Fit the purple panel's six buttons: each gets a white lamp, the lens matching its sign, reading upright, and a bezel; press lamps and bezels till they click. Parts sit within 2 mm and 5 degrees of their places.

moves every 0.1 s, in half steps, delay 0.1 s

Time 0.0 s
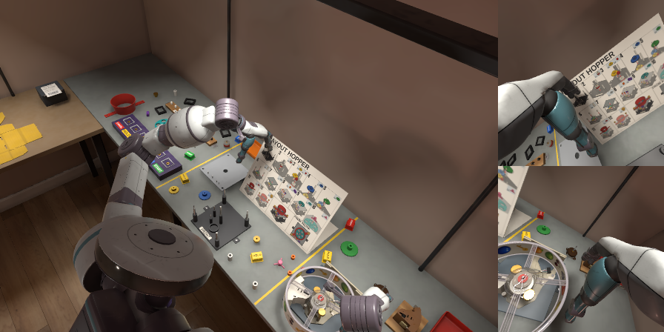C546 R596758347501600500583499556119t521486652i530630654m506630655e572759231 L516735495500600500418500443119t522514652i530370654m506370654e400744498

hold
Ri499500500m500498500
Ri497500500m500476498
Ri494500500m501446482
Ri493500499m502433454
Rm502450448
Rm502477462
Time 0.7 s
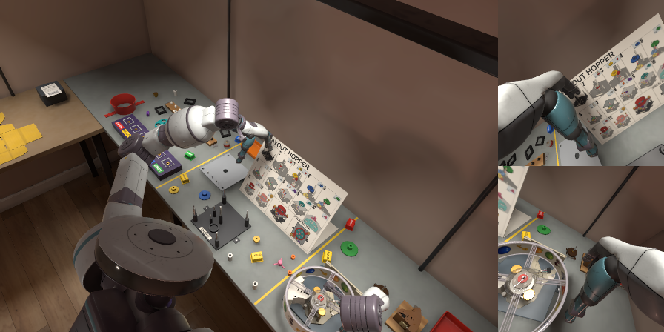C546 R596758347501600500583499556090t521486652i523627654m507566624e572759231 L516735495500600500418500443119t522514652i530370654m506370654e400744498

Rm501494484
Rm501498492
Ri499499500m500500494
R503492508500514500500t500503501i499496500
R507480520500536500500t500507501i499493500e535488554
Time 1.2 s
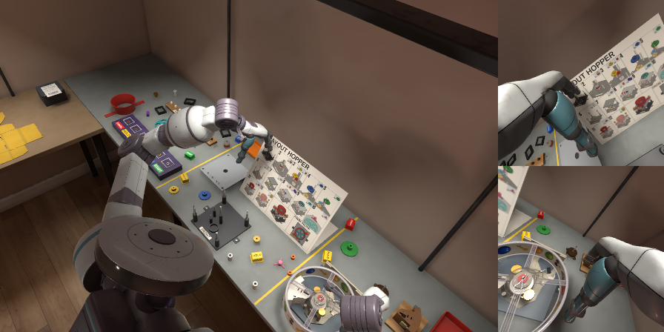C546 R596758347501600500583499556083t521486652i522625654m509554595e572759231 L516736495500600500418500443119t522514652i530370654m506370654e400744498

R510476525498544499500t500510501i500493499e543478566
R509480521498538499500t500511501i500493499
R507484516498532499500t500510500i500493499
R506486513498530499500t500511500i500492500e525484551
R505488515498530499500t500511500i500490500e523448528
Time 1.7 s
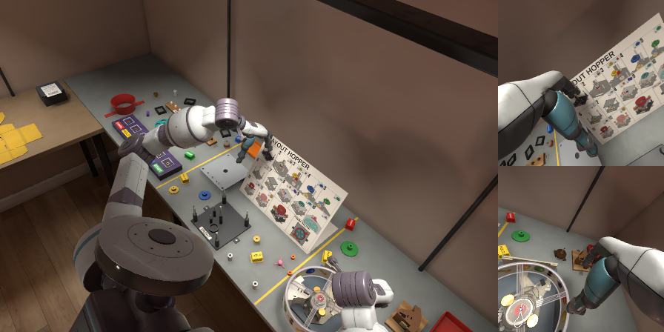C546 R598753352500600500597500524061t522501653i521611655m508555593e580756245 L516735495500600500418500443119t522514652i530370654m506370654e400744498

R507490516496528499500t500511500i500489500e522416511
R506490513496528499500t500511500i500489500e518404503
R506492511498528499500t500510500i501489500e514406503
R506490511500528500500t500510500i501490500e510406508
R506492511498528499500t500509500i500495500e508408512
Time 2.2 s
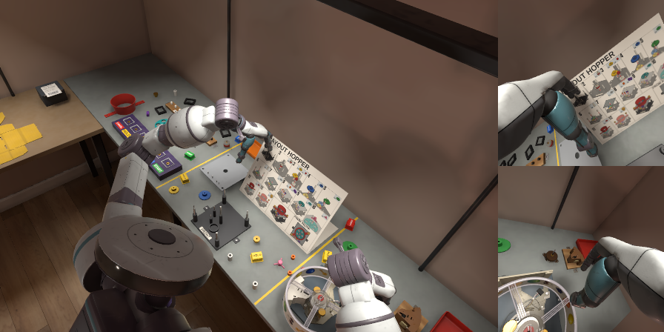C546 R600751356501600498600499498037t522517653i522594655m508554593e586737250 L516736495500600500418500443119t522514652i530370654m506370654e400744498

R508492512498530499500t500504500i500499500e506406524
R508494514497532501500t500509499i501488498m500500498e504406527
R508494514497532501500t500499500i500498500m500500499e502408533 Le500498500
R508494514497534501500t500502500i500499500m500500501e499412536
R509496516497538501500t500507499i500496500m500500501e496410548
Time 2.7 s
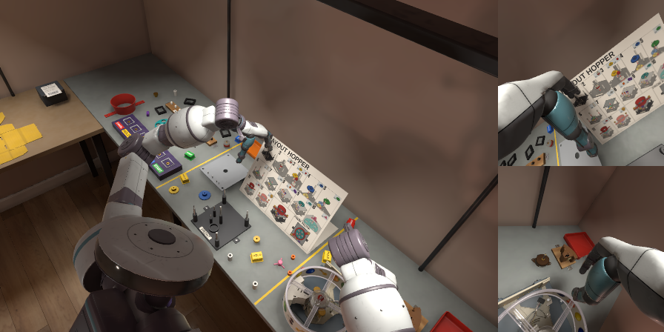C546 R602749359499600496595500469024t522526653i523586654m508554592e587712256 L516736495500600500418500443119t522514652i530370654m506370654e400744498

R514496520496550500500t502522495i503480495m500500497e493396568
R516496525493562502500t500501500i500502500m501500500e489390584
R519496529494568504500m500500501e485400593
R518500531494572504500e484418597
R518504531494572504500i499505501e486440597
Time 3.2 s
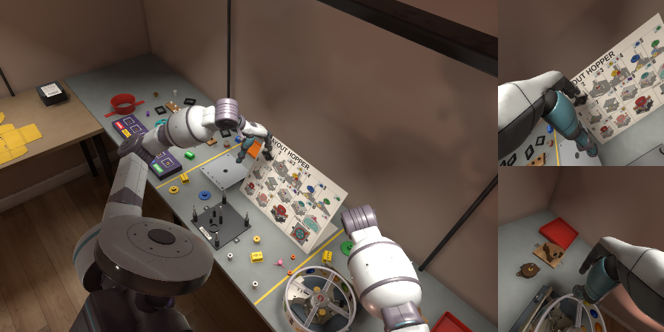C546 R606749365493600494566500425019t522530653i523586654m509554593e585686274 L516736495500600500418500443119t522514652i530370654m506370654e400744498

R518508531496572505500e489460590
R519512533498572506500e492476583
R519514535498572506500e492486576
R518516537500570506500e499504570
R517518539500570506500e504518557
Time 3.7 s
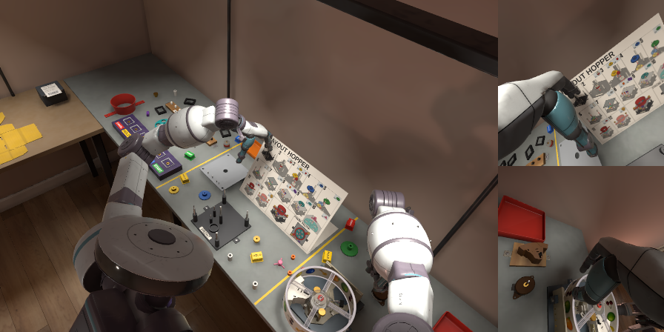C546 R610752374485599499504500400023t521528653i522589655m508554593e582676297 L516736495500600500418500443119t522514652i530370654m506370654e399744498

R516520541500572504500e507528548
R515522544502572505500e513540539
R514524548503570503500e515548527
R513526550503570503500e515546523
R511528556505572504500e512538520
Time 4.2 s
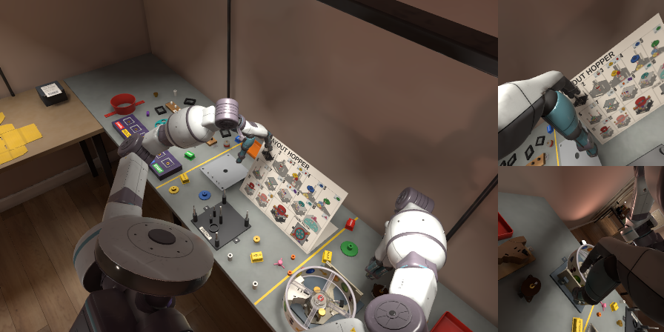C546 R614757387484598511442500419023t521528653i522589655m508554593e584684310 L516735495500600500418500443119t522514652i530370654m506370654e399744498

R510528562506572502500
R510530568506572502500
R509532576506572502500
R508534589504572500500
R506534601505572498500e501516520
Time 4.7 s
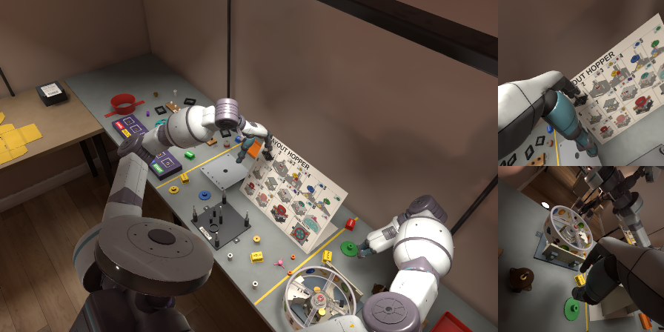C546 R618765405493597521404499473023t521528653i522589655m508554593e587693315 L516735495500600500418500443119t522514652i530370654m506370654e399744498

R502538612507572498500e499512525
R501540620510568497500
R500542622510558497500
R500542618510546495500
R500542601513532494500
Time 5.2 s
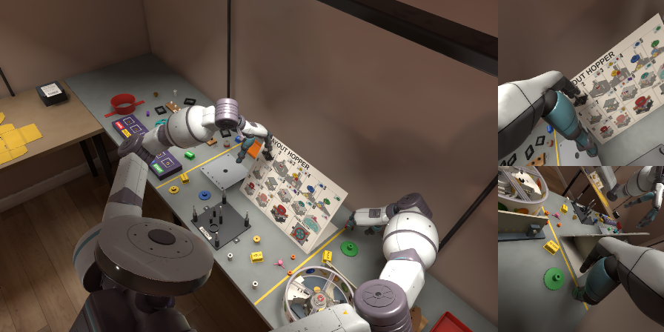C546 R619775436508597525405500532023t521528653i522589655m508554593e586699325 L516735495500600500418500443119t522514652i530370654m506370654e400744498

R498542577513522494500
R503536548511512494500
R503530527
R500516511
R499506502503500499500
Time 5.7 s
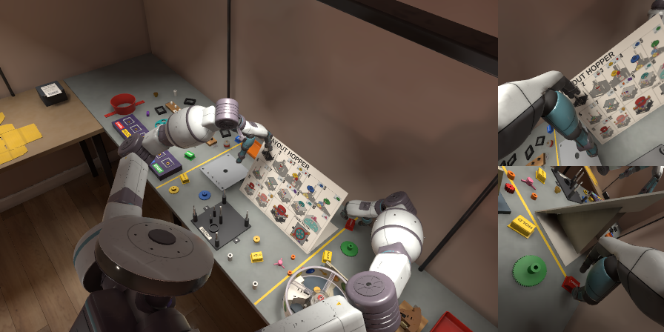C546 R620784451515594529411500546023t521528653i522589655m508554593e584706334 L516735495500600500418500443119t522514652i530370654m506370654e400744498

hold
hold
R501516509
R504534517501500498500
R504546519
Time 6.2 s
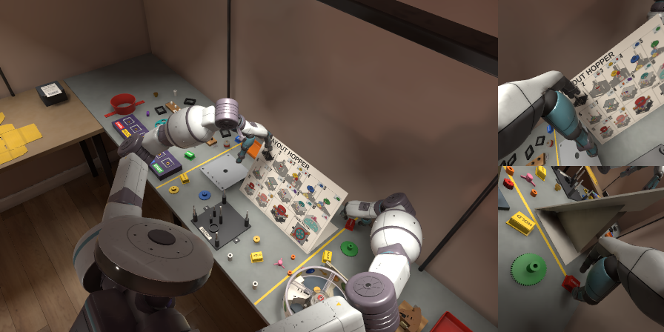C546 R620786453515594530411500546023t521528653i522589655m508554593e584707335 L516735495500600500418500443119t522514652i530370654m506370654e400744498

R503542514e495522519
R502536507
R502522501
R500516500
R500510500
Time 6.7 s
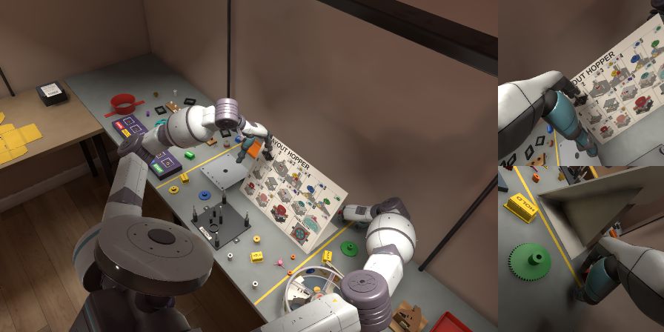C546 R621795455516594530411500546023t521528653i522589655m508554593e583713339 L516735495500600500418500443119t522514652i530370654m506370654e399743498

hold
hold
R501484503500502500500t500499500i500501500
R497460507497506501500t500495500i499505500
R489440528492522503500t500493500i499506500
R477442549486540508500t500495500
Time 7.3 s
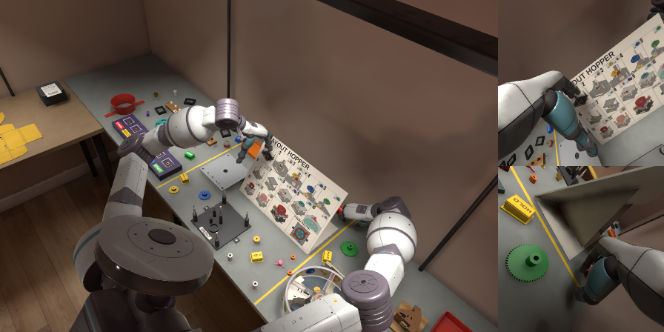C546 R621792456516594530412500548025t521526653i522590655m508554593e583711339 L516736495500600500418500443119t522514652i530370654m506370654e399744498

R471464564485554511500e480476535
R474494567484558513500e483504534
R481514555489546513500e488522530
R487516538495532509500
R496512516499516504500
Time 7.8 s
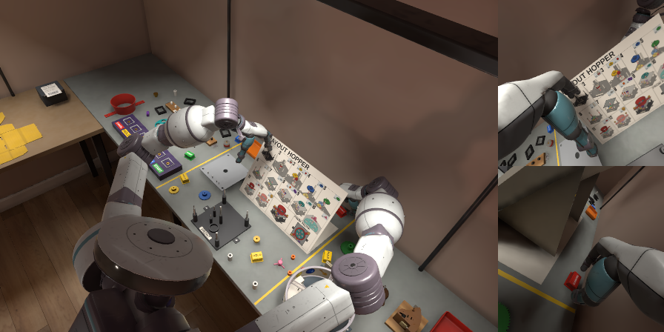C546 R614785470514598511440500580032t521522653i521595655m508554593e578707348 L516735495500600500418500443119t522514652i530370654m506370654e399744498

hold
R499500497
hold
Rt500501500i500498500
R501510503
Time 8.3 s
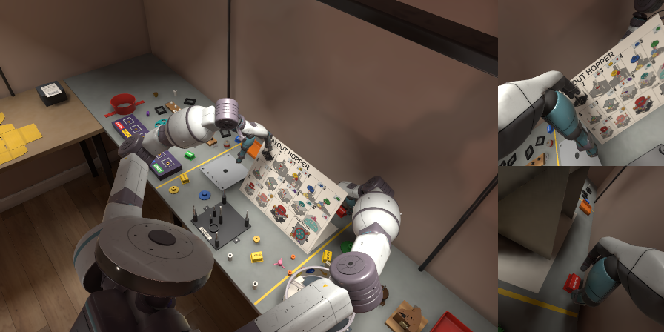C546 R614786472513599509446500584032t521522653i521595655m508554593e578708349 L516735495500600500418500443119t522514652i530370654m506370654e400744498

R499520504
R499530504
R501534503t500501500i500498500
R500528500t500505500i501494500
R500516500t500508500i501491500
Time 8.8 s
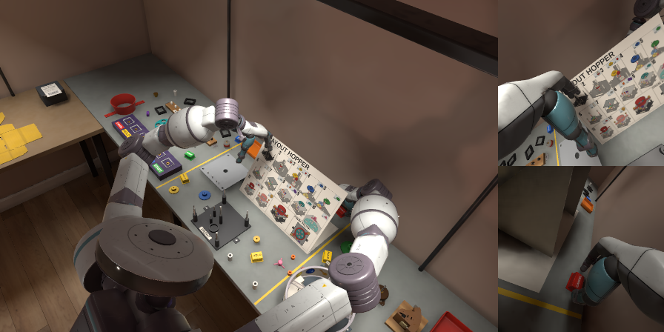C546 R614792473513599509446500584030t521523653i522593655m508554593e578712350 L516735495500600500418500443119t522514652i530370654m506370654e400744498

R500506500t500511500i501489500
Rt500511500i501489500
Rt500500499i500497499
R501500498t501505498i501492497m500500497
R501486492t501511497i502488496m500499496
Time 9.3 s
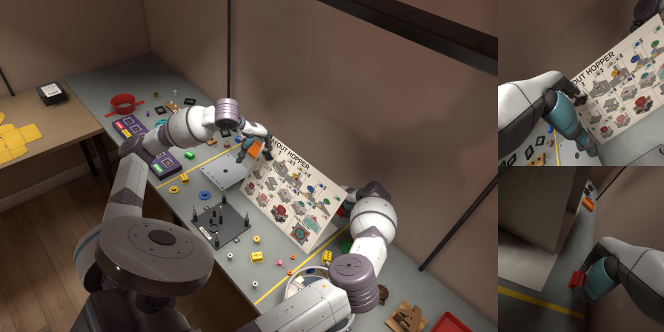C546 R614794473514599509446500584020t521529654i522585656m508554593e578713350 L516735495500600500418500443119t522514652i530370654m506370654e400744498

R504468478500496500500t502514497i502487497
R511454450501492498500t502515497m500500496
R518452421501488496500m500500496
R523452395503484497500m500500496
R525454381503480497500m500500496
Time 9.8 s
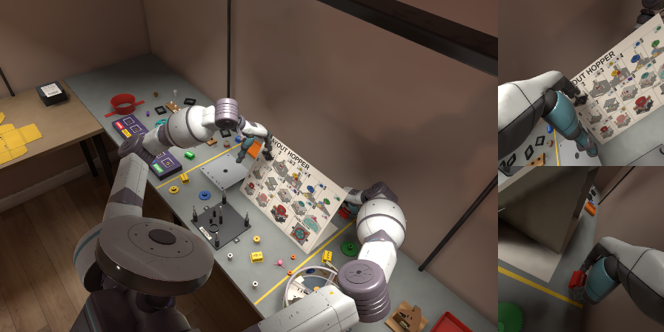C546 R616786463515598510441501581019t521529653i523584654m509554587e582706340 L516736495500600500418500443119t522514652i530370654m506370654e400744498

R525454375503480499500
R521456373502482501500t501513498m500500496e522470388
R519458372500482500500
R519456374499482502500m500500497
R517458374497482503500
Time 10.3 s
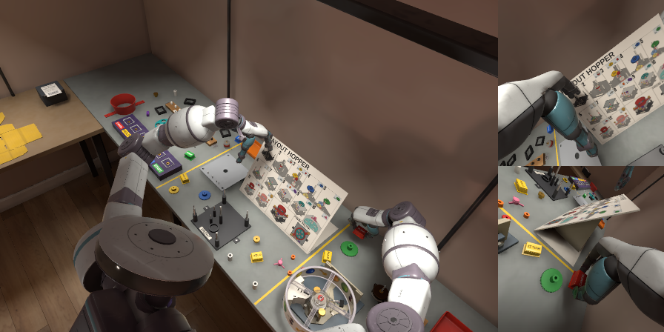C546 R622774431516597516428500570019t521529653i523584655m509554582e589697309 L516735495500600500418500443119t522514652i530370654m506370654e399743498

R517456374497480503500m500501498
R512456374494478504500
R510454373494476504500e492488420
R506454374494472504500e492494426
R502458372494468504500e495514425
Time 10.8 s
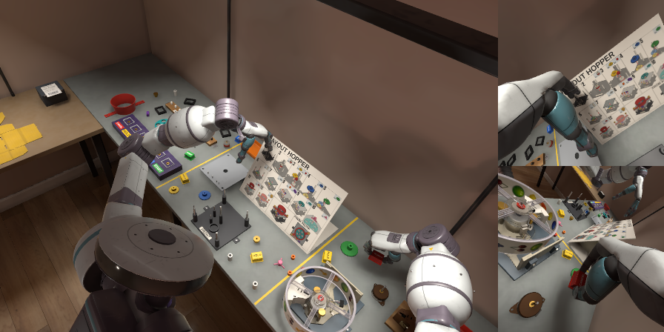C546 R625763397511598517417500555020t521529653i523584655m509555579e589694283 L516735495500600500418500443119t522514652i530370654m506370654e399744498

R500464371492462503500e495516436
R498468371492454503500e490502447
R494472371492446503500
R492478370493440502500
R491488372495434502500
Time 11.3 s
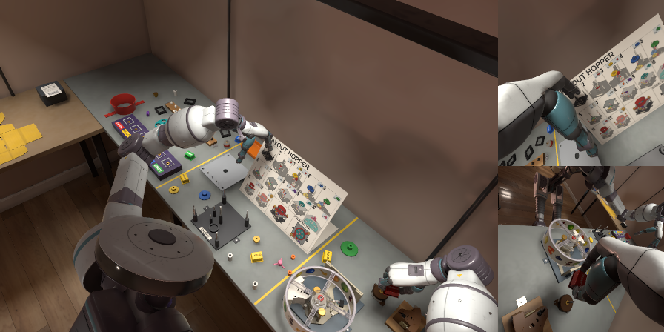C546 R624753363504599516402501520020t521529653i523584655m509555579e586695264 L516735495500600500418500443119t522514652i530370654m506370654e399744498

R490498381497430503500e489504461
R490506398497434503500
R492508415497442501500
R492508437497456501500e490494477
R495506457497468501500e489476489
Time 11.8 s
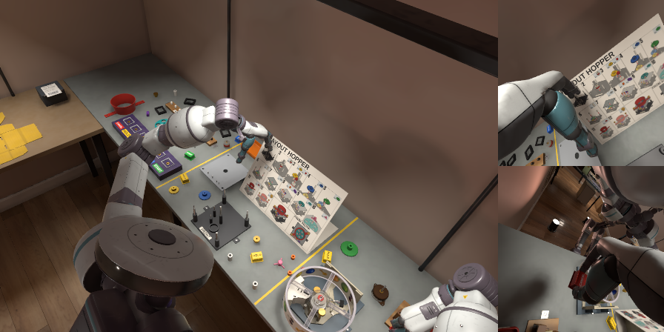C546 R621753334495599515407501463020t521529653i523584655m509555579e583698252 L516735495500600500418500443119t522514652i530370654m506370654e399744498

R498502478497482501500e492474499
hold
hold
hold
L491500484
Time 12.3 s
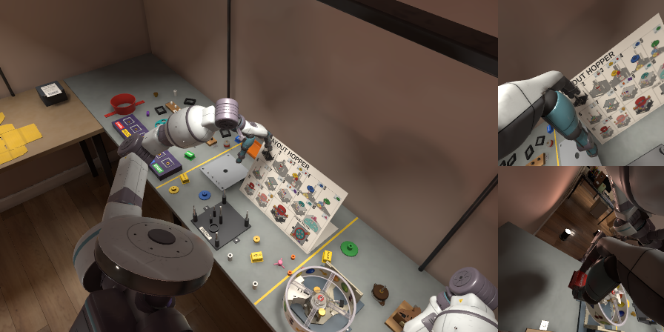C546 R620754328492599514414500449020t521529653i523584655m509555579e581694251 L516736495500600500418500443119t522514652i530370654m506370654e399744498

L483500468
L477500459
L477500459
L486500475
L495500492
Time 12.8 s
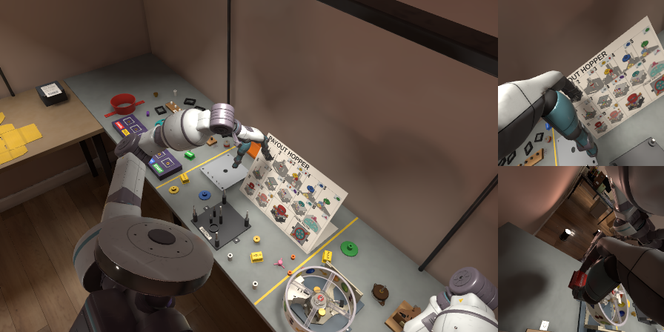C546 R620754328492599513414500450020t521529653i523584655m509555579e581694251 L512736487501600500418501443119t522514652i530370654m506370654e396743498

hold
hold
hold
B500501500
B500503501
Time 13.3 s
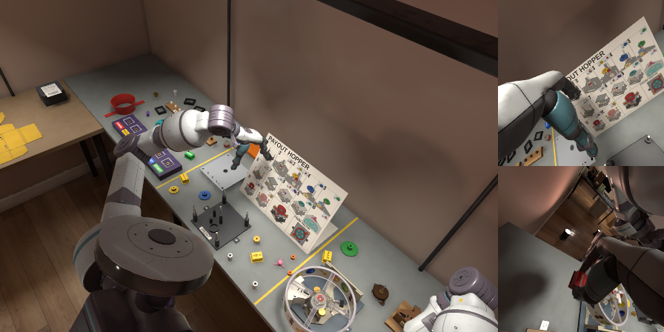C546 R620754328492599513414500450020t521529653i523584655m509555579e581694251 L511736486500600500418500443119t522514652i530370654m506370654e396743498

B500505502
Rt502513497m500501499 L499500502 B499507503
B499509503
B499512504
B499514505
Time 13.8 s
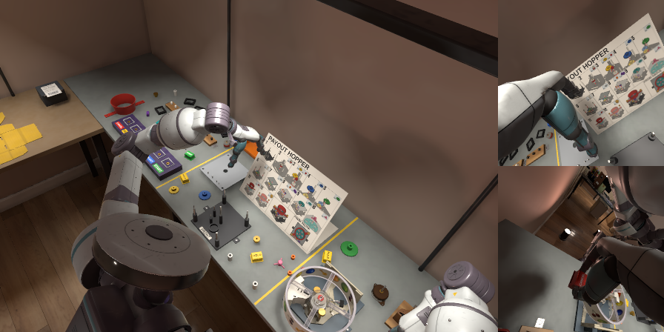C546 R617754332492599513414500449020t522529653i523584655m509556578e580694254 L508735489500600500418500442119t522514652i530370654m506370654e393743500

B499516506
B499517506
B499519507
B499521508
B499523509
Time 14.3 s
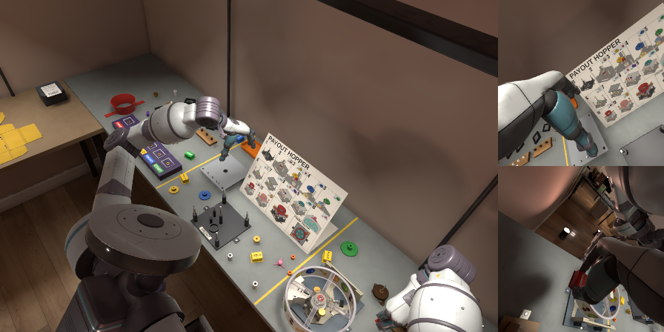C546 R612754344492599513415500447020t522529653i523584655m509556578e576694265 L498735499500600500420500441119t522514652i530370654m506370654e384743506

B499525509
B498526509
B498528510
B498530511
B498531511
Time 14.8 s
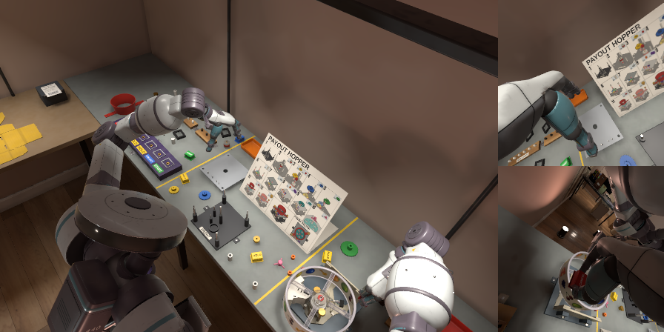C546 R602754362491599513417500444020t522529653i523584655m509556578e570694280 L483735512500600500422500438119t522514652i530370654m506370654e369743515

B498532512
B498534513
B498535513
B497536513
B497537513
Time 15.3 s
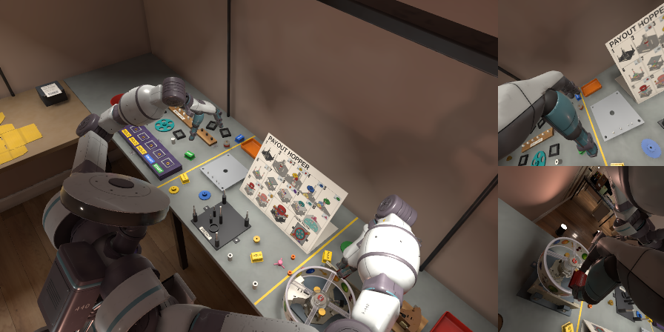C546 R589754384491599512420500440020t522529653i523584655m509556578e560694301 L463736529500600500425500434119t522514652i530370654m506370654e350743526

B497538514
B498539514
B498539514
B497540514
B497540515
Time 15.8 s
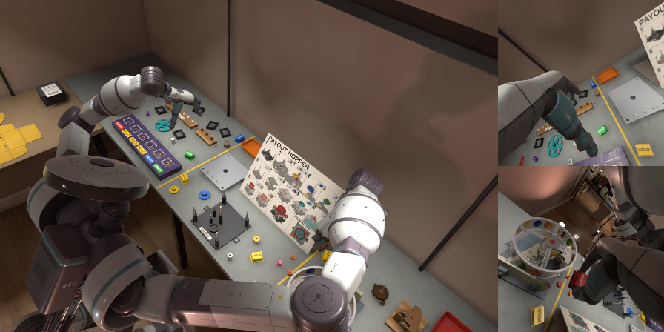C546 R573754409490599512423500436020t522529653i523584655m509556578e549694324 L440736547500600500428500430119t522514652i530370654m506370654e326743538

B497541515
B497541515
B497542515
B497542515
B497541515
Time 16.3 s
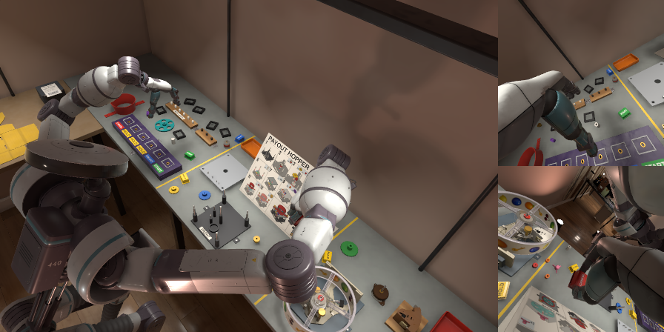C546 R554754434489599511427500432020t522529653i523584655m509556578e534694348 L413736564500600500432500426119t522514652i530370654m506370654e301743549

B497541515
B497541515
B497540515
B498540515
B498540515
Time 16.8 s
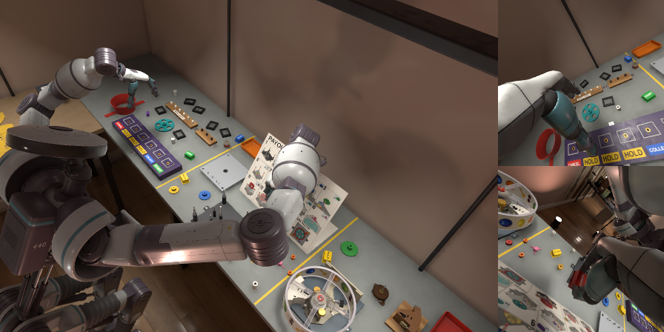C546 R533754458489599510431500428020t522529653i523584655m509556578e519694371 L386736580500600500436500423119t522514652i530370654m506370654e274743559

B497539514
B497538513
B497537513
R501500498 B498536513
B498535513
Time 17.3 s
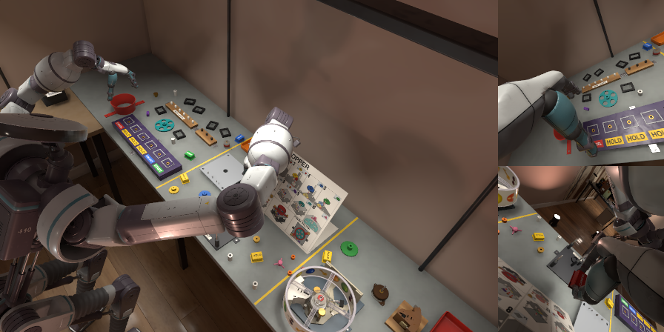C546 R513754479488599510435500424020t522529653i523584655m509556578e503694392 L360735594500600500440500420119t522514652i530370654m506370654e249743567

B498533513
B498532512
B498531511
B498530510
B498528510
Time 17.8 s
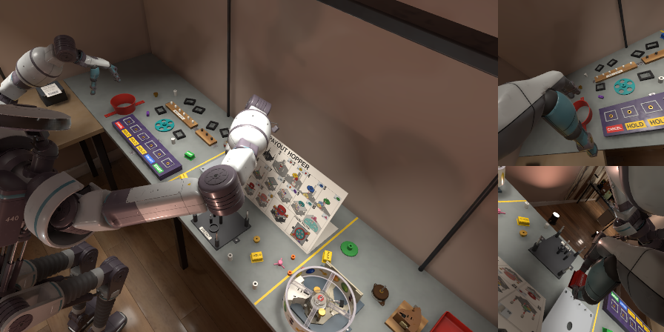C546 R495754497488599509438500422020t522529653i523584655m509556578e489694410 L337736604500600500444500417119t522514652i530370654m506370654e227743573

B498526510
B498525510
B499523509
B499521507
B499519507
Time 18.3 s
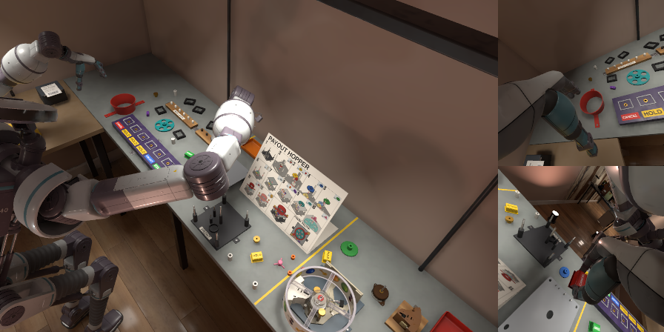C546 R481753510488599509441500419020t522529653i523584655m509556578e477694423 L319735612500600500447500415119t522514652i530370654m506370654e210743576

B499518506
B499516506
B499514505
B499511504
B499509503
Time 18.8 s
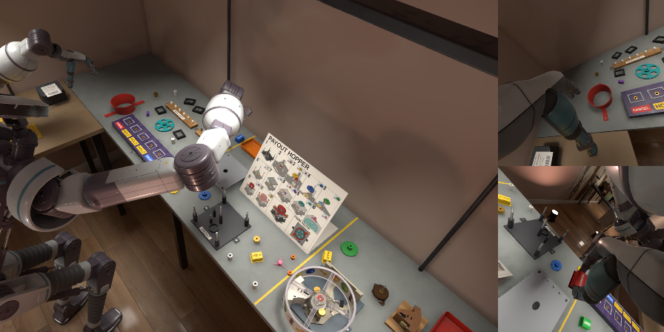C546 R471754518487599509443500418020t522529653i523584655m509556578e469694431 L307736616500600500449500414119t522514652i530370654m506370654e198743579

B500507503
B500505502
B500503501
hold
hold
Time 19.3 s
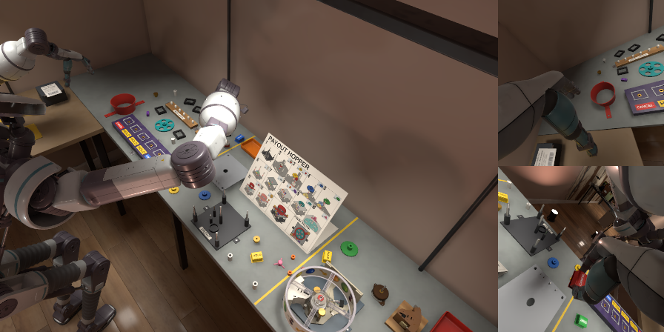C546 R468754520487599509443500418020t522529653i523584655m509556578e466694434 L303736618500600500449500414119t522514652i530370654m506370654e194743579

hold
Li499500500m500503500
Li497500500m500524497
Li494500500m501557479
Li493500499m502568451
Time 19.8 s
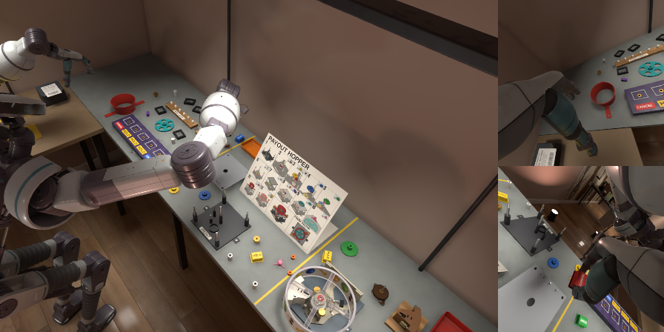C546 R468754520487599509443500418020t522529653i523584655m509556578e466694434 L303736618500600500449500414116t522514652i528370653m506385653e194743579

Lm502549445
Lm502520460
hold
Lm500501494
Lt500499500i499501500
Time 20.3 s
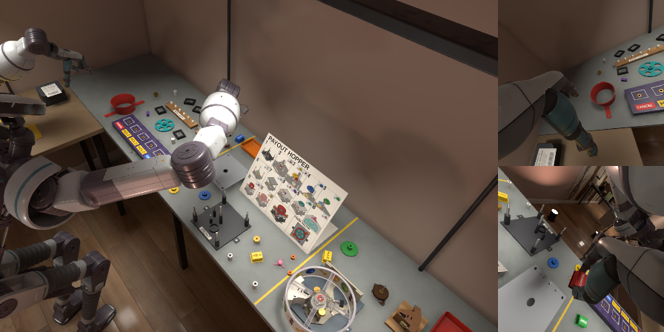C546 R468754520487599509443500418020t522529653i523584655m509556578e466694434 L303736618500600500449500414084t522514652i522374654m508445595e194743579

L513500505t500496501i499504500m500500499
L530500512500502500500t500493501i500507500
L556500522500504500500t500491501i500507499
L580502531500506500500t500490501i500507499
L601502539500508500500t500489500i500507499
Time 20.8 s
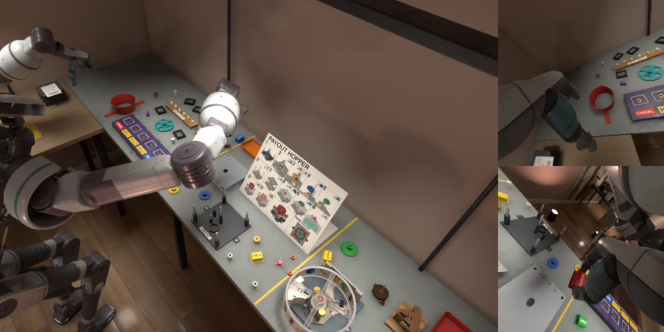C546 R468753520487599509443500418020t522529653i523584655m509556578e466694434 L312735621500600500448500415070t522505653i522385655m508446593e201745583

L614500544502508501500t500489500i500508500
L621500547502508501500t500489500i500510500e618500544
L623500548503508499500t500490500i500511500e615498536
L623500548503510499500t500489500i500511500e609492529
L621502547503510499500t499490500i500511500
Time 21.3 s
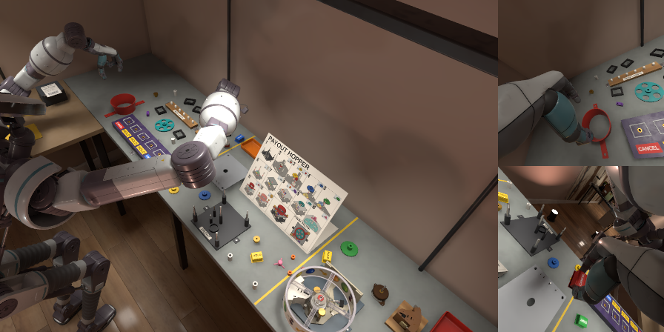C546 R469754520487599509443500418020t522529653i523584655m509556578e466694434 L342735633500600499441499419047t522489653i522399655m508446593e231746595

L623500548503508499500t500490500i501511500
L623500548503508499500t500491500i501511500
L623502548503510499500t500490500i501512500
L621504549503510497500t500490500i501507500
L614526544503508497500t500490500i501505500e592490495
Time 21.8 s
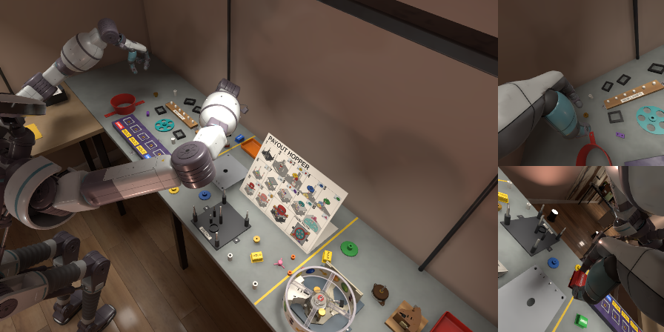C546 R469754520487599509443500418020t522529653i523584655m509556578e466694434 L375736645499600499434498425023t521474653i523416655m509446593e262742600

L602554542503508497500t500497500i500502500e576506491
L579588533503508499500t501489497i502515496m500500498e554530489
L557612524503508499500t500499500i500501500m500500501e526548489
L537622516503508497500t500497500i500499501m500500501
L519622512501508496500t500490498i501507498m500500499
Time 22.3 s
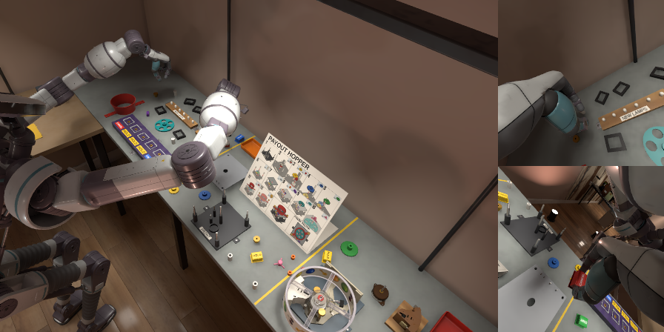C546 R469754520487599509443500418020t522529653i523584655m509556578e466694434 L396752653498600499429498430007t522463652i524427653m509446592e281745598

L509612505501508498500t499501500i499498500m500500499
L505592504501506498500t499501501m500501500
L502568501501504498500m500500501
L500548500t500501501
L500526500i500499501
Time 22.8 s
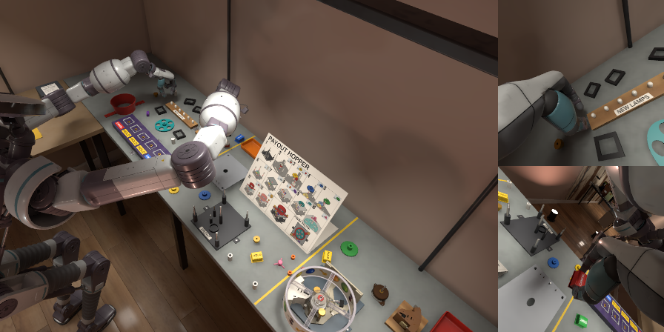C546 R469754520487599509443500418020t522529653i523584655m509556578e466694434 L400780655500600500425500434010t521464654i523421654m509446593e280759595

L500510500
hold
hold
Le497492503
Le488478508
Le482464512
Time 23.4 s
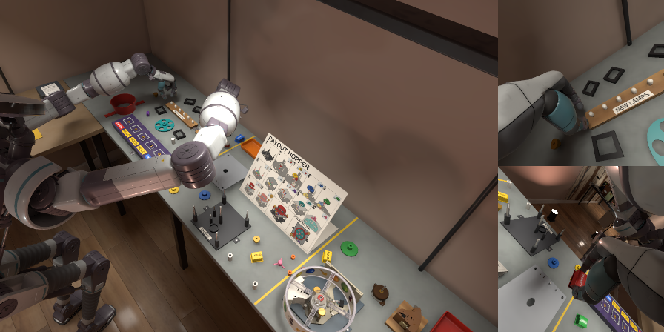C546 R468754520487599509443500418020t522529653i523584655m509556578e466694434 L400782655500600500425500434011t521464654i523420655m509446593e279761594

L498500499500502500500e479454515
Le479448515
Le480446514
Le483446511
L500500500e486448509
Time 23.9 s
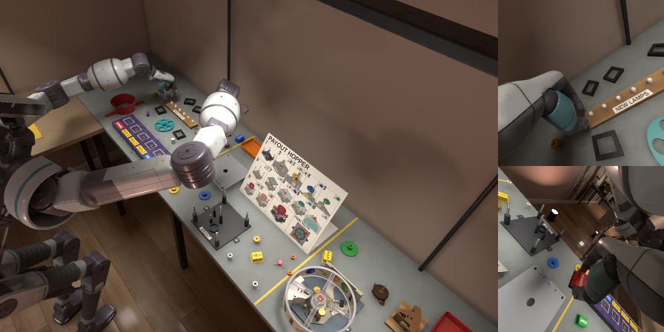C546 R468754520487599509443500418020t522529653i523584655m509556578e466694434 L400782655500600500424500435011t521464654i523420655m509446593e274749598

Le488448508
Le492460505
hold
hold
hold
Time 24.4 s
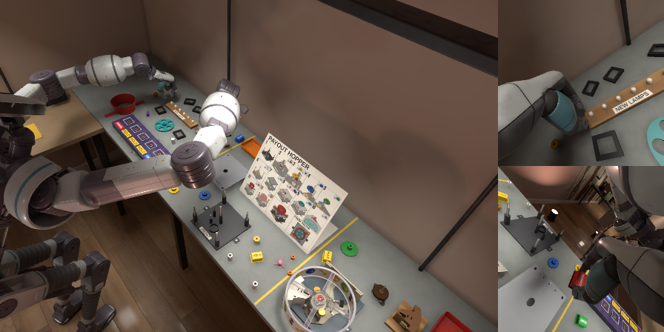C546 R468754520487599509443500418020t522529653i523584655m509556578e466694434 L400782655500600500424500435011t521464654i523420655m509446593e272738600

L507514498
L517526496
L519534495500498500500
L517530496
L508526497500500500500
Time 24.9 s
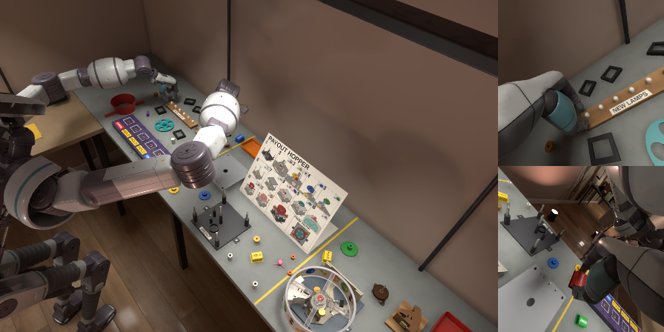C546 R468754520487599509443500418020t522529653i523584655m509556578e466694434 L402787654500600500425500434011t521464654i523420655m509446593e274740599

L501520498
L498514499
L499510502
hold
L500506500
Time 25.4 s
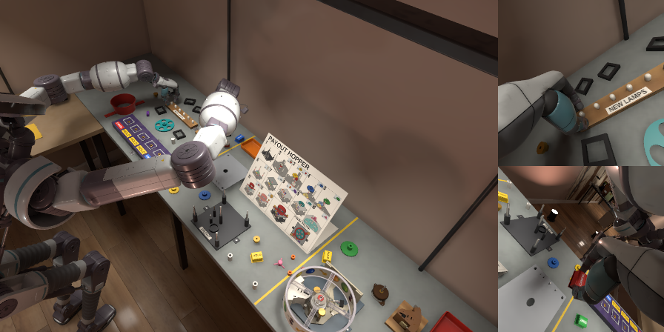C546 R468754520487599509443500418020t522529653i523584655m509556578e466694434 L403791654500600500425500434011t521464654i523420655m509446593e275743599

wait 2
L499502502t500497500i500503500
L499500502t500494500i500506500
Li500506500
Lt500494500i501507500
Lt500494500i501507500
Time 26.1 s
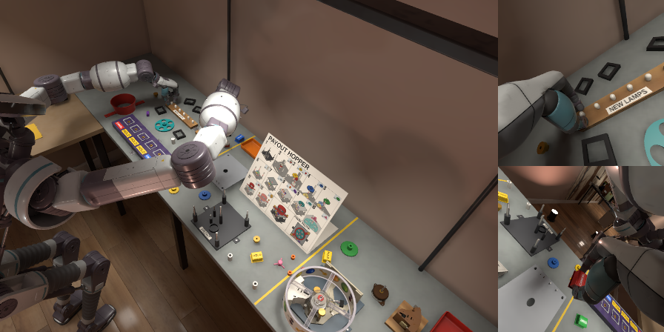C546 R468754520487599509443500418020t522529653i523584655m509556578e466694434 L403791654500600500425500434006t521461654i524424655m509446593e275743599

Lt500494500i500503500
Lt501498499i501504499
L500500500t501495498i501507497m500500499
L500496500t501492497i502511496m500501496
L500488500t501491497i502513496e499488502
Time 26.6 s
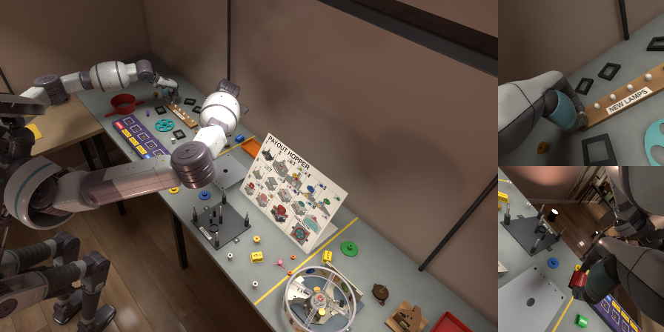C546 R468754520487599509443500418020t522529653i523584655m509556578e466694434 L403791654500600500425500434000t521456654i524427656m509446593e275743599

L498472499t501490497i502510497m500500496e499478504
L495454496m500500496
L480438479t501493498i501507498m500500496
L461432461t501496499i500505499m500500496
L438446438t501495499m500500496
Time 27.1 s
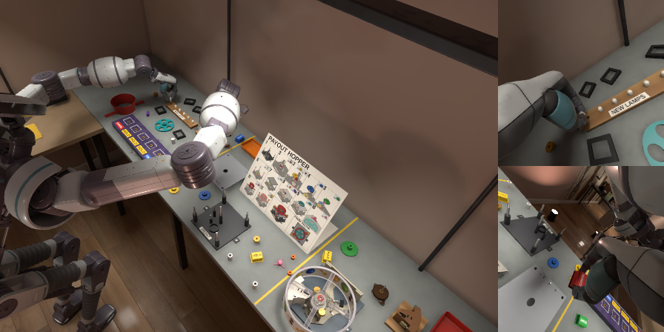C546 R469754520487599509443500418020t522529653i523584655m509556578e466694434 L402784653500600500425500434000t521456653i525429655m509446587e272738600

L421464420t501494498i501507498m500499497e402482503
L412484412497500501500t501493498i501508497m500499497
L411494410t502492498i502509497m500499497
L411502408t502491497e404502488
L413502409t502490497i502510497m500499498e405498485
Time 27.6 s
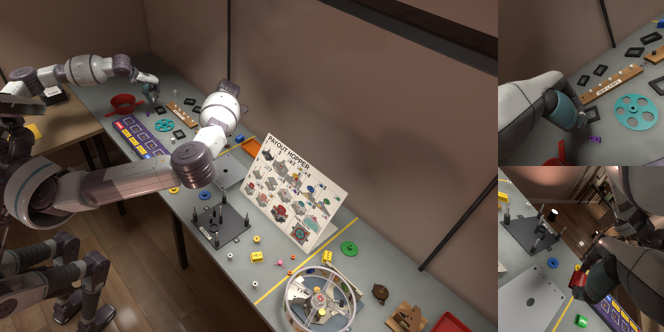C546 R468754520487599509443500418020t522529653i523584655m509556578e466694434 L381773632500600501425501434000t521457653i524429655m509445581e248735600

Rt500513497 L414504411e410498482
L420508418i501510497e417502481
L434516432m500500499e436504482
L449524448e448506484
L470530467
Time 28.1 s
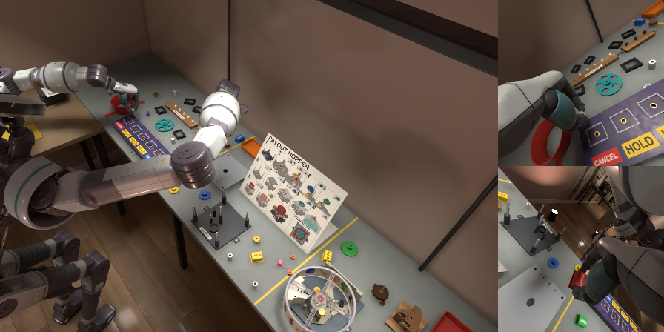C546 R468753520487599509443500418020t521529653i523584655m509556578e466694434 L360775611501600501425501434000t521456653i525429655m509444579e225735595

L487528484t502492498i501508497
L497518497t502493498
Lt501496499i500504498m500500501
L500502500m500501503
Lm500501504
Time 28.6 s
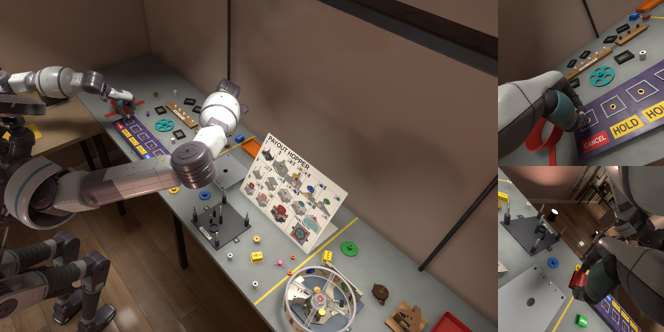C546 R469754520487599509443500418020t521529653i523584655m509556578e466694434 L356780606500600500425500434000t521456653i524429655m509444579e221737594

Li501505499
L496506500
L492514503
L493518502
L497516501
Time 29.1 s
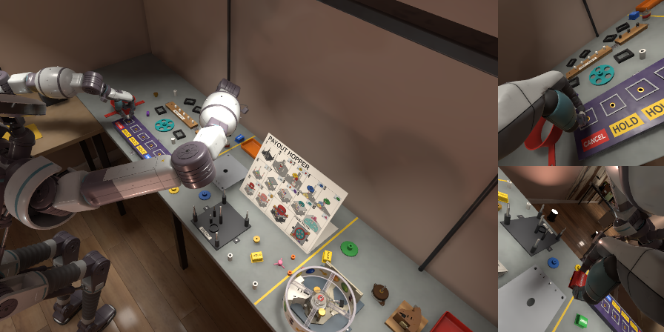C546 R469754520487599509443500418020t521529653i523584655m509556578e466694434 L356781606500600500425500434000t521457653i524429655m509445582e220738593

L500514500
Rt502513497 L500514500
L500512500
L500508500
L500504500
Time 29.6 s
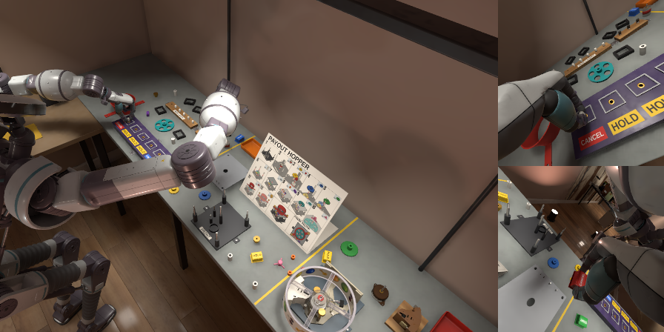C546 R469754520487599509443500418020t521529653i523584655m509556578e466694434 L355786607500600500425500434000t521457653i524429655m509445582e219740593

hold
hold
L500502500t501496499i500504499m500500501
L500504500t500499500i500501500
Lt500501500i500499500m500500499
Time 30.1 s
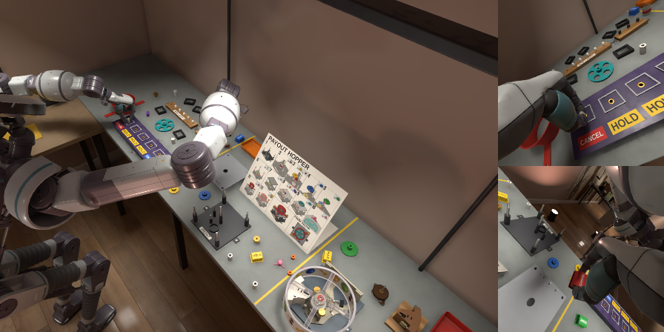C546 R468754520487599509443500418020t521529653i523584655m509556578e466694434 L355786607500600500425500434000t521457653i524428655m509445583e219740593

Lm500500499
Lt500502500i500499500
Lt500502500i500499500
Lt500504500i500497500
L500502500t500507500i499492499m500500503
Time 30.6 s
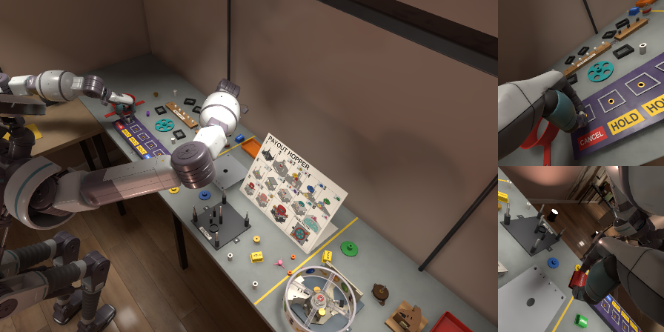C546 R468754520487599509443500418020t521529653i523584655m509556578e466694434 L355786607500600500425500434001t521458653i524427655m509445582e219740593

L501494503t501508500
L505484504t500503501i498492500
L513480511t500499500m500500503
L518484515i500501500
L516490513m500500503
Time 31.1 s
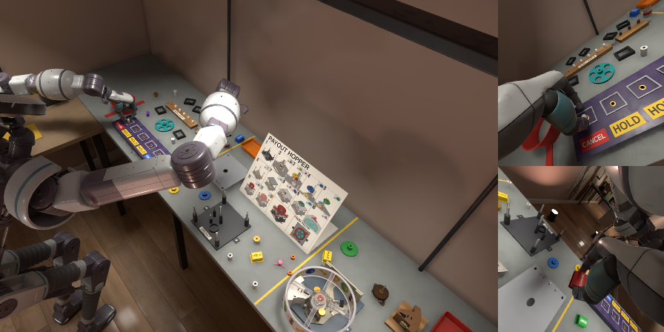C546 R468754520487599509443500418020t521529653i523584655m509556578e466694434 L356784608500600500425500434012t521464653i523419655m509445586e221739593

L512498509m500500503e511492504
L504506506
L501510503m500500503
L498516499m500500503
L500522500
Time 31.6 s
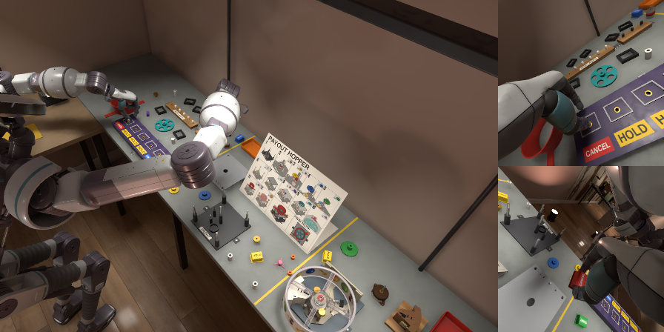C546 R468754520487599509443500418020t521529653i523584655m509556578e466694434 L359783610500600500425500434010t521463653i523421654m509445589e223739594

L500530500m500500502
L500536500t501500501
hold
Lt503500501
L500534504
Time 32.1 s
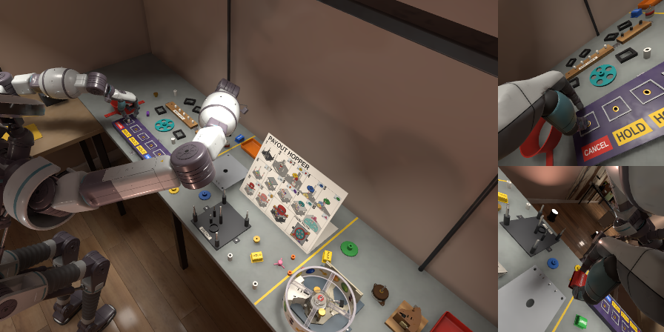C546 R468753520487599509443500418020t521529653i523584655m509556578e466694434 L358784609499600500425499434008t520462652i523421654m509445593e224739594

Lt503501501
L501532503t503501502
L501516503
L502498505t504501502
L509478510
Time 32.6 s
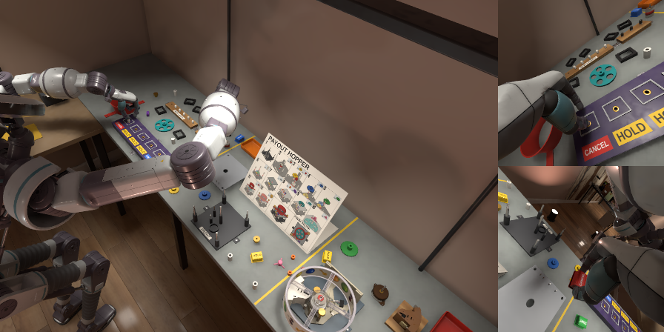C546 R468753520487599509443500418020t521529653i523584655m509556578e466694434 L359784609499600499425499434008t520461653i523421654m509445593e224739594

L520460514t503502500e519478507
L546460531t500501499
Rt503513498 L573474550t498501499
L591490563i500499500
L597498570e596496518
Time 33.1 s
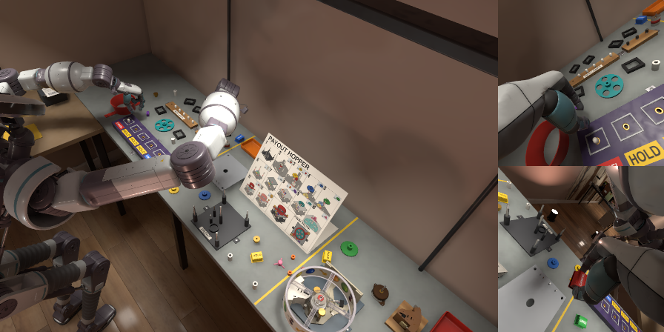C546 R468753520487599509443500418020t521529653i523584655m509556578e466694434 L365777615500600500425499434010t524464654i523421654m509445593e233736597

L599500571e600496513
L598498568e600496508
L598502568e604500504
L596510567e601502498
L588524562e595508494
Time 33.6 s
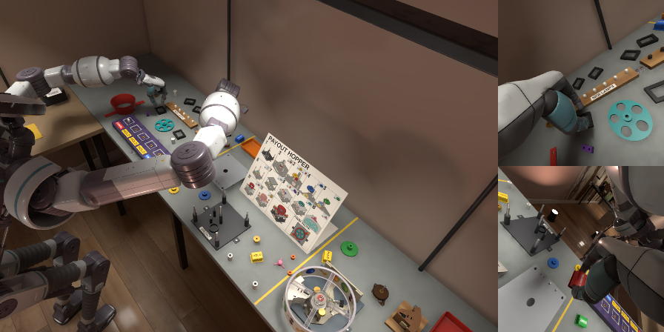C546 R468754520487599509443500418020t523529653i523584655m509556578e466694434 L394776634499600499425498434011t522464654i523420654m509445593e261735600

L574538552e581516491
L547550533e550524492
Rt500513497 L524554516e522526493
L506546507503500497500e503524497
L501532503e496518499
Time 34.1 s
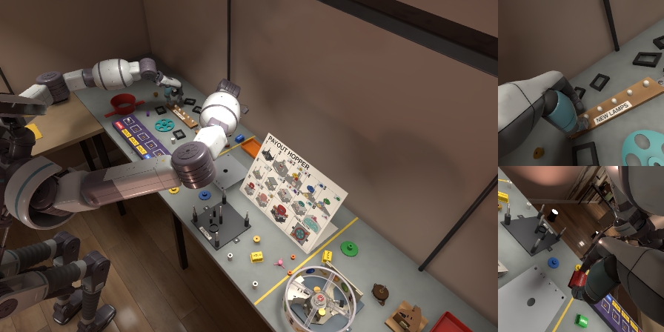C546 R469754520487599509443500418020t523529653i523584655m509556578e466694434 L410786646499600499425499434011t522464654i523420654m509445593e280739599

L500516500
L501506498
hold
hold
L499502502t500497500
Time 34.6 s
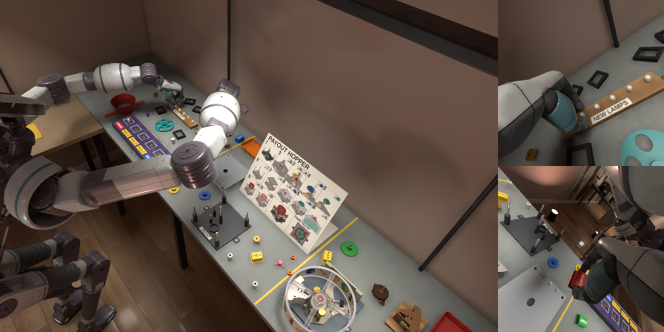C546 R469754520487599509443500418020t522529653i523584655m509556578e466694434 L410790646500600500425500434011t522464654i523420654m509445593e279742598

L499506502t499494500i500503501
hold
Lt499494499i500504500
Lt500494500i501506500
Li501506500
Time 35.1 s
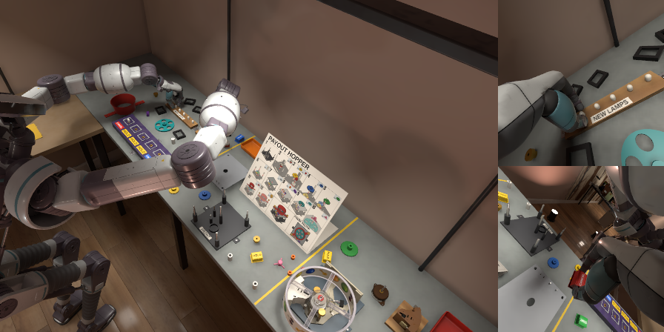C546 R469754520487599509443500418020t522529653i523584655m509556578e466694434 L410791646500600500425500434003t521457653i524423655m509445593e279742598

Lt501496500i501506500
Lt500498499i500503499
L500496500t501494498i501506498m500500498
L500488500t501491497i501509497m500501496
L498470499t501490497
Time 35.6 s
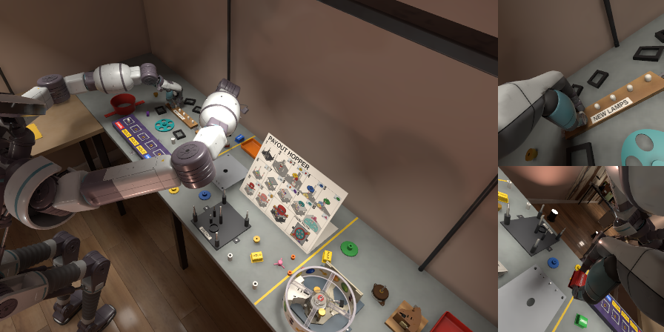C546 R468754520487599509443500418020t522529653i523584655m509556578e466694434 L410791646500600500425500434000t521456654i524427655m509445593e279742598

L496454494t501489497i501510497m500500496
L482436476m500500496
L462432453m500500496e453464510
L440446428m500500496e425470510
L426468407e412484507
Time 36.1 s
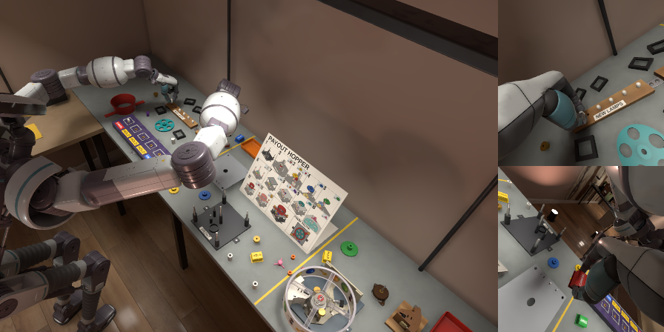C546 R469754520487599509443500418020t522529653i523584655m509556578e466694434 L405776639501600501425501434000t521454653i524427655m509446586e274736600

L419488398m500500496e411498502
L417498397e413504498
L417502397t502490497m500500496e422502496
L419504398e427500493
L422508401e433500491
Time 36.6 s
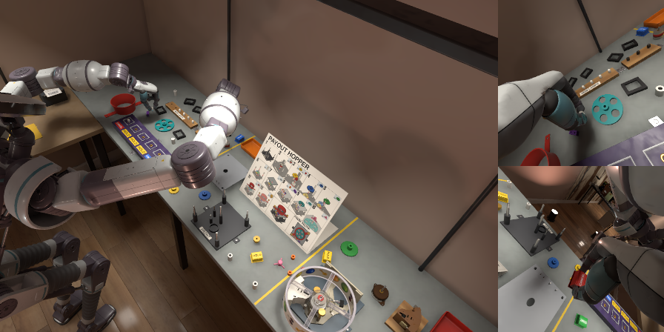C546 R468754520487599509443500418020t522529653i523584655m509556578e466694434 L386773615501600501425502434000t521454653i524428655m509446581e250735600

L426516407m500499499e435504490
L440528423e448510491
L455540444
L476544467
L492538486
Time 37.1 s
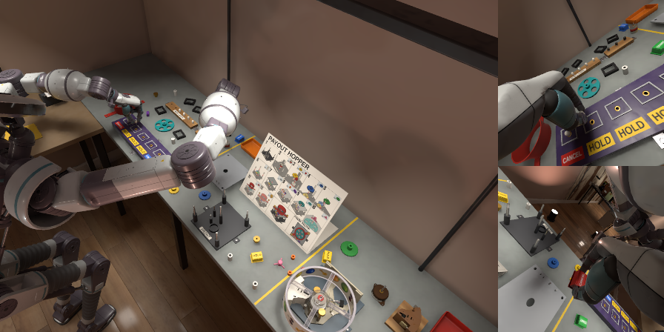C546 R468754520487599509443500418020t522529653i523584655m509556578e466694434 L368780593501600501425501434000t521454653i524428655m509445579e235737598

L499522497
hold
L498500499499500502500
hold
hold
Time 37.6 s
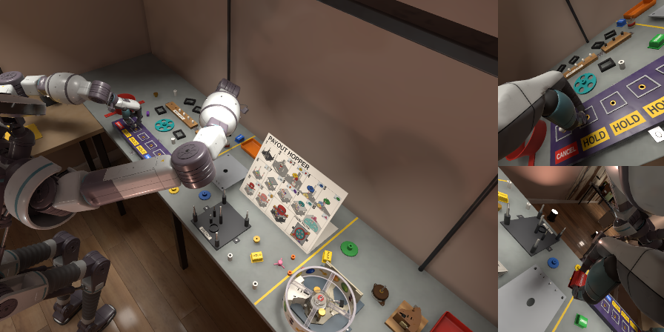C546 R468754520487599509443500418020t522529653i523584655m509556578e466694434 L368784592500600500425500434000t521454653i524428655m509445579e234740597

L503502499
L501504498
L501508498
L500508500
L500508500
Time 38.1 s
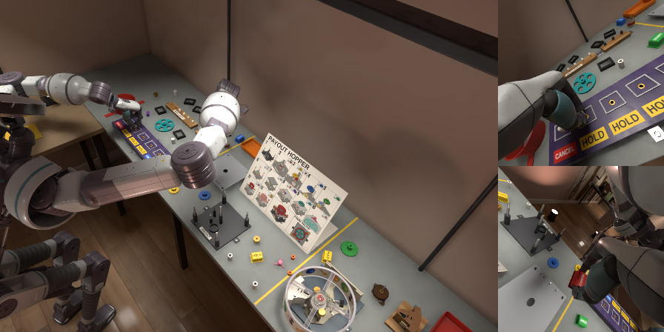C546 R468754520487599509443500418020t522529653i523584655m509556578e466694434 L368785592500600500425500434000t521454653i524428655m509445579e234740597

L500506500
L500504500
L500502500
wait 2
L500502500t502492498i501507498
L500504500t501497499i501502499
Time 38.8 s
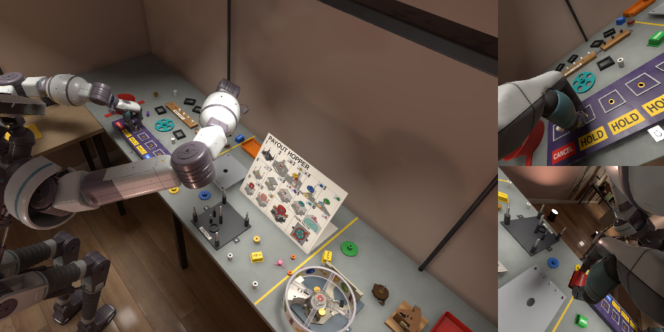C546 R468754520487599509443500418020t522529653i523584655m509556578e466694434 L368786592500600500425500434000t521454653i524428655m509445579e234741597

Lt500501500i500499500
hold
Lt500501500i499499500
Lt500501500i499498500
Lt500503500i499496500
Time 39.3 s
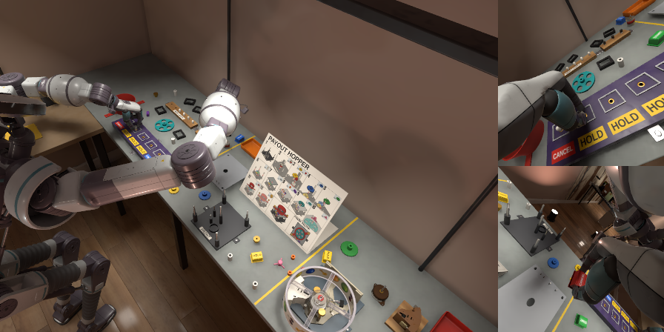C546 R468754520487599509443500418020t522529653i523584655m509556578e466694434 L368786592500600500425500434000t521456653i524427655m509445579e234741597

L500500500t500508500i499492500m500501503
L501492503t501509500i499492500m500500505
L505484504i499492500m500503507
L513480511t501501500i500499500m500500508
L518482515i500502500e513484505
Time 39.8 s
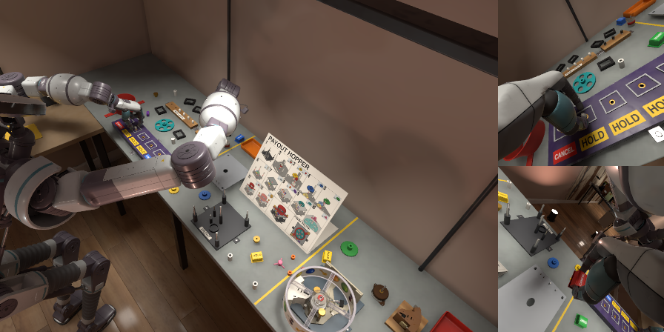C546 R468754520487599509443500418020t522529653i523584655m509556578e466694434 L368785592500600500425500434012t521464653i523419655m509446584e235740597

L516490515t500498500i500503500m500499505
L509498510
L504508506m499500503
L501512503i500501500
L500516500m500500502
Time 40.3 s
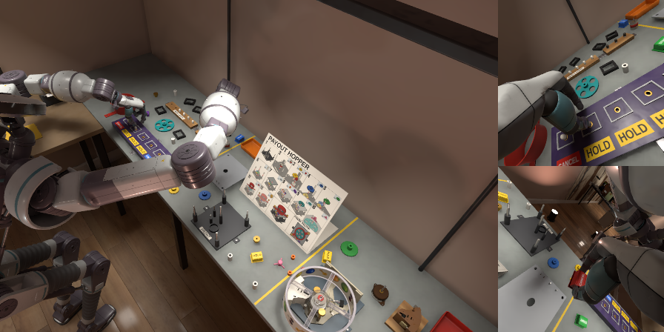C546 R469754520487599509443500418020t522529653i523584655m509556578e466694434 L371783595500600500425500434009t522463653i523421655m509446591e237739598

L500520500
L500528500t500499500
L500532500
L499532502
hold
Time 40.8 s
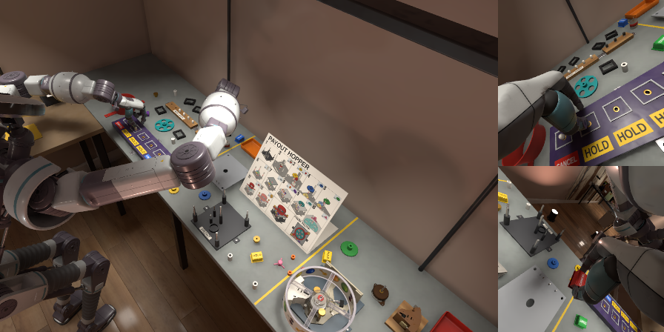C546 R468753520487599509443500418020t522529653i523584655m509556578e466694434 L371784595500600500425500434008t520462653i523422655m509446593e238740598

L500532504t502500501
hold
L499530504
L499514504t503500501
L502496505
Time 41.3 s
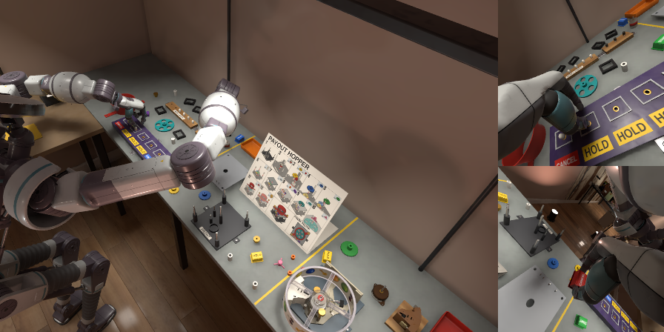C546 R468753520487599509443500418020t522529653i523584655m509556578e466694434 L371784595499600499425499434007t521461653i523422655m509446593e238740598

L509476510
L520458516t501501500i500499500e511478504
L541460537t499501500e536476507
L565474559e558486510
L583492575e574496509
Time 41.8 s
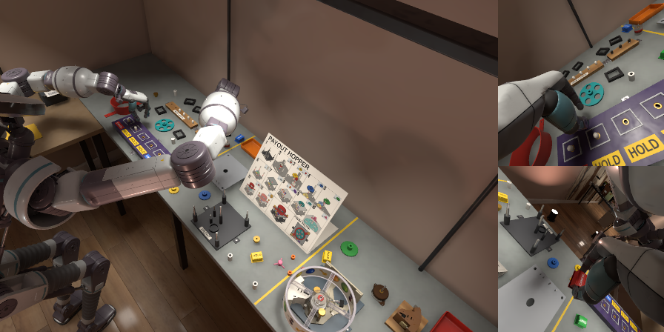C546 R468753520487599509443500418020t522529653i523584655m509556578e466694434 L377776601500600500425500434009t522463654i523421655m509446593e242736599

L589498581e579498507
L589498581501500498500e582498504
L587498581e585500501
L589502580e587498497
L587510579
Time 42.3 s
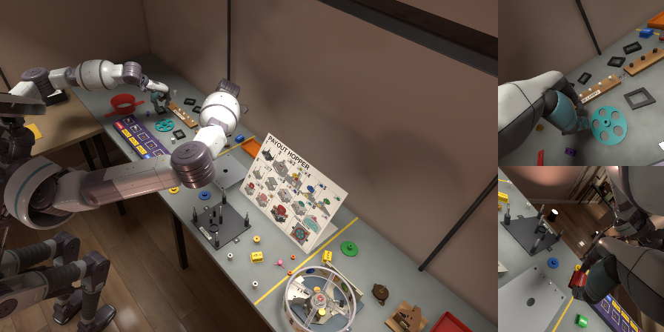C546 R468754520487599509443500418020t522529653i523584655m509556578e466694434 L401776622499600499424498435009t522463654i523421655m509446593e264735600

L579524573
L566538562
Rt500513497 L542550540503500497500
L523552519e519522495
L506546507e505518498
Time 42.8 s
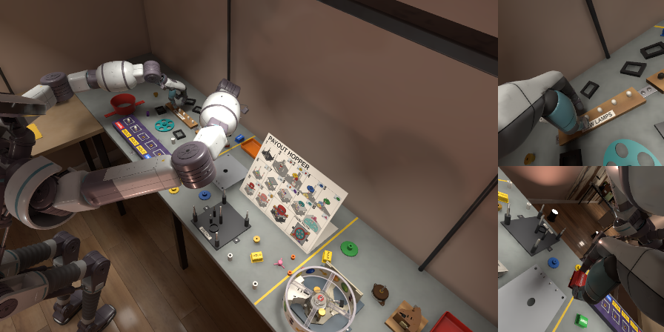C546 R469754520487599509443500418020t521529653i523584655m509556578e466694434 L417784637500600499424499435009t522463654i523421655m509446593e284738598

L502532501e496514499
L500516500
L500506500
hold
hold
L497502501t499495499i500503500
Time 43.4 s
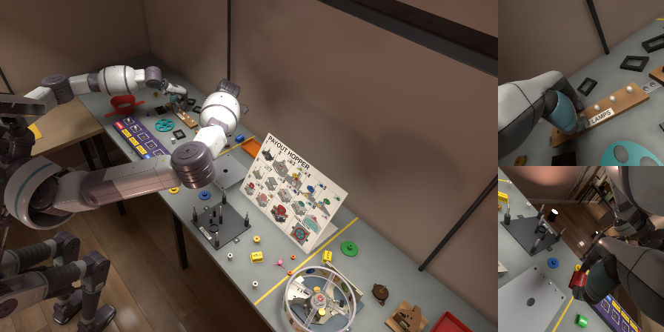C546 R469754520487599509443500418020t521529653i523584655m509556578e466694434 L418790638500600500424500435009t522463654i523421655m509446593e285741597

L495506502t499493499i500504500
hold
Lt500496500i500505500
Lt500497500i500504500
Lt500497500i500505500
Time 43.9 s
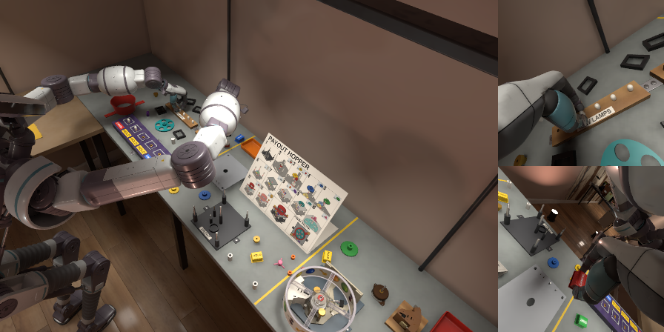C546 R468754520487599509443500418020t521529653i523584655m509556578e466694434 L417791638500600500424500435001t521457653i524425655m509446593e284742597

Lt500499500i500502500
Lt501496498i501505498m500500498
L500496500t501492497i501508497m500501496
L500488500t501491497
L501470498i501508498m500500496
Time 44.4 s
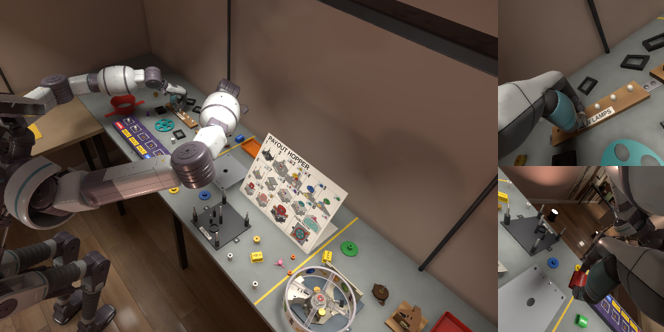C546 R468754520487599509443500418020t521529653i523584655m509556578e466694434 L417790638500600500424500435000t521456653i524428655m509446590e284742597

L497452492m500500496
L481436471m500500496
L465432446m500500496e460464510
L448446418499500502500e444470511
L437468396m500500496e430484509
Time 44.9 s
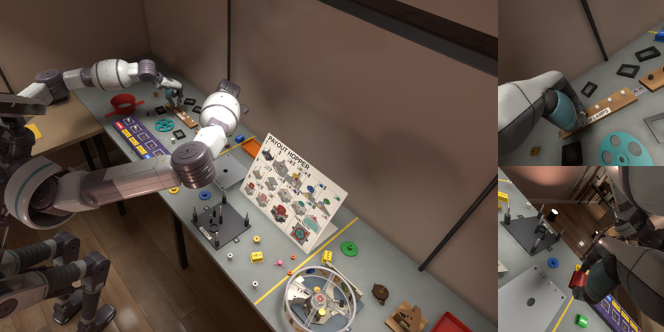C546 R469754520487599509443500418020t521529653i523584655m509556578e466694434 L412776630501600500424501435000t521455653i524428655m509446584e279736599

L432490388e429498507
L430498387m500500496e434500504
L431502385e439500502
L429504385m500499498e446502501
L432506388e458504499
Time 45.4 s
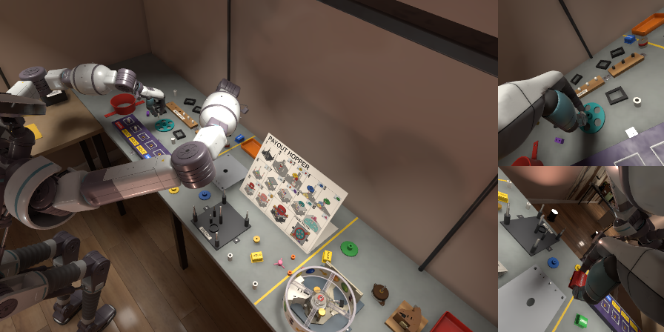C546 R468754520487599509443500418020t521529653i523584655m509556578e466694434 L394773600501600501424501435000t521456653i524428655m509446580e261734600

L435514396m500498499e462506498
L450528414e473512498
L462540436e479518498
L478542463
L491536486
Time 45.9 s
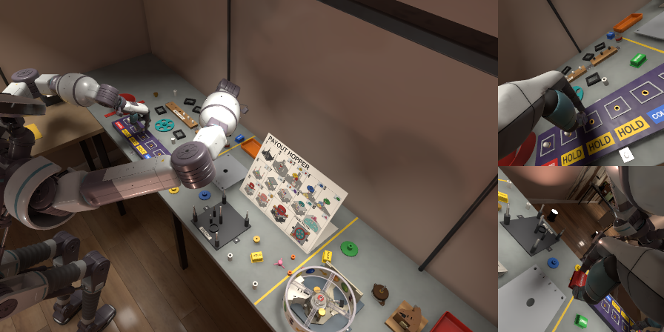C546 R468754520487599509443500418020t521529653i523584655m509556578e466694434 L381780578501600501424501435000t521456653i524428655m509444578e252737600

L497524497
L500508500
Rt502513497
hold
hold
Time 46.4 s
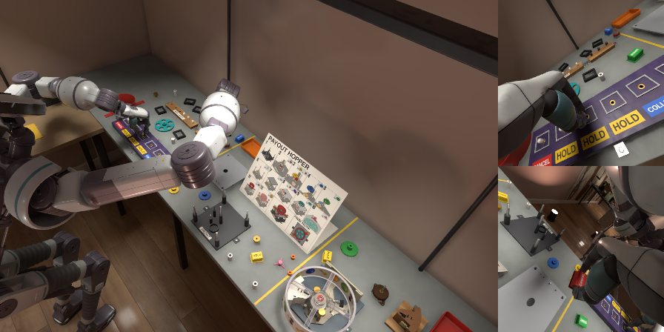C546 R468754520487599509443500418020t521529653i523584655m509556578e466694434 L380784577500600500424500435000t521456653i524428655m509444578e251740600

L502502501
L504504501
L502508501
L500508500
L500508500
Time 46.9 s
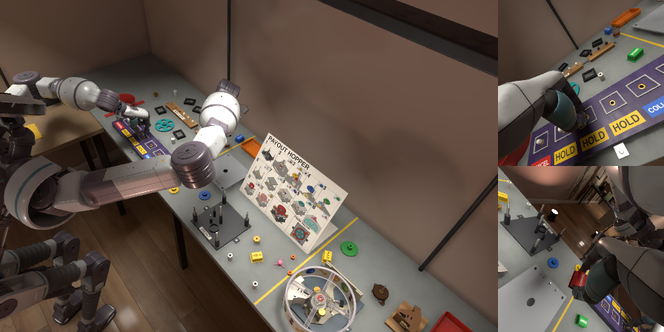C546 R469754520487599509443500418020t522529653i523584655m509556578e466694434 L381785577500600500424500435000t521456653i524428655m509444578e252740600

L500508500
hold
hold
hold
L500502500t501496499i501504499
L500504500t501500500i500501500
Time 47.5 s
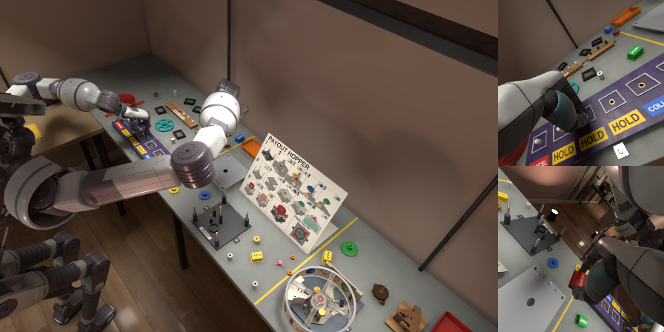C546 R468754520487599509443500418020t522529653i523584655m509556578e466694434 L381786577500600500424500435000t521456653i524428655m509444578e252741600

Lt500501500i500499500
hold
Lt500500499i500498500
Lt500501500
Lt500504500i499494500
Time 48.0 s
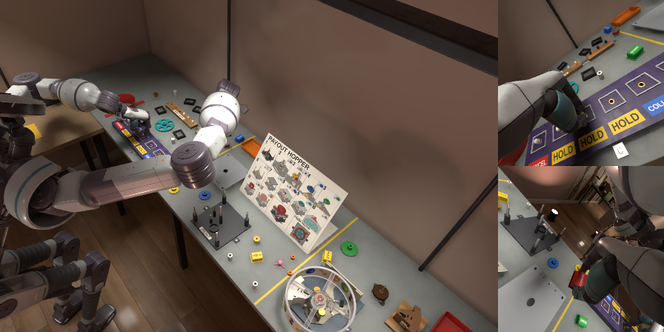C546 R468754520487599509443500418020t522529653i523584655m509556578e466694434 L381786577500600500424500435002t521458653i524427655m509444578e252741600

hold
L502492501i499493500
L505484504t500500499
L513480511t500499500i500498500m500501505
L518482515t500500501i500501500m500501507
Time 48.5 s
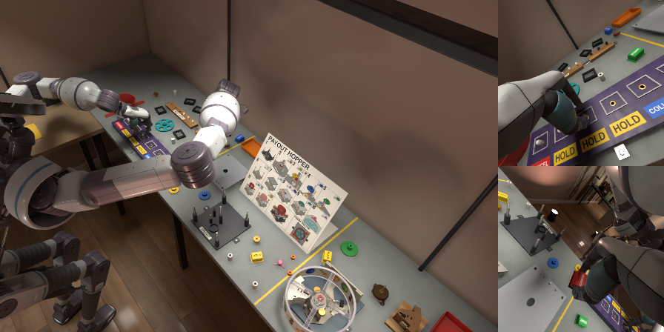C546 R468754520487599509443500418020t522529653i523584655m509556578e466694434 L381785578500600500424500435009t521461653i523421655m509444578e252741600

L516490513t500501501m500500507
L510500508m500500504
L505506504m500500503
L501510503m500500503e500496500
L500514500
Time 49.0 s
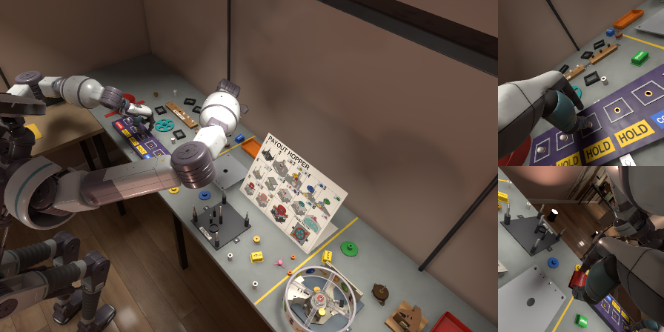C546 R468754520487599509443500418020t522529653i523584655m509556578e466694434 L384783580500600500424500435009t521462653i523421655m509445587e254740600

L500520500m499500503
L500526500t501499500m499500503
L501532503
Lm500500502
Lt503499500
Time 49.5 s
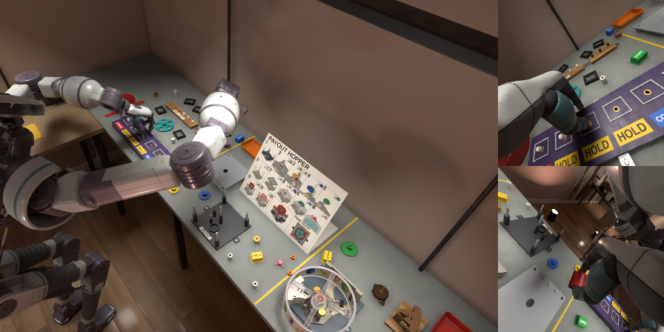C546 R468753520487599509443500418020t522529653i523584655m509556578e466694434 L384784580499600500424499435009t520462653i523422655m508445591e254740600

Lt503500500m500501501
hold
L500528504m500500501
L500514504t504499501
L502496505
L509474510
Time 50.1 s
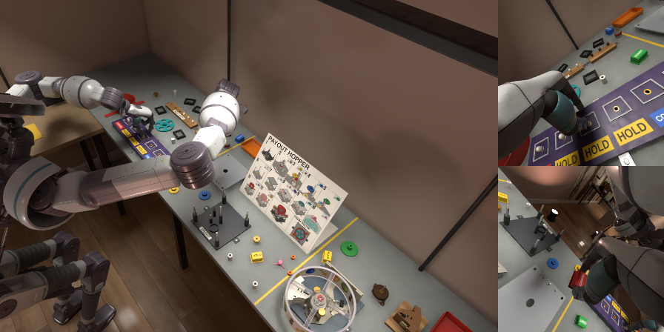C546 R468753520487599509443500418020t522529653i523584655m509556578e466694434 L384784580499600499424498435009t521463653i523422655m508446593e255740600

L516458519t503500500i500499500
L537460544t499501500e523476502
L557476569t498501500e538480502
L571488588e551490501
L575496593e554498499
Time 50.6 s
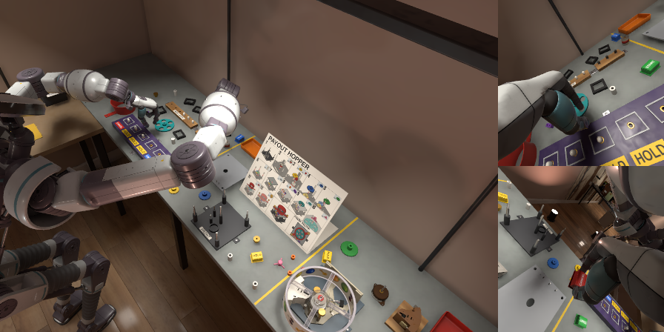C546 R468753520487599509443500418020t522529653i523584655m509556578e466694434 L390777587499600500424499435009t523463653i523421655m508445593e260735600

L577500594e559498497
L577500594e564498495
L575502593503500497500e569502493
L576510592e568504490
L570524585e567508487
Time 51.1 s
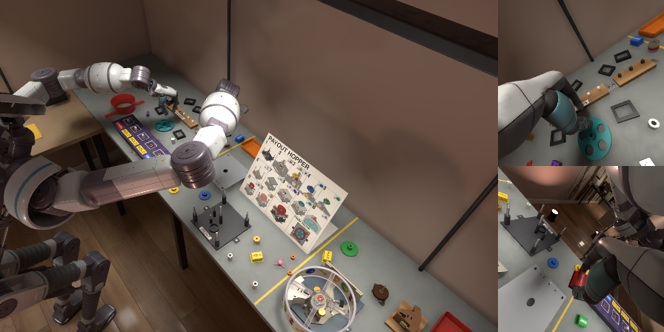C546 R468754520487599509443500418020t522529653i523584655m509556578e466694434 L412776614499600499424499435010t522463653i523421655m508445593e277735599

L558536572e559516486
L538548547e539524489
L518556524e517528494
L505548508
L501532503
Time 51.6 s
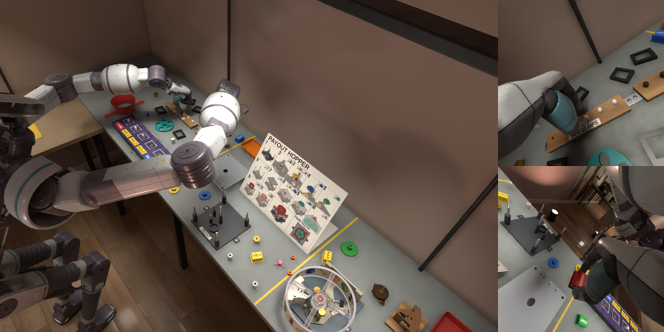C546 R469754520487599509443500418020t522529653i523584655m509556578e466694434 L424786630499600499424499435010t522463653i523421655m508445593e290739596

L500516500
hold
hold
hold
L500504500t499496500i500502500
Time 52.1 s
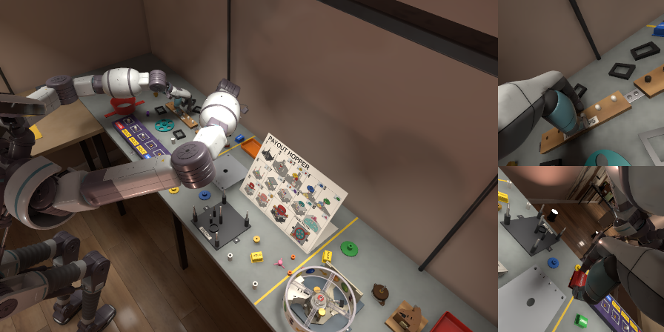C546 R469754520487599509443500418020t522529653i523584655m509556578e466694434 L425790630500600500424500435010t522463653i523421655m508445593e290741596

L498508499t499495500i500504500
Lt499495500
Lt500495500i500504500
Lt500495500i500504500
Lt500495500i500504500
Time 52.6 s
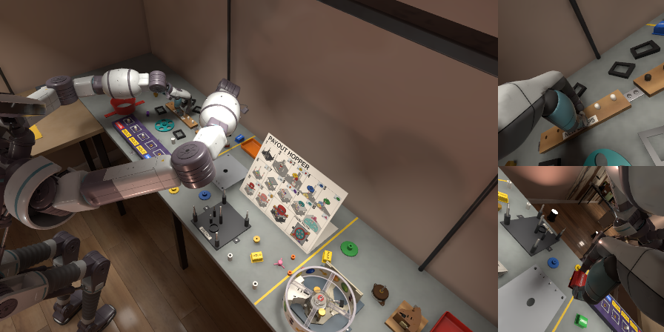C546 R468754520487599509443500418020t522529653i523584655m509556578e466694434 L424791630500600500424500435002t521457653i524425655m508445593e290742596

Lt500500499i500502500
Lt501496499i501503499m500500499
L500496500t501493498i501506498m500500496
L501488498t501490497i501508497
L501472498m500500496
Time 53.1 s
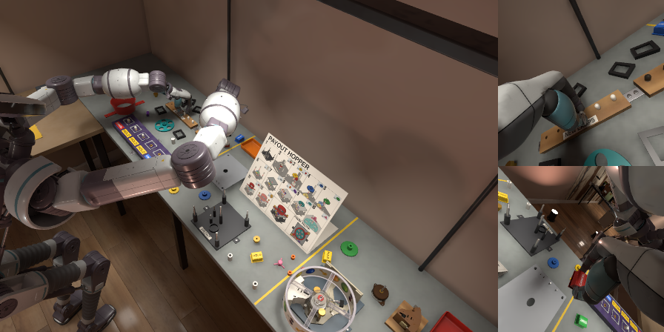C546 R468754520487599509443500418020t522529653i523584655m509556578e466694434 L424791630500600500424500435000t521456653i524427655m508445592e290742596

L498458495t501490497i501509497m500500496
L490442477m500500496e489468506
L479434455m500500496e477464508
L465444429m500500496e464472510
L457462406e453484510
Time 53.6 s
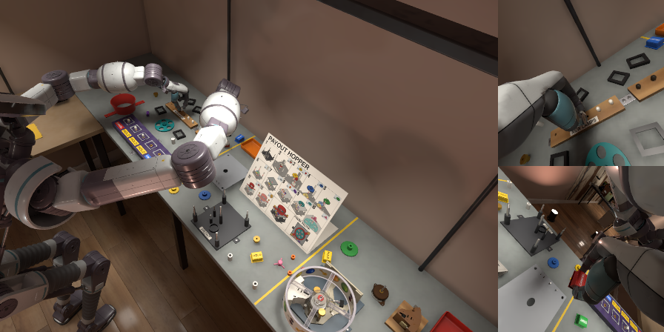C546 R469754520487599509443500418020t522529653i523584655m509556578e466694434 L421777623500600501424501435000t521455653i524427654m508445585e287736597

L451484393m500500496e456494509
L451494389e461498506
L449500388m500500497e464502505
L449502388e471500504
L449502388e480498503
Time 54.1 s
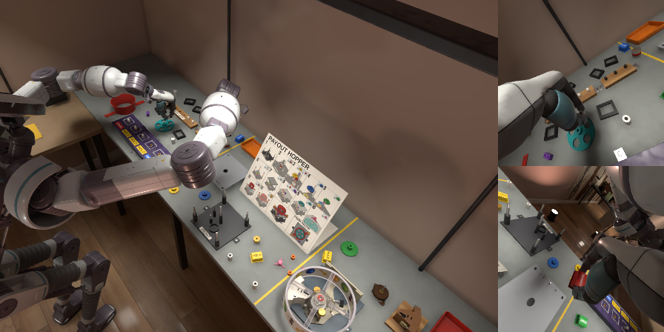C546 R469754520487599509443500418020t522529653i523584655m509556578e466694434 L410773598501600501424502435000t521455653i524427654m509445580e275734600

L450502391497500503500e484500502
L452510396e491504501
L456518404e498506499
L465530424e498514499
L476538446e501522498
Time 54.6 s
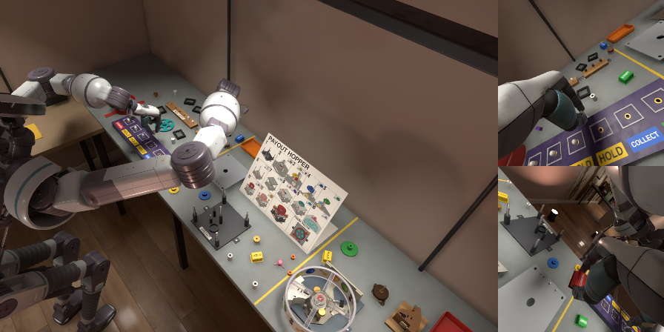C546 R468754520487599509443500418020t522529653i523584655m509556578e466694434 L396776568501600501424501435000t521455653i524427654m509445579e271735600

L488538470e501524498
L494534487e501520498
L499520497e500508500
hold
hold
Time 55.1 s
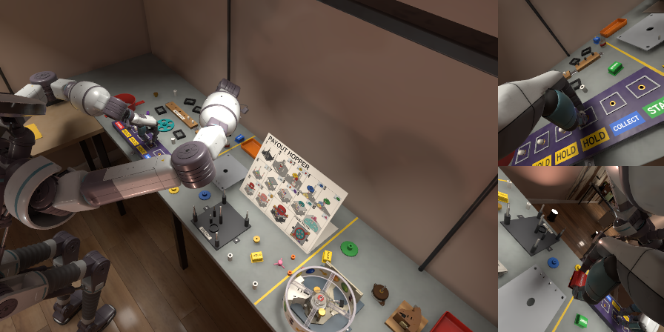C546 R469754520487599509443500418020t522529653i523584655m509556578e466694434 L393783562500600500424500435000t521455653i524427654m509445579e271739600

hold
L500504500
L500506500
L500508500
L500508500
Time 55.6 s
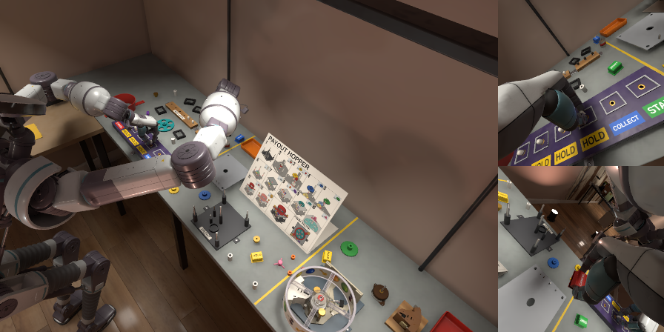C546 R468754520487599509443500418020t522529653i523584655m509556578e466694434 L393784562500600500424500435000t521455653i524427654m509445579e271740600

L500510500
L500508500
hold
L499502502
hold
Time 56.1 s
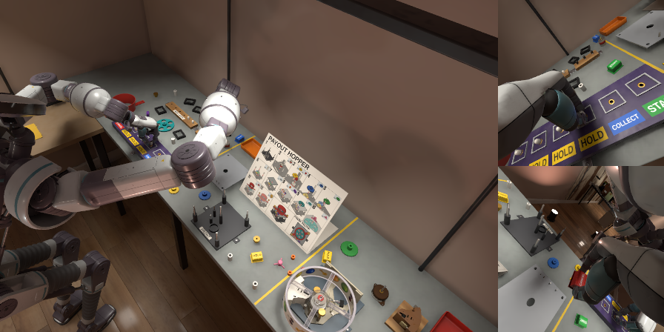C546 R468754520487599509443500418020t522529653i523584655m509556578e466694434 L393786562500600500424500435000t521455653i524427654m509445579e271741599

L500500500
Lt501493498i501506498m500499499
L500502500t500498499i500502499m500499500
L500504500t500501500i500499500m500501500
Lm500501501
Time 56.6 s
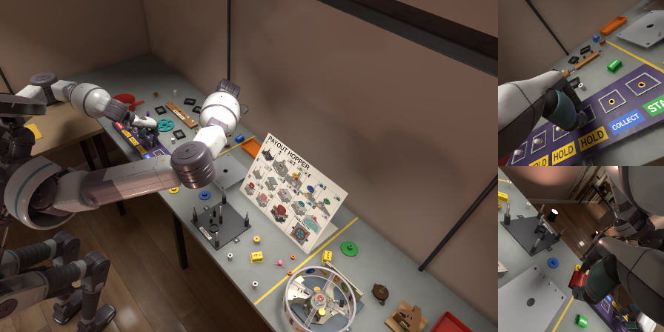C546 R468754520487599509443500418020t522529653i523584655m509556578e466694434 L393786562500600500424500435000t521455653i524427654m509444579e271741599

Lt500501500i500499500
Li499498500
Lt500503500i499496500
Lt500504500i499494500
L502500501t500505500
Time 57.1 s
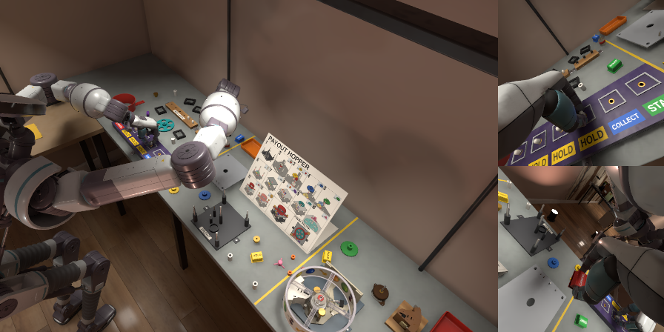C546 R468754520487599509443500418020t522529653i523584655m509556578e466694434 L393786562500600500424500435001t521457653i524426654m509445580e271741599

L503492503i499494501
L505484504t501503500i500499500
L511480511i500502500m500499504
L516484515i500502500m500501505
L516492515m500503507
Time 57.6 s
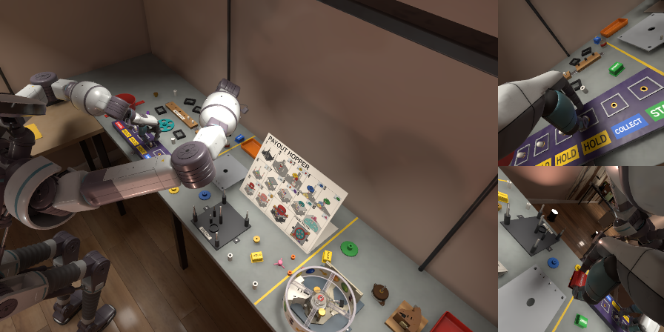C546 R468754520487599509443500418020t522529653i523584655m509556578e466694434 L395783564500600500424500435009t521462653i523421654m509445582e272740600

L512500509m500501508
L505506504
L502510501m500498505
L500516500m500499503e498502499
L500522500
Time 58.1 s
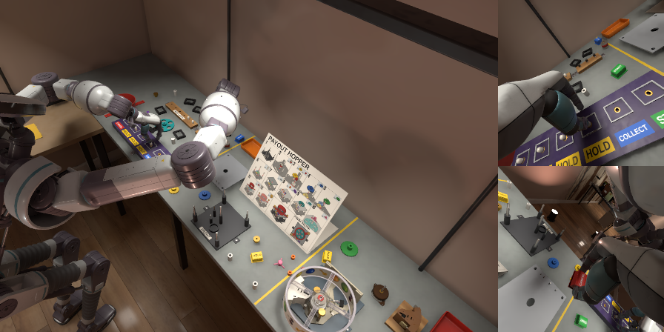C546 R468754520487599509443500418020t522529653i523584655m509556578e466694434 L397783566500600500424500435009t521464653i523422655m509446591e273740599

L499528502
L501534503t501499501
L501534503t501499501
hold
Lt503499501
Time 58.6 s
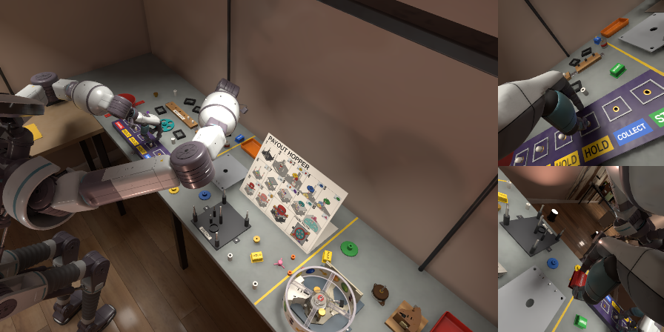C546 R468753520487599509443500418020t522529653i523584655m509556578e466694434 L397784565499600499424499435008t520462653i523422654m509446592e273740599

hold
hold
L500514504
L502496507t504499501
L508476514e499482502
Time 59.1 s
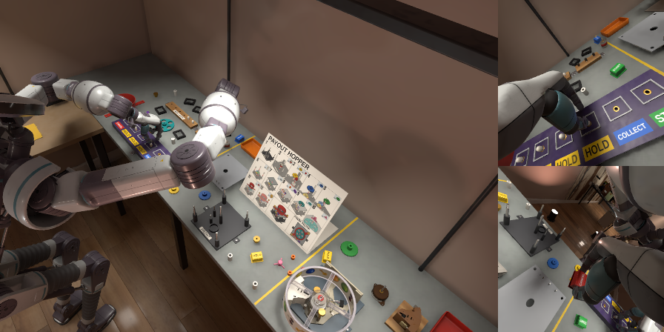C546 R468753520487599509443500418020t522529653i523584655m509556578e466694434 L397784565499600499424498435008t521462653i523422654m509446592e273740599

L515458523t502500500i500498500
L531460548t499501500
L549474579e515486499
L561490598t498501499e522490498
L564498606e529494496
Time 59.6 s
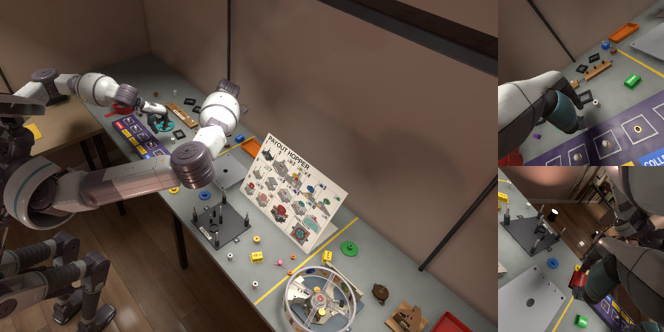C546 R468753520487599509443500418020t522529653i523584655m509556578e466694434 L405776578499600500424499435009t523463654i523420654m509446592e275735599

L564500606e532498495
L564498606e542500492
L565500604e544502491
L563508604e549504489
L558524595e550510487
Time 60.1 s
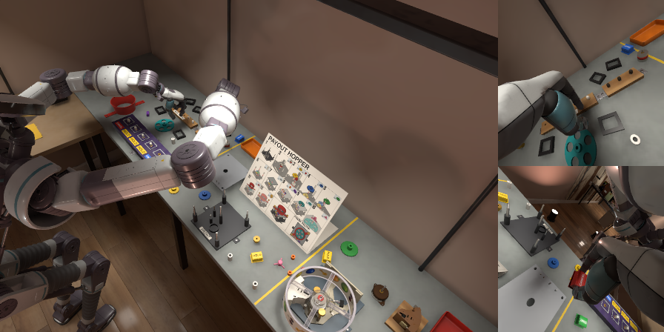C546 R468754520487599509443500418020t522529653i523584655m509556578e466694434 L422776606499600499424498435010t522463653i523420654m509446592e286734598

L550536582503498497500e548516486
L533550553e530524490
L517556528e511528494
L505550508
L501534503
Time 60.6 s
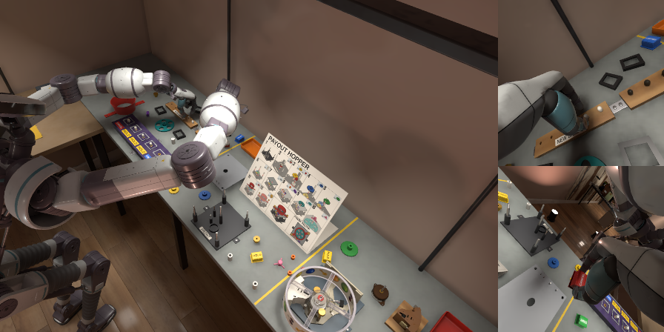C546 R469754520487599509443500418020t522529653i523584655m509556578e466694434 L431786621499600499425499434010t522463653i523420654m509446592e296738595

L500518500
hold
hold
hold
L501502498500502500500t500497500i500502500
L501504498t500496500i500503500
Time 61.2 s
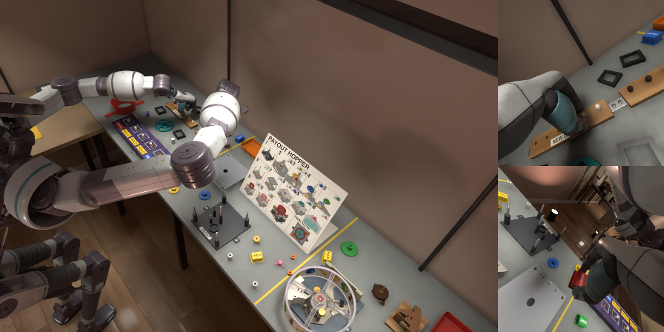C546 R468754520487599509443500418020t522529653i523584655m509556578e466694434 L431790622500600500425500434010t522463653i523420654m509446592e296741594

Li500503500
Lt499496500i500504500
Li500504500
Lt500497500
Lt500497500i500504500
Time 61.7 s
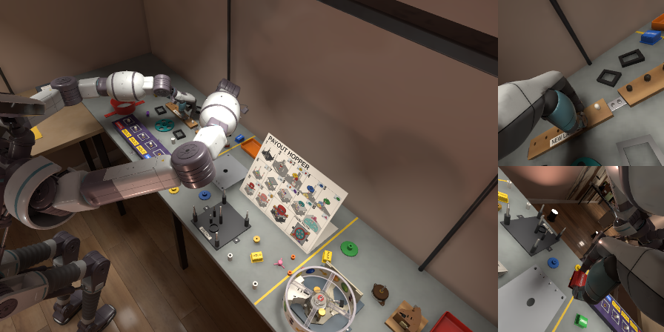C546 R468754520487599509443500418020t522529653i523584655m509556578e466694434 L431791622500600500424500435003t521458653i524425655m509446592e296741594

Lt500496500i500504500
L500496500t500501500i500502500
L500488500t500498499i500502499
L500472500t501494498i501505498m500500497
L498456493t501490497i501507497m500501496
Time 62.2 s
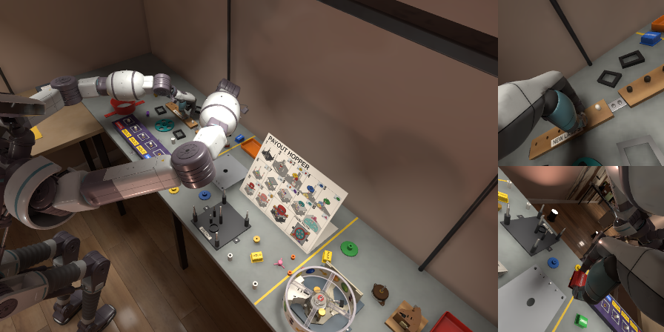C546 R468754520487599509443500418020t522529653i523584655m509556578e466694434 L431790622500600500424500435000t521458653i524428655m509446592e296741594

L491440473e487468506
L482434448i501507498m500500496e484464509
L472444418m500500496e470470510
L463466396m500500496e469484509
L459484385t502493498m500500496e474494507
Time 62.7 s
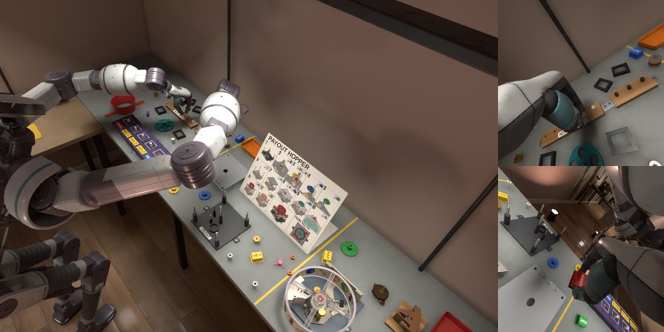C546 R468754520487599509443500418020t522529653i523584655m509556578e466694434 L428775611501600501424501435000t521455652i524428654m509446587e292734596

L458496381e479500505
L458502381m500500496e486500503
L461504380e493500502
L461502380m500499497
L460502382e507500498
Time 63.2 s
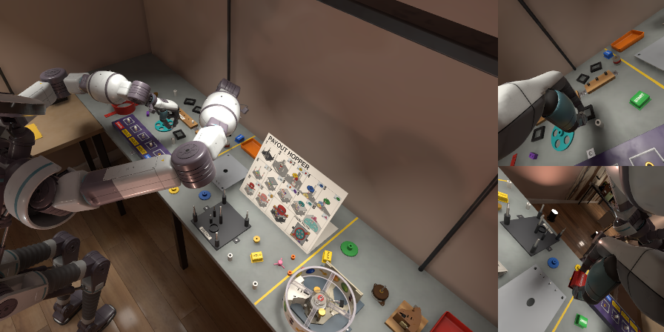C546 R468754520487599509443500418020t522529653i523584655m509556578e466694434 L416773577501600501424502435000t521455652i524428654m509446581e286733598

L460508386e511500498
L464516394e516506498
L471530414e519516495
L479540438e515520495
L490540466
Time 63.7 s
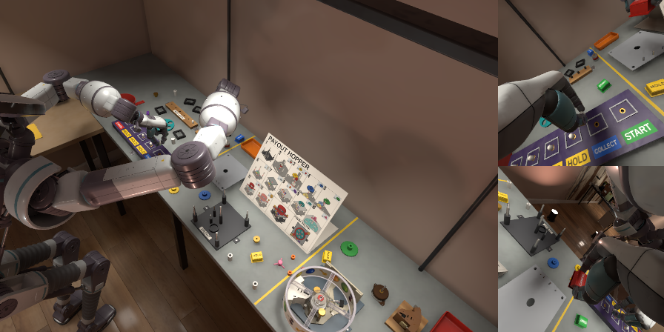C546 R468754520487599509443500418020t522529653i523584655m509556578e466694434 L407778551501600501424501435000t521455652i524428654m509445580e289735597

Rt503513498 L496534488
L499520497497500501500
hold
hold
L501502498
L501506498
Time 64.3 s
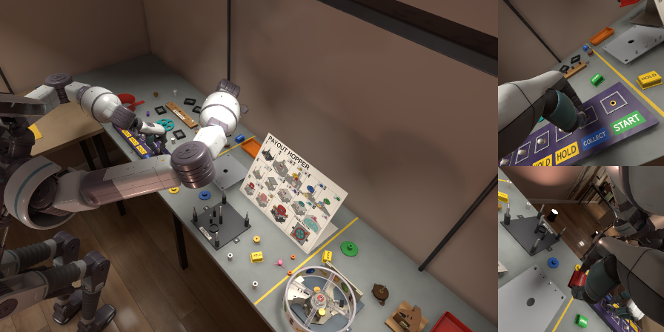C546 R468754520487599509443500418020t523529653i523584655m509556578e466694434 L406783548500600500424500435000t521455652i524428654m509445580e290739596

L503510499
Rt500513497 L503510499
L500510500
L500510500
hold
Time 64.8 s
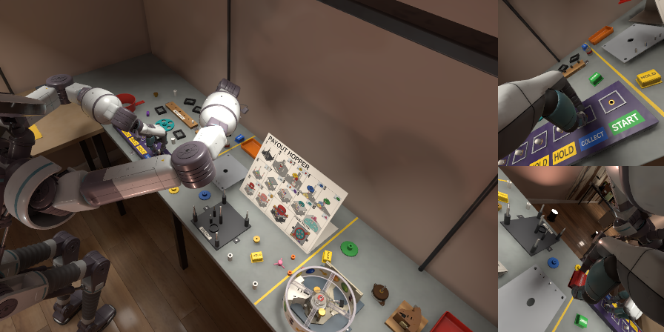C546 R469754520487599509443500418020t523529653i523584655m509556578e466694434 L406786547500600500424500435000t521455652i524428654m509445580e290740596

hold
hold
L500502500t501496499i501504499
Lt500499500i500500501
L500502500t500501500i500499500
hold
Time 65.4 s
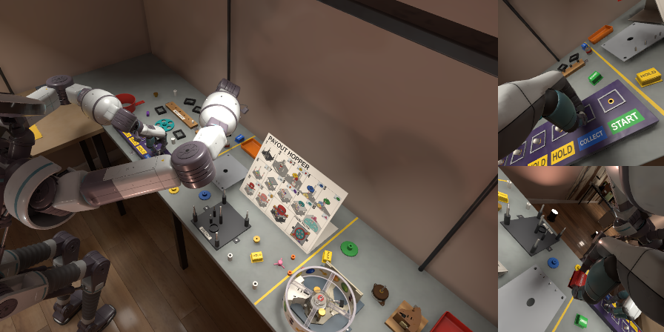C546 R468754520487599509443500418020t522529653i523584655m509556578e466694434 L406787547500600500424500435000t521456653i524428655m509445580e290741596

Lt500501500i500499499
Lt500502500i499498500
L500502500t500504500i499496500
L500500500t500505500i499496500
L501492503t500505500i499495500
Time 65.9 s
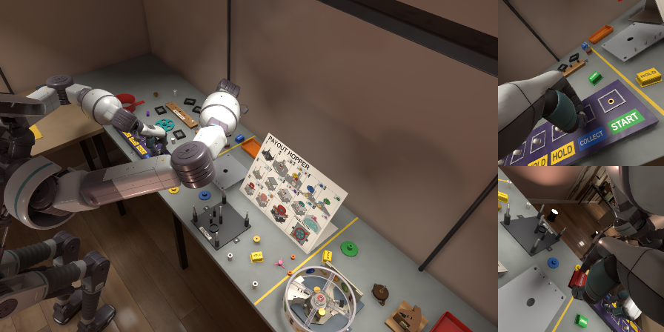C546 R468754520487599509443500418020t522529653i523584655m509556578e466694434 L406787547500600500424500435001t521457652i524427654m509445580e290741596

L504484506t500506501
L513482511t500501500m500500502
L518484515e509484499
L515492512t500499500m500501508
L510498508t500500501m500501506
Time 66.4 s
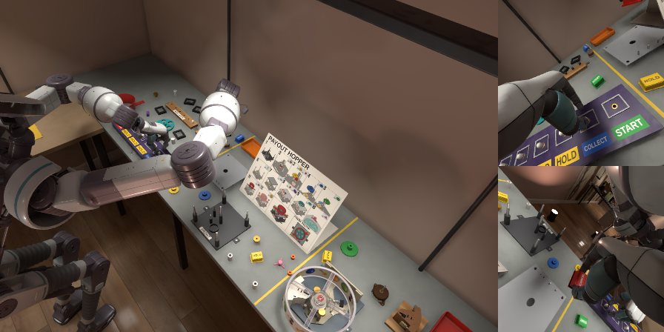C546 R468754520487599509443500418020t522529653i523584655m509556578e466694434 L408783549500600500424500435008t521462652i523422654m509445581e291739596

L505506504
L501510503i500500501m500500503
L500516500
L500522500t501499500m500500503
L500530500m500500503
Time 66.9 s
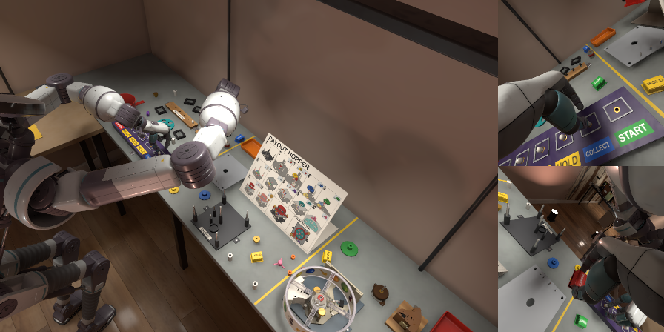C546 R468753520487599509443500418020t522529653i523584655m509556578e466694434 L410783550500600500424500435009t520463653i523421655m509446588e292739596

L499534502
L501536503t502500500m500499503
Lt503500500
Lt503501501
Lt504501501
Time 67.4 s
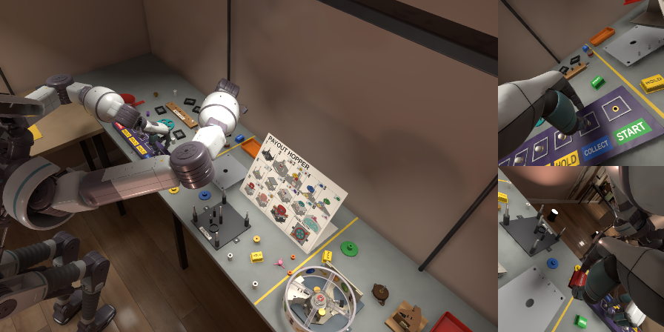C546 R468753520487599509443500418020t522529653i523584655m509556578e466694434 L409784550500600499424499435008t519462652i523422655m509446592e292740596

L500530504
L500516504
L502496507t505501502e497490501
Rt500513497 L508474514e497478503
L513458527t503501501i500499500e497472503
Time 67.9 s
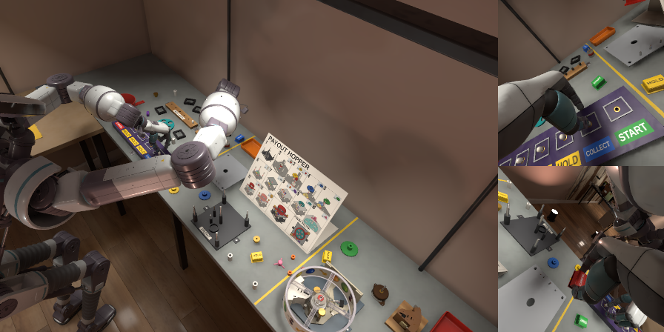C546 R469754521487599509443500418020t522529653i523584655m509556578e466694434 L410783551499600499424499435009t523463654i523422655m509445593e292739596

L525460557t499500500e495478502
L539474588t497500499e495486502
L550488609t497500499e497494501
L554498615e503500499
L556500616e512498496
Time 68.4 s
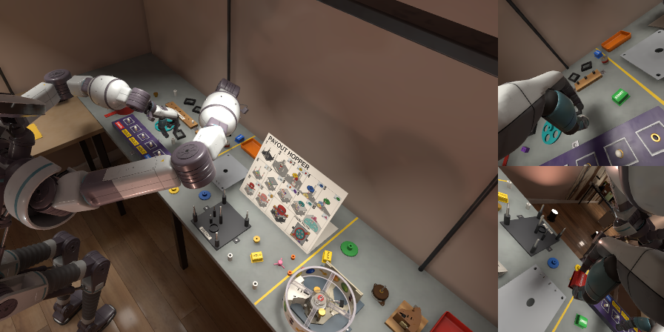C546 R468754520487599509443500418020t522529653i523584655m509556578e466694434 L419776571499600499424499435010t522463653i523421655m509445593e291734596

L554500615e519498495
L552502615e526500493
L552506615e531504491
L551518607e532508489
L545532595e535512488
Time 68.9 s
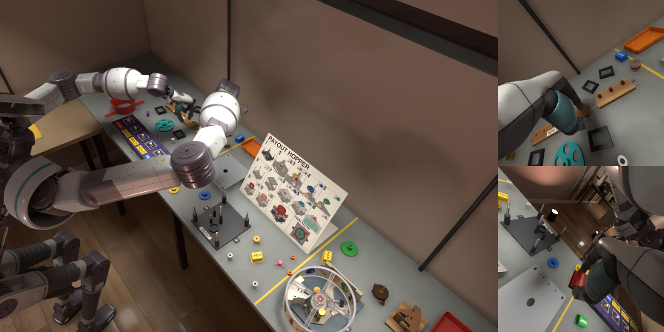C546 R468754520487599509443500418020t522529653i523584655m509556578e466694434 L433777601499600499424498435010t522463653i523421655m509445593e297734595

L529548563
L515558534
L506552513
L501536503
L501518498503500499500
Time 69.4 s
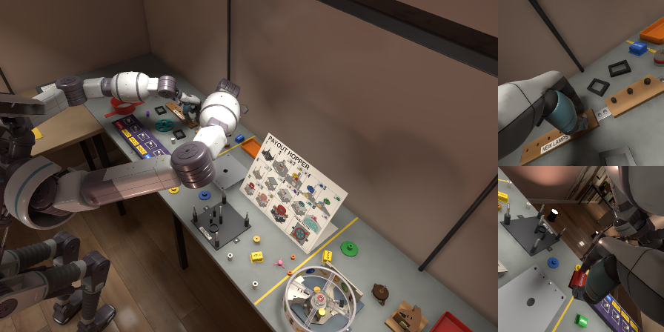C546 R468754520487599509443500418020t522529653i523584655m509556578e466694434 L439789614500600499424499435010t522463653i523421655m509445593e303739592

hold
L500500500
hold
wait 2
L500502500t500496500i501505500
L498504499500498500500t500495500i501507500
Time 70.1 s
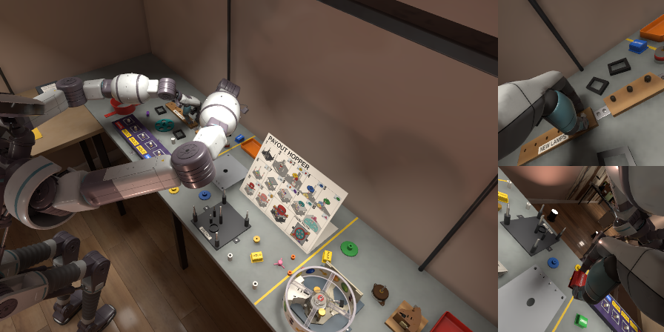C546 R468754520487599509443500418020t522529653i523584655m509556578e466694434 L439790614500600500424500435010t522463653i523421655m509445593e303741592

Lt500495500
Lt500495500i501507500
L500500500t500496500i501506500
Lt499498500i500505500
Lt500497499i500505498
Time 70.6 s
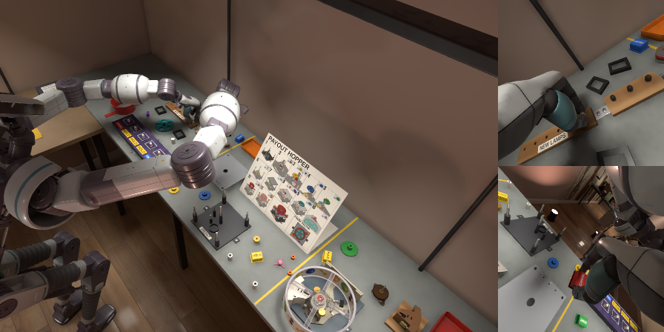C546 R468754520487599509443500418020t522529653i523584655m509556578e466694434 L438791614500600500425500434000t522458654i525429656m509445593e303741592

Lt501493498i501507497m500501497
L500498500t502490497i502509496m500501496
L500488500
L501470498t501489497i501510497m500500496
L498452493m500500496e497472503
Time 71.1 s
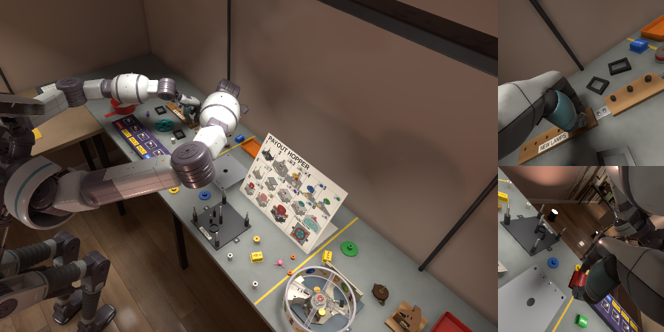C546 R469754520487599509443500418020t522529653i523584655m509556578e466694434 L438790614500600500425500434000t521457653i525431655m509446589e303741592

L493438469m500500496e492466505
L484432440t502490497m500500496e491462507
L478448408e489474506
L473468387m500500496e487484506
L470486377e492490503
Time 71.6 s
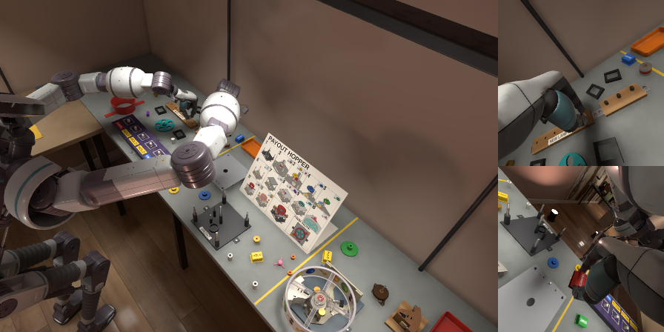C546 R468754520487599509443500418020t522529653i523584655m509556578e466694434 L436776605500600500425501434000t521457653i524430655m509446584e300733594

L470496373m500499497e497496501
L471500371e505500498
L471502371e515500495
L470502373m500499499e523500492
L468504372e530500488
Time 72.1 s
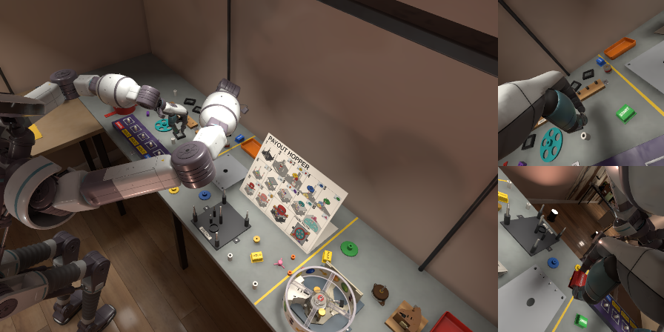C546 R468754520487599509443500418020t522529653i523584655m509556578e466694434 L428773568501600501425502434000t521457653i524430655m509445580e300732594

L470508377e535502486
L472516384e538508485
L478530406e533514487
L484538430
L491542462
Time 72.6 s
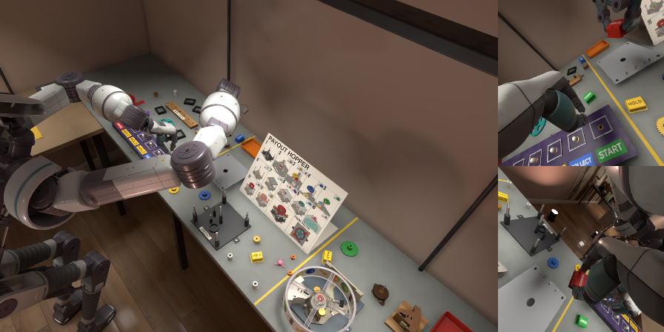C546 R468754520487599509443500418020t522529653i523584655m509556578e466694434 L420776538501600501425501434000t521457653i524430655m509444579e308733591

L497534486
L499520497497500501500
hold
hold
L501500498
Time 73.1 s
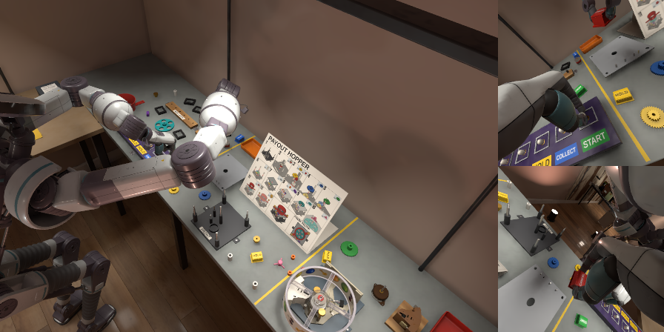C546 R468754520487599509443500418020t522529653i523584655m509556578e466694434 L419783533500600500425500434000t521457653i524430655m509444579e310738590

hold
L498504499t503489497
L498506499
L498508499
L501508498
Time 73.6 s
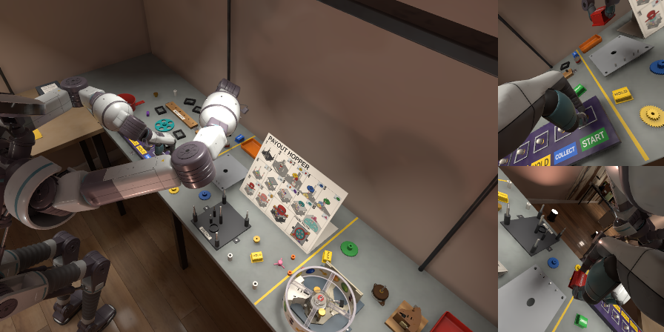C546 R468754520487599509443500418020t522529653i523584655m509556578e466694434 L419784532500600500425500434000t521457653i524430655m509444579e310738589

L500508500
L500508500
hold
hold
hold
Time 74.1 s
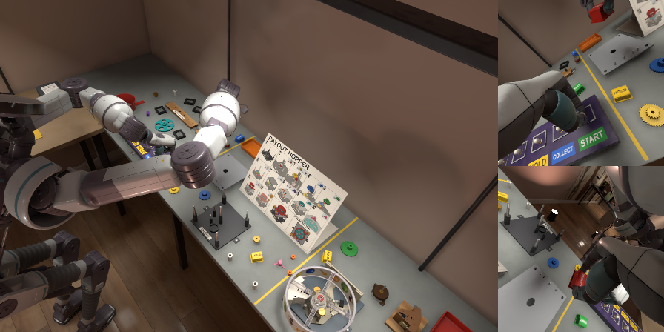C546 R468754520487599509443500418020t522529653i523584655m509556578e466694434 L419786532500600500425500434000t522457653i524430655m509444579e310740589

L500502500t501495499i501505499
L500504500t500501500i500501500
L500504500i500499500
Lt500501500
Lt500501500i500499500
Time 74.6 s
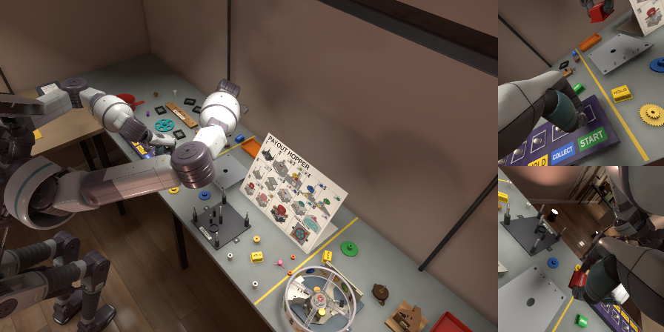C546 R468754520487599509443500418020t522529653i523584655m509556578e466694434 L419786532500600500425500434001t521458653i524429656m509444579e310740589

Lt500502500i500499500
Lt500506500i499495499m500500501
Lt501508500i499491499m500499504
L501492503t500505500i498490499m500501508
L505482504t500501500i499490500m500501505e502482501
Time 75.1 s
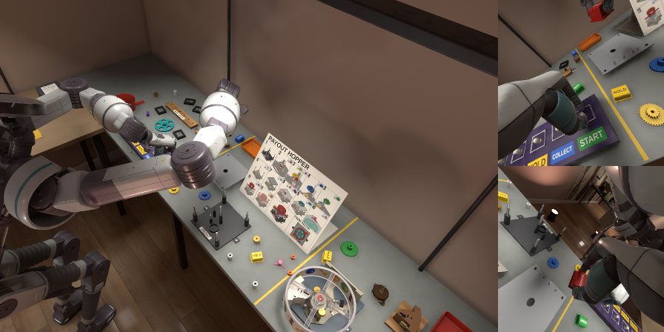C546 R468754520487599509443500418020t522529653i523584655m509556578e466694434 L419786532500600500425500434009t522464653i524426654m509444581e310740589

L513480511t500497500i500495500m500502508
L518484515i500501501
L516492515i500503501m500501505
L509498510i500504500m499500503
L505504504
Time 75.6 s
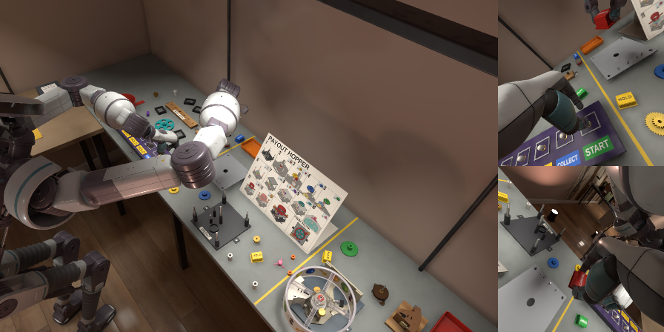C546 R468754520487599509443500418020t522529653i523584655m509556578e466694434 L422783535500600500425500434010t522463653i523419655m509446591e310737589

L501510503i500501500
L500516500
L500522500
L501528503
L501532503
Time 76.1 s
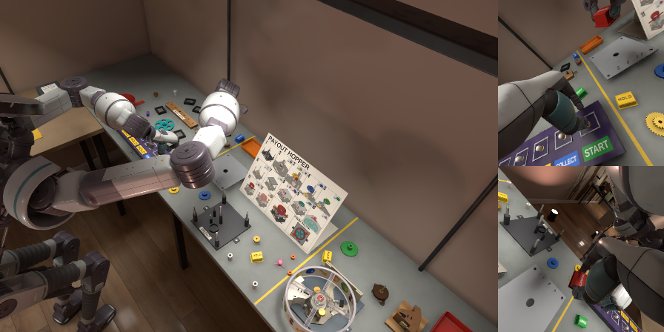C546 R468753520487599509443500418020t522529653i523584655m509556578e466694434 L422784535500600499425500434008t521462653i523421655m508446592e311738589

L500534504
hold
L502532505
hold
L502530505
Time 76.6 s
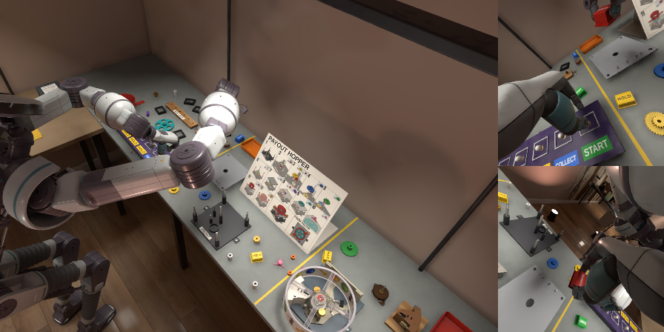C546 R468753520487599509443500418020t522529653i523584655m509556578e466694434 L422784535499600499425499434008t520461652i523421655m508446592e311739589

L502516505t502501502e497498501
R502504505 L502496505
R490504515500494500500 L500468504
R473504526500486500500 L496440505t502502500i500499500
R449504543500476500500 L480412512503498499500t500504499i500496499e488448508
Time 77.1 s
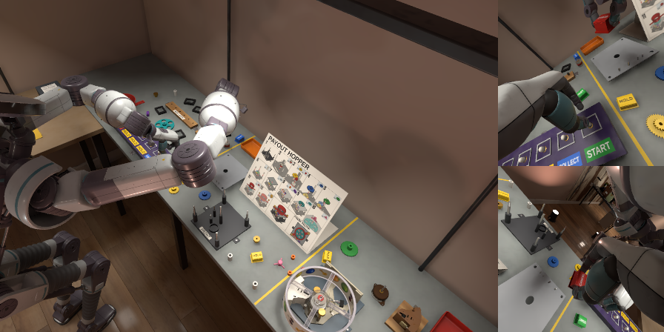C546 R468754521487599509444500417020t522529653i523584655m509556578e466694435 L422782536499600499425499434009t522463654i523421655m508446592e311737589

R433506558500468500500 L460400521503496499500t499508499i499493500e473440513
R417508571500464500500e480480585 L434412537500494500500t499510499i499490500e444450523
R407512580500462500500e474480595 L410440551498494499500t499511500i498489500e410472534
R401512584500460500500e468484599 L393468560500494500500t500511500i499489500e388488536
R398510581500460500500e463488601 L387488564499494502500i499492500e379498530
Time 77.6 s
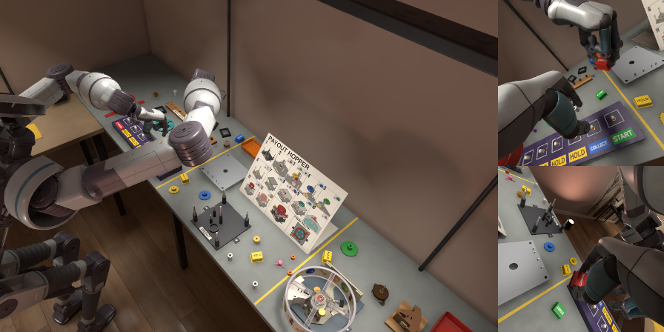C546 R447756539485599504474500403020t522529653i523584655m509556578e462690454 L406759544501600500428501431026t521474653i522410655m508446593e298725594

R399510579502462501500e459490600 L386498563499494502500e370506527
R399510577502464501500e453492600 L386502563499494502500e364514520
R399512577500466500500e448496600 L386502563499496502500e361510511
R397512578500466500500e443498598 L387500564499496502500e358504501
R398512576502468501500e428478597 L386500563499494502500e357506492
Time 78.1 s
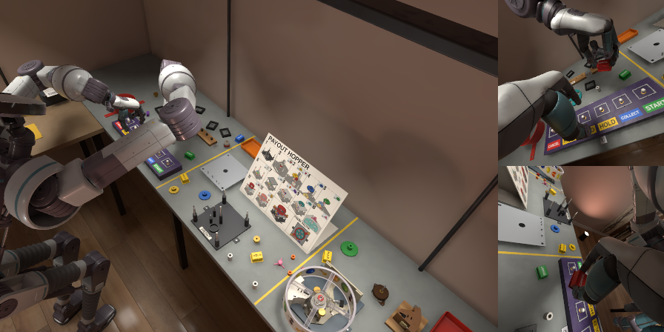C546 R420759560485599498508499400020t521529653i523584655m509556578e450688482 L376758561501600500431501428035t522480653i522404655m508446593e263726601

R398512576502468501500e416472594 L386500563499494502500e357506481
R398510574502468501500e417486592 L386500561499494502500e356508474
R398514574502468501500e419504589 L386500563500494500500e354508461
R398516574502470501500e417512586 L387500564500494500500e353504452
R396518574500472500500e413518582 L388502562499494502500e359500443
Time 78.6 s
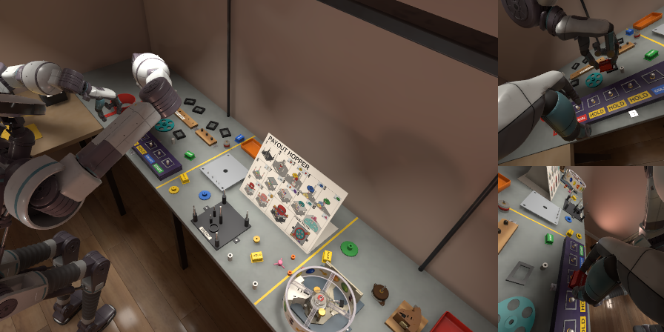C546 R392763581485599494538500407020t521529653i523584655m509556578e429685507 L345758578501600500435501424035t522480653i522404655m508446593e224728595

R396518574502472501500e408520578 L387500564499494502500e367500434
R397522572502472501500e404522572 L387500564500494500500e371498424
R403528568503474499500e404528566 L387500564500494500500e380496417
R410534562503478499500e415542559 L386500561500494500500e389494414
R427540549502484501500e434550548 L387498564500494500500e399492412
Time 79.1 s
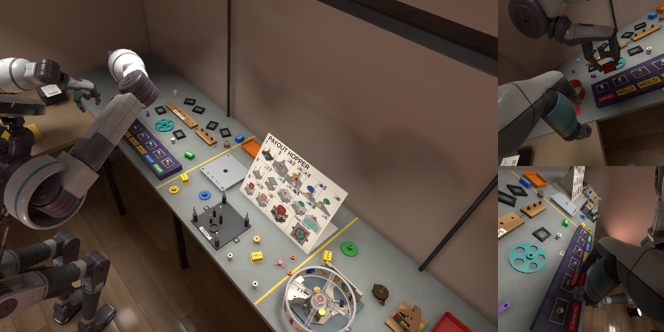C546 R365769599488599490560499420020t521529653i523584655m509556578e404691528 L315758595500600500439500421035t522480653i522404655m508446593e188728577

R448546536502488501500e452548535 L388500562500494500500
R475542520e480540518 L390500563502494501500
R491536507e499534508 L391500561502494501500
R499520502 L399500555500494500500
L412500550
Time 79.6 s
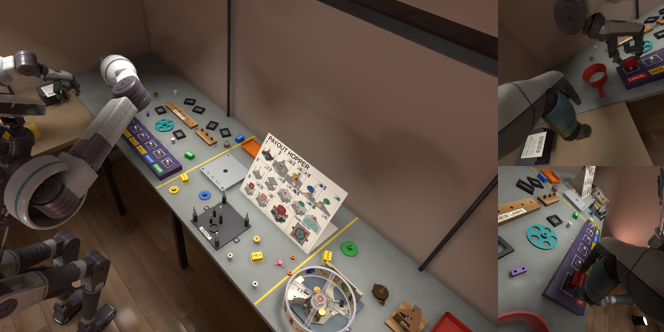C546 R355779606488599490565500424020t521529653i523584655m509556578e393703536 L285758612500600500443500418035t522480653i522404655m508446593e165726553

L429500539500496500500
L448500529
L473500515
L492500505
hold
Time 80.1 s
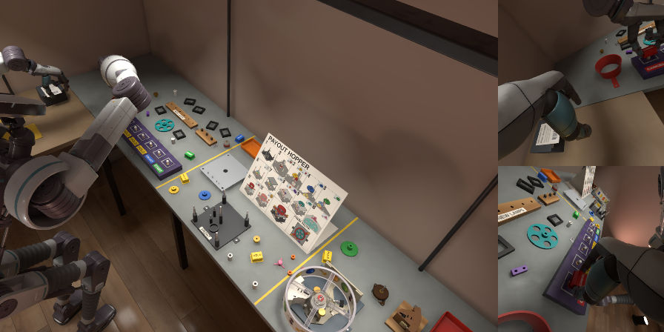C546 R355779606488599490565500424020t521529653i523584655m509556578e393703536 L271758619501600500445500416035t522480653i522404655m508446593e157724542

hold
R498506499501500492500
R498512499501500485500
R496520499502500484500
R498524499502500488500
R500524500501500492500
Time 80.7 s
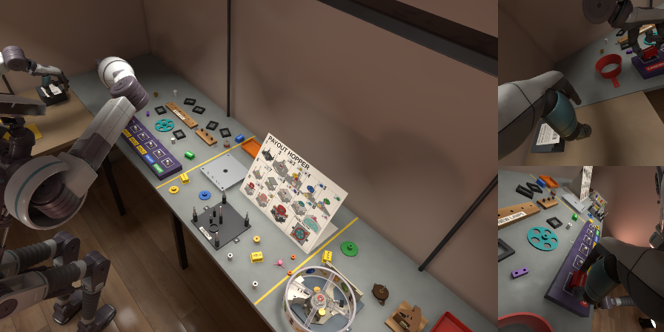C546 R356781606495599491565496424020t521529653i523584655m509556578e390703537 L271758619500600500445500416035t522480653i522404655m508446593e157724542

R500518500
R496510500500500500500
R494504500501500503500
R498502499501500509500e518516498
R506504500498500516500t501510498i501490498
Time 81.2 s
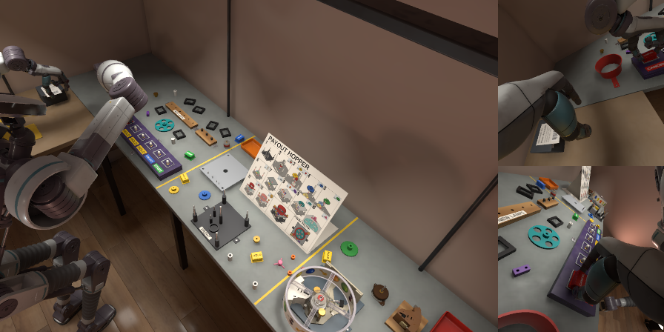C546 R355786606499600492565494424020t522530653i523584655m509556578e389705538 L271758619500600500445500416035t522480653i522404655m508446593e157724542

R510508502498500516500t500503499i500496499 L502500501
R508506501500500511500t500499500i500501500
R503502499500500506500
Rt500499500i500501500
Ri500501500
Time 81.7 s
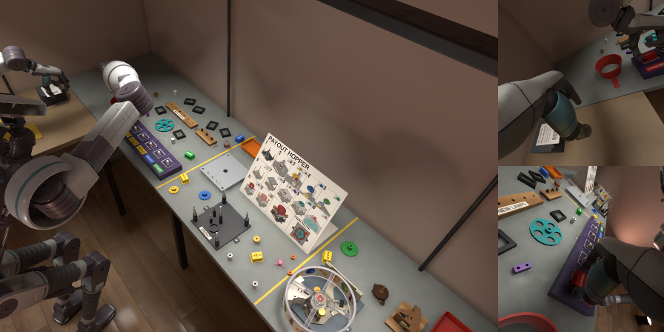C546 R356787606488599491565501424023t521528653i523586655m509556578e395709537 L271758619500600500445500416035t522480653i522404655m508446593e157725542

Rt500497500i500503500
Rt500494500i499507500m500499504
Rt500495500i499506500m500498508
Rt500498500m500498509
Rm500499509
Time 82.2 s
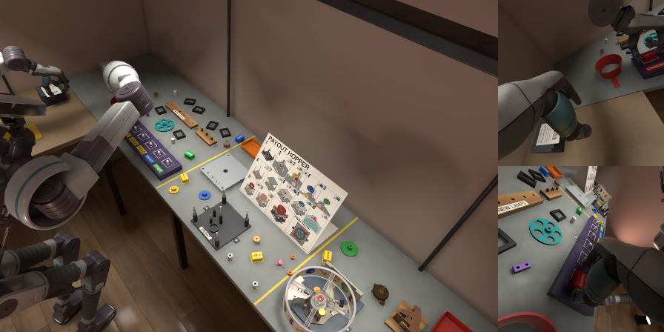C546 R356787606488599491565501424030t521523653i522592655m509555582e395709537 L271758619500600500445500416035t522480653i522404655m508446593e157725542

Rm500501507 L512500502
R500496500m500501505 L529500509500498500500
R506480500500496500500 L556502517499496502500
R517456500500492500500i500499500 L581502525501494503500
R547448495501482498500e525454480 L604500531502494501500e578508599
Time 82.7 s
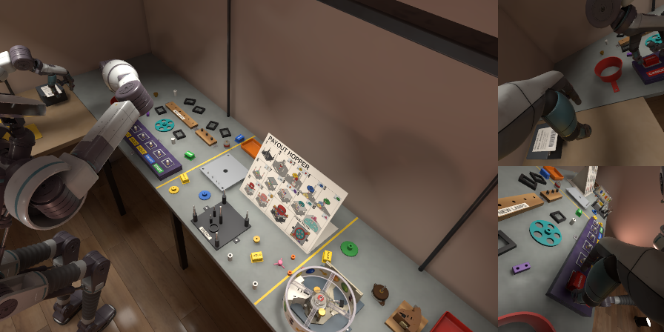C546 R356784606488599491566501425030t521523653i522593655m509554592e395708537 L279758622500600500447500415035t522480653i522404655m508446593e161726549

R588458489501472498500e544432463 L619500535500492500500
R615474485503464499500e560426450 L626498536500490500500
R629488483503460499500e572446446 L628502535502490501500
R631496484503458497500e581464441 L629500537502492501500
R631500484503458497500e585476436 L629500537502492501500
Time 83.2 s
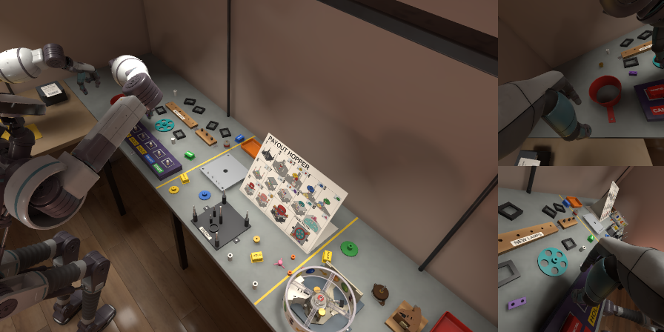C546 R383776603493599489586501448030t521523653i522593655m509554592e408693527 L311758631500600499454499411035t522480653i522404655m508446593e187729575

R631502482505458498500e584478432 L627502536502492501500
R631500482504458500500e583478425 L627500536503490499500
R631498482504458500500e582486422 L627500538503490499500
R629498481504458500500e586502417 L627500538503492499500
R631502482504458500500 L627500538502492501500
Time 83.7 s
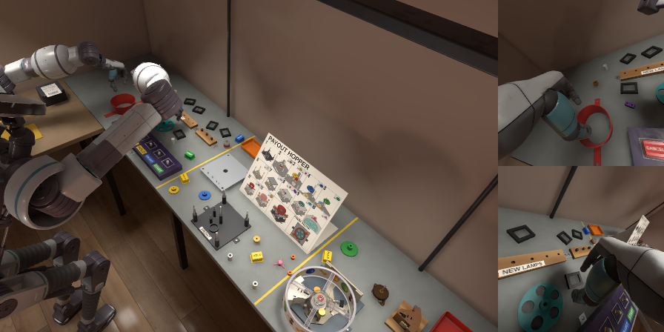C546 R414776599497599490598501481030t521523653i522593655m509554592e429687508 L342758640500600499461499408035t522480653i522404655m508446593e220730594

R631502482506458500500 L627502538502490501500
R633500483506460500500 L627502536503490499500
R631500482506460500500 L627500538503492499500e633492511
R631500482506458500500e565526403 L627500538504492500500e636486503
R631500482507458503500 L627500538504490500500e641486495
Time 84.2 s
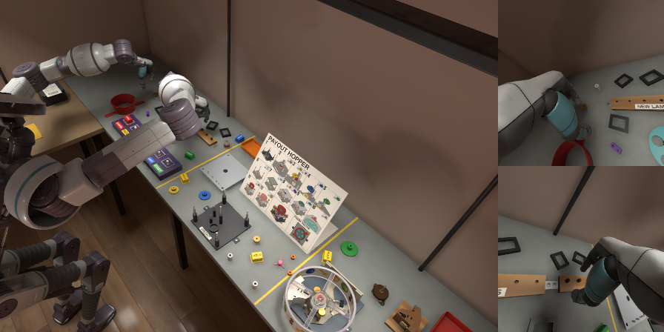C546 R453776594501600493597501524030t521523653i522593655m509554592e449690484 L379758651500600499469499405035t522480653i522404655m508446593e257729601

R634502481507458503500 L627502538503490499500e639486485
R635500484506458502500 L626502540503492499500
R631506484506460502500 L622516539503492499500
R625512486507462503500 L617540537504492500500
R608526488506464502500 L595570532504490500500
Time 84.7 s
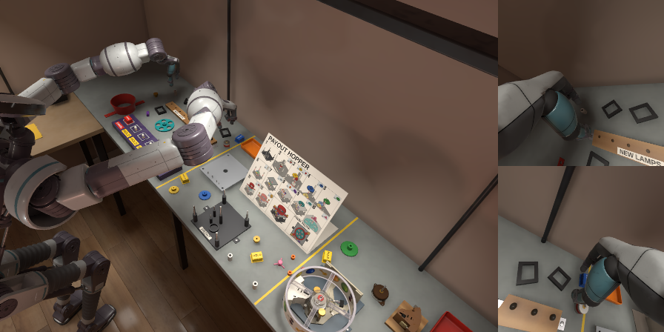C546 R488776589501600497581501559030t521523653i522593655m509554592e462698463 L412761661499600498477498403035t522480653i522404655m508446593e296725595

R582540489506470502500 L568596524503490499500
R549544495504480501500e509530487 L538602517503492497500e549540474
R519540501504490501500e504518495 L515594510503494497500
R503526503 L502570507
R500512500 L499552504503498499500
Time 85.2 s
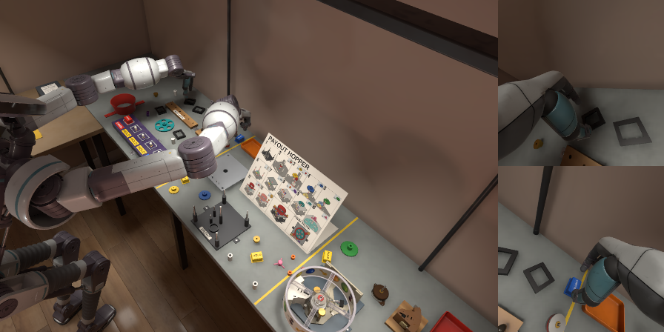C546 R503786587500600500568501574030t521523653i522593655m509554592e466707456 L426784665499600499484499401035t522480653i522404655m508446593e319733585

L502528501
L500512500
L498502499500500500500
hold
hold
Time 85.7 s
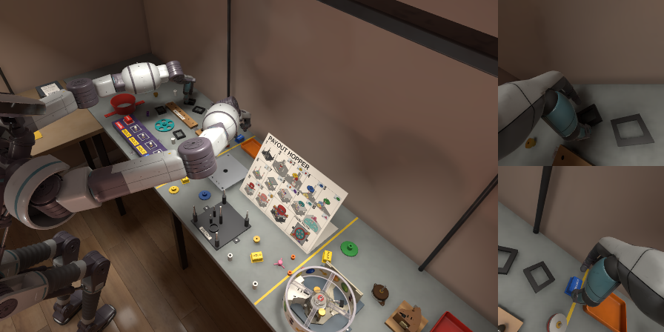C546 R503787587500600500568500573030t521523653i522593655m509554592e466708456 L426789665500600500484500401035t522480653i522404655m508446593e319737585

hold
L504510501
L506520502500502500500
L506528500
L504528501t500497500i500502500
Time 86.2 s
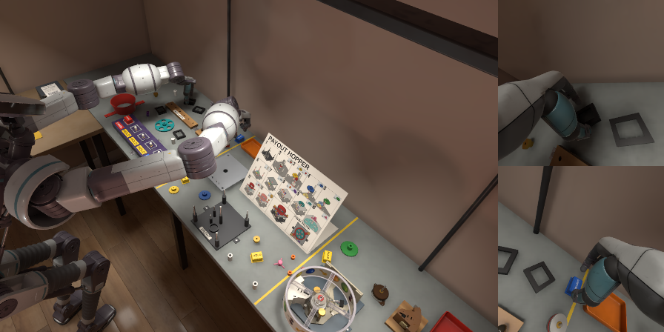C546 R503787587500600500568500573030t521523653i522593655m509554592e466708456 L427792666500600500483500401035t522480653i522404655m508446593e320738584

L502524501t500493500i500506500
L500516500t500490500i501509500
Lt500489500i501511500
Lt500489500i502513500
Lt500498499i500504499
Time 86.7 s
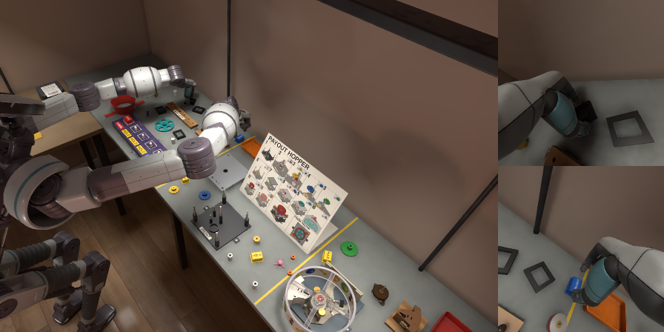C546 R503787587500600500568500573030t521523653i522593655m509554592e466708456 L427795665500600500483500401026t522474654i522409655m508446592e320740584

L499506502t500493498i501509498m500500497
L500490500t501488497i502514497m501500496
L498466499500502500500t501486497i502514497
L490434492500510500500t501484497i502515497m500500496
L477416482499516502500m500500496e447462531
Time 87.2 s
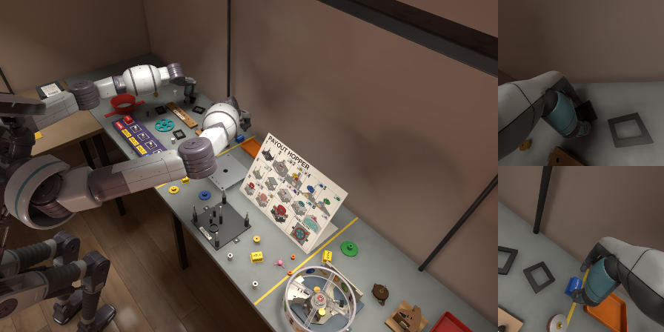C546 R503787587500600500568500573030t521523653i522593655m509554592e466708456 L427791665500600501482501402025t522473653i522410655m509446589e320739584

L454418463498520499500m500500496e405468547
L431432445498522499500m500500496e377482553
L412458434497524501500e359496548
L403478424497524501500m500500496e356506539
L397496417496526500500e358516529
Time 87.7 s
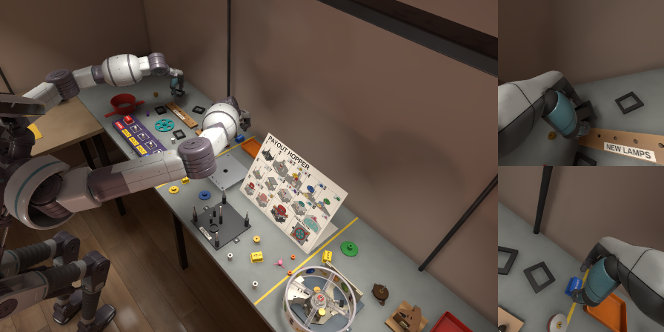C546 R503787587500600500568500573030t521523653i522593655m509554592e466708456 L411774653500600502464501407025t521473653i522411655m509446583e294733596

L396500415496526500500e364516518
L396500415495526502500m500499498e368510509
L396502415497526503500e373508502
L395500417497524501500e376506495
L396502415496524500500e380506488
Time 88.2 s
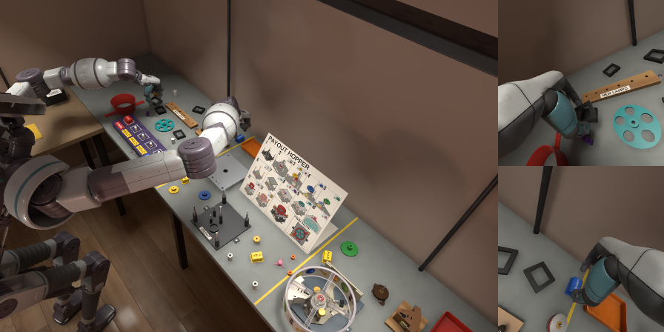C546 R503787587500600500568500573030t521523653i522593655m509554592e466708456 L384773630500600502443502418025t521473653i522411655m509445579e257737600

L399502418495524502500e384504483
L404506422495524502500e390500479
L417514432497522501500
L434522444497518501500
L456530464497512503500
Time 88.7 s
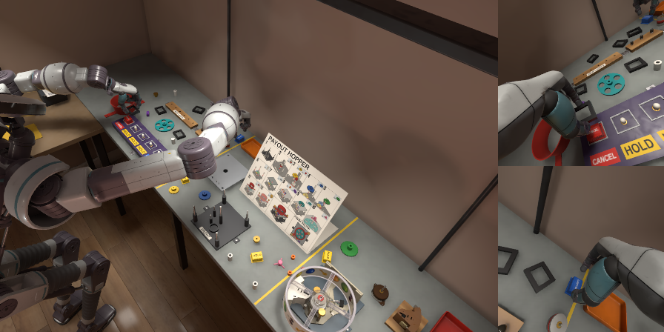C546 R503787587500600500568500573030t521523653i522593655m509554592e466708456 L359775611501600502427502431025t521473653i522411655m509445579e227738596

L479532481
L492524493497504501500
hold
hold
hold
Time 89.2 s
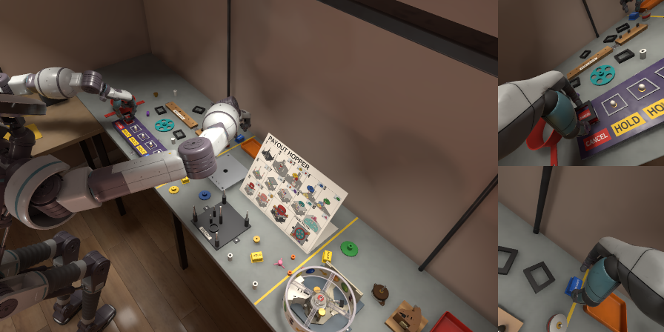C546 R503787587500600500568500573030t521523653i522593655m509554592e466708456 L355780607500600500424500435025t521473653i522411655m509445579e220740593

L500504500498498499500
L500510500497496501500t502487498i501513498m500499500
L498516499t502488498i501512498
L498520499t502491499i501509499
L500524500t500497500i501503500m500501500
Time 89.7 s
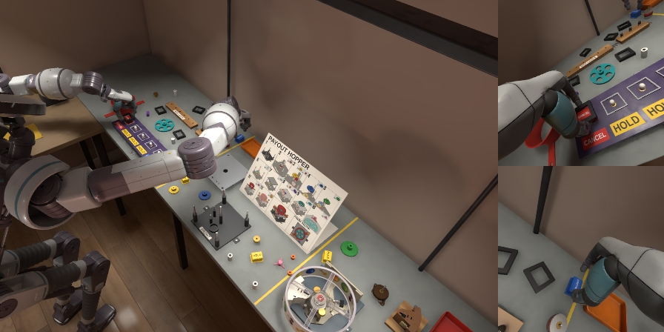C546 R503787587500600500568500573030t521523653i522593655m509554592e466708456 L355783607499600499425499433026t522474653i522410655m509444579e220741593

L500522500t499500500i501500500m500501500
L500516500501500498500t499500500i500499500
L500510500t500501500
Lt500501500i500499500
Lt500503500i500497500
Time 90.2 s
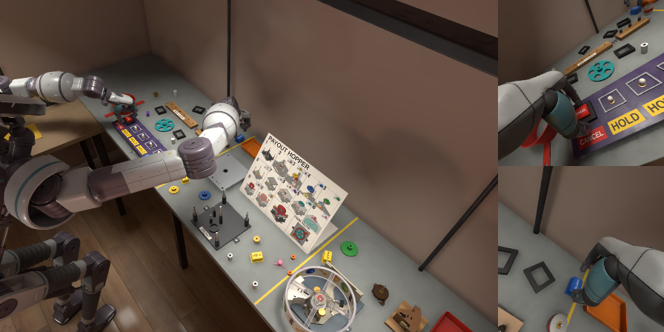C546 R503787587500600500568500573030t521523653i522593655m509554592e466708456 L355787607500600499425500433028t522475654i522409655m509445579e219744592

Lt500507499i500494499m500501504
L500500500t500505499i499495499m500500507
L500494500t500503500i499497500m500500507
L502488501t500496500i500502500m500500511e501488503
L504484501t500492500i500506500m500500508
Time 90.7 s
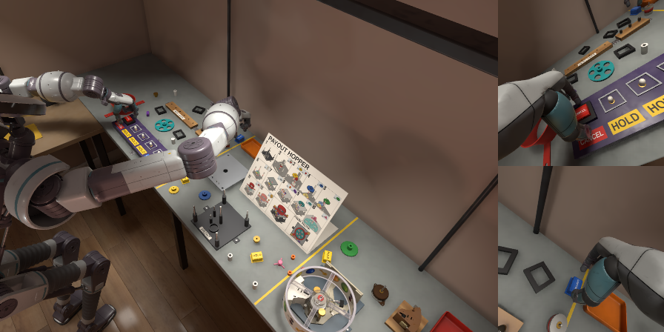C546 R503787587500600500568500573030t521523653i522593655m509554592e466708456 L355786607500600499425500433037t521481653i521403655m509445586e219743592

L503484503t500489500i501509500
L502490501t500489500i501511500
Lt500490500i501511500
L500500500t500491500i501511500
Lt500500499i500502500
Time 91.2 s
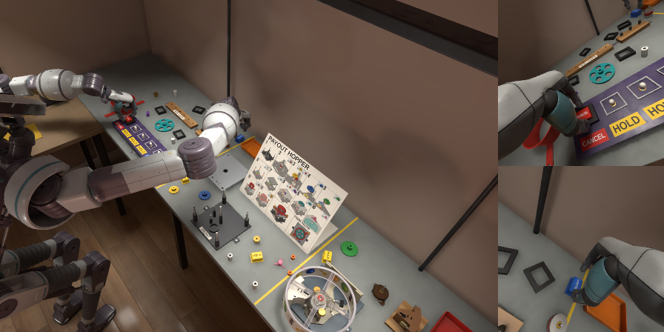C546 R503787587500600500568500573030t521523653i522593655m509554592e466708456 L355784607500600499425500433017t522468653i523415655m509445593e220741593

Lt500497499i500504499m500500497
Lt501495498i501505498m500501496
L500502500t500493499i501507499
L500506500i501505499m500500496
L500512500t500496500i500502500m500500496
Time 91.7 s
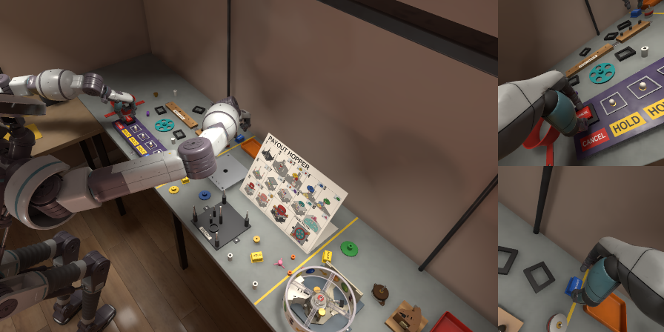C546 R503787587500600500568500573030t521523653i522593655m509554592e466708456 L355784607500600499425500433010t522465653i524422654m509446589e220741593

L500518500m500500496
L500526500m500500496
L500532500t501495499
Li500503500m500499498
Lt501493498i501504499m500499498
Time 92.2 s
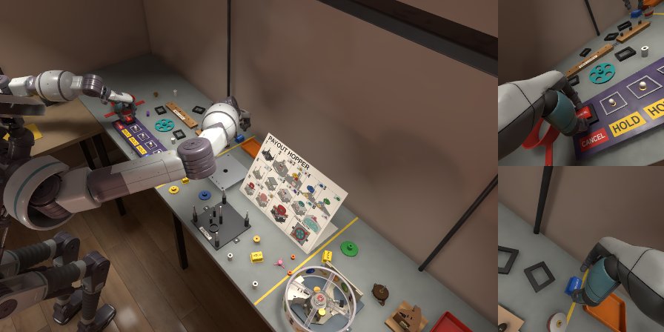C546 R503786587500600500568500573030t521523653i522593655m509554592e466708456 L355784607501600500426501433012t521466653i524422654m509446583e220742593

L500530500
L500530500m500499497
R502504501 L500526500t501490498i501505499
R502512501 L500512500t501488498i501506499
R503522499 L502494501t501487498i501507499
R501532496498502499500 L509472510t501487497i501509498
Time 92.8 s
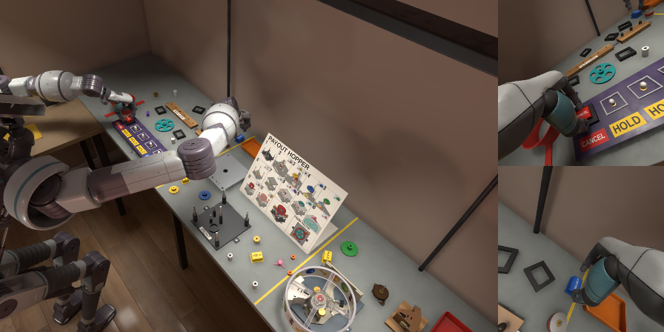C546 R503787586500600500568500573030t521523653i522593655m509554592e466709456 L355785607501600500426501433013t522466653i524423653m509444580e220743593

R500534496t500501501i500498500 L523454524499504502500t501490498i501508498e524474511
R499526497t500504500i501494500 L549458551500508500500t500499499i500498500m500500501e551478518
R501518498t500508500i501491500 L572474579500508500500t499511502i498488502m500500502e573488522
Rt500510500i501489500 L586492593500510500500t499515502i498484502m500503506e588498523
Rt500511500i501489500 L589500597502512501500t500514502i498484502m500501505e591498520
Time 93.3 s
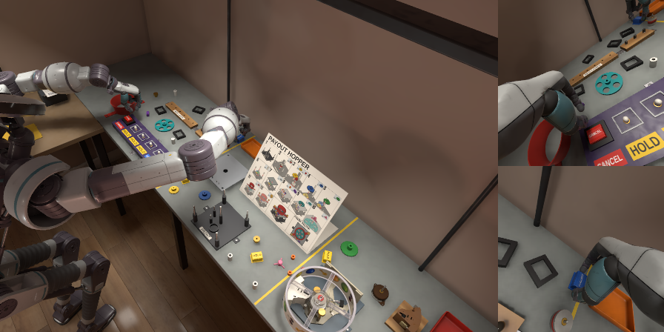C546 R503794586500600499569500573024t521526653i522588655m509554592e466711457 L365776617500600499423499437006t522461652i524425653m509444581e230739596

Rt500501499i500497499 L588512594503512499500t500513501i498486501m500501509e595508515
R500498500t501506498i501493497m500500498 L581522589503510499500t500511500i499489500m500499508e591512509
R500484500t502511497i502487496m500499496 L561544569501508498500e567520504
R498464499500504500500t502514497 L540556546503506499500i500497500e543526499
R487438495500518500500i502487497m500500496 L517554522503504499500e516524498
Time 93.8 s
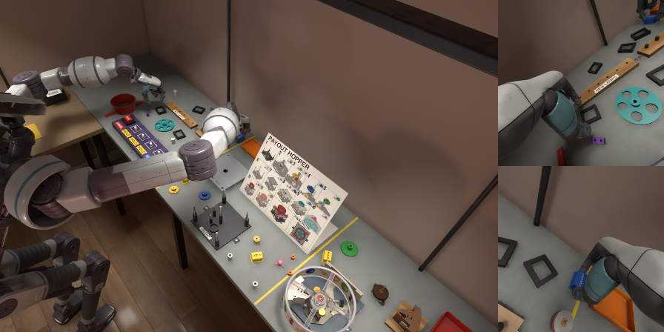C546 R503793586500600499569500573020t521528653i523584654m509554591e466711456 L386780640499600498417498445034t521479653i522405654m509445592e254740600

R469418490500532500500t501514497m500500496 L506536507
R438422476500544500500m500500496 L498522499
R411438464498552499500m500500496
R394466457498554499500e493472502
R384484455498554499500m500500496e494486510
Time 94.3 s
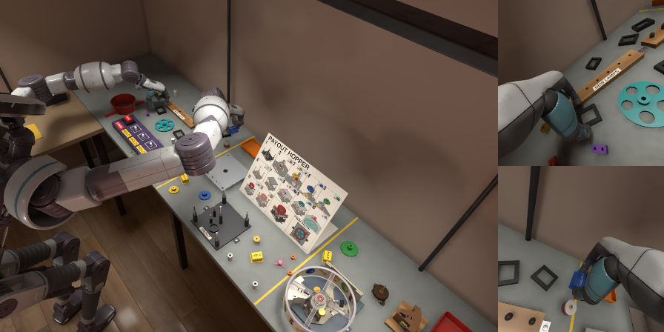C546 R491776581500600500587500548019t521529653i523584654m509554585e465700454 L388789643499600499416499446036t521480653i522404654m509445592e256744599

R381498452496554499500
R381498452496554500500m500501497
R379500451496554500500
R379500453496554500500e477478553
R379500453496556500500m500501498e471466558
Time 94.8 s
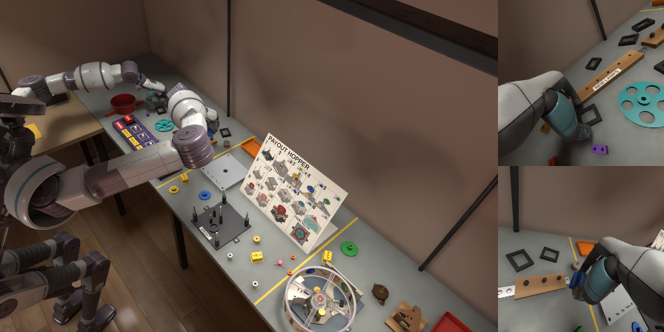C546 R460774569500600501600500501020t521529653i523584654m509555580e463696459 L388789643500600499416499446036t521480653i522404655m509445592e256744599

R381500454497556501500e471474559
R379500451496554500500e472488560
R381502452496554500500e468482561
R384504455496552500500e464474559
R392508458496548500500e460462553
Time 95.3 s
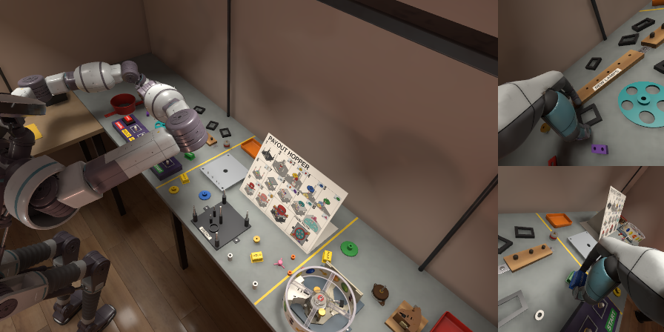C546 R429774556501600502588500453020t521529653i523584654m509556578e455690473 L388789643500600499416499446036t521480653i522404654m509445592e256744599

R409518463497542503500e466472545
R430524471497534503500e474492539
R458530482497524503500
R479530492
R493522497499504502500
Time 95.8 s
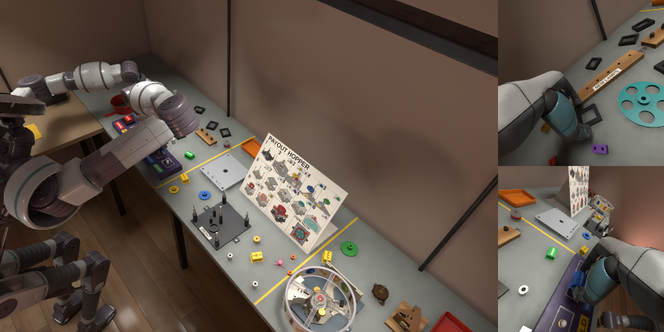C546 R408778548501600500567500426020t521529653i523584654m509556578e448686484 L388789643500600499416499446036t521480653i522404655m509445592e256744599

R498508499499502502500
hold
hold
R494504498500502494500
R489510496501504485500
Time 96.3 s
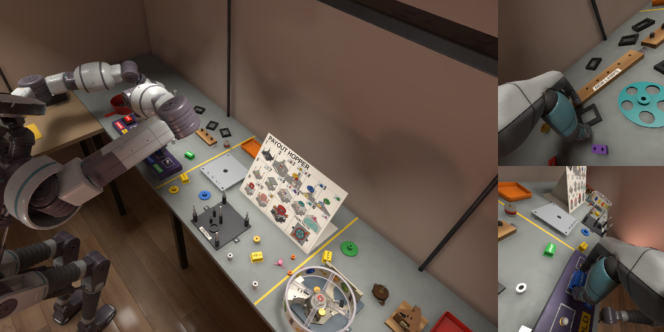C546 R407781547500600500566500424020t521529653i523584654m509556578e448688485 L388789643500600499416499446036t521480653i522404654m509445592e256744599

R487514495501504485500
R491518496502504488500
R496516499
R498514499
R496508500
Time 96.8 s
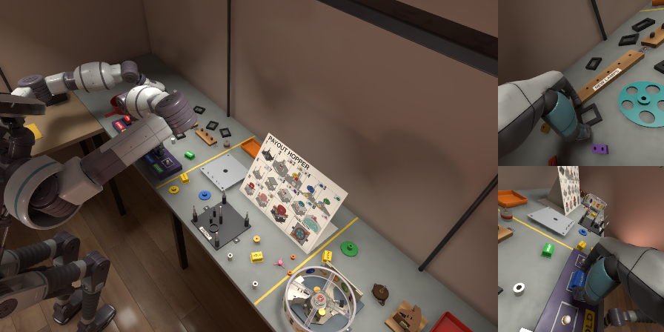C546 R405784547510599501563495422020t521529653i523584654m509556578e445688490 L388789643500600499416499446036t521480653i522404655m509445592e256744599

R494504500499500502500
R497502501499500508500
R504504501499500515500t502510498i501490498
R506506500498500516500t500503500i500496500
R506504500499500513500t500499500i500499500
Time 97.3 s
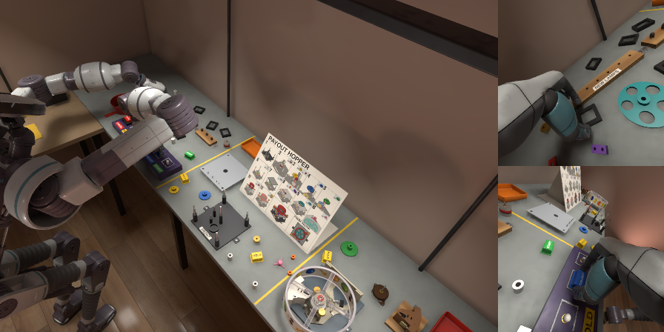C546 R405786546506600501563496422020t521530653i523585654m509556578e447690489 L388789643500600499416499446036t521480653i522404654m509445592e256744599

R504502501t500499500i500500499
Rt500499500
Rt500499500i500501500
Rt500497500i500503500
Rt500494500i499507501m500499504
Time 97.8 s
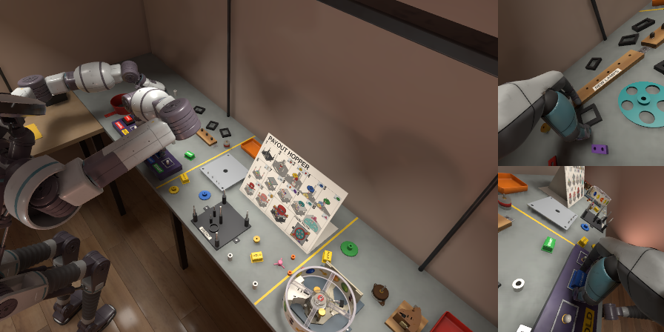C546 R405787547499600500563500422023t521527653i523586654m509556578e449691486 L388789643500600499416499446036t521480653i522404655m509445592e256744599

Rt500496500i499506500m500498508
Rm500499510
Rm500499509 L500494500
R500498500m500500507 L502478501
R500486500 L510460502500496500500
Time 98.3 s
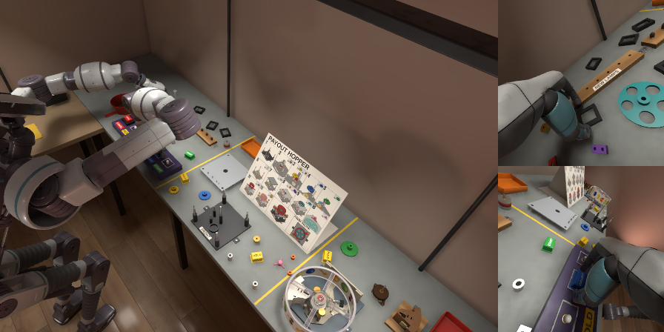C546 R405787547499600500563501422030t521523653i522593654m509554588e449691486 L388789643500600499416499446036t521480653i522404654m509445592e256744599

R501460498500498500500e499474487 L535446503500484500500
R507432494500494500500t501501500m500501501e499460474 L567444504500474500500
R522406487500488500500t501505500i501495500m500500499e505450453 L600456507502466501500
R542398475499484502500t501500500i500500501m500500501e516454431 L622478506502464501500
R568410458499482502500i500501500e529462404 L634492509502462501500
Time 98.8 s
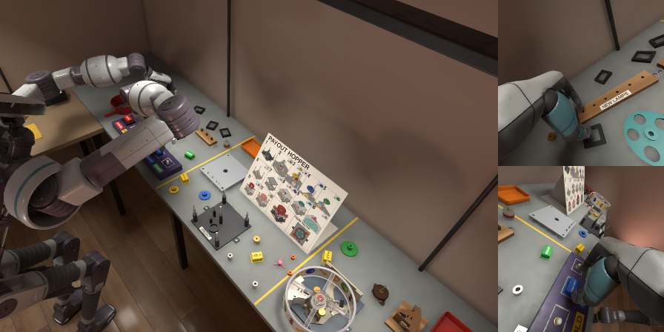C546 R407773546500600500567501425029t521524653i522593654m509554592e449684481 L401777645500600499426499433036t521480653i522404655m509445592e271738600

R589432442500480500500t500498500i500502500e540482385 L632502508502462501500
R601458432500480500500e546504374 L626516508504462500500
R607478428500480500500e543518371 L613528507504466500500
R610494427498482499500e540528370 L583546506504470500500
R610500427499482497500e533536369 L552554505504476500500
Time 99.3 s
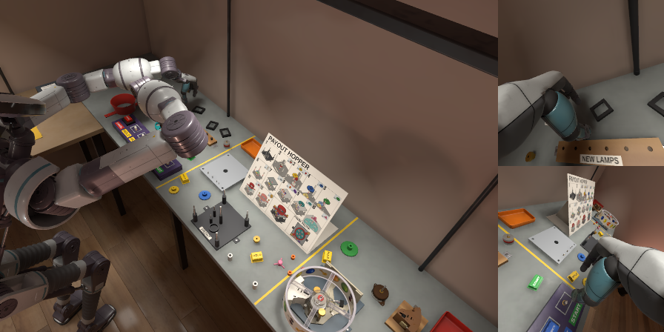C546 R427757532498600500578501437030t522523653i522593655m509554593e459681450 L431778646500600498450499414036t521480653i522404655m509445592e311734589

R609500429501480498500e528548367 L522550504
R605500427501480498500e526572366 L506536500503496499500
R605500423501480498500e520594371 L499520502
R603502417500482500500e511598367
R600502412500482500500e497592368
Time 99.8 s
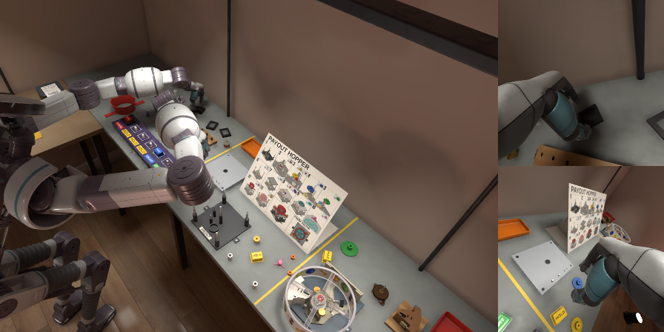C546 R459757511499600500589501454030t522523653i522593655m509554593e467697415 L441789647500600500462500407036t521480653i522404655m509445592e321738584

R596502408501480498500e486596375
R588502401501480498500e476596375
R583502395499482497500e463582374
R577502390501482498500e451570378
R570500390501480498500e443560381 Le500498500
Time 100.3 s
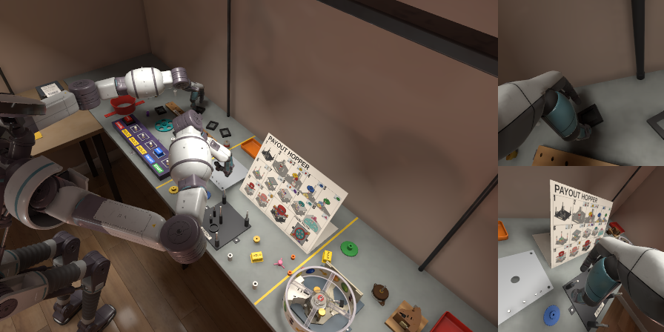C546 R484757485498600499596501470030t522523653i522593655m509554593e462721381 L441789647500600500462500407036t521480653i522404655m509445592e321738584

R567498387501480498500e436554389
R571498377499480497500
R569498377501480498500
R564502383503480499500e426546414 L501498498
R564504385503480499500e428546425
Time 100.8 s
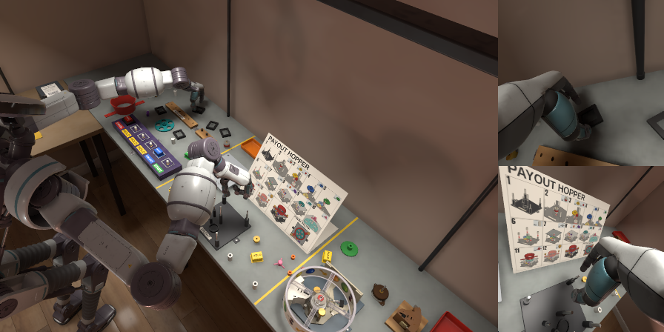C546 R502757454499600499599501488030t522523653i522593655m509554593e445735352 L441789647501600500462500408036t521480653i522404655m509445592e321738584

R563512387501482498500e434542438
R561530391500482500500e437538446
R555552401500480500500e438534450
R544578419501482498500e443530459
R531594441501484498500e449528465
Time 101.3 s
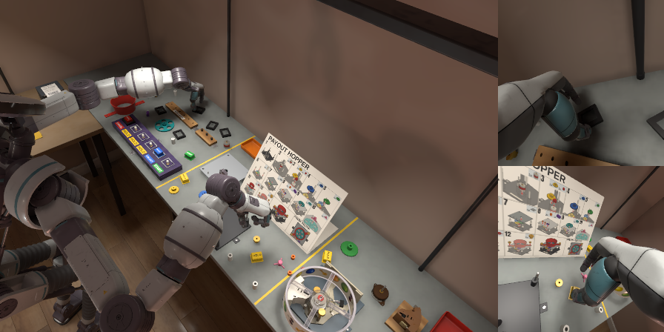C546 R518763425499600499600501506030t522523653i522593655m509554593e428745336 L441789647500600500462500407036t521480653i522404655m509445592e321738584

R517592468501486498500e462524477
R507578488501488498500e470518482
R503560497e484512492
R501540498
R499518502500498500500
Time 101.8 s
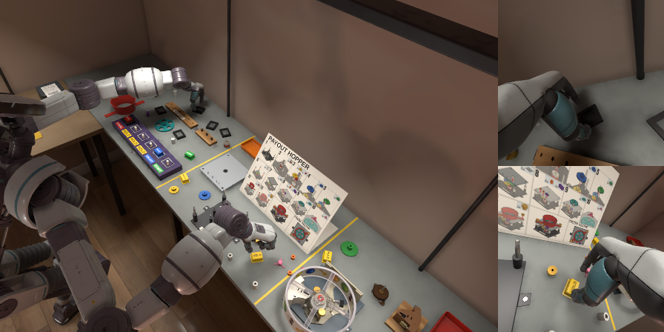C546 R523784416500600499598500518030t522523653i522593655m509554593e419751330 L441789647500600500462500407036t521480653i522404655m509445592e321738584

hold
hold
hold
hold
L503510497
L506520496499500502500
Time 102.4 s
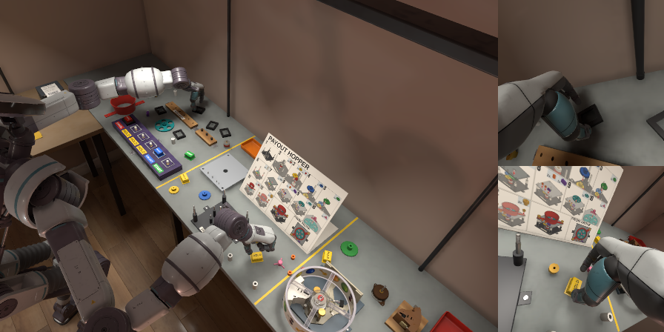C546 R523786416500600499598500519030t522523653i522593655m509554593e418751330 L441789647500600500462500407036t521480653i522404655m509445592e321737584

L508528497
L507528498t500497500i500501500
L503522497t500494500i500505500
L500514500t500491500i501508500
Lt500489500i501511500
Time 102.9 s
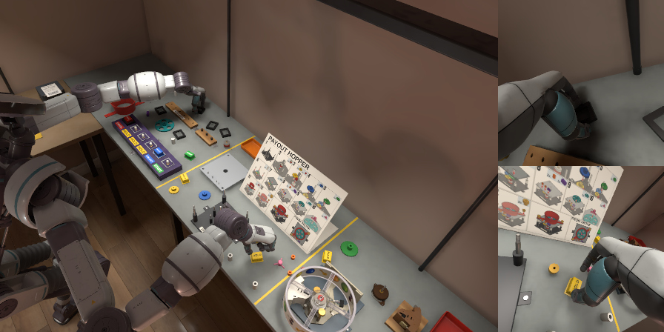C546 R523786416500600499598500519030t522523653i522593655m509554593e418751330 L442795646500600500462500408031t521477653i522406655m509445592e323740582

Lt500490500i501512500
Lt500500499i500502500
L498504499t501495498i501507498m500501498
L498490499t501490497i502512497m500501496
L499466497500502500500t501487498i502514497
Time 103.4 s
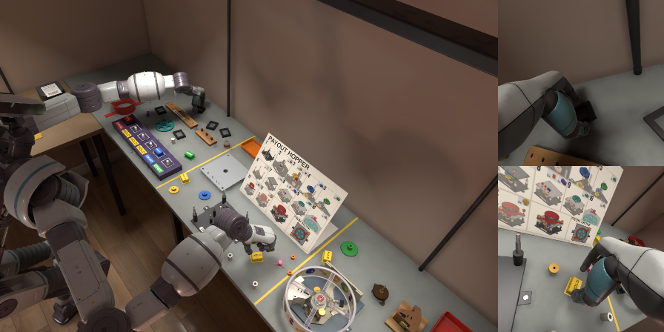C546 R523787416500600499598500519030t522523653i522593655m509554593e418751330 L442795647500600500462500407026t521473653i522409655m509446592e323741582

L498434489500506500500t501486498m500500496
L491416473499510502500m500500496e476458518
L479416445498512499500m500500496e451460533
L467430414498514499500m500500496e427474538
L458458392497514501500e424490535
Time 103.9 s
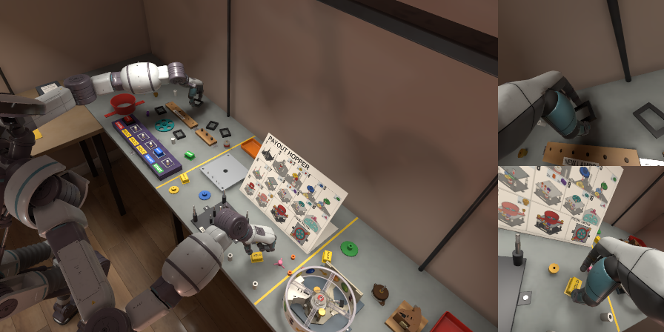C546 R523787416500600499598501519030t522523653i522593655m509554593e418751330 L439777638500600500455501411025t522473653i522410654m509446585e317733587

L456482382497514501500m500500496e431504529
L455498378497516501500e439510524
L456502376497516503500e448508518
L456502376497514503500m500499498e458506514
L456502376497514503500e466506510
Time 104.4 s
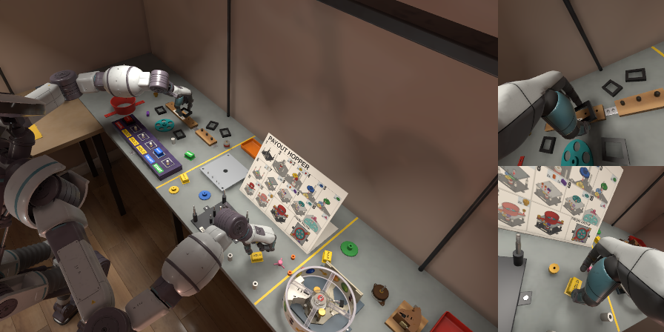C546 R523786416500600499598501519030t522523653i522593655m509554593e418751330 L429773610501600501444501417025t522473653i522410654m509446581e299733594

L454500375497516501500e471506508
L454500375497516501500e474504507
L455502378497514503500e483504504
L455502378497514503500e493504502
L459506379497514503500e500506500
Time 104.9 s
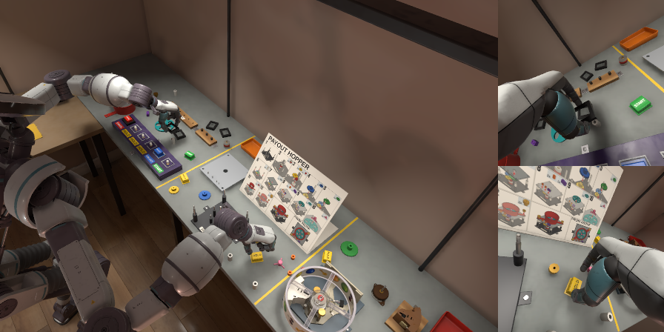C546 R523786416500600499598500519030t522523653i522593655m509554593e418751330 L416773574501600501433501426025t522473653i522410654m509445579e291735596

L460510386497514501500e505508498
L465516403497512501500e508510497
L471524425497510503500e508514497
L484530453497506503500
L493530478
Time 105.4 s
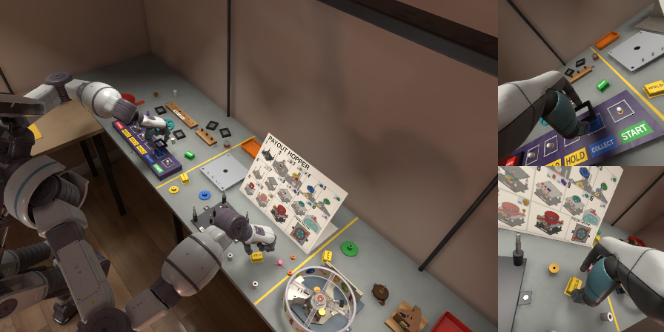C546 R523786416500600499598500519030t522523653i522593655m509554593e418751330 L407776550500600501426501433025t522473653i522410654m509445579e291737596

L498518493
L499506497500502500500
hold
hold
L496504499499498502500
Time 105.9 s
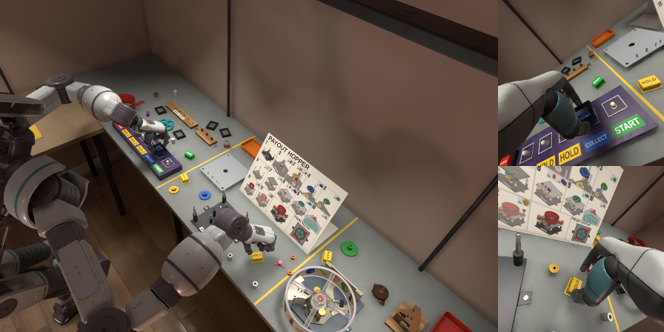C546 R523786416500600499598500519030t522523653i522593655m509554593e418751330 L406780547500600500425500434025t522473653i522410654m509445579e292739596

L495510496t501489498i501511498m500499499
L495518496499498502500t501490499i501510499
L498522499t501493499i501507499
L500524500t500497500i500502500m500501500
L500524500t500500499i500500499m500501501
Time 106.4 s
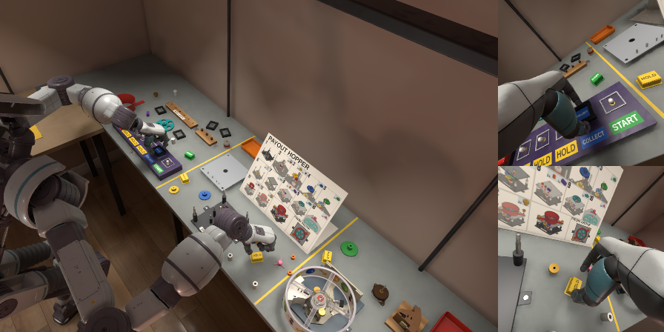C546 R523786416500600499598500519030t522523653i522593655m509554593e418751330 L406784547499600500426499433026t522473653i522409654m509444578e292741596

L500518500t500501500i500499500
L500510500e497500501
L500504500t500501500i500499500
Lt500503500i500498500
Lt500507500i500495500m500501504
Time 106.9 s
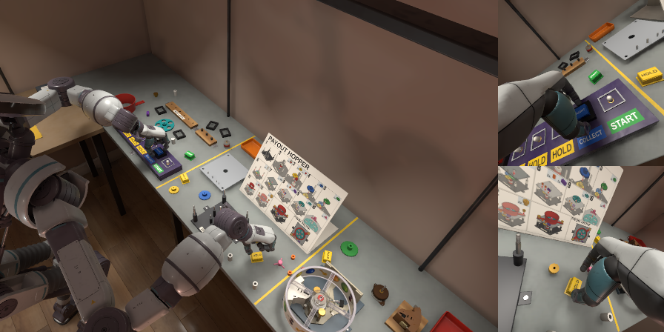C546 R523786416500600499598500519030t522523653i522593655m509554593e418751330 L406787547499600500426499433028t521475653i522408654m509445579e291743596

L500500500t500505500i500494500m500500507
L500494500501500498500i500493500m500501509
L501488503t500496500i499500500m499500510
L501484503t500493500i500507500
L503486503t500490500i501512500
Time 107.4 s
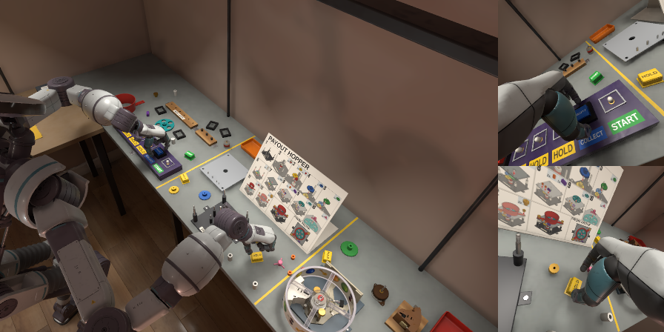C546 R523786416500600499598500519030t522523653i522593655m509554593e418751330 L406786547499600500426500433034t521478653i521402654m509446591e291743596

L503490503t500489500i501512500
Lt500490500i501511500
Lt500491500i501511500
Lt500501500i500501500
Lt500499499i500502499m500500498
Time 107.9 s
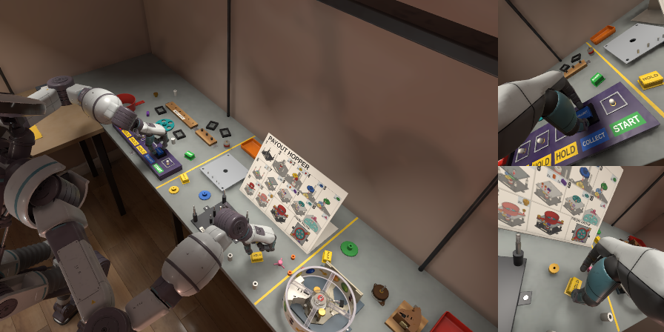C546 R523786416500600499598500519030t522523653i522593655m509554593e418751330 L406784548499600500426499433014t521466653i523417655m508446593e291742596

Lt501495498i501503498m501501496
L500504500t501492498i501507498
L500506500m500500496
L500512500i500504500m500500496
L500518500t500493499m500500496
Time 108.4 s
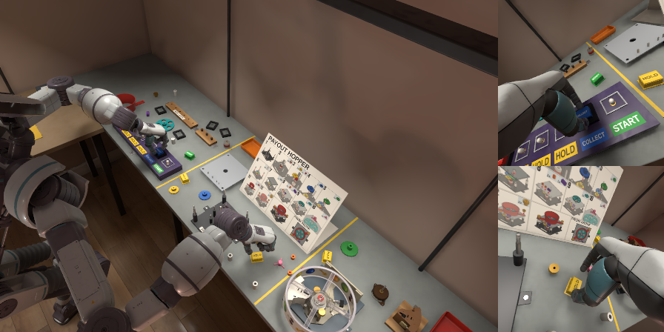C546 R523786416500600499598500519030t522523653i522593655m509554593e418751330 L406784548500600500426500433010t522465652i524421653m509446588e291742596

L500526500m500500496
L500532500t500496499i500501500m500500496
L500532500m500499497
hold
Lt501493499i500503500m500499498
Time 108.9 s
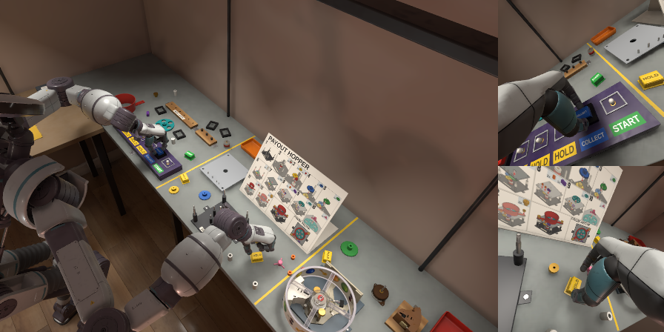C546 R523786416500600499598500519030t522523653i522593655m509554593e418751330 L406785548501600501426502433012t521466653i524422653m509446582e291743596

L500530500t501492499m500499498
R504504501 L500528500t501490498i500504500
R502512501 L500514500i500505500e499498502
R499522497502502501500 L500496500t501489498e501488503
R497532497 L499470502t501488498i501507499e504476501
R498534495t500502500i500498500 L497440503t501491498i501507498e500464504
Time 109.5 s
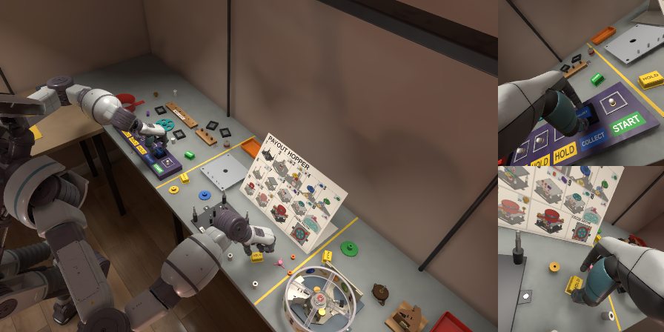C546 R523788416500600499598500518030t522523653i522593655m509554593e418751329 L406785548501600501426501433012t521465653i524422654m509445580e291742596

R497526497t500505500i500495500 L485410511500498500500t500501500i500500499m500500501e488450508
R498516499t500508500i501492500 L468400522t499511502i498490502m500501506e470444512
R499506502501500498500t500510500i501490500 L441410542500496500500t499514502i498487502m500501505e439452515
Rt500510500i501489500 L416436557i499490502m500503506e403468518
Rt500500499i500498500 L399466568497496501500m500502505e378488517
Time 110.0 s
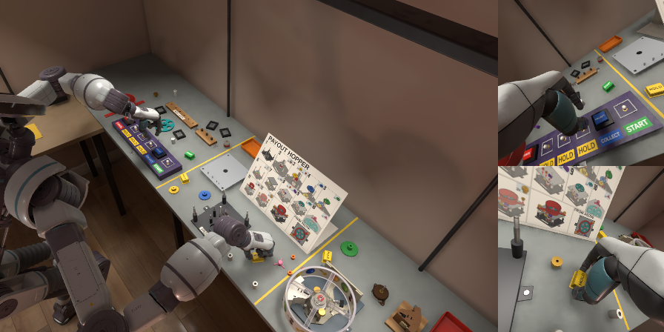C546 R522794415500600500598500518021t522529653i523587655m509554593e416752329 L401765551500600500426501432009t521463652i523422654m509445583e284730598

R498498499t501505499i501493498m500500497 L393486572i499497500m500501505e367502511
R500482500t501511497i502488496m500499496 L393498572499496502500m499498505e361510504
R500460500500502500500t501513497i501487496 L393500572e361506493
R498430506500506500500t501516497i501486497m500500496 L391500571500496500500m500499502e358504484
R493406512500510500500t501515497i502487497m500500496 L391500571500496500500m500499502e359506476
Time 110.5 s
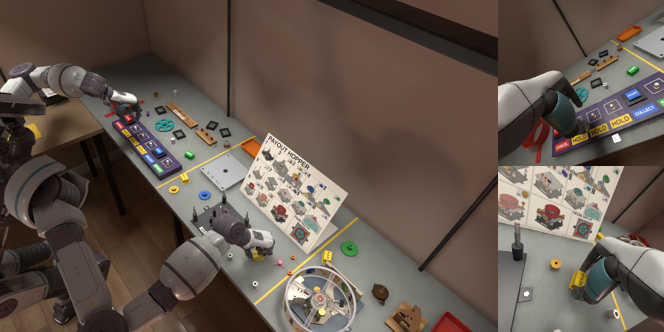C546 R522792415500600501598500518019t522529653i523584654m509554590e416752329 L374758569500600500429500430021t521471653i522413654m509447591e249730600

R485388528500514500500m500500496 L391502571499496502500i500501500m500500501e365504467
R475386548497516501500i502486497m500500496 L392502574e364500458
R463402574497516501500 L392500574500496500500
R451426593497516501500m500500496e566462547 L393500572500496500500
R444454607497516501500e570464557 L393502572499496502500
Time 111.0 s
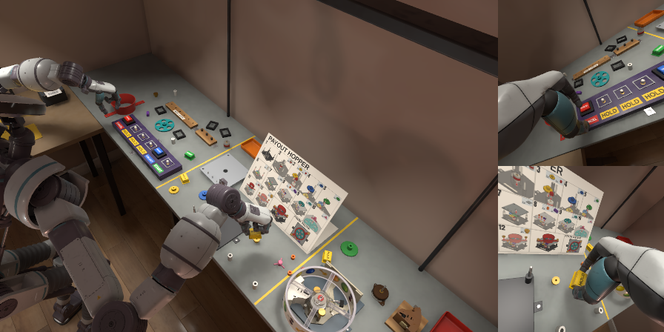C546 R517764425500600501600500505019t521530653i523585655m509554584e426746335 L342758590501600500431500428021t521471653i522413654m508446593e212731590

R440476616497516501500m500501497e569462559 L393500572
R439492620500516500500e570458568 L393500572500496500500
R436500621500516500500e572454579 L395500571
R437500619499516502500m500501498e574452591 L404500566500496500500
R439498620499516502500e573448599 L416498557
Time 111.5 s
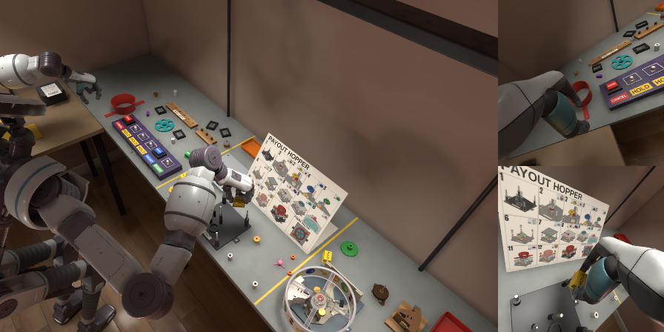C546 R501757455501600501600499490019t521530653i523585655m509555580e444736351 L313759609500600499433499426021t521471653i522413654m508446593e184730573

R437502617497516501500 L433502545
R435500618498514499500 L451502533502498501500
R430500614500514500500 L474502518
R426500609499516502500e548450626 L491500507
R424500597499516502500e537444620
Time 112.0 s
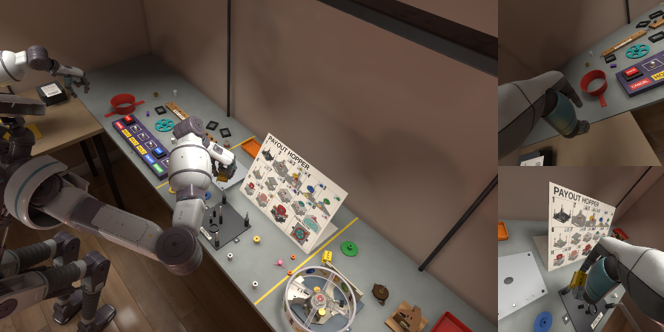C546 R484757487501600500597499476020t521530653i523585655m509555578e462723380 L297759620500600500434500425021t521471653i522413654m508446593e173728563

R427498590500514500500e526432611
R422498586500514500500e515422615
R410496588500514500500e507418625
R401498588500514500500e498420632
R400498588499516502500e488422637
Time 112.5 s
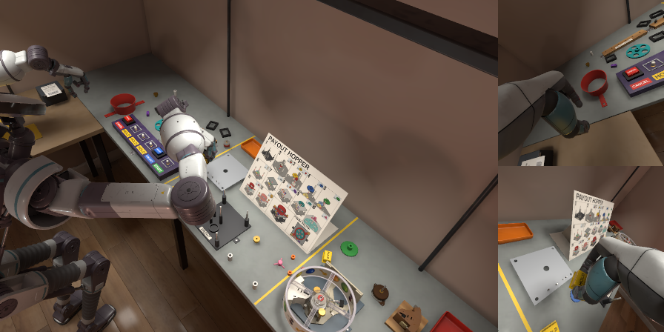C546 R462757511501600500593499463020t521530653i523585655m509555578e468704413 L297758620500600500435500424021t521471653i522413654m508446593e173728563

R398498585499516502500e479430638 L500500500
R397500584501516503500e473448637
R395500584501516503500e466464637
R395500584499514502500e456462635
R397500584500514500500e438444633
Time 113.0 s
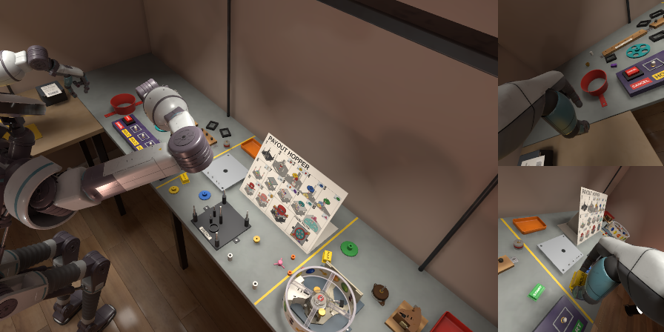C546 R435757534500600500586500449020t521530653i523585655m509555578e462688450 L297758620500600500435500424021t521471653i522413654m508446593e173728563

R397498584500516500500e432450626
R395498584502516501500e432472622
R395500584501516503500e423472616
R397508583501516503500e413466610
R399516583502516501500e412482605
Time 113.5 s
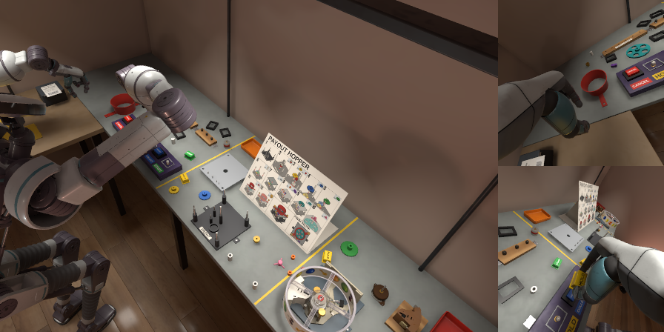C546 R409757554501600500579499438020t521530653i523585655m509555578e444677484 L297758620500600500435500424021t521471653i522413654m508446593e173728563

R407538575500514500500e425514600
R419562565501514503500e437538591
R443576549501512503500
R468580528502510501500
R485568511502508501500
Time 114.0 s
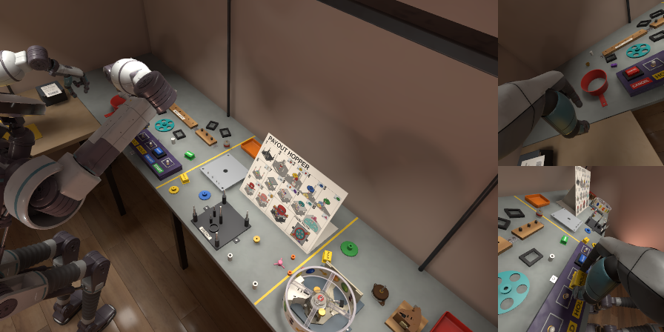C546 R384769575500600499568499427020t521530653i523585655m509555578e424681510 L297759620500600500435500424021t521471653i522413654m508446593e173728563

R495550502
R500528500502502501500
hold
hold
hold
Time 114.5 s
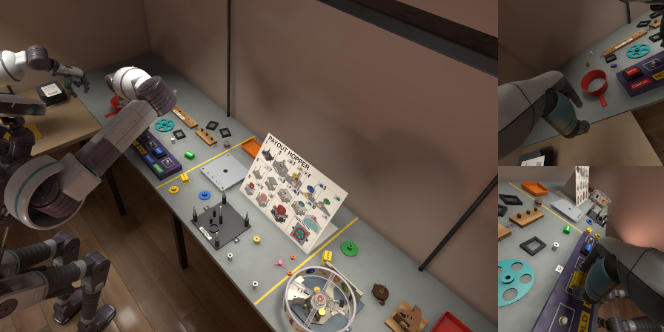C546 R381781577500600500565500424020t521530653i523585655m509555578e423688514 L297758620500600500434500424021t521471653i522413654m508446593e173728563

R500500500t503514497
R500502500501500498500
R496506499501500492500
R493510497503502486500
R491516496501502485500
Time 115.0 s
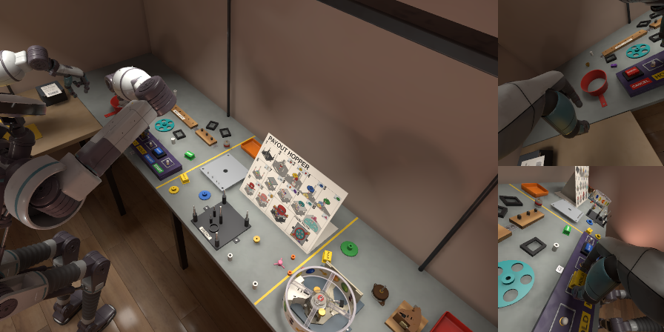C546 R382781577503600501565499424020t523530653i523585655m509555578e422688515 L297758620500600500434500424021t521471653i522413654m508446593e173728563

R493520497501502487500
R496520499
R500516500e493502506
R498508499
R494502500501500503500
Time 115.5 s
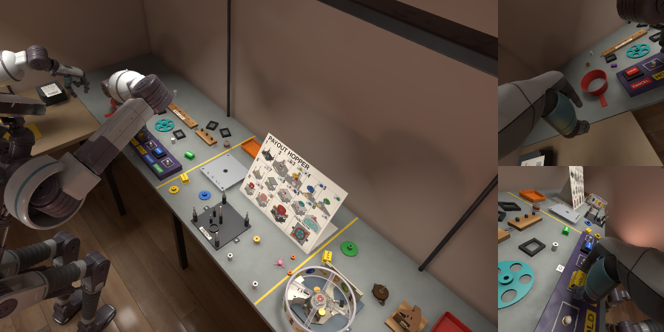C546 R380786576511599502564494423020t523530653i523585655m509555578e418689518 L297759620500600500434500424021t521471653i522413654m508446593e173728563

R497504501500500511500t500514497
R504506501498500516500t500510498i501490498
R508508501499500515500t500503500i500497500
R506506500500500511500t501499500i500500499
Ri500501500
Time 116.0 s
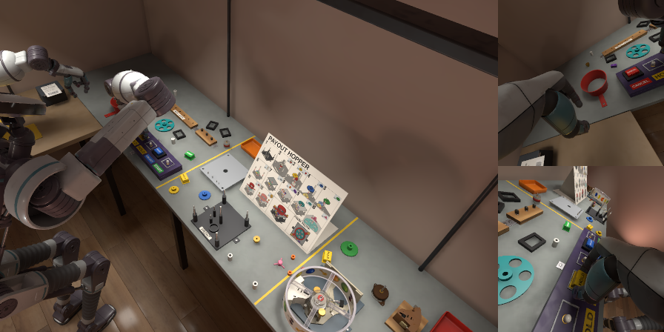C546 R380787576502600501564499423020t522530653i522586655m509555578e422691516 L297758620500600500434500424021t521471653i522413654m508446593e173728563

Rt501499500
Rt500499500i500501500
Rt500496500i500503500
Rt499494500i499507500m500499505
Rt499495500i499506500m500500507
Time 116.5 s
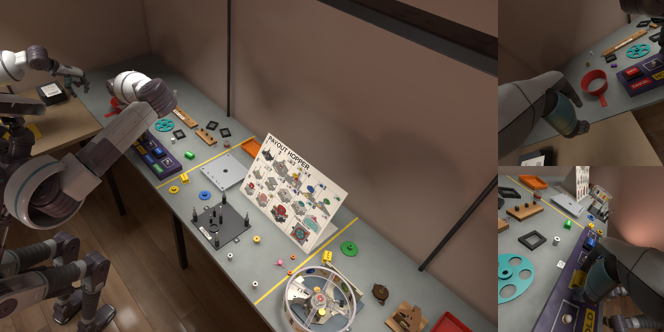C546 R380787577500600501564501423024t523527653i522588655m509555578e423691515 L297759620500600500435500424021t521471653i522413654m508446593e173728563

Rt499498500i499503500m500500507
Rm500500508
R501498498m500500507
R501486498m500500506 L505500498
R503458499500498500500 L521500491
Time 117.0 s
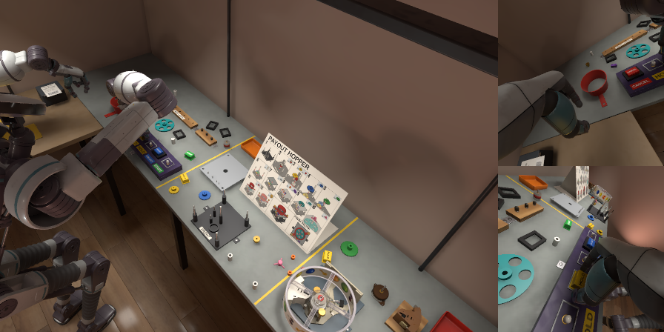C546 R381787576500600501564501423030t522523653i521593655m509555591e423691515 L297759620500600500435500424021t521471653i522413654m508446593e173728563

R507430498500496500500t500502500i501497500 L540500481
R521404491500494500500t500505500i501494500e509444465 L564500469500498500500
R541398477500494500500e523438447 L584500460
R573412462500494500500t499504500i500496500e545450427 L602500452500498500500
R599442448500492500500t500501500i500497500e561468414 L615500446e600506573
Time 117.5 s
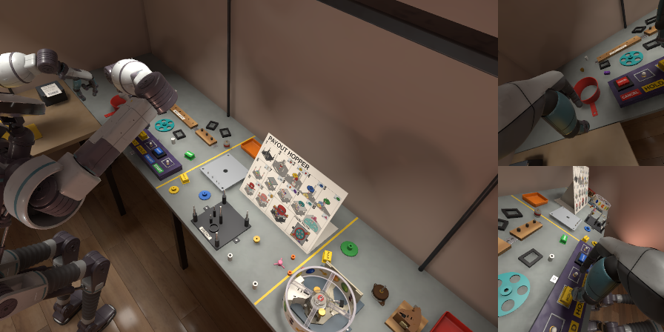C546 R387765573500600502567501426024t522527653i522588655m509555592e426680507 L312759613500600500435500424021t521471653i522413654m508446593e182730571

R614472443500492500500t500499500i500499500e570484407 L620500444499498502500e610502575
R618494438498492499500t500499500e571498405 L620500445e619502570
R621502437499492497500t500501500e568506402 L617500447500498500500e626504562
R619502437501492498500t500502500e564510400 L615500446500496500500e628502558
R619498437501494498500e559510396 L615498446e633498549
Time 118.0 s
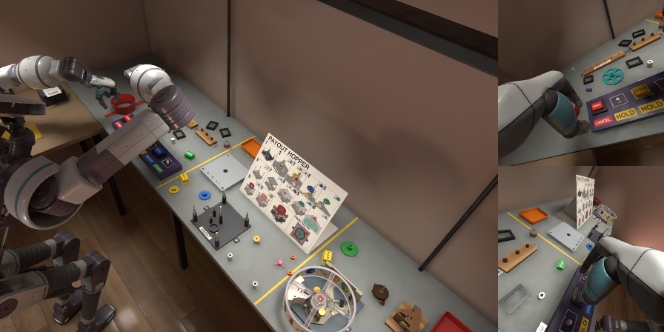C546 R417760557500600502573501432023t521528653i522587655m509555592e444676482 L344759599500600499437499422021t521471653i522413654m508446593e211731590

R619498437501494498500e553514396 L616498444500498500500e637496540
R619500437501492498500e547516396 L616500444503498499500e638496532
R618502438501492498500e542520396 L615502446e640496522
R618500438501492498500e536522396 L617500447500498500500e641494514
R618500438501492498500e535536398 L617500447500496500500e640492505
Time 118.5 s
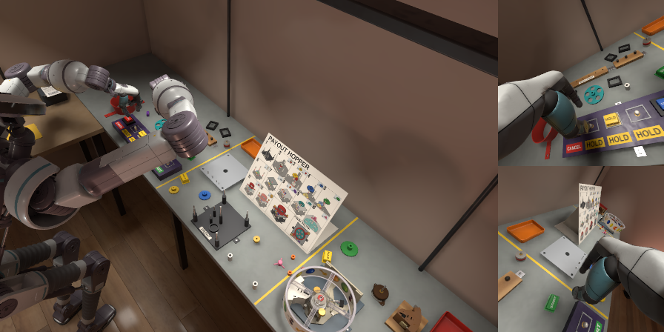C546 R449760540501600503577501437021t522529653i523587655m509555592e458681454 L375758584500600500439500421021t521471653i522413654m508446593e248730600

R619502437501492498500e535558398 L616500444e637492495
R618502438501492498500e532564401 L616498444501498498500e634490487
R619502437501492496500e524568404 L618500445501498498500e630492480
R618498434503492497500 L615500446501498498500e629492473
R612500427503492499500e511562406 L615502446500498500500e625490465
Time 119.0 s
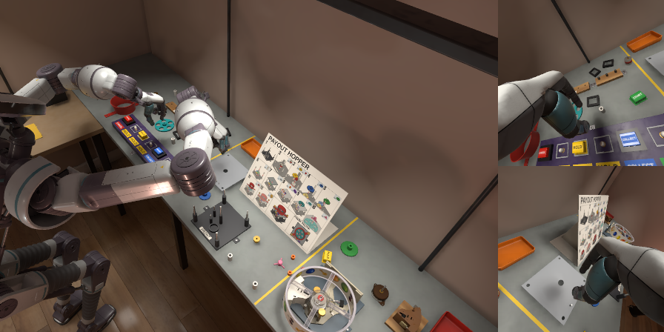C546 R481760523501600503582501443021t522529653i523587655m509555592e467695427 L406758569500600499441499419021t521471653i522413654m508446593e285728598

R606500419501492498500e504562405 L615506446501498498500e619492458
R599502410501494496500e500562399 L610524448501498498500e609504456
R591502402503494497500e492562398 L598548452501498498500e594520457
R585500398503492499500e488564399 L576574463501498498500e569536465
R580498394501492498500e480562402 L552592477501498498500e544546474
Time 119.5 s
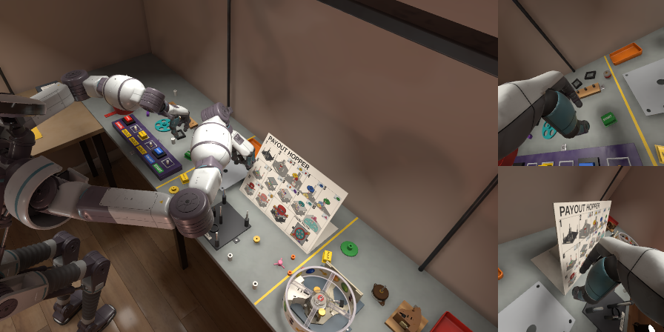C546 R508760500501600505586501449021t522529653i523587655m509555592e467711401 L435765555499600499443499418021t521471653i522413654m508446593e316728587

R578500393501492498500e474556406 L526592489501498498500e518548488
R578500393501492496500 L510576497501498498500
R576500392501492498500 L503556499
R576500392503492499500 L500536500
R579500391503492499500 L498520499
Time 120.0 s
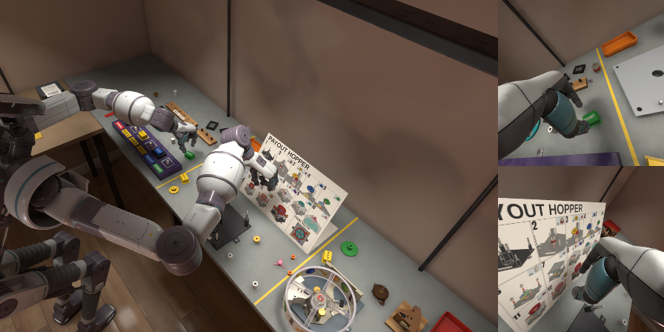C546 R527760473502600505589501455021t522529653i523587655m509555592e460724377 L441784553499600500444499417021t521471653i522413654m508446593e322739583

R579500391501492498500
R580500392501492496500
R582502394501494496500
R585500398501494498500
R592500407503492499500
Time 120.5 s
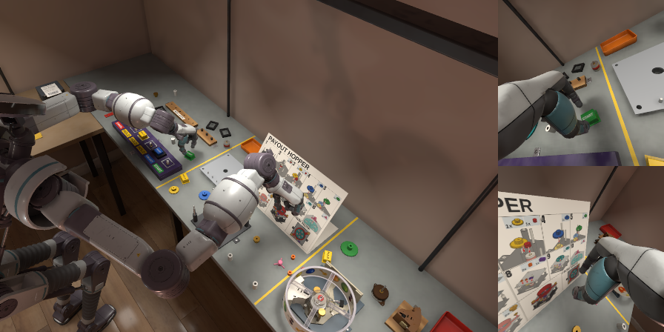C546 R548760444502600506592501461021t522529653i523587655m509555592e452731362 L440786553500600500444500417021t521471653i522413654m508446593e322740583

R605500418503492499500
R612502432501492496500
R620510450501492496500
R617528464501492496500
R599560476501494496500
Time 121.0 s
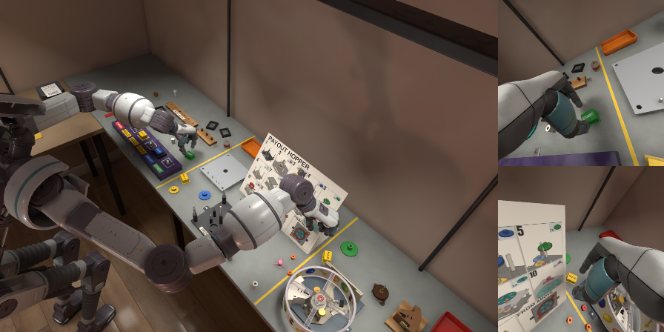C546 R579761421501600508595502469021t522529653i523587655m509555592e454728365 L440786553500600500444500417021t521471653i522413654m508446593e322740583

R570586484501494496500
R540592492500494496500
R517580500
R503562503501498496500
R500540504
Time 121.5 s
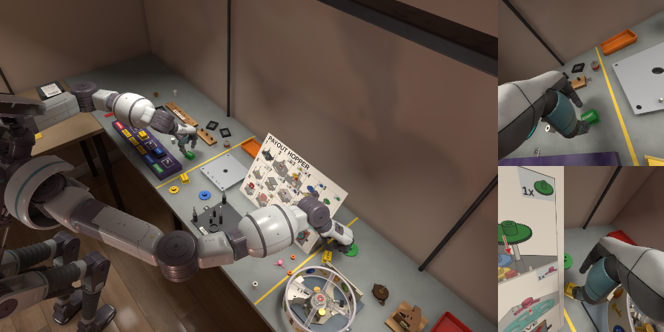C546 R592782417502600508597501474021t522529653i523587655m509555592e459727375 L440786553500600500444500417021t521471653i522413654m508446593e322740583

R499520504
hold
hold
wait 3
R499502502
hold
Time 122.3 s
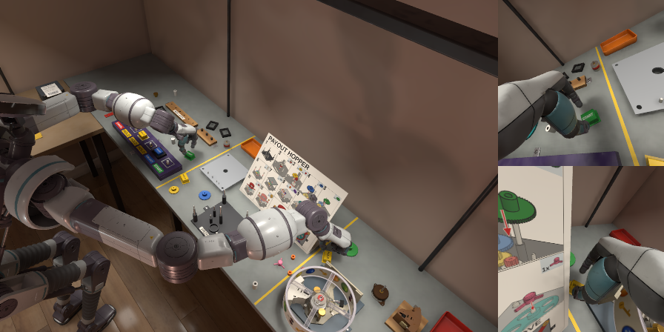C546 R592785418502600508597500474021t522529653i522587655m509555592e459728374 L440786553500600500444499417021t521471653i522413654m508446593e322740583

hold
L503508499
L503518497501500498500
L504528495
L504532495t500498500
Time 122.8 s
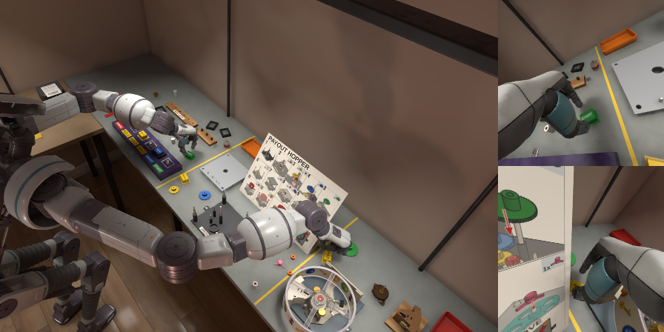C546 R592786418502600508597500474021t522529653i522587655m509555592e459728374 L441788553500600500444500417021t521471653i522413654m508446593e322741583

L503524497500502500500t500495500i500504500
L501514498t501492500i501507500
L500506500t500490500i501510500
Lt500489500i501511500
Lt500500499i500501499
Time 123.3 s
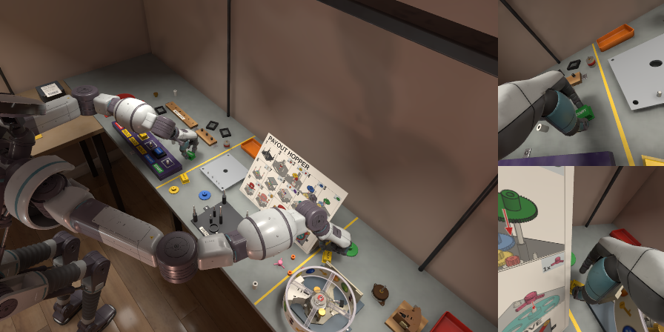C546 R592786418502600508597500474021t522529653i522587655m509555592e459728374 L441793552500600500443500418012t521464653i523419655m508446593e322745582

L500500500t501495498i501506498m500500497
L498488499t502489496i502511496m500501496
L498466499t502487497e501478503
L495442496500506500500t501486497i502513497m500500496e495462509
L485426488500512500500m500500496e489460511
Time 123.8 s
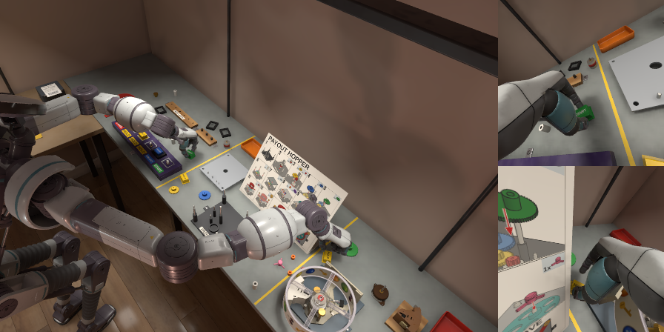C546 R592786418502600508597500474021t522529653i522587655m509555592e459728374 L441790552500600500443500418010t522463653i523420654m508447589e322743582

L463424468500518500500m500500496e473464520
L441434452500520500500m500500496e469468520
L429462440500520500500e462484522
L426490437499518502500m500500496e462500520
L435514445499516502500e471512514
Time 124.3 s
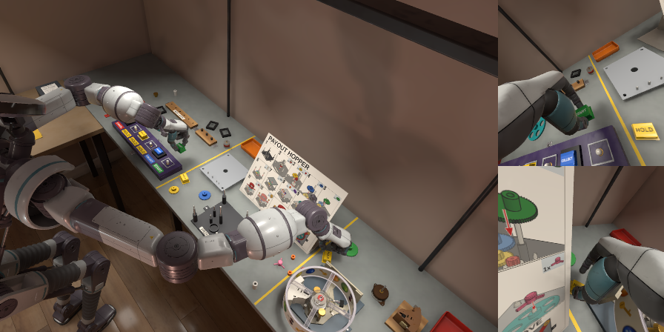C546 R592785418502600509597500474021t522529653i523587655m509555592e459728374 L430774543501600501431501427009t521463653i523420655m509446583e315734587

L450524457499512502500t502487496m500499497e477516510
L471530474499508502500
L487528489
L495520496497502501500m500499499
hold
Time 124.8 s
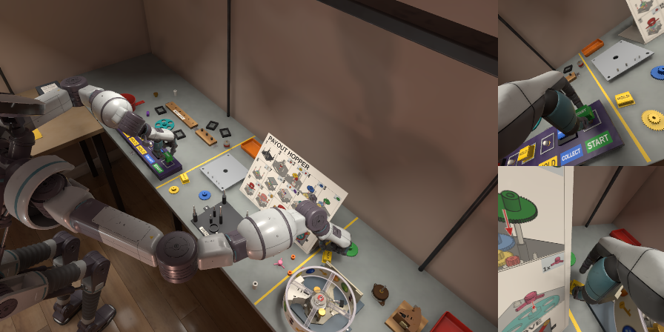C546 R592786418502600508597500474021t522529653i522587655m509555592e459728374 L419779533501600501425501434010t521463653i523420655m509445580e310738589

hold
hold
L498504499500498494500
L496510499501496487500
L494516498501496487500
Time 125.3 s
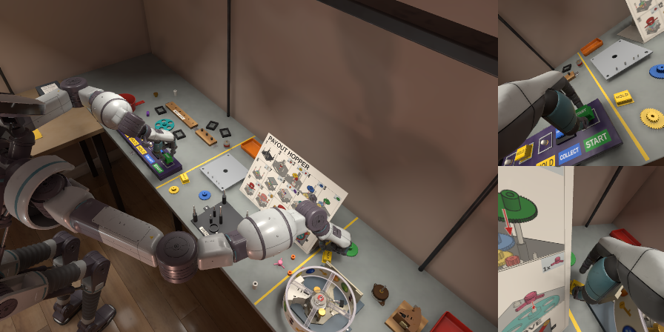C546 R592786418502600508597500474021t522529653i522587655m509555592e459728374 L419780533502600500425502434010t521463653i523420655m509444579e309740590

L495518496500496489500
L496516499
L498514499
L496510500
L494506500
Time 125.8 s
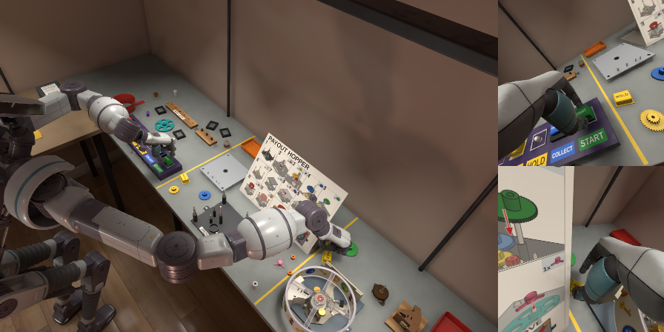C546 R592786418502600508597500474021t522529653i522587655m509555592e459728374 L418784532510600500427508432010t521463653i523420655m509444579e306744590

L497502501501500509500e509486499
L504504500500500517500t502491498i501510497
L509506499498500516500t500497499i500504499
L508504501500500511500t500501500i500501500
L504500501500500506500i500499500
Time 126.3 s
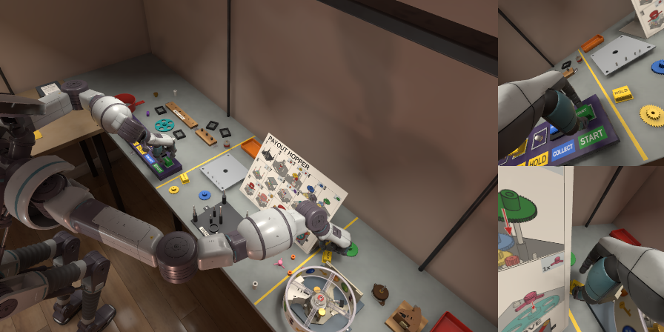C546 R592786418502600508597500474021t522529653i522587655m509555592e459728374 L418786532501600500426501432011t521463653i523419655m509444579e309743589

Lt500501500i500499500
Li500499500
Lt500503500i500497500
Lt500506500i499494500m500501504
Lt500506500m500501508
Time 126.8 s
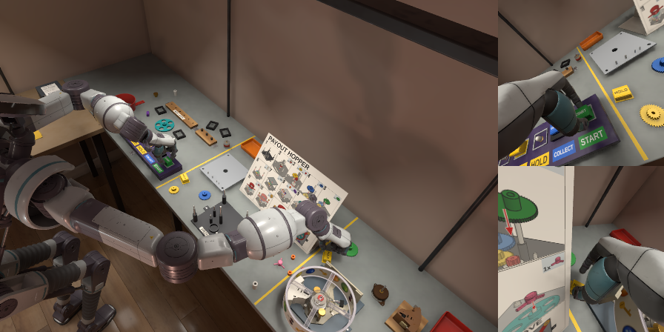C546 R592786418502600508597500474021t522529653i522587655m509555592e459728374 L418786532499600500426499432014t521466653i523417655m509444579e311742589

Li499497500m500502509
Lm500500508
L500498500m500500506
L501488498m500500503
L506466496501502498500m500500503
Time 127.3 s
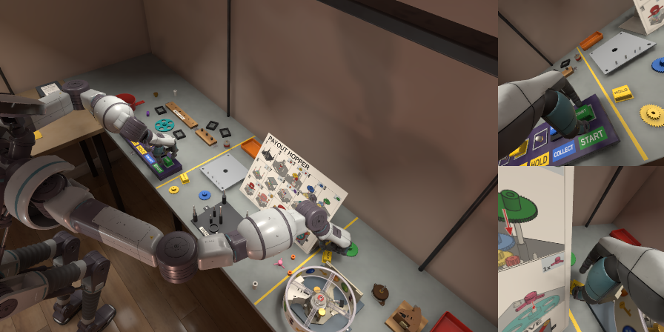C546 R592786418502600508597500474021t522529653i522587655m509555592e459728374 L418786532499600500426499432022t521471653i522412655m509446590e311742589

L518452486501508498500i500501500e517468496
L546456464500516500500e541468484
L570472446500522500500e561480470
L582496437500524500500m500499500e572496459
R502502501 L574516441501524498500e559508463
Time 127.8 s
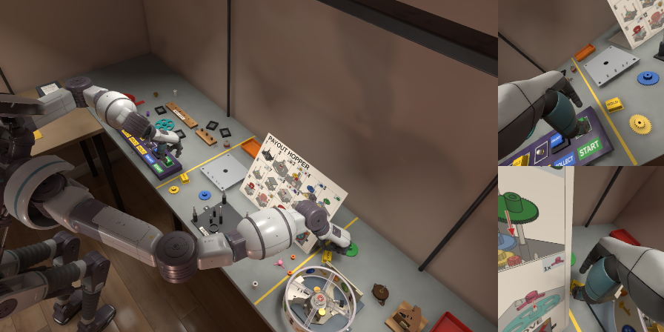C546 R592785418503600508597500474021t522529653i522587655m509555592e459728374 L427776525499600500420499440022t521471653i522413655m509446593e319736585

L554536454499520497500e538520474
L532544474499516497500
L514542491
L505532498
L501518498
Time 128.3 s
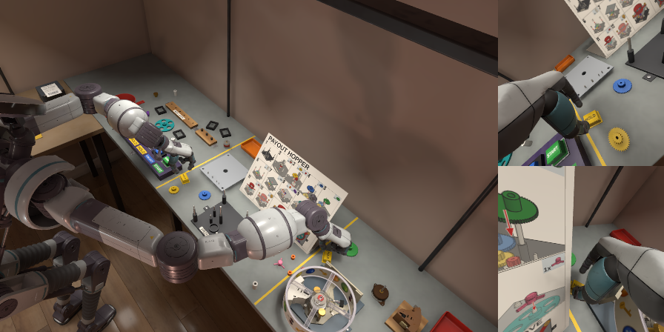C546 R592786418502600508597500474021t522529653i522587655m509555592e459728374 L440784516499600500411499454022t521471653i522413655m509446593e329740579

hold
hold
hold
L501510498500502500500
L500520496
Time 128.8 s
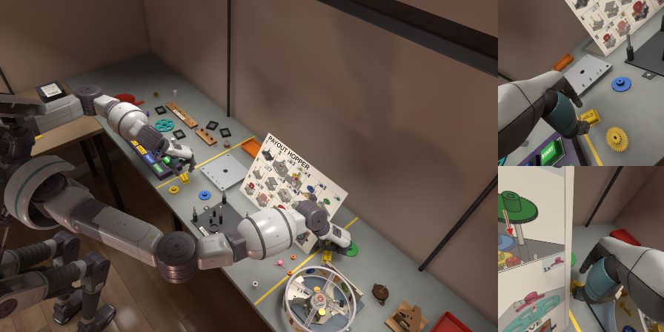C546 R592785418502600508597500474021t522529653i522587655m509555592e459728374 L440786515500600500411500454022t521471653i522413655m509446593e328742579

L500528494
L500532494t500499501i500503500
L501526498t501496500i501506500
L500516500t500492500i501509500e497502501
Lt500490500i501511500
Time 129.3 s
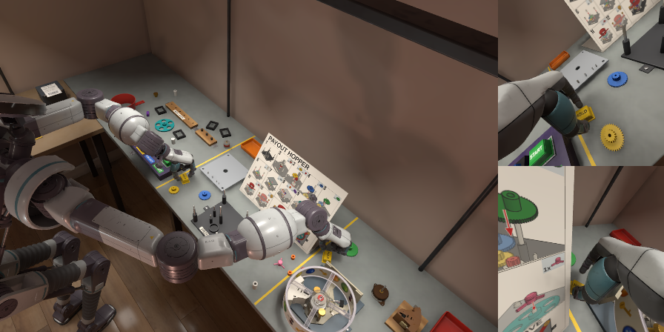C546 R592786418502600508597500474021t522529653i522587655m509555592e459728374 L440793514500600500411500454018t521469653i523417655m509445593e328746578

Lt500489500i501506500
Lt500499499i500503499
L500498500t501495498i501508497m500500498
L500484500t501490496i502514495m500501496
L499462502t502487497i502514496
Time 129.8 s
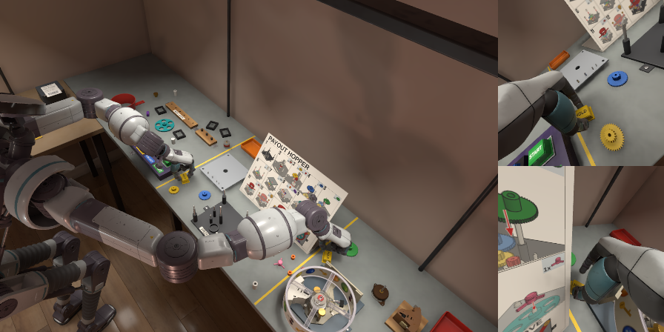C546 R592786418502600508597500474021t522529653i522587655m509555592e459728374 L440793514500600500411500454012t521466653i523422655m509445592e328745578

L491438512500498500500t502485496i502514496m500500496
L477422526500496500500m500500496e482456519
L453426548500494500500m500500496e451456537
L433442573500492500500m500500496e423470550
L420466589500492500500e404486553
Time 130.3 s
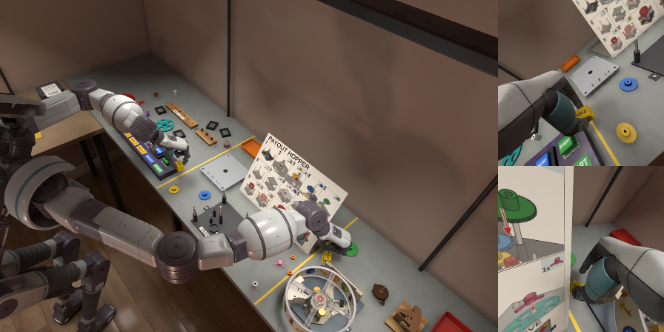C546 R592786418502600509597500474021t522529653i522587655m509555592e459728374 L433776521500600500413500451011t521465653i523422655m509446585e324737582

L412488595499492502500m500500496e392498553
L411498596499492502500e388504547
L414500595499492502500m500500496e383504543
L412502595499492502500e381504536
L412502595499492502500e380502529
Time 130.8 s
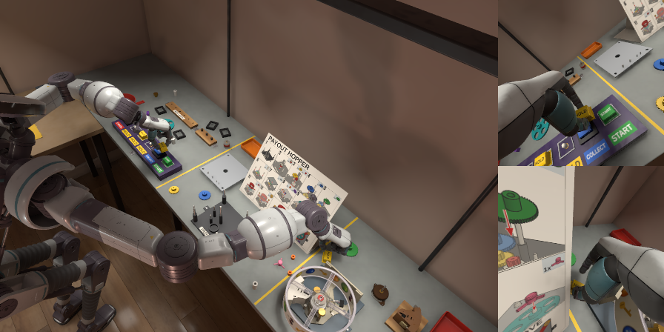C546 R592786418502600508597500474021t522529653i522587655m509555592e459728374 L410773546501600500416500445011t521465653i523422655m509446580e295736595

L414502595499492502500m500498499e381502520
L414500595502492501500e381502514
L412500595502492501500e377500508
L413502593499492502500e382500501
L418502590499492502500e386500497
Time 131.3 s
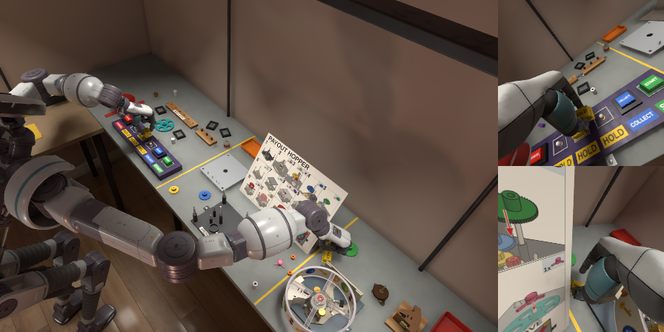C546 R592786418502600508597500474021t522529653i522587655m509555592e459728374 L389774569501600500420501440012t521465653i523422655m509444579e262737600

L422508586499494502500e398502491
L434512571500494500500e414504488
L448520557502494501500e436508488
L469526535e461510491
L485528516
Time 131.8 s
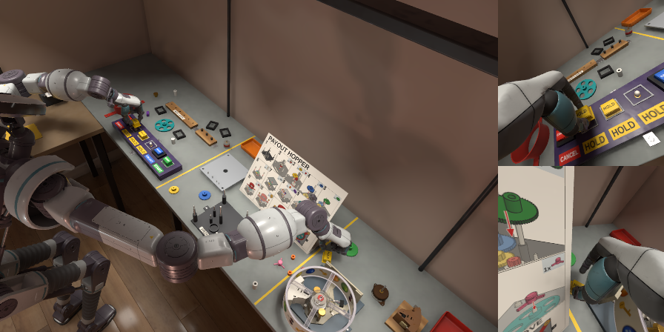C546 R592785418502600508597500474021t522529653i522587655m509555592e459728374 L369777591500600500424500435012t521465653i523422655m509444579e237738598

L496518505
L499506502
hold
hold
L498504499498496493500
L497510501499494487500
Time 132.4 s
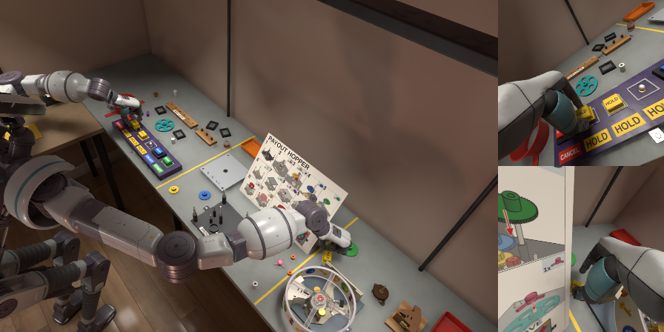C546 R592786418502600508597500474021t522529653i522587655m509555592e459728374 L368780592500600500424500435012t521465653i523422655m509444579e234740597

L496516500499494485500
L496518500501496487500
L498518499
L498514499
L497508501
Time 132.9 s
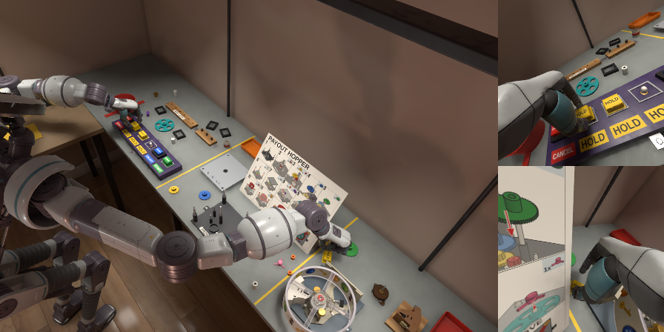C546 R592785418502600508597500474021t522529653i522587655m509555592e459728374 L367783592510600500427507432012t521465653i523422655m509444579e229744595

L496504500
L498504499499500508500
L503504499498500516500t502489498i501510498
L508504501498500516500t501497499i501503499
L508504501500500511500t500501500i500500499
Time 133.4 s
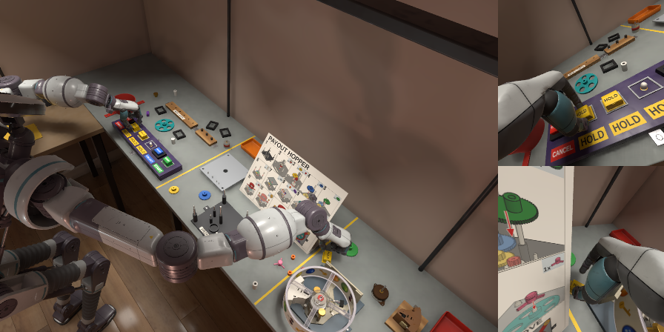C546 R592785418502600508597500474021t522529653i522587655m509555592e459728374 L367785592505600500427503432012t521465653i523422655m509444579e231744596

L504502501500500504500i500500499
Lt500501500i500499500
Li500499500
Lt500503500i500497500
Lt500506500i499492500m500501504
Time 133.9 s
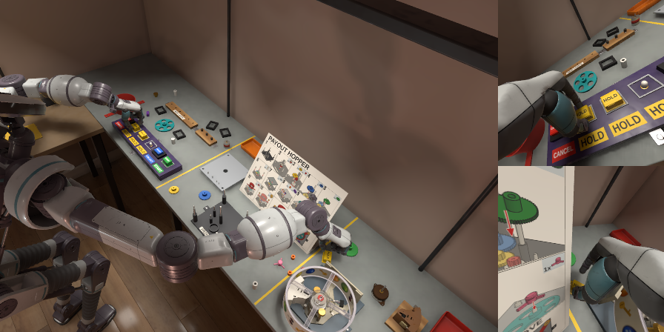C546 R592785418502600508597500474021t522529653i522587655m509555592e459728374 L368786593500600499427499432015t521467653i523420655m509444579e235743597

Lt500506500i499493500m500502509
Lt500503500m500502509
Lt500499500m500501509
L500498500m500500506
L503490499m500500503
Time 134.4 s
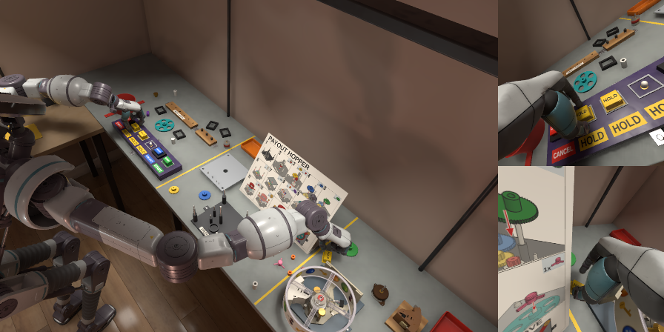C546 R592786418502600508597500474021t522529653i522587655m509555592e459728374 L368786593500600499427499432023t521473653i522413654m509446588e235743597

L509468499m500499502e513478505
L523452500500502500500t500503500i499497500e529468509
L559454502500506500500t500507500i499494500
L592470501500508500500t500509500i499492500
L613486501500508500500
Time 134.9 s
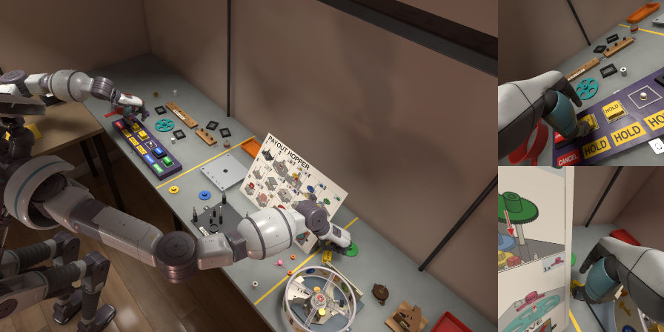C546 R592785418502600508597500474021t522529653i522587655m509555592e459728374 L371779592500600499426500433024t521472653i522411654m509445592e241739599

L621494504502510501500e616494506
L623500503503510499500e613494501
L620504501501510498500e609500495
L611520500501508498500e601510490
L598532501501508496500e587516486
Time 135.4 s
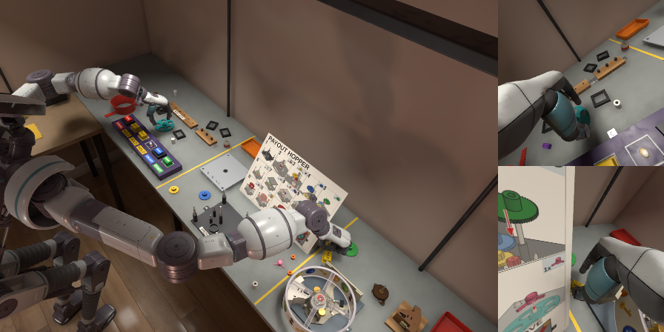C546 R592786418503600508597500474021t522529653i522587655m509555592e459728374 L405776593499600499420498440035t521480653i521404654m509445592e272738600

L573548500501508496500e556524487
L542554501
L517548500501502498500
L504536501
L499520502
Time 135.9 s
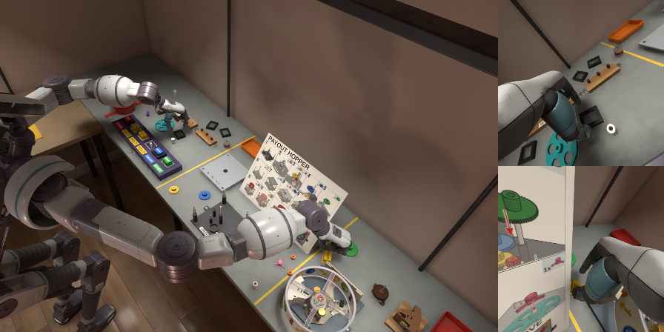C546 R592786418502600508597500474021t522529653i522587655m509555592e459728374 L422787593499600499417499445035t521480653i521404654m509445593e286743597

hold
hold
L500500500
L501508496503502499500
L504518495
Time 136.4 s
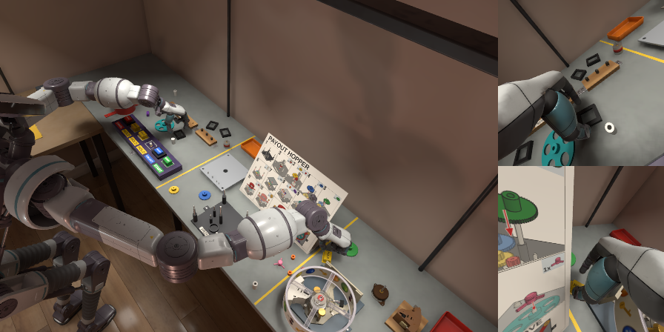C546 R592786418502600508597500474021t522529653i522587655m509555592e459728374 L422789593500600499417500445035t521480653i521404654m509445592e286745597

L504526495
L503528497500502500500t500497500i500502500
L501524498t500494500i500505500
L500514500t500491500i501508500
L500506500t500489500i501510500
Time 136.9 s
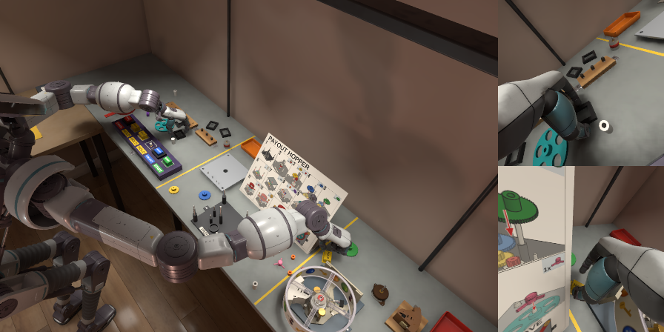C546 R592786418502600508597500474021t522529653i522587655m509555592e459728374 L423795592500600500416500446032t521478653i521406654m509445593e286748596

Lt500489500i501512500
Lt501499500i500502500
L502504501t501494498i501507498m500501498
L500490500t502488497i502511497m500501496e501486503
L501468498t502486497i502513497
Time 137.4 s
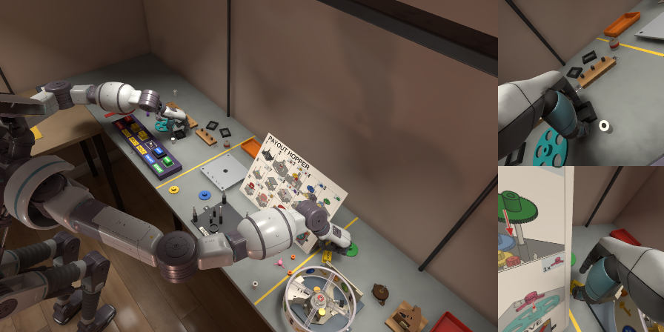C546 R592786418502600508597500474021t522529653i522587655m509555592e459728374 L423795592500600500416500446026t521475653i522411655m509446592e286748596

L499438491500498500500t502485498i502514498m500500496
L497422475500496500500t501486498m500500496
L496418445500494500500m500500496e516454502
L494430416500492500500m500500496e524458499
L494452393500492500500e534472494
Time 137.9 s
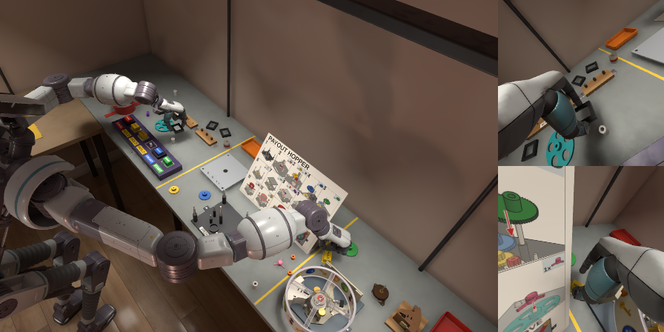C546 R592785418502600508597500474021t522529653i522587655m509555592e459728374 L422778584501600500418501443025t521474653i522411655m509446585e287740597

L493478379499494502500m500500496e540486490
L491494374499494502500e546492488
L491500374499494502500e553496484
L490506381499494502500m500499498e557500481
L493510390499494502500e557502479
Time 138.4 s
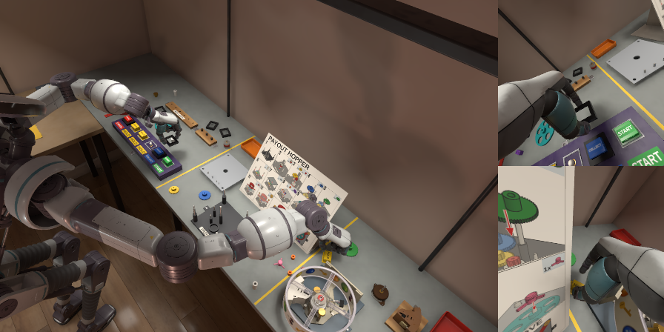C546 R592786418502600508597500474021t522529653i522587655m509555592e459728374 L420774552501600501422501438025t521474653i522411655m509446581e298736594

L495516408499494502500e554506478
L496524428499496502500e544512481
L498528456
L497528480
L498518493
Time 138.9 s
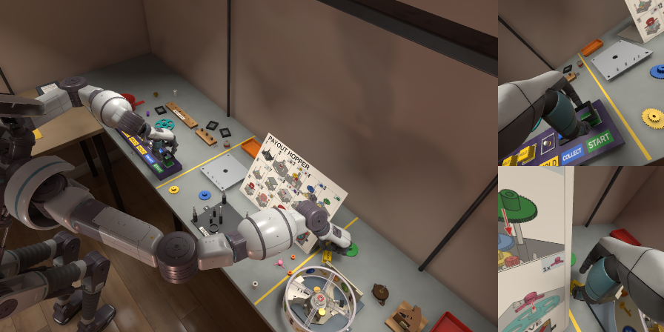C546 R592786418502600508597500474021t522529653i522587655m509555592e459728374 L419779533500600501424501435026t521474653i522411655m509445579e309738590

hold
L500500500500498500500
hold
hold
L502502501
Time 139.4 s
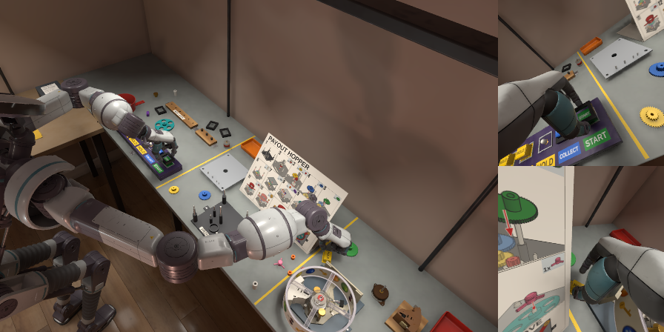C546 R592786418502600508597500474021t522529653i522587655m509555592e459728374 L418781532500600501424500435026t521474653i522411655m509445579e310740589

L500508500503498499500t501488498i501511498m500499499
L500516500t501489498i501510498
L500520500502498501500t501492499i501508499
L500522500t500497500i500503500m500501500
L500522500t500501500i501500500m500501501
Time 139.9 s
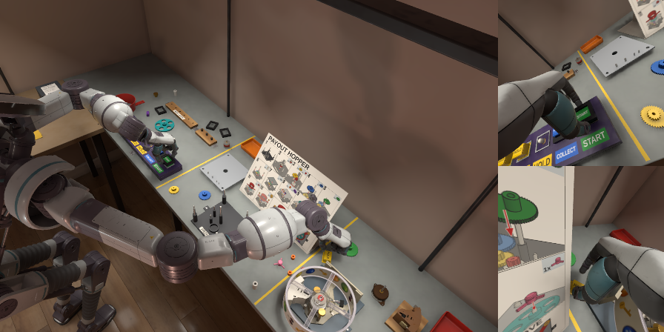C546 R592786418502600508597500474021t522529653i522587655m509555592e459728374 L419783533500600502425501434026t521474653i522411655m509444578e310741589

L500516500i500499500
L499510502t500501500
hold
Lt500502500i499497500
Lt500506500i499494500m500501504
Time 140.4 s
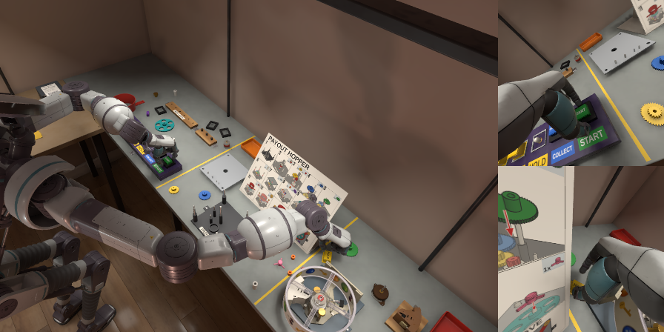C546 R592785418502600508597500474021t522529653i522587655m509555592e459728374 L418787533500600502425501433029t521477653i522409655m509445579e310744589

L500498500t500507500m500500507
L500494500498500499500t500503500m500501509e500492500
L500488500496500500500t500495500i500504500m499500510e497490503
L501484503t500490500i501508500
L503484503t500488500i501511500
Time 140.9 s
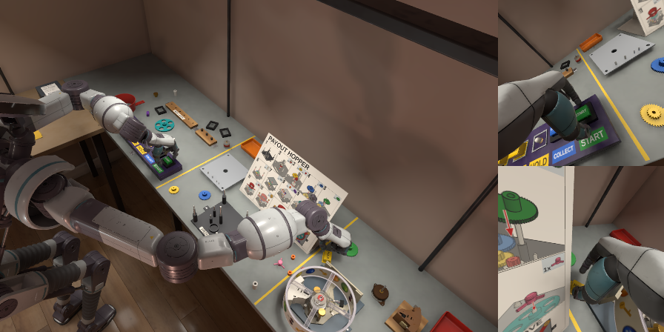C546 R592786418502600508597500474021t522529653i522587655m509555592e459728374 L418785533500600500425500433033t521479654i521406655m508446591e310742589

Lt500488500i501511500
Lt500489500i501512500
Lt500491500i501507500
Lt500501499i500502499
L500500500t501498499i501503499m500500499
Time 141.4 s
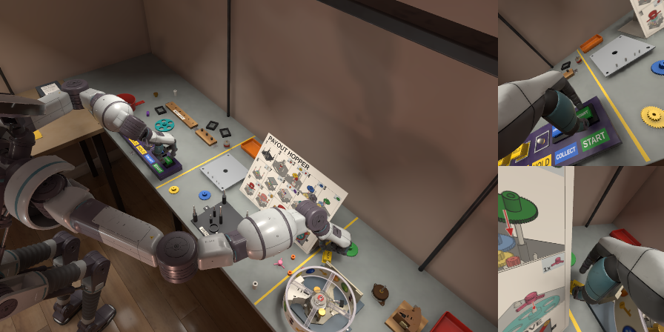C546 R592785418502600508597500474021t522529653i522587655m509555592e459728374 L419784533500600500425500433012t521465654i523421655m508446593e310741589

Lt501497498i501504498m500500498
L500502500t500499500i500499500m501500500
L500506500t500496499i500502499m500500499
L500512500t500495499i500503499m500500497
L500518500t500494499i500504499
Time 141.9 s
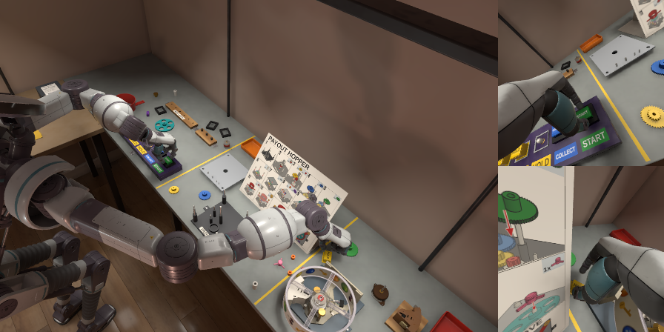C546 R592786418502600508597500474021t522529653i522587655m509555592e459728374 L419784533500600500425500433012t521466653i524421654m509446592e310742589

L500524500m500500496
L502530501m500500496
L501530503m500500496
hold
Lt501493499i501506499m500500497
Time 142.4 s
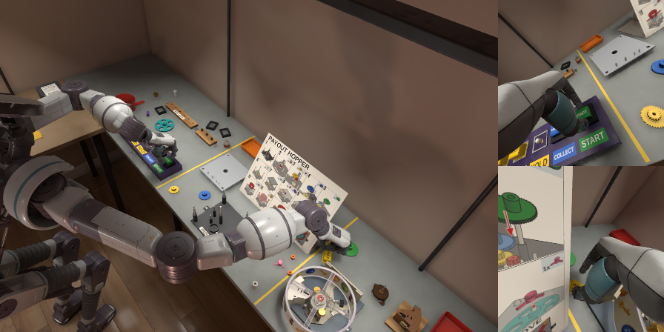C546 R592785418503600509597500474021t522529653i522587655m509555592e459728374 L419785533501600500425501433013t521466653i523420654m508445585e310743589

Lt501492499i501507499m500500497
R502504501 L499524502t501491498i501508498m500500497
R500512496 L499512502t501490498i501509498m500499498
R495520490499502502500 L500496504t502489498i502510498e499490502
R494526489 L498472512t502488498i502511498e493478506
R495526492 L494452528t501488497e483470511
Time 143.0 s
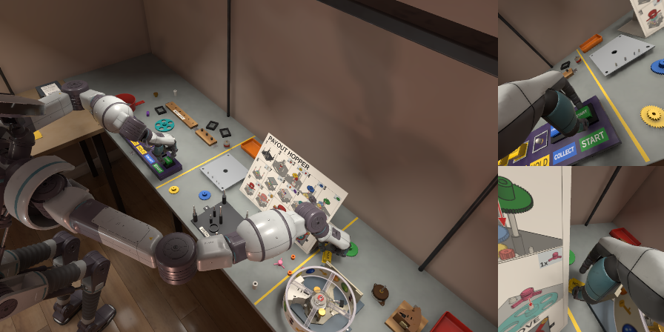C546 R591787417502600508596500474021t522529653i522587655m509555592e459728373 L419785533500600500425500434013t521466653i523421654m509445581e310742589

R496526494 L483454562500502500500t500495498i499500499m500500502e453474522
R497524497t500501500i500498500 L474470595500504500500t499514501i497483502e424484531
R498520499t500505500i501494500 L469486619500506500500t499524502i496475502m500500507e406496532
R499510502t500508500i501491500 L467494624498506499500i497479502m500501505e403498529
Rt500511500i501489500 L464500626498504499500t500512501m500500504e403504525
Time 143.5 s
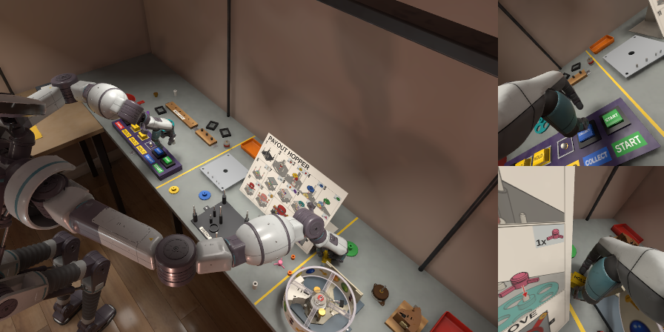C546 R590794416502600508596500474019t522530653i523585655m509555592e458729372 L414776551500600500423500436018t521468652i523415654m509445584e296737595

Rt499511500i500495500 L467500624500504500500i500496500m500501506e411502519
Rt500501499i500497499 L467500624500504500500e415500514
R503500499t501506498i501491497m500500497 L467500624501506498500e421502510
R502482501t502510496i503485495m500499496 L467500624501506498500e429502507
R500460500500498500500t502513496 L467502624e438504504
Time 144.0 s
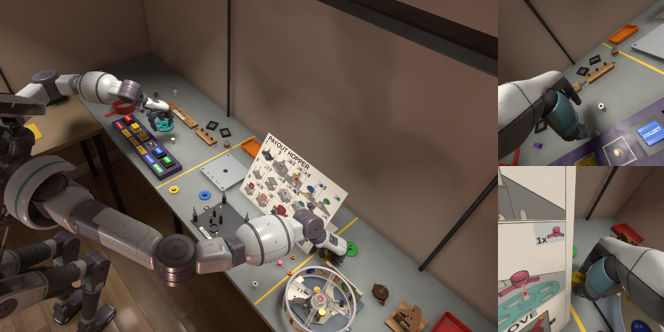C546 R590794415502600508596500474012t521535653i523579655m509555592e458729372 L405776585500600499420500439035t521481653i522404655m509446593e273737600

R497428501500496500500t501515496i502485496m500500496 L465500624500504500500e445500502
R491406501500492500500t502515496m500500496 L465500624502504501500e454500502
R477386508500488500500m500500496 L467500624503504499500e463500501
R458384514500486500500m500500496 L468504623501504498500e470502499
R428406526500486500500 L468514616500506500500
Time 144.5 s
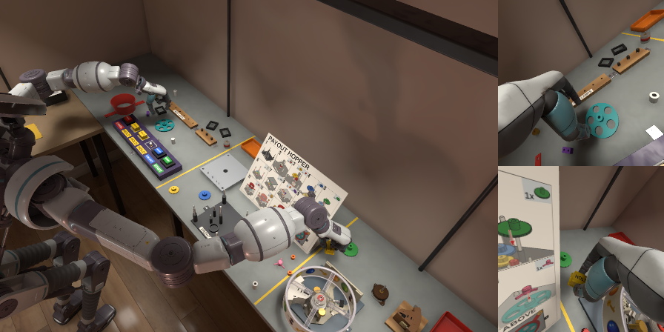C546 R589778416502600508597500478010t521535653i523578655m509554586e457728369 L397776615500600500418500443035t521481653i522404655m509446593e260737600

R399440534499486502500m500500496 L470528606
R384472545499486502500 L478544579503504499500
R380492556501486503500m500500497e463518445 L487552551
R385502571501486503500e471516463 L495550524e494518498
R393504583500486504500m500501498e485510479 L499540508500500500500
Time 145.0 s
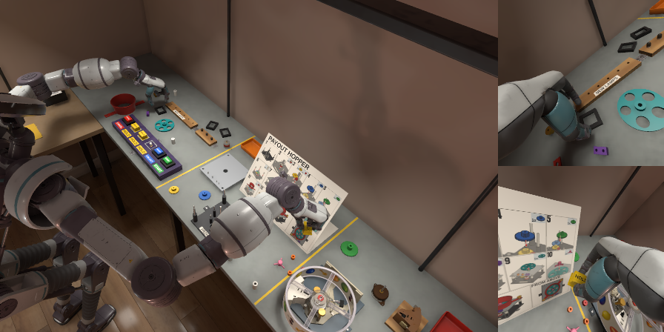C546 R563759426502600508600499491010t521535653i523578655m509554580e447730354 L389784642500600500415500447035t521481653i522404655m509446593e256742600

R401502595500486504500e496500494 L502518501
R405506601500486504500e506498507
R408502604501486503500e511494515
R410502605501486503500e517494522
R410504605501486503500e521492528
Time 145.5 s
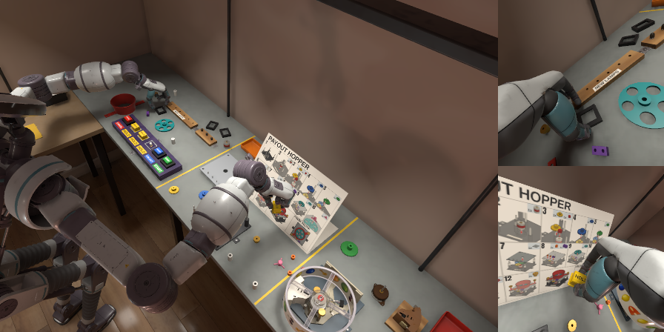C546 R537759451501600508600499503011t521535653i523578655m509555579e446731352 L389789643500600500415500447035t521481653i522404655m509446593e256744600

R410504605500486504500e526492534
R410502607499484504500e529490541
R410502605499484502500
R411502603501486503500
R411502603501486503500
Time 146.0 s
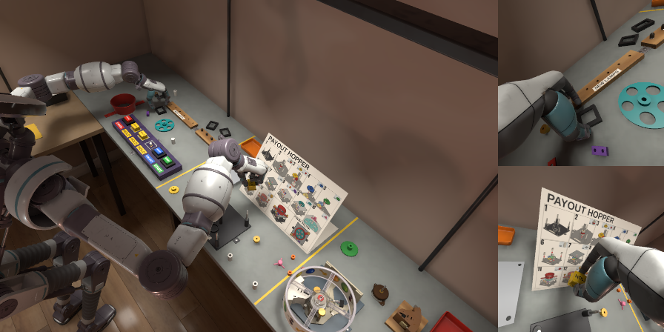C546 R513759478499600508599500516011t521535653i523578655m509555579e452729362 L389789643500600500415500447035t521481653i522404655m509446593e256744600

R410500600500486500500
R407500597500486500500
R402500593501486503500
R398500587501486503500e530482572 Le500498500
R394500581500486500500e528478573
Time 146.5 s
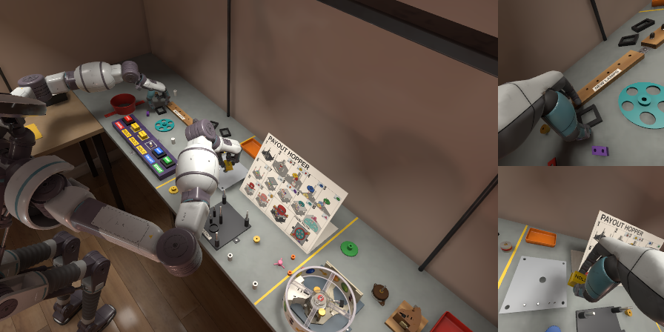C546 R488759505497600508596500529011t521535653i523578655m509555579e461725379 L389789643500600500415500447035t521481653i522404655m509446593e256744600

R389496575500486500500e524478576
R385500569499486502500e523482580
R386500567499486502500e523484586
R384500567500486500500e520482593
R383500569502486501500e515480600
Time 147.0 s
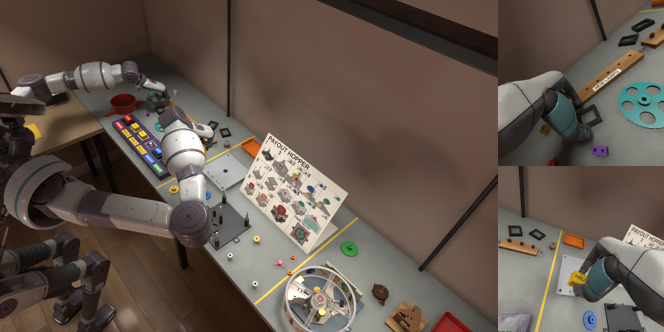C546 R458759525497600507591500540011t521535653i523578655m509555579e468720400 L389790643500600500415500447035t521481653i522404655m509446593e256743600

R383500569501488503500e511478609
R383500569499486502500e507478616
R385498569500486500500e499478624
R385500569500486500500e495482624
R384502567499486502500e485482627
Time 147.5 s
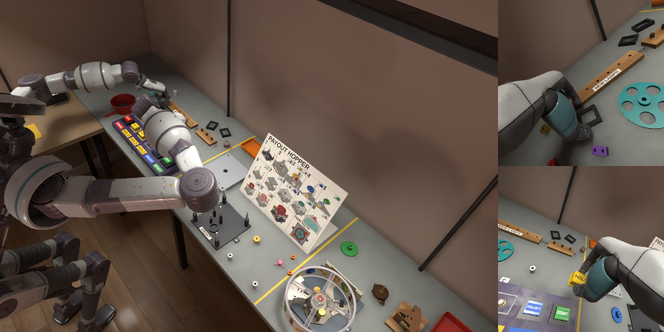C546 R427759543496600507586500551011t521535653i523578655m509555579e470714430 L389790643500600500415500447035t521481653i522404655m509446593e256743600

R387510566499486502500e480484625
R398534559502488501500e476500613
R414560550502488501500e479518593
R444576534501488503500 L500500500
R469576518501490503500
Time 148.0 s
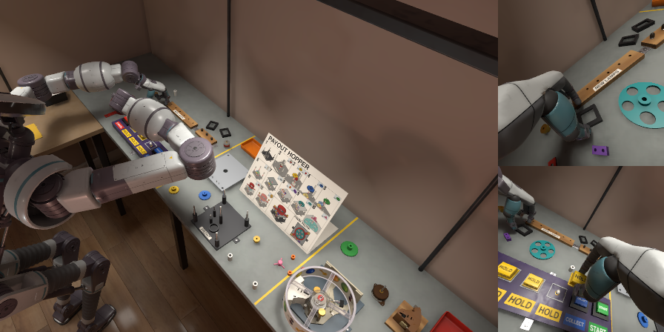C546 R399766560495600506579500561011t521535653i523578655m509555579e465713461 L389789643500600500416500447035t521481653i522404655m509446593e256743600

R490562505502494501500
R498544499t503514497
R501522498
hold
hold
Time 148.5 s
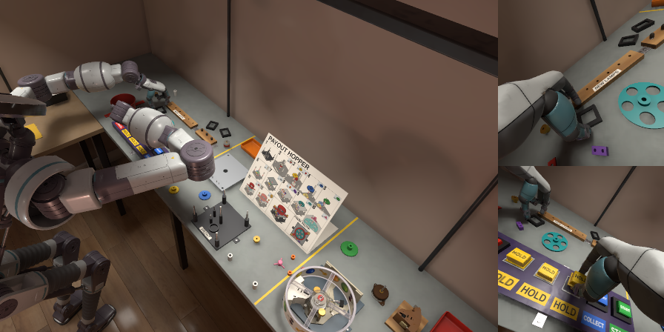C546 R395780562494600507576500565011t522535653i523578655m509555579e465721466 L389789643500600500415500447035t521481653i522404655m509446593e256744600

hold
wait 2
R500498500
R501498498
hold
hold
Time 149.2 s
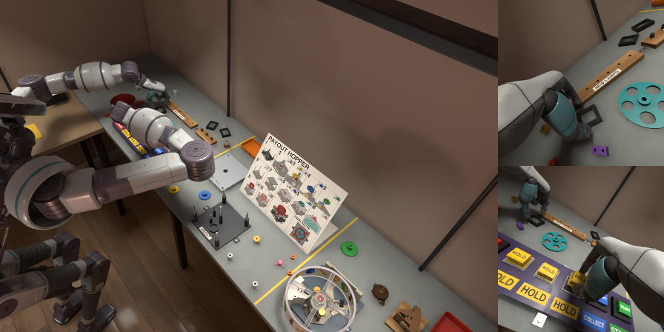C546 R395780562494600507576500565011t522535653i523578655m509555579e465721465 L389789643500600500415500447035t521481653i522404655m509446593e256744600

hold
R497504497507500498500
R494510493514500497500
R494516493516500498500
R495518496513500499500
R497518497
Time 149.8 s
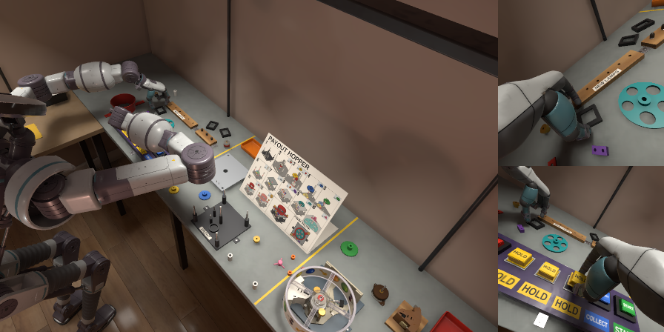C546 R394782561495599514576494565011t522535653i523578655m509555579e465723463 L389789643500600500415500447035t521481653i522404655m509446593e256744600

R499514497
R500510496
R500504494
R501502498491500501500
R500504504484500502500t501511497i501489497
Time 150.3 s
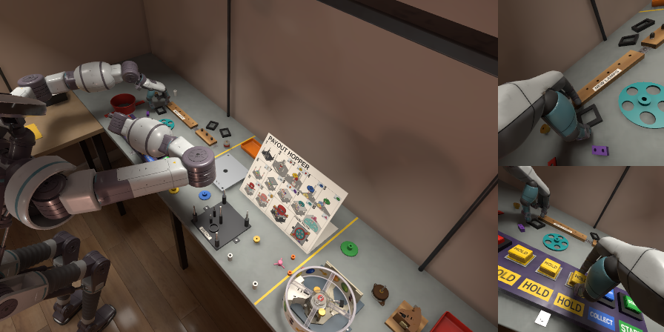C546 R394785560496598517576492565011t522535653i523578655m509555579e466725462 L389789643500600500415500447035t521481653i522404655m509446593e256744600

R501506509484500502500t500504499i500496499
R501504509490500503500t500499500i500501500e496488511
R500502504495500502500
Rt500499500
Rt500499500i500501500
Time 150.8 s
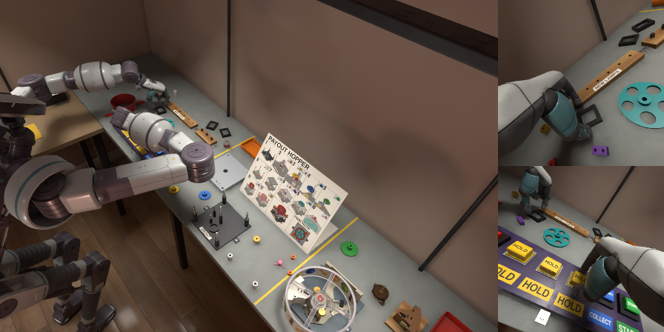C546 R394786561494600507576500565013t522534653i523580655m509555579e465723466 L389789643500600500416500447035t521481653i522404655m509446593e256743600

Rt500497500i499502500
Rt500493500i499508499m500499504
Rt500495500m500498508
Rt500498500i500505500m500498509
Ri500501500m499500508 L500502500
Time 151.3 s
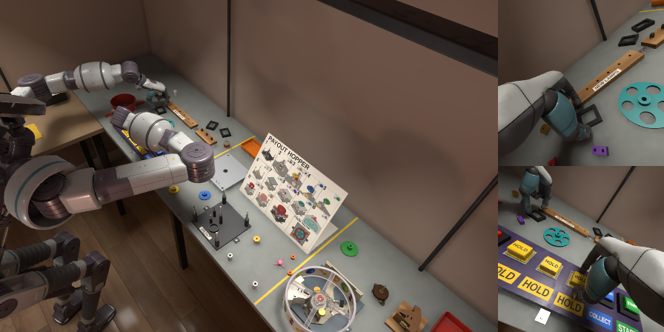C546 R394786561493600507576501565022t522528653i522586654m509554582e465723466 L389789643500600500415500447035t521481653i522404655m509446593e256743600

R500498500m499501506 L501510496
R502490501m500501505 L502518494
R508468507500504500500 L502526494
R521452517498512499500t499498500i499502500 L501526496t500496500i500502500
R551456539499524497500t500494500i499506500 L501522498t500493500i500504500
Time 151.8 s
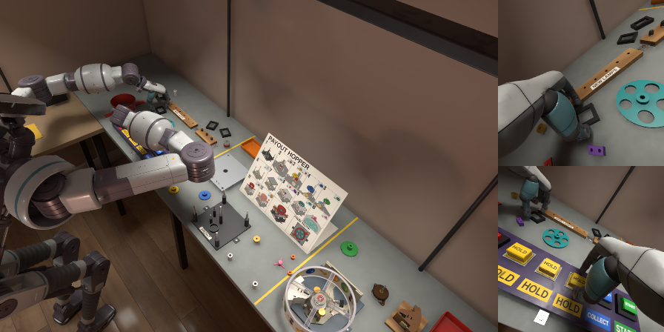C546 R394784561493600507576501565022t522528653i523587654m509554592e465722466 L389792643500600500415500447035t521481653i522404655m509446593e256745599

R579470561497534497500t500491500i499509500 L502516501t500490500i500506500
R596488574496540499500t500493500e488486530 Lt500489500i501508500
R601496578496542499500 L501506503t500499500i500501500
R605500577497542497500 Lt501494499i501505499m500500498
R603502578497542497500 L500504500t501489497i501510498m500501496
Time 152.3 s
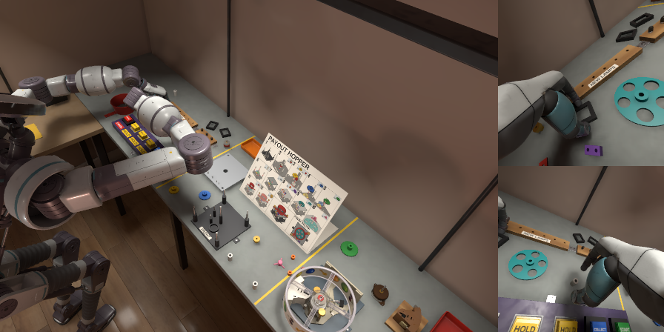C546 R412776575496600506591501542034t521521653i521596655m509554593e462718472 L389795642500600500416500446026t521475654i522410655m509446593e256747599

R603502578497542497500 L500490500t501486497i501512498
R603502578497542497500 L501468498m500500496
R603502578497542497500 L498440493502498501500t501486497i502514497m500500496
R602506576497542497500 L491424479502496501500i502515497m500500496e490462505
R597518572497540497500 L479420455500494500500m500500496e473460503
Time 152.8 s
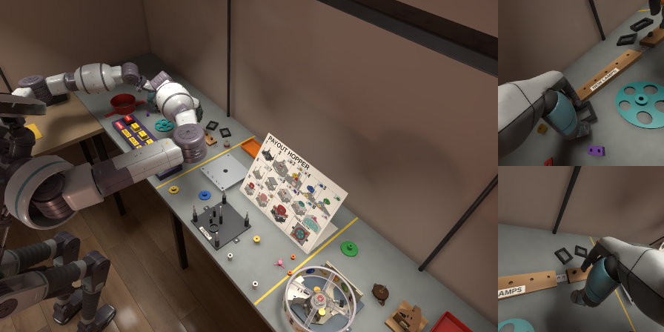C546 R443776597498600502600502500035t521520653i521597654m509554593e454719487 L389789642500600500416500446025t522473653i522410655m509446587e256744600

R586532565500538496500 L467430429498492499500e457466501
R562548550500532496500 L461452408500492500500t501486498m500500496e449478498
R538558530500526496500 L456476397499492502500e450490496
R518550514501514496500 L455490390497492501500m500499497e451496494
R507538505501506498500 L453500389497494501500e460498493
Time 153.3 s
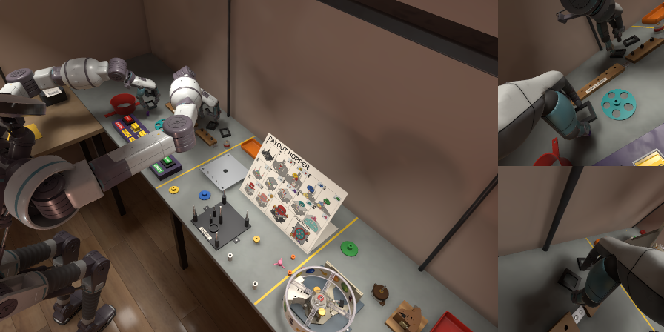C546 R461784611498600499596501471035t521520653i521597654m509554593e442724506 L382774625501600501419501441025t522474653i522411654m509446582e245737599

R500520500 L455506395497494501500e466500493
L460510405497494501500m500499498e472504494
R500502500 L468520423497494501500e482508495
L476524441e484512496
L486530465499498502500e494512498
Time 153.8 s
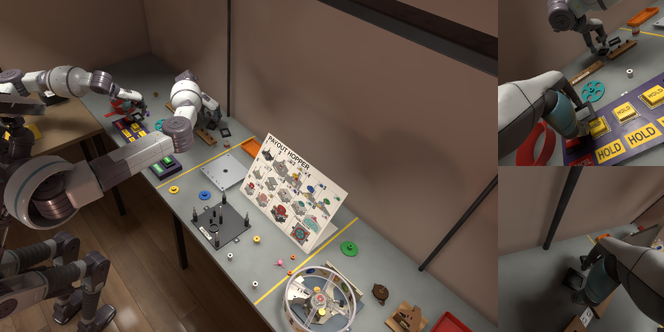C546 R463790612499600500594500466035t521520653i521597654m509554593e440727507 L370775597501600501424501435026t522474653i522411654m509445579e235737598

L493526484
L498518495
L501504498497500501500
hold
hold
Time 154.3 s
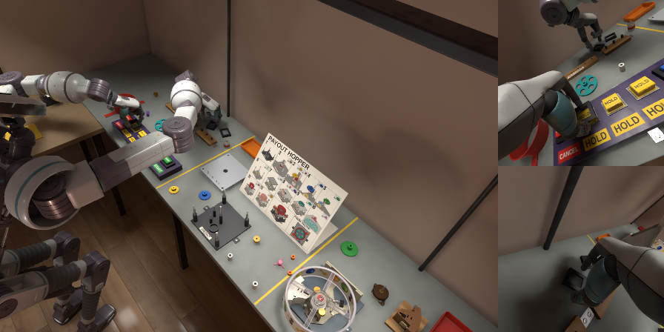C546 R463790612499600500594500466035t521520653i521597654m509554593e441727507 L368780592500600500424500434026t522474653i522411654m509445578e234740597

L500504500i502513498
L500508500t500488498i501512498
L500516500t500489498i501511498
L500520500t500492499i501508499
L498522499t500497500i500503500
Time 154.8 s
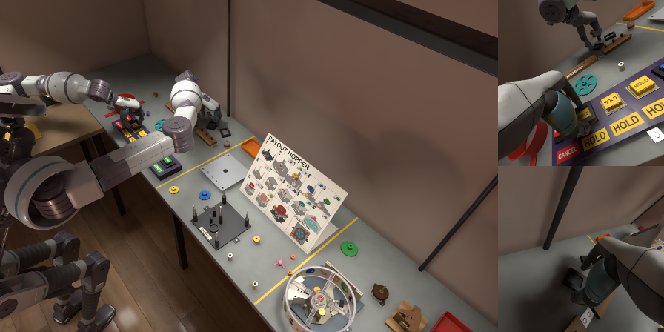C546 R463790612499600500594500466035t521520653i521597654m509554593e441727507 L368782592500600500424500434026t521474653i522411655m509445578e234741597

L498522499t501500500i500499500
L500518500t501500500
L500510500t500501500
L500504500t500501500i500499500
Lt500503500i500497500
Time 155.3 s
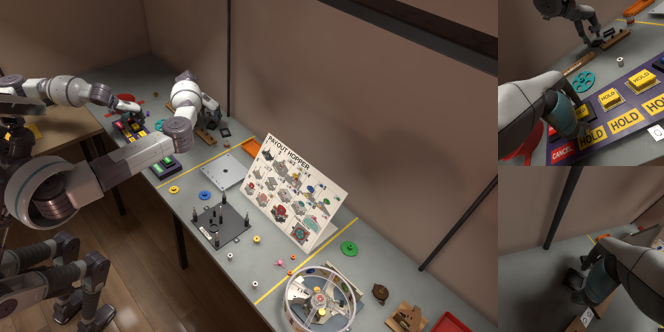C546 R463790612499600500594500466035t521520653i521597654m509554593e441727507 L368787592500600500424500434028t522475653i522409655m509445578e234743597

Lt500507500i500494500m500501504
Lt500505500m500500507
L502494501i500497500m500499509
L502486501t500496500i500502500m500500511
L501482503t500492500i500507500
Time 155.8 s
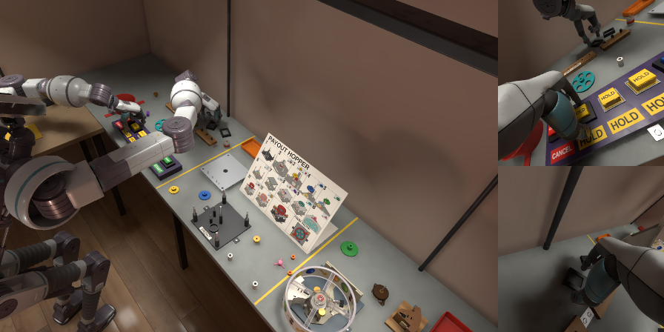C546 R463790612499600500594500466035t521520653i521597654m509554593e441727507 L368787592500600500424500434037t521481653i522403655m509445585e234743597

L501484503t500489500i501510500
Lt500488500i501511500
Lt500489500i501511500
L500500500t500490500i501511500
Lt500498499i500504499m500500499
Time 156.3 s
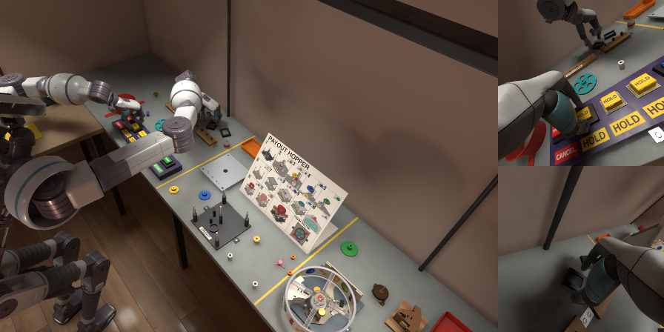C546 R463790612499600500594500466035t521520653i521597654m509554593e441727507 L368784592500600500424500435016t521467654i523416655m509445593e234742597

Lt500496498i500504498m500500496
Li500503499m500500497
L500504500t500501500i500499501m500500501
L500506500t500497500i500501500m500500502
L500512500t500495499i500503499m500500498e498498499
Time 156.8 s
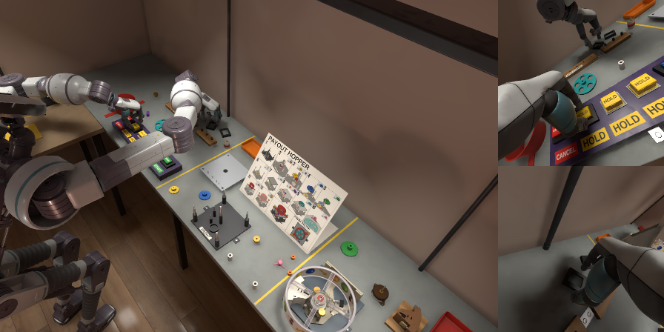C546 R463790612499600500594500466035t521520653i521597654m509554593e441727507 L368784592500600500424500434011t521464653i523421654m509445590e234742597

L500518500t501494499i501505499
L500524500m500500496
L499530502m500500496
Lm500500496
L499528502m500500496
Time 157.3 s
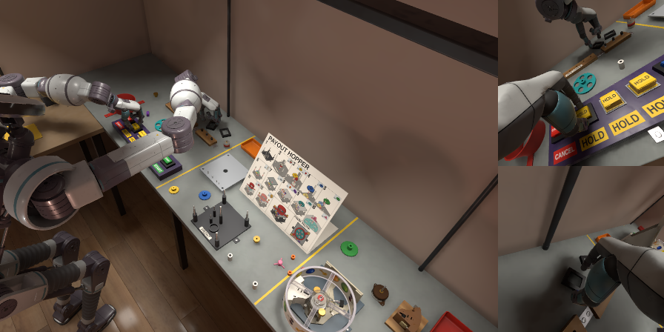C546 R463790611500600500594500466035t521520653i521597654m509554593e440727507 L368785592501600500425501434012t521465653i523420655m509445588e234742597

L499528502499500502500t501492499i501506499m500500497
Lt501491498i501507498m500500497
Lm500500497
L499532502
L499536502m500499497
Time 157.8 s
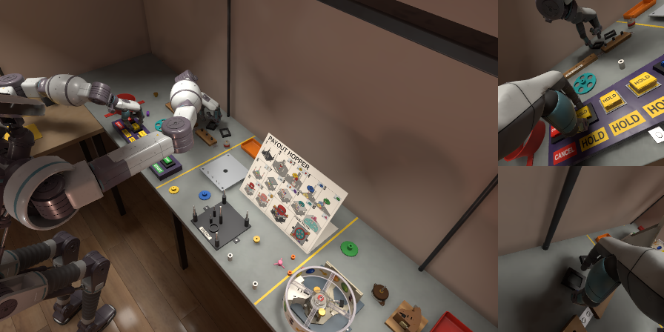C546 R463790611500600500594500466035t521520653i521597654m509554593e440727507 L368785592501600501425501434013t521466653i523420654m509445581e234742597

L499540502
L499540502
L499542502
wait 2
R508516507 L499520502t502487498i502511498
R514526508 L499496502t502485497i502513497
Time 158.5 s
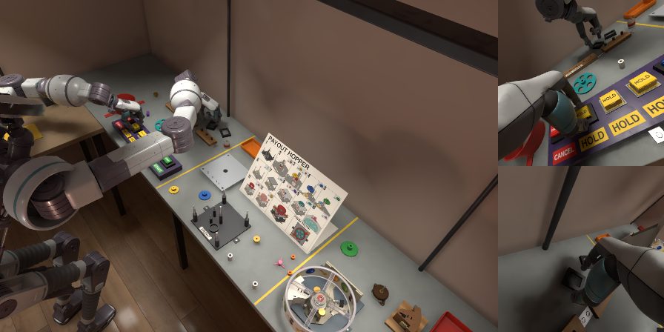C546 R463789611500600500594500466035t521520653i521597654m509554593e440727507 L368785592501600501425501434014t521466653i523420654m509444579e234743597

R515532506 L501470503e503478503
R510528502501500498500t500503500i500498500 L501440503500502500500e500464504
R503520499t500507500i500495500 L499406502500504500500t500497499i500500499m500500502e502452505
R501512498t500510500i501492500 L498390506500506500500t499524503i497475504m500501506e500448504
Rt500512500i501490500 L496382516500508500500t499537503i497463503m500503510e501444503
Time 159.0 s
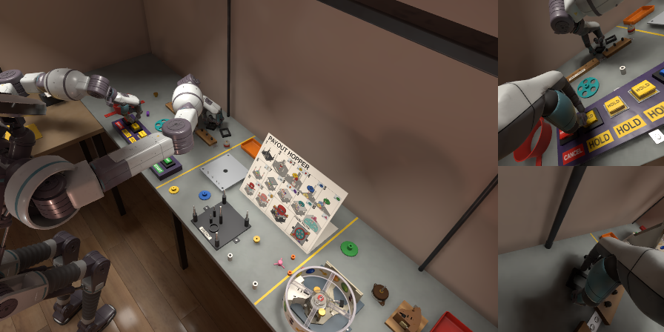C546 R465796612500600500594500466033t522521653i521595654m509554593e440730508 L368774592500600500424500435000t523453650i525431652m509444579e235736598

Rt500512500i502488500 L493382529500506500500t499532501i497469501m500501511e496444500
R502514501t500502499i500499500 L485388544499506502500i499483499
R502512501t501507498i501494499m500500498 L478400562499508502500m499499505
R502496501t501512497i501489498m500499496 L469430587500508500500
R500476500498498499500t501515497i502487497 L464464604500506500500
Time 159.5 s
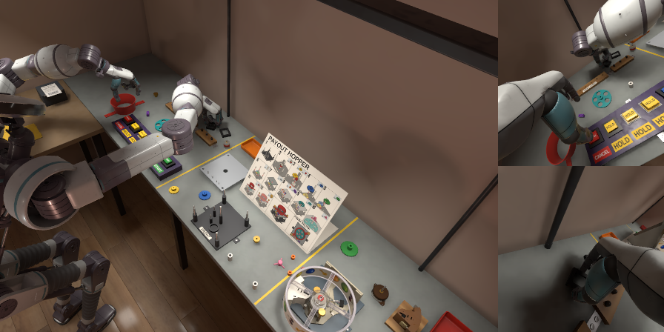C546 R465796612500600500594500466027t521525653i522590655m509554592e440730507 L364743601500600500419500441052t521492653i521392654m509446592e233723597

R493442495500488500500t501515497i502485497m500500496 L462488603500506500500e467502491
R479418488500476500500m500500496 L464496589e475500492
R455414466499468502500m500500496 L470496568501504498500
R430426449499464502500m500500496 L481498550
R414456435499462502500 L488504530
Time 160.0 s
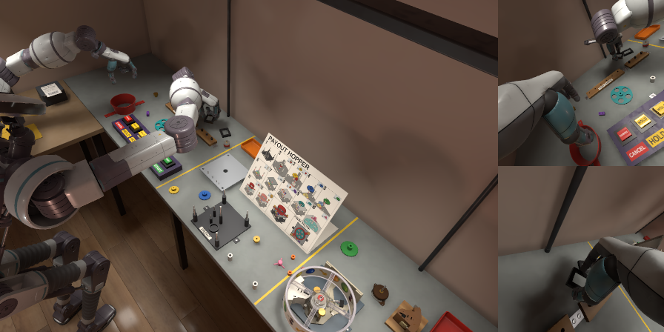C546 R460781609501600500598499481024t522526653i522589655m509554586e446721500 L355738625500600500416500445054t521493653i521392654m508446593e226723596

R404480431499460502500m500500496 L498504512502500501500
R400496427497462501500
R396500425497462503500m500500497
R396502425497462503500m500501498
R396502425499462504500
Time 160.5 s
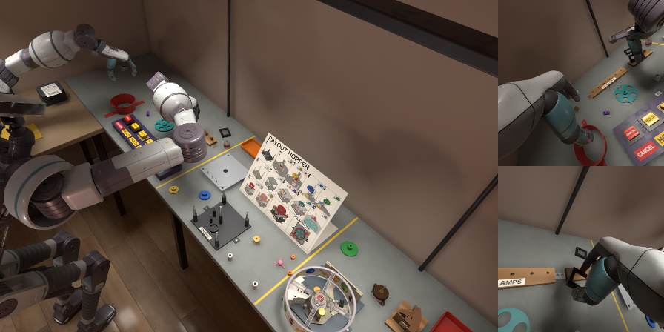C546 R435774591501600500599498517024t522526653i522589655m509554581e457716483 L354738629500600500416501446054t521493653i521392654m508446593e225724595

R396502425499460504500
R398502426497460503500m500501499e515494467
R401504429497464503500e509490478
R405510435497466503500
R422516446499470502500
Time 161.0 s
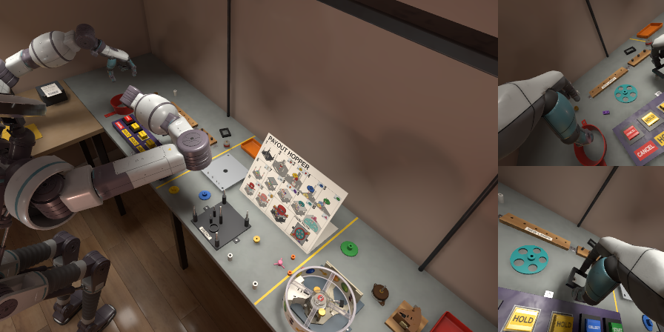C546 R408775572501600500587499550025t522526653i522589655m509555579e461715473 L354738629500600500416500446054t521493653i521392654m508446593e226724595

R440528455499476502500 L500502500
R465532474497484503500
R483530489497492503500
R494518498
R498508499
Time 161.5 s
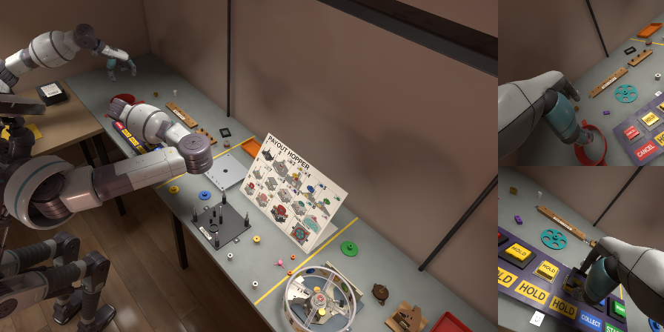C546 R394780562501600500576499565025t522526653i522589655m509556579e462718471 L354738629500600500416501446054t521493653i521392654m508446593e226724595

hold
hold
R496504500501500498500
R493508502503500499500t501513498i501488498
R494514500503500499500t501511498i501489498
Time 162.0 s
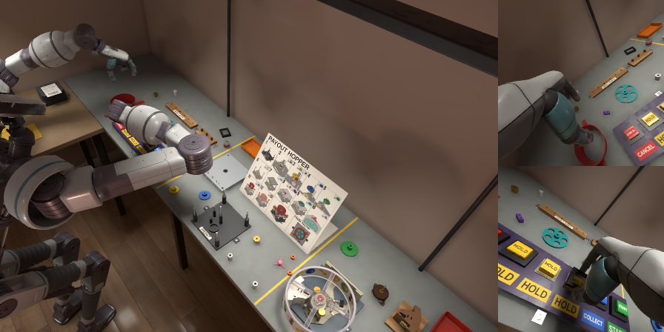C546 R393782562501600500576499566025t522526653i522589655m509556579e462719472 L354738629500600500416501446054t521493653i521392654m508446593e226724595

R498520499t501508499i501492499
R500522500t500503500i500497500
R500520500t500499500i500500499
R500514500i500501500
R500510500
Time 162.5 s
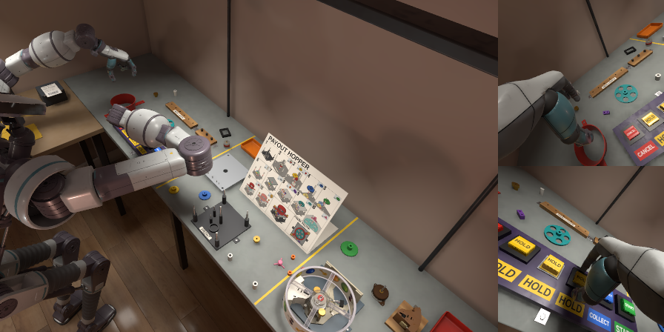C546 R393787562501600501576499565028t522525653i522591654m509556579e462722473 L354738629500600500416501446054t521493653i521392654m508446593e226724595

Rt500499500i500501500
Rt500497500i500502500
Rt500494500i499506500m500499504
R500500500t500493500i500505500m500499508
R500494500t500494500i500503500m500498509
R503488499499500502500t500502500i500497500m499500510
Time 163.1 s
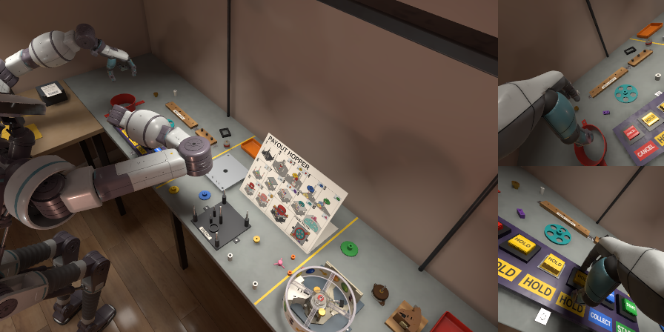C546 R393788562501600501576499565034t521520653i521596655m509554582e462722473 L354738629500600500416501446054t521493653i521392654m508446593e226724595

R504484500t500509500i500493500
R504486500t500513500i501490500
R503490499t500512500i501489500
Rt500510500i501489500m500500501
Rt500509500i501490500
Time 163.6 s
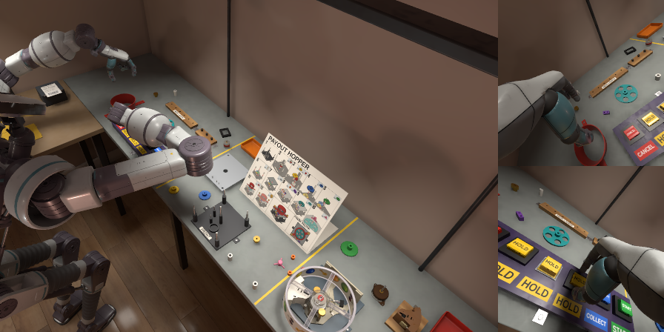C546 R394785562500600501576500565023t521528653i522589655m508554592e462721471 L354738629500600500416501446054t521493653i521392654m508446593e226724595

Rt500501500i500497500
Rt501503499i501496499m500500497
Rt501505498i501495498m500499496
R499504502
R500506500t500507499i501493499m500500496
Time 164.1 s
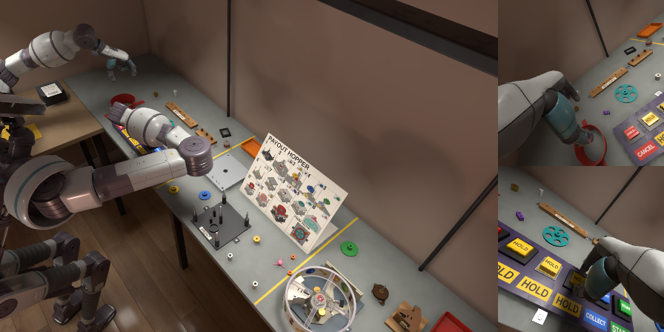C546 R394784562500600501576500565011t522535653i524579654m508554590e462721471 L354738629500600500416501446054t521493653i521392654m508446593e226724595

R500512500i500495499m501500496
R500520500m501500496e499502502
R500528500m500500496
R500534500497500501500i501494499m500500496
R502542501
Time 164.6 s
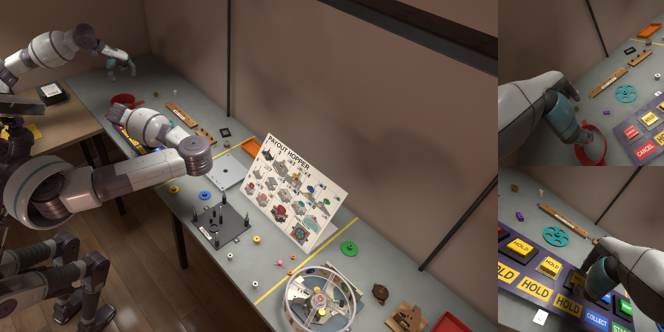C546 R393785562500600502576499565010t521535653i523578654m509554585e462720472 L353738629501600501416501446054t521493653i521392654m508446593e226724595

R500548500m500501497
R500550500t501506499i500497500
Ri500497500m500501499
Rt501508498i500496500
Rt501509498
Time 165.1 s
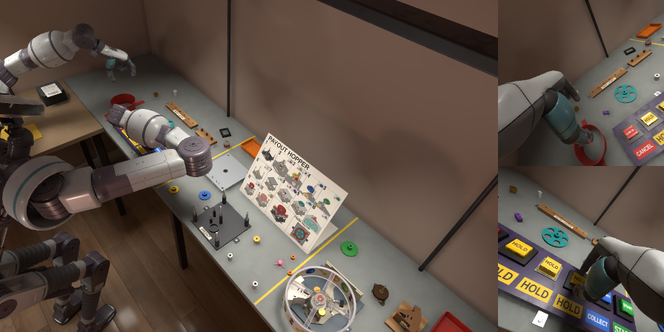C546 R394785562501600503576497565012t521533653i524577653m509555580e462721472 L353738628501600501416501446054t521493653i521392654m508446593e226724595

R498544499m500501499
R498522499
R500498500
R509474504i501495499m500500499
R522454509497502503500t501506499i501496499
R556454522499508502500t500501500i500501500
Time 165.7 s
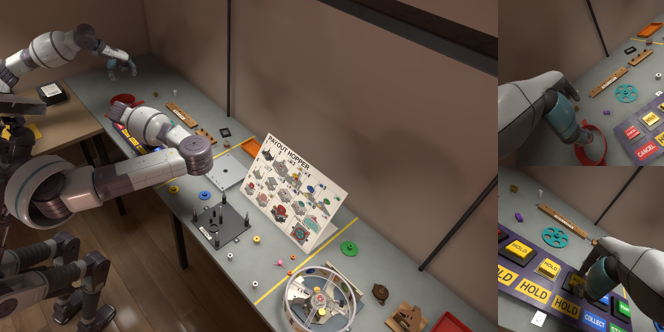C546 R395782563500600501576499565007t522538652i524574653m509556579e462720471 L354738629500600500416500446054t521493653i521392654m508446593e225724595

R587470536500510500500t500493501i499507501m500499505
R609486546500512500500t499490501i498511501e510494469
R614496548500512500500t500489501i498513501m500499510e508494473
R617500547500512500500t500488500i498513500
R615498547501512498500t500488500i499512500m499501505
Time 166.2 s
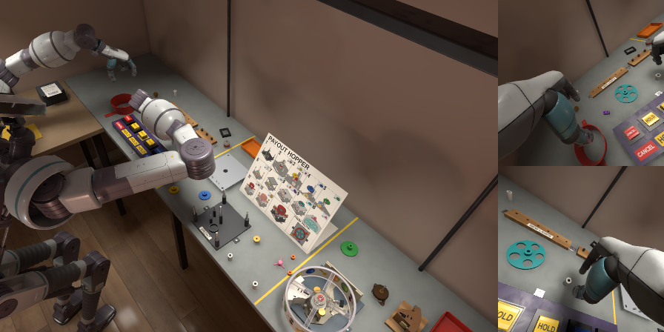C546 R420776573499600500582501557021t521529653i522586655m509554587e465717464 L354738629500600500416501446054t521493653i521392654m508446593e226724595

R615500547501514498500t500492500m500500503
R617502547503514499500t500496500m500500503
R617502547503512499500m500500503
R616500549503512499500e496498509
R614502548501512498500
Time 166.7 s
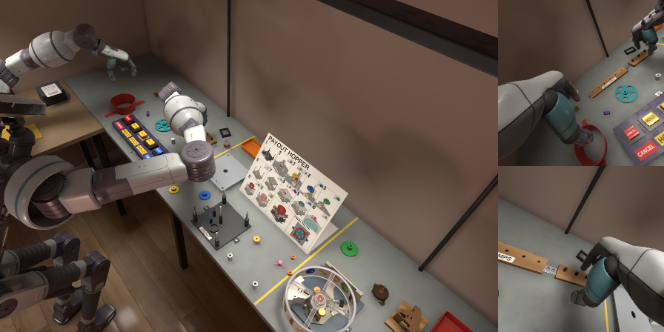C546 R451776585499600499588501547035t521519653i522596654m509554592e465719463 L354738629500600500416501446054t521493653i521392654m508446593e226724595

R612504548501512496500
R607520546501512496500
R598532540503512499500
R570548529503510499500
R542554518503508497500
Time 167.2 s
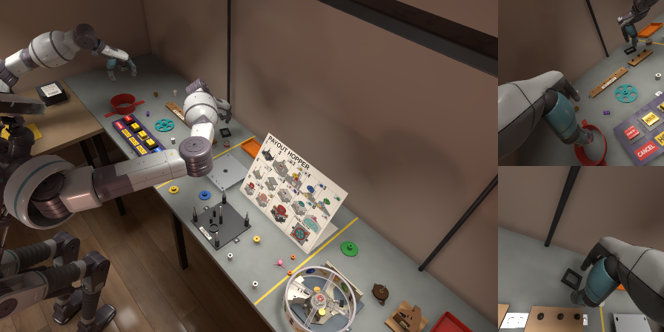C546 R479780596498600499593502537036t521519653i522596654m509555593e463720470 L354738629500600500416501446054t521493653i521392654m508446593e225724595

R518552509
R505538504501502498500
R500522500
hold
hold
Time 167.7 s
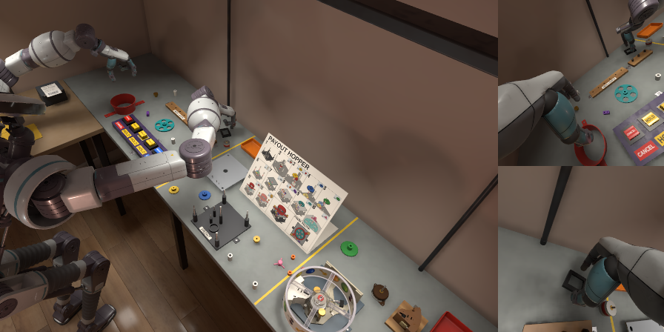C546 R483790598499600500594501534036t521519653i522596654m509555593e462726473 L354738629500600500416501446054t521493653i521392654m508446593e225724595

hold
R502508501
R502518501501502498500
R502526501
R502526501t500502500i500499500
R502522501t500506500i500495500
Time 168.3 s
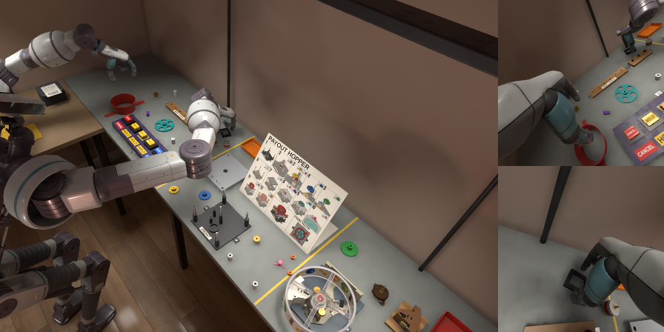C546 R483793598500600500594500534036t521519653i522596654m509555593e462727474 L354738629500600500416501446054t521493653i521392654m508446593e225724595

R500514500t500509500i500492500
Rt500511500i501489500
Rt500511500i501489500
R500508500t500501500i500498500
R500506500t501506498i501494498m500500498
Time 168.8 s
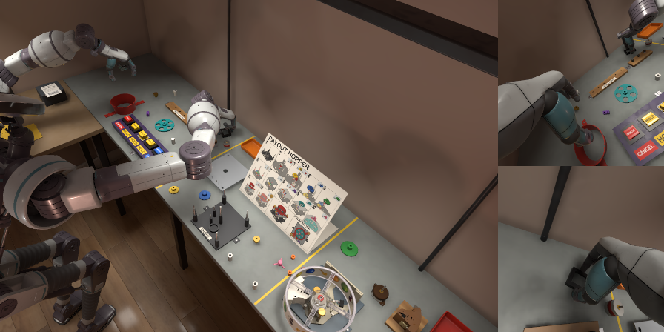C546 R483795598501600500594499534027t521526654i522591655m509555593e461728474 L353738629500600500416501446054t521493653i521392654m508446593e225724595

R500490500t501511497i501489497m500499496
R498468499t501513497i502487497
R488434498500496500500t501514498i502486498m500500496
R472416494500492500500m500500496
R443414487500490500500m500500496e506454479
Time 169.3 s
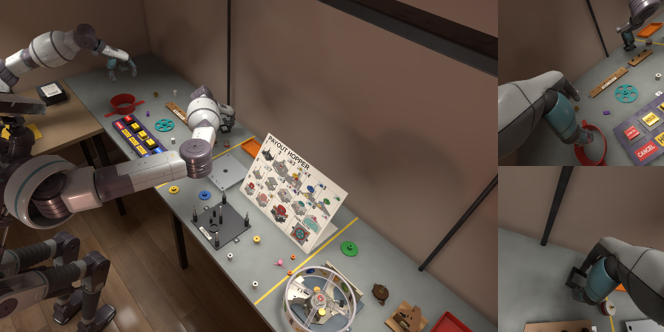C546 R482786598500600500594499535025t521526653i522589654m509554588e462725473 L354738629500600500416500446054t521493653i521392654m508446593e225724595

R411430481500488500500m500500496
R389456476498488499500
R377482474497488501500m500500496
R373498473497488501500
R373500473499488502500m500500496
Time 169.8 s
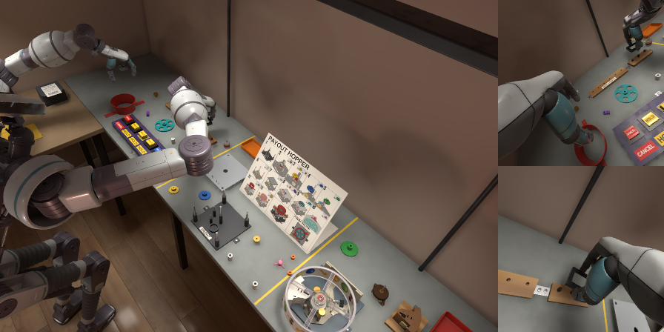C546 R455773592501600501589499545025t521526653i522589655m509554582e463717469 L353738629500600500416501446054t521493653i521392654m508446593e225724595

R371502474499488502500
R371502474497488501500m500501498e492492521
R371502474497488501500e486486531
R371502474497488501500
R371500474499488502500
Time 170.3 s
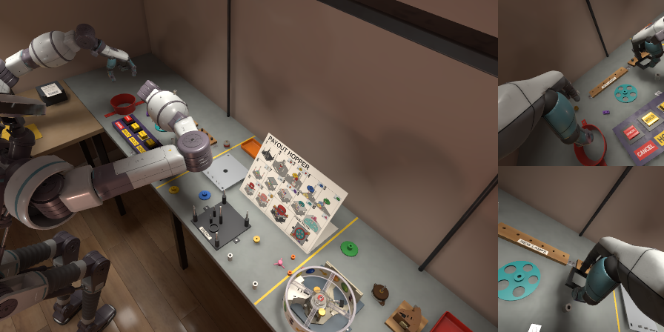C546 R425774586501600501584498554025t521526653i522589655m509555579e462716472 L354738629500600500416500446054t521493653i521392654m508446593e226724595

R373504473499488504500
R377506474497490501500
R383510476497490501500
R400518481497490501500
R425524484499492502500
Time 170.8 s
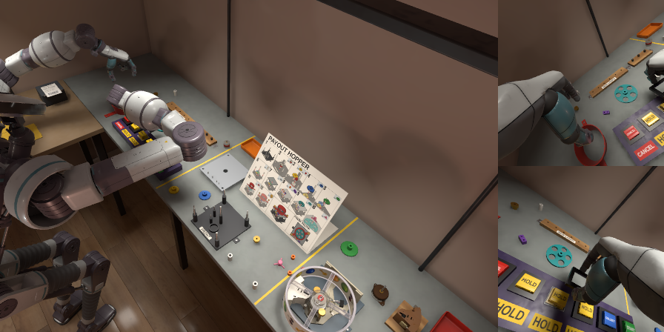C546 R392774579501600501578499562025t521526653i522589655m509555579e456715484 L354738629500600500416500446054t521493653i521392654m508446593e226724595

R455530489
R478530496499498502500
R494520500
hold
R500500500
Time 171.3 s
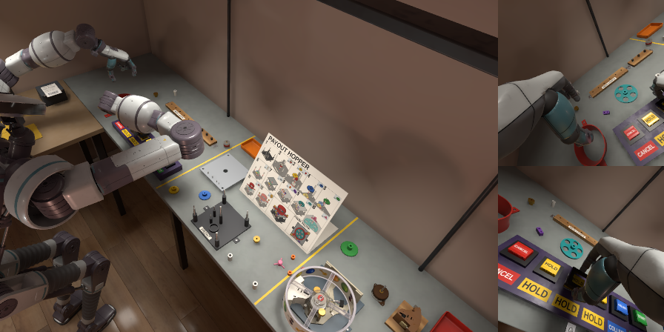C546 R381781577500600501576499565025t521526653i522589655m509555579e452719491 L354738629500600500416501446054t521493653i521392654m508446593e226724595

hold
Rt502513498i502488498m500501500
R500504500t502511498i501489498
R500508500i501490498e497496503
R500514500t501510498i501491498
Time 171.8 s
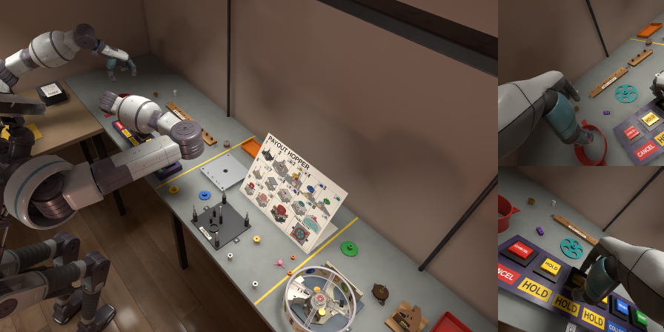C546 R380782576500600500576500565026t522526653i522589655m509556579e452719491 L354738629500600500416501446054t521493653i521392654m508446593e226724595

R500518500t501507499i501493499
R500522500t500502500i500498500
R502520501t500499500i500500501
R502516501i500501500
R500510500t500499500
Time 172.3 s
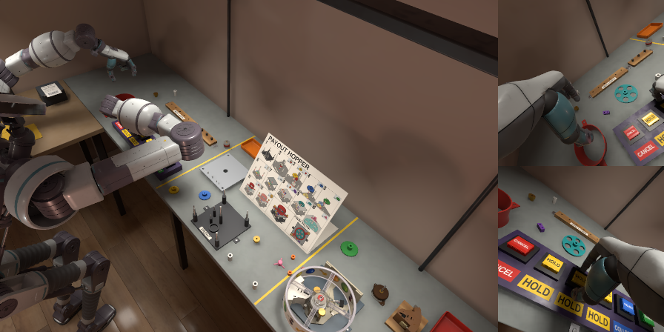C546 R381786577500600500576500565028t522525653i522591655m509556579e452720491 L354738629500600500416501446054t521493653i521392654m508446593e226724595

Rt500499500i500501499
Rt500497500i500503500
Rt500494500i500506500m500499504
Rt500495500m500498508
R500494500t500497500i500503500m500498509
R500488500t500504500i500498500m500500511
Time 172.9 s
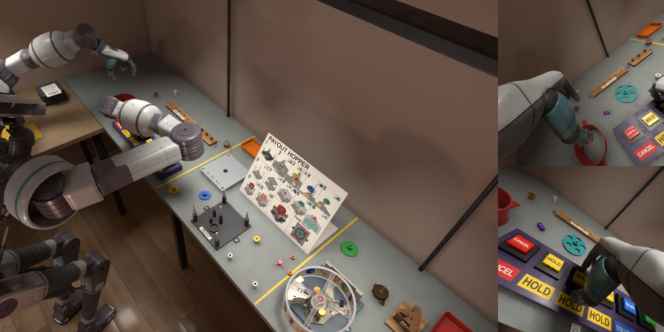C546 R381787577500600500576500565035t522520653i522596655m509555582e452721491 L354738629500600500416501446054t521493653i521392654m508446593e226724595

R502484501t500508500i500494500
R502486501498500499500t499511500i500491500
R502490501t500512500i501489500m500500501
Rt500511500i501489500
Rt500510500i501489500
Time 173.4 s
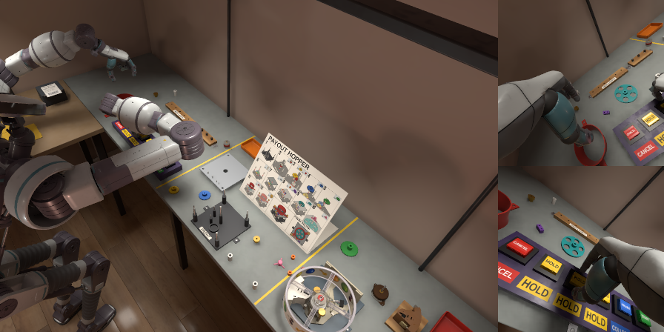C546 R381784577500600500576500565022t521529653i522588655m509555593e452719491 L354738629500600500416501446054t521493653i521392654m508446593e226724595

Rt500502499i500497499m500500499
Rt500504498i500496498m500500496
Ri500496499m500500497
R500504500t500502500i500498500m500500501
R500506500t500505500i500496500m500499500
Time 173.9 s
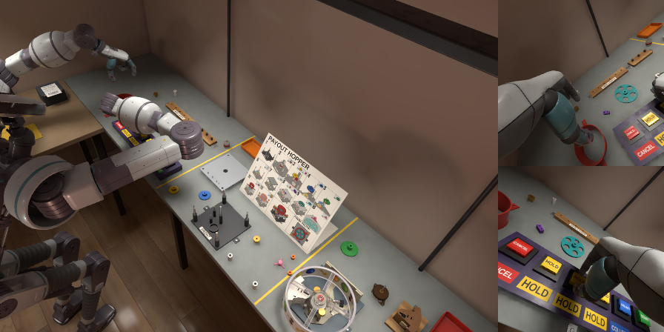C546 R381784577500600500576500565010t522536652i523580654m509555590e452719491 L354738629500600500416501446054t521493653i521392654m508446593e226724595

R500512500t501508499i501494499m500500496
R500518500t501508498m500500496
R500526500m500500496
R502534501t500506499i500496499m500500496
R502540501
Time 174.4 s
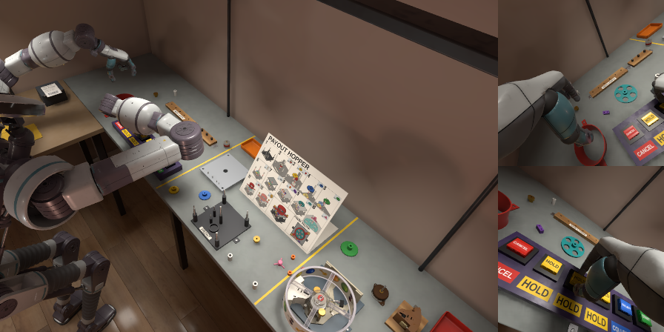C546 R381785577501600501576499565010t521536653i523579654m509554587e452720491 L353738629500600501416501446054t521493653i521392654m508446593e226724595

R502546501
R500546500m500501498
Rt501509498i500496500
Rt501510498m500501497
hold
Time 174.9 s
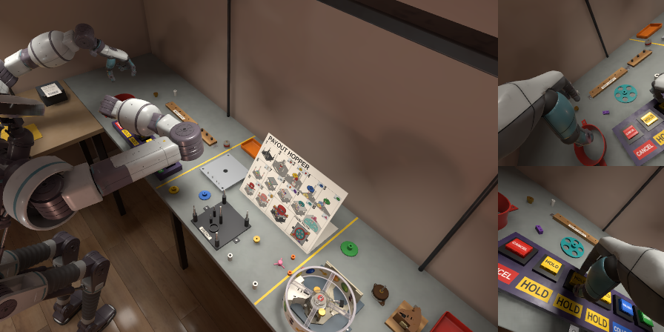C546 R381785577502600503576497565012t521534653i524578653m509555582e452721491 L353738628501600501416501446054t521493653i521392654m508446593e226724595

R500542500m500500497
R500522500
R500498500
R500474500i501494499
R500448500t501507499i501495499
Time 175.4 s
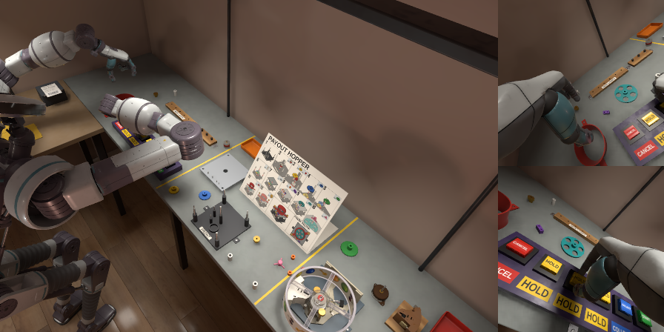C546 R381784577501600500576499565011t521535653i523579654m509555579e452720491 L353738629500600500416500446054t521493653i521392654m508446593e225724595

R499420497t500499500i500500499
R496404494t500491501i499508501m500501504e496446494
R494398489t499488501i498512501m500499505e497440490
R489402483t500488500i498513501m500499510e492422486
R481426467t500489500i498513501e492418482
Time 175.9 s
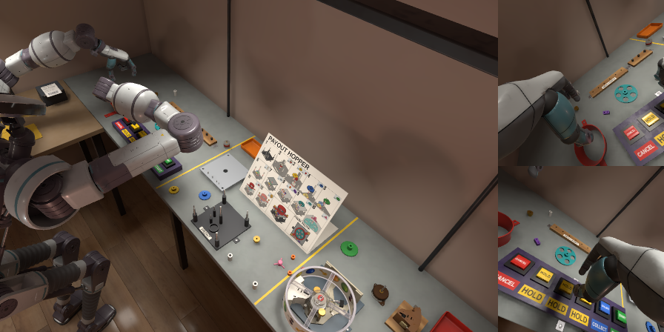C546 R380761575500600500576500565016t521532653i523583654m509555583e452709489 L353738629500600500416501446054t521493653i521392654m508446593e226724595

R473452453t500489500i499512500m500500507e490440487
R472478451t500489500i499512500m500500504e494470493
R477494461t500488500i500512500e496476494
R487502478t500489500i500510500m500500502e495480496
Rt500493500i500505500e497486497
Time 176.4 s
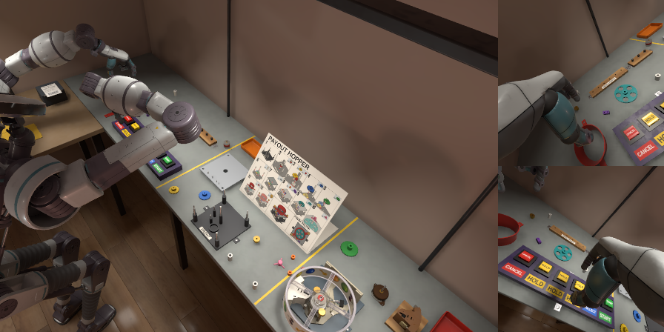C546 R374752564500600500576499565043t521515653i521602655m509554592e450695486 L354738629500600500416501446054t521493653i521392654m508446593e226724595

Ri500502500
hold
hold
hold
hold
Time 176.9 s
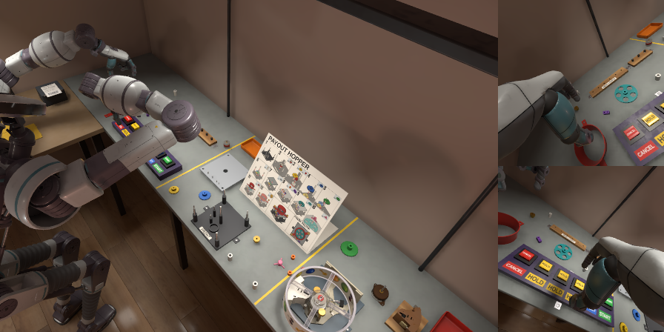C546 R373753564500600500576500565049t521510653i521606654m509554593e450693485 L354738629500600500416501446054t521493653i521392654m508446593e226724595

hold
hold
hold
hold
hold
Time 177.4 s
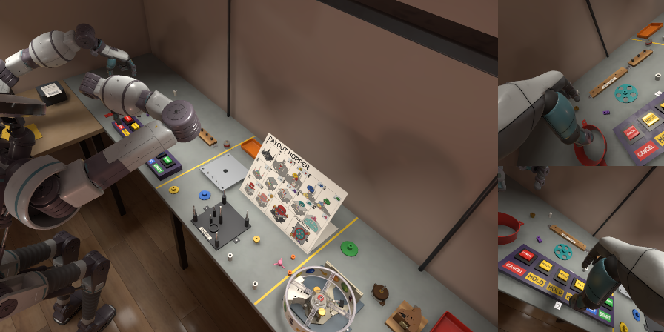C546 R373753564500600500576500565049t521510653i521606654m509554593e450693485 L354738629500600500416501446054t521493653i521392654m508446593e226724595

done
